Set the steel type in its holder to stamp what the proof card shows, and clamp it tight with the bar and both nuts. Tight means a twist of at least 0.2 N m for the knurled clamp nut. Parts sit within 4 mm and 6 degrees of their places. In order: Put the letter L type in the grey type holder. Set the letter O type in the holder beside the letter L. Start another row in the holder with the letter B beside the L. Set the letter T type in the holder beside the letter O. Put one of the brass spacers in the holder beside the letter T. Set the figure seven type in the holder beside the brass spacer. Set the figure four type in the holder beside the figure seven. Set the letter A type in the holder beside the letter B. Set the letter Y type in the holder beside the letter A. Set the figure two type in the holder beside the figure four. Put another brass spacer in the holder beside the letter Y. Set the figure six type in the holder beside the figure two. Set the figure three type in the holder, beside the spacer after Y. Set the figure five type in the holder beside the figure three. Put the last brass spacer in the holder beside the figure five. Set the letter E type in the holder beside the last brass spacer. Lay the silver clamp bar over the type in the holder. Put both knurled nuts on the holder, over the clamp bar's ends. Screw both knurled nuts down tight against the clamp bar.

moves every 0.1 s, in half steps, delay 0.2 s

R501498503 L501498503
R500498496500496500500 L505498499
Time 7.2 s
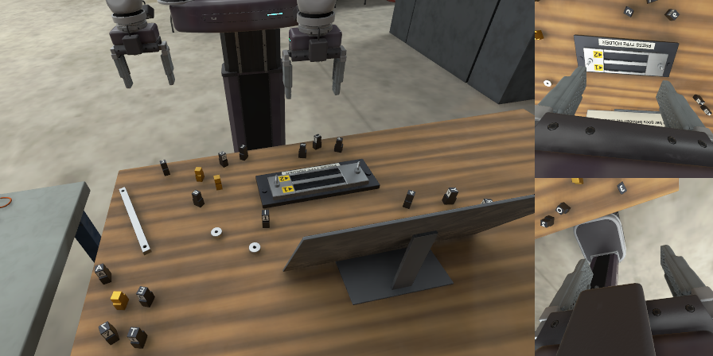C542 R425583432500600500400500491094e428461456 L521581407500600500600500509094e525470451

R502498485499488502500 L515498490
R505498456497466501500 L532506477
R508498421498442499500 L553514462
R511506397500426500500 L553518462
R512514383499416502500 L536520475498502499500
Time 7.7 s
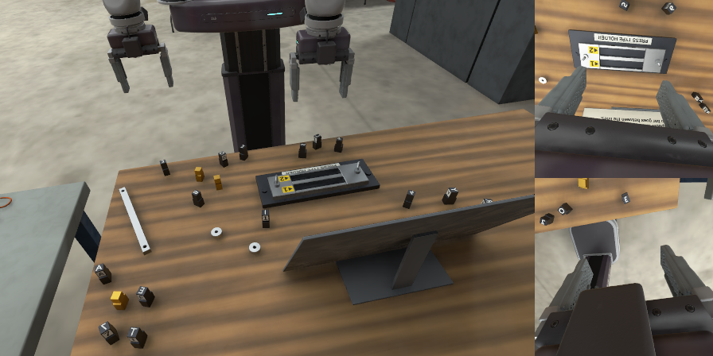C542 R425583425500600500404500473094e429462454 L526582403500600500600500509094e527472449

R511532385499416502500 L519514488
R509552393500424500500 L505504499
R506552420498442499500
R505536454496466500500
R502518480496484500500
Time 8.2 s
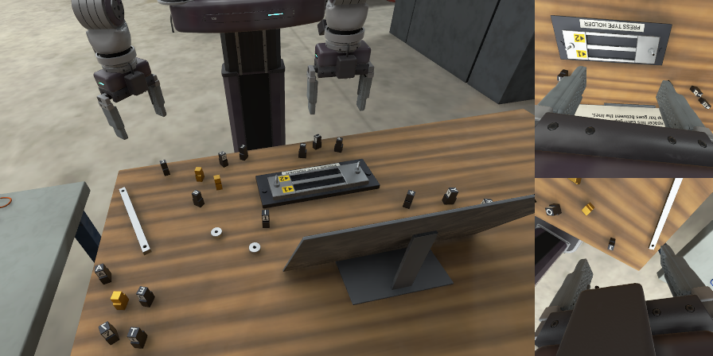C542 R428592394500600502447501415094e431477437 L533586398500600500600500508094e531477444

hold
hold
hold
hold
hold
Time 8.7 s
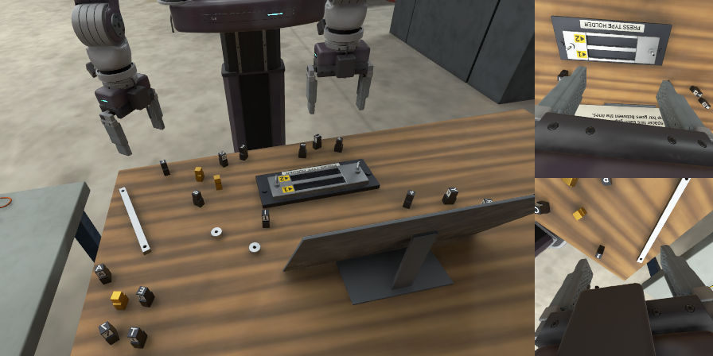C542 R429596390500600500457500409094e431483432 L533586398500600500600500508094e531477445

hold
R501496503
L500496504
hold
R501498503 L501498503
hold
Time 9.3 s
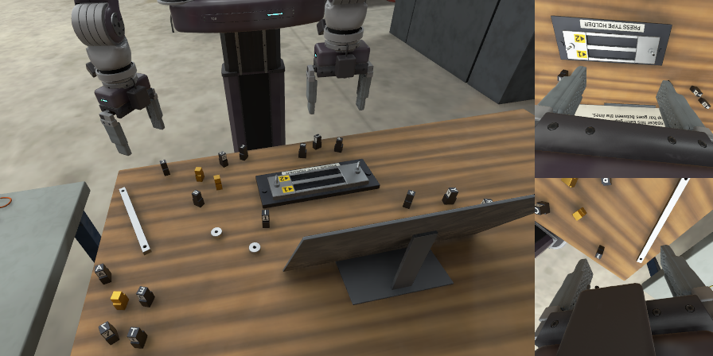C542 R429595390500600500457500410094e431483432 L533586398500600500600500508094e531477445

B501499501
B507492508
B517480519
B526470528
B530466532
B528468531
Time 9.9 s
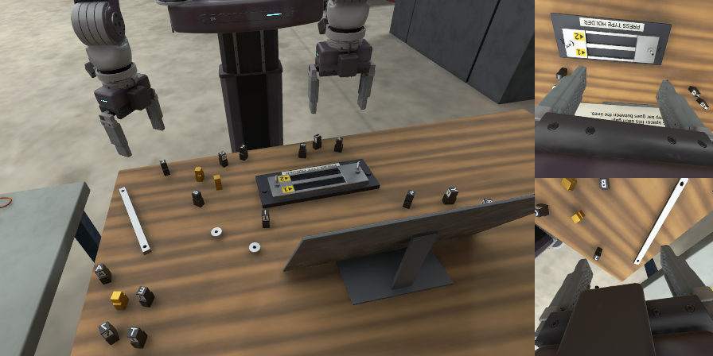C542 R430594386500600499460499408094e429483427 L534585397500600499599500511094e530477442

B521476524
B511488512
hold
hold
hold
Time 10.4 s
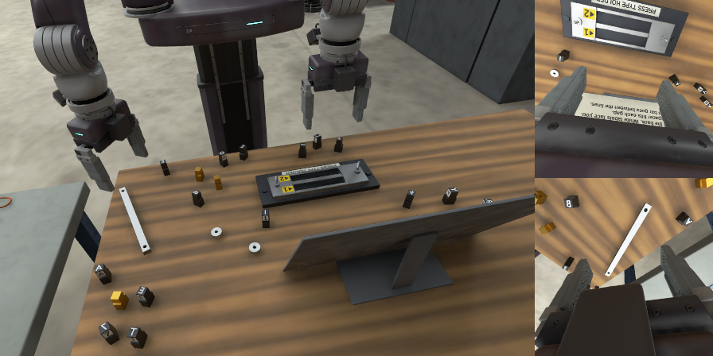C542 R428596365501600500468501405094e425482409 L530586386501600500598499520094e524476434

hold
hold
hold
hold
hold
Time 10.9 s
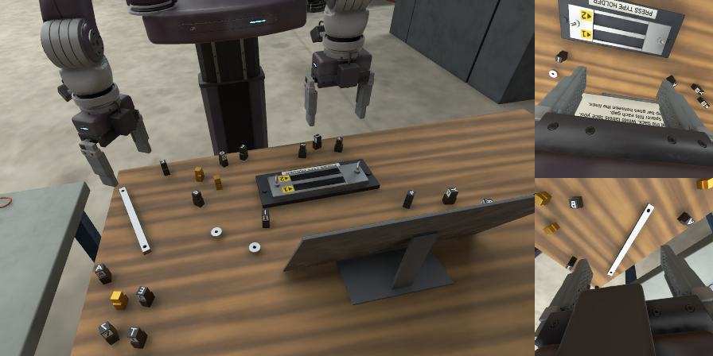C542 R429596366500600500468500405094e425483409 L531586387500600500598500520094e524477433

hold
R505488510 L506498506500506500500
R514476523 L514500508500514500500
R533460553500502500500 L533500522500532500500
R551450582 L554498538500550500500
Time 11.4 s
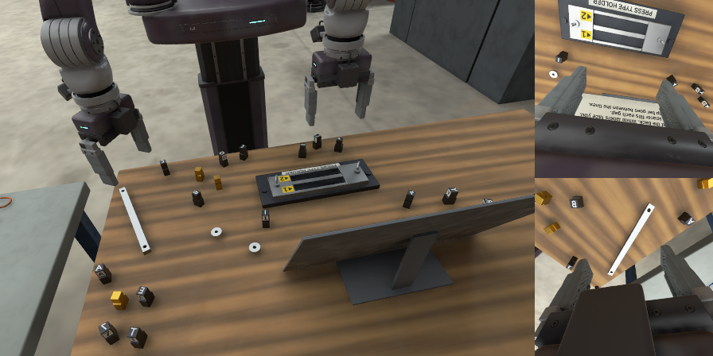C542 R429594367500600500468500405094e426482410 L532585388500600500598500518094e524476434

R560462597 L565496547500560500500
R557484595 L569498551500564500500
R540496566503498499500 L572500548500566500500
R520500536 L571500545501566498500
R508500514 L565500544501562498500
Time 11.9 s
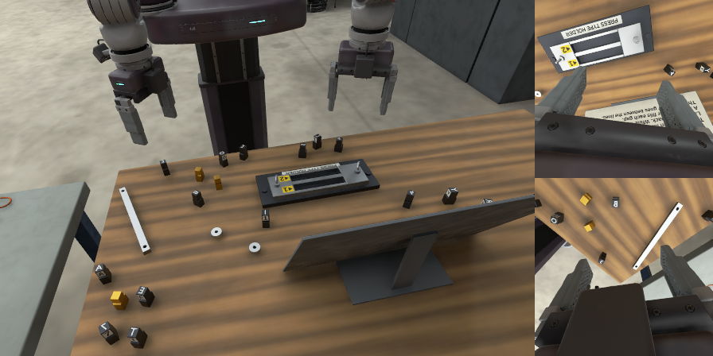C542 R441586388500600499467499405094e433469423 L546586398499600499596500472094e532474438

L557500541501554498500
L538498530499536497500
L520498517499520497500
L509498508501508498500
hold
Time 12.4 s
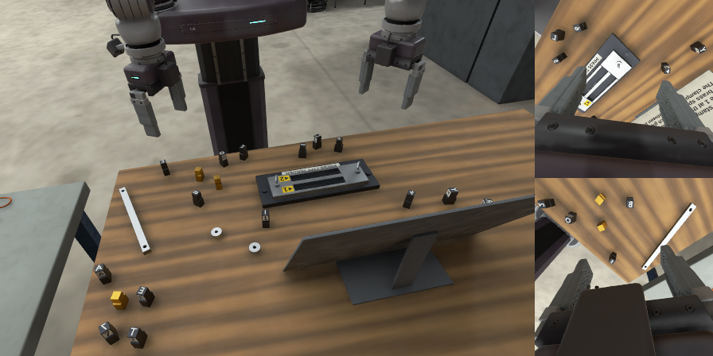C542 R444586392500600500468500405094e435468424 L562586408499600499569500428094e542473444

hold
hold
hold
L498498503
R498498503 L496498502
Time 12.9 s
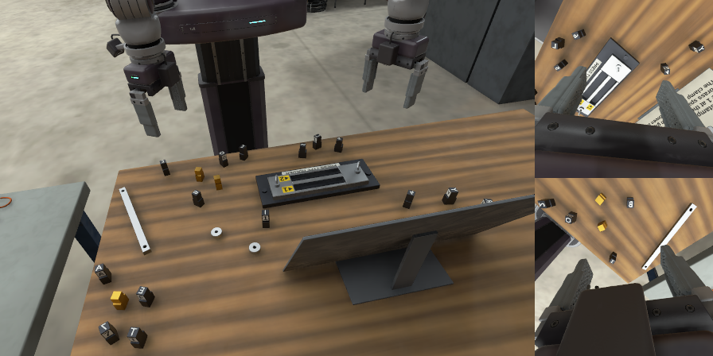C542 R444586392500600500468500405094e435468424 L563586409500600500567500425094e543473444

L496498502
hold
hold
R500498488 L506500490500488500500
R504498470 L518504471500474500500
R511500432 L535524442500450500500
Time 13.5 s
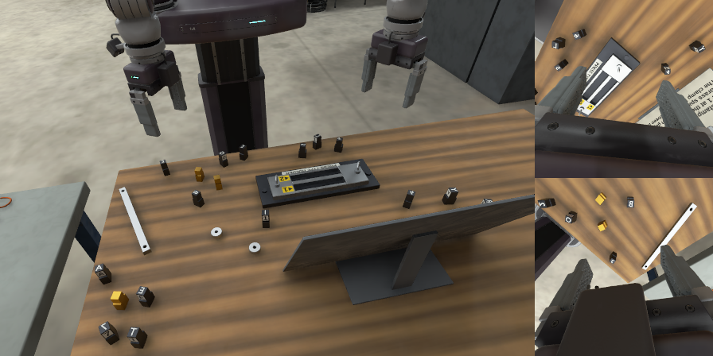C542 R444586392500600500468500405094e435468425 L563586409500600500567500425094e543473444

R516500395 L548546421500432500500
R521502380 L540548433498442499500
R520502386 L525534459498464499500
R512498423 L509514485498484499500
R503496460 L500502500
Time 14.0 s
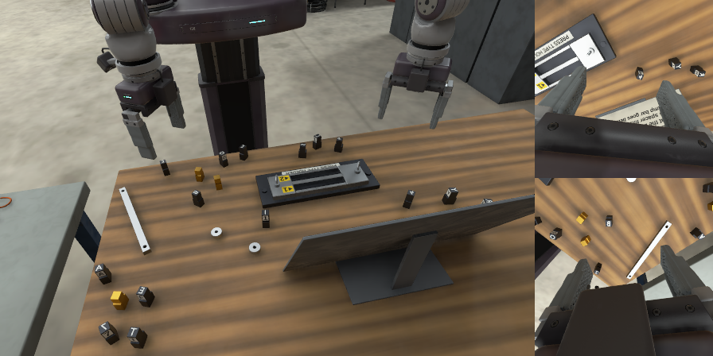C542 R448586371500600501468501405094e436477415 L572594394500600501592501462094e548486435

R500496484 L497496505
L498496503498500499500
hold
hold
hold
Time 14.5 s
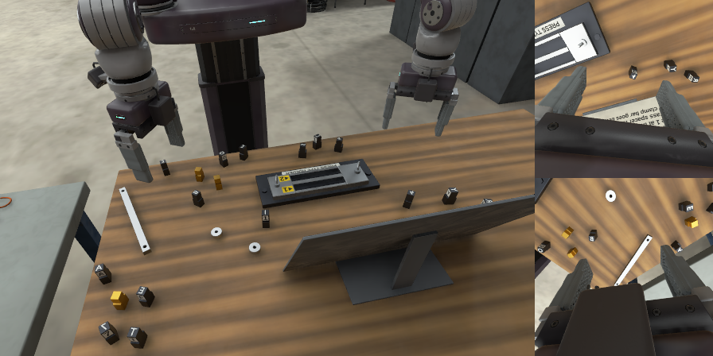C542 R450586359500600500468501405094e437483409 L574596392500600500595500469094e549489434

hold
L499498502
hold
hold
hold
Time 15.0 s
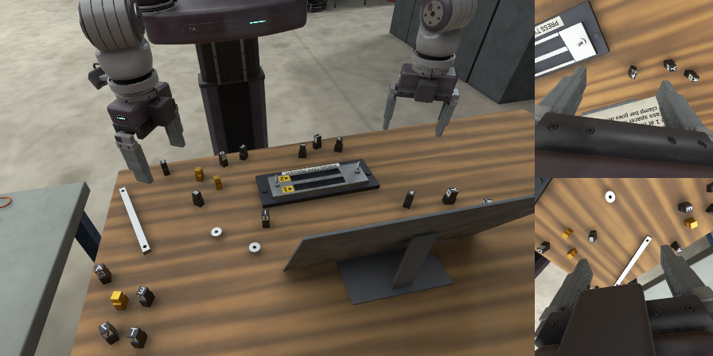C542 R450586359500600500468500405094e437483409 L574596392500600500595500469094e549489434

R505500510500494500500
R517498522499484502460
R542498546499464502460
R566498568500444500460
R581496582501432498474
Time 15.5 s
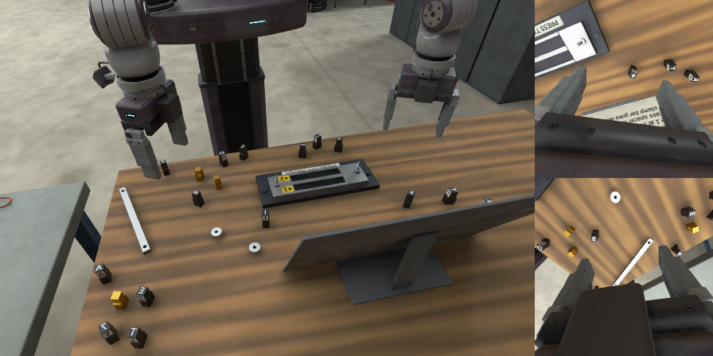C542 R453586362500600500477500403073e439482411 L574596391500600500595500469094e549489433

R586496589501424498500
R587500592500422500500
R587504592500420500500 L497496501
R589518593503418499500
R589534593503418499500
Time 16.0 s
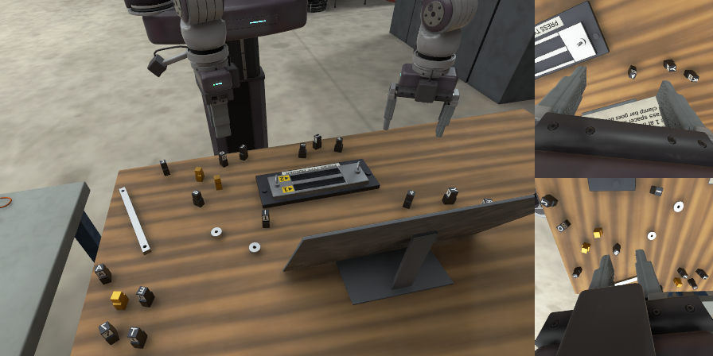C542 R476587385499600499544499410032e451476422 L574596392500600500595500469094e549489433

R587556592501416498500
R588570590501416498500
R589578593501416498500
R589578593502416497500
R589578593502418497500
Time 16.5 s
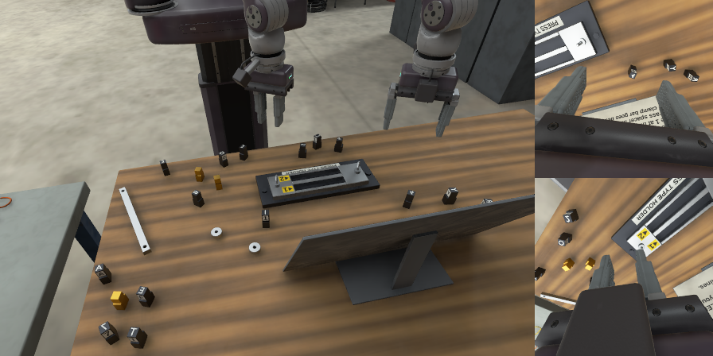C542 R500600410499600499595501468032e470482432 L574596392500600500595500469094e549489433

R586578594501420498500
R580574588501424498500
R572566578500434496500
R551544554500454496500
R526524530501474498500
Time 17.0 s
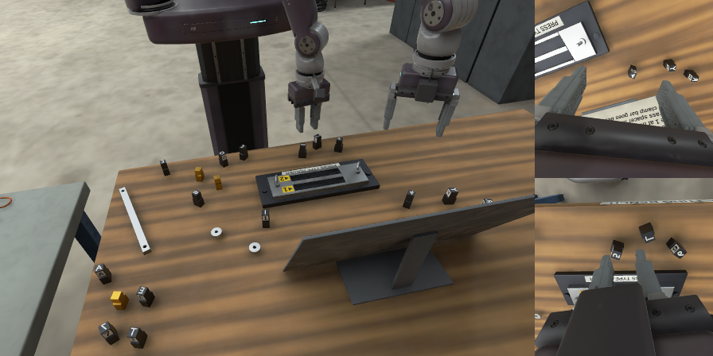C542 R523622434499600500591501541032e490502445 L574596392500600500595500469094e549489433

R509508512
R502500504
R499500502499500497500
hold
hold
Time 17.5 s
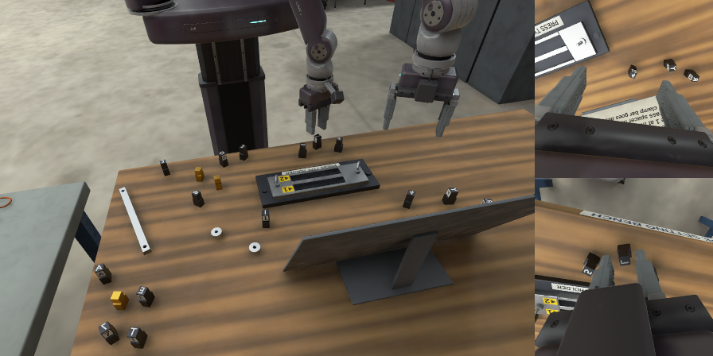C542 R529626440500600500583500556032e494510451 L574596391500600500595500468094e549489433

hold
hold
R497498498
hold
hold
hold
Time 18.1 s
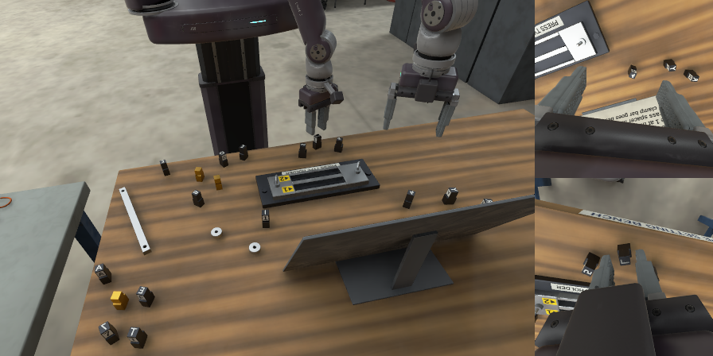C542 R529627440500600500583500556032e494510451 L574596392500600500595500469094e549489433

R498508503500502500500
R497518505502504501500
R495524504500504500500
R497526501
R496522502
R499514502
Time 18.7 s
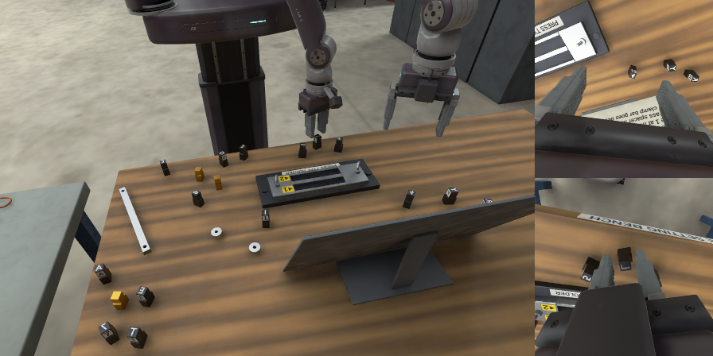C542 R529630440500600500584500554032e495513451 L574596392500600500595500469094e549489433

R499506502
R497500501500500500468
hold
hold
hold
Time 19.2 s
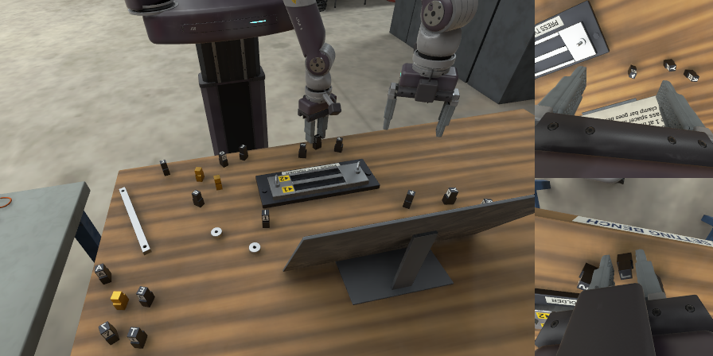C542 R528634440500600500584500554032e495517451 L574596392500600500595500469094e549489433

hold
hold
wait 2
R498496503
R498484503
R497464501501502498500
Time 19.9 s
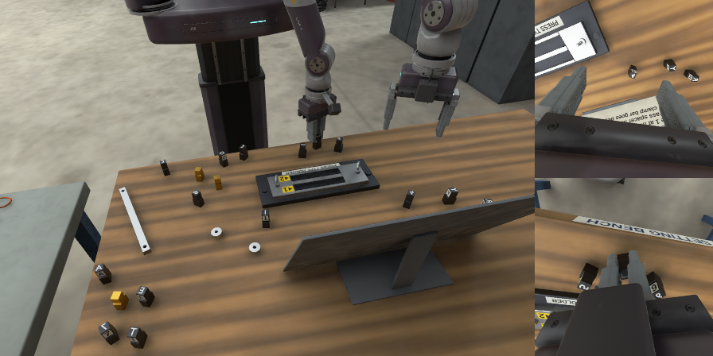C542 R528634440500600500584500554015e495517451 L574596392500600500595500469094e549489433

R498432496500506500500
R495412490500512500500
R489426468502538501500
R485454444502566501500
R481480423499586502500
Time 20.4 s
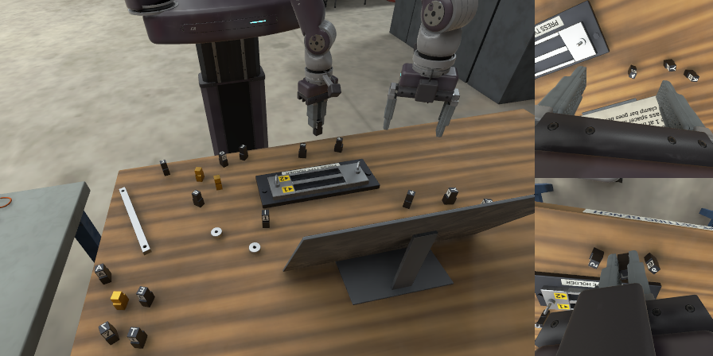C542 R528619438501600500589499546015e493505450 L574596392500600500595500469094e549489433

R478494412499596502500
R477498411500600500500
R476498413498600499500
R476498413497600501500
R477496411499600502500
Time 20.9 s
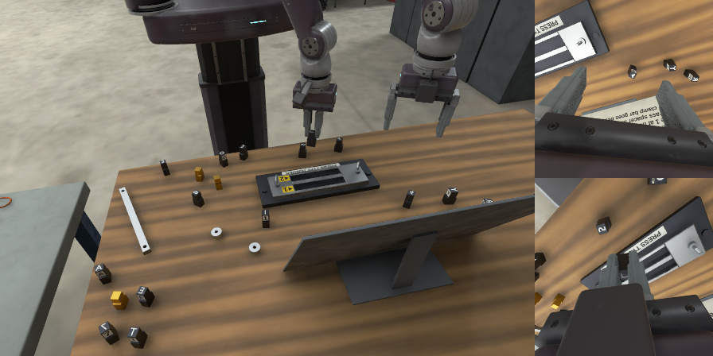C542 R523615416500600501593500463015e487502438 L574596391500600500595500469094e549489433

R476498416499596502500
R478502421498586499500
R483518443498562499500
R489532468497536501500
R496534488497516501500
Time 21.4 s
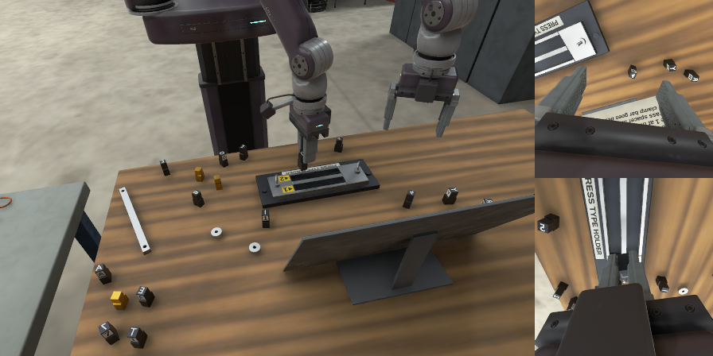C542 R518616393500600501531501405015e481509425 L574596391500600500595500469094e549489433

R498528499
R498516503
hold
hold
hold
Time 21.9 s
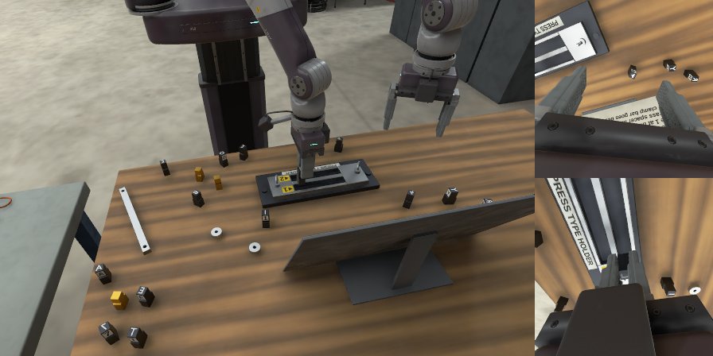C542 R518624390500600500520500402015e480517423 L574596392500600500595500469094e549489434

R493502500501502498500
R490508501
R490516501
R493518500
R496516502
R496514502
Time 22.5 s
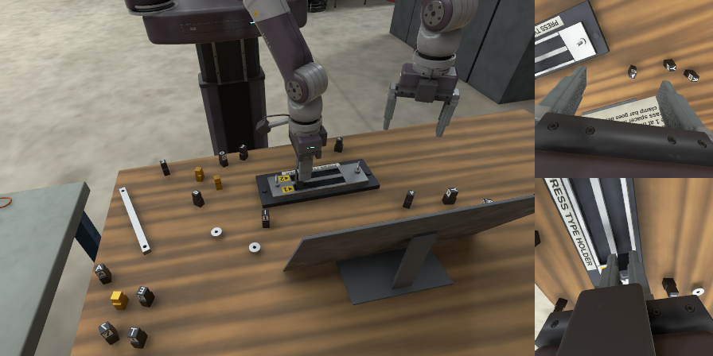C542 R516626390500600501520501402015e480519422 L574596392500600500595500469094e549489433

R495508501
R495504501
R495502501
R493500500
hold
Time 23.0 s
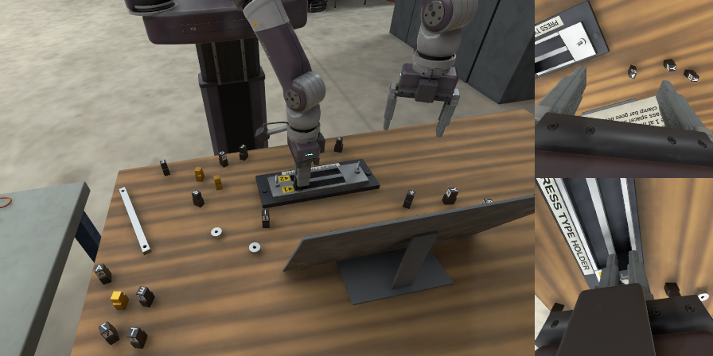C542 R516630390500600501520501402015e479522422 L574596392500600500595500469094e549489433

hold
R496498500499500502510
R496498500496500502506
hold
R498492503500500500500 L496498502
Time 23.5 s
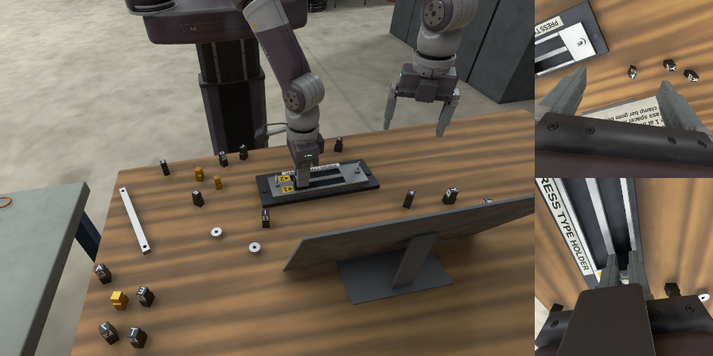C542 R515630390500600501520500402015e479522421 L574596392500600500595500469094e549489433

R498474503 L486498503
R490458501500498500500 L470498507500500500460
R461456495500488500500 L436496517500504500460
R425466489502476501511 L400496526500506500460
R391480483502466501500 L381496531500508500477
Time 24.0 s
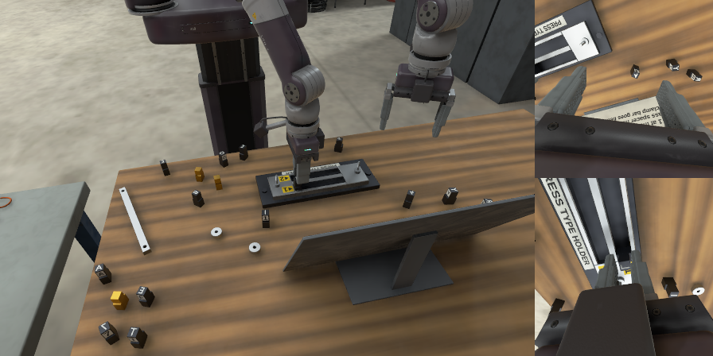C542 R515625389500600499520499402021e479517422 L571596392500600500595500469086e547488433

R370492480500460500500 L374496531500510500500
R362498477500458500500 L371498532500514500500
R362500477502460501500 L373500533501516503500
R361500479501462503500 L372504535501518503500
R361500479499464502500e416484461 L372512535501520503500e457496502
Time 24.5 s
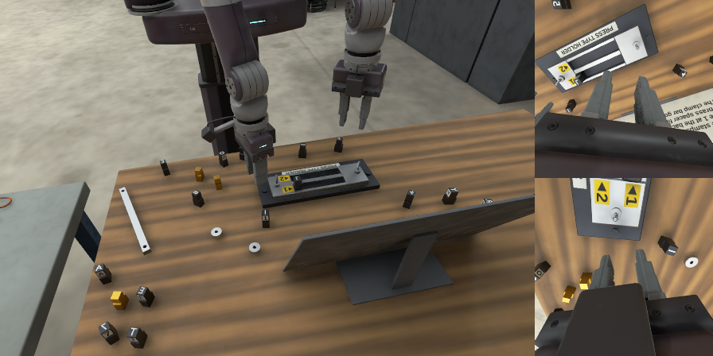C542 R486621384501600500550499413032e464504414 L540596399501600499592498460032e530480434

R365500479499466502500e452492478 L372530535501522503500e417514490
R377500479499468502500e421496473 L371548532500522500500e450514491
R411500486500478500500 L372560535502524501500e405548487
R449498492499488502500 L370564534502524501500e400554491
R479498497 L373564536499524502500e398558499
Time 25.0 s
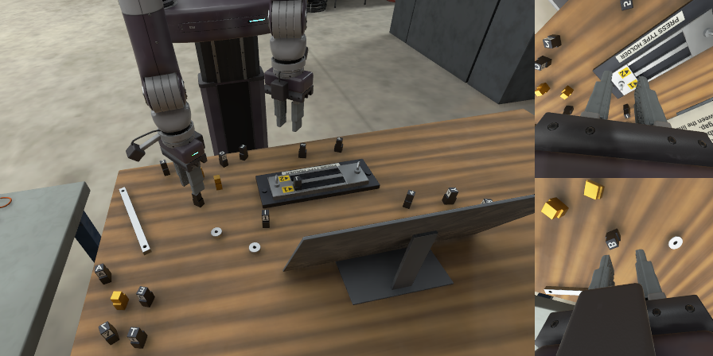C542 R450621378501600500576500435032e441500405 L505603407501600499583499443032e507481433

L377564533498524503500
L383560532501522503500
L393556531501518503500
L424540522500512504500
L458520512501508503500
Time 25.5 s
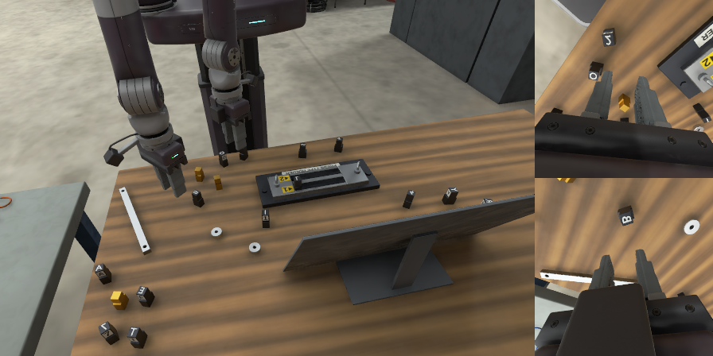C542 R443621376500600500579500439032e436500404 L471621415502600500568499427032e480497434

L482506506
hold
hold
L501500503499500502500
hold
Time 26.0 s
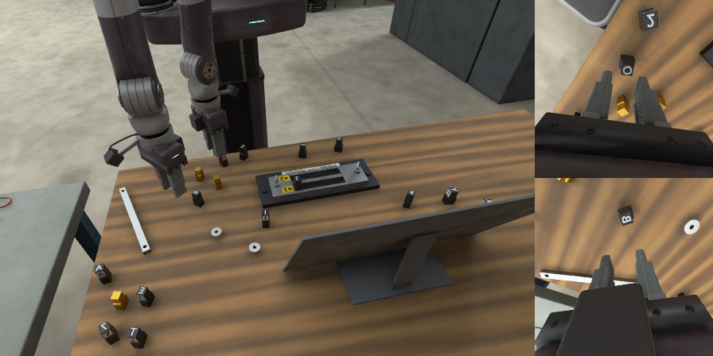C542 R443621376500600500579500439032e437500404 L460626418501600501563500422032e472503436

hold
hold
L502498501
R502498504
R505498503 L503498502
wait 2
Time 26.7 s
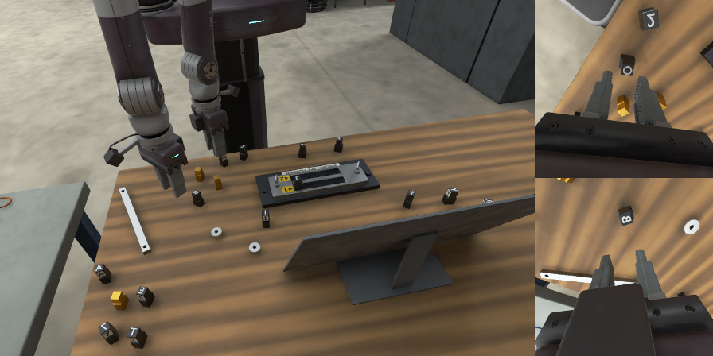C542 R443621376500600500579500439032e437500404 L460627418500600500563500422032e472503436

hold
L503508502498498499500
L506518501497496501500
L506522501499496502500
L505524503
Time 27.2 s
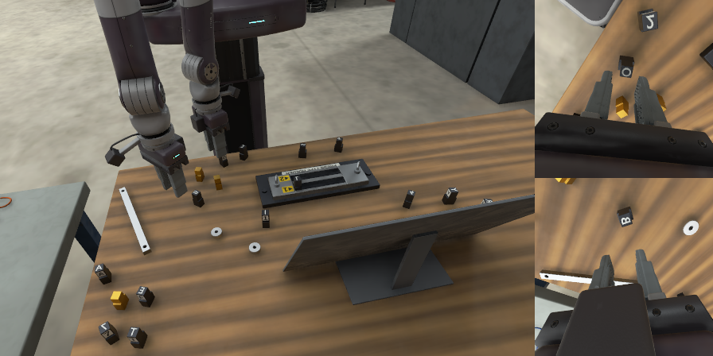C542 R443621376500600500579500439032e437500404 L460628418500600500564499423032e472504436

L505518503500498500500
L502512504
L501506503
L501502503500500500468
hold
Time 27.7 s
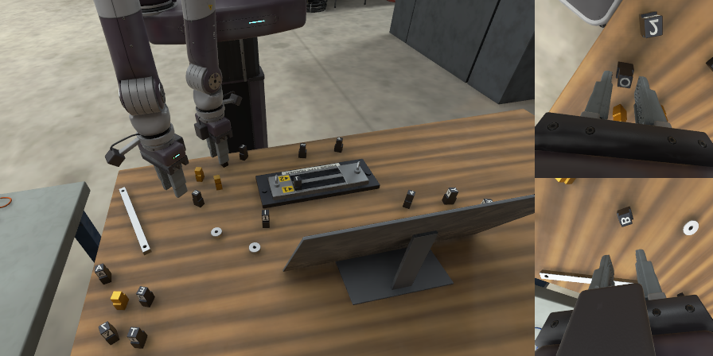C542 R443621376500600500579500439032e437500404 L461633418500600500565500424032e472509435

hold
hold
L502496501
L502484501
R502498504 L503466502
R508498510500498500500 L503436502500496500500
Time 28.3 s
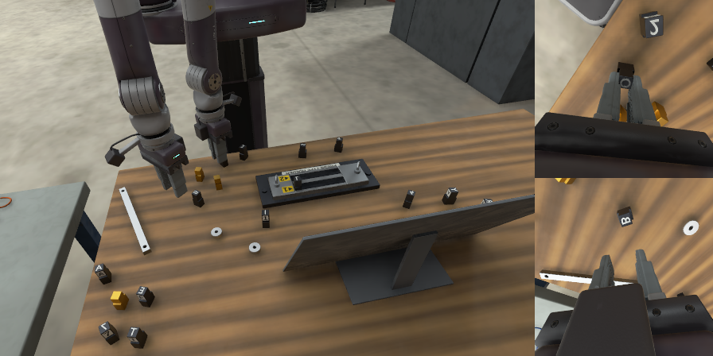C542 R443621376500600500579500439032e437500404 L461633418500600500565500424015e472510435

R516500519500494500500 L510412499500488500500
R530508535500488500500 L531424488500464500500
R540518545500486500500 L551452477500436500500
R536522538500488500500 L568478469500416500500
R523518523500492500500 L577492462500404500500
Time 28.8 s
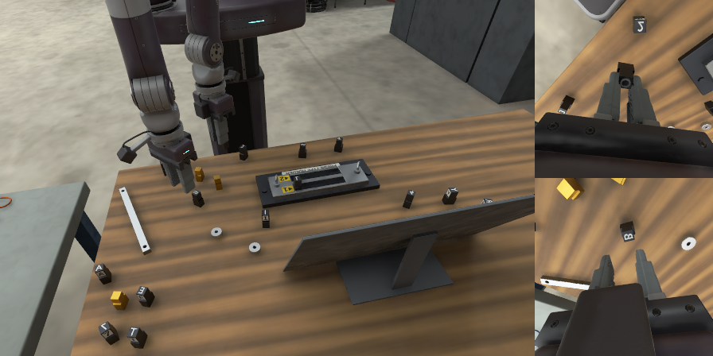C542 R448623382500600500583500444032e440500405 L465616416500600499579500439015e477494437

R512510512 L579498461500400500500
L578498463500400500500
L577498465500400500500
L580498464501400498500
L581500463501400498500
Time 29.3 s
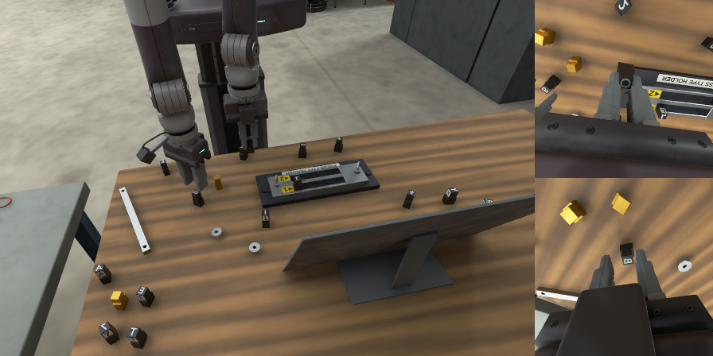C542 R452626386500600500585500448032e445503406 L486614406499600500597501525015e492492431

L579500461498402499500
L578498463498402499500
L578498463498402499500
L576498464498408499500
L571502468500416500500
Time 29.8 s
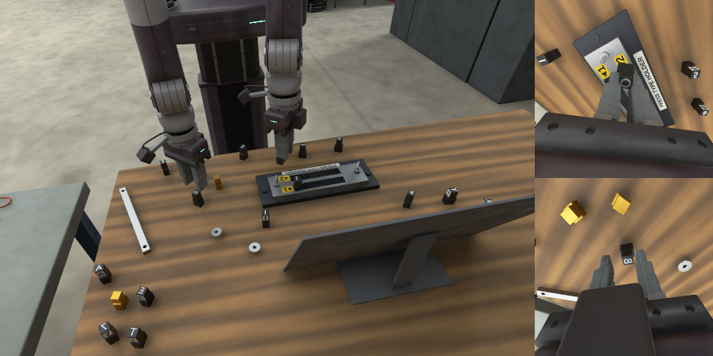C542 R452626386500600500585500448032e445503406 L508614396499600500537500593015e508494426

L549518476498440499500
L528536489499466497500
L512536496498486499500
L501528498498496499500
L499514502
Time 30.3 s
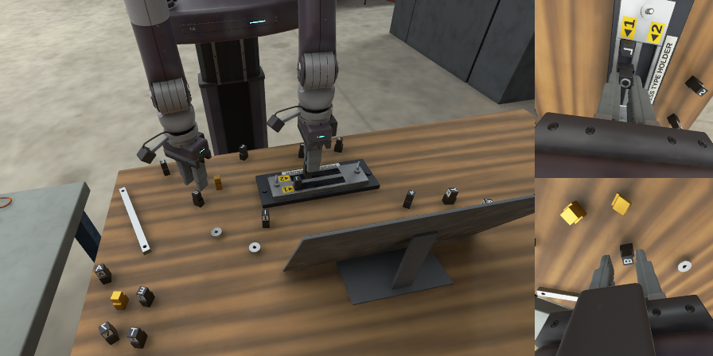C542 R452626386500600500585500448032e445502406 L522620389500600500481500598015e519500422

hold
hold
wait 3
R498500503 L499498502
R496500502 L496498502
hold
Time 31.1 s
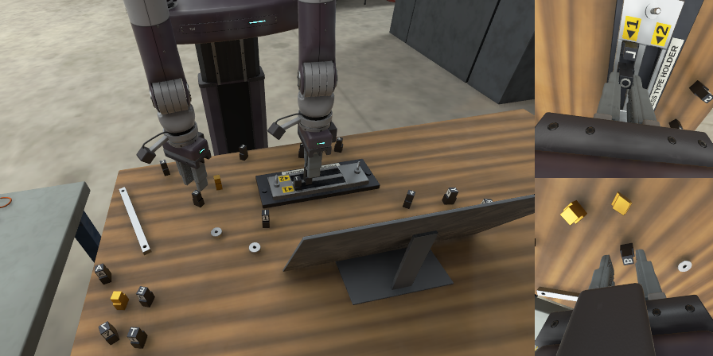C542 R452626386500600500585500448032e445503406 L522623389500600500480501598015e519504421

hold
hold
R504508500 L498506503
R507518500500498500500 L492514505502500501500
R504526500 L493518503
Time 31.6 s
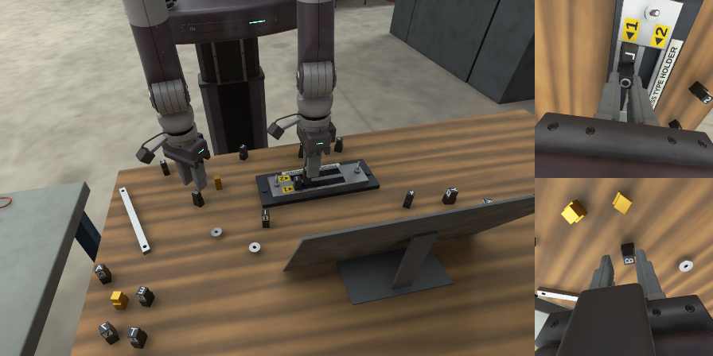C542 R452626386500600500585500448032e444503406 L521623389500600500480501598015e518504421

R503528499 L497518501
R502522501 L497516501
R501512503 L496512502
R501504503 L496508502
R501502503 L497506501
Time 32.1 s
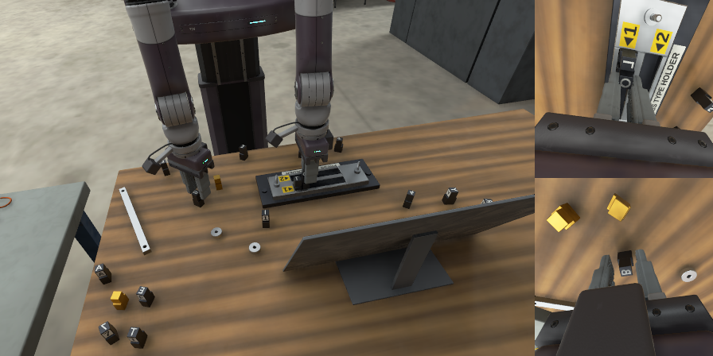C542 R453633385500600501586500449032e446509404 L520628389500600501480499598015e518509420

L497502501
L497500501
hold
hold
L499498502499500502510
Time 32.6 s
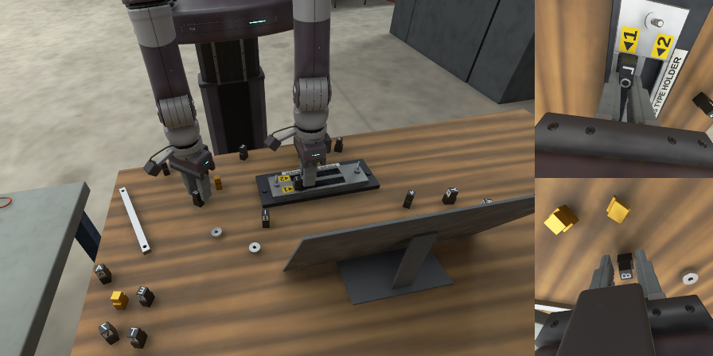C542 R453634385500600500586500449032e446510404 L519630389500600500480500598015e517510420

R499498502500500500468 L499498502497500501506
hold
hold
hold
L499496502
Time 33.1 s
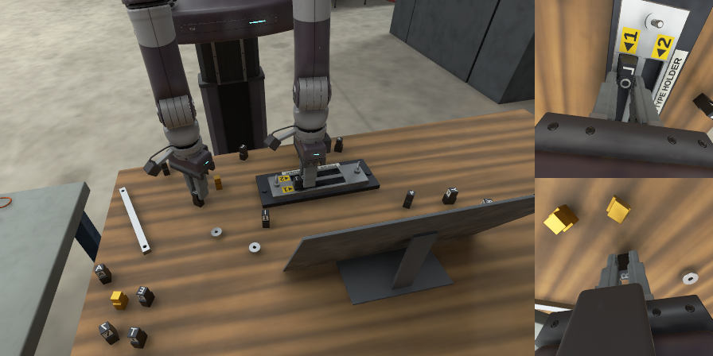C542 R453634385500600500586500449015e446510404 L519630389500600499480501598021e517510420

L501480503500502500500
L503462502500508500500
L511454504500528500500
L519456507500550500511
L526474507501568498500
R500494500 L532492505501580498500
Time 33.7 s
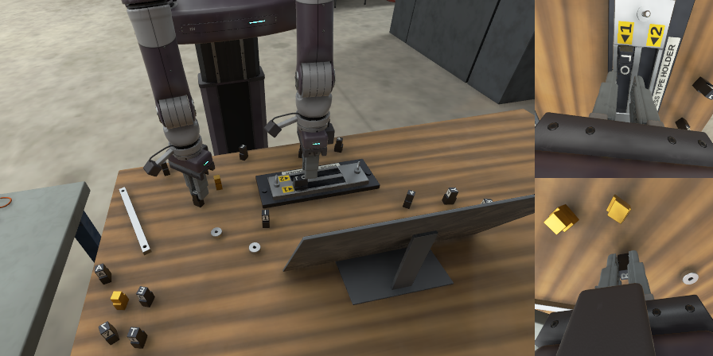C542 R453634385500600500586500449015e446510404 L521622389499600499495501600022e518504421

R500482500 L535498507500584500500
R501464503 L534498509500586500500
R505432503499502502500 L534498509501586498500
R516408505499506502500 L534498509501586498500
R549426511500516500500 L533498508498586499500
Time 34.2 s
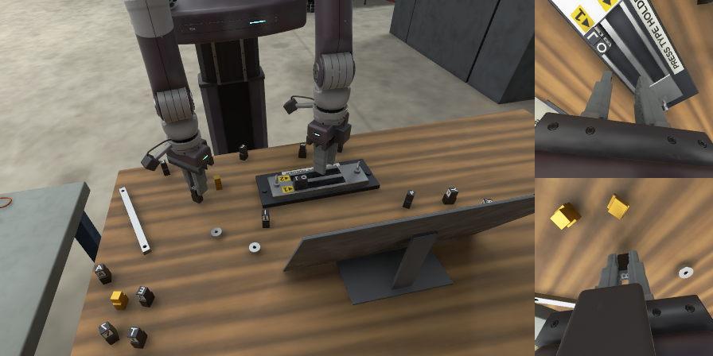C542 R453629385500600500586500449015e445507405 L530620391499600499567501575032e524501423

R586458519501530498500 L534498509498586499500
R617482524501540498500 L535498507501586498500
R633494527501546498500 L535498507501586498500
R638498530501552498500 L534500506500586500500
R638498530501554498500 L533498508498586499500
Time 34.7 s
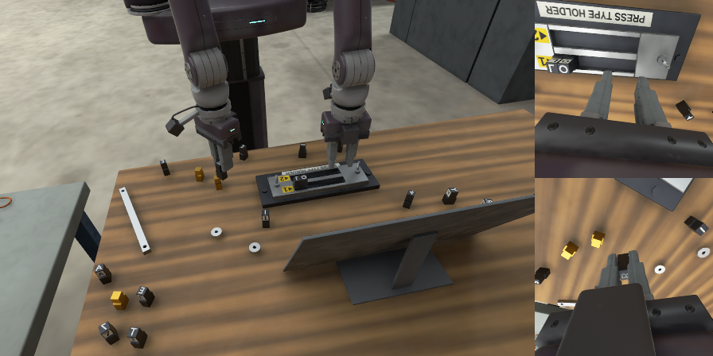C542 R474615389499600499570500429015e456494414 L539620393499600500600501502032e531501424

R636498531499554497500 L533496508499586497500
R627500530499552497500 L531496507499586497500
R597512521499542497500 L531498507500586500500
R560524513499528497500 L534498506500586500500
R526530507 L532498505499586497500
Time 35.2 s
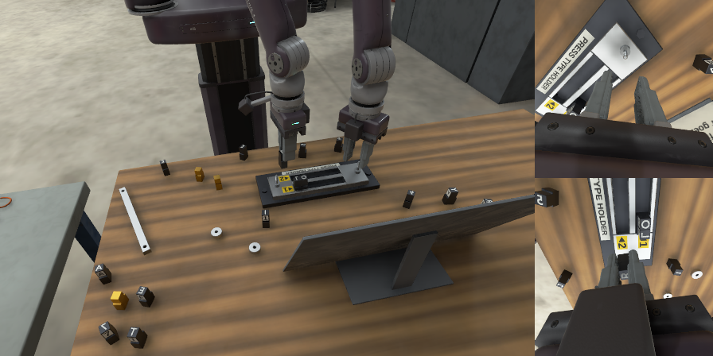C542 R510616397499600500529500404015e477502424 L549620394499600499569500428032e537501426

R507528504501504498500 L530498509499586497500
R499516502 L530498509499586497500
L533498508498586499500
L531498507500582500500
L526498507501572498500
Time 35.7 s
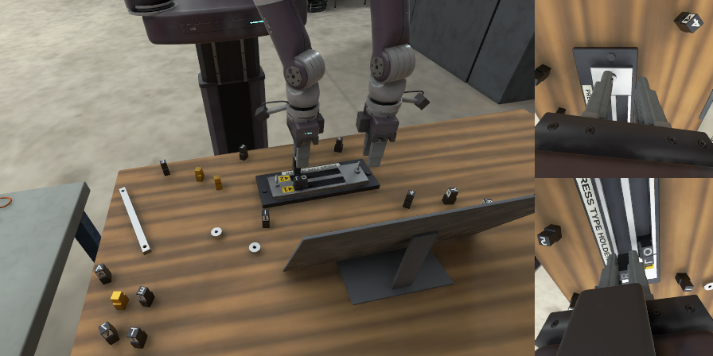C542 R515622398500600500520500402015e481511426 L558620396500600499494499400032e543502428

L517498506499550497500
L510498503498528499500
L502496501500512500500
hold
hold
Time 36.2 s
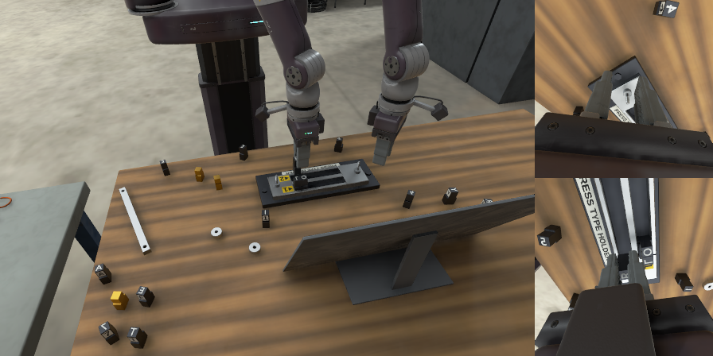C542 R515622398500600500520500402015e481511426 L564620397500600499447499415032e547503429

hold
hold
L496498502
R495498501
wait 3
R496508502498500499500
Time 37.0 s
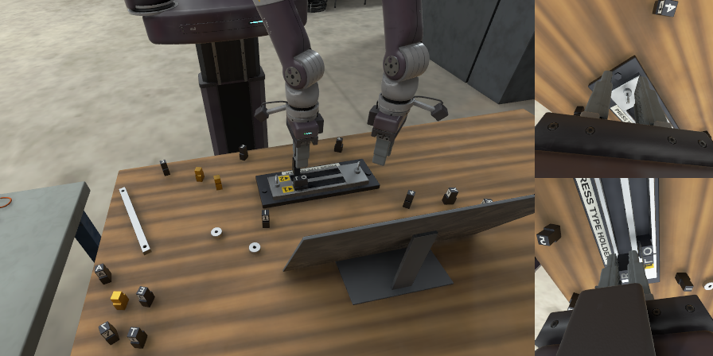C542 R515622398500600500520500402015e481511426 L564620397500600500447500415032e547503429

R493518503
R492522502
R493520500
R496516502
R496514502
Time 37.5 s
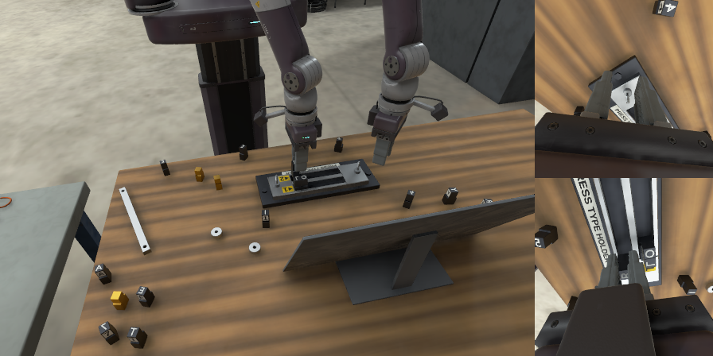C542 R514626398500600500520500402015e481513425 L564620397500600500447499415032e547503429

R495510501
R493504503
R493500503 L496496502
R493500503
hold
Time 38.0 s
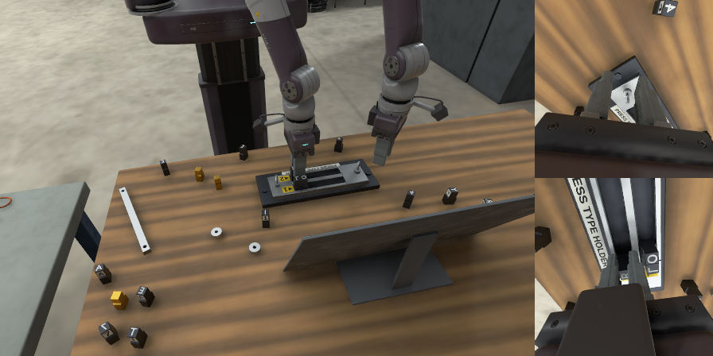C542 R514630398500600499520499402015e481516425 L564620397500600500447500415032e547503429

hold
R497498501500500500500
hold
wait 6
R497498501500500500510
R496498502502500501506
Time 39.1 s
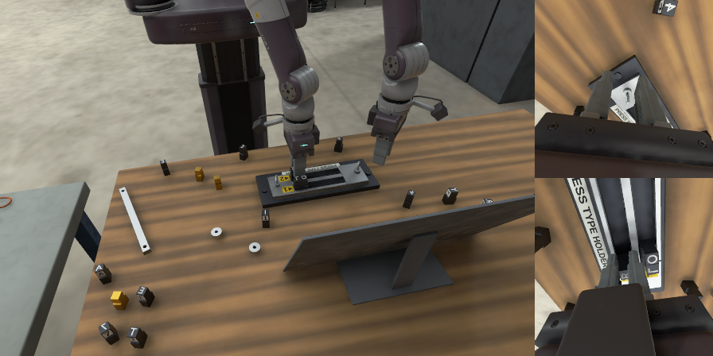C542 R514630398501600499520499402015e481517425 L564620397500600500447499415032e547503429

R493498503
R493498503
R496494502
R497478501500502500500
R492462498500506500500
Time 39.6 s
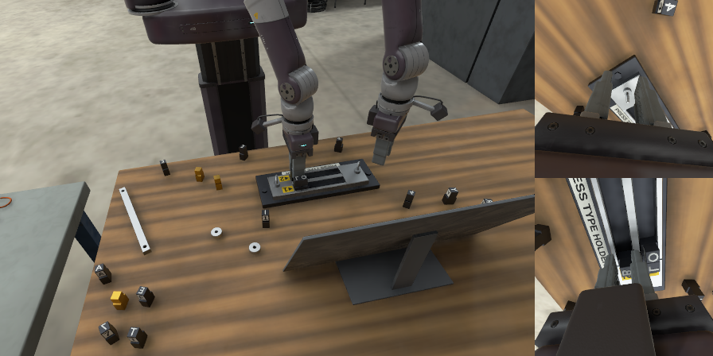C542 R513630398500600500520500402021e481517424 L564620397500600500447500415032e547503429

R473462486500528500500
R451470473500554500511
R429482459502576501500
R413494450502594501500 L497498501
R408498447500602500500
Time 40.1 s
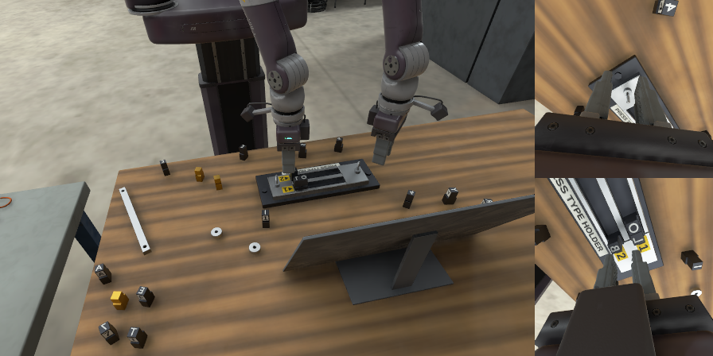C542 R506622394500600500490500400032e477509422 L564620397500600500447499415032e547503429

R408498447499602502500
R408498447499602502500
R408498447499602502500
R408498447500602500500
R407500446500604500500
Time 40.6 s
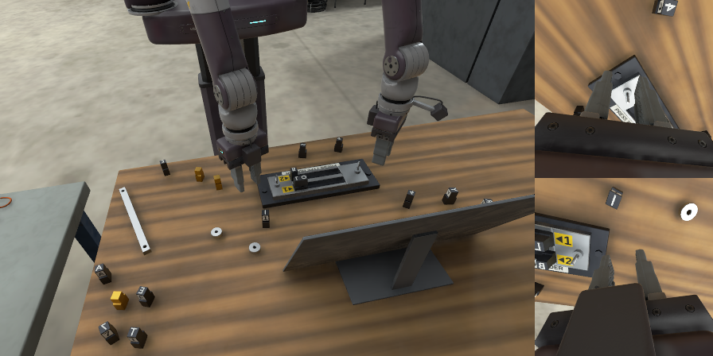C542 R482622378500600500413500451032e462506412 L564620397500600500447499415032e547503429

R407500446499602502500
R409498445499602502500
R408498447499602502500
R408498447499600502500
R408498447499598502500
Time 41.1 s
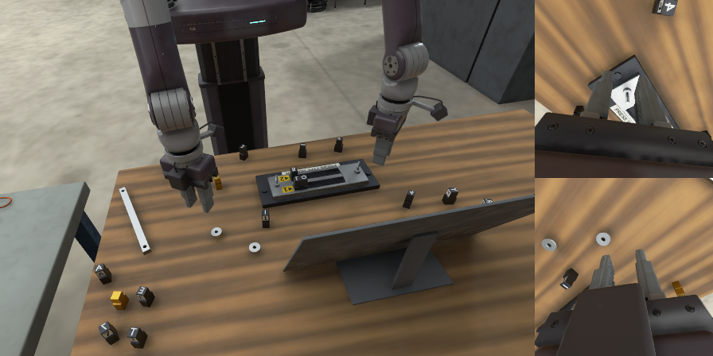C542 R457622363500600501411500546032e446508403 L564620397500600500447499415032e547503429

R408498447499598502500
R412498449497594501500
R420500454497586501500
R442498468499560502500
R469498481499532502500
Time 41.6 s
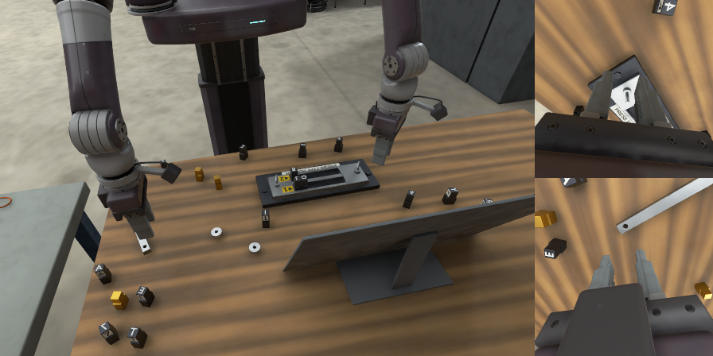C542 R433622348501600501484499599032e429515398 L564620397500600500447500415032e547503429

R488498493499514502500
hold
hold
hold
hold
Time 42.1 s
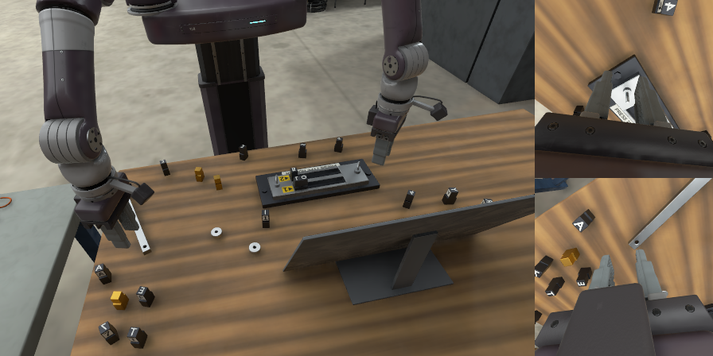C542 R427622344500600501507499600032e424519396 L564620397500600500447500415032e547503429

hold
R501498503
hold
R501498503
R501498503
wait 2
B503500500
B512500500
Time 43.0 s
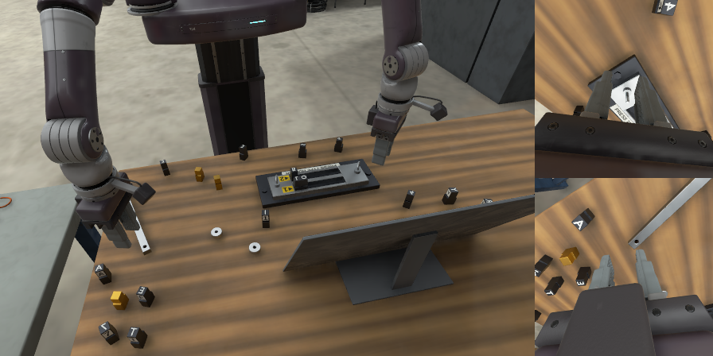C542 R427622344500600501507499600032e424519396 L564620397500600500447500415032e547503429

B523501500
R500502496500500500500 B534501500
B543502500
B549502500
B551502500
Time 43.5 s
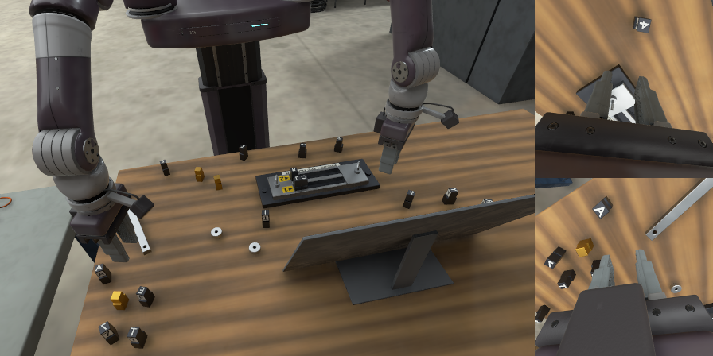C542 R430622333500600500507500600032e427520387 L566620386500600499447499415032e549503420

B549501500
R499496506 B544501499
B537501500
B526501500
B514501500
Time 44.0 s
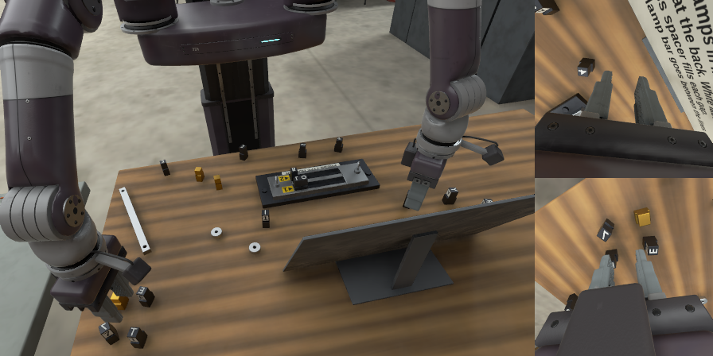C542 R436622307500600501507499600032e432519362 L572620360500600500447500415032e555503394

hold
hold
hold
hold
hold
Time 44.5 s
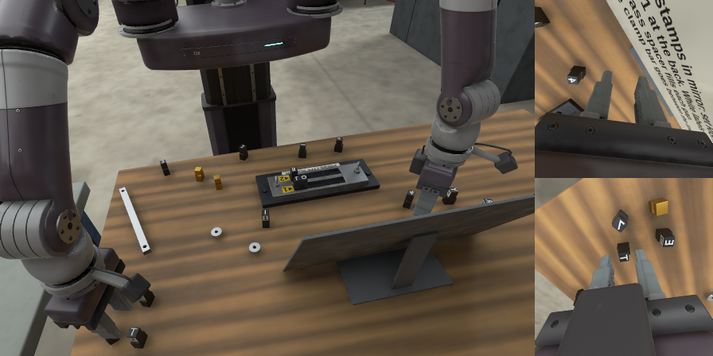C542 R437622303500600500507500600032e434518355 L574619356500600499447499415032e557502387

hold
hold
hold
R501504503
R504514500
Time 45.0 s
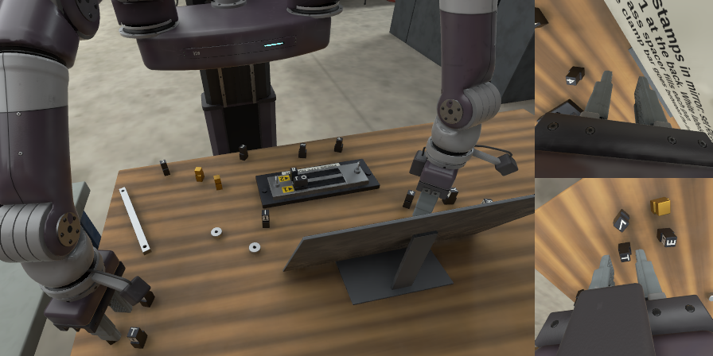C542 R437622302500600501507499600032e434519355 L574620355500600500447500415032e557503387

R505524499498502499500
R504530500
R501534503
R500534504
R501526503
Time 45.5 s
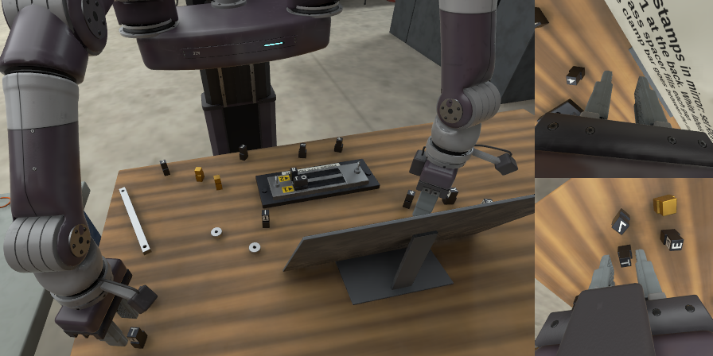C542 R438628302500600500508500600032e435524355 L574620355500600500447500415032e557503387

R499516502
hold
R499500502499500502468
hold
hold
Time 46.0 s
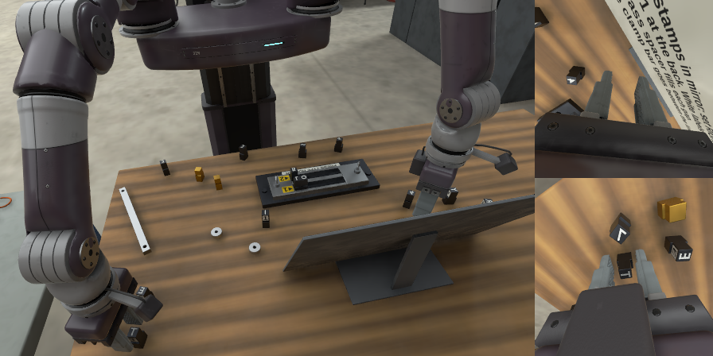C542 R438634302500600500508500600032e435531355 L574620355500600500447500415032e557503387

hold
R501496503
R501484503
R501464503
R502432504500498500500
R508410510501492498500
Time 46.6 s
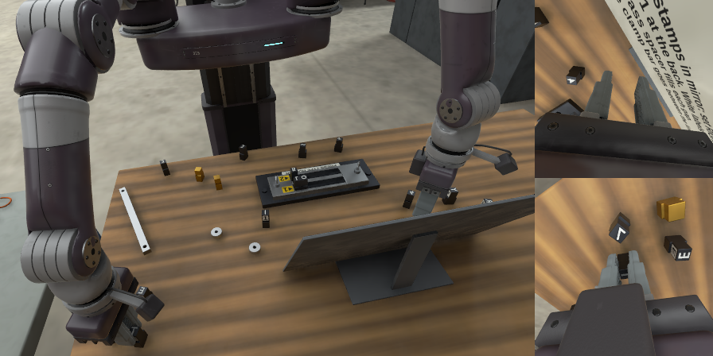C542 R438633302500600500508500600015e435530355 L574620355500600500447500415032e557503387

R530424532503470499500
R553452555502446501500
R571478576502428501500
R584492588503414499500
R589498593503408499500
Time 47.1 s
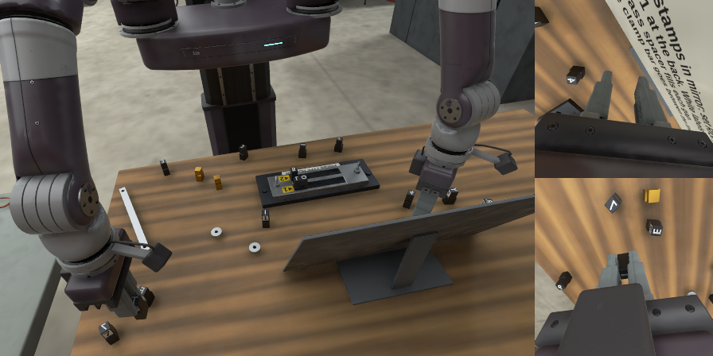C542 R444616308500600499485501599015e439509357 L573620355500600500447500415032e557503387

R589498593503404499500
R589498593503402499500
R589498593502402501500
R589498593502400501500
R589498593503398499500
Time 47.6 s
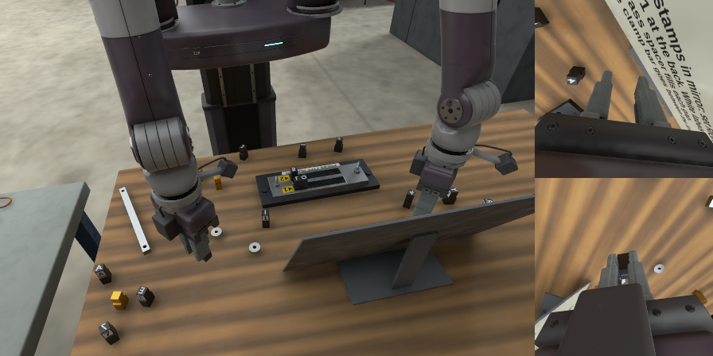C542 R468615333500600499415500553015e456498366 L574620355500600500447500415032e557503387

R589498593503396499500
R589498593503394499500
R589500593503394499500
R589498593501394498500
R589498593501394498500
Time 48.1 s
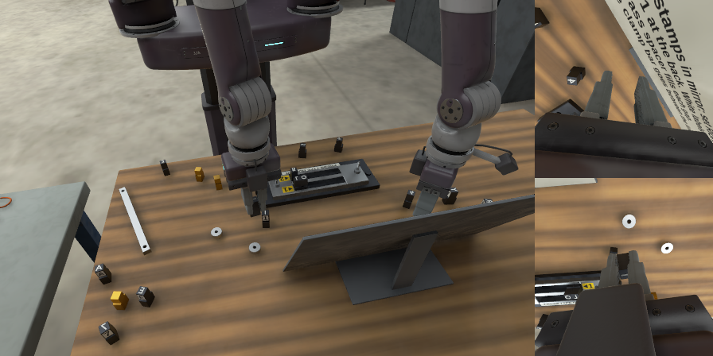C542 R492615358499600499409499459015e475494379 L574620355500600500447500415032e557503387

R587498592503394499500
R584498588503398499500
R579500583503406499500 L497498501
R556514562501432498500
R533528539501460498500
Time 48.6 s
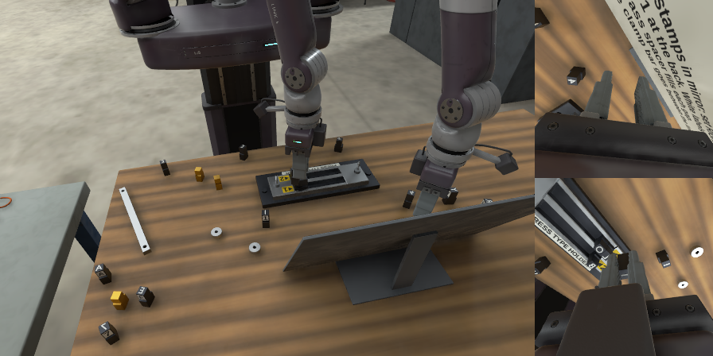C542 R516615382499600499484499401015e491494397 L574620355500600500447500415032e557503387

R514532520501480498500
R503528507
R499516502
hold
hold
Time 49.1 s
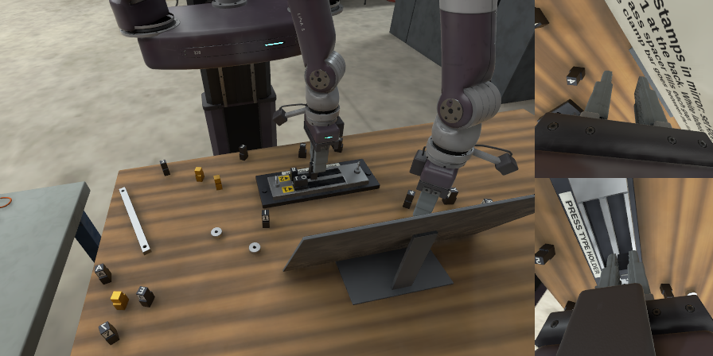C542 R524622392500600500520500402015e498501403 L574620355500600500447500415032e557503387

hold
hold
R497498501
R496498500
hold
hold
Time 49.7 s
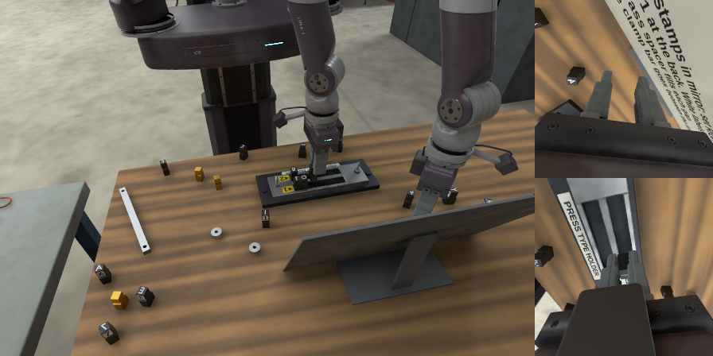C542 R524622392500600500520500402015e498502403 L574620355500600500447499415032e557503387

hold
R496506502
R495516501
R493520500
R496520500
R497518501
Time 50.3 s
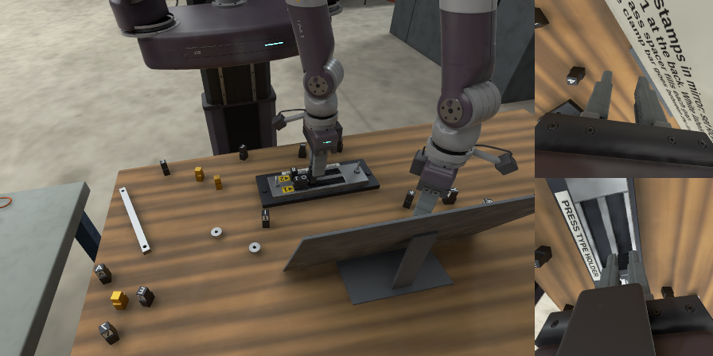C542 R524624392500600500520500402015e498503403 L574620355500600500447499415032e557503387

R495514501
R495508501
R495506501
R493502500
R493500500
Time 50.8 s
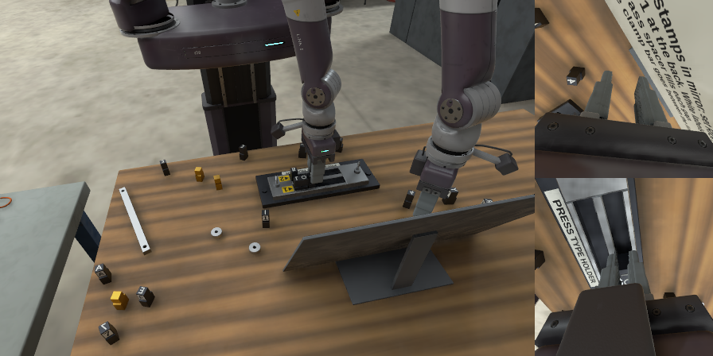C542 R523629391500600500520500402015e499508402 L574620355500600500447499415032e557503387

R496498500500502500500
hold
hold
R495498501499500502510
R496498502499500502506
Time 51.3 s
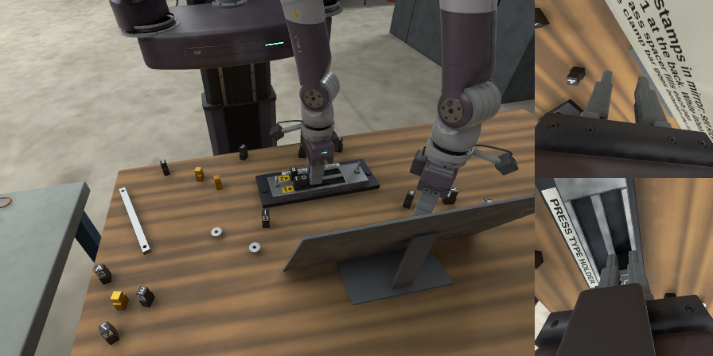C542 R523630391500600500519500402015e498508402 L574620355500600500447499415032e557503387

hold
R497494501
R497478501
R493464496
R469462479500502500500
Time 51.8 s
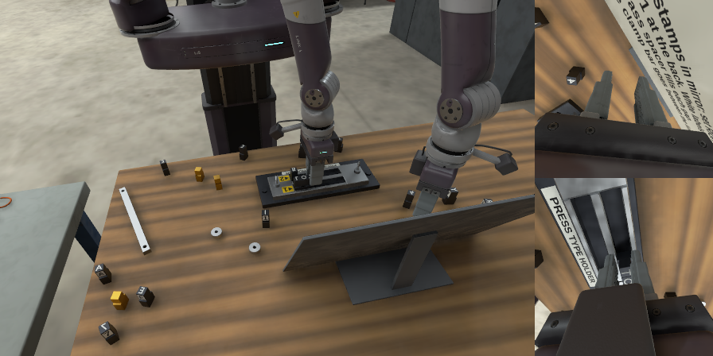C542 R522629391500600500519500402021e499508402 L574620355500600500447500415032e557503387

R440470459500504500511
R415484439500506500500
R394494424502510501500
R386498417502512501500
R385500419499514502500
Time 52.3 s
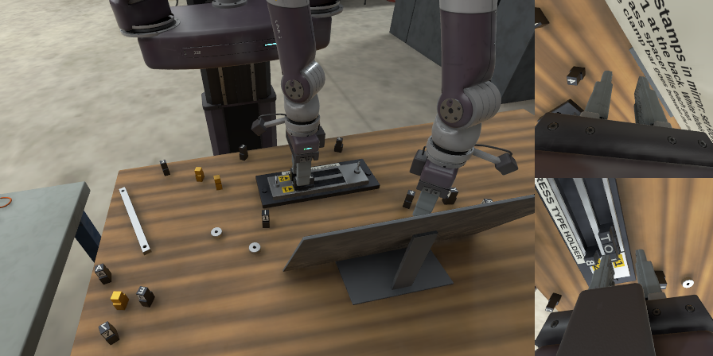C542 R511622382500600500517500401032e491499395 L574620355500600500447499415032e557503387

R385500419499516502500
R385500419499516502500
R384502418499514502500
R384506418499514502500
R385508416498512503500
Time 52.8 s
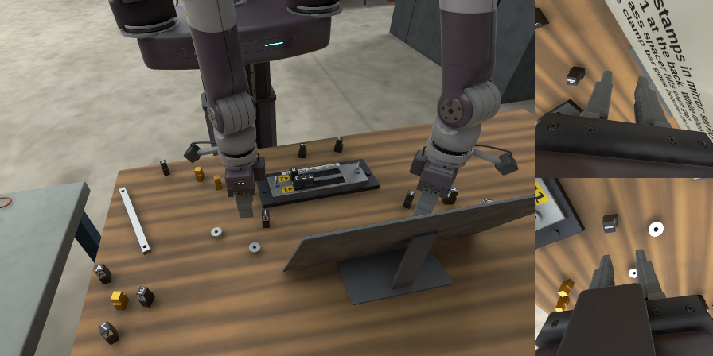C542 R481622359500600501503501400032e469498375 L574620355500600500447499415032e557503387

R384508418496512502500
R384508418497510501500
R385508419499506502500
R389508421
R397506426498502503500
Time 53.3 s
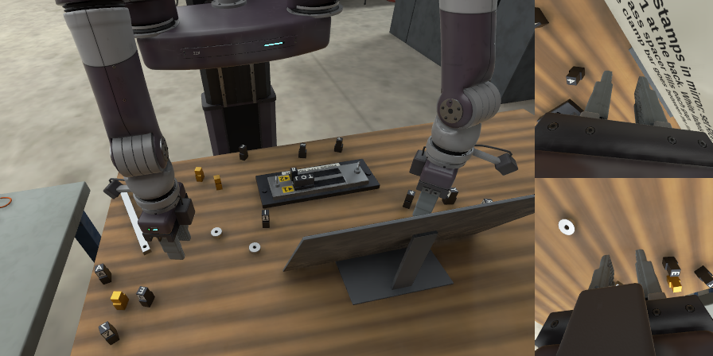C542 R451624336501600501492501400032e444503362 L574620355500600500447499415032e557503387

R426504448
R458502472
R484500488
R497498498
hold
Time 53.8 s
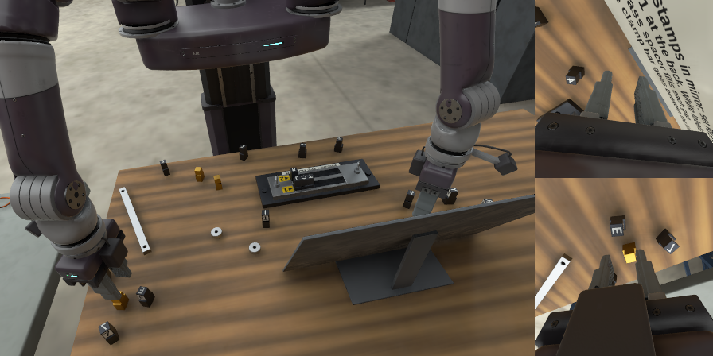C542 R428626320500600501491501400032e429511358 L573620355500600500447500415032e557503387

hold
hold
hold
R501508498498496499500
R504520498498492499500
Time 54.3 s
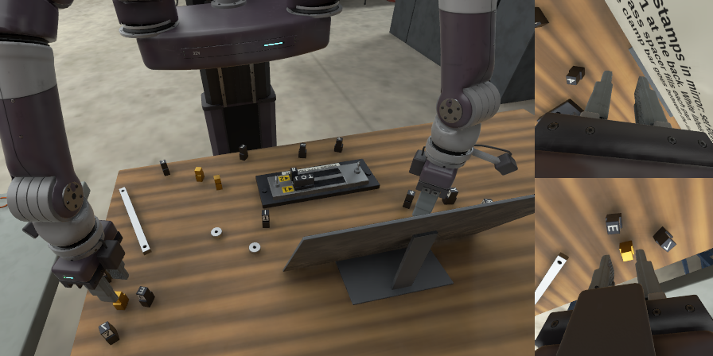C542 R428626319500600501491501400032e429511358 L574620355500600500447500415032e557503387

R503528499498494499500
R503528499498496499500
R500522500
R499512502
R499506502
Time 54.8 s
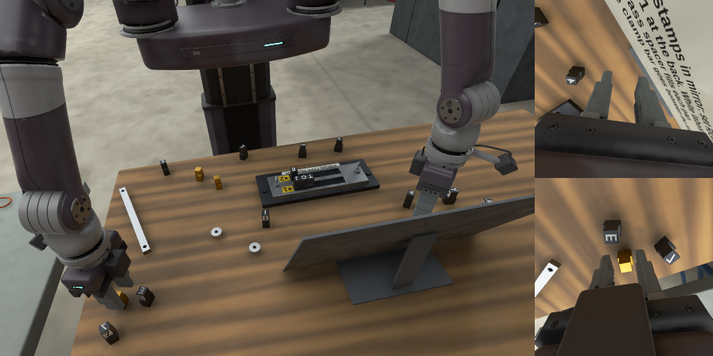C542 R429633318500600500496500400032e429516357 L574620355500600500447500415032e557503387

R499502502500500500468
R501498503
hold
hold
R499496502
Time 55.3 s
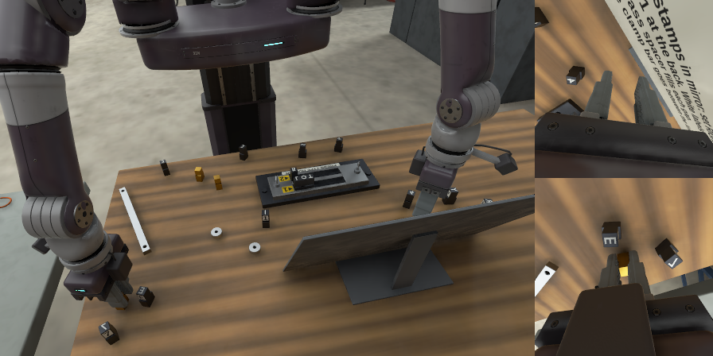C542 R429634318500600500496500400015e429519357 L574620355500600500447500415032e557503387

R499482502
R501462503
R504432505
R513410510
R540426531
R571456552
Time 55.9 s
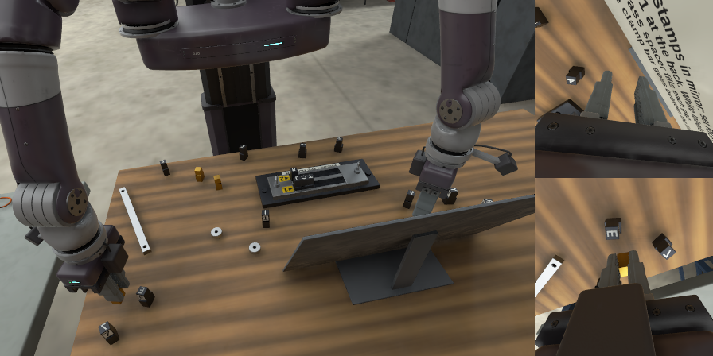C542 R429626318500600499495499400015e429511358 L573620355500600500447500415032e557503387

R596480570
R608492580501498498500
R613498584501494498500
R614500585503492499500
R614500585501492498500
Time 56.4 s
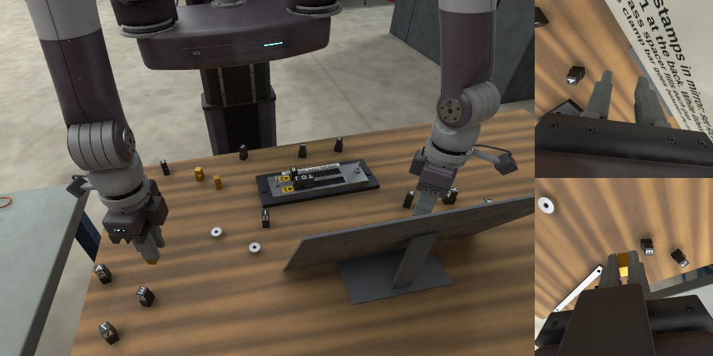C542 R449615333500600499496499400015e443496365 L574620355500600500447500415032e557503387

R612500586501490498500
R612498586501488498500
R614498585501486498500
R614500585501486498500e587500553 Le499502502
R612500586503488499500
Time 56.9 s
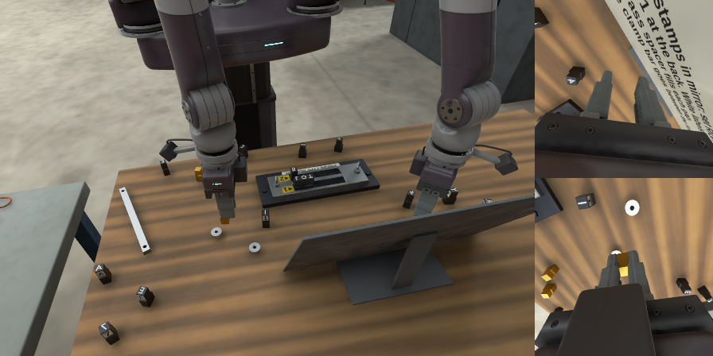C542 R479615356499600499505499400015e467492376 L574620355500600500447500415032e557503387

R612500586502488497500
R612500586502488497500
R611498583501492498500
R602500578501494498500
R576512560
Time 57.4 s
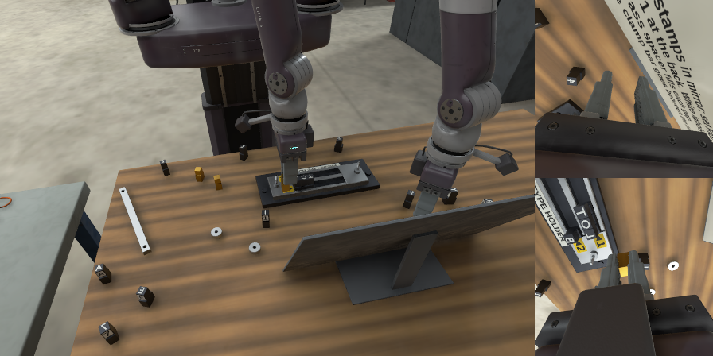C542 R510615379499600499517499401015e489493394 L574620355500600500447500415032e557503387

R547526538
R521532520
R505528508
R498516503
hold
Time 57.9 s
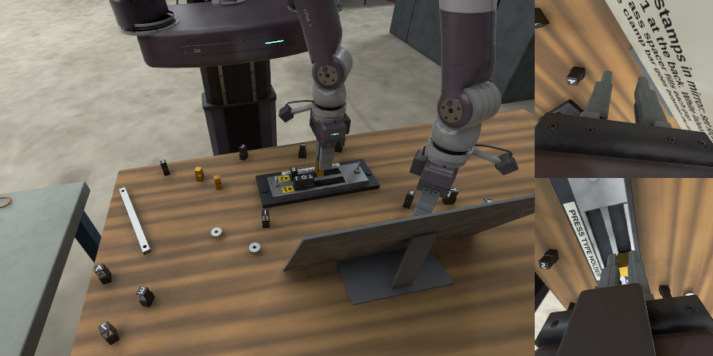C542 R528620392500600499519499402015e499501404 L574620355500600500447499415032e557503387

R499498502500498500500
hold
hold
R493508500
R488516500
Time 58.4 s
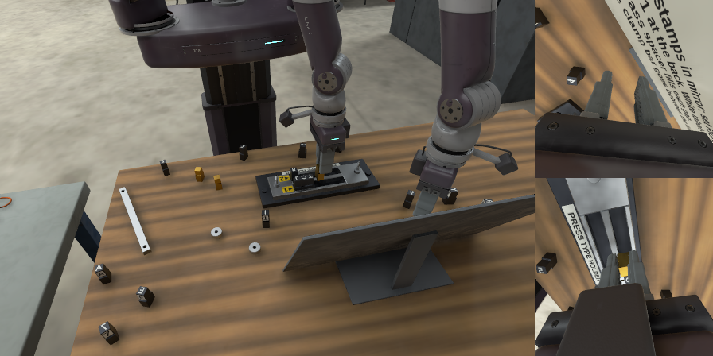C542 R528622392500600500520500402015e499503404 L574620355500600500447499415032e557503387

R491520499
R495518501
R495516501
R496514502
R495510501
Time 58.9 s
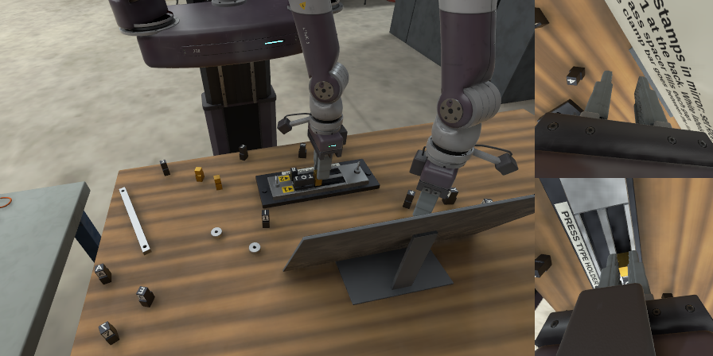C542 R527627392500600500520500402015e500506403 L574620355500600500447500415032e557503387

R495506501
R493502500
R493500500
R493500500
hold
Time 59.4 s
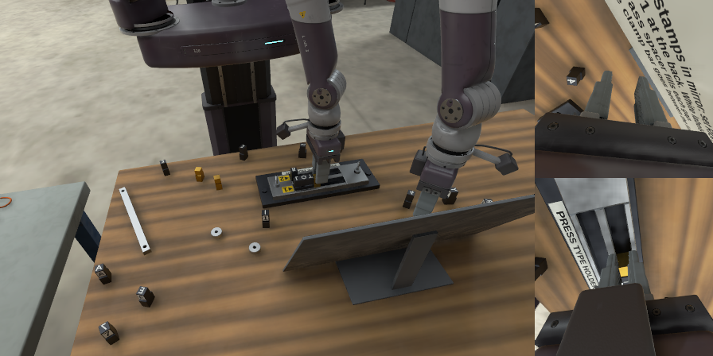C542 R526630392500600500520500402015e500509403 L574620355500600500447499415032e557503387

hold
R497498501500500500500
hold
hold
hold
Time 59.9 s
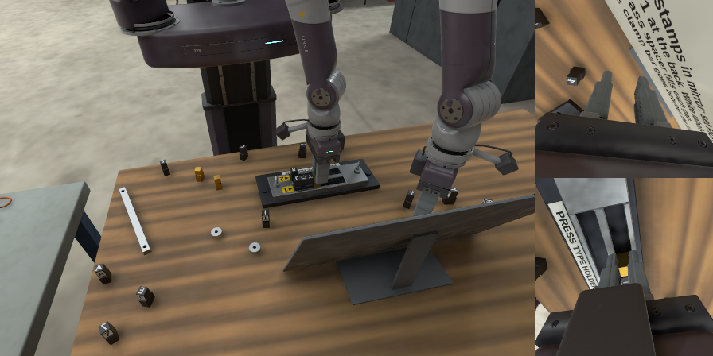C542 R526630392501600500520500402015e500509403 L574620355500600500447499415032e557503387

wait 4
R495498501500500500510
R493498500501500503507
hold
R497494501
R499480502
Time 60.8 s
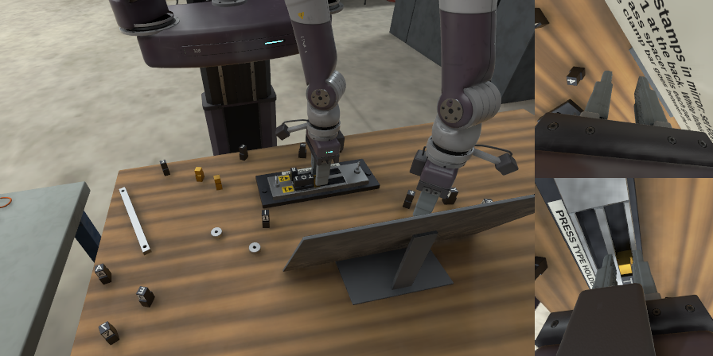C542 R526630392500600500520501402022e500509402 L574620355500600500447499415032e557503387

R494466499500504500500
R477464484500516500500
R455468466500532500500
R432480443500554500500
R412492426500570500510
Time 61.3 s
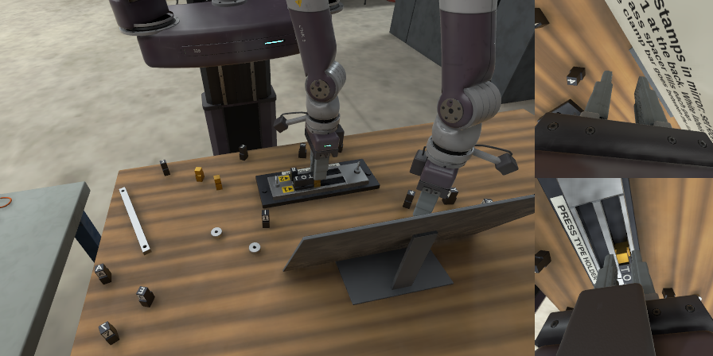C542 R524624390499600500514500401022e498503402 L574620355500600500447499415032e557503387

R402498418499576502500
R401498417499580502500
R398500417499582502500
R398500417499582502500
R401500417499582502500
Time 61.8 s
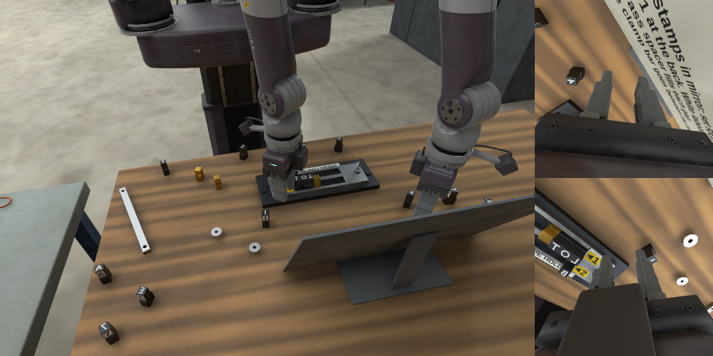C542 R501622370500600501452501412032e484499385 L574620355500600500447500415032e557503387

R399500416499582502500
R399502416499580502500
R399504416498580503500
R399504416496578502500
R399506416497576501500
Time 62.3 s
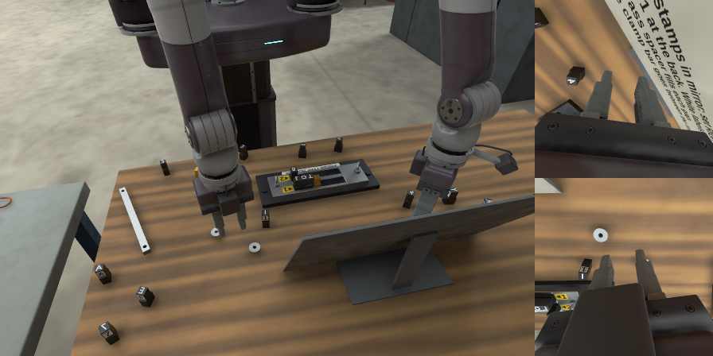C542 R475622347500600502404501470032e463500369 L574620355500600500447499415032e557503387

R399506416499574502500
R399506416498572503500
R401506417498570503500
R401506417497568501500
R405506422497564501500
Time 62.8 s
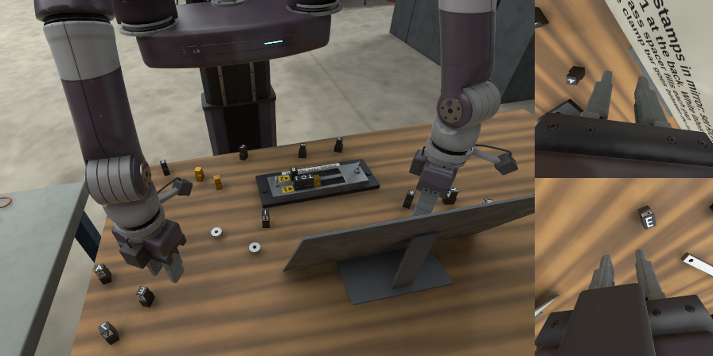C542 R448624323500600501409500541032e442508359 L574620355500600500447499415032e557503387

R416506430498556503500
R440504452498538503500
R467500473497520501500
R488498488497508501500
hold
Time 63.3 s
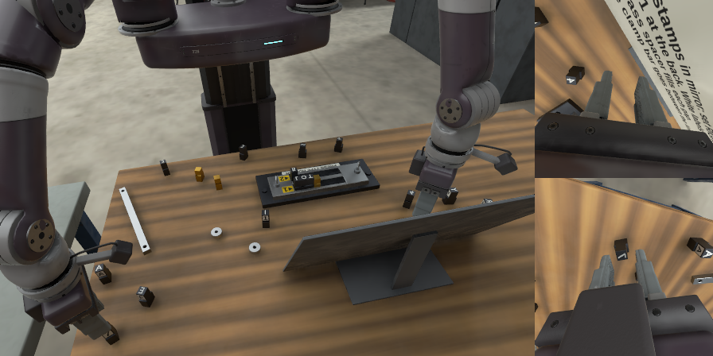C542 R426626303500600502442499582032e428523355 L573620355500600500447500415032e557503387

hold
hold
hold
hold
hold
R501498503
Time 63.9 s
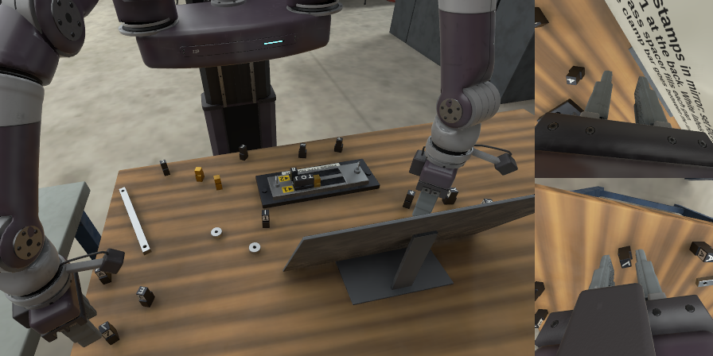C542 R424626301500600500445499584032e427524355 L574620355500600500447500415032e557503387

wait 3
R504508505500498500500
R506518506498496499500
R506526506498496499500
R504528505500496500500
R502522504
R501512503
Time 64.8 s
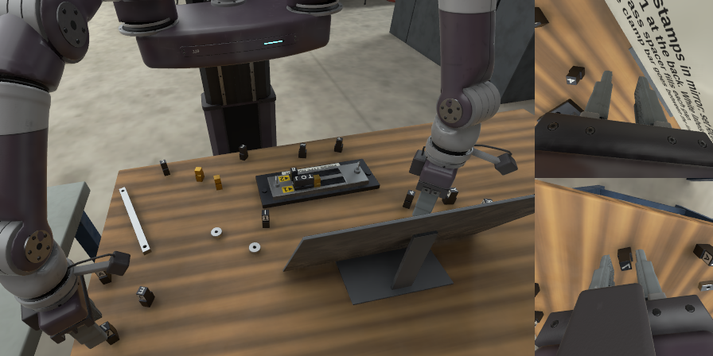C542 R425630302500600500443500583032e427527355 L574620355500600500447500415032e557503387

R500506504
R500500504500500500468
R499498502
R499498502
hold
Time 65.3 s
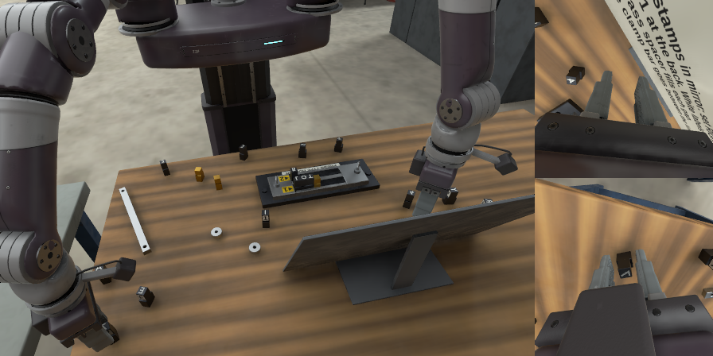C542 R426634302500600500443500582032e428531355 L574620355500600500447500415032e557503387

R501496503 L502498501
R501486503 L507498500500498500500
R501470503 L514500497500496500500
R501438503500498500500 L519502495500496500500
R508412507500494500500 L519504495500496500500
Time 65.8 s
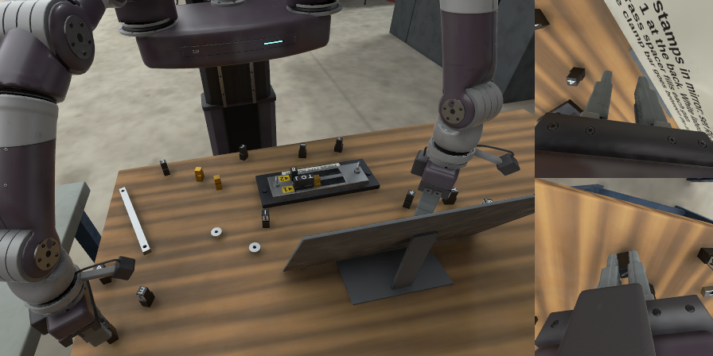C542 R426632302500600500443500582015e428530355 L575620355500600500448500415032e557503387

R531420519500480500500 L513504498
R558446535500462500500 L504500500
R584472551502444501500
R603490562502430501500
R610496566503422499500
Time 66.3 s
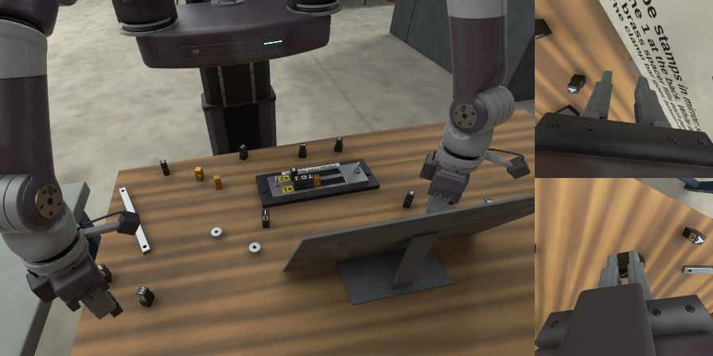C542 R435615307500600499427500568015e432510357 L578621353499600500450500414032e559506387

R611496567503418499500
R611498567501418498500
R611500567501418498500
R610498569503416499500
R611498567503416499500
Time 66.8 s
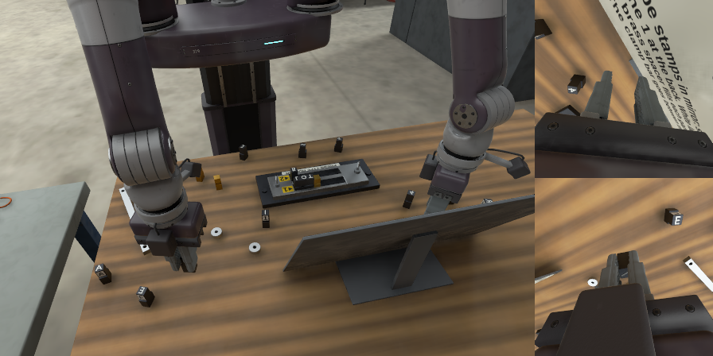C542 R464615326499600499400499500015e451501363 L578621354500600500450500414032e559506387

R611500567501416498500
R611498567501414498500
R610498569501414498500
R610498569501414498500
R611498567501416498500
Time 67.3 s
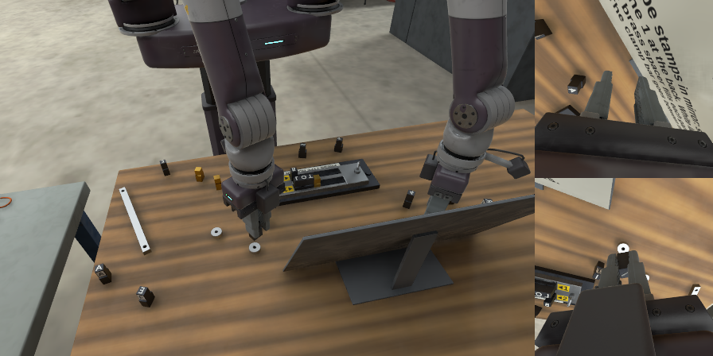C542 R494615344499600500431499428015e471499373 L578621354500600500450500414032e559506387

R610498566501418498500
R603498565501422498500
R592498556501430498500
R564498541501452498500
R535498523501474498500
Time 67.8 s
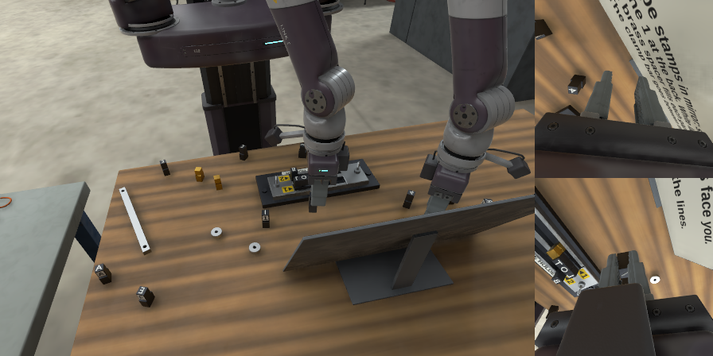C542 R524615362499600500500500400015e489502386 L578621354499600500450500414032e559506387

R513498510500488500500
hold
hold
hold
hold
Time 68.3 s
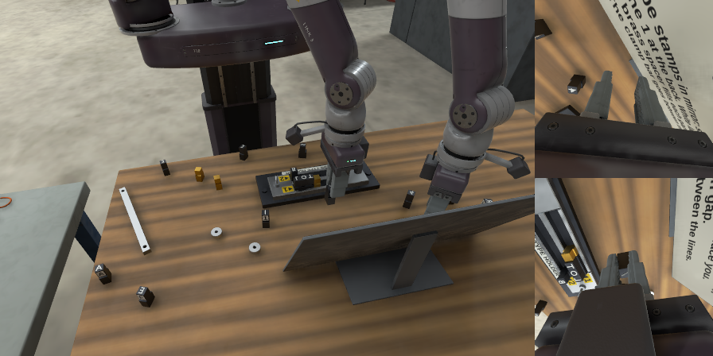C542 R530615366499600500519500402015e494505391 L578621353500600500450500414032e559506387

hold
R497496501
hold
R497498501
R497498501
hold
B499500500
B491502501
B476505501
R498496508498500499500 B462508502
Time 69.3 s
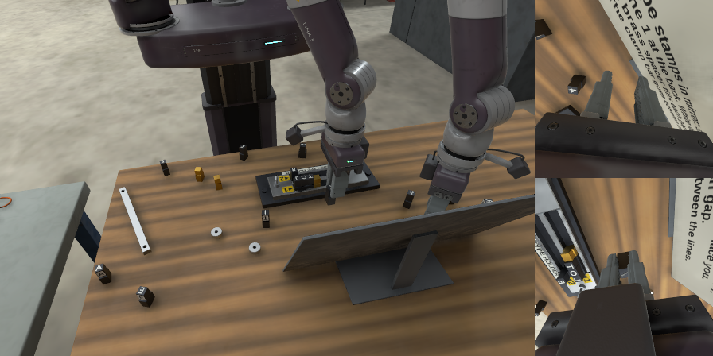C542 R531615366499600500518500402015e494505391 L578621354499600500450500414032e559506387

R498492515 L498492515498500499500 B454509503
L498492511 B454509503
B461508502
B475505502
B490502501
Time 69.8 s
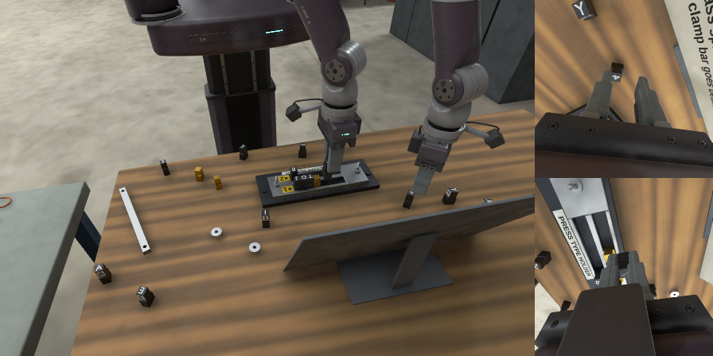C542 R531615388500600499519499402015e494504412 L579620376500600500450500413032e560505408

hold
hold
hold
hold
hold
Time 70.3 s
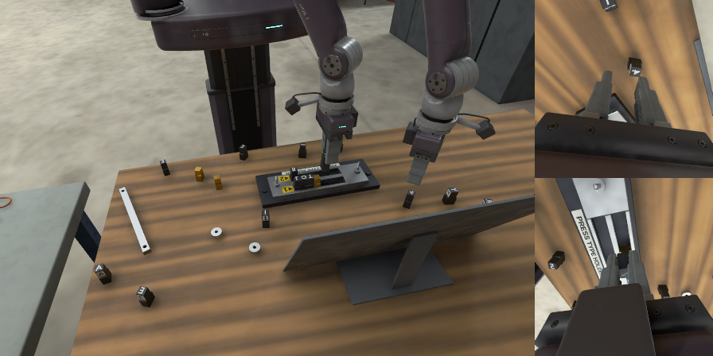C542 R531616392500600500519500402015e494505418 L579621381500600500450500413032e560506415

hold
hold
hold
hold
L500500493
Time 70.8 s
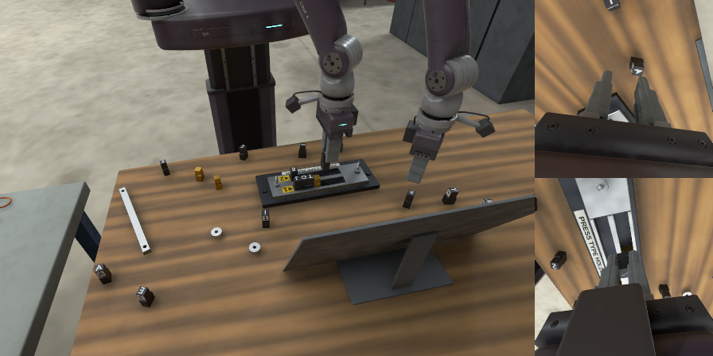C542 R531615394500600500520500402015e494504418 L579621382500600500451500413032e560506415

L500506484
L501516479
L502522478500502500500
L501514487
L499502497498500499500
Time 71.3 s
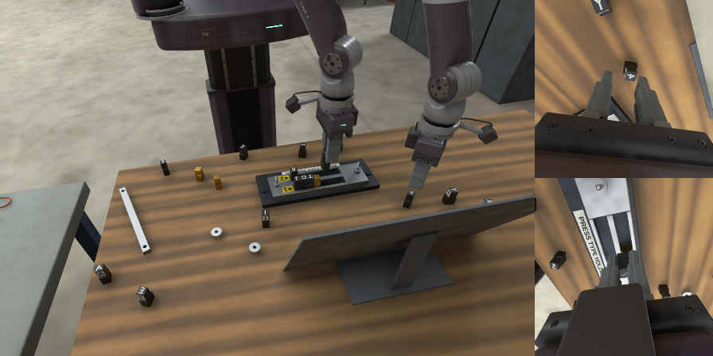C542 R531615394500600500520500402015e494504418 L580623378500600500450500413032e560510414

hold
hold
hold
hold
R500506500
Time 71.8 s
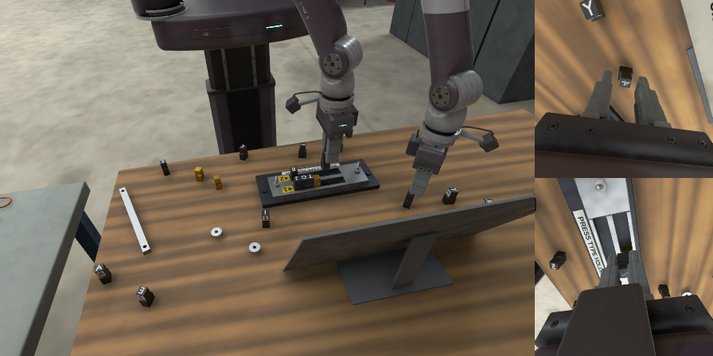C542 R531615393500600500520500402015e494504418 L580625377500600500450500413032e560512413

R500512500
R499520502
R497526501
R497522501
R497514501
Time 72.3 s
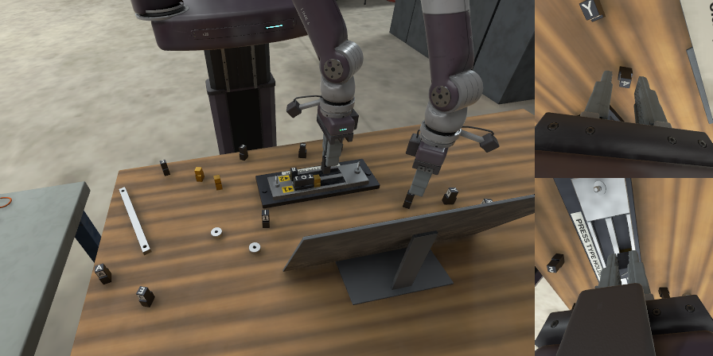C542 R532618393499600500520500402015e495507417 L580625376500600500450500413032e560512413

R498506503
hold
hold
R497498501501500498500
hold
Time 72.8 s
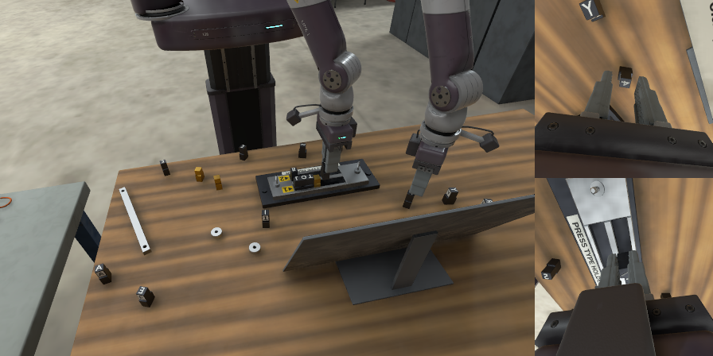C542 R532622393500600500520500402015e495511417 L580625376500600500450500413032e560512413

hold
R496506502 L497508498
R495516501 L495520497
R496520500 L495526497
R496518500 L497526498
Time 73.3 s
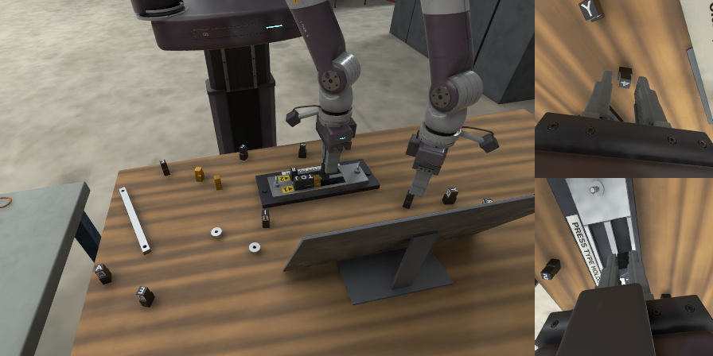C542 R532623393500600500520500402015e495511417 L580626376500600500450500413032e560513413

R495516501 L497522501
R496512502 L497514501
R495510501
R495506501 L498500503
R495502501
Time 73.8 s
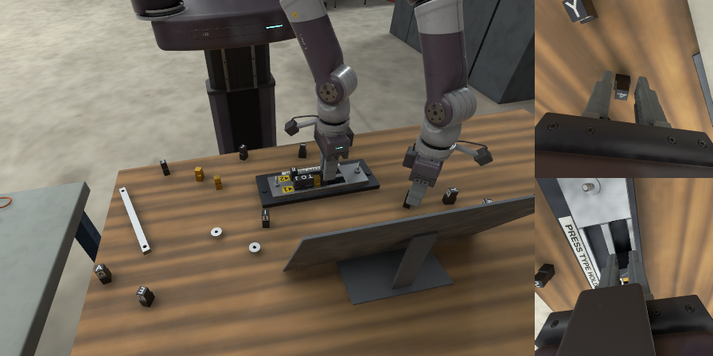C542 R531629393500600500520500402015e495516416 L580633375500600500450500413032e560520412

R495500501
R495498501
hold
hold
R495498501499500502510
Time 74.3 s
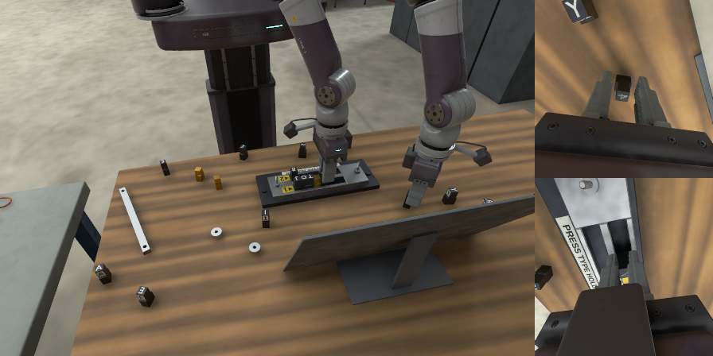C542 R531630393501600500519500402015e495517416 L580633375500600500450500413032e560520412

R495498501499498502506 L497498501500498500468
hold
hold
hold
R497494501 L499494502
R497480501 L499482502
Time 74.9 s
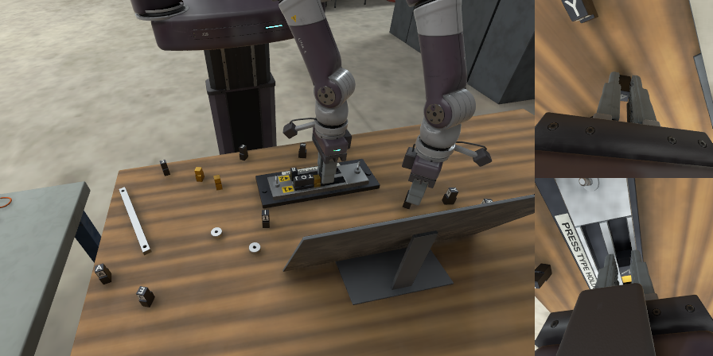C542 R530630393500600500520500402021e495517416 L580633375500600500451500413015e560520412

R492466498500504500500 L496462502
R473462491500518500500 L492430505500498500500
R448466478500534500500 L481406507500494500500
R418478462500554500500 L448424520500476500500
R395490450500572500511 L414456534502456501500
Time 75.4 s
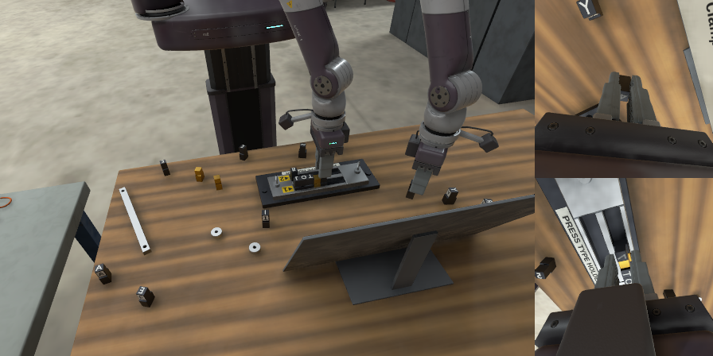C542 R527623391500600500511500401021e494511415 L579622376500600499452499412015e559512413

R384496444500580500500 L389480545502444501500
R383498443500584500500 L374492550502440501500
R383500443499586502500 L372496553502442501500
R384498444499586502500 L380500551501446503500
R383498446499584502500 L411514540501462503500
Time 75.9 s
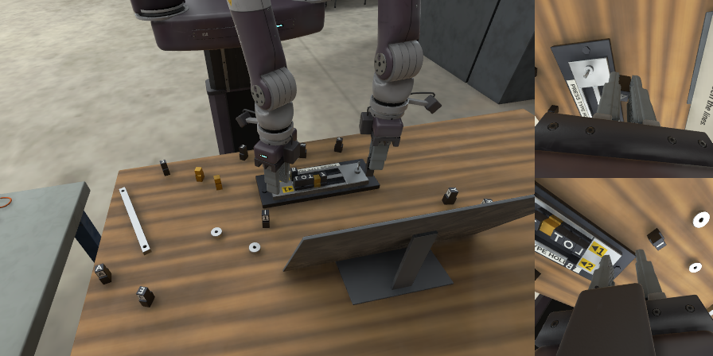C542 R498621376501600500443500418032e478503403 L553614386501600499495499400015e545495415

R381500445499586502500 L448530525501478503500
R384502441499586502500 L477536512501490503500
R385504442499586502500 L493530503
R384506444499584502500 L499516502
R383504443497584501500
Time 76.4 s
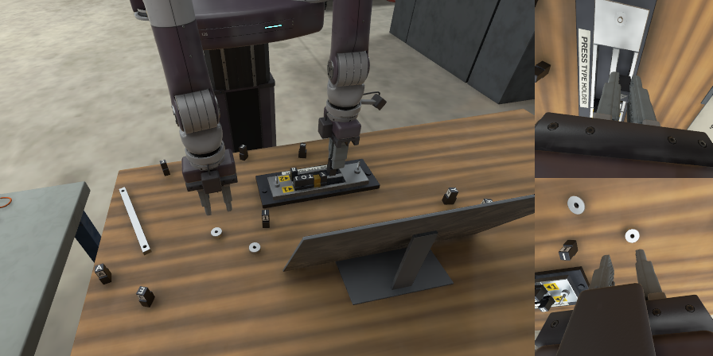C542 R467622360500600500401500485032e457503392 L536621392500600500520500402015e533496413

R381504445497584501500
R383504443499582502500
R384506444499580502500
R386506445497578501500
R391506448497572501500
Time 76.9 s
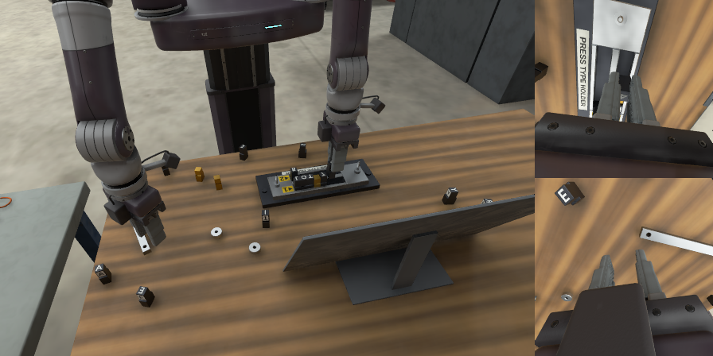C542 R435623343500600500420500560032e436509385 L536622392500600500520500402015e533498412

R402504453499564502500
R431502468499544502500
R464500483499524502500
R487498494
R498498499497502501500
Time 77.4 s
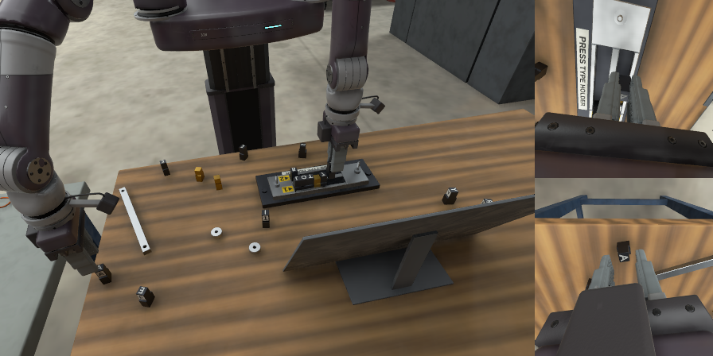C542 R411625331500600500463500593032e419521383 L536622392500600500520500402015e533498413

hold
R501498503
hold
hold
L502498504
R503498502
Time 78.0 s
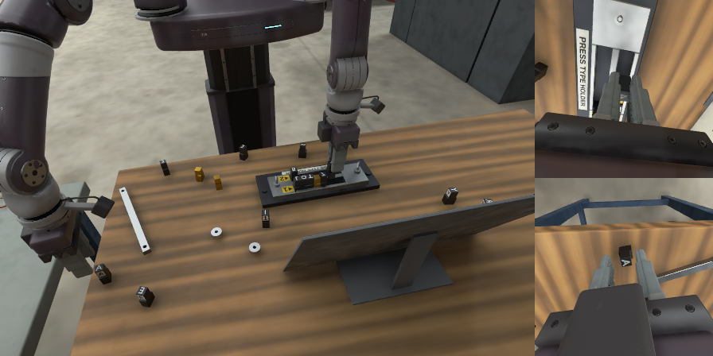C542 R410625331500600499466501594032e418522383 L536622392500600500520500402015e533498412

L503500502
hold
L501498503
hold
R502502504 L501504503
R506514506502498501500 L499514502
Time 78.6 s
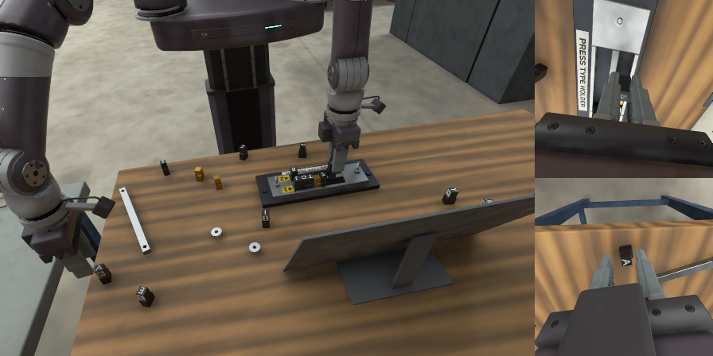C542 R410625330500600499466501594032e418522383 L536622392500600500520500402015e533498412

R506524506502496501500 L498520503
R505528503 L499522502
R504526505 L499520502
R502518504 L498516503
R501510503 L498512503
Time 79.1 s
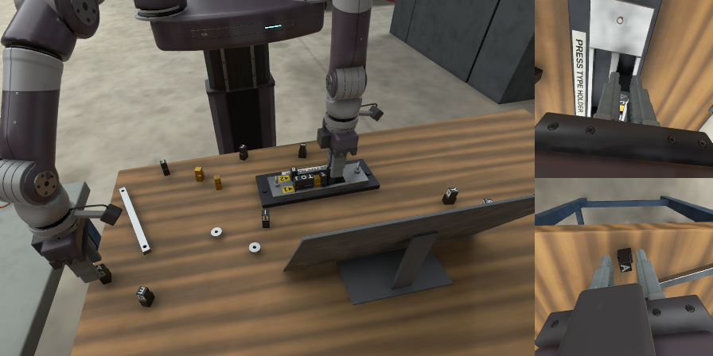C542 R411631331500600501464499593032e419527383 L536627392500600500520500402015e533502411

L499508502
L499504502
L496500502
hold
hold
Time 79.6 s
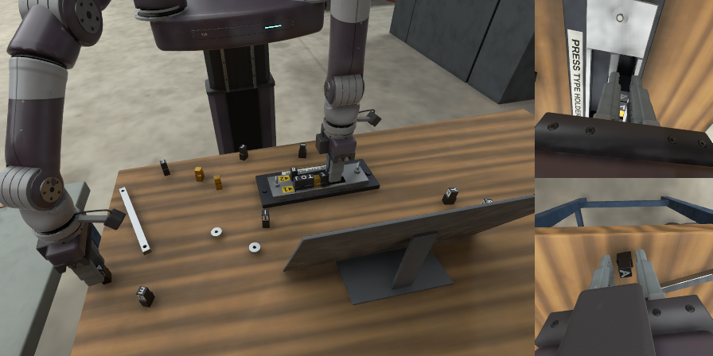C542 R411634331500600500464500593032e419530383 L535630392500600500520500402015e533506410

L499500502500500500510
R501498503500498500468 L499498502500500500506
hold
hold
hold
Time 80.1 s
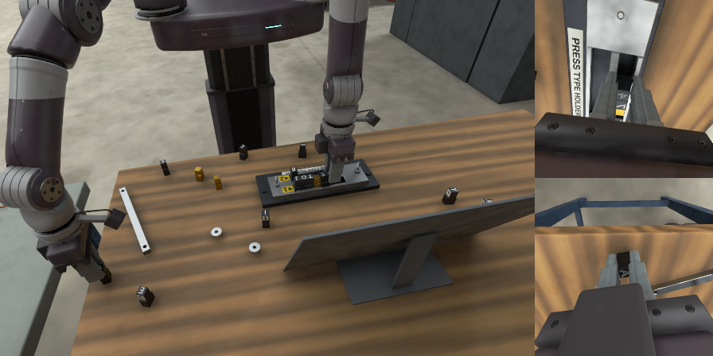C542 R411634331500600500463500593015e419530383 L535630392500600500520500402021e532506410

R501496503 L501496503
R502484501 L503478502
R502466501498500499500 L509462501500494500500
R502434504 L532458498500478500500
R511412509500494500500 L561464492500458500500
R536424522502478501500 L595478485500438500500
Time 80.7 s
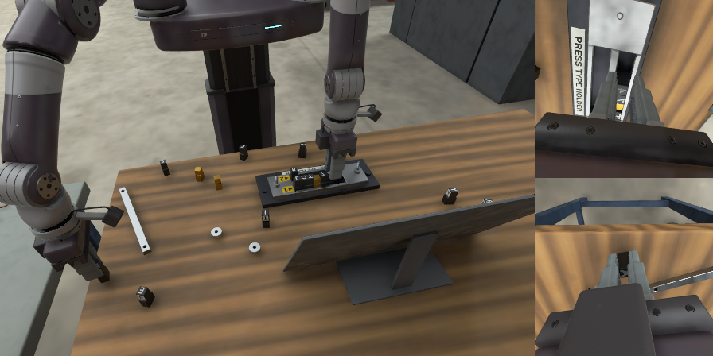C542 R411630331500600500463500593015e419527383 L535626392500600500522500402021e533502411

R563450538502458501500 L622494480500424500511
R588476555502440501500 L632502479500418500500
R607490567503426499500 L635504478501418498500
R613498573503418499500 L633508480501420498500
R613498573503416499500 L631512481499422497500
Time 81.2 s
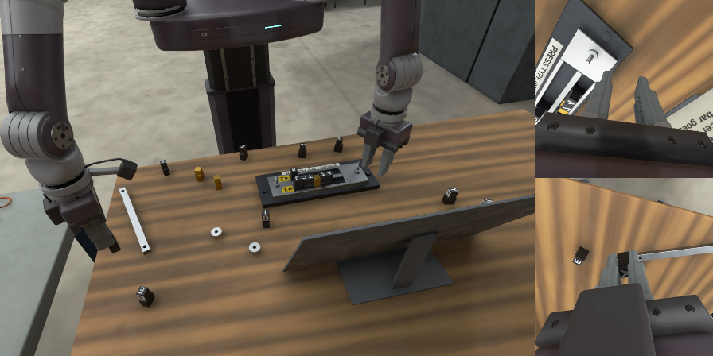C542 R424615338499600499438500578015e427506385 L562621388499600500573500432032e551501415

R613498573503414499500 L625514479499428497500
R611500572503412499500 L614514482499438497500
R611500572503410499500 L580512488499456497500
R613500573501408498500 L544506494499476497500
R611500572501408498500 L517500499499490497500
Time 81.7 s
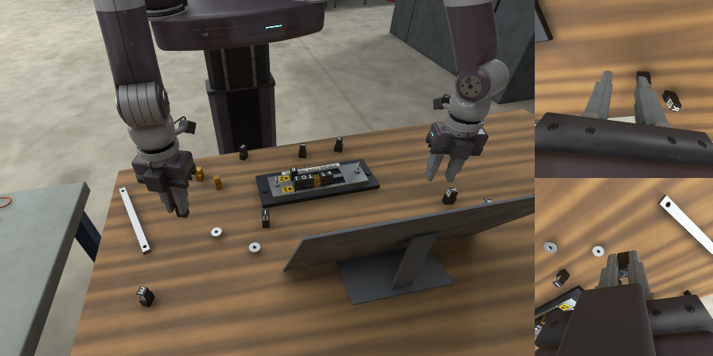C542 R454615358499600499400499509015e447497391 L596624382499600500600501494032e570514418

R610500573503408499500
R610498573503406499500
R611498572503404499500
R611500572503406499500
R609500571501408498500 L497498501
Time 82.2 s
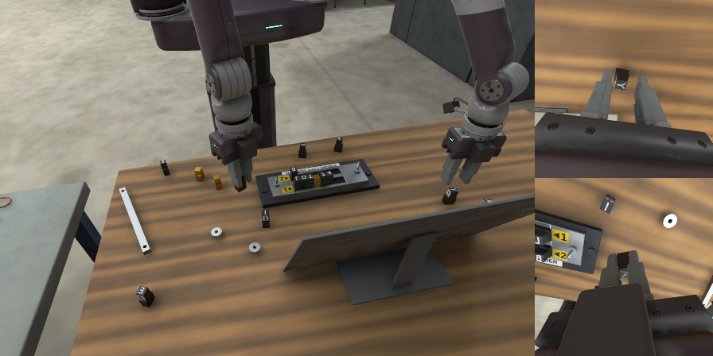C542 R485615377499600499429499430015e469494402 L602625382500600500600500506032e572518419

R606500569501412498500
R596502562501420498500
R567516548501442498500
R537528527501466498500
R513532513
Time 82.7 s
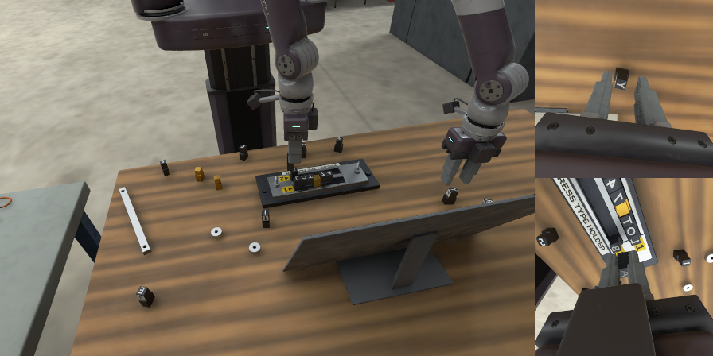C542 R513616396499600499505499400015e487497416 L602625381500600500600500506032e572518419

R502528504
R499514502
R498502503500498500500
hold
R496498502500500500500
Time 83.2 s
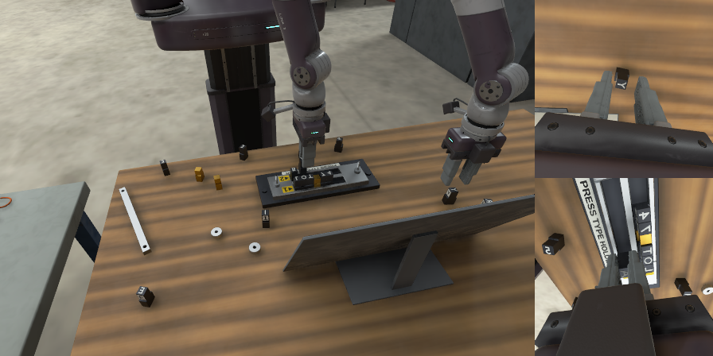C542 R519623399500600500520500402015e491504418 L602625381500600500600500506032e572518419

R497498501
hold
R496498500 L496496500
hold
hold
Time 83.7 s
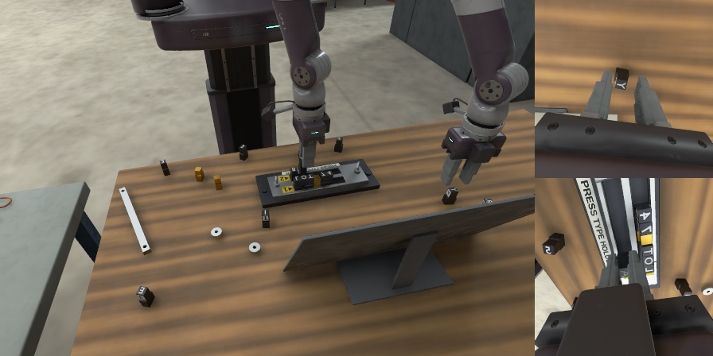C542 R519623399500600500520500402015e491504418 L602625381500600500600500506032e572518419

L496498502
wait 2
R496506502 L497508501500504500500
R493514503 L497518501500506500500
R495518501 L497524501498506499500
R497520501 L499526502498504499500
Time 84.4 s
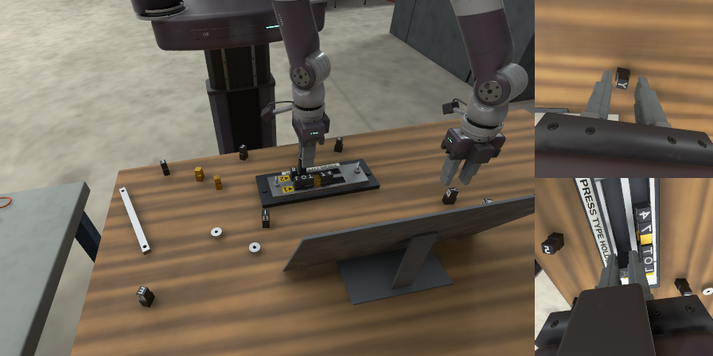C542 R518623399500600500520500402015e491505417 L602626381500600500600500504032e572519419

R496518502 L499520502
R496514502 L496512502
R493510503 L496504502
R493506503 L497500501
R492502502
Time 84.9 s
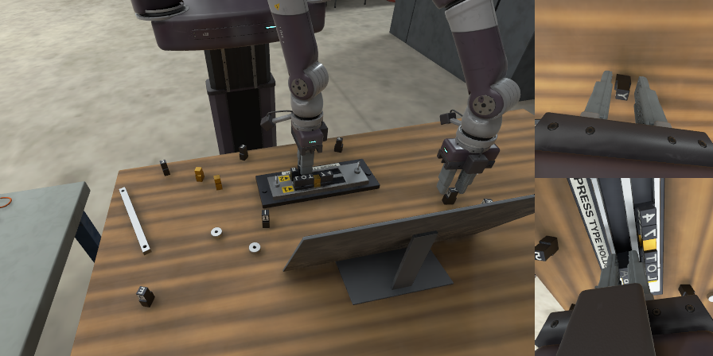C542 R518629399500600500520500402015e492509417 L602633381500600500600500501032e572524418

hold
hold
R493498503500500500510
R493498503502500501506 L498496503500500500468
hold
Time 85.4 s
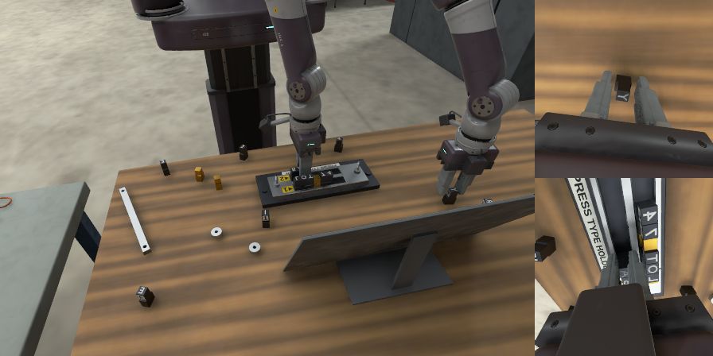C542 R517630399500600500520500402015e492510416 L602633381500600500600500501032e572525418

hold
hold
R499496502 L497496501
R499480502 L497482501
R494464499 L497462501
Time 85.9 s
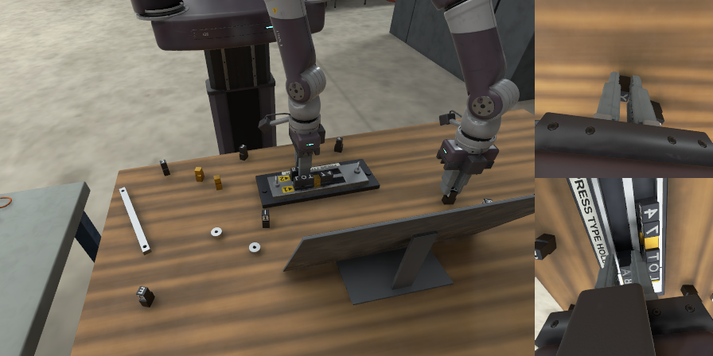C542 R516630399500600500520500402021e492510416 L602633381500600500600500501015e572525418

R475456487 L493430500500502500500
R451456473 L482408499500506500500
R421472457500502500500 L449424492502518501500
R400490444500502500511 L412456484502530501500
R391498437500502500500 L383480476502542501500
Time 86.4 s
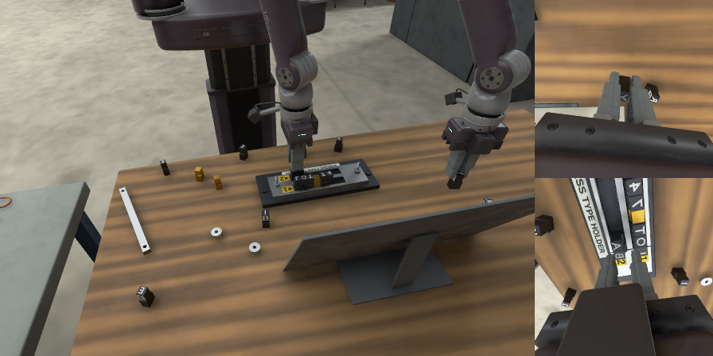C542 R510621394500600500520500402021e487501414 L599617380500600499600500497015e570512419

R388500434499504502500 L369492472500548500500
R386500438 L362498473500552500500
R388498437499504502500 L360498476502554501500
R388498437 L360496476501554503500
R388498437499504502500 L361498475499554502500
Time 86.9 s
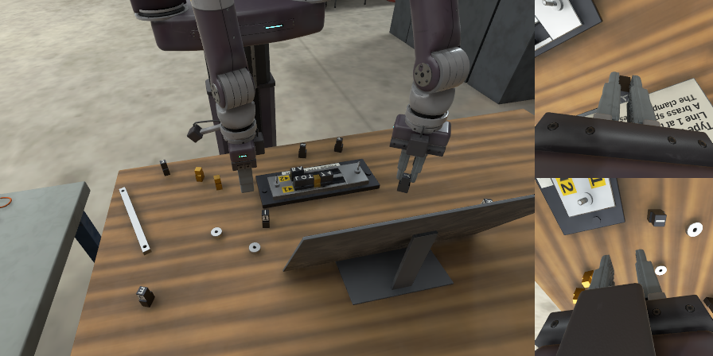C542 R480620377501600501518501402032e468499401 L566614373501600500590499456015e552502413

R388498437 L362498473499554502500
R387500436 L361498475501554503500
R387500436 L361498475501554503500
R390498438498498503500 L362500473499552502500
R396498440498496503500 L368500474499550502500
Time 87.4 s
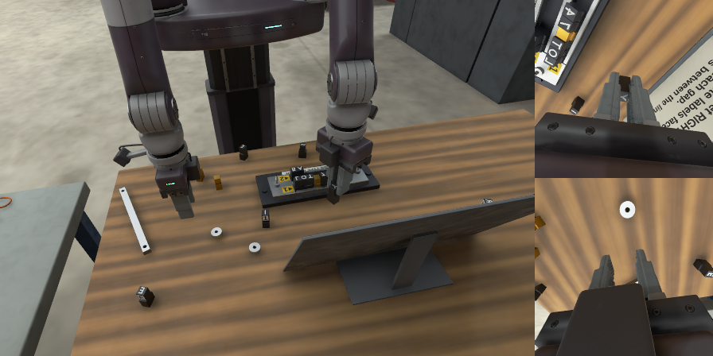C542 R451620359501600501515501401032e446500390 L529614365501600500557500418015e529501407

R407498449499496502500 L380498479499544502500
R435498465 L413498485499530502500
R466498482498498503500 L451500492499518502500
R488496493 L483498497
L499498502
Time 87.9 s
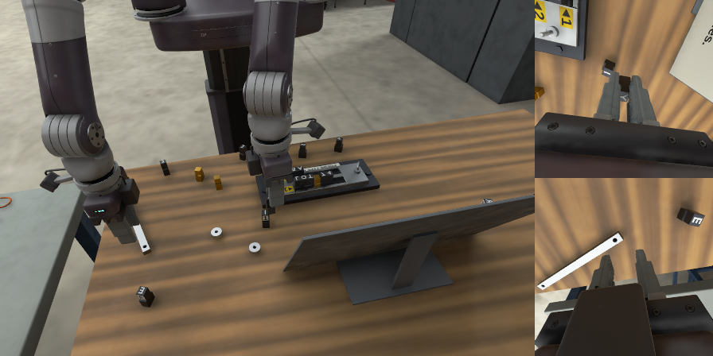C542 R427620345501600501518501402032e429506386 L499614358501600500523500403015e509507406

hold
hold
hold
hold
R503498502
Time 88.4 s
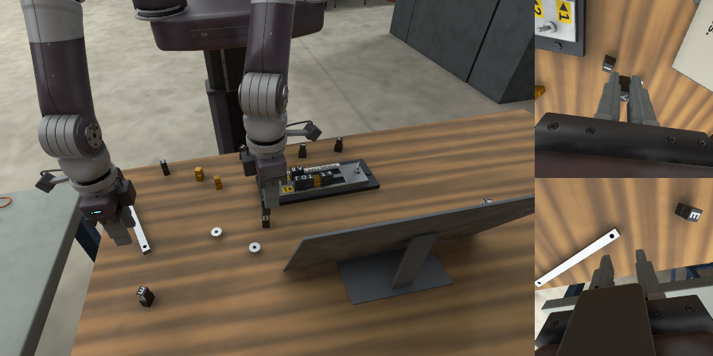C542 R427620344500600500518500402032e428507386 L497614358500600500521500402015e508508406

R505498503 L505498503
hold
hold
hold
B499501500
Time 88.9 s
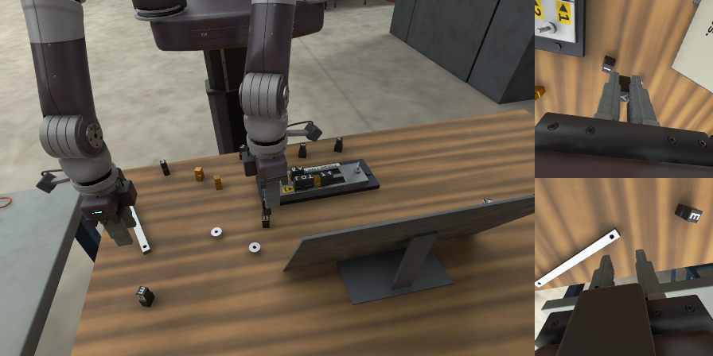C542 R427620344499600500518500402032e428507386 L498614358500600500521500402015e508508406

B494506500
L502496504 B486515500
B477524500
B468533499
B462539499
B460542499
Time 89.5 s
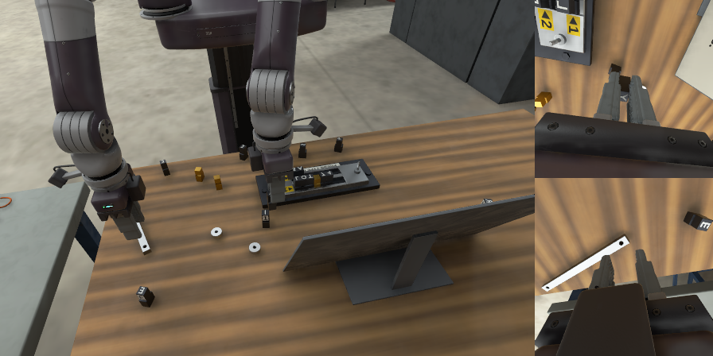C542 R431621350500600501518501402032e433506393 L502615364501600500521500402015e513507413

B460541499
B463538499
B469532500
B477524500
B486515500
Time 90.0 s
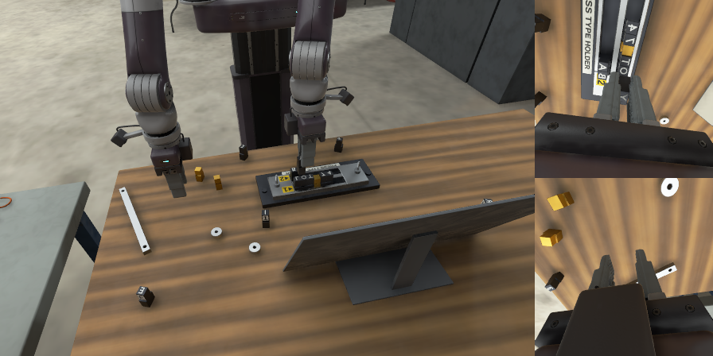C542 R448620377499600500518500402032e450507418 L519614391500600500521500402015e529508438

hold
R497502498
R497502498501500498500
hold
hold
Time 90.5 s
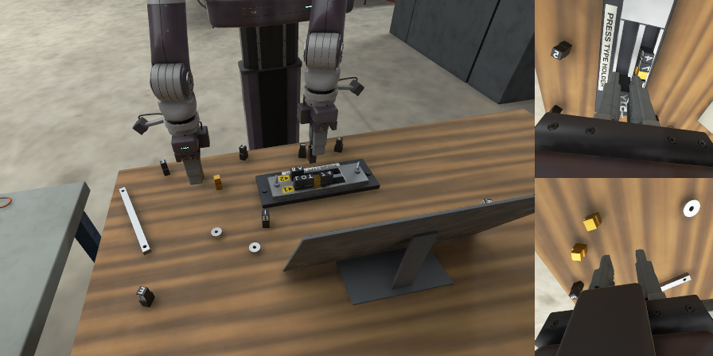C542 R454620385499600500518500402032e455507426 L525614398500600500521500402015e535508446

hold
hold
hold
hold
hold
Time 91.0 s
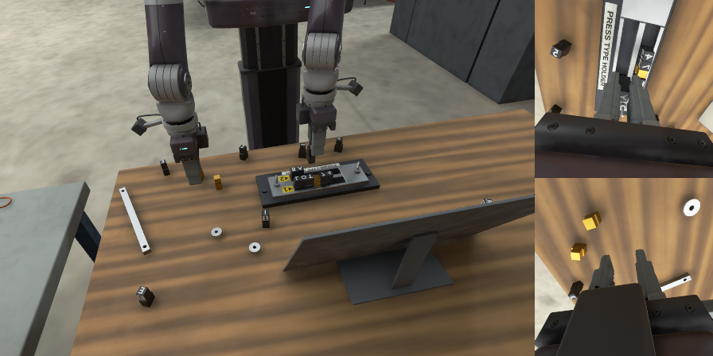C542 R454620385500600500518500402032e455507426 L524614399500600500521500402015e535508446

L498504503
L497512505
L498522503499502502500
L498530503
L499526502
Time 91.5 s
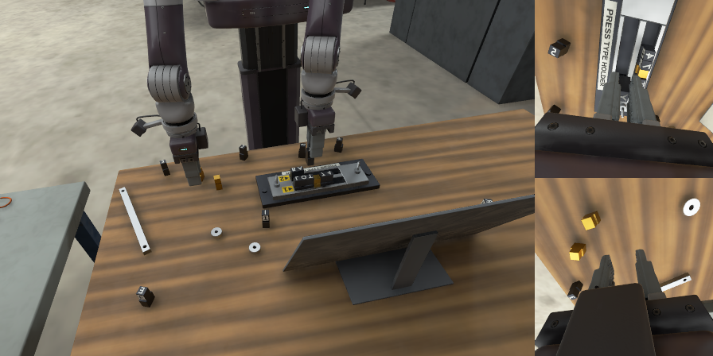C542 R454620385500600500518500402032e455507426 L524616398500600500521500402015e534509446

L501516503
L502506504
hold
hold
hold
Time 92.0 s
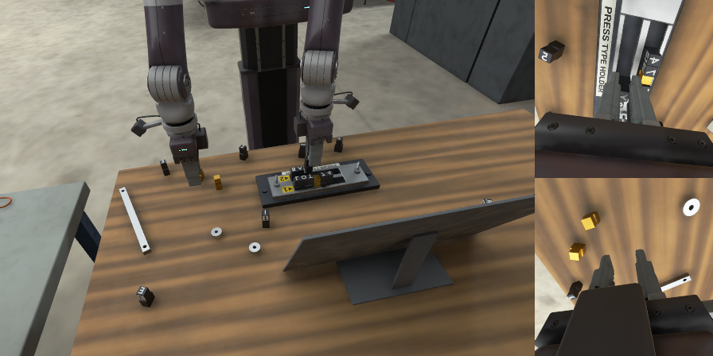C542 R454620384500600500518500402032e455507426 L523622398500600500520500402015e534514445

L499508502
L497518501
L497522501500498500500
L499520502
L501516503
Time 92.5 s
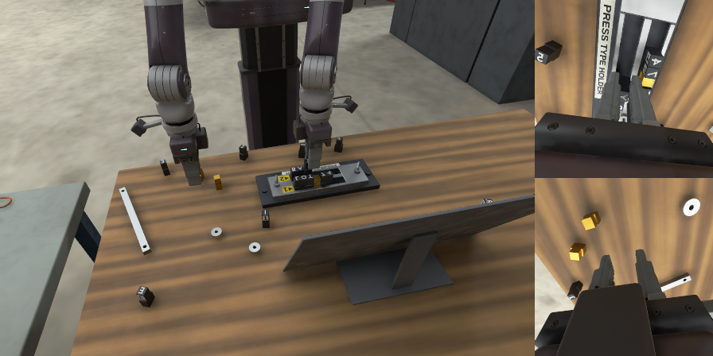C542 R454620385500600500518500402032e455507426 L523625398500600500520500402015e534517445

L501512503
L498510503
L498506503
L499502502
L498502503
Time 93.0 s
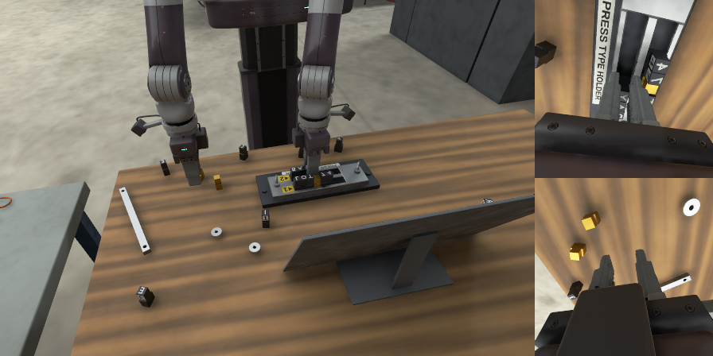C542 R454620385500600500518500402032e455507426 L522629398500600500521500402015e533521445

hold
hold
L502498501
hold
hold
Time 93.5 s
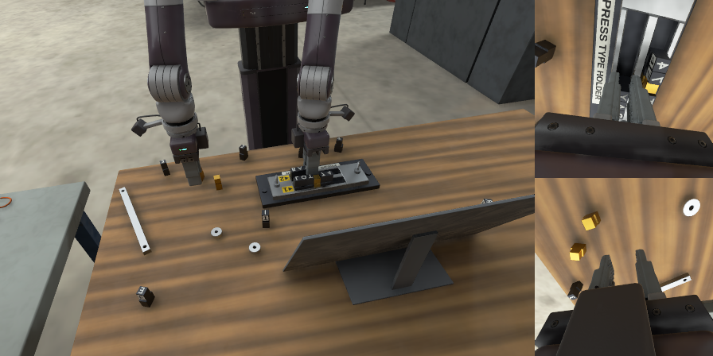C542 R454620385500600500518500402032e455507426 L522629398500600500521500402015e533522445

L501498503
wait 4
L501500503500500500510
L500500504500500500506
hold
L500496504
L498480503
L494464506500502500500
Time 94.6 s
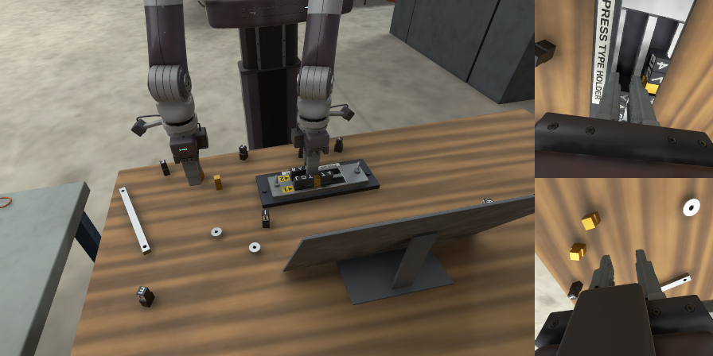C542 R454620385500600500518500402032e455507426 L522629398500600500521500402015e533522445

L477458519500512500500
L455466536500524500500
L427478552500538500500
L407492565500548500511
L397502571500554500500
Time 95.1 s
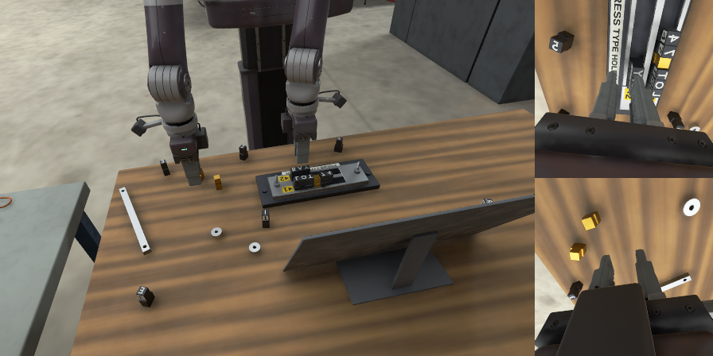C542 R454620385500600500518501402032e455507426 L514621403500600499508499400021e529513447

L394508574502554501500
L401514571502552501500
L412518564500548500500
L438514544500534500500
L467508524501518503500
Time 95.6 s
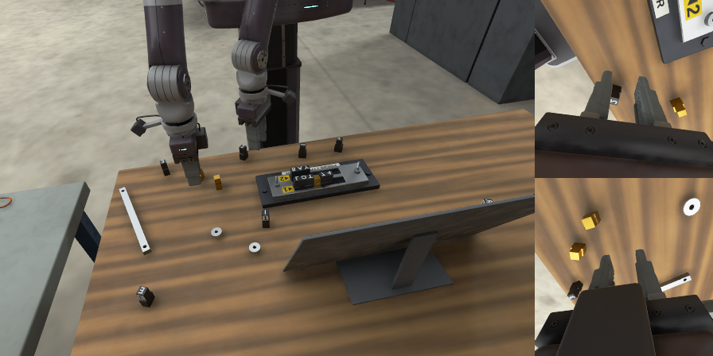C542 R453620385500600500518500402032e455507426 L486623421501600499459500409032e511511457

L487502511501508503500
hold
hold
hold
L502510501502496501500
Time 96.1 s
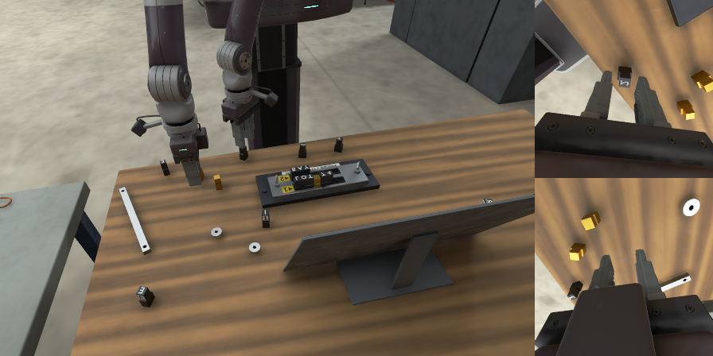C542 R454620385500600500518500402032e455507426 L479625426500600499448500415032e505513461

L503520499502494501500
L502526497
L501528498499496502500
L502522501
L502514504
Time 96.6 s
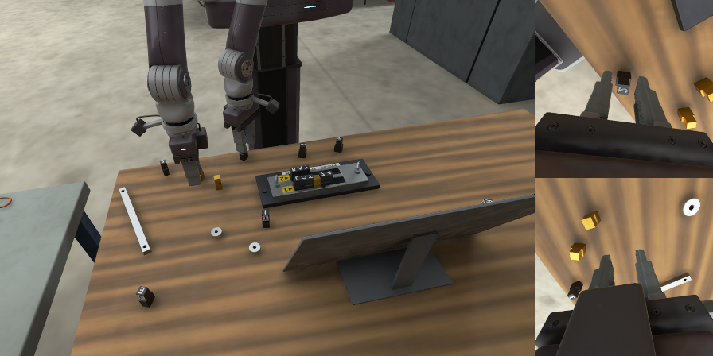C542 R454620385500600500518500402032e455507426 L479630425500600501450501413032e505518460

L501506503
L501500503500500500468
hold
hold
hold
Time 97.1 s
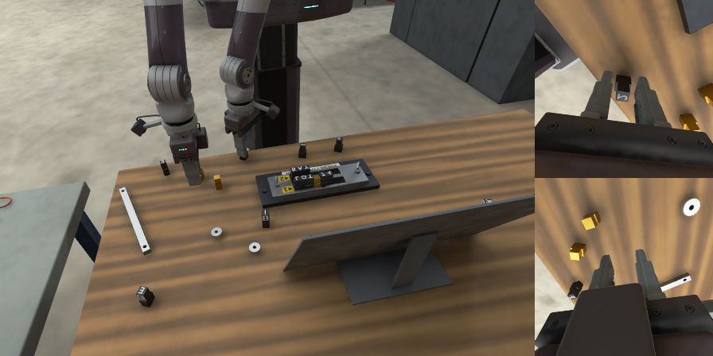C542 R454620385500600500518500402032e455507426 L479633425500600500451500413018e505521459

L502496501
L502484501
L502466501
L503436502
R504498505 L510414499500498500500
R511496513500498500500 L535424484500488500500
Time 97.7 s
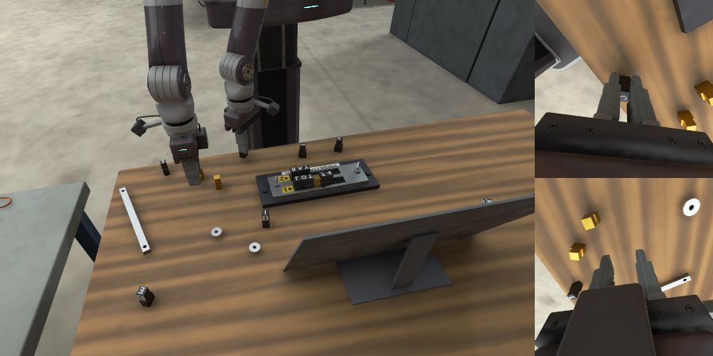C542 R454620385500600500518500402032e455507426 L479630425499600500451500413015e505518460

R521498527498494499500 L566450468501478498500
R540508550497490501500 L593476454501470498500
R553516567499486502500 L610492445501462498500
R545522560500488500500 L618498440500460500500
R527522540501492498500 L618498440498460499500
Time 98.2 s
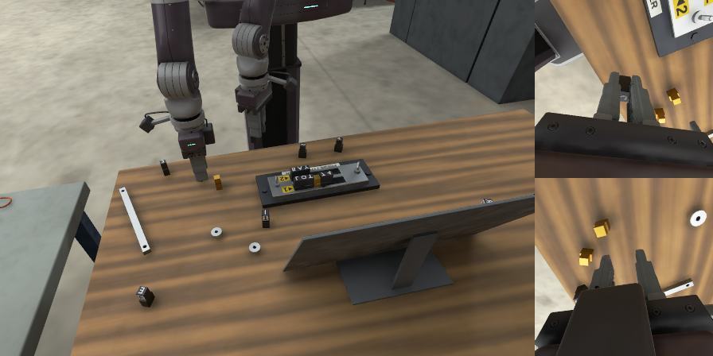C542 R458621391500600500522500402032e458504427 L492614418499600500465500406015e514504457

R512514519 L618498440499460497500
R503504507500498500500 L618498440499462497500
L614498443498464499500
L604502448498466499500
L576516464498476499500
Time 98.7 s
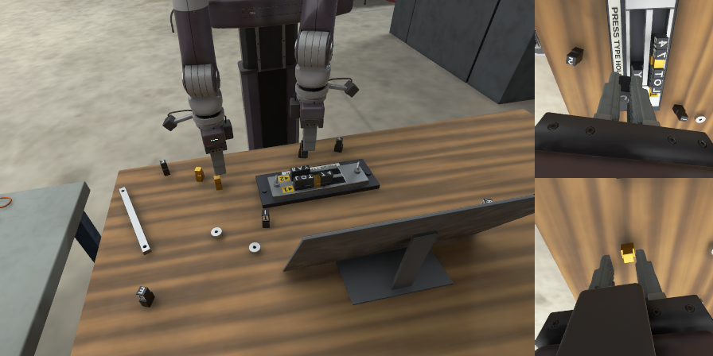C542 R465626400500600500529500404032e463505428 L524614402499600501501501400015e534506447

L544530482498488499500
L519532493498494499500
L504526500
L499514502
hold
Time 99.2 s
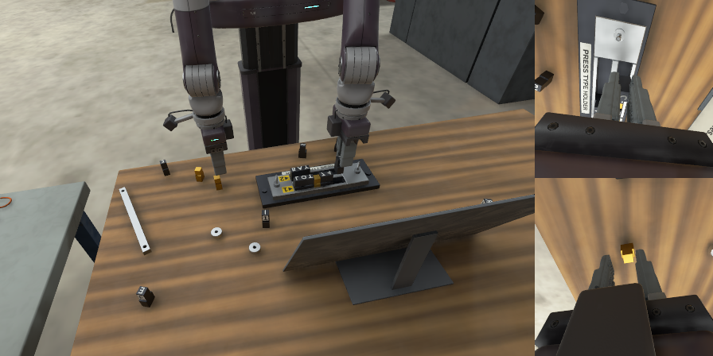C542 R465626400500600500529500404032e463505428 L541620393500600501520501402015e545515443

hold
hold
R501508498500502500500 L499506502
R502520497 L496516500
R502526497500502500500 L496522500
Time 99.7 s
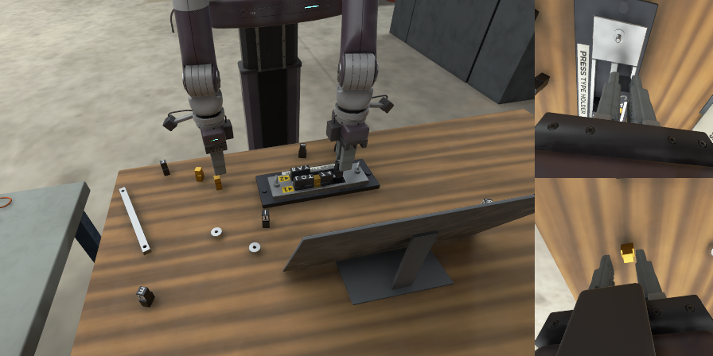C542 R465626399500600500529500404032e463505428 L541622393500600500520500402015e545516443

R501526498500502500500 L497520501497502501500
R500522500 L499518502
R501514503 L499514502
R501506503 L499508502
L499504502
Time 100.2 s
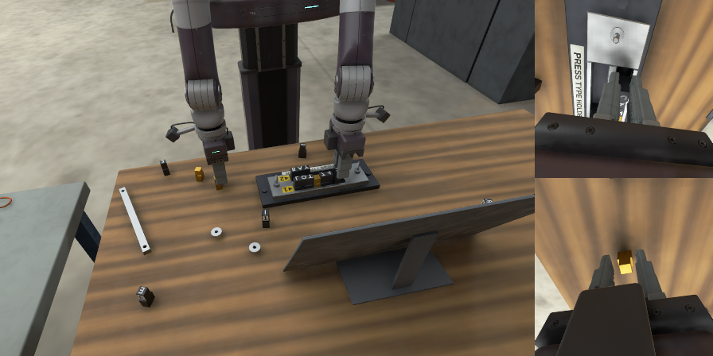C542 R465633398500600500527500404032e463512427 L540628393500600500519500402015e544522443

L497502501
L497500501
hold
hold
L499498502500500500510
R501498503500500500468 L499498502500500500506
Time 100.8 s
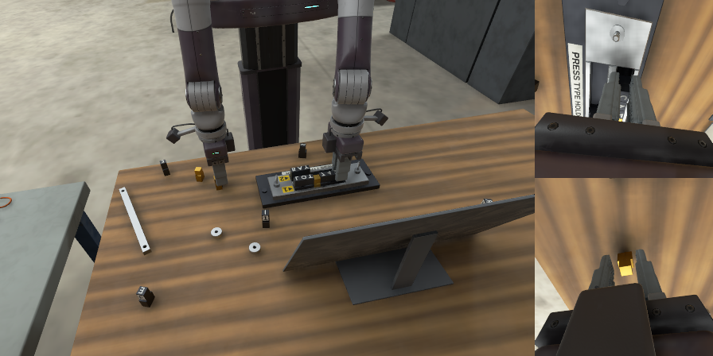C542 R465634398500600500527500404032e463513427 L539630393500600500519500402015e544524443

hold
hold
hold
R501494503 L502494504
R502482501 L502476504500498500500
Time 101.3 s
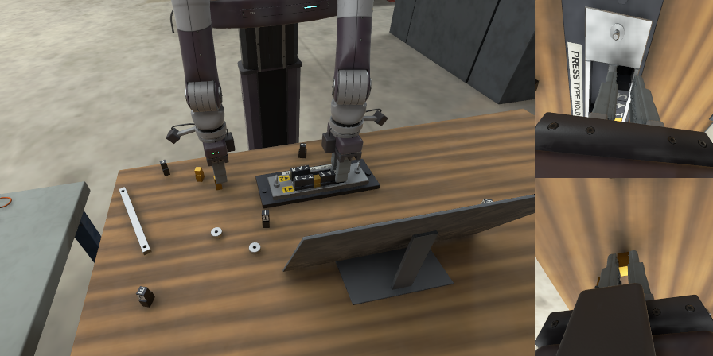C542 R465634398500600500527500404015e463513427 L539630392500600500519500402021e543524443

R502464501 L503460511500494500500
R506432501 L508458540500474500500
R517408503 L514468574500452500511
R553424504 L519482607500430500500
R591458504501502498500 L525496629502416501500
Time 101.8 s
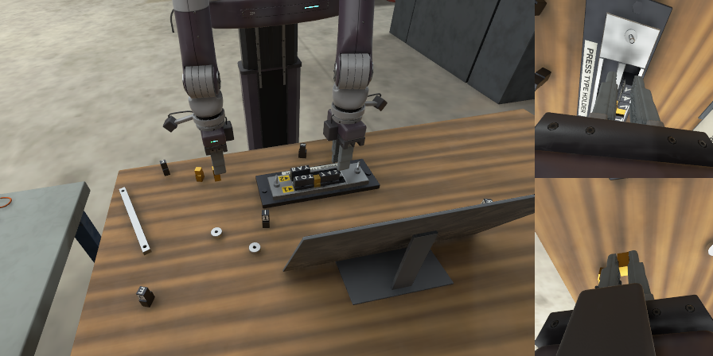C542 R466623398500600500527500404015e463505428 L540622398500600499533499406021e544515444

R619482504 L527510633502412501500
R636494503500502500500 L523520624502416501500
R641500503500504500500 L516518589503440499500
R641500506499504497500 L508510552503466499500
R637500506499506497500 L503504523502486501500
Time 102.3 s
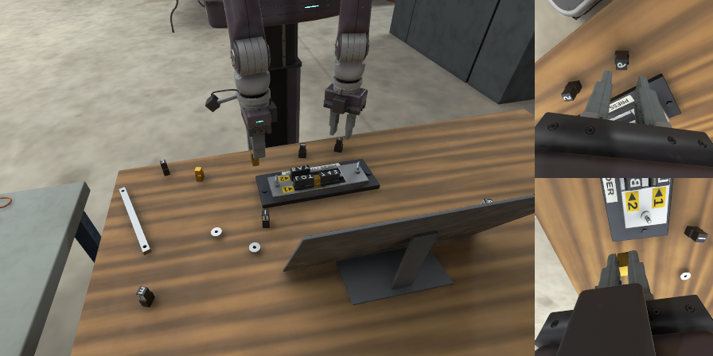C542 R494615399499600500525500403015e479498433 L545624430500600499589500454032e546501451

R627502507499508497500 L500500507
R593516505499506497500
R556530504499504497500
R525534501
R506530501
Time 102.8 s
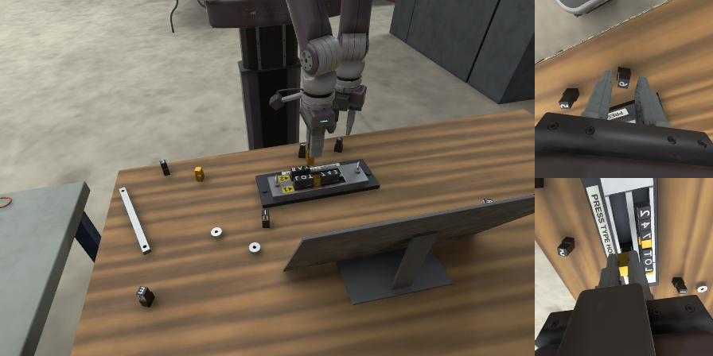C542 R525618401500600500520500402015e499506437 L546625434500600500593500463032e547501452

R499516502
hold
hold
R498506503 L501510503
R495514504 L502520504501498498500
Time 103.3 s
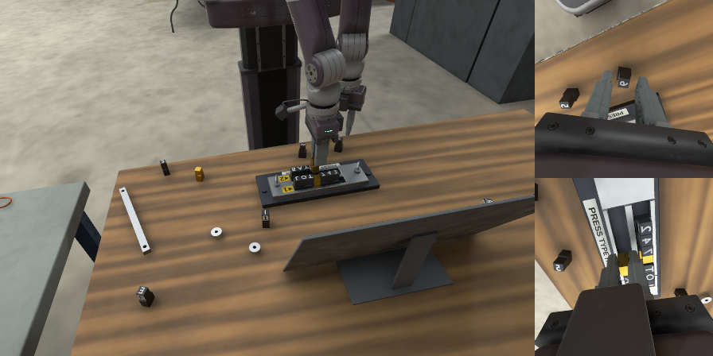C542 R527623400501600500520500402015e501512437 L546625434500600500593500463032e547501452

R495518501 L502526501
R497518501 L500528500
R498518503499500502500 L499522502
R498514503 L501514503
R495510504
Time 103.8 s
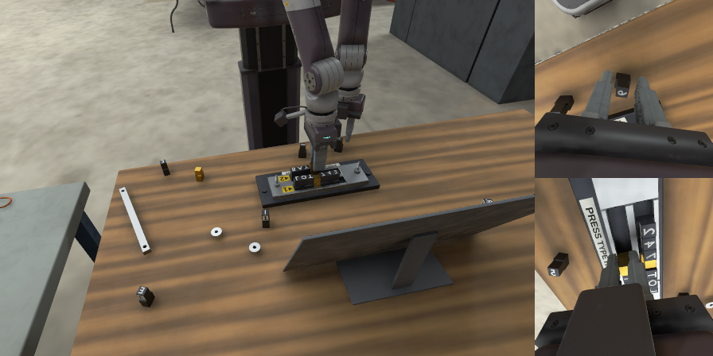C542 R526628400500600500520500402015e501516436 L547632434500600501593500464032e547506451

R493506503 L498500503
R493502503
R495500504
hold
hold
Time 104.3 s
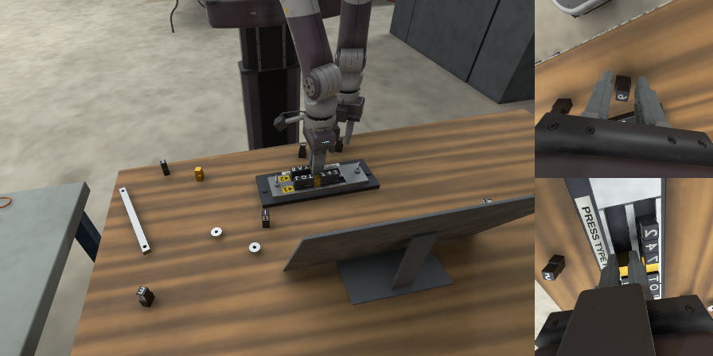C542 R526630400500600499520499402015e501518436 L547633434500600500593500463032e547508450

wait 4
R495498504503500499510
R497498505503500499507 L498498503500500500468
R498498503502500501500
hold
L500500500
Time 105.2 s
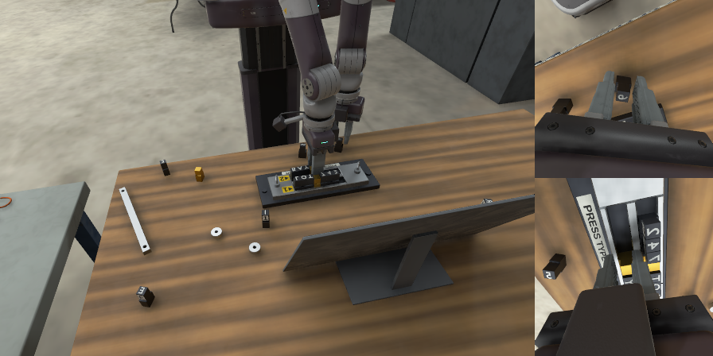C542 R525630401500600500520500402022e501518436 L546633435500600500593500464016e547508450

R499494502 L500498500
R496478502 L499486502
R492460502 L499468502497500501500
R465458507500494500500 L498436499
R431466514500490500500 L498412492500506500500
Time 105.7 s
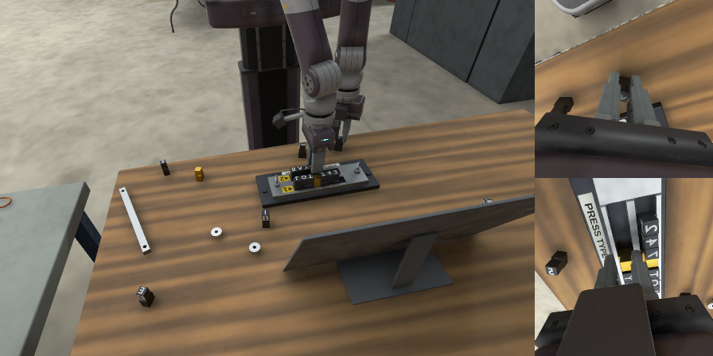C542 R525627401500600501520501402022e501516436 L546631434500600500593500464015e547507451

R397480520500486500500 L495424462503528499500
R373492521502484501510 L492452428501552498500
R364498521502486501500 L493478395500572500500
R361500521502488501500 L493494376500584500500
R362502524501490503500 L493498376498586499500
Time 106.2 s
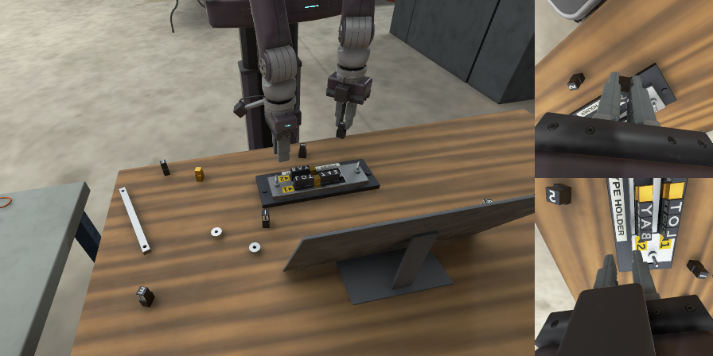C542 R500621404500600501531500405032e489503434 L546614423500600500579500439015e547494453

R361502526501492503500 L492502390496580500500
R362502527499494502500 L494516424496556500500
R362506527499494502500 L497530458496532500500
R362508524 L499534483497514501500
R362510524501498503500 L499528497
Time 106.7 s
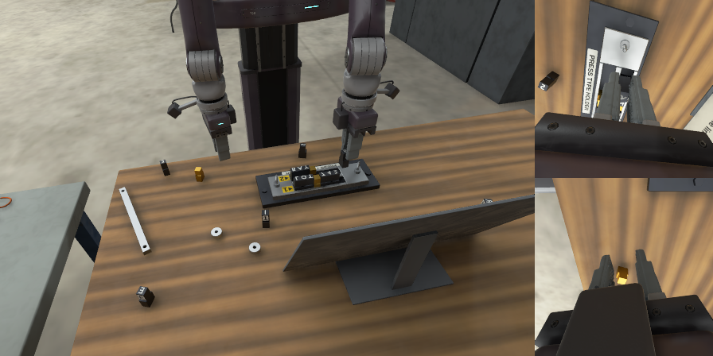C542 R462622409501600500538500408032e464499432 L544617395500600501524501403015e547509444

R369510524501498503500 L501514503
R380508521501498503500
R414504518501498503500
R452502510
R481500505
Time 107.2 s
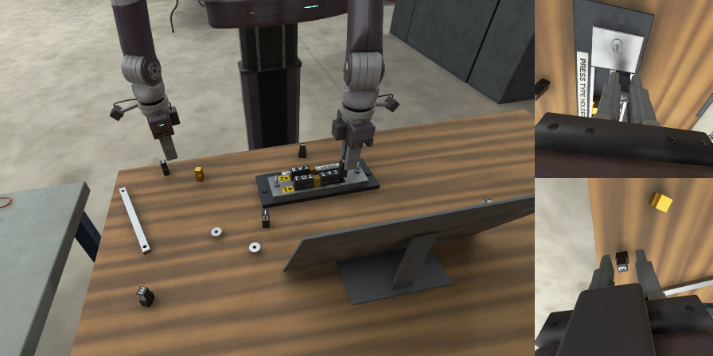C542 R428625414501600501540500409032e436501435 L544622394500600500520500402015e547516443

R496498502 L503500502
hold
hold
R504504500 L498504503
R508510498 L496512502498502499500
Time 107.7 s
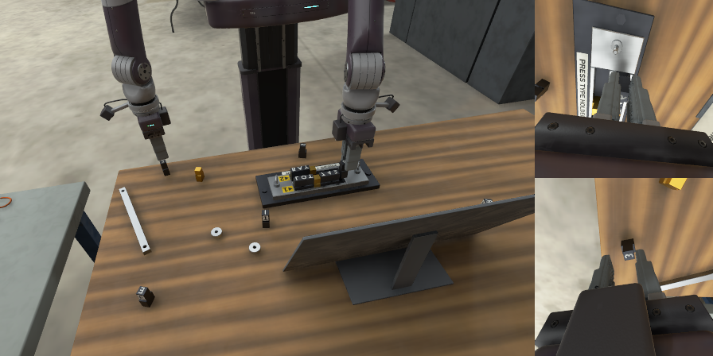C542 R424625415500600501541501409032e432502436 L544622394500600500520500402015e547516443

R508514498 L497514501
R508520498497500501500 L497512501
R506524501 L496510502
R503524502 L496510502
R501518503 L497512501
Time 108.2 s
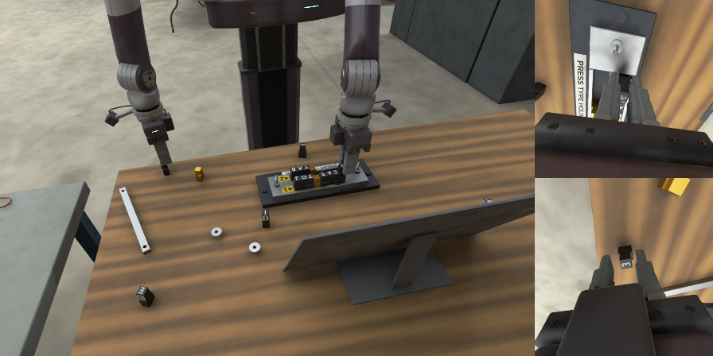C542 R426630414500600500541500409032e433505435 L543626394501600500520500402015e546519443

R499512502 L497514501
L497512501
L497508501
hold
hold
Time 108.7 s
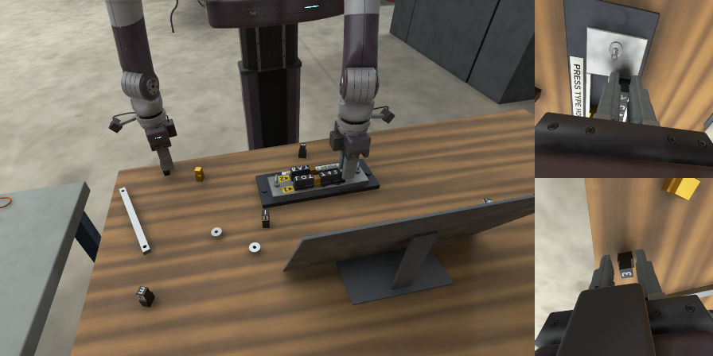C542 R426634414500600500541500409032e433510434 L543629394501600500520500402015e546522443

R500500500
hold
L499498502500500500500
hold
hold
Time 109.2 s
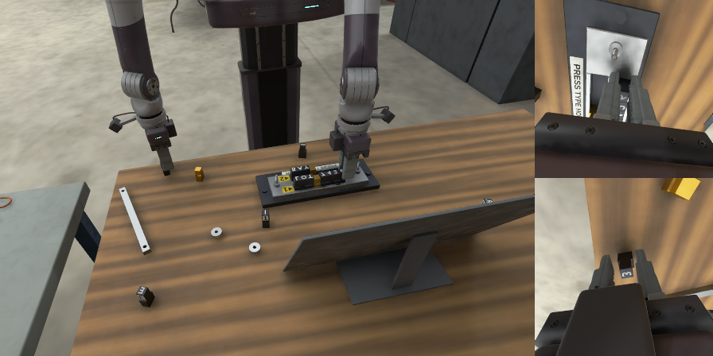C542 R426634414500600500541500409032e433510434 L543629394501600500520500402015e546523443

hold
L501498503
hold
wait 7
L499500502499500502510
R502498501500500500468 L497502501501500503506
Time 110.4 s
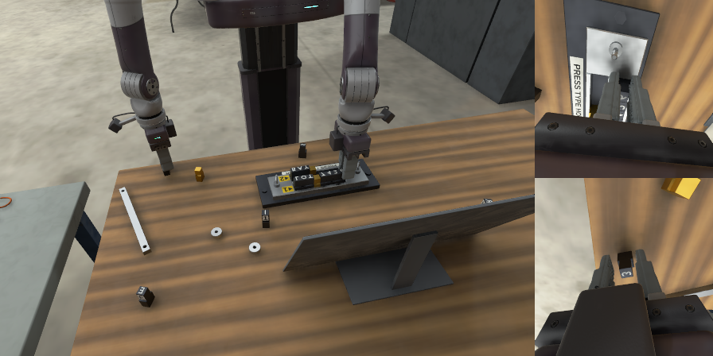C542 R425634414500600500541500409032e432510434 L543629394501600500520500402015e546522443

hold
L499498502
R501498503
R501494503 L501496503
R502482504 L502480504
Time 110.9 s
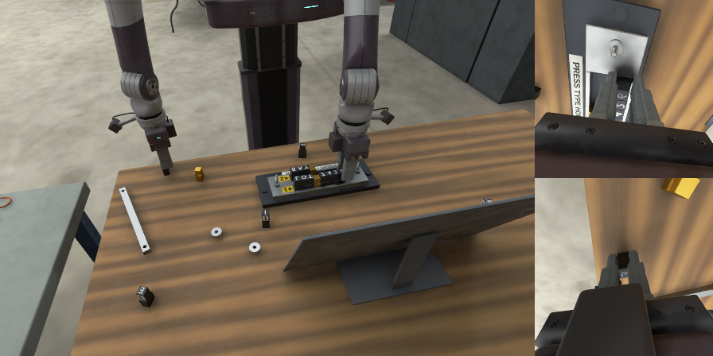C542 R426634414500600500541500409015e433510434 L543630393500600500520500402021e546523443

R503464502 L505462508499494502500
R506432501 L513454522499478502500
R516410500501500498500 L520458540500458500500
R549426497 L529474560500436500500
R585456491 L534490575502418501511
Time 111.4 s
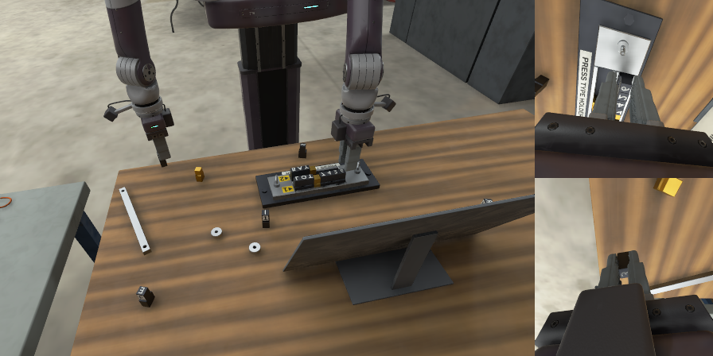C542 R426623414500600499541499409015e434502436 L544622396499600499531500405021e547515443

R616480486 L539498579502410501500
R632494482500502500500 L541498579503408499500
R640498482 L540498580503406499500
R640498484499502497500 L537498581502406501500
R640498484499504497500 L537498578502410501500
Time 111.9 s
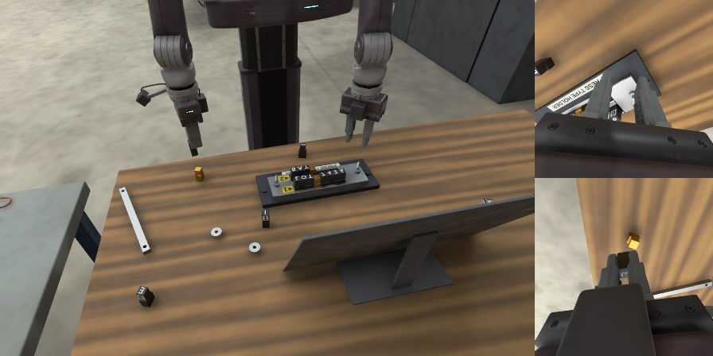C542 R453615411499600500540501408015e452492435 L554620416499600499590500457032e552502449

R640500484499506497500 L533498569502420501500
R640500484499506497500 L522500548502444501500
R640498482499508497500 L512500526503470499500
R640498482499512497500 L504500512503488499500
R639500483501514498500
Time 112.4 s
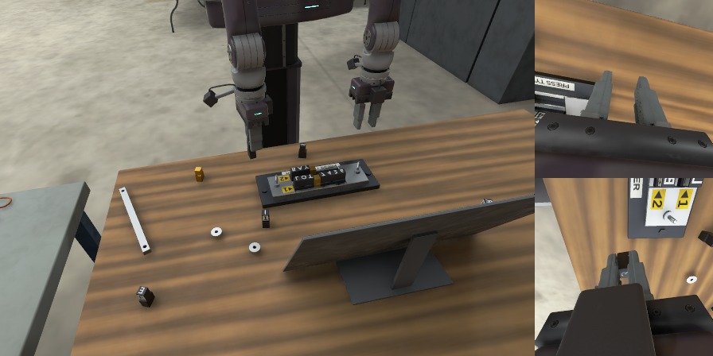C542 R491615406499600500536500407015e479495435 L562620433499600499597501525032e559496454

R633500485499516497500 L498498503500500500500
R623502486499516497500
R590514491499512497500
R551530496499508497500
R522534499
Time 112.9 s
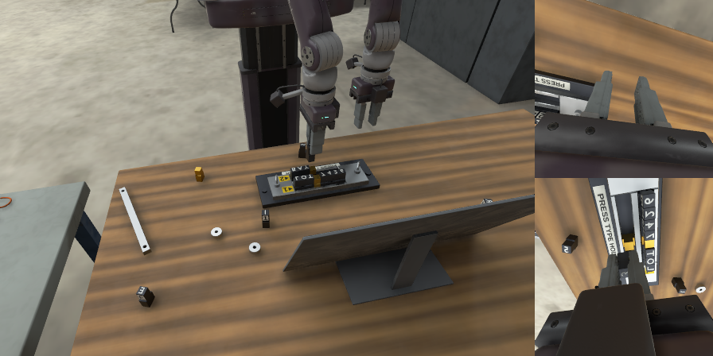C542 R526616402499600501523501403015e500504438 L562620434499600500596501528032e559496454

R507530500
R499516502
hold
R498498503
hold
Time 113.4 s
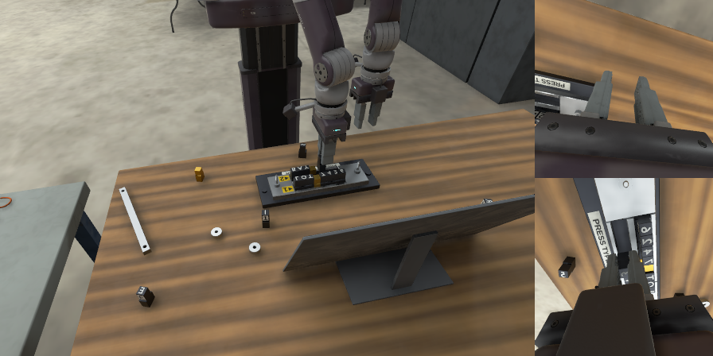C542 R531623401500600500520500402015e503513438 L562620434499600500596501528032e559496454

hold
hold
R497498501
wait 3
R496506502
R493512503
R495516501
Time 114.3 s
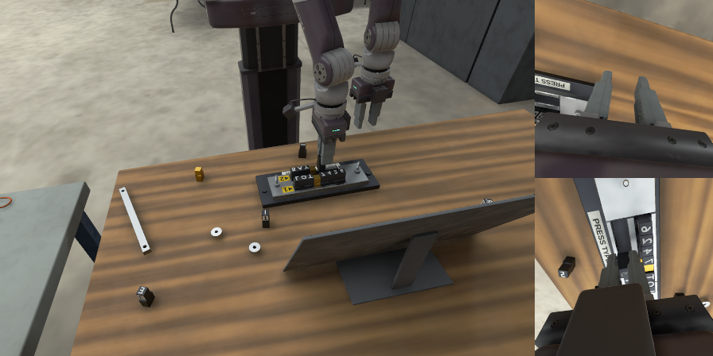C542 R531623401500600500520500402015e503513438 L562620434499600500596501528032e559496454

R497518501
R497518501
R496514502
R496508502
R495506504
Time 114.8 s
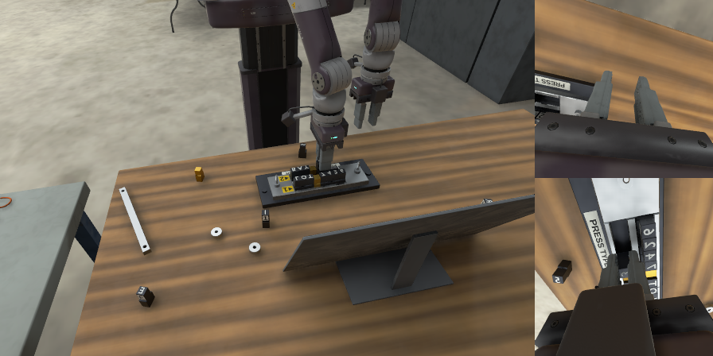C542 R530628401500600500520500402015e503518437 L562620434499600500596501528032e559496454

R493504503
hold
hold
L499498502
hold
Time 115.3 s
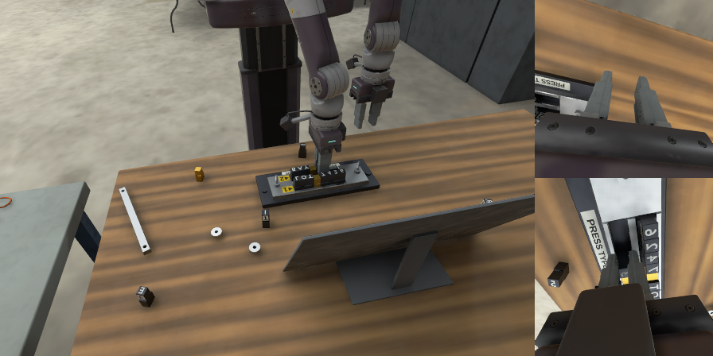C542 R529630401500600500520500402015e503519437 L562620434499600500596501528032e559496454

hold
R496498502500500500510
R496498502499500502506
R496496502
R499492502 L497498501
R497478501 L488498500500504500500
R492464502 L473498498499510497500
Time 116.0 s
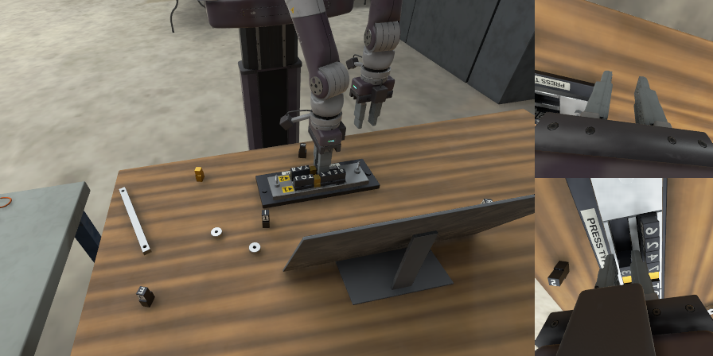C542 R529630401500600499520500402021e503519437 L562620434499600500596501528032e559496454

R469458505503502499500 L439498496499520497500
R442464507 L405498491500530500500
R408478510500504500500 L383498488500536500500
R382492510500506500511 L375500487500538500500
R372498511502510501500 L379508488499536502500
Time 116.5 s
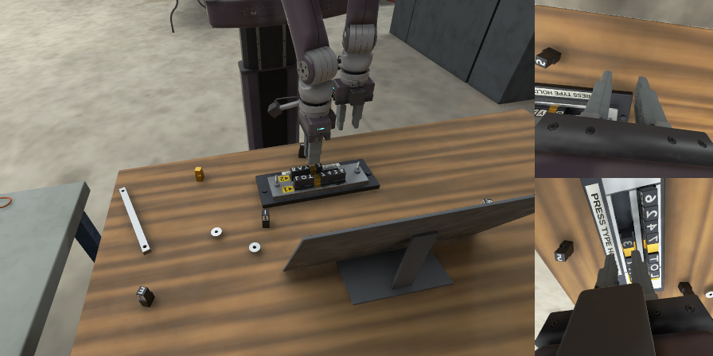C542 R520622402500600500519500402021e499509437 L547620432500600500599500510032e549496453

R371500513502512501500 L394516490499532502500
R371504513501512503500 L427520493501522503500
R371506513501514503500 L460518497501510503500
R372508514499516502500 L484510500498504503500
R372512514499518502500
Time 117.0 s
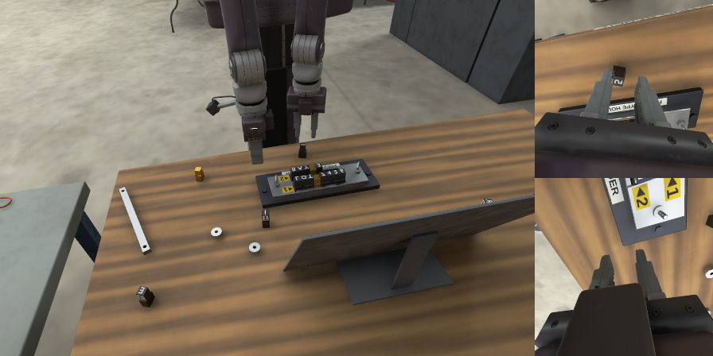C542 R485622404501600501509501400032e479502432 L520624429501600501599499483032e529502454

R379514515501518503500
R391512511501516503500
R425508508501512503500
R459502506499508502500
R485498502
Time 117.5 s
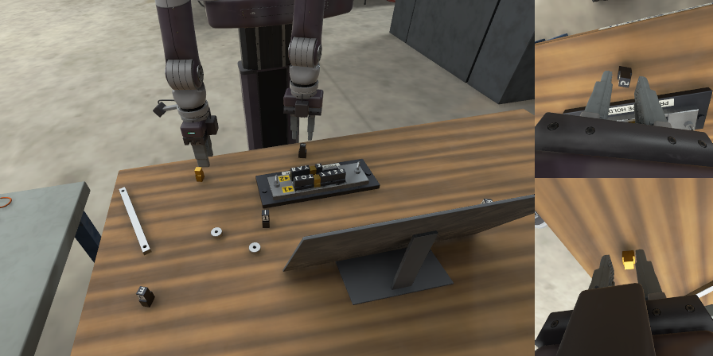C542 R453625407501600501494501400032e455502430 L519625429500600500598500482032e527503454

R497498501
hold
hold
hold
R501498503
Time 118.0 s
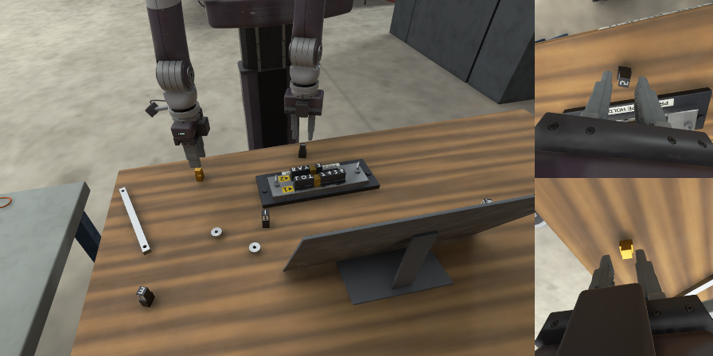C542 R450626407500600500491500400032e452503431 L519625429500600500598500482032e527503454

hold
R503498502 L503498502
hold
hold
hold
L502510504
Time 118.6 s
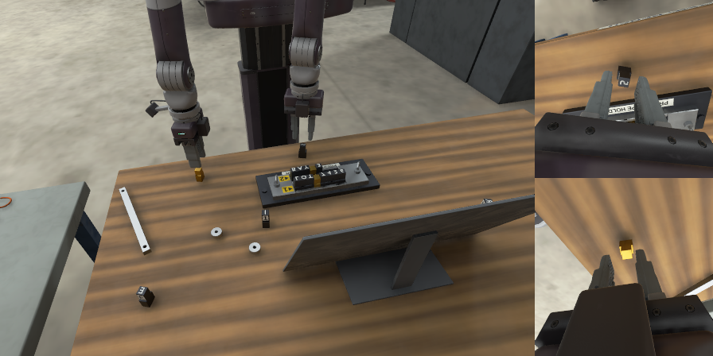C542 R450626407500600500491500400032e452503431 L519625429500600500598500482032e528503454

L503522502
L503528502
L503528502
L502522504
L502514504
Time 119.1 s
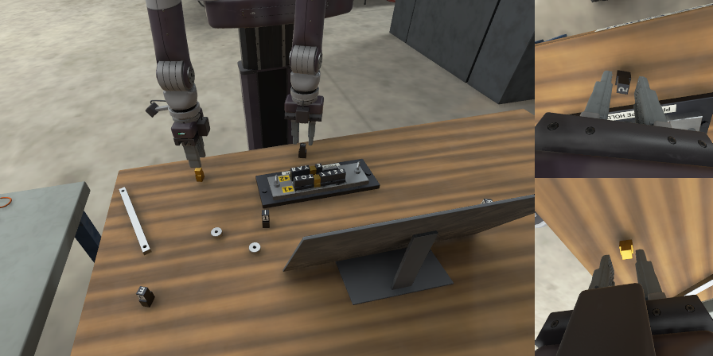C542 R450626407500600500491500400032e452503431 L519630429500600500598500482032e527507453

L501506503
L501502503500500500468
hold
hold
hold
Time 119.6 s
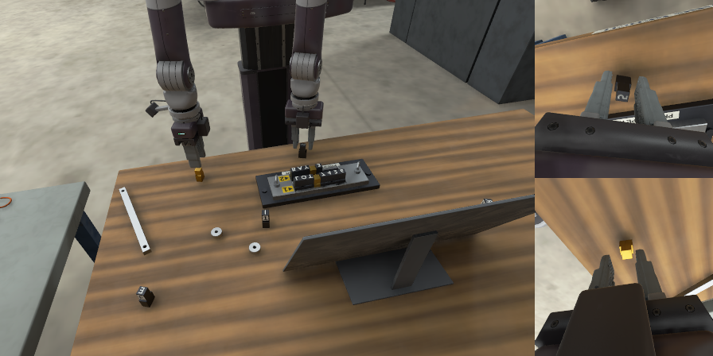C542 R450626407500600500491500400032e452503431 L519633429500600500598500482018e527511452

L502496501
L502486501
L502470501
L502440501500502500500
L505416496500506500500
R502496504 L514424480501524498500
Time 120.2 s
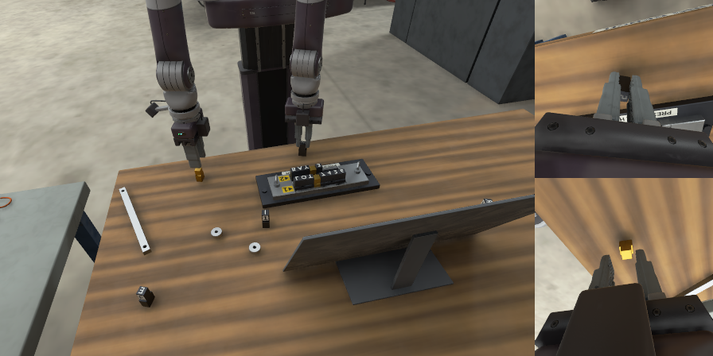C542 R450626407500600500491500400032e452503431 L520630429500600500598500482015e527508453

L522448464501546498500
R502498501 L529474448500562500500
L536492437500572500500
L537498436500578500500
L536498437498580499500
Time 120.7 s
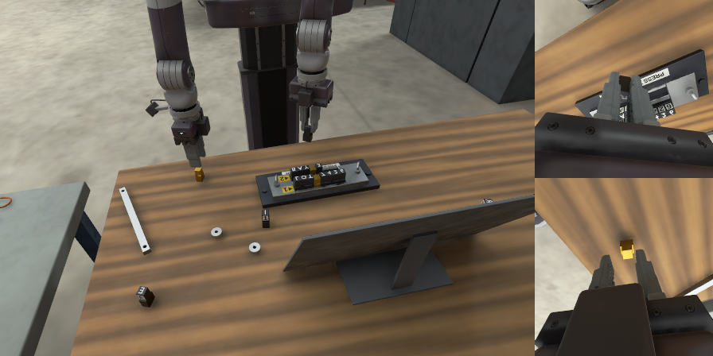C542 R450625407500600500491500400032e452503431 L524614421500600500588500452015e533496453

L536498440498578499500
L533502445498570499500
L523518462497550501500
L513532478497530501500
L505532491498514499500
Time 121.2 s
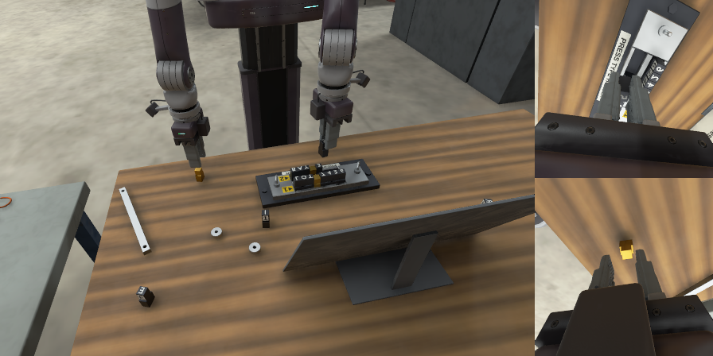C542 R450626407500600500491500400032e452503431 L533615404500600501534501406015e540504447

L503524499498504499500
L501512503
hold
hold
R505508499500506500500 L500508504499500502500
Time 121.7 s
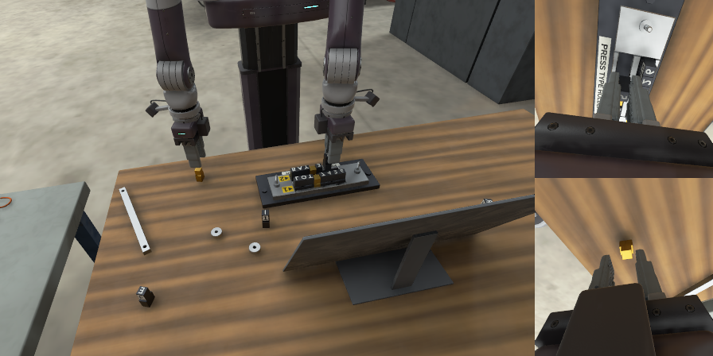C542 R450626407500600500491500400032e452503431 L535622400500600500520500402015e541512445

R507520497499512502500 L498516503
R507528497499512502500 L498520503
R505528499500508500500 L499520502
R503522502 L499518502
R502514501498502499500 L500514504
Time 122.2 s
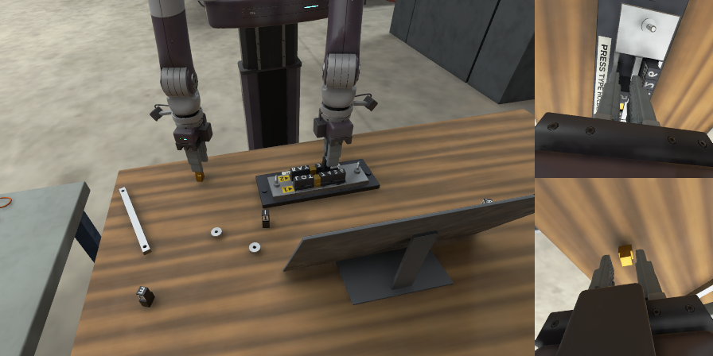C542 R451630406500600500485500401032e453507429 L534625401500600500520500402015e540515445

L498508503
R501500503 L498506503
L498502503
R501498503 L498500503
L498500503
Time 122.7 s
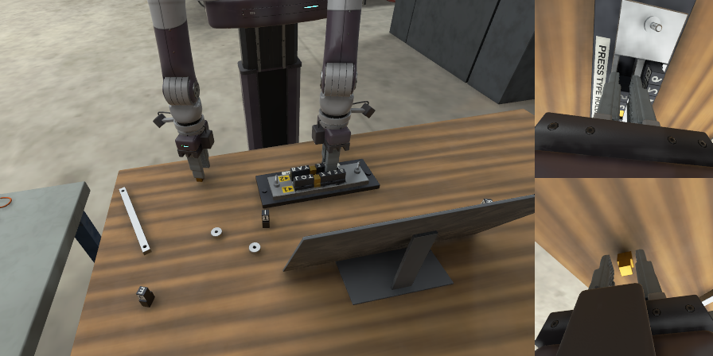C542 R451634406500600500483500402032e452510429 L534629400500600499520499402015e540518444

hold
hold
L501498503
hold
hold
hold
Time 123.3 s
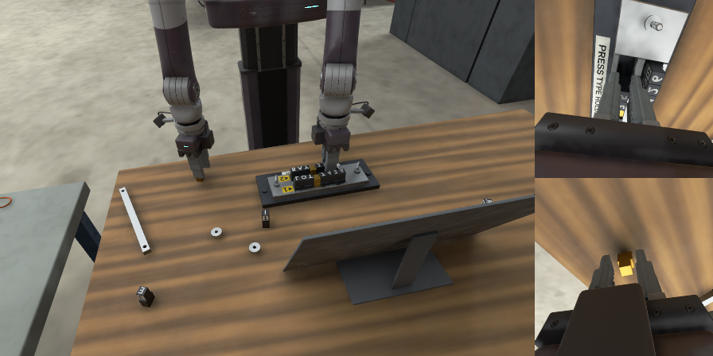C542 R451634406500600500483500402032e452510429 L534629400500600500520500402015e540518444

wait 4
L501498503500500500510
R501498503500500500468 L498498503500500500506
hold
hold
hold
R502496501 L503496502
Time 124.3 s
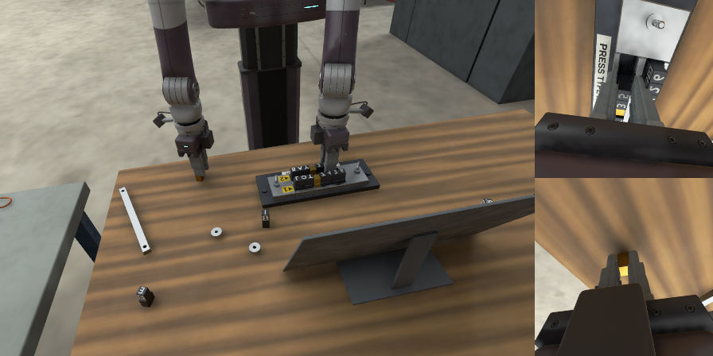C542 R451634406500600500483500402015e452510429 L533629401500600500520500402021e539518444

R502484501 L503482502
R502464501499500502500 L506464506500498500500
R505434503 L524456514500494500500
R514410504500498500500 L548456525500490500500
R546424502500492500500 L579472536500482500500
R581452498502486501500 L603490546502476501511
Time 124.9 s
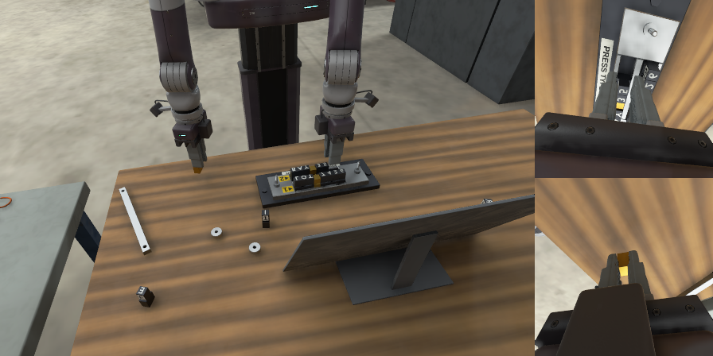C542 R452623406500600499483499401015e453503430 L537622402500600499523499403021e541512445

R613478496502480501500 L614498550502472501500
R632492494501478498500 L616500551500470500500
R639498495501478498500 L615500553501468498500
R637498498499480497500 L613498552501466498500
R637498498499482497500 L605498550501468498500
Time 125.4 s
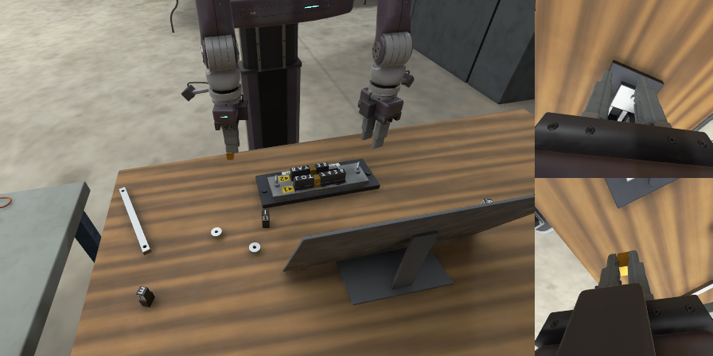C542 R478615404499600500498500400015e470494434 L565620415499600499546500411032e559503449

R637500498499482497500 L594498545501472498500
R636500496499484497500 L566498530501480498500
R636498496499488497500 L536500517501488498500
R631498495501490498500 L514500508
R619502497499492497500
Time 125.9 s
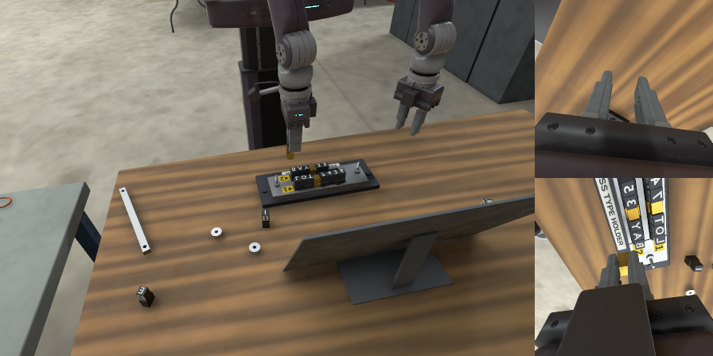C542 R515615404499600500515500401015e493499437 L589620426499600499566500425032e577500454

R583516499499494497500
R547532500
R521534501
R506528501
R499516502
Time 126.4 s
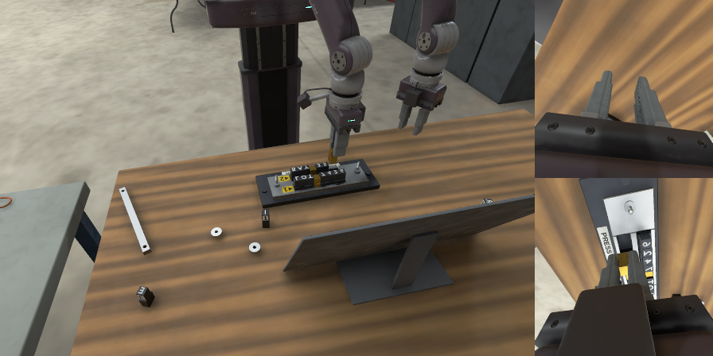C542 R539620403499600500520501402015e507512441 L590620426500600500567500426032e578500455

hold
hold
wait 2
R496498502
R495498501 L496496500
hold
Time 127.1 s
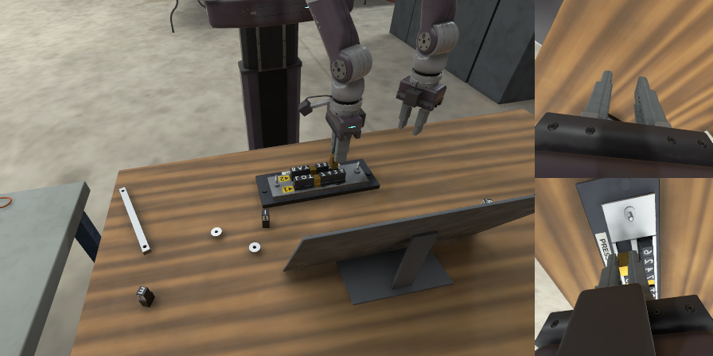C542 R539623403499600500520500402015e508516440 L590620426500600500567500426032e578500455

hold
hold
R496506502
R495516501
R495520501499500497500
R496520502
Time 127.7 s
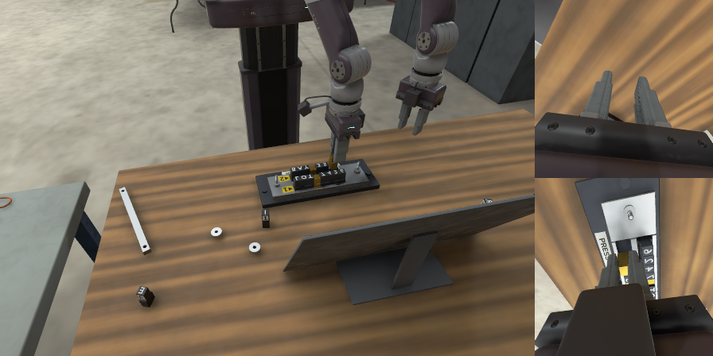C542 R539624403499600500520500402015e508516440 L590620426500600500567500426032e578500455

R496516502
R496514502 L498498503
R493510503
R493504503
R493502503
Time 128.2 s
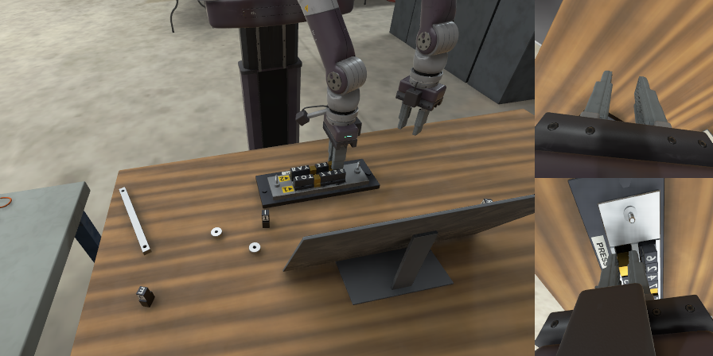C542 R538629403501600500520500402015e507521440 L590620426500600500567500426032e578500455

R493500503
R493500503
hold
R495498504
hold
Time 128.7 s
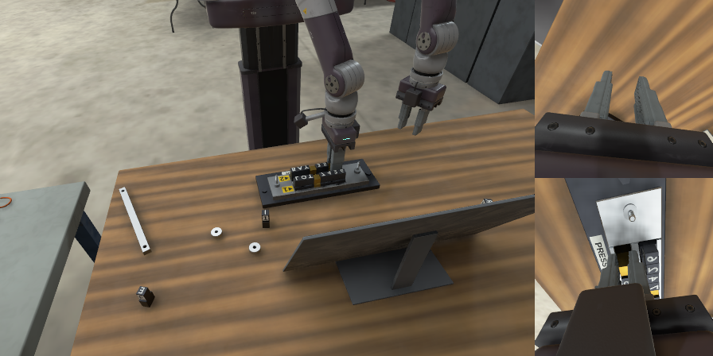C542 R537630403501600499520499402015e507521439 L590620426500600500567500426032e578500455

R495498504502500501510
R495498504502500501507
hold
hold
R497494501
R497478501
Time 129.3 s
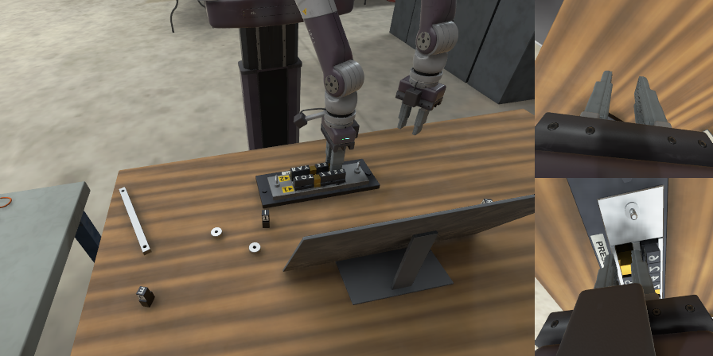C542 R537630403500600500520500402022e507521439 L590620426500600500567500426032e578500455

R494462499500506500500 L497498501
R477458495502524501500
R457464490502544501500
R433478483500566500500
R417492478500584500510
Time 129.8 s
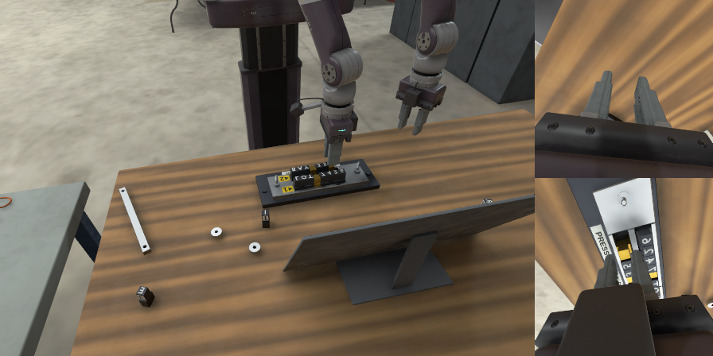C542 R534623402500600501507501400022e505515439 L590620426500600500567500426032e577500455

R412498475500592500500
R410500476502596501500
R410498476501596503500
R410498476499594502500
R410498476499594502500
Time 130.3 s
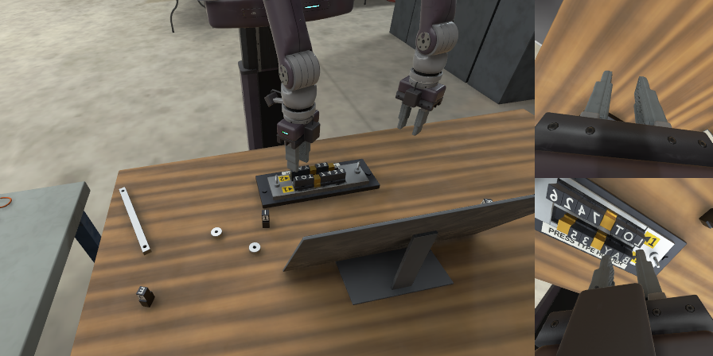C542 R511621395500600501431501427032e493509433 L589620426500600500567500426032e578500455

R411498477500596500500
R411498477500596500500
R410498476499596502500
R410498476501596503500
R411498477499594502500
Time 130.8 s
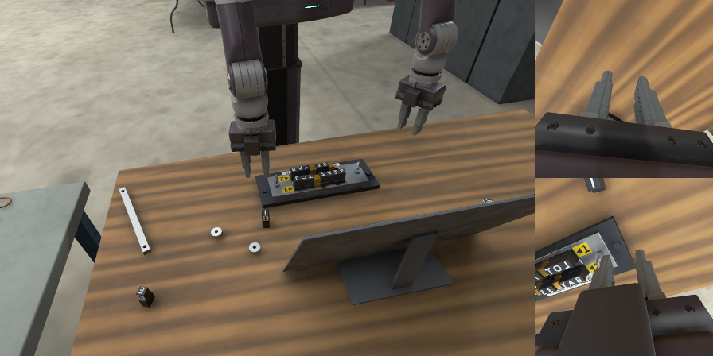C542 R487621387501600501401501511032e478508428 L589620426500600500567500426032e578500455

R411498477499594502500
R411500477499594502500
R411500477499594502500
R414498476499592502500
R417498478499588502500
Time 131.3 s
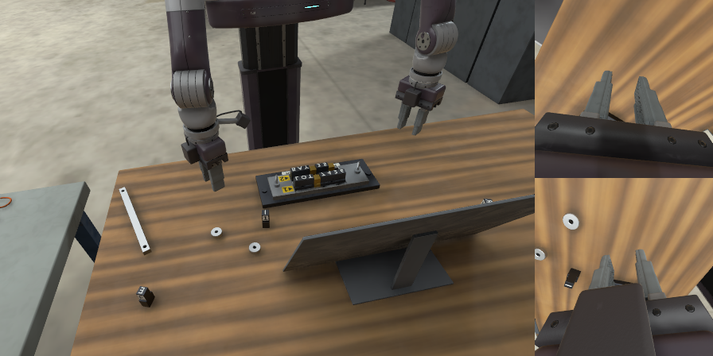C542 R463622380500600501448499585032e462511425 L589620426500600500567500426032e578500455

R425498481499580502500
R449498488499554502500
R474498493499528502500
R489498498499512502500
hold
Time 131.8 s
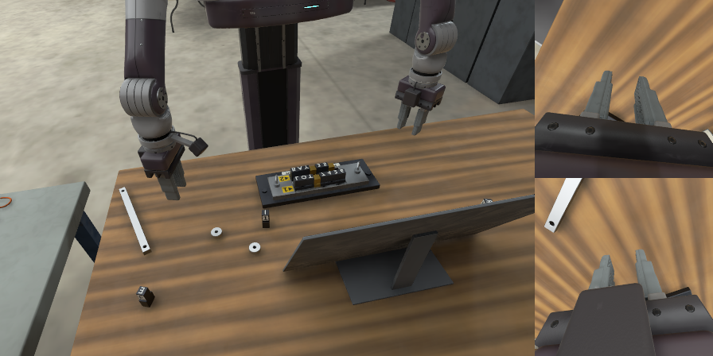C542 R444622374500600501513499599032e450516424 L589620426500600500567500426032e578500455

hold
hold
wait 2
R502496504
hold
hold
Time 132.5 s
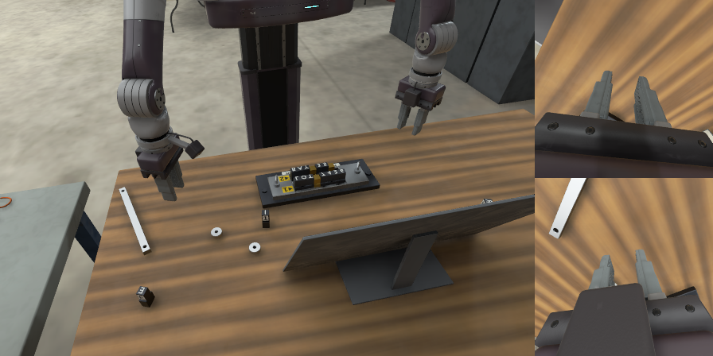C542 R443622374500600501516499599032e449516424 L589620426500600500567500426032e577500455

hold
B503499500
B511496500
B521493500
B532489501
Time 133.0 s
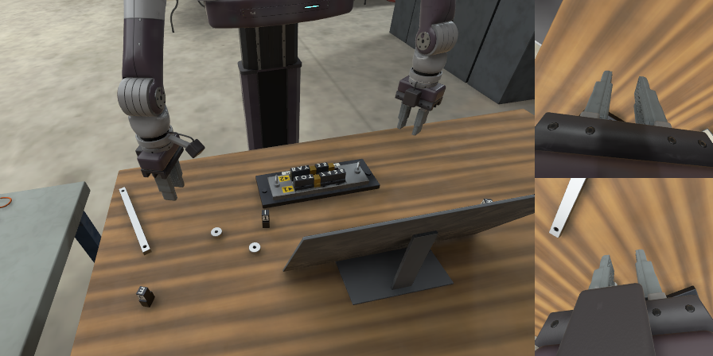C542 R443621374499600500516500599032e449516423 L589620425500600499567500426032e577500454

R500504493 B541486501
B548484501
B552483501
B554482501
B552482500
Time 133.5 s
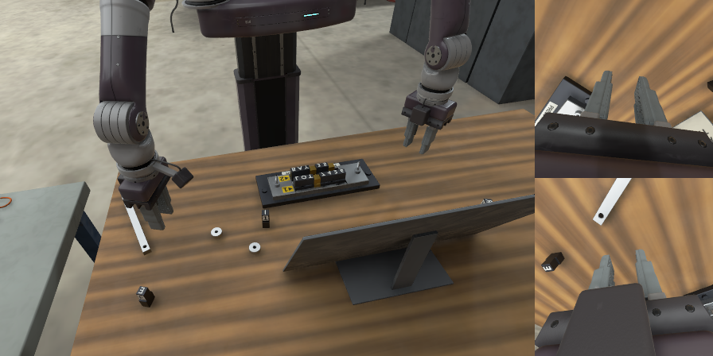C542 R441622351499600501516499599032e447516404 L587620403500600500567500426032e575501435

B548484500
B542486501
B534489501
B523492500
B512496500
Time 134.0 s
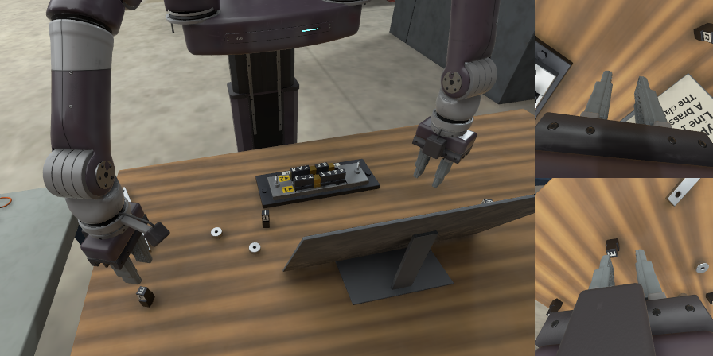C542 R439622323500600501516499599032e444516375 L584620375500600500568500426032e572500407

hold
hold
hold
hold
hold
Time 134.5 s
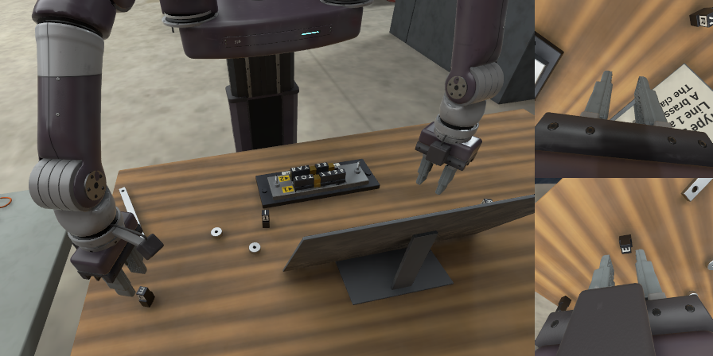C542 R438621319500600500516500599032e443515368 L583620372500600499568500426032e572500400

hold
hold
hold
R496504507498502499500
R493514508498504499500
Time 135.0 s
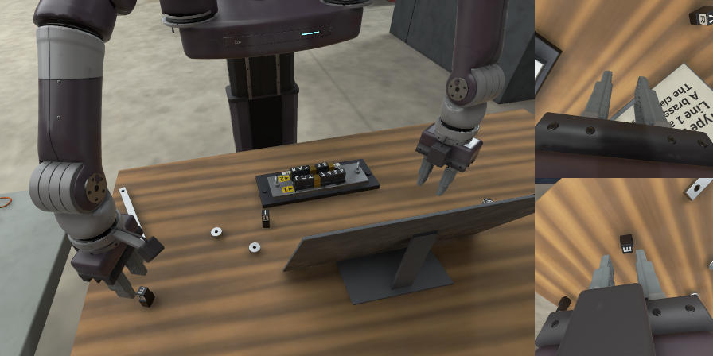C542 R438622318500600501516499599032e444516368 L584620371500600500568500426032e572500400

R492524509
R493532508500502500500
R494536506
R497534505
R501526503497502501500
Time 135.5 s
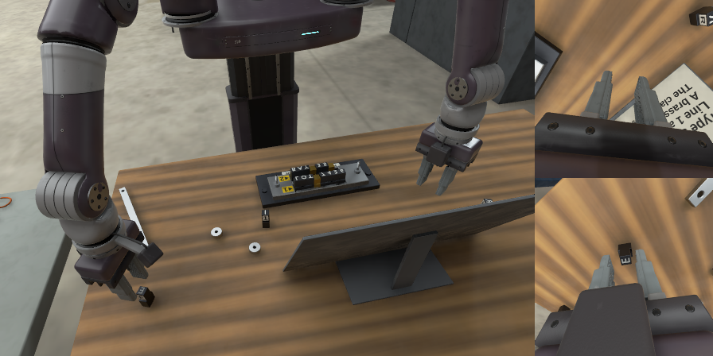C542 R436628320500600501518499598032e442520368 L584620371500600500568500426032e572500400

R501516503
R501506503
R499500502500500500468
R501500503
hold
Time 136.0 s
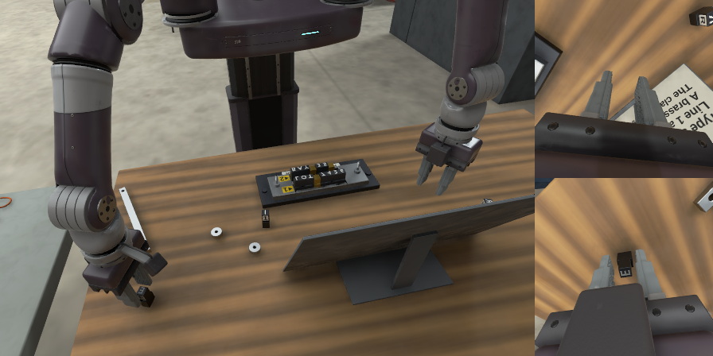C542 R436633320500600500519500598032e442526368 L584620371500600500568500426032e572500400

hold
R501496503
R501486503
R501468503
R502436504500498500500
R508412507500494500500
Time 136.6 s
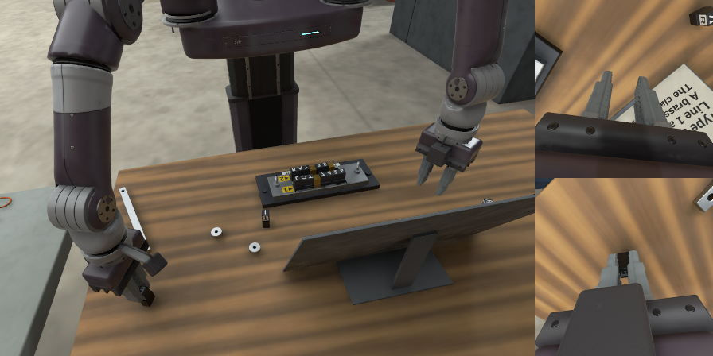C542 R436633320500600500519500598015e442525368 L583620371500600500568500426032e572500400

R529422522500478500500
R554446542503456499500
R578472561503436499500
R594490573502422501500
R602498578502414501500
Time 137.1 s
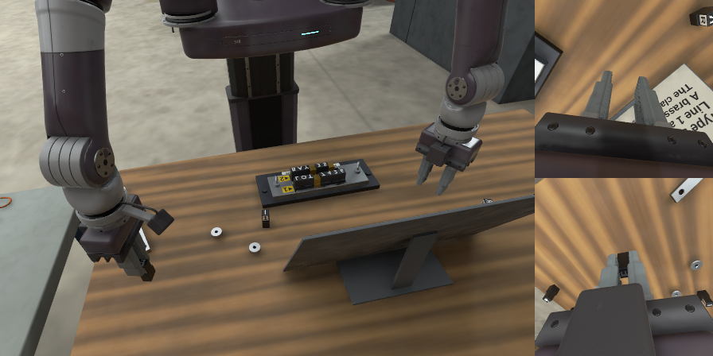C542 R442616325500600499501501600015e446506371 L583620371500600500568500426032e572500400

R603498581503410499500
R603498581503408499500
R601498580501408498500
R601498580501404498500
R601498580503402499500
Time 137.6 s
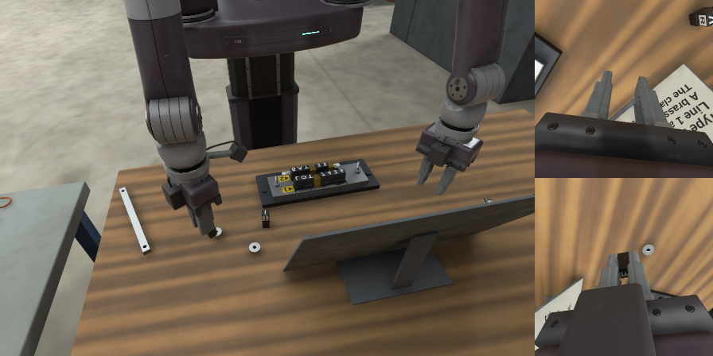C542 R469615346499600499429500570015e464495378 L584620371500600500568500426032e572500400

R601500580503400499500
R601500580503400499500
R601498580501398498500
R603498581501396498500
R600500582503396499500
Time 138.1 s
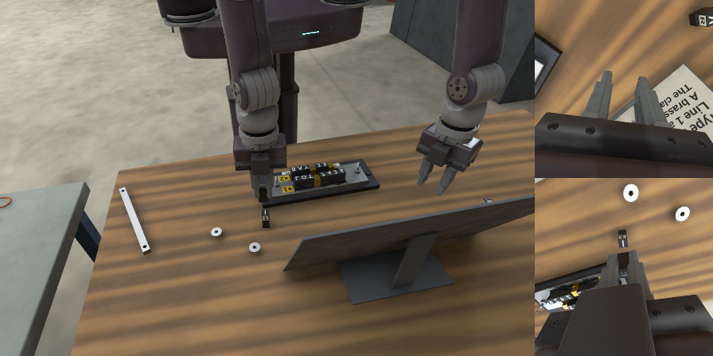C542 R496615367499600499401499485015e485492388 L584620371500600500568500426032e572500400

R600500582503398499500
R601498580501398498500
R601498580501400498500
R594498576503406499500
R583502567503418499500
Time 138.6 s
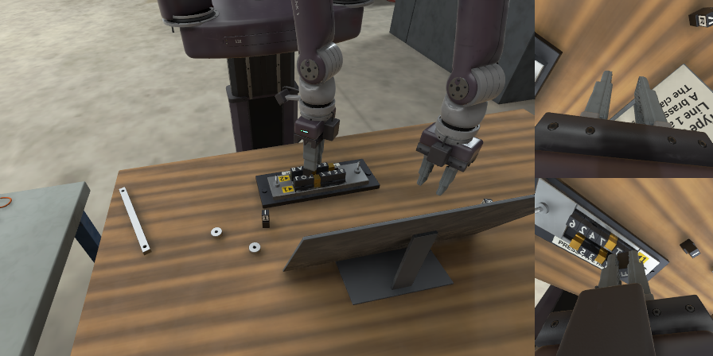C542 R523615389499600499457499410015e504492404 L584620371500600500568500426032e572500400

R557518549501444498500
R530532528501468498500
R512534512501486498500
R502526504
R497514501
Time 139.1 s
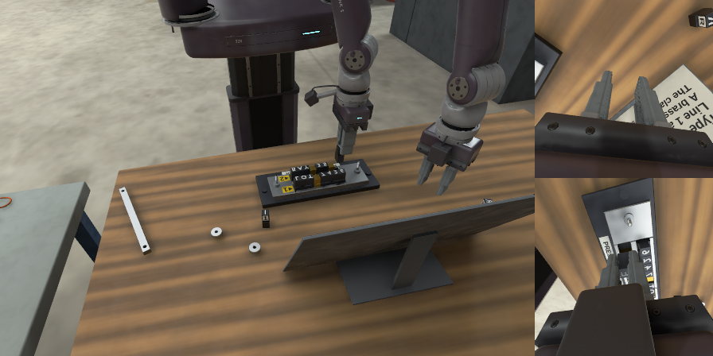C542 R542619404499600500518500402015e516498415 L584620371500600500568500426032e572500400

hold
hold
hold
hold
hold
R497498501
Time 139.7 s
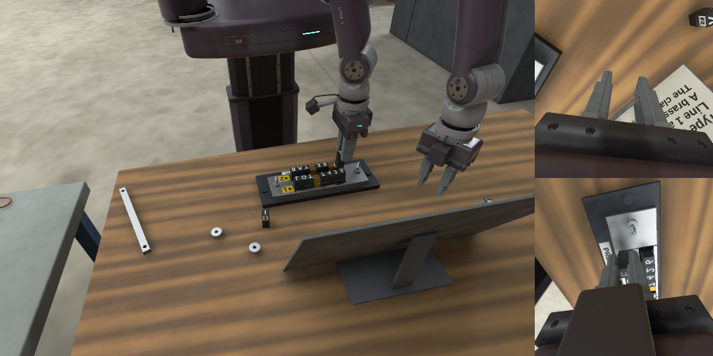C542 R542623404500600500520500402015e517502415 L584620371500600500568500426032e572500400

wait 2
R493504500
R489512498499500497500
R489514498
R490512501
R493510500
R495512501
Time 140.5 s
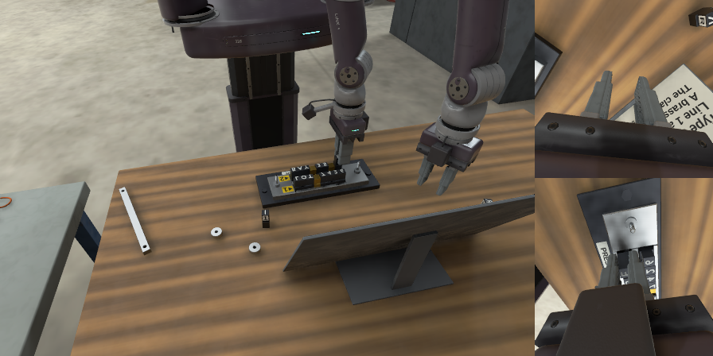C542 R541626403501600500520500402015e517503414 L584620371500600500568500426032e572500400

R496512502
R495514501 L497498501
R495512501
R496508502
hold
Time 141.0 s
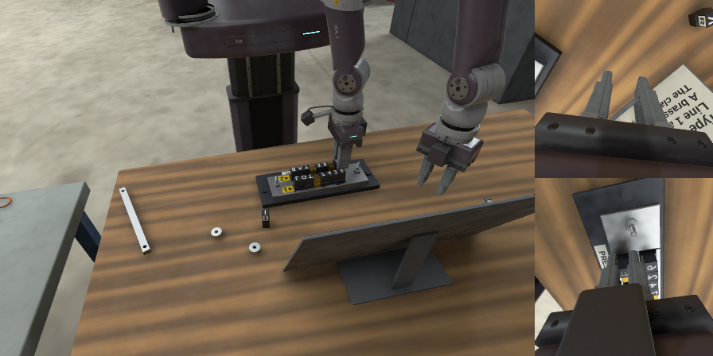C542 R541629403501600500520500402015e517507414 L584620371500600500568500426032e572500400

hold
R497498501
hold
hold
hold
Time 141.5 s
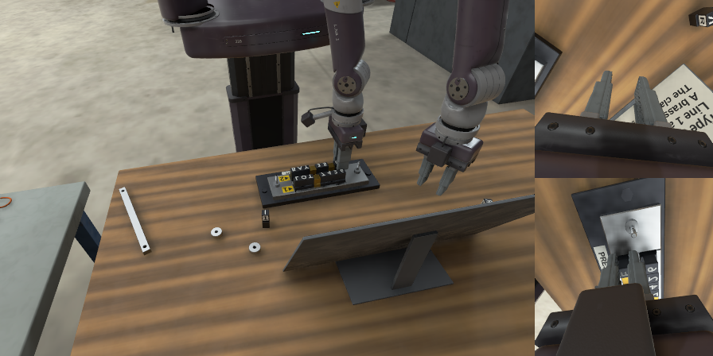C542 R541630403501600500520500402015e517508414 L584620371500600500568500426032e572501400

R496500502500500500510
R493500503499500502506
hold
R499494502
R499478502502500501500
R493462496502502501500 L496498500500502500504
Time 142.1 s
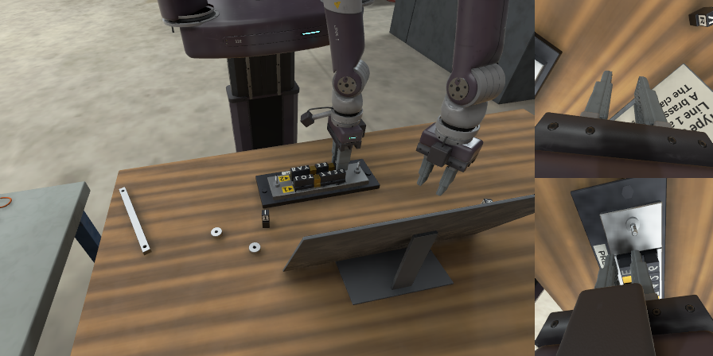C542 R540630403500600500520500402021e517508414 L584620371500600500568500426032e572500400

R473458479500510500500 L484498495500508500500
R449466457500518500500 L465498488501520498500
R424480436500528500500 L430498472499544497500
R404494419500538500515 L399498455498566499500
R397498412500542500500 L379498448500578500500
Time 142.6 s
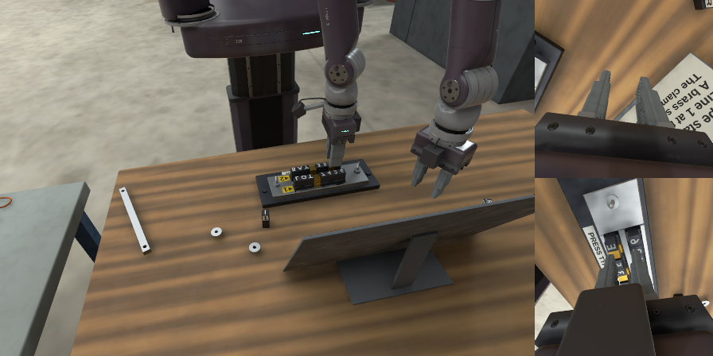C542 R533621397500600500510500400021e513500410 L579620369500600500558500419036e569501399

R394500413499544502500 L372500446500582500500
R396500414499544502500 L370500445499582502500
R397498415499544502500 L373500447499580502500
R402498415498540503500 L378502447499574502500
R408500424498536503500 L386502452499566502500
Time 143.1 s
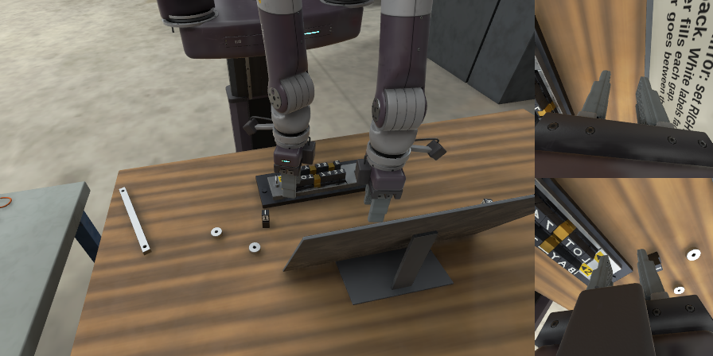C542 R506621372501600501470501405036e494498391 L546620354501600500488500401036e547504392

R434500446499526502500 L419502468499548502500
R464498471499514502500 L455500482499528502500
R487498490 L483498494
R498498499 L497498501
L502498501499500502500
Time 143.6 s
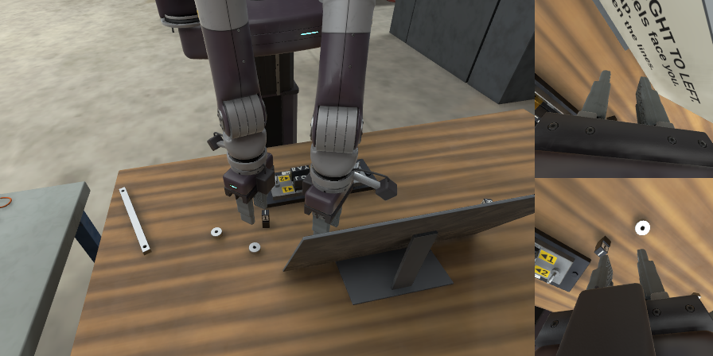C542 R488621357500600501448501414036e479499381 L524621343501600500445500416036e531512390

hold
hold
hold
hold
R502498504 L502498504
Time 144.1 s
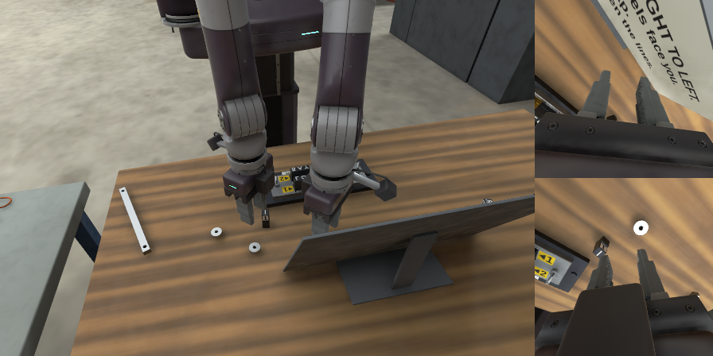C542 R488621357500600501448501414036e478499381 L523621343500600500445500416036e531513390

R504498505 L504498505
hold
hold
hold
B499499497
B498495487
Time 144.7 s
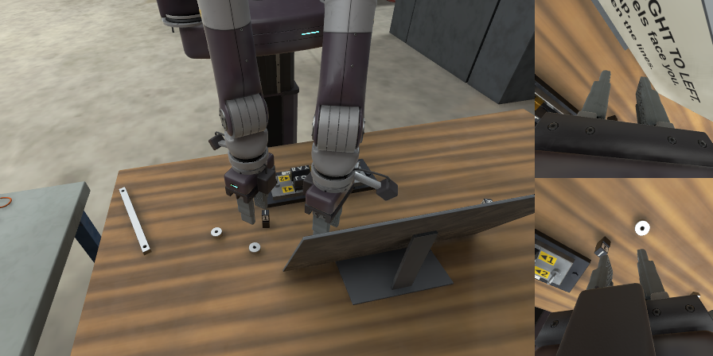C542 R489621357500600501448500414036e479499381 L524621344500600499445500416036e532512390

B495490473
B492485459
B490480448
B488477439
B487475432
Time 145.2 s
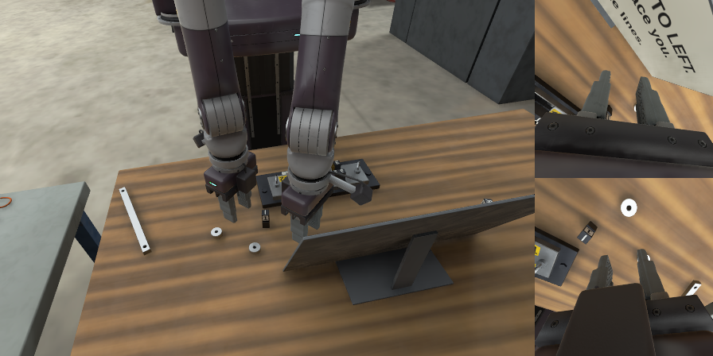C542 R477621359499600501442500419036e468499384 L511621343500600500439499421036e521512389

B486474428
B486474428
B486475431
B488477437
B490480446
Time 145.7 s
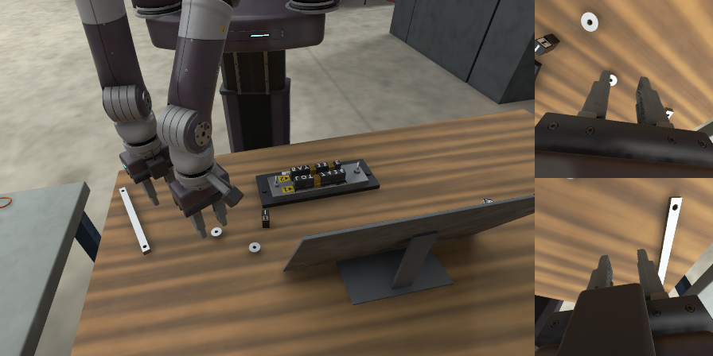C542 R434621373500600501423501436036e432499399 L463621349500600500421500439036e485512390

B492484456
B494488469
B497493484
hold
hold
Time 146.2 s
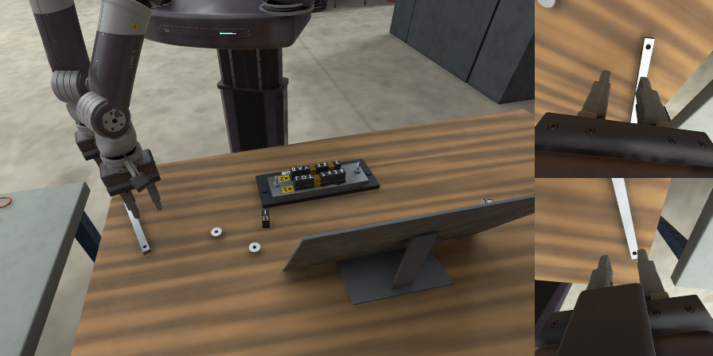C542 R406621390500600501412501452036e409499416 L429621361500600499411500455036e460513397

hold
hold
hold
L498498496
L498500485500498500500
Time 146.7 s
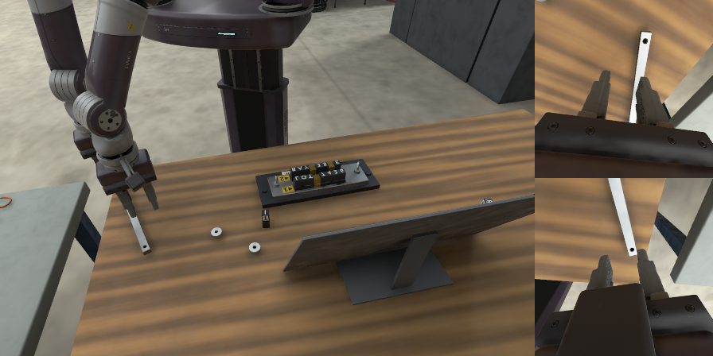C542 R405621391500600501412500453036e408499416 L429621361500600500410500456036e458513398

L491508469500496500500
L486516461500496500500
L487518467
L492514479
L497508493
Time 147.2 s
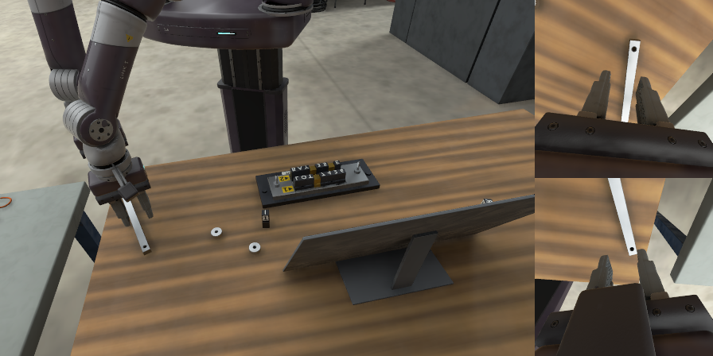C542 R405621391500600501412500453036e408499416 L426623355500600500411500454036e458519396

hold
hold
L502496501
R500500500 L502498501500498500500
R497508498500496500500 L502506501500494500500
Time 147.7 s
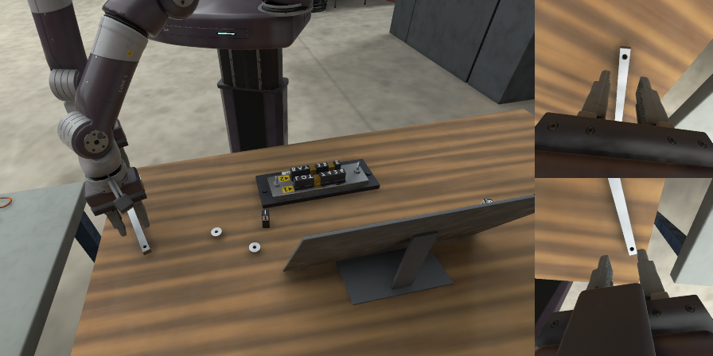C542 R405621391500600501412500453036e408499416 L425625352500600500411500454036e458524395

R492520498497490501500 L502516501500490500500
R492534498497490501500 L503526502499488502500
R494546499500492500500 L502534504499490502500
R497552501 L502538504500494500500
R499550502497498501500 L502538501
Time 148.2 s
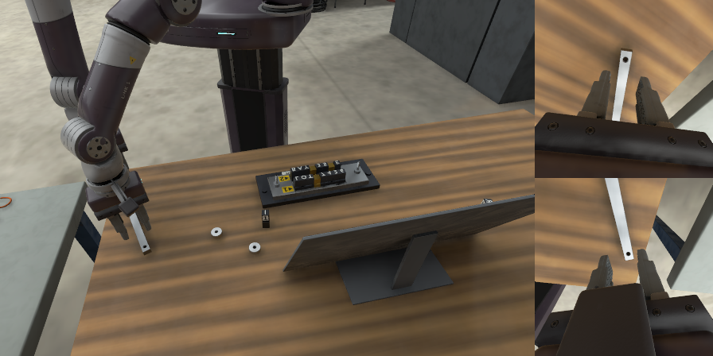C542 R404626390500600500415500448036e407504415 L425629352500600500415500448036e459528395

R501540503 L502530501
R501526503 L501520503
R502512501500500500500 L501510503
R502504501500500500464 L502504501499500502464
hold
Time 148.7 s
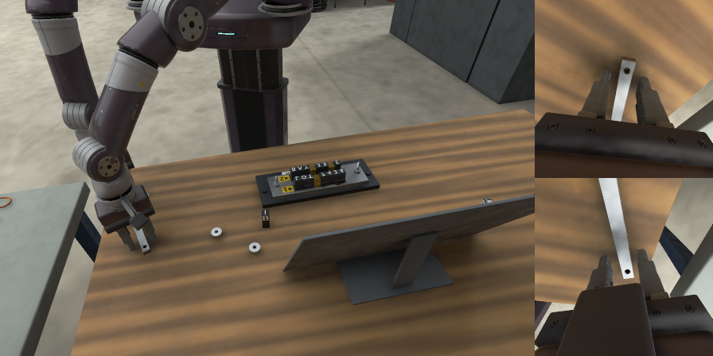C542 R403638390500600500416500446036e406515413 L425638352500600500416500446036e459538395

hold
L501498503500498500500
L501496503
R502486501 L501484503
R502470501 L501468503
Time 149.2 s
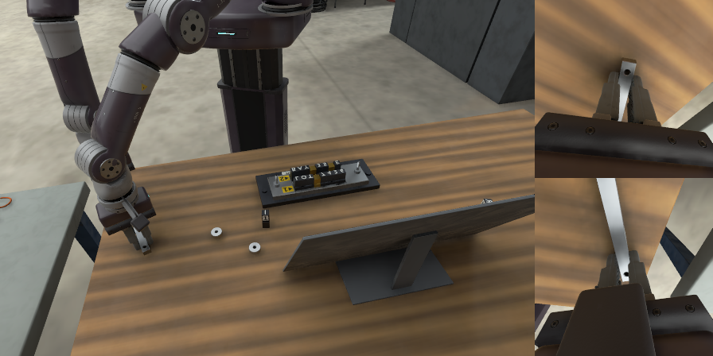C542 R403639390500600500416500446016e406516413 L425639352500600500416500446017e459539395

R504440500 L503438502
R511418502500496500500 L513418506500496500500
R528426496500488500500 L541426509500486500500
R549452492502478501500 L574450512503478499500
R569476486502470501500 L601474514503470499500
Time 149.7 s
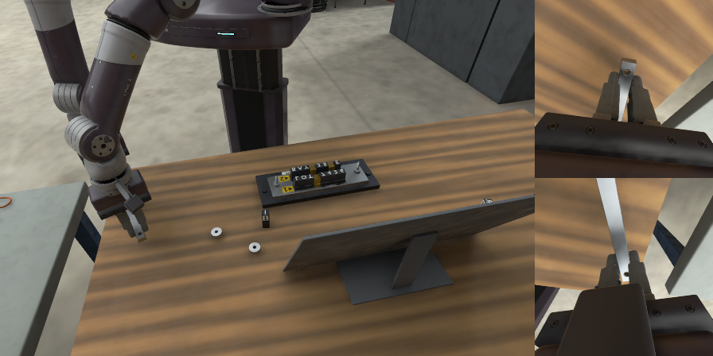C542 R404626390500600499417499444016e407505415 L427626353499600499417499444017e459525395

R583492482500464500500 L620488519503464499500
R589498481500462500500 L624494523503462499500
R590498482499462502500 L621494524504462498500
R591498480497462501500 L617492526504462500500
R591498480497462498500 L614494527504462500500
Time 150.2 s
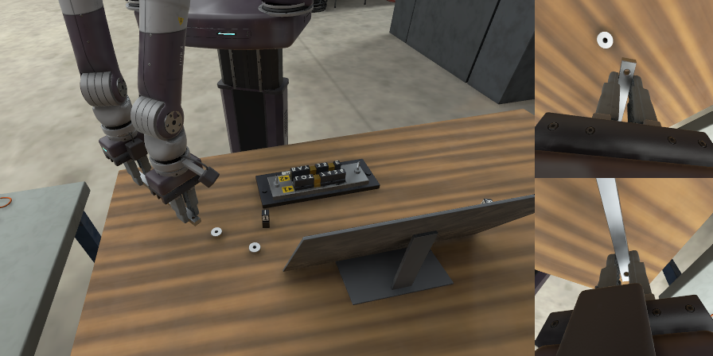C542 R424622386500600501437501422016e420501415 L457622357499600498438498422017e472506392

R587498480497464498500 L606494526503464499500
R580500480497468498500 L593494524503466499500
R558498486497478498500 L562494517503476499500
R532498494497488498500 L532494510502486501500
R513498498498494496500 L509496505
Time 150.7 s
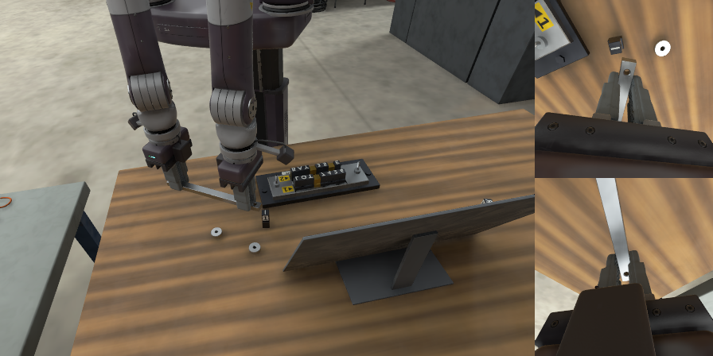C542 R446622381499600501465500406016e436504414 L486622364500600498465499406017e490500389

L498496503
hold
hold
hold
B499500507
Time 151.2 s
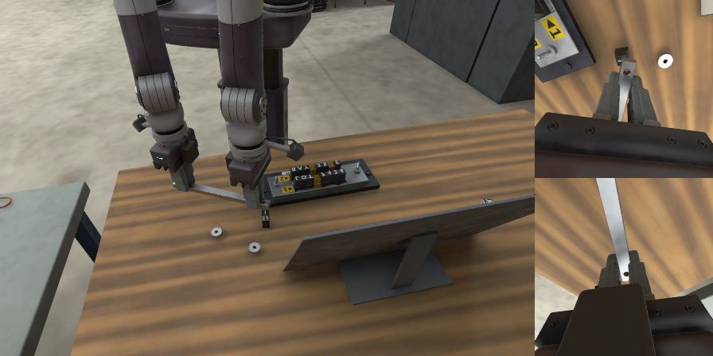C542 R448622380499600501467500405016e438505415 L489622364501600499468499405017e493499389

B498500521
B496500535
R503496502498498499500 B495500547
B494500558
B493500566
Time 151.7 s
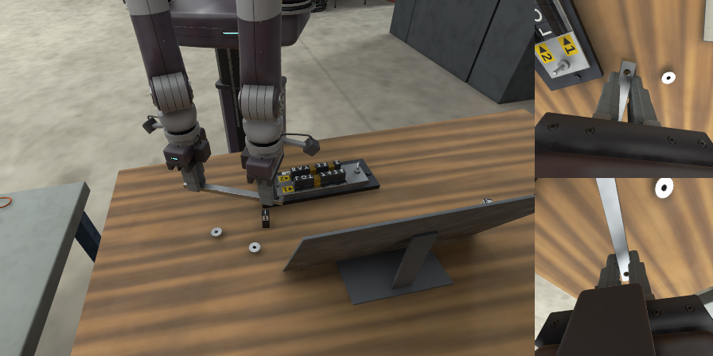C542 R457622380499600500475500403016e443505414 L498622367501600499475499403017e499499391

L495496501502498501500 B492500570
L495496501 B492500571
B492500569
B493500565
B494501557
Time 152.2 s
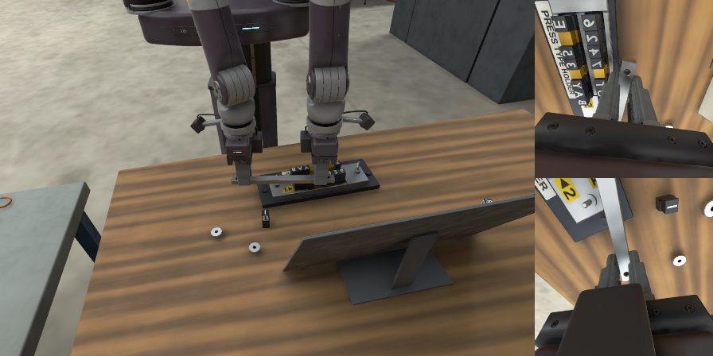C542 R485622385499600500501500400016e462505414 L528622383500600500501500400017e522499405

B495501545
B496500532
B498500519
hold
hold
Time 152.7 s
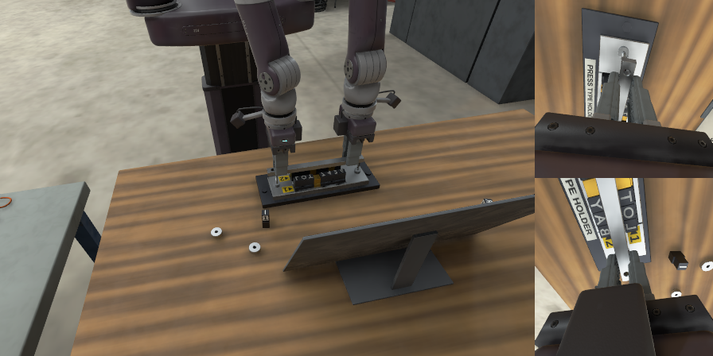C542 R503622392499600500518500402016e477505417 L546622398500600500519500402017e537499420

hold
hold
hold
R504496505500498496500 L497498501
R505498503500496496500 L499500502498496503500
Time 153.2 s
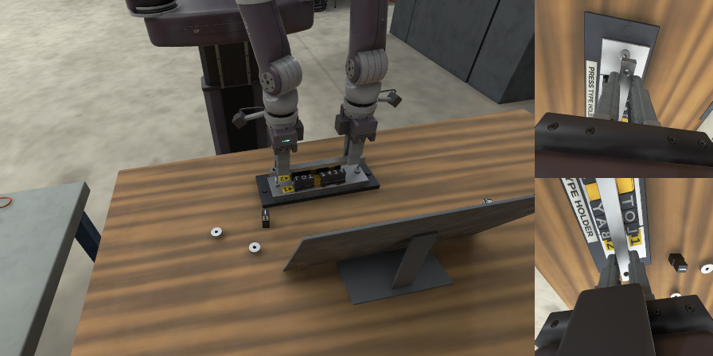C542 R504622392499600500519500402016e478505417 L546622398500600500519500402017e538499421

R506498501 L499500502
R507498504500496496500 L499500502499496502500
R505498503 L497500501
hold
L496498500
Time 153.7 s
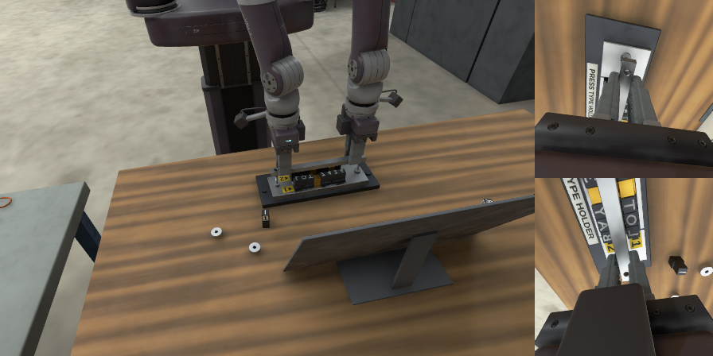C542 R505622392499600500520500402016e478506417 L547622399500600500520500402017e539499421

hold
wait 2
R503496502500498496500 L495498501
R502498501 L495500501498496499500
R502502501500498496500 L494504499
R501506503 L494508499
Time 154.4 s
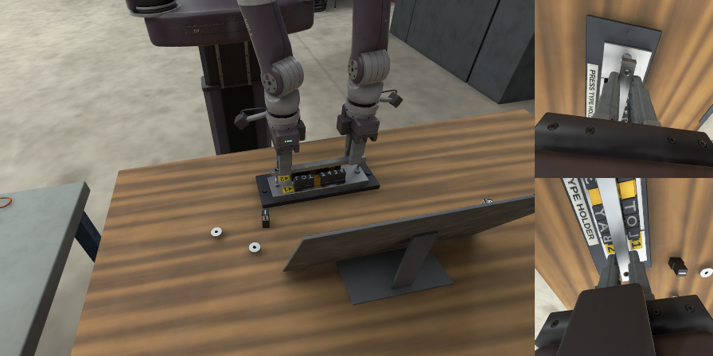C542 R505623392500600500520500402016e478506417 L547623399500600500521500402017e539500422

R503506502 L497510498
R503506502 L497508498499498502500
R502506504 L496510500
R501506503 L496510500
R501506503 L496508500
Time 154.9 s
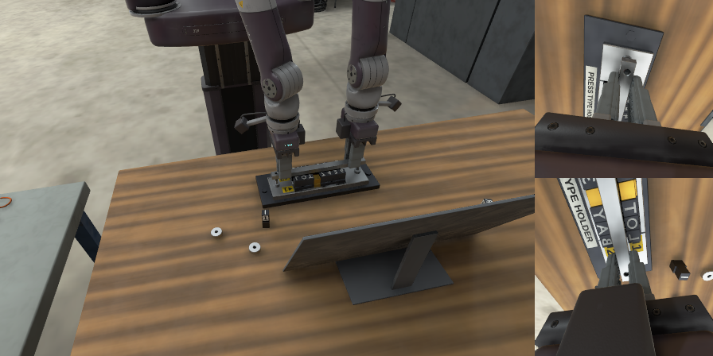C542 R505625392500600500520500402016e478508417 L547625399500600500521500402017e540502421

R501506503 L496508500
R501506503 L496508500
R502506504 L496508500
R502506504 L496508500
R502508504 L496508500
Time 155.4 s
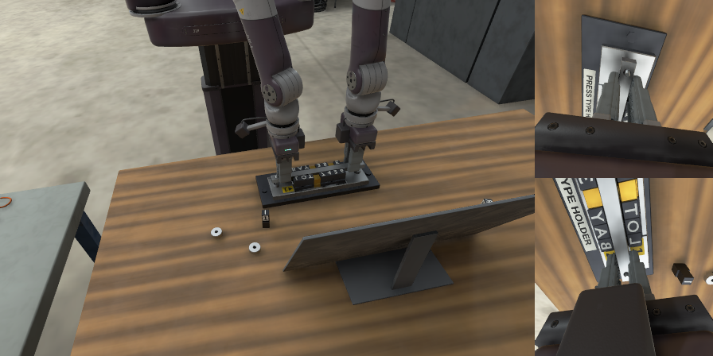C542 R505628392500600500520500402016e479511416 L547628399499600500521500402017e540505420

R502506504 L496508500
R502504504 L496506500
hold
hold
R501500503501498498510 L496502500500498500510
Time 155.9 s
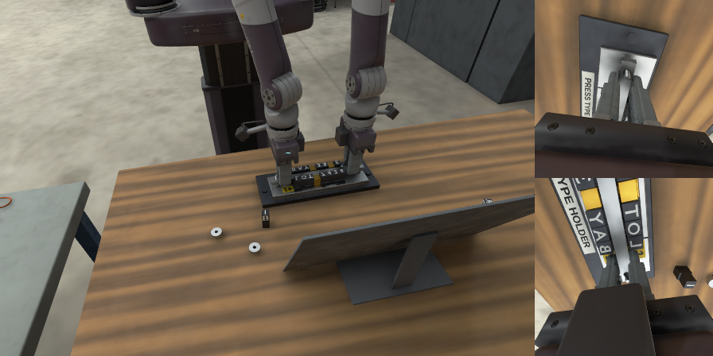C542 R505630392500600500520500402016e479513416 L547630399500600499521500402017e540507420

hold
L497500501
R497494501 L499492502
R495478501502500501500 L496476502498500499500
R491462499502498501500 L493462500498502499500
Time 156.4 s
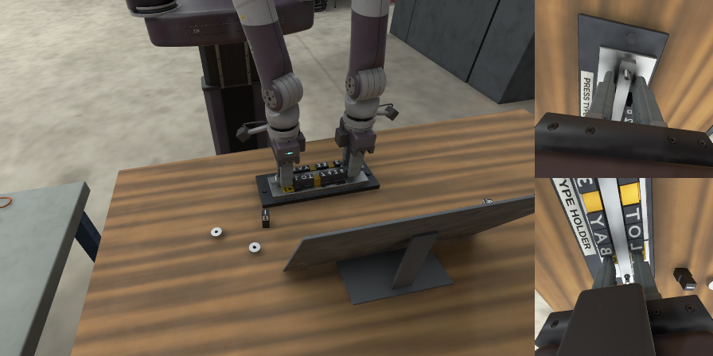C542 R505630392501600500521500402026e479513416 L547631399500600500521500402027e540507419

R474454484500490500500 L474458493500506500500
R451458468500482500500 L449462483501512498500
R423474449502472501500 L420476470501518498500
R402490434501464503514 L394492459500524500514
R392498428499462502500 L384498456500524500500
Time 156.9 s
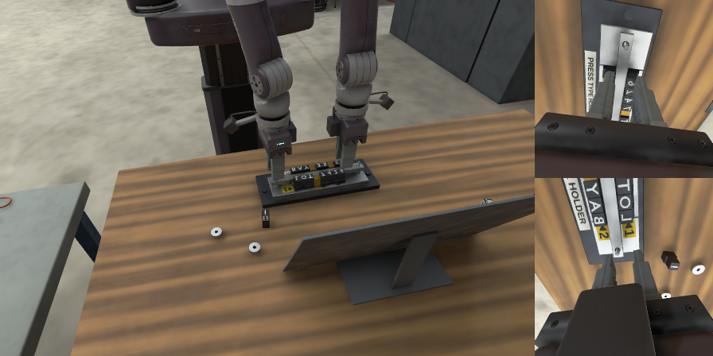C542 R498621387501600501531501405026e474505414 L539621396501600499515499401027e534499420

R391500429499460502500 L382498455498524499500
R393500430499460502500 L380500458499522502500
R393498430499458502500 L381500456499520502500
R392498428499458502500 L383500457499518502500
R392498428499458502500 L381500456499516502500
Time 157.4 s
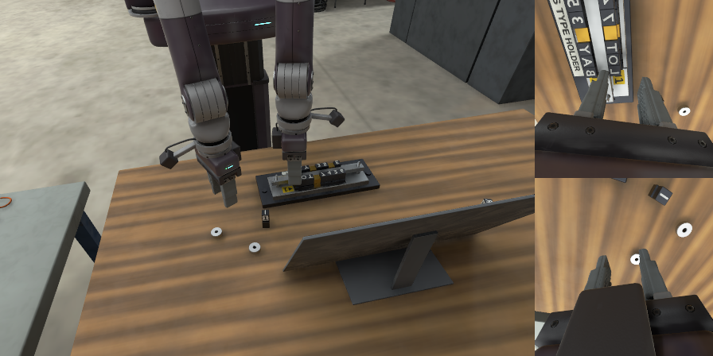C542 R469620367500600502564501423040e456504402 L508621383502600499493499400041e512502416

R394500429499456502500 L382500455499514502500
R395500430499454502500 L384500456499514502500
R399498435499456502500 L389500459499512502500
R410498441497460501500 L402500464499508502500
R438498460497470501500 L435500477
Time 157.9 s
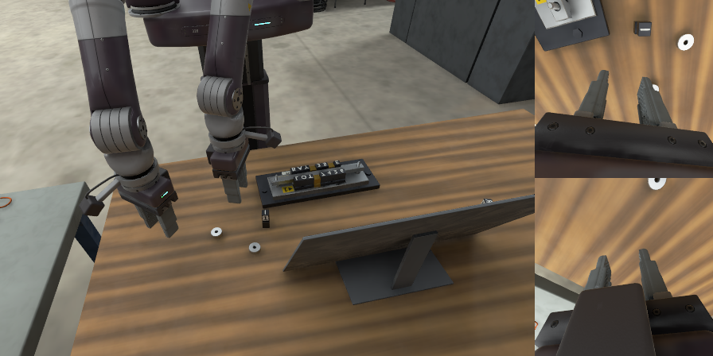C542 R441620346500600502590501456040e436511393 L476621370502600499479499402041e493512416

R469498479499484502500 L465500488499502502500
R490498494499494502500
L500498500
R501498503
hold
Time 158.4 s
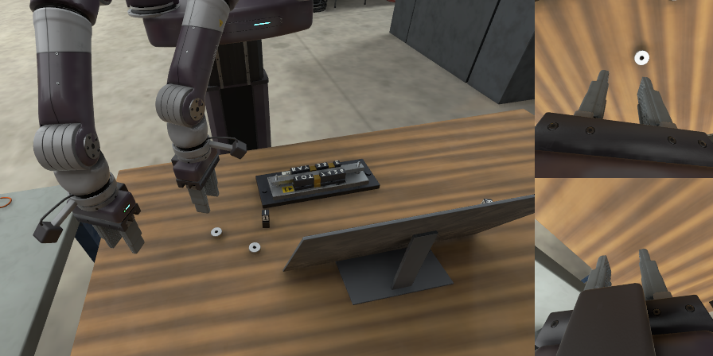C542 R429621338500600501597501474040e427517390 L463621365502600499476499403041e485521416

B501500501
B507500502
B517499504
B522499505
B517500504
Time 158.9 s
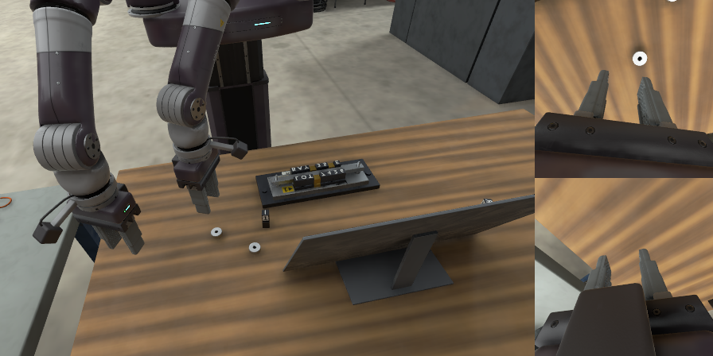C542 R430620337500600501597500474040e428518389 L464621364502600498476499403041e485522415

hold
hold
hold
hold
hold
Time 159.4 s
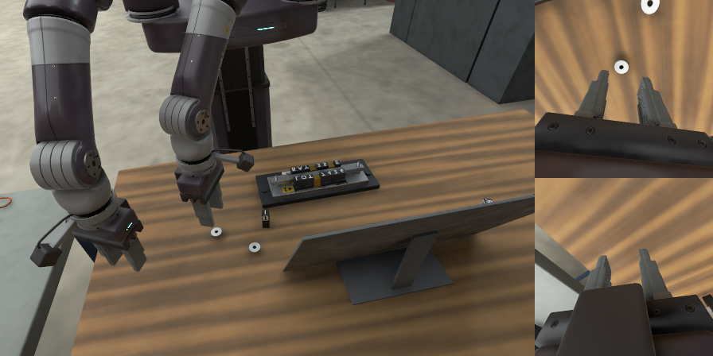C542 R432621330500600501597501475040e430517382 L466621357501600498477499403041e487521409

hold
hold
hold
hold
hold
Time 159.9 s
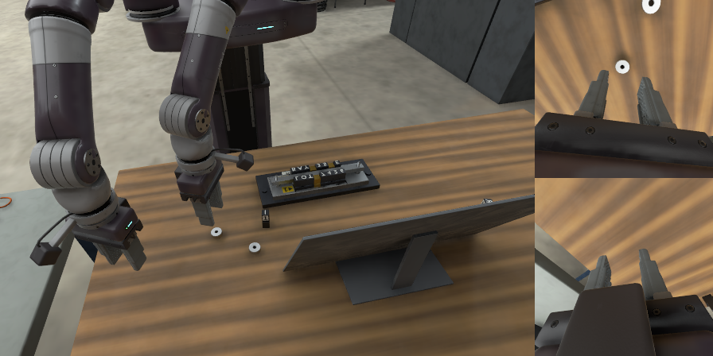C542 R432621329500600501597501475040e430518382 L466622357501600499477499403041e487522409

L502510501502500501500
L501522498502500504500
L502536501
L501544503
L502548504
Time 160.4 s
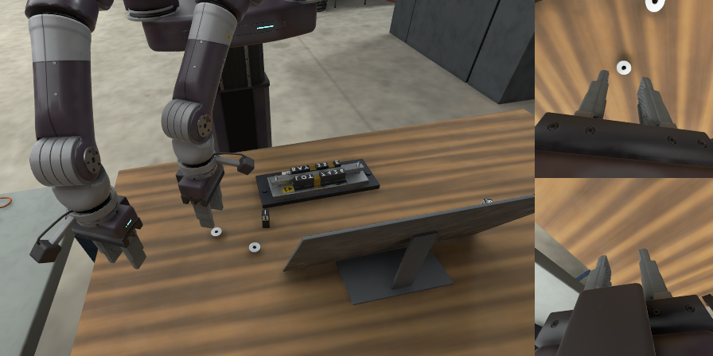C542 R432621330500600501597501475040e430518382 L466625357500600500477500403041e488525408

L502548504
L502540504
L502526501
L502514501
L502504501500500500460
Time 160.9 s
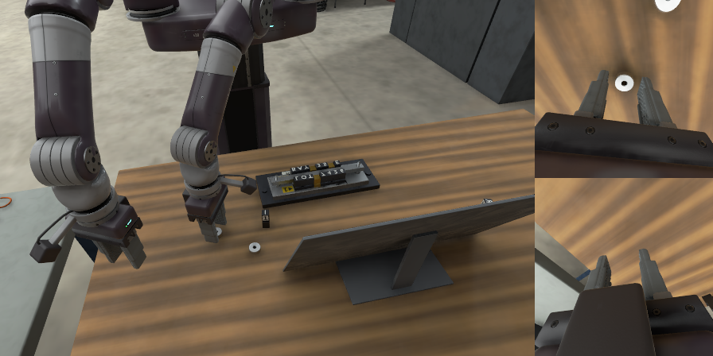C542 R432621330500600501597501475040e430517382 L466637357500600500477500403041e488539409

L502500504
hold
hold
L501494503
L501482503
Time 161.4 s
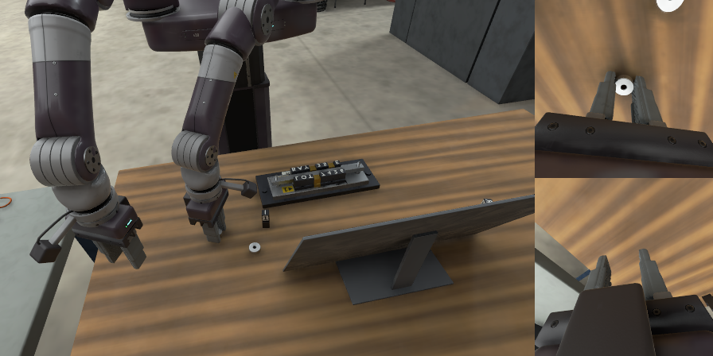C542 R432621330500600501597501475040e430518382 L466639357500600500477500403025e488542410

L502464504
L506434506500494500500
L509410508500484500500
L525422517502460501500
L544452524503436499500
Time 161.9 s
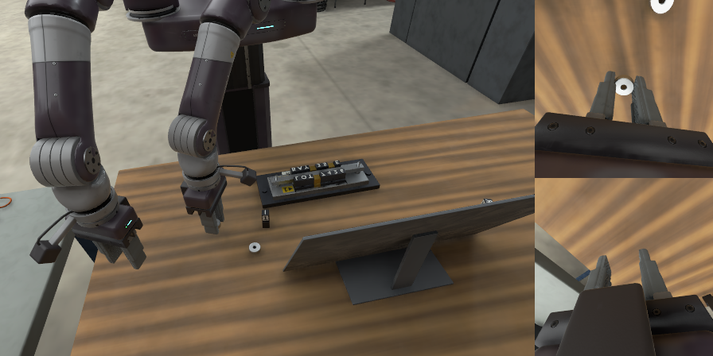C542 R432621330500600501597501475040e430518382 L466629357500600499480499402025e488532408

L557478530503418499500
R503498502 L561492530502408501500
R512498503498498499500 L563496531502404501500
R528498508498494499500 L562496533501404498500
R560498520497488501500 L562496533501404498500
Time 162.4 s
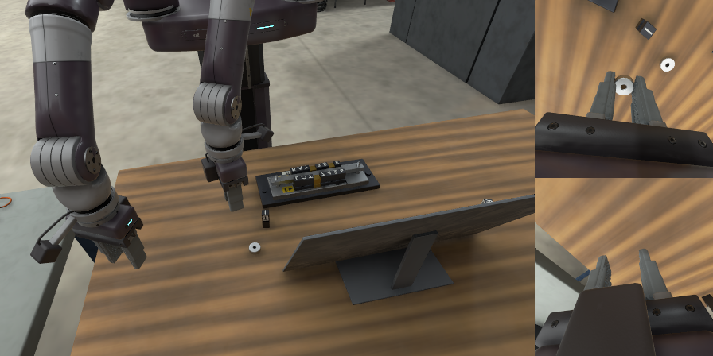C542 R433621330500600501597500475040e430518382 L479620364499600499548500412025e494512409

R594498531497482501500 L563496531500404500500
R613498538500478500500 L563498531500404500500
R621498540500476500500 L563498531502404501500
R623504544501474498500 L561496530502402501500
R621510543501474498500 L559496531500402500500
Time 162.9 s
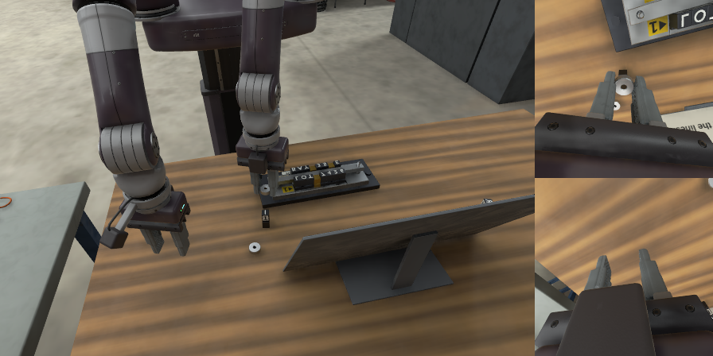C542 R455621337499600500600501490040e442514384 L496620372500600499599500486025e503505409

R616516540500476500500 L559498531501402498500
R605516535500478500500 L560498532501400498500
R572512527501484498500 L561498530500400500500
R537506516499492497500 L559498531500400500500
R516502505 L559496531501398498500
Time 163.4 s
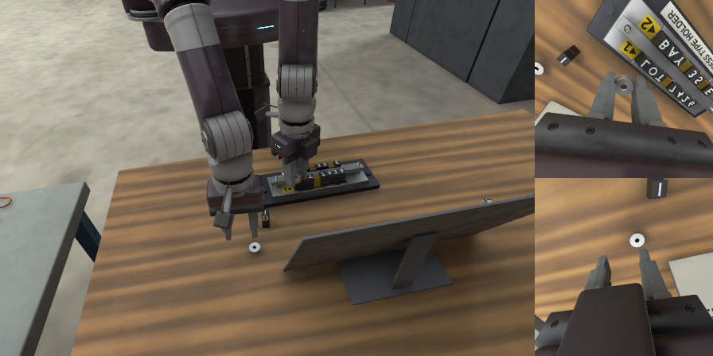C542 R485625348499600500599501513040e461517390 L513620380500600500569500573025e513500410

L559496531501398498500
L558498528500398500500
L559498531500396500500
L560498532501396498500
L560496529501396498500
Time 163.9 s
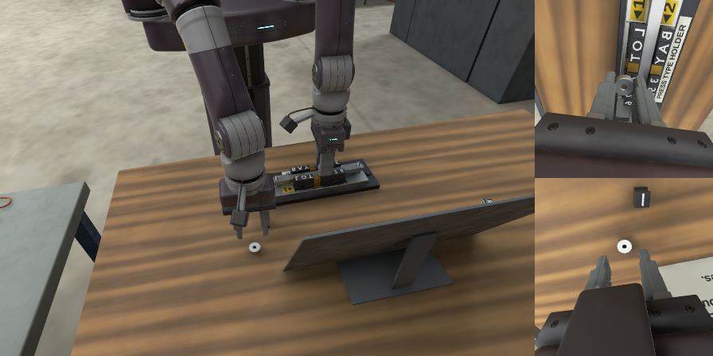C542 R488626349500600500599500515040e464519392 L529619388499600500478500597025e525497413

L559498531501396498500
L559498531500396500500
L555496529500400500500
L551496524501408498500
L536498517501434498500
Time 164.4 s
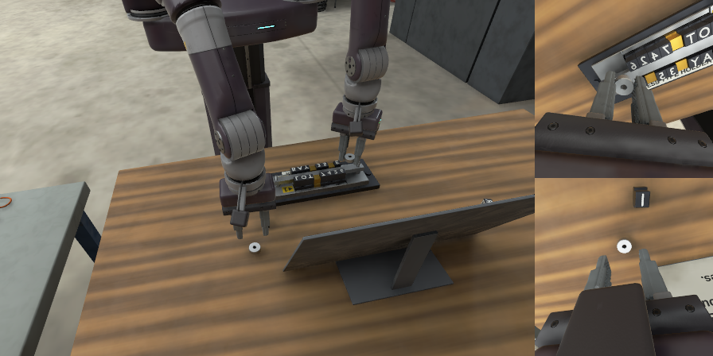C542 R488626349500600500599500515040e464519392 L546619396499600500406499534025e538496416

L519498511501464498500
L507498504501486498500
hold
hold
L499498502498500499500
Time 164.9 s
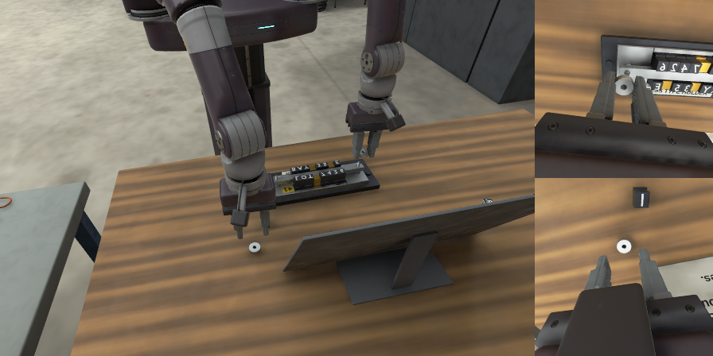C542 R488626349500600500599500515040e464519392 L553619400500600500400500491025e545495419

hold
hold
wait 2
R497498501 L495498501
R496498500
hold
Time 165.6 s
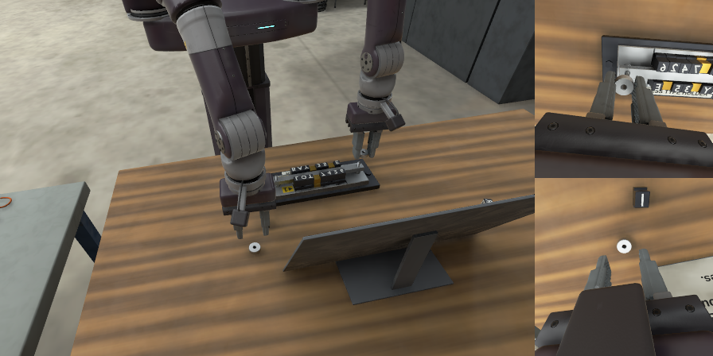C542 R488626349500600500599500515040e464519392 L553619400500600500400500491025e545495419

hold
R498498503
hold
R499502502
R500510500
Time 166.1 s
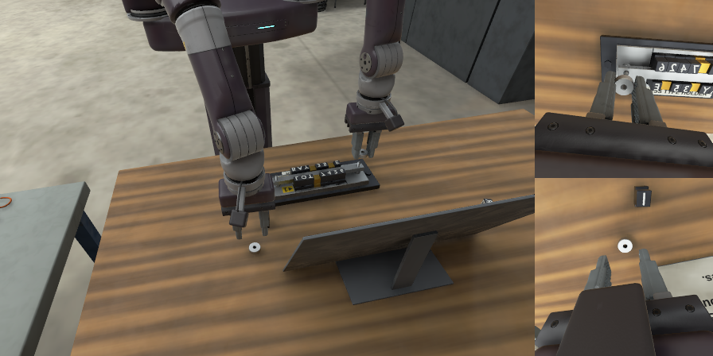C542 R488626348500600500599500515040e464519391 L553619400500600500400500491025e545495418

R500520500501500498500
R500530500
R500536500500500500500
R499538502
R499534502
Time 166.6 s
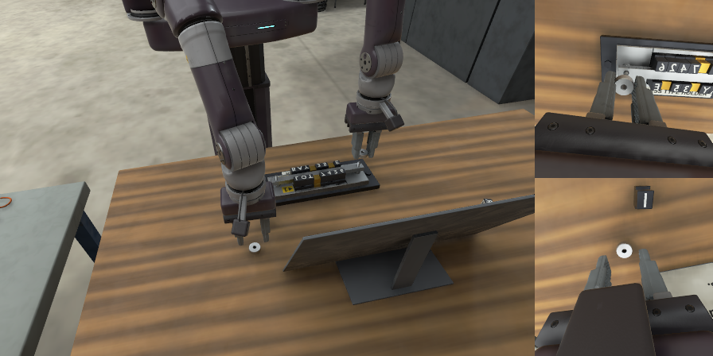C542 R488631348500600501599500515040e464524391 L553619400500600500400500491025e545495418

R499526502
R498516503
hold
R499500502498500499460
hold
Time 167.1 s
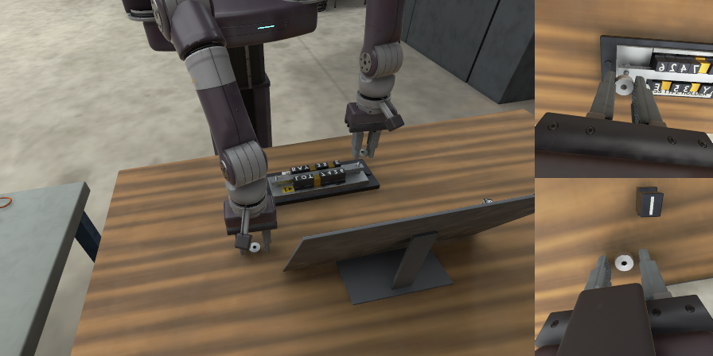C542 R488639348500600501599500515040e464533391 L553619400500600500400500491025e545495418

R499498502500500500500
hold
R497490501
R497476501 L496498502
R500448504 L493502503
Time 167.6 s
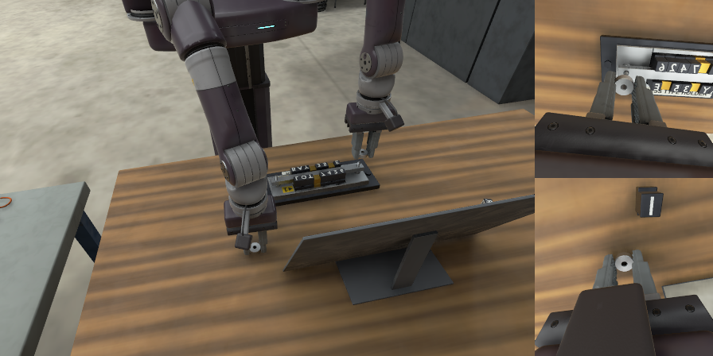C542 R488639348500600500599500515024e464533391 L553619400500600500400500491025e545495418

R499416509500498500500 L492510505
R507414530500494500500 L495510504
R518440567502486501500 L498502503500500500500
R528468601502478501500
R533486623502472501500 L499498502
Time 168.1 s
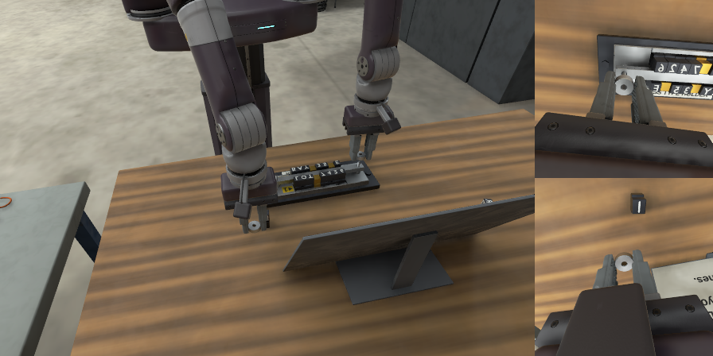C542 R490622352501600499598500518024e465516393 L552621400500600500400500491025e544497418

R533498632503470499500
R532502629503468499500
R526502604503472499500
R515502568503482499500
R507502535502490501500
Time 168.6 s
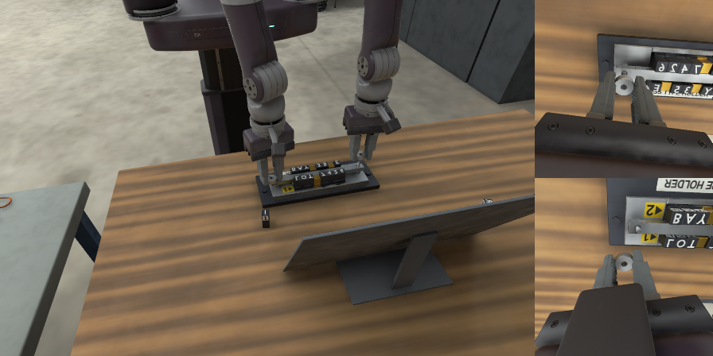C542 R498620385500600499590500543024e474502407 L552621400500600500400500491025e544497418

hold
hold
R498498503
R498498503
hold
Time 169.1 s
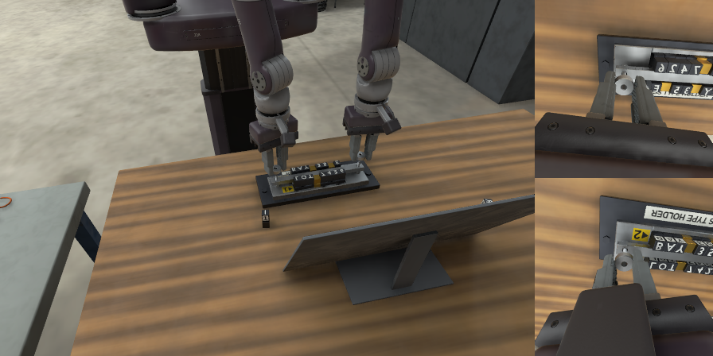C542 R500621391500600500587500549024e478500411 L552621400500600500400500491025e544497418

hold
R500500500 L498500499
R503502499 L499502497
R500506500 L498504499
R499508502 L499506502
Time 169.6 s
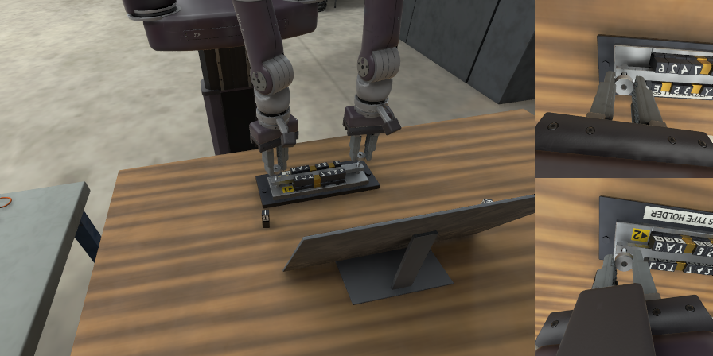C542 R500621391500600500587500549024e478501411 L552622400500600500400500491025e544497418

R499508502 L499508502
R499508502 L497508501
R496508502 L497508501
R496508502 L497508501
R499510502501500498500 L500510500
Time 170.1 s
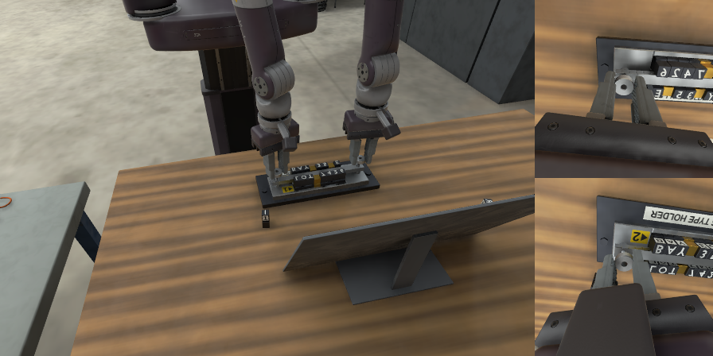C542 R500624391500600500587500549024e479503411 L552624400500600500400500491025e545500417

R500508500 L500508500
R499504502
R499500502
hold
hold
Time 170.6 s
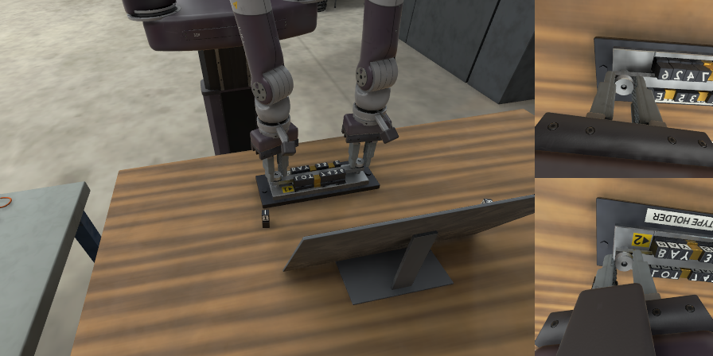C542 R500626391500600500587500549024e479505410 L552626400500600501400500491025e545502416

hold
R500498500500548500500 L500498500498548499500
R500498500500598500500 L500498500498598499500
R499498502500614500500 L500498500500614500500
R499498502500614500500 L500498500500614500500
R497498501500614500500e501500498 L500498500499616502500e500502504
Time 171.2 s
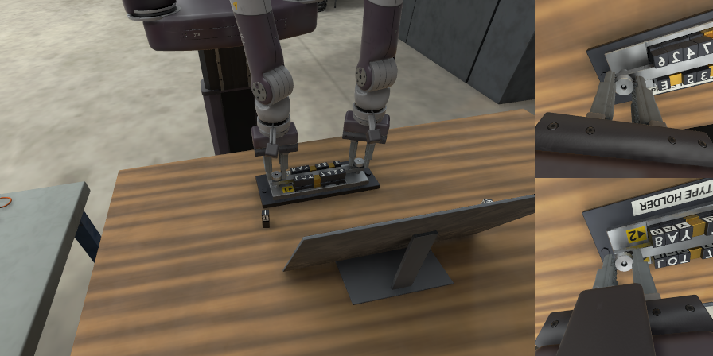C542 R500626391500600501600500504024e479505410 L552626400500600500407500537025e545502416

R497498501500614500500 L500498500499616502500
R497498501500614500500 L500498500500616500500
R497498501500614500500 L500498500498616499500
R497498501500614500500 L500498500498616499500
R497498501500616500500 L500498500498614499500
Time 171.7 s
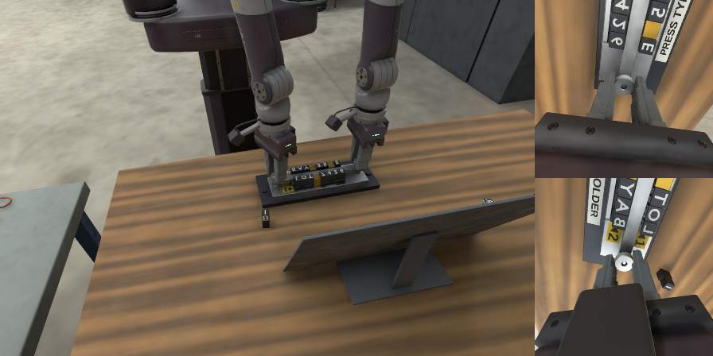C542 R500626391500600500549500413024e479505410 L552626400499600500491500600025e545502417

R497498501500616500500 L500498500498614499500
R496498502501614498500 L501498498498616499500
R496498502501614498500 L501498498498616499500
R498498503502614501500 L501498498498616499500
R498500503502614501500 L501498498498616499500
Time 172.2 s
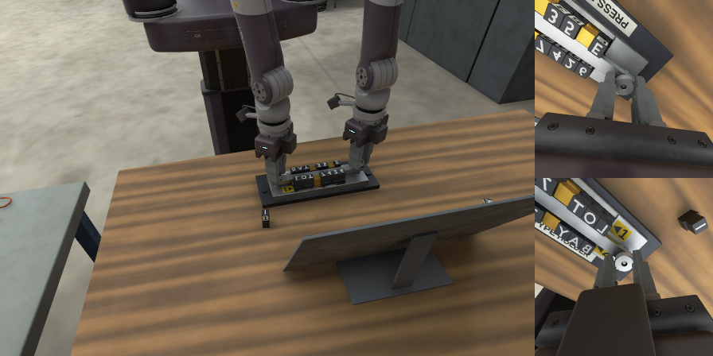C542 R500626391501600500445500417024e479505410 L552626400500600500584500554025e545502417

R498500503501614498500 L499498497497616501500
R498498503501614498500 L499498497497616501500
R498498503501614498500 L498498499498614499500
R498498503501616498500 L498498499498614499500
R498498503501616498500 L498498499500616500500
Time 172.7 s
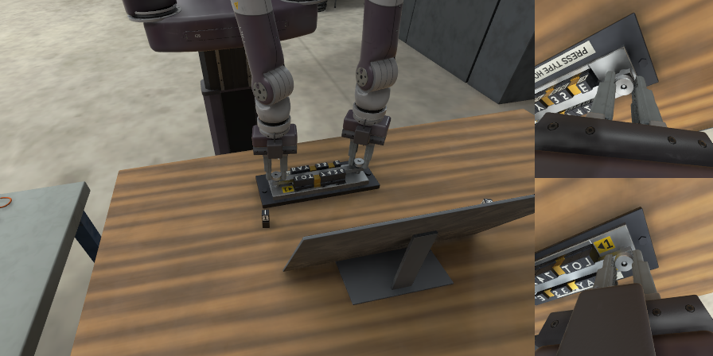C542 R500626391500600500401500511024e479505410 L552627400500600500587500450025e545502417

R500498504501614498500 L498498499500616500500
R501500503501614498500 L498498499498616499500
R501498503501614498500 L498498499498616499500
R501498503501614498500 L498498499500616500500
R501498503500614500500 L498498499500614500500
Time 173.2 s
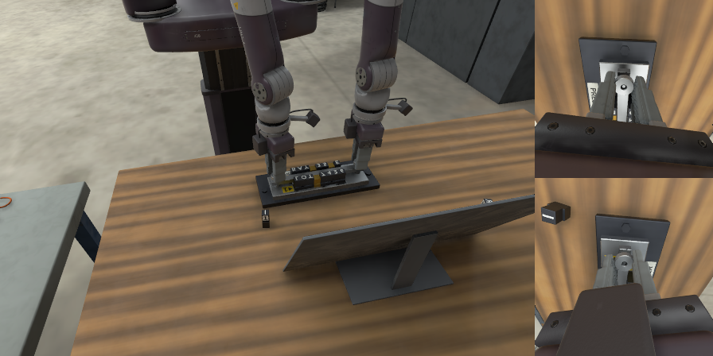C542 R500626391500600500464500593024e479505410 L552627400500600500495500400025e545502417

R499498502500606500500 L498498499499606502500
R499498502501566498500 L498498499499568502500
R499498502500524500500
R499498502500504500500 L500498500498504499500
hold
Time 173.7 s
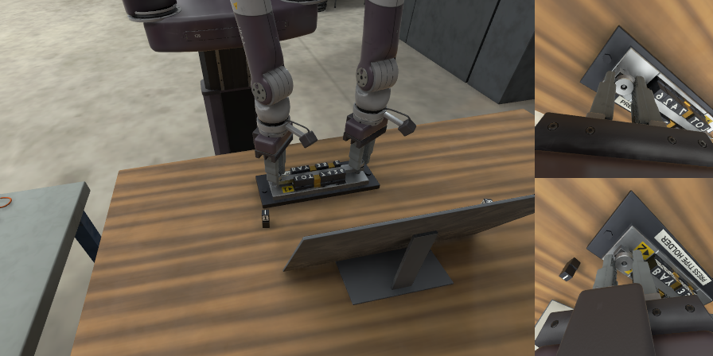C542 R500626391500600500546500589024e479505410 L552627400499600501422500437025e545502416

hold
R500500500500450500510 L498498499498452499510
R500500500498402499500 L497498501500402500500
R499500502498386499500 L497498501500386500500
R499498502500386500500 L499498502500386500500
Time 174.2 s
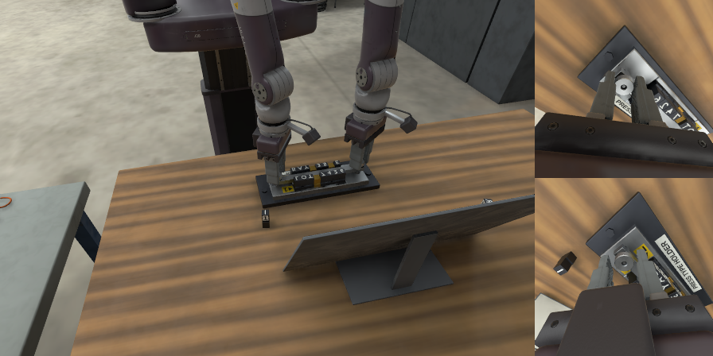C542 R500626391500600500522500598034e479505410 L552627400500600500440500420035e545502416

R496498502500386500500 L499498502500386500500
R496498502500386500500 L496498502500384500500
R499498502500386500500 L496498502501386498500
R499500502500386500500 L499498502501386498500
R497500501500386500500 L499498502500386500500
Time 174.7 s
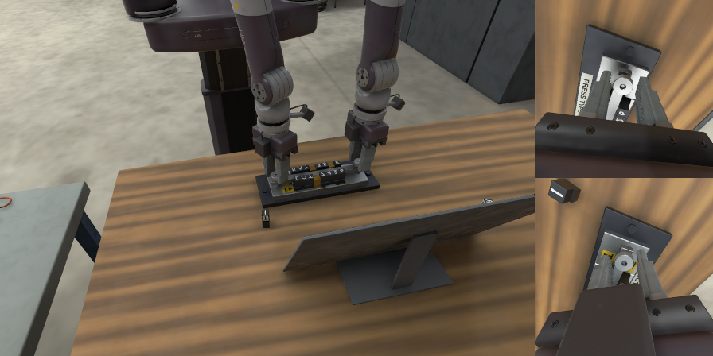C542 R500626391500600500424500565034e479505410 L552627400499600500544500410035e545502415

R497498501500386500500 L496498502500386500500
R499498502500384500500 L497498501500386500500
R498500503500384500500 L497498501500386500500
R496500502500386500500 L499498502500384500500
R497498501498386499500 L499498502500384500500
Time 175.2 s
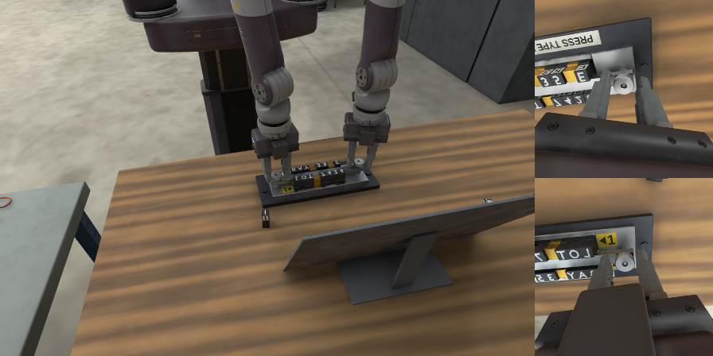C542 R500626391500600501408500461034e479505410 L552627400500600500600500498035e545502414

R497498501498386499500 L499498502500386500500
R497498501499386502500 L496498502500386500500
R499498502499386502500 L497498501500386500500
R499500502500386500500 L497498501500386500500
R499500502500386500500 L499498502500386500500
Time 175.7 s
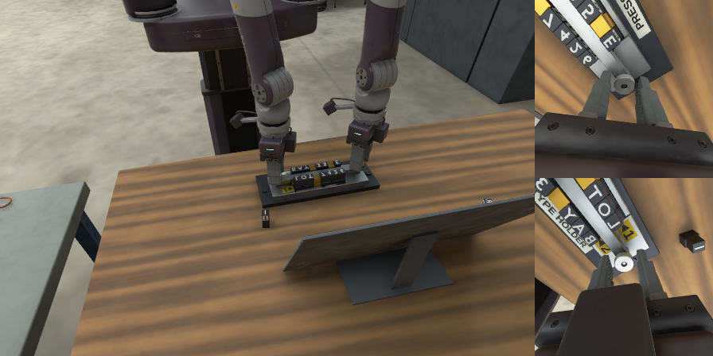C542 R500626391500600500492500400034e479506410 L552627400500600500547500588035e546501414

R497498501498386499500 L499498502500386500500
R497498501498386499500 L497498501500386500500
R497498501500386500500 L497498501500386500500
R499498502500386500500 L496498502501386498500
R499500502498386499500 L499498502501386498500
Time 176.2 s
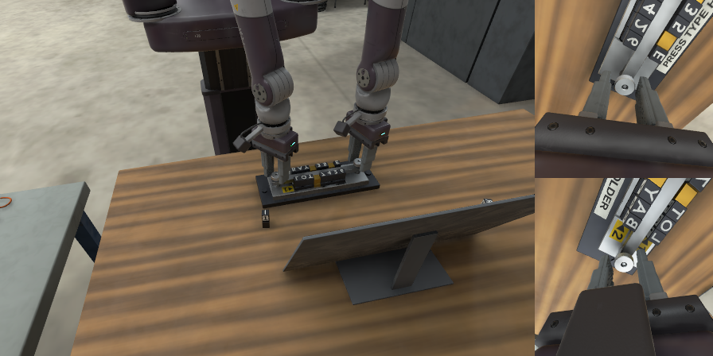C542 R500627391500600500585500447034e479506410 L552627399499600500443500582035e547501412

R496500502498386499500 L499498502501386498500
R496498502500402500483 L496498502501402498482
R499498502500482500500 L496498502498484499500
R499498502500568500500 L499500502498570499500
R499498502500608500500 L499500502498608499500
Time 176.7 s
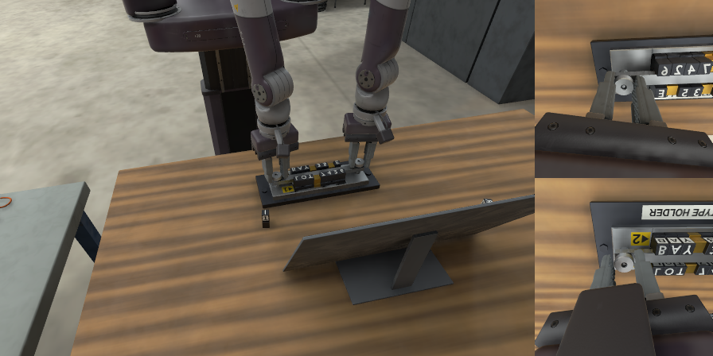C542 R500627391500600500592500538025e479506410 L552627400499600500400499502025e548501409

R499498502500616500500 L499500502500616500500
R499498502500616500500 L499498502500616500500
R499498502500614500500 L499500502498616499500
R499498502501614498500 L500500500500614500500
R499498502501614498500 L500500500500614500500
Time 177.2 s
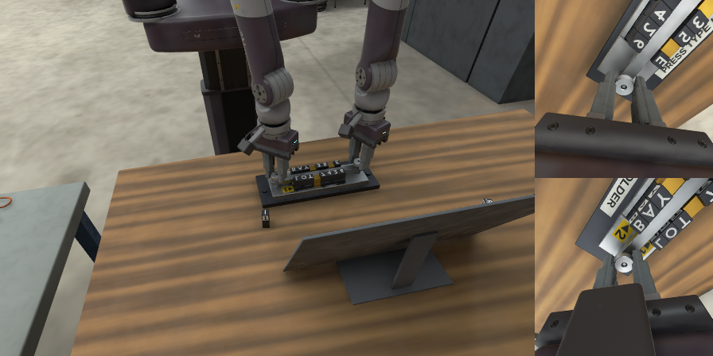C542 R500627391500600500581500442024e479506410 L552627400500600500449500586025e547501409

R499498502500614500500 L500498500499614502500
R499498502500614500500 L500498500499614502500
R499498502500614500500 L500498500500614500500
R499498502500614500500 L500498500500614500500
R499498502501614498500 L500500500498612499500
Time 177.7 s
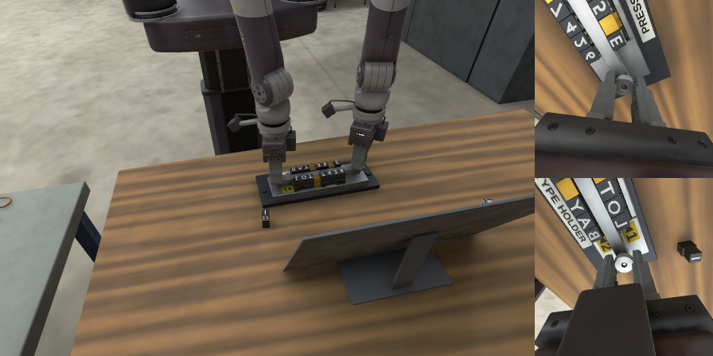C542 R500627391500600500486500401024e479506410 L552627400500600500553499585025e548500408

R499498502501614498500 L498500499500612500500e499502502
R499498502501614498500 L498500499500614500500e497500501
R499498502501616498500 L498500499499614502500e501502503
R499498502501616498500 L498500499499614502500e501502503
R499498502501614498500 L498498499499614502500e501502503
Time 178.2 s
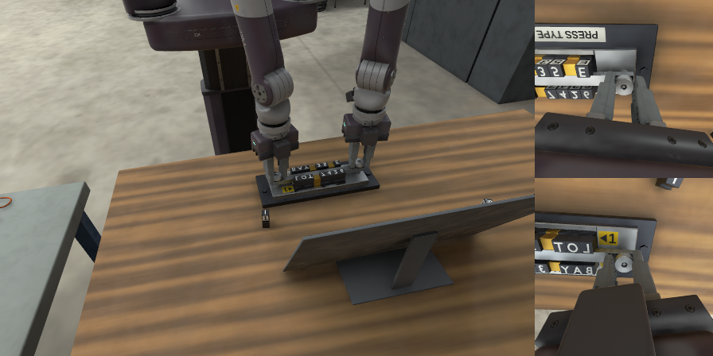C542 R500627391500600500406500467024e479506410 L553627400501600500600499492025e548501408

R499498502501614498500 L498498499500614500500e499502502
R499498502501614498500 L498500499500614500500e499502502
R499498502501614498500 L498500499500614500500e499502502
R499498502500614500500 L498500499500614500500e501502503
R499498502500614500500 L498498499500614500500e501502503
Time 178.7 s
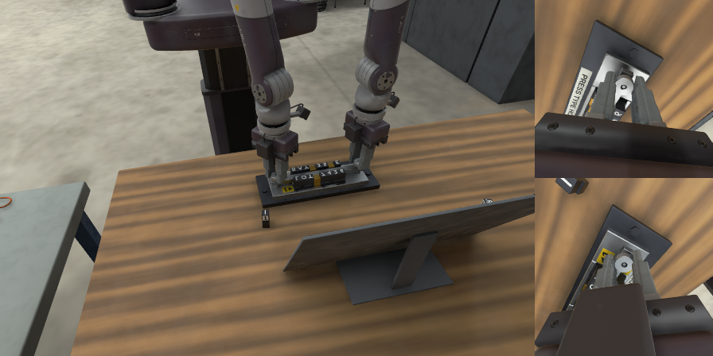C542 R500627391500600500428500569024e479506410 L553627399501600500538499408025e548501408

R499498502501614498500 L497498501500614500500e499502502
R499498502500614500500 L497498501500614500500e501502503
R499498502500606500500 L497498501499604502500e499502502
R499498502500566500500 L497498501499564502500e499502502
R499498502498522499500 L497498501500522500500e472518574
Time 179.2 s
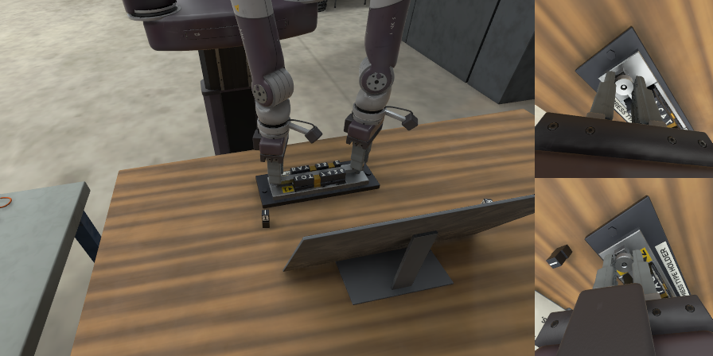C542 R500627391500600501527500596024e479506409 L553627399501600499436500423025e548501408

R499498502498504499500 Le472518574
Le472518574
Le472518574
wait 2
R499498502500450500510 L498498499500472500510
R497498501500402500500 L498498499500444500500
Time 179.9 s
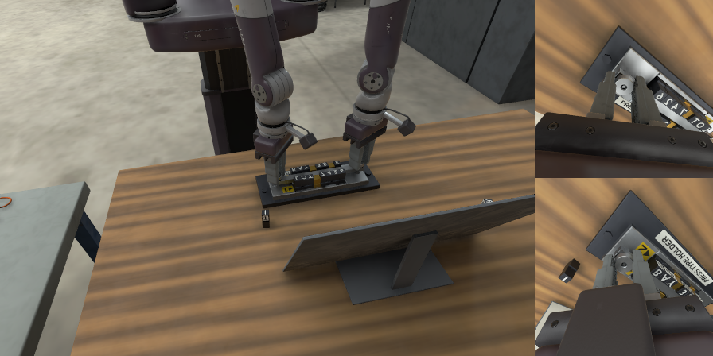C542 R500627391500600500546500589024e479506410 L553627399501600499423500436025e548501408

R497498501500386500500 L498498499499434502500
R497500501500386500500 L497500501499432502500
R499500502500386500500 L499500502500432500500
R499498502500386500500 L498498503500434500500
R497498501500386500500 L496498502500434500500
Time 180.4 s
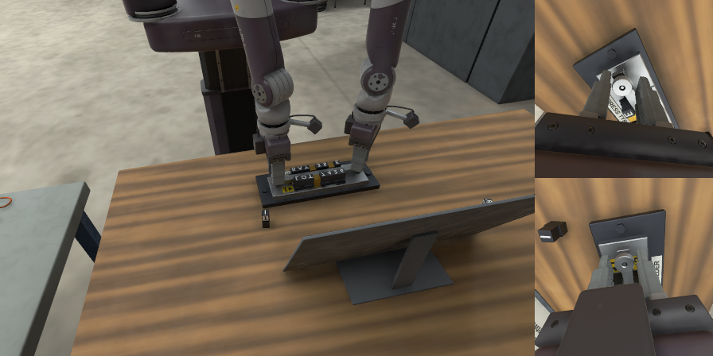C542 R500627391500600500467500595034e479506410 L553627398501600499460499408035e548501408

R497498501500386500500 L496498502500434500500
R496498502500386500500 L498498503500434500500
R498498503500386500500 L498498503500434500500
R499498502500386500500 L496498502500434500500
R497498501500386500500 L496498502500434500500
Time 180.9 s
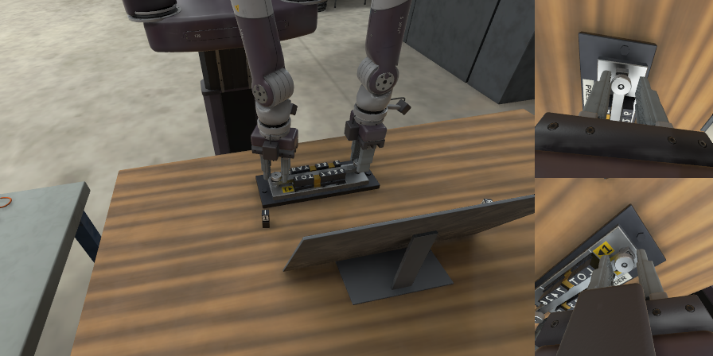C542 R500627391500600500401500515034e479506410 L553627398501600499523499403035e548501408

R497500501500386500500 L498500503500436500500
R497500501500384500500 L498500503500436500500
R499498502500384500500 L498498503500434500500
R499498502500386500500 L496498502500434500500
R496498502498386499500 L496498502500434500500
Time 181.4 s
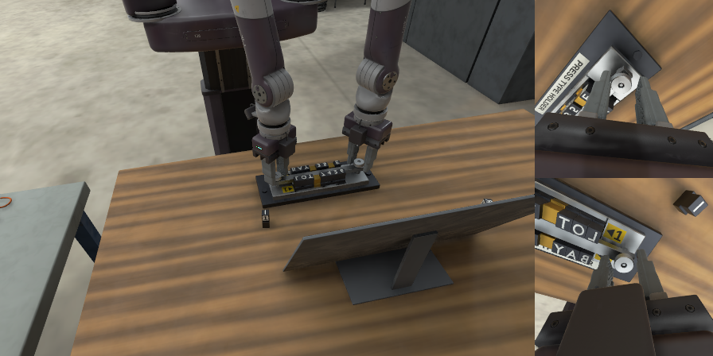C542 R500627391500600500442500418034e479506409 L553627399501600499577499436035e548501408

R496498502498386499500 L498498503500434500500
R497498501500386500500 L498498503498434499500
R499498502500386500500 L499498502498436499500
R499498502500386500500 L498498503500436500500
R497498501498386499500 L498498503499434502500
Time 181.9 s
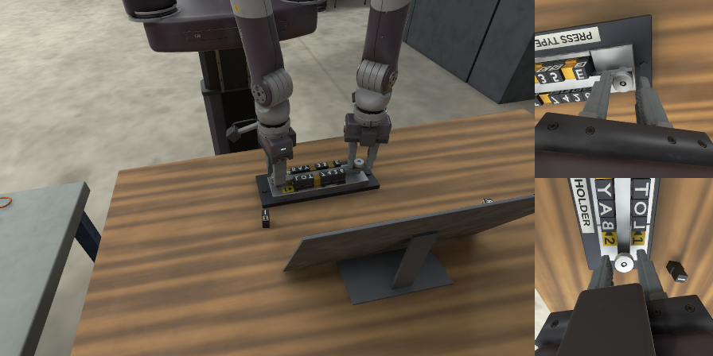C542 R500627391500600500546500411034e479506409 L553627399501600499600499495035e548501409

R497498501498386499500 L498500503499434502500
R497498501498386499500 L498500503500434500500
R499498502500386500500 L498498503500434500500
R499498502500402500483 L496498502500448500482
R499498502498482499500 L496498502500512500500
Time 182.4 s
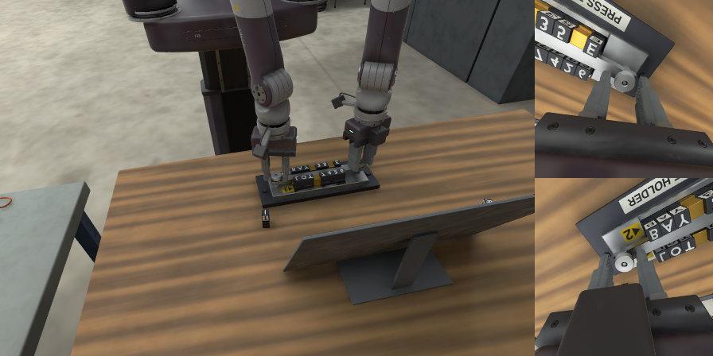C542 R500627391500600500600500500034e479506410 L553627399501600499583500555035e548501409

R497500501500570500500 L496498502500580500500
R497500501500610500500 L496498500498610499500
R497500501500616500500 L497498501498616499500
R499500502500616500500 L498498503500616500500
R499500502500616500500 L498498503501616498500
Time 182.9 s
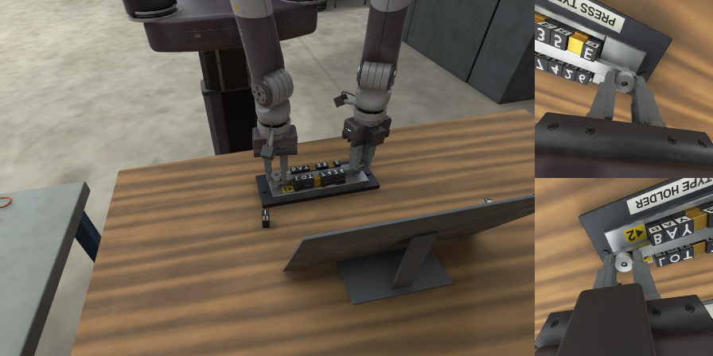C542 R500627391500600500600500494025e479506410 L553627399501600499595499530025e548501409

R497500501500614500500 L501498503501616498500
R497500501500614500500 L502498504499616497500
R499500502500614500500 L503498502499614497500
R499500502500614500500 L505498503499614497500
R497500501500614500500 L506498501499616497500
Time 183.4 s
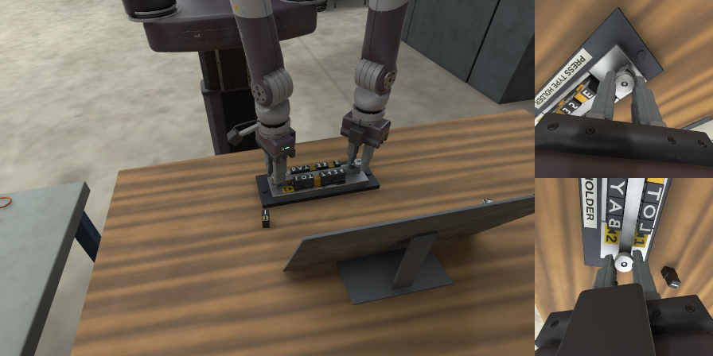C542 R500627391500600500540500408025e479506410 L552627399500600499570499429025e548501408

R497500501501614498500 L507498500499616497500
R497500501501614498500 L507498500499614497500
R497500501502614501500 L508498498499614497500
R497500501502614501500 L507498497499614497500
R497500501500616500500 L508498495497614498500
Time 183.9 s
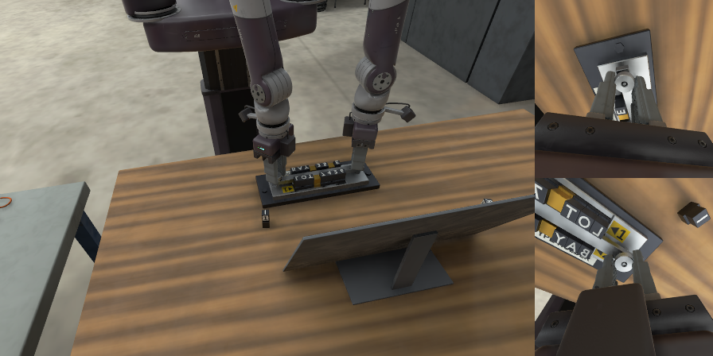C542 R500627391501600500437500422025e479506410 L552627400500600499469499405025e548501408

R498500499500616500500 L506498494497616498500
R498500499501614498500 L504498493498616499500
R497500501501614498500 L502498492498614499500
R497500501500614500500 L501498491498614499500
R497500501500614500500 L500498493497616501500
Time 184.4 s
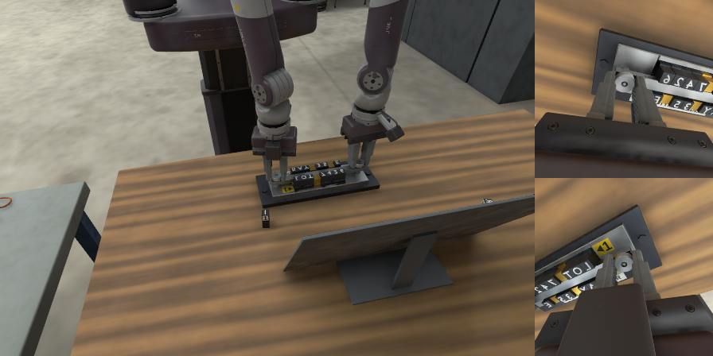C542 R500627391500600500402500521025e479506409 L553627400501600499401501484025e548501408

R497500501501614498500 L498498492497616501500
R497500501501614498500 L497498493499616502500
R497500501500614500500 L494498494500616500500
R497500501500614500500 L493498496500616500500
R497500501500606500500 L492498498502608501500
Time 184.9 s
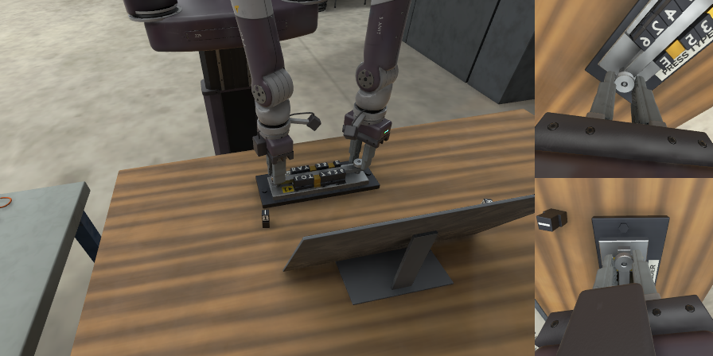C542 R500627391500600501473499596024e479506409 L553627399501600498440502580025e548501408

R497500501500566500500 L494498499502566501500
R497498501500522500500 L493498500502522501500
L493498500502504501500
R497498501500500500500
hold
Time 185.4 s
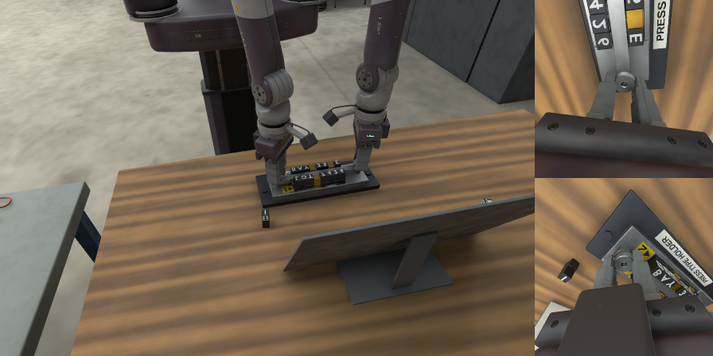C542 R500627391500600500545500589024e479506409 L553627399501600498509502600025e548501408

R497498501500492500510 L492498502502494501510
R497498501500452500500 L495498501502456501500
R496500502500408500500 L496498500501416503500
R498500503500390500500 L500498500499400502500
R499498502498386499500 L499498502500396500500
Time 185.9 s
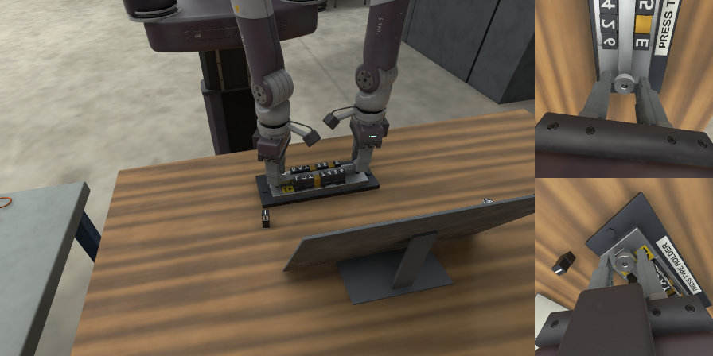C542 R500627391500600500521500598034e479506409 L553627399501600498487502599035e548501408

R499498502498386499500 L499498502500396500500
R499498502500386500500 L497498501500398500500
R497498501500386500500 L497498501500398500500
R497498501500386500500 L496498502500398500500
R496498502500386500500 L496500502500398500500
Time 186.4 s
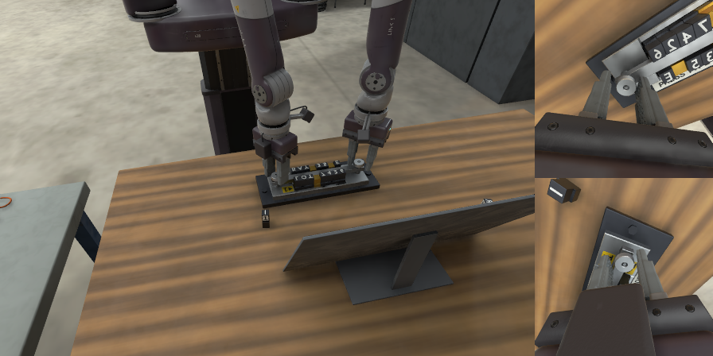C542 R500627391500600500423500564034e480506409 L553627398501600499409501542035e548501408

R498498503500386500500 L499498502500398500500
R499500502500386500500 L499498502500398500500
R497500501500386500500 L497498501500398500500
R497498501500386500500 L497498501500398500500
R497498501498386499500 L499498502500398500500
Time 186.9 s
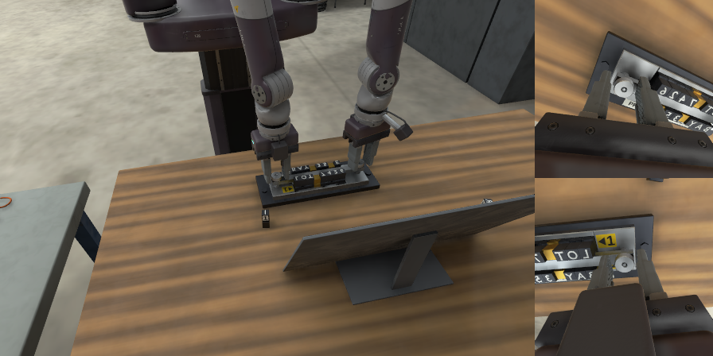C542 R500627391500600501408501461034e479506409 L553627399501600499415500447035e548501408

R499498502498388499500 L498500503500400500500
R498498503499388502500 L498500503500400500500
R496498502499386502500 L499498502498398499500
R497498501498386499500 L498498503500398500500
R497498501498386499500 L496498502499398502500
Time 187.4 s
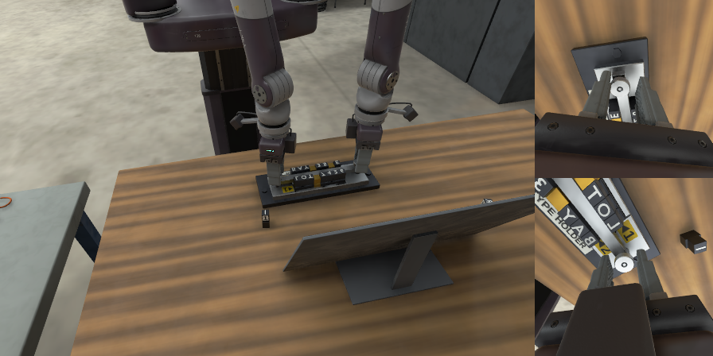C542 R500627391500600500492500400034e479506409 L554627398501600499497499400035e548501408

R497500501500386500500 L497498501499398502500
R499500502500386500500 L497498501500398500500
R499498502500386500500 L498498499500398500500
R497498501498386499500 L500498500497398501500
R498498499498386499500 L500498500497398501500
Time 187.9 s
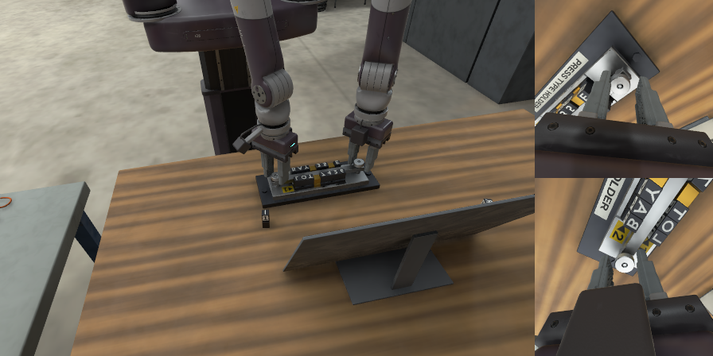C542 R500627391500600501585500447034e479506409 L553627399501600499582499443035e548501409

R499498502500386500500 L500498500499398502500
R499498502500402500483 L499498502500414500482
R497498501498484499500 L498500503500490500500
R497498501500570500500 L503498502499572497500
R497498501500608500500 L505498503501610498500
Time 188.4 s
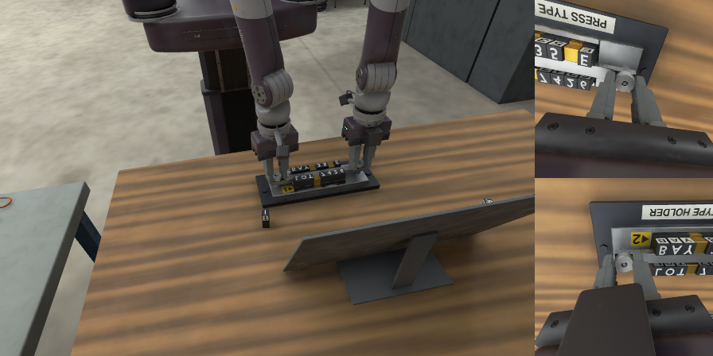C542 R500627391500600501593500537025e479506410 L552627399501600498597500524025e548501409

R497498501500616500500 L505498503502618497500
R497498501500618500500 L508498502502618497500
R497498501500618500500 L509498501500618496500
R497498501500618500500 L511498502501618494500
R497498501502618501500 L512498500501618494500
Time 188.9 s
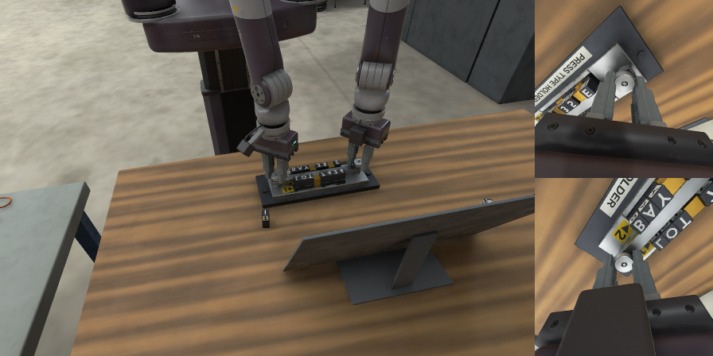C542 R500627391501600500582499442025e479506410 L552627399499600498572499431025e548501409

R497498501502618501500 L509498496500618496500
R497498501502616501500 L509498496499618495500
R497498501502616501500 L510498495498618496504
R499498502502618501500 L509498494498618496500
R499498502502618501500 L509498494498618496500
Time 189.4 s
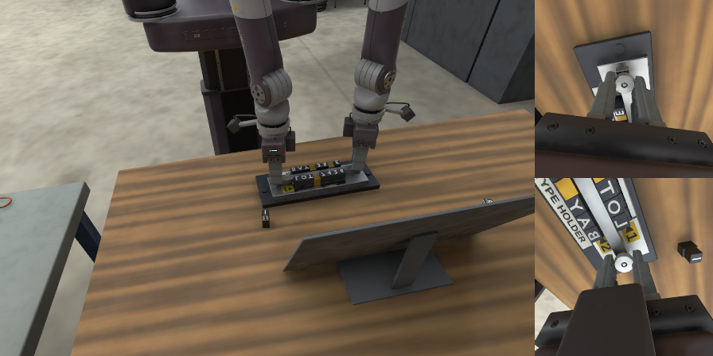C542 R500627391501600500486500401025e479506409 L552627400500600499472499404025e548501409

R499498502503616499500 L507498492498618496500
R499498502503614499500 L507498492498618496500
R499498502501614498500 L505498491497618498500
R499498502501616498500 L502498492497618498500
R499498502501614498500 L502498492497618498500
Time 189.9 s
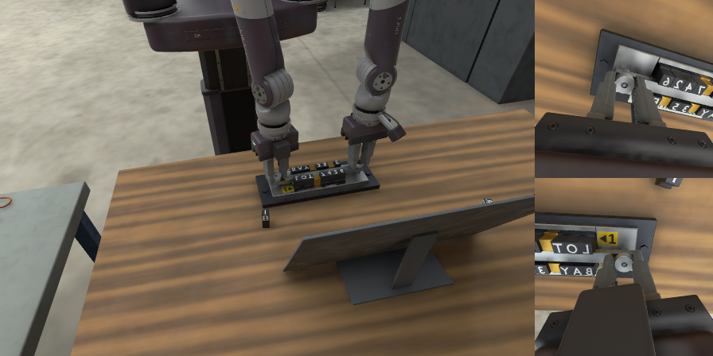C542 R500627391500600500405500468025e480506409 L553627400500600499402500481025e548501409

R497498501501614498500 L501498494498620499500
R497498501501614498500 L500498493498618499500
R497498501500614500500 L499498495498618499500
R497498501500614500500 L498498496498618499500
R497498501500614500500 L498498496498618499500
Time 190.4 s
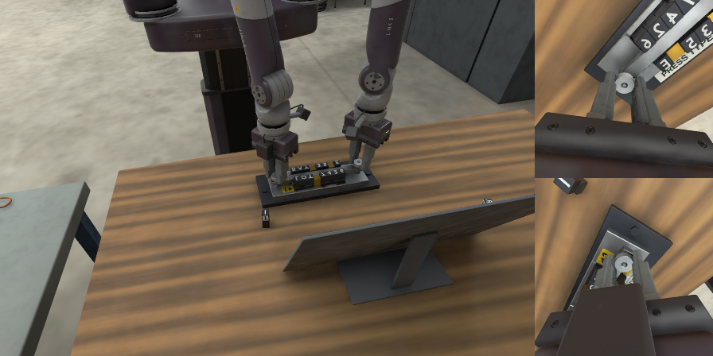C542 R500627391500600501428500570025e480506409 L553627399501600499438501578025e548501409

R497498501500614500500 L498498499498618499500
R497498501500614500500 L497498501500618500500
R497498501500606500500 L497498501500610500500
R497498501500566500500 L498498503500568500500
R497498501500524500500 L498498503500524500500
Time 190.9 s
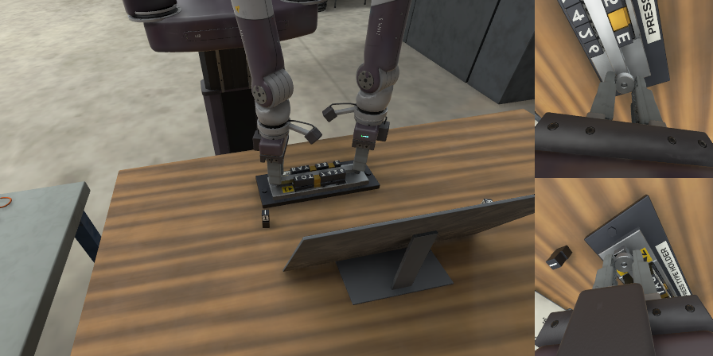C542 R500627391500600500528500596025e480506409 L553627398501600498541501591025e548501409

hold
hold
L498498503
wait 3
R499498502500450500510 L498498503500452500510
R499498502500400500500 L496498502500404500500
R499498502500384500500 L497498501500388500500
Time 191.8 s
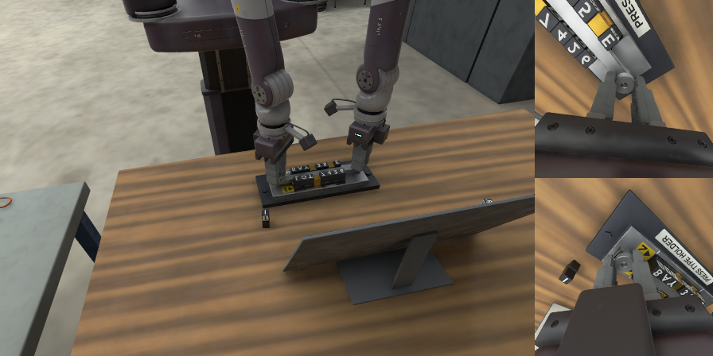C542 R500627391500600500547500588025e480506409 L553627398501600498559501581025e548501409

R496500502500384500500 L497498501500386500500
R496500502500386500500 L497498501500386500500
R499498502500386500500 L497498501500386500500
R499498502500386500500 L497498501500388500500
R499498502500386500500 L497498501500388500500
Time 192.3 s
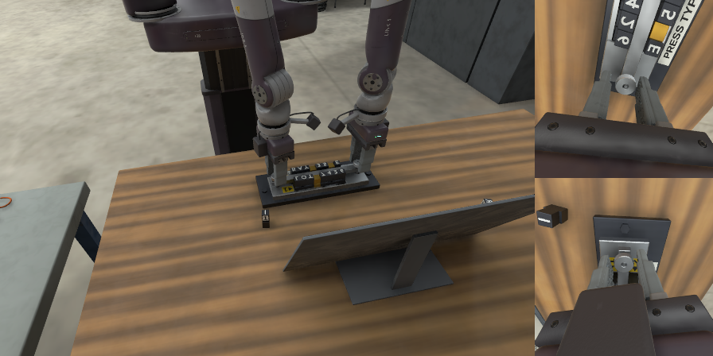C542 R500628391500600500448500586035e480506409 L553627399501600499461502592035e548501408

R497498501500386500500 L497498501499386502500
R497498501500384500500 L498498499499386502500
R496498502500384500500 L497498501500388500500
R498498503500386500500 L498498503500388500500
R499498502500386500500 L498498503500388500500
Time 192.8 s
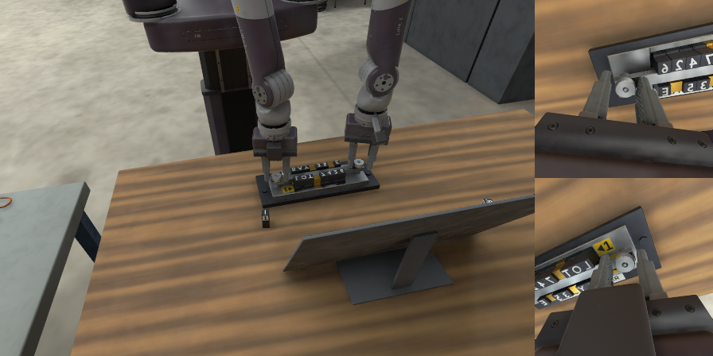C542 R500627391500600500400500493035e480506409 L553627398500600498400500507035e548501409

R497498501500386500500 L497498501500388500500
R497500501498386499500 L497498501500388500500
R497500501498386499500 L499498502500386500500
R499498502500384500500 L499498502500386500500
R499496502500384500500 L498500503499388502500
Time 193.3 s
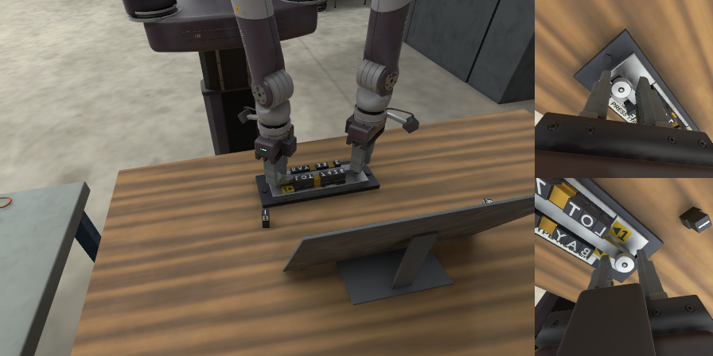C542 R500628391500600500461500408035e480506409 L553627398501600498447499415035e548501409

R497498501500386500500 L497498501499388502500
R497500501498386499500 L497498501499388502500
R497498501498386499500 L497498498499388502500
R497498501500386500500 L498498499500386500500
R497498501500386500500 L499498497500386500500
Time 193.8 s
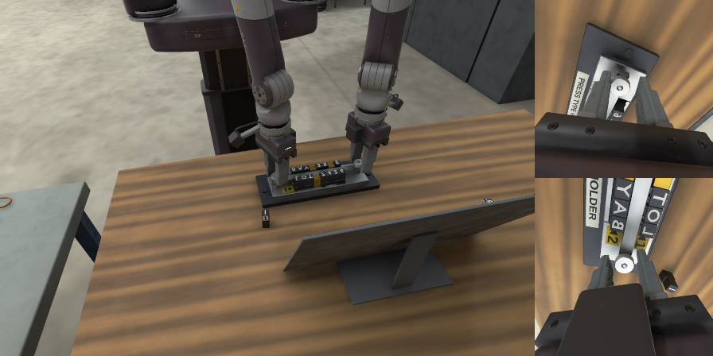C542 R500628391500600501564500423035e480506409 L553627399501600499551498414035e548501409

R497498501498384499500 L501498498497388501500
R499498502498384499500 L500498500497388501500
R499500502498402499482 L499498502499402502483
R499500502500480500500 L498498503500480500500
R497498501500560500500 L502498501499562497500
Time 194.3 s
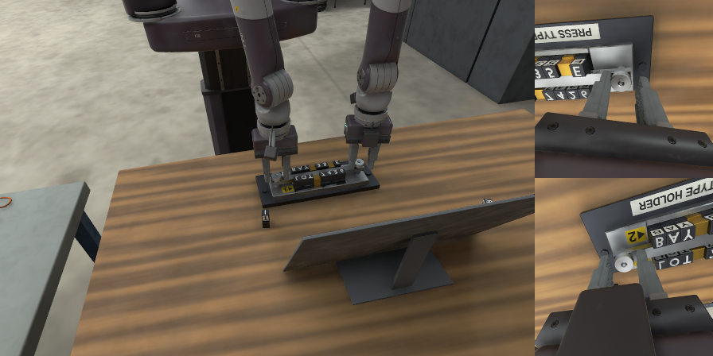C542 R500627391500600500597500523035e480506409 L553627398501600498600499506035e548501409

R501498503500596500500 L504498500501600498500
R501498503500604500500 L504498500501608498500
R499498506502604501500 L506498501501608498500
R500498504502604501500 L507498500499606497500
R500498504502604501500 L508498498499606497500
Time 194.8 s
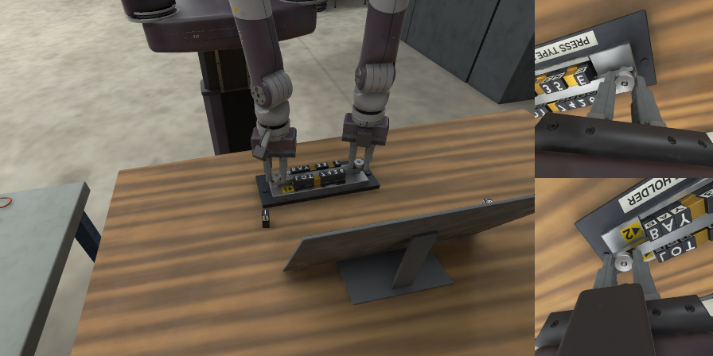C542 R500628390501600500598499480024e480506409 L552627399500600498594499465025e548501409

R500498504502604501504 L510498499500608496500
R502498504502604501500 L511498497500608496500
R502498504502604501500 L512498496499608497500
R502498504502604501500 L510498495498608496500
R502498504503604499500 L511498493498606496504
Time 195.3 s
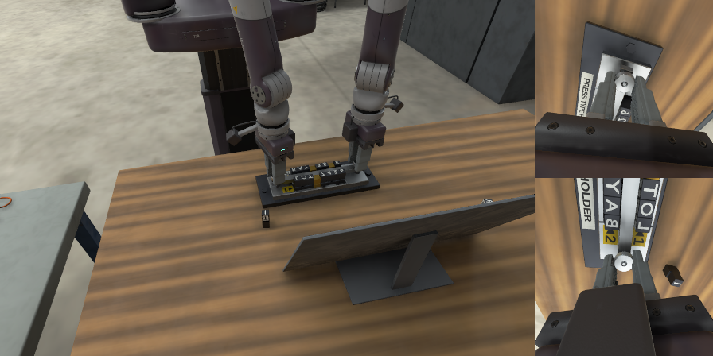C542 R500628391500600500536500407024e480506409 L551627399500600499522499402025e548501409

R503498502501604498500 L510498492498606496500
R503498502501596498500 L511498490498600496500
R502498501501558498500 L509498489497564498500
R503498499501520498500 L507498488497524498500
hold
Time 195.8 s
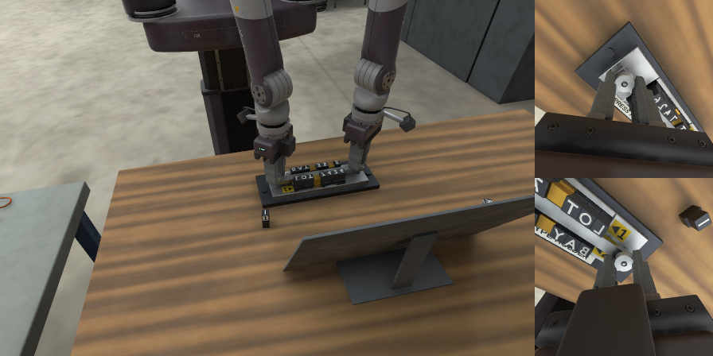C542 R500628391500600500443500418024e480506409 L552627400500600500432500427025e548501409

hold
hold
hold
R503498499500530500490 L507498488497534498490
R503498499500560500500 L507498488497564498500
R503498499501568498500 L506498487497572498500
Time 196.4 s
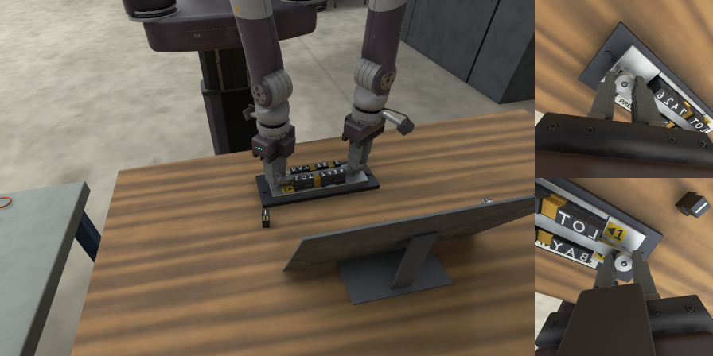C542 R500628391500600500434500425024e480506409 L552627400500600499423500436025e548501409

R503498499501568498500 L506498487497572498500
R501498498501570498500 L504498486497574498500
R501498498501566498500 L503498488498568499500
R501498498501542498500 L501498487498544499500
L501498487
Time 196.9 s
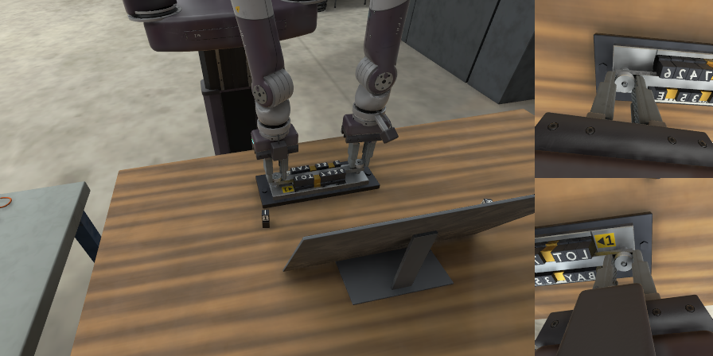C542 R500628391500600500402500480024e480506409 L553627400501600499400500496025e548501409

hold
hold
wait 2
L501498487496526500500
L501498487496548500500
L498498487497556501500
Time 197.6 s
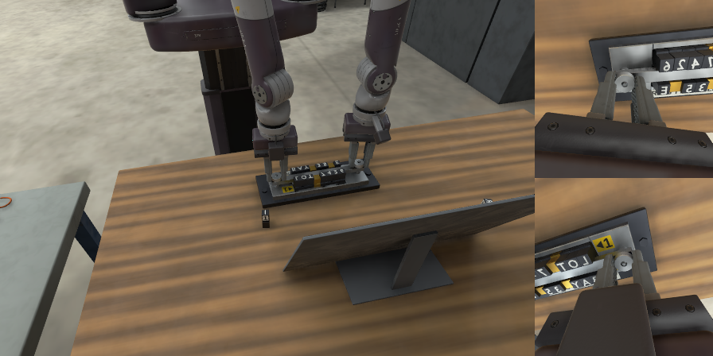C542 R500628391500600500400500492024e480507409 L553627400501600500400501508025e548501408

L498498487498552499500
L498498487498534499500
hold
hold
L499498490497454501510
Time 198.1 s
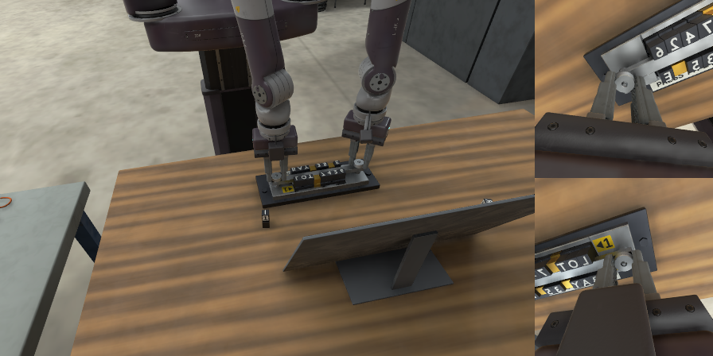C542 R500628391500600501400500492024e480506409 L553627400501600500411501545025e548501408

L499498490497406501500
L499498497497390501500
L500498500500388500500
L499498502500386500500
L497498501500386500500
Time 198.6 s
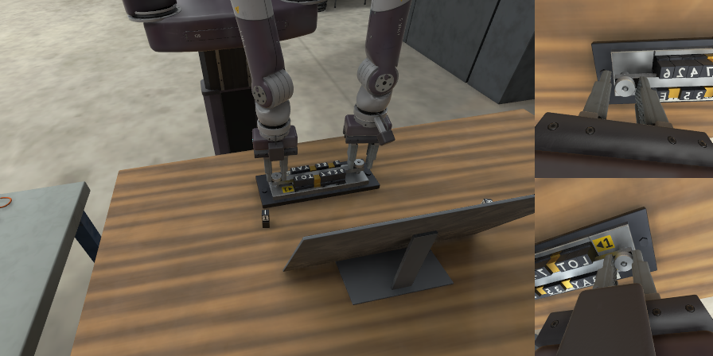C542 R500628391500600501400500492024e480506409 L553628399501600498400501491035e548502409

L498498499499388502500
L500498500499388502500
L499498502500386500500
L499498502500386500500
L498498503499388502500
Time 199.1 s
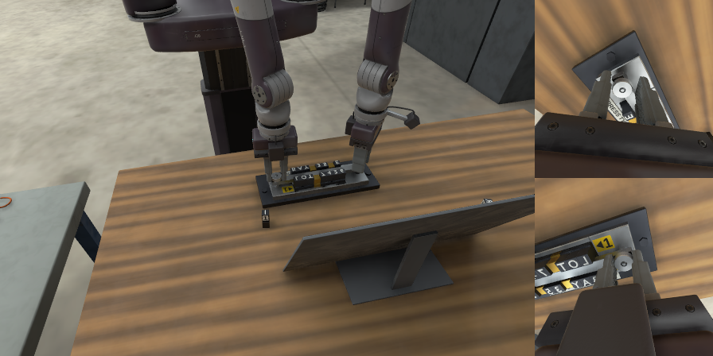C542 R500628391500600501400500492024e480506409 L553627399501600498463498407035e549501409

L499498502499388502500
L499498502501388503500
L498498499499388502500
R499498497498500499500 L498500499500386500500
L499500497499386502500
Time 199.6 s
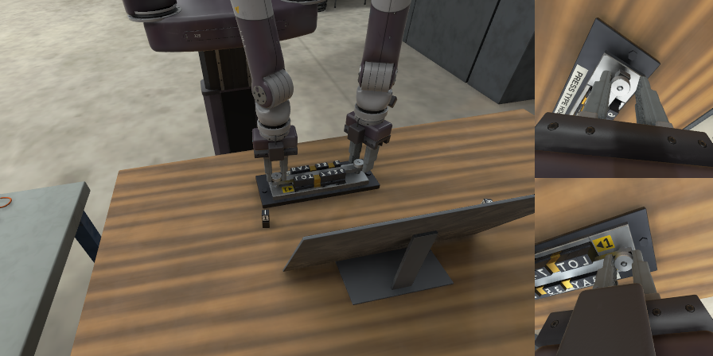C542 R500628391500600501400500492024e480506409 L553627399501600498565498424035e548501409

L501498498499388502500
L500498500499388502500
L500498500499386502500
L500498500499386502500
L499498502499388502500
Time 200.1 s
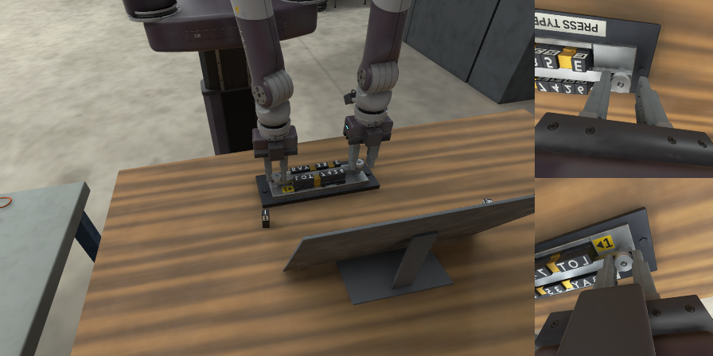C542 R500628391500600501400500492024e480506409 L553627399501600499597500524035e548501409

L497498501499400502483
L497498501500464500500
L499498502501534498500
L497498501501566498500
L498498503501566498500
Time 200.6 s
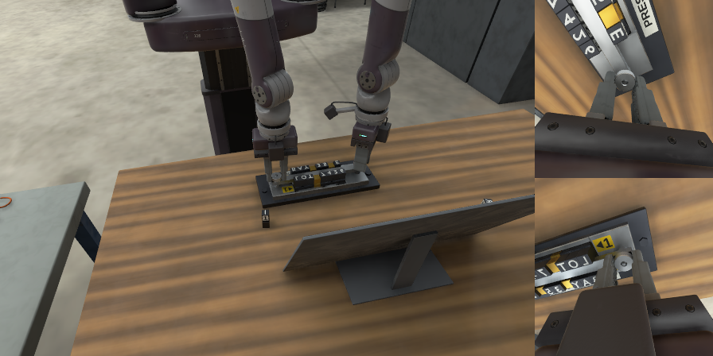C542 R500628391500600501400500492024e480506409 L553627399500600498546501589025e548502409

L500498504499542497500
L500498504498518499500
hold
hold
L501498505500532500490
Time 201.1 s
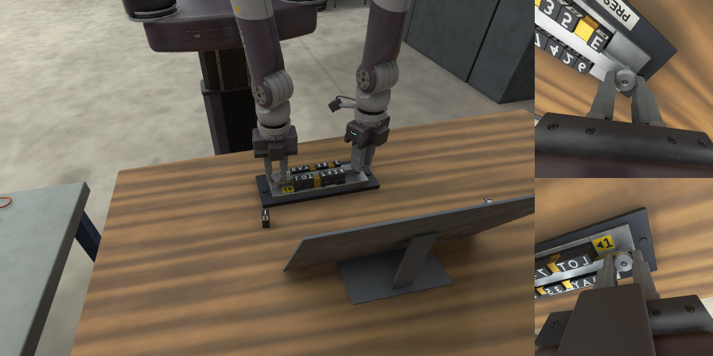C542 R500628391500600501400500492024e480506409 L553627398501600498578501563025e548502409

L501498505501560498500
L501498505501570498500
L503498507501572498500
L503498507501572498500
L505498508503570499500
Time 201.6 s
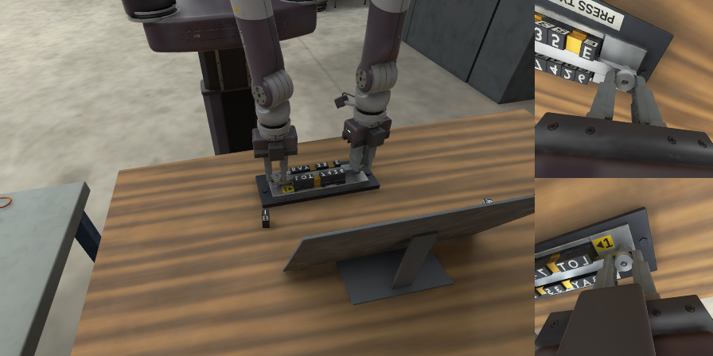C542 R500628391500600501400500492024e480506409 L553627398501600498595500532025e548501409

L506498509505570499500
R499498497 L508498507507572497500
L509498508507572497500
L510498506505570496500
L512498507505570496500
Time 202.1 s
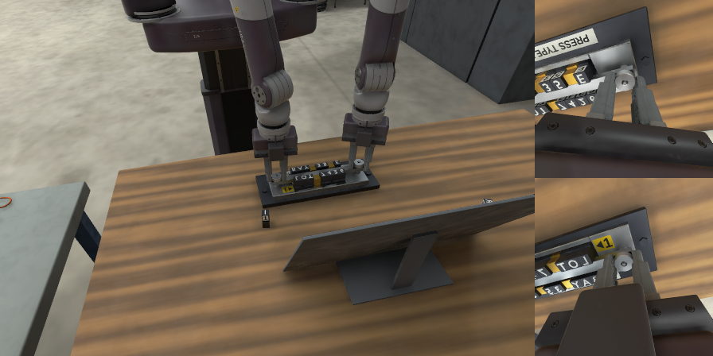C542 R500628391500600501400500492024e480506409 L552627398500600496595499468025e548501409

L513498506505572496500
L514498504503572495500
L513498501502570497500
L512498500500570496500
L513498498501570494500
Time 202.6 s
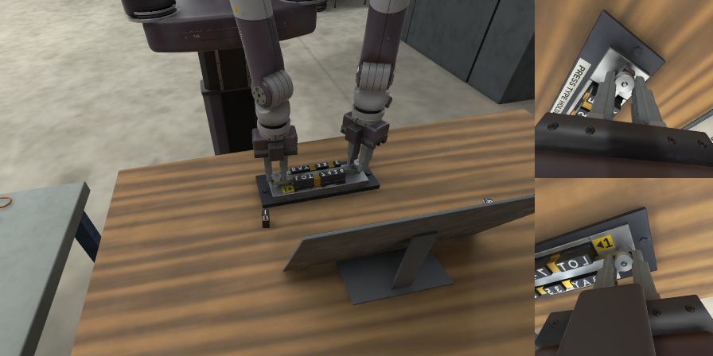C542 R500628391500600501400500492024e480506409 L551627399499600497556498417025e548501409

L513498498501570494500
L513498498500566496500
L512498496499542497500
L512498496499516497500
hold
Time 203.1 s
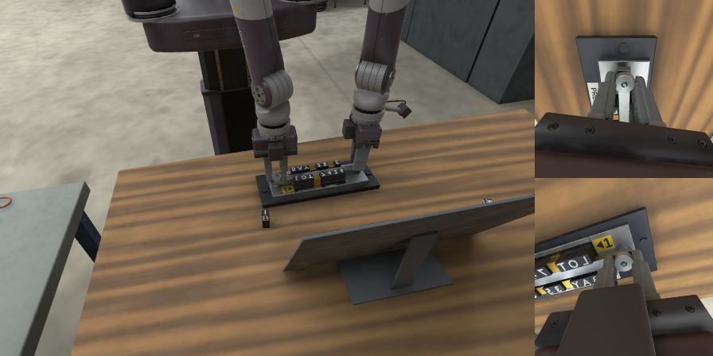C542 R500628391500600501400500492024e480506409 L551627400499600499496498400025e548502409

hold
L512498496499528497500
L512498496498554496500
L512498496498562496500
L510498495498562496500
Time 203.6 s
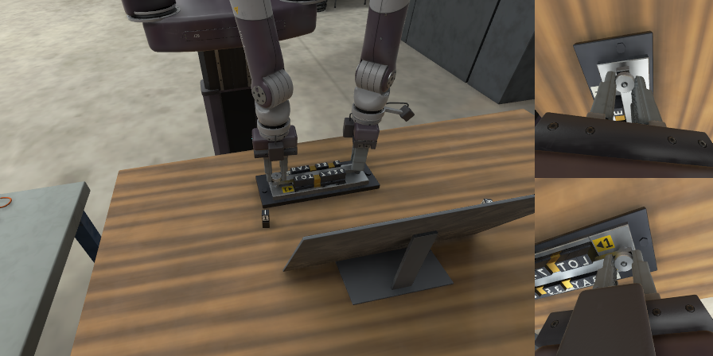C542 R500628391500600501400500492024e480507409 L552627400499600499482499402025e548502409

L511498493498564496500
L511498493498564496500
L510498492498562496500
L510498492498562496500
L508498491498564496500
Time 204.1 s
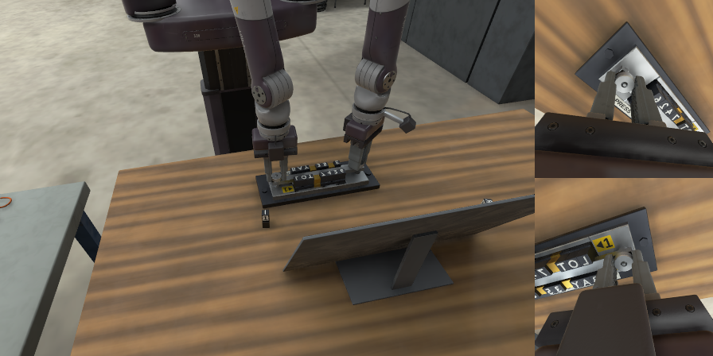C542 R500628391500600501400500492024e480507409 L552628400499600499431499428025e548502409

L508498491498560496500
L506498490498538496500
hold
L505498491498506499500
hold
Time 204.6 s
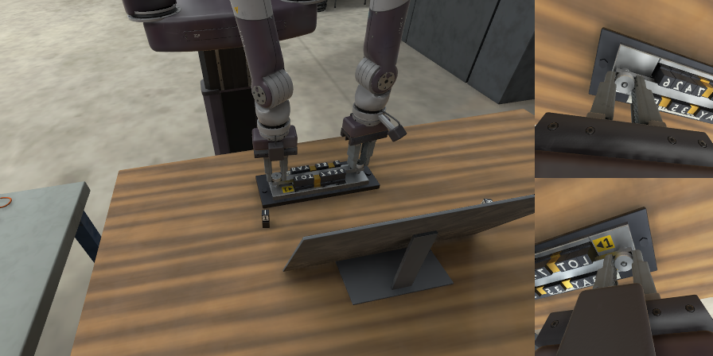C542 R500628391500600501400500492024e480507409 L552628400500600499405500469025e548502409

hold
L505498491497524498500
L505498491497544498500
L505498491498552499500
L503498490498554499500
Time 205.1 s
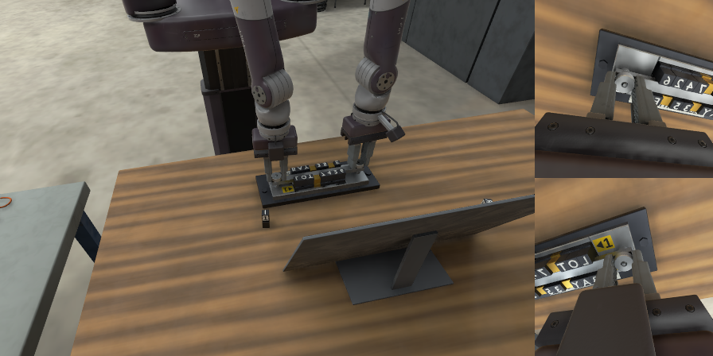C542 R500628391500600501400500492024e480507409 L552628400500600499403500476025e548502409

L502498492498554499500
R499498502500500500500 L499498502500488500500
hold
hold
hold
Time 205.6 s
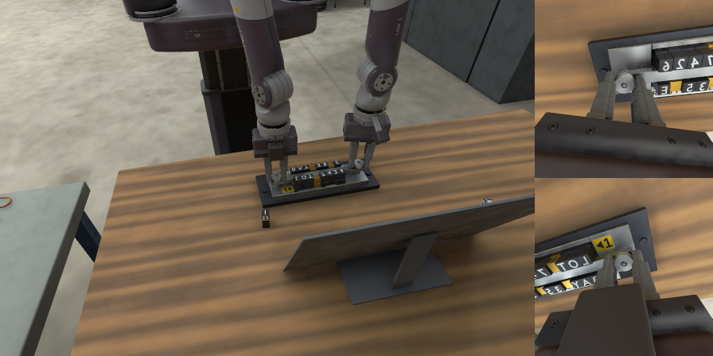C542 R500628391500600501400500492024e480506409 L553628400500600499400500503025e549502409

hold
R498498499500526500500 L499498502500526500500
R498498499500552500500 L499498502500552500500
R498498499500562500500 L499498502498564499500
R497498501500564500500 L498498503498566499500
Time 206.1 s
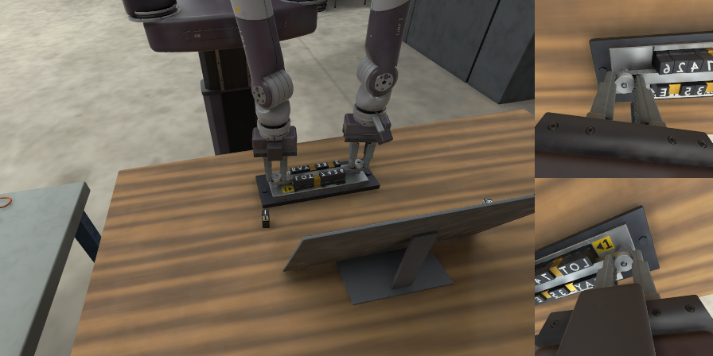C542 R500628391500600501400500505024e480506409 L553628400500600500400500509025e549501409

R497498501500566500500 L498498503500566500500
R497498501500562500500 L496498502499562502500
R497498501500538500500 L495498504499540502500
R498498503500514500500
hold
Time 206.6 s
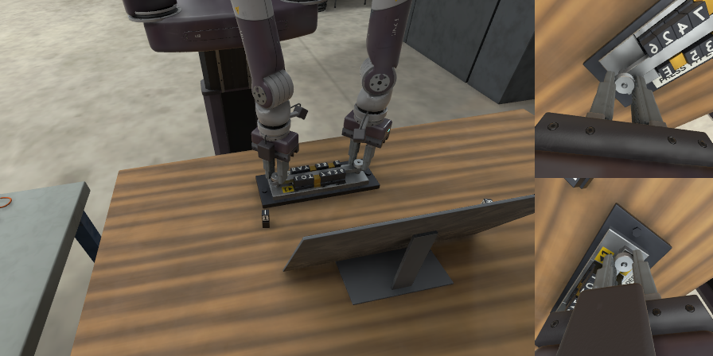C542 R500628391500600501417500556025e480506409 L553628400500600499421501561025e548501409

hold
L495498504500516500500
L495498504500530500500
L496498507500536500500
L498498503500494500500
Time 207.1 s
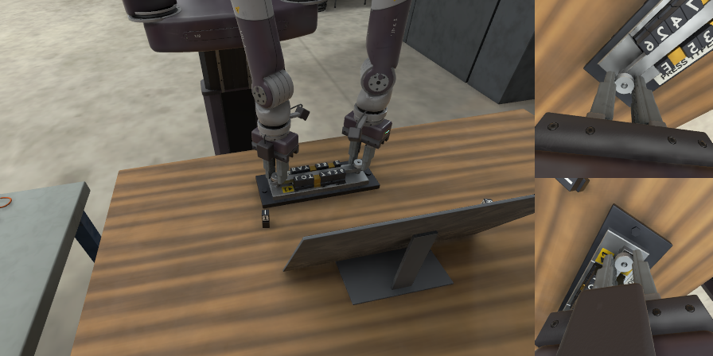C542 R500628391500600501419500558025e480506409 L553628400500600499427501569025e548501409

L496498502500480500500
hold
hold
hold
L498498503500518500500
L497498505500536500500
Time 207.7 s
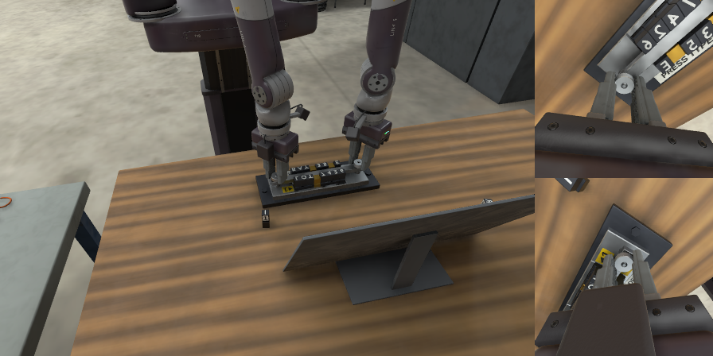C542 R500628391500600501419500559025e480506409 L553628400500600499429501570025e548501409

L497498505498546499500
L497498505498550499500
L497498505500550500500
L497498505502544501500
L496498507500528500500
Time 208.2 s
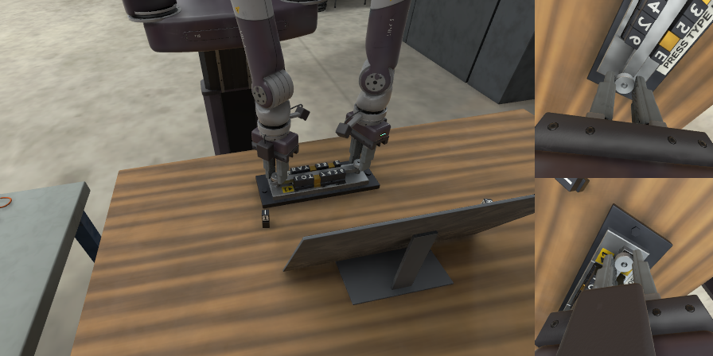C542 R500628391500600501419500559025e480506409 L553628399501600498452502588025e548501410

hold
hold
hold
L497498505500500500500
hold
hold
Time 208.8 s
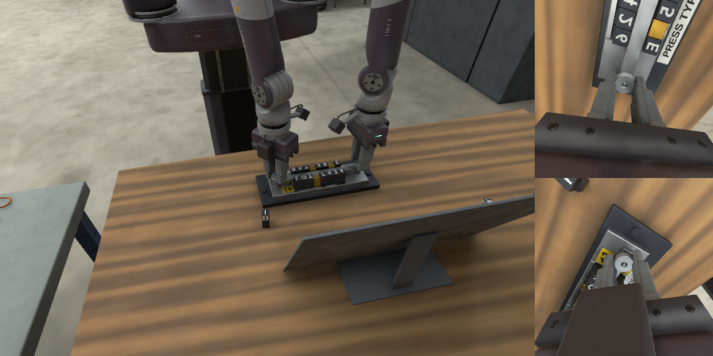C542 R500628391500600501419500559025e480506409 L553627399501600499472502596025e548501409

hold
R498498503500500500511 L497498505500500500512
hold
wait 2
R498494499 L497494501
R498484499 L496484502498500499500
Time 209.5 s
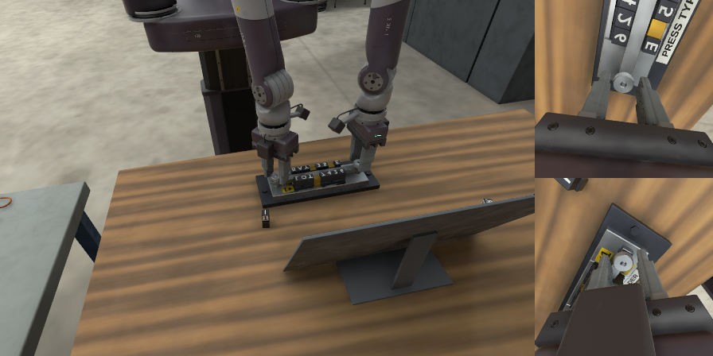C542 R500628391500600501419499559036e480506409 L553627400501600499472502596037e548501409

R497468501500498500509 L495470504494500499509
R497450501 L496452502490500497500
R493436508500500500519 L496434507487500494510
R481424519 L494424513485502493500
R471420532500500500505 L496422519485502493505
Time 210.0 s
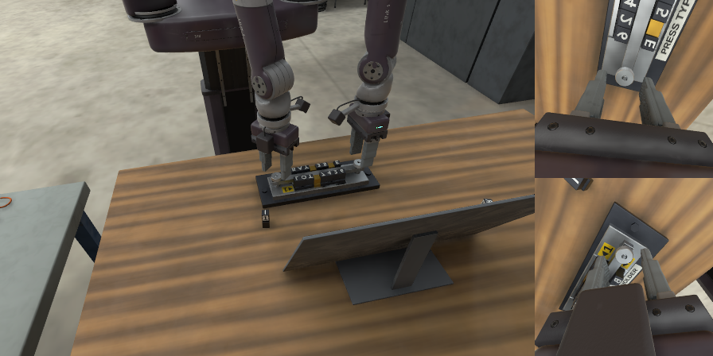C542 R500621391500600501419500558045e479500410 L553621399502600495472506596046e546495414

R466428538 L495430523487500494500
R469444535 L497444521489500496500
R478464524 L498466515494500499500
R487482513 L498484508498500499500
hold
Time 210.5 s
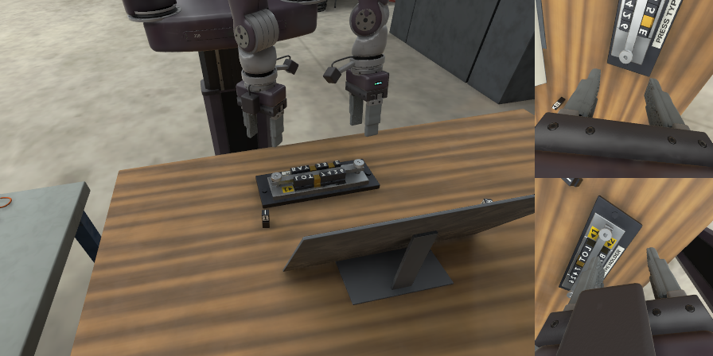C542 R493602399501600500419500558060e472481417 L553602403508598481473521594061e538480435

R497500501
hold
hold
hold
L498498503
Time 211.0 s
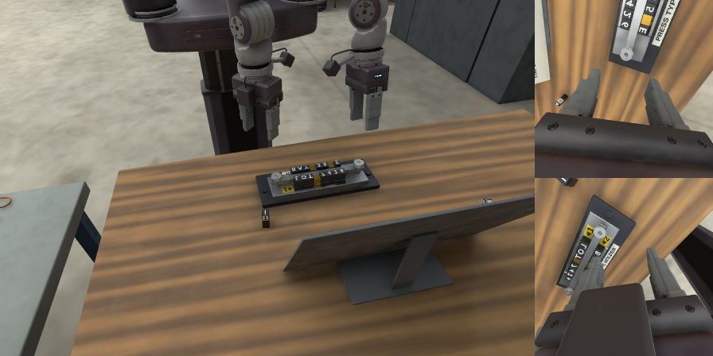C542 R492600400500600501419499558060e471479419 L553600404509598480474522594061e538479437

R498498503 L498498503
hold
hold
hold
hold
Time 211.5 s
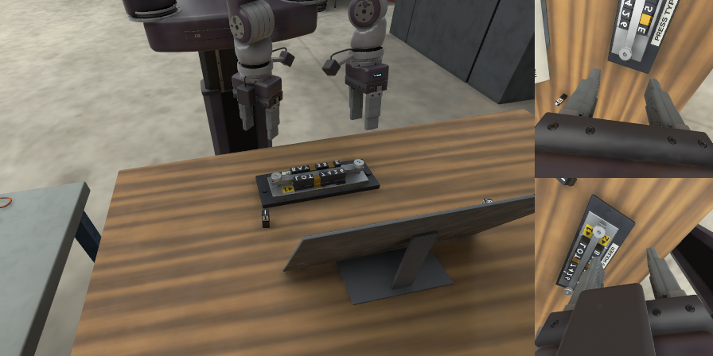C542 R492600400500600501419499558060e471479419 L552600404509598480474522594061e538479437

hold
hold
hold
hold
hold
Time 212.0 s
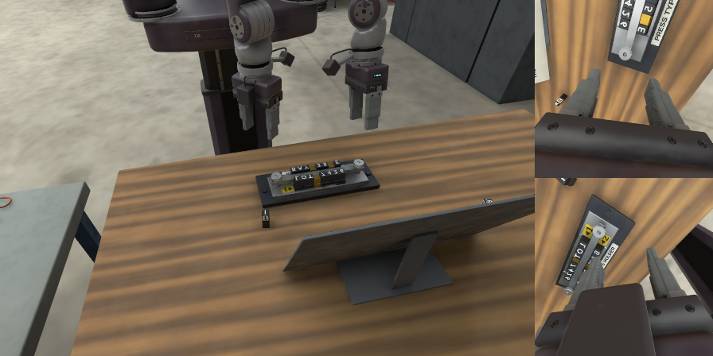C542 R492600400500600501419499558060e471479419 L552600404509598480474522594061e538479437

done
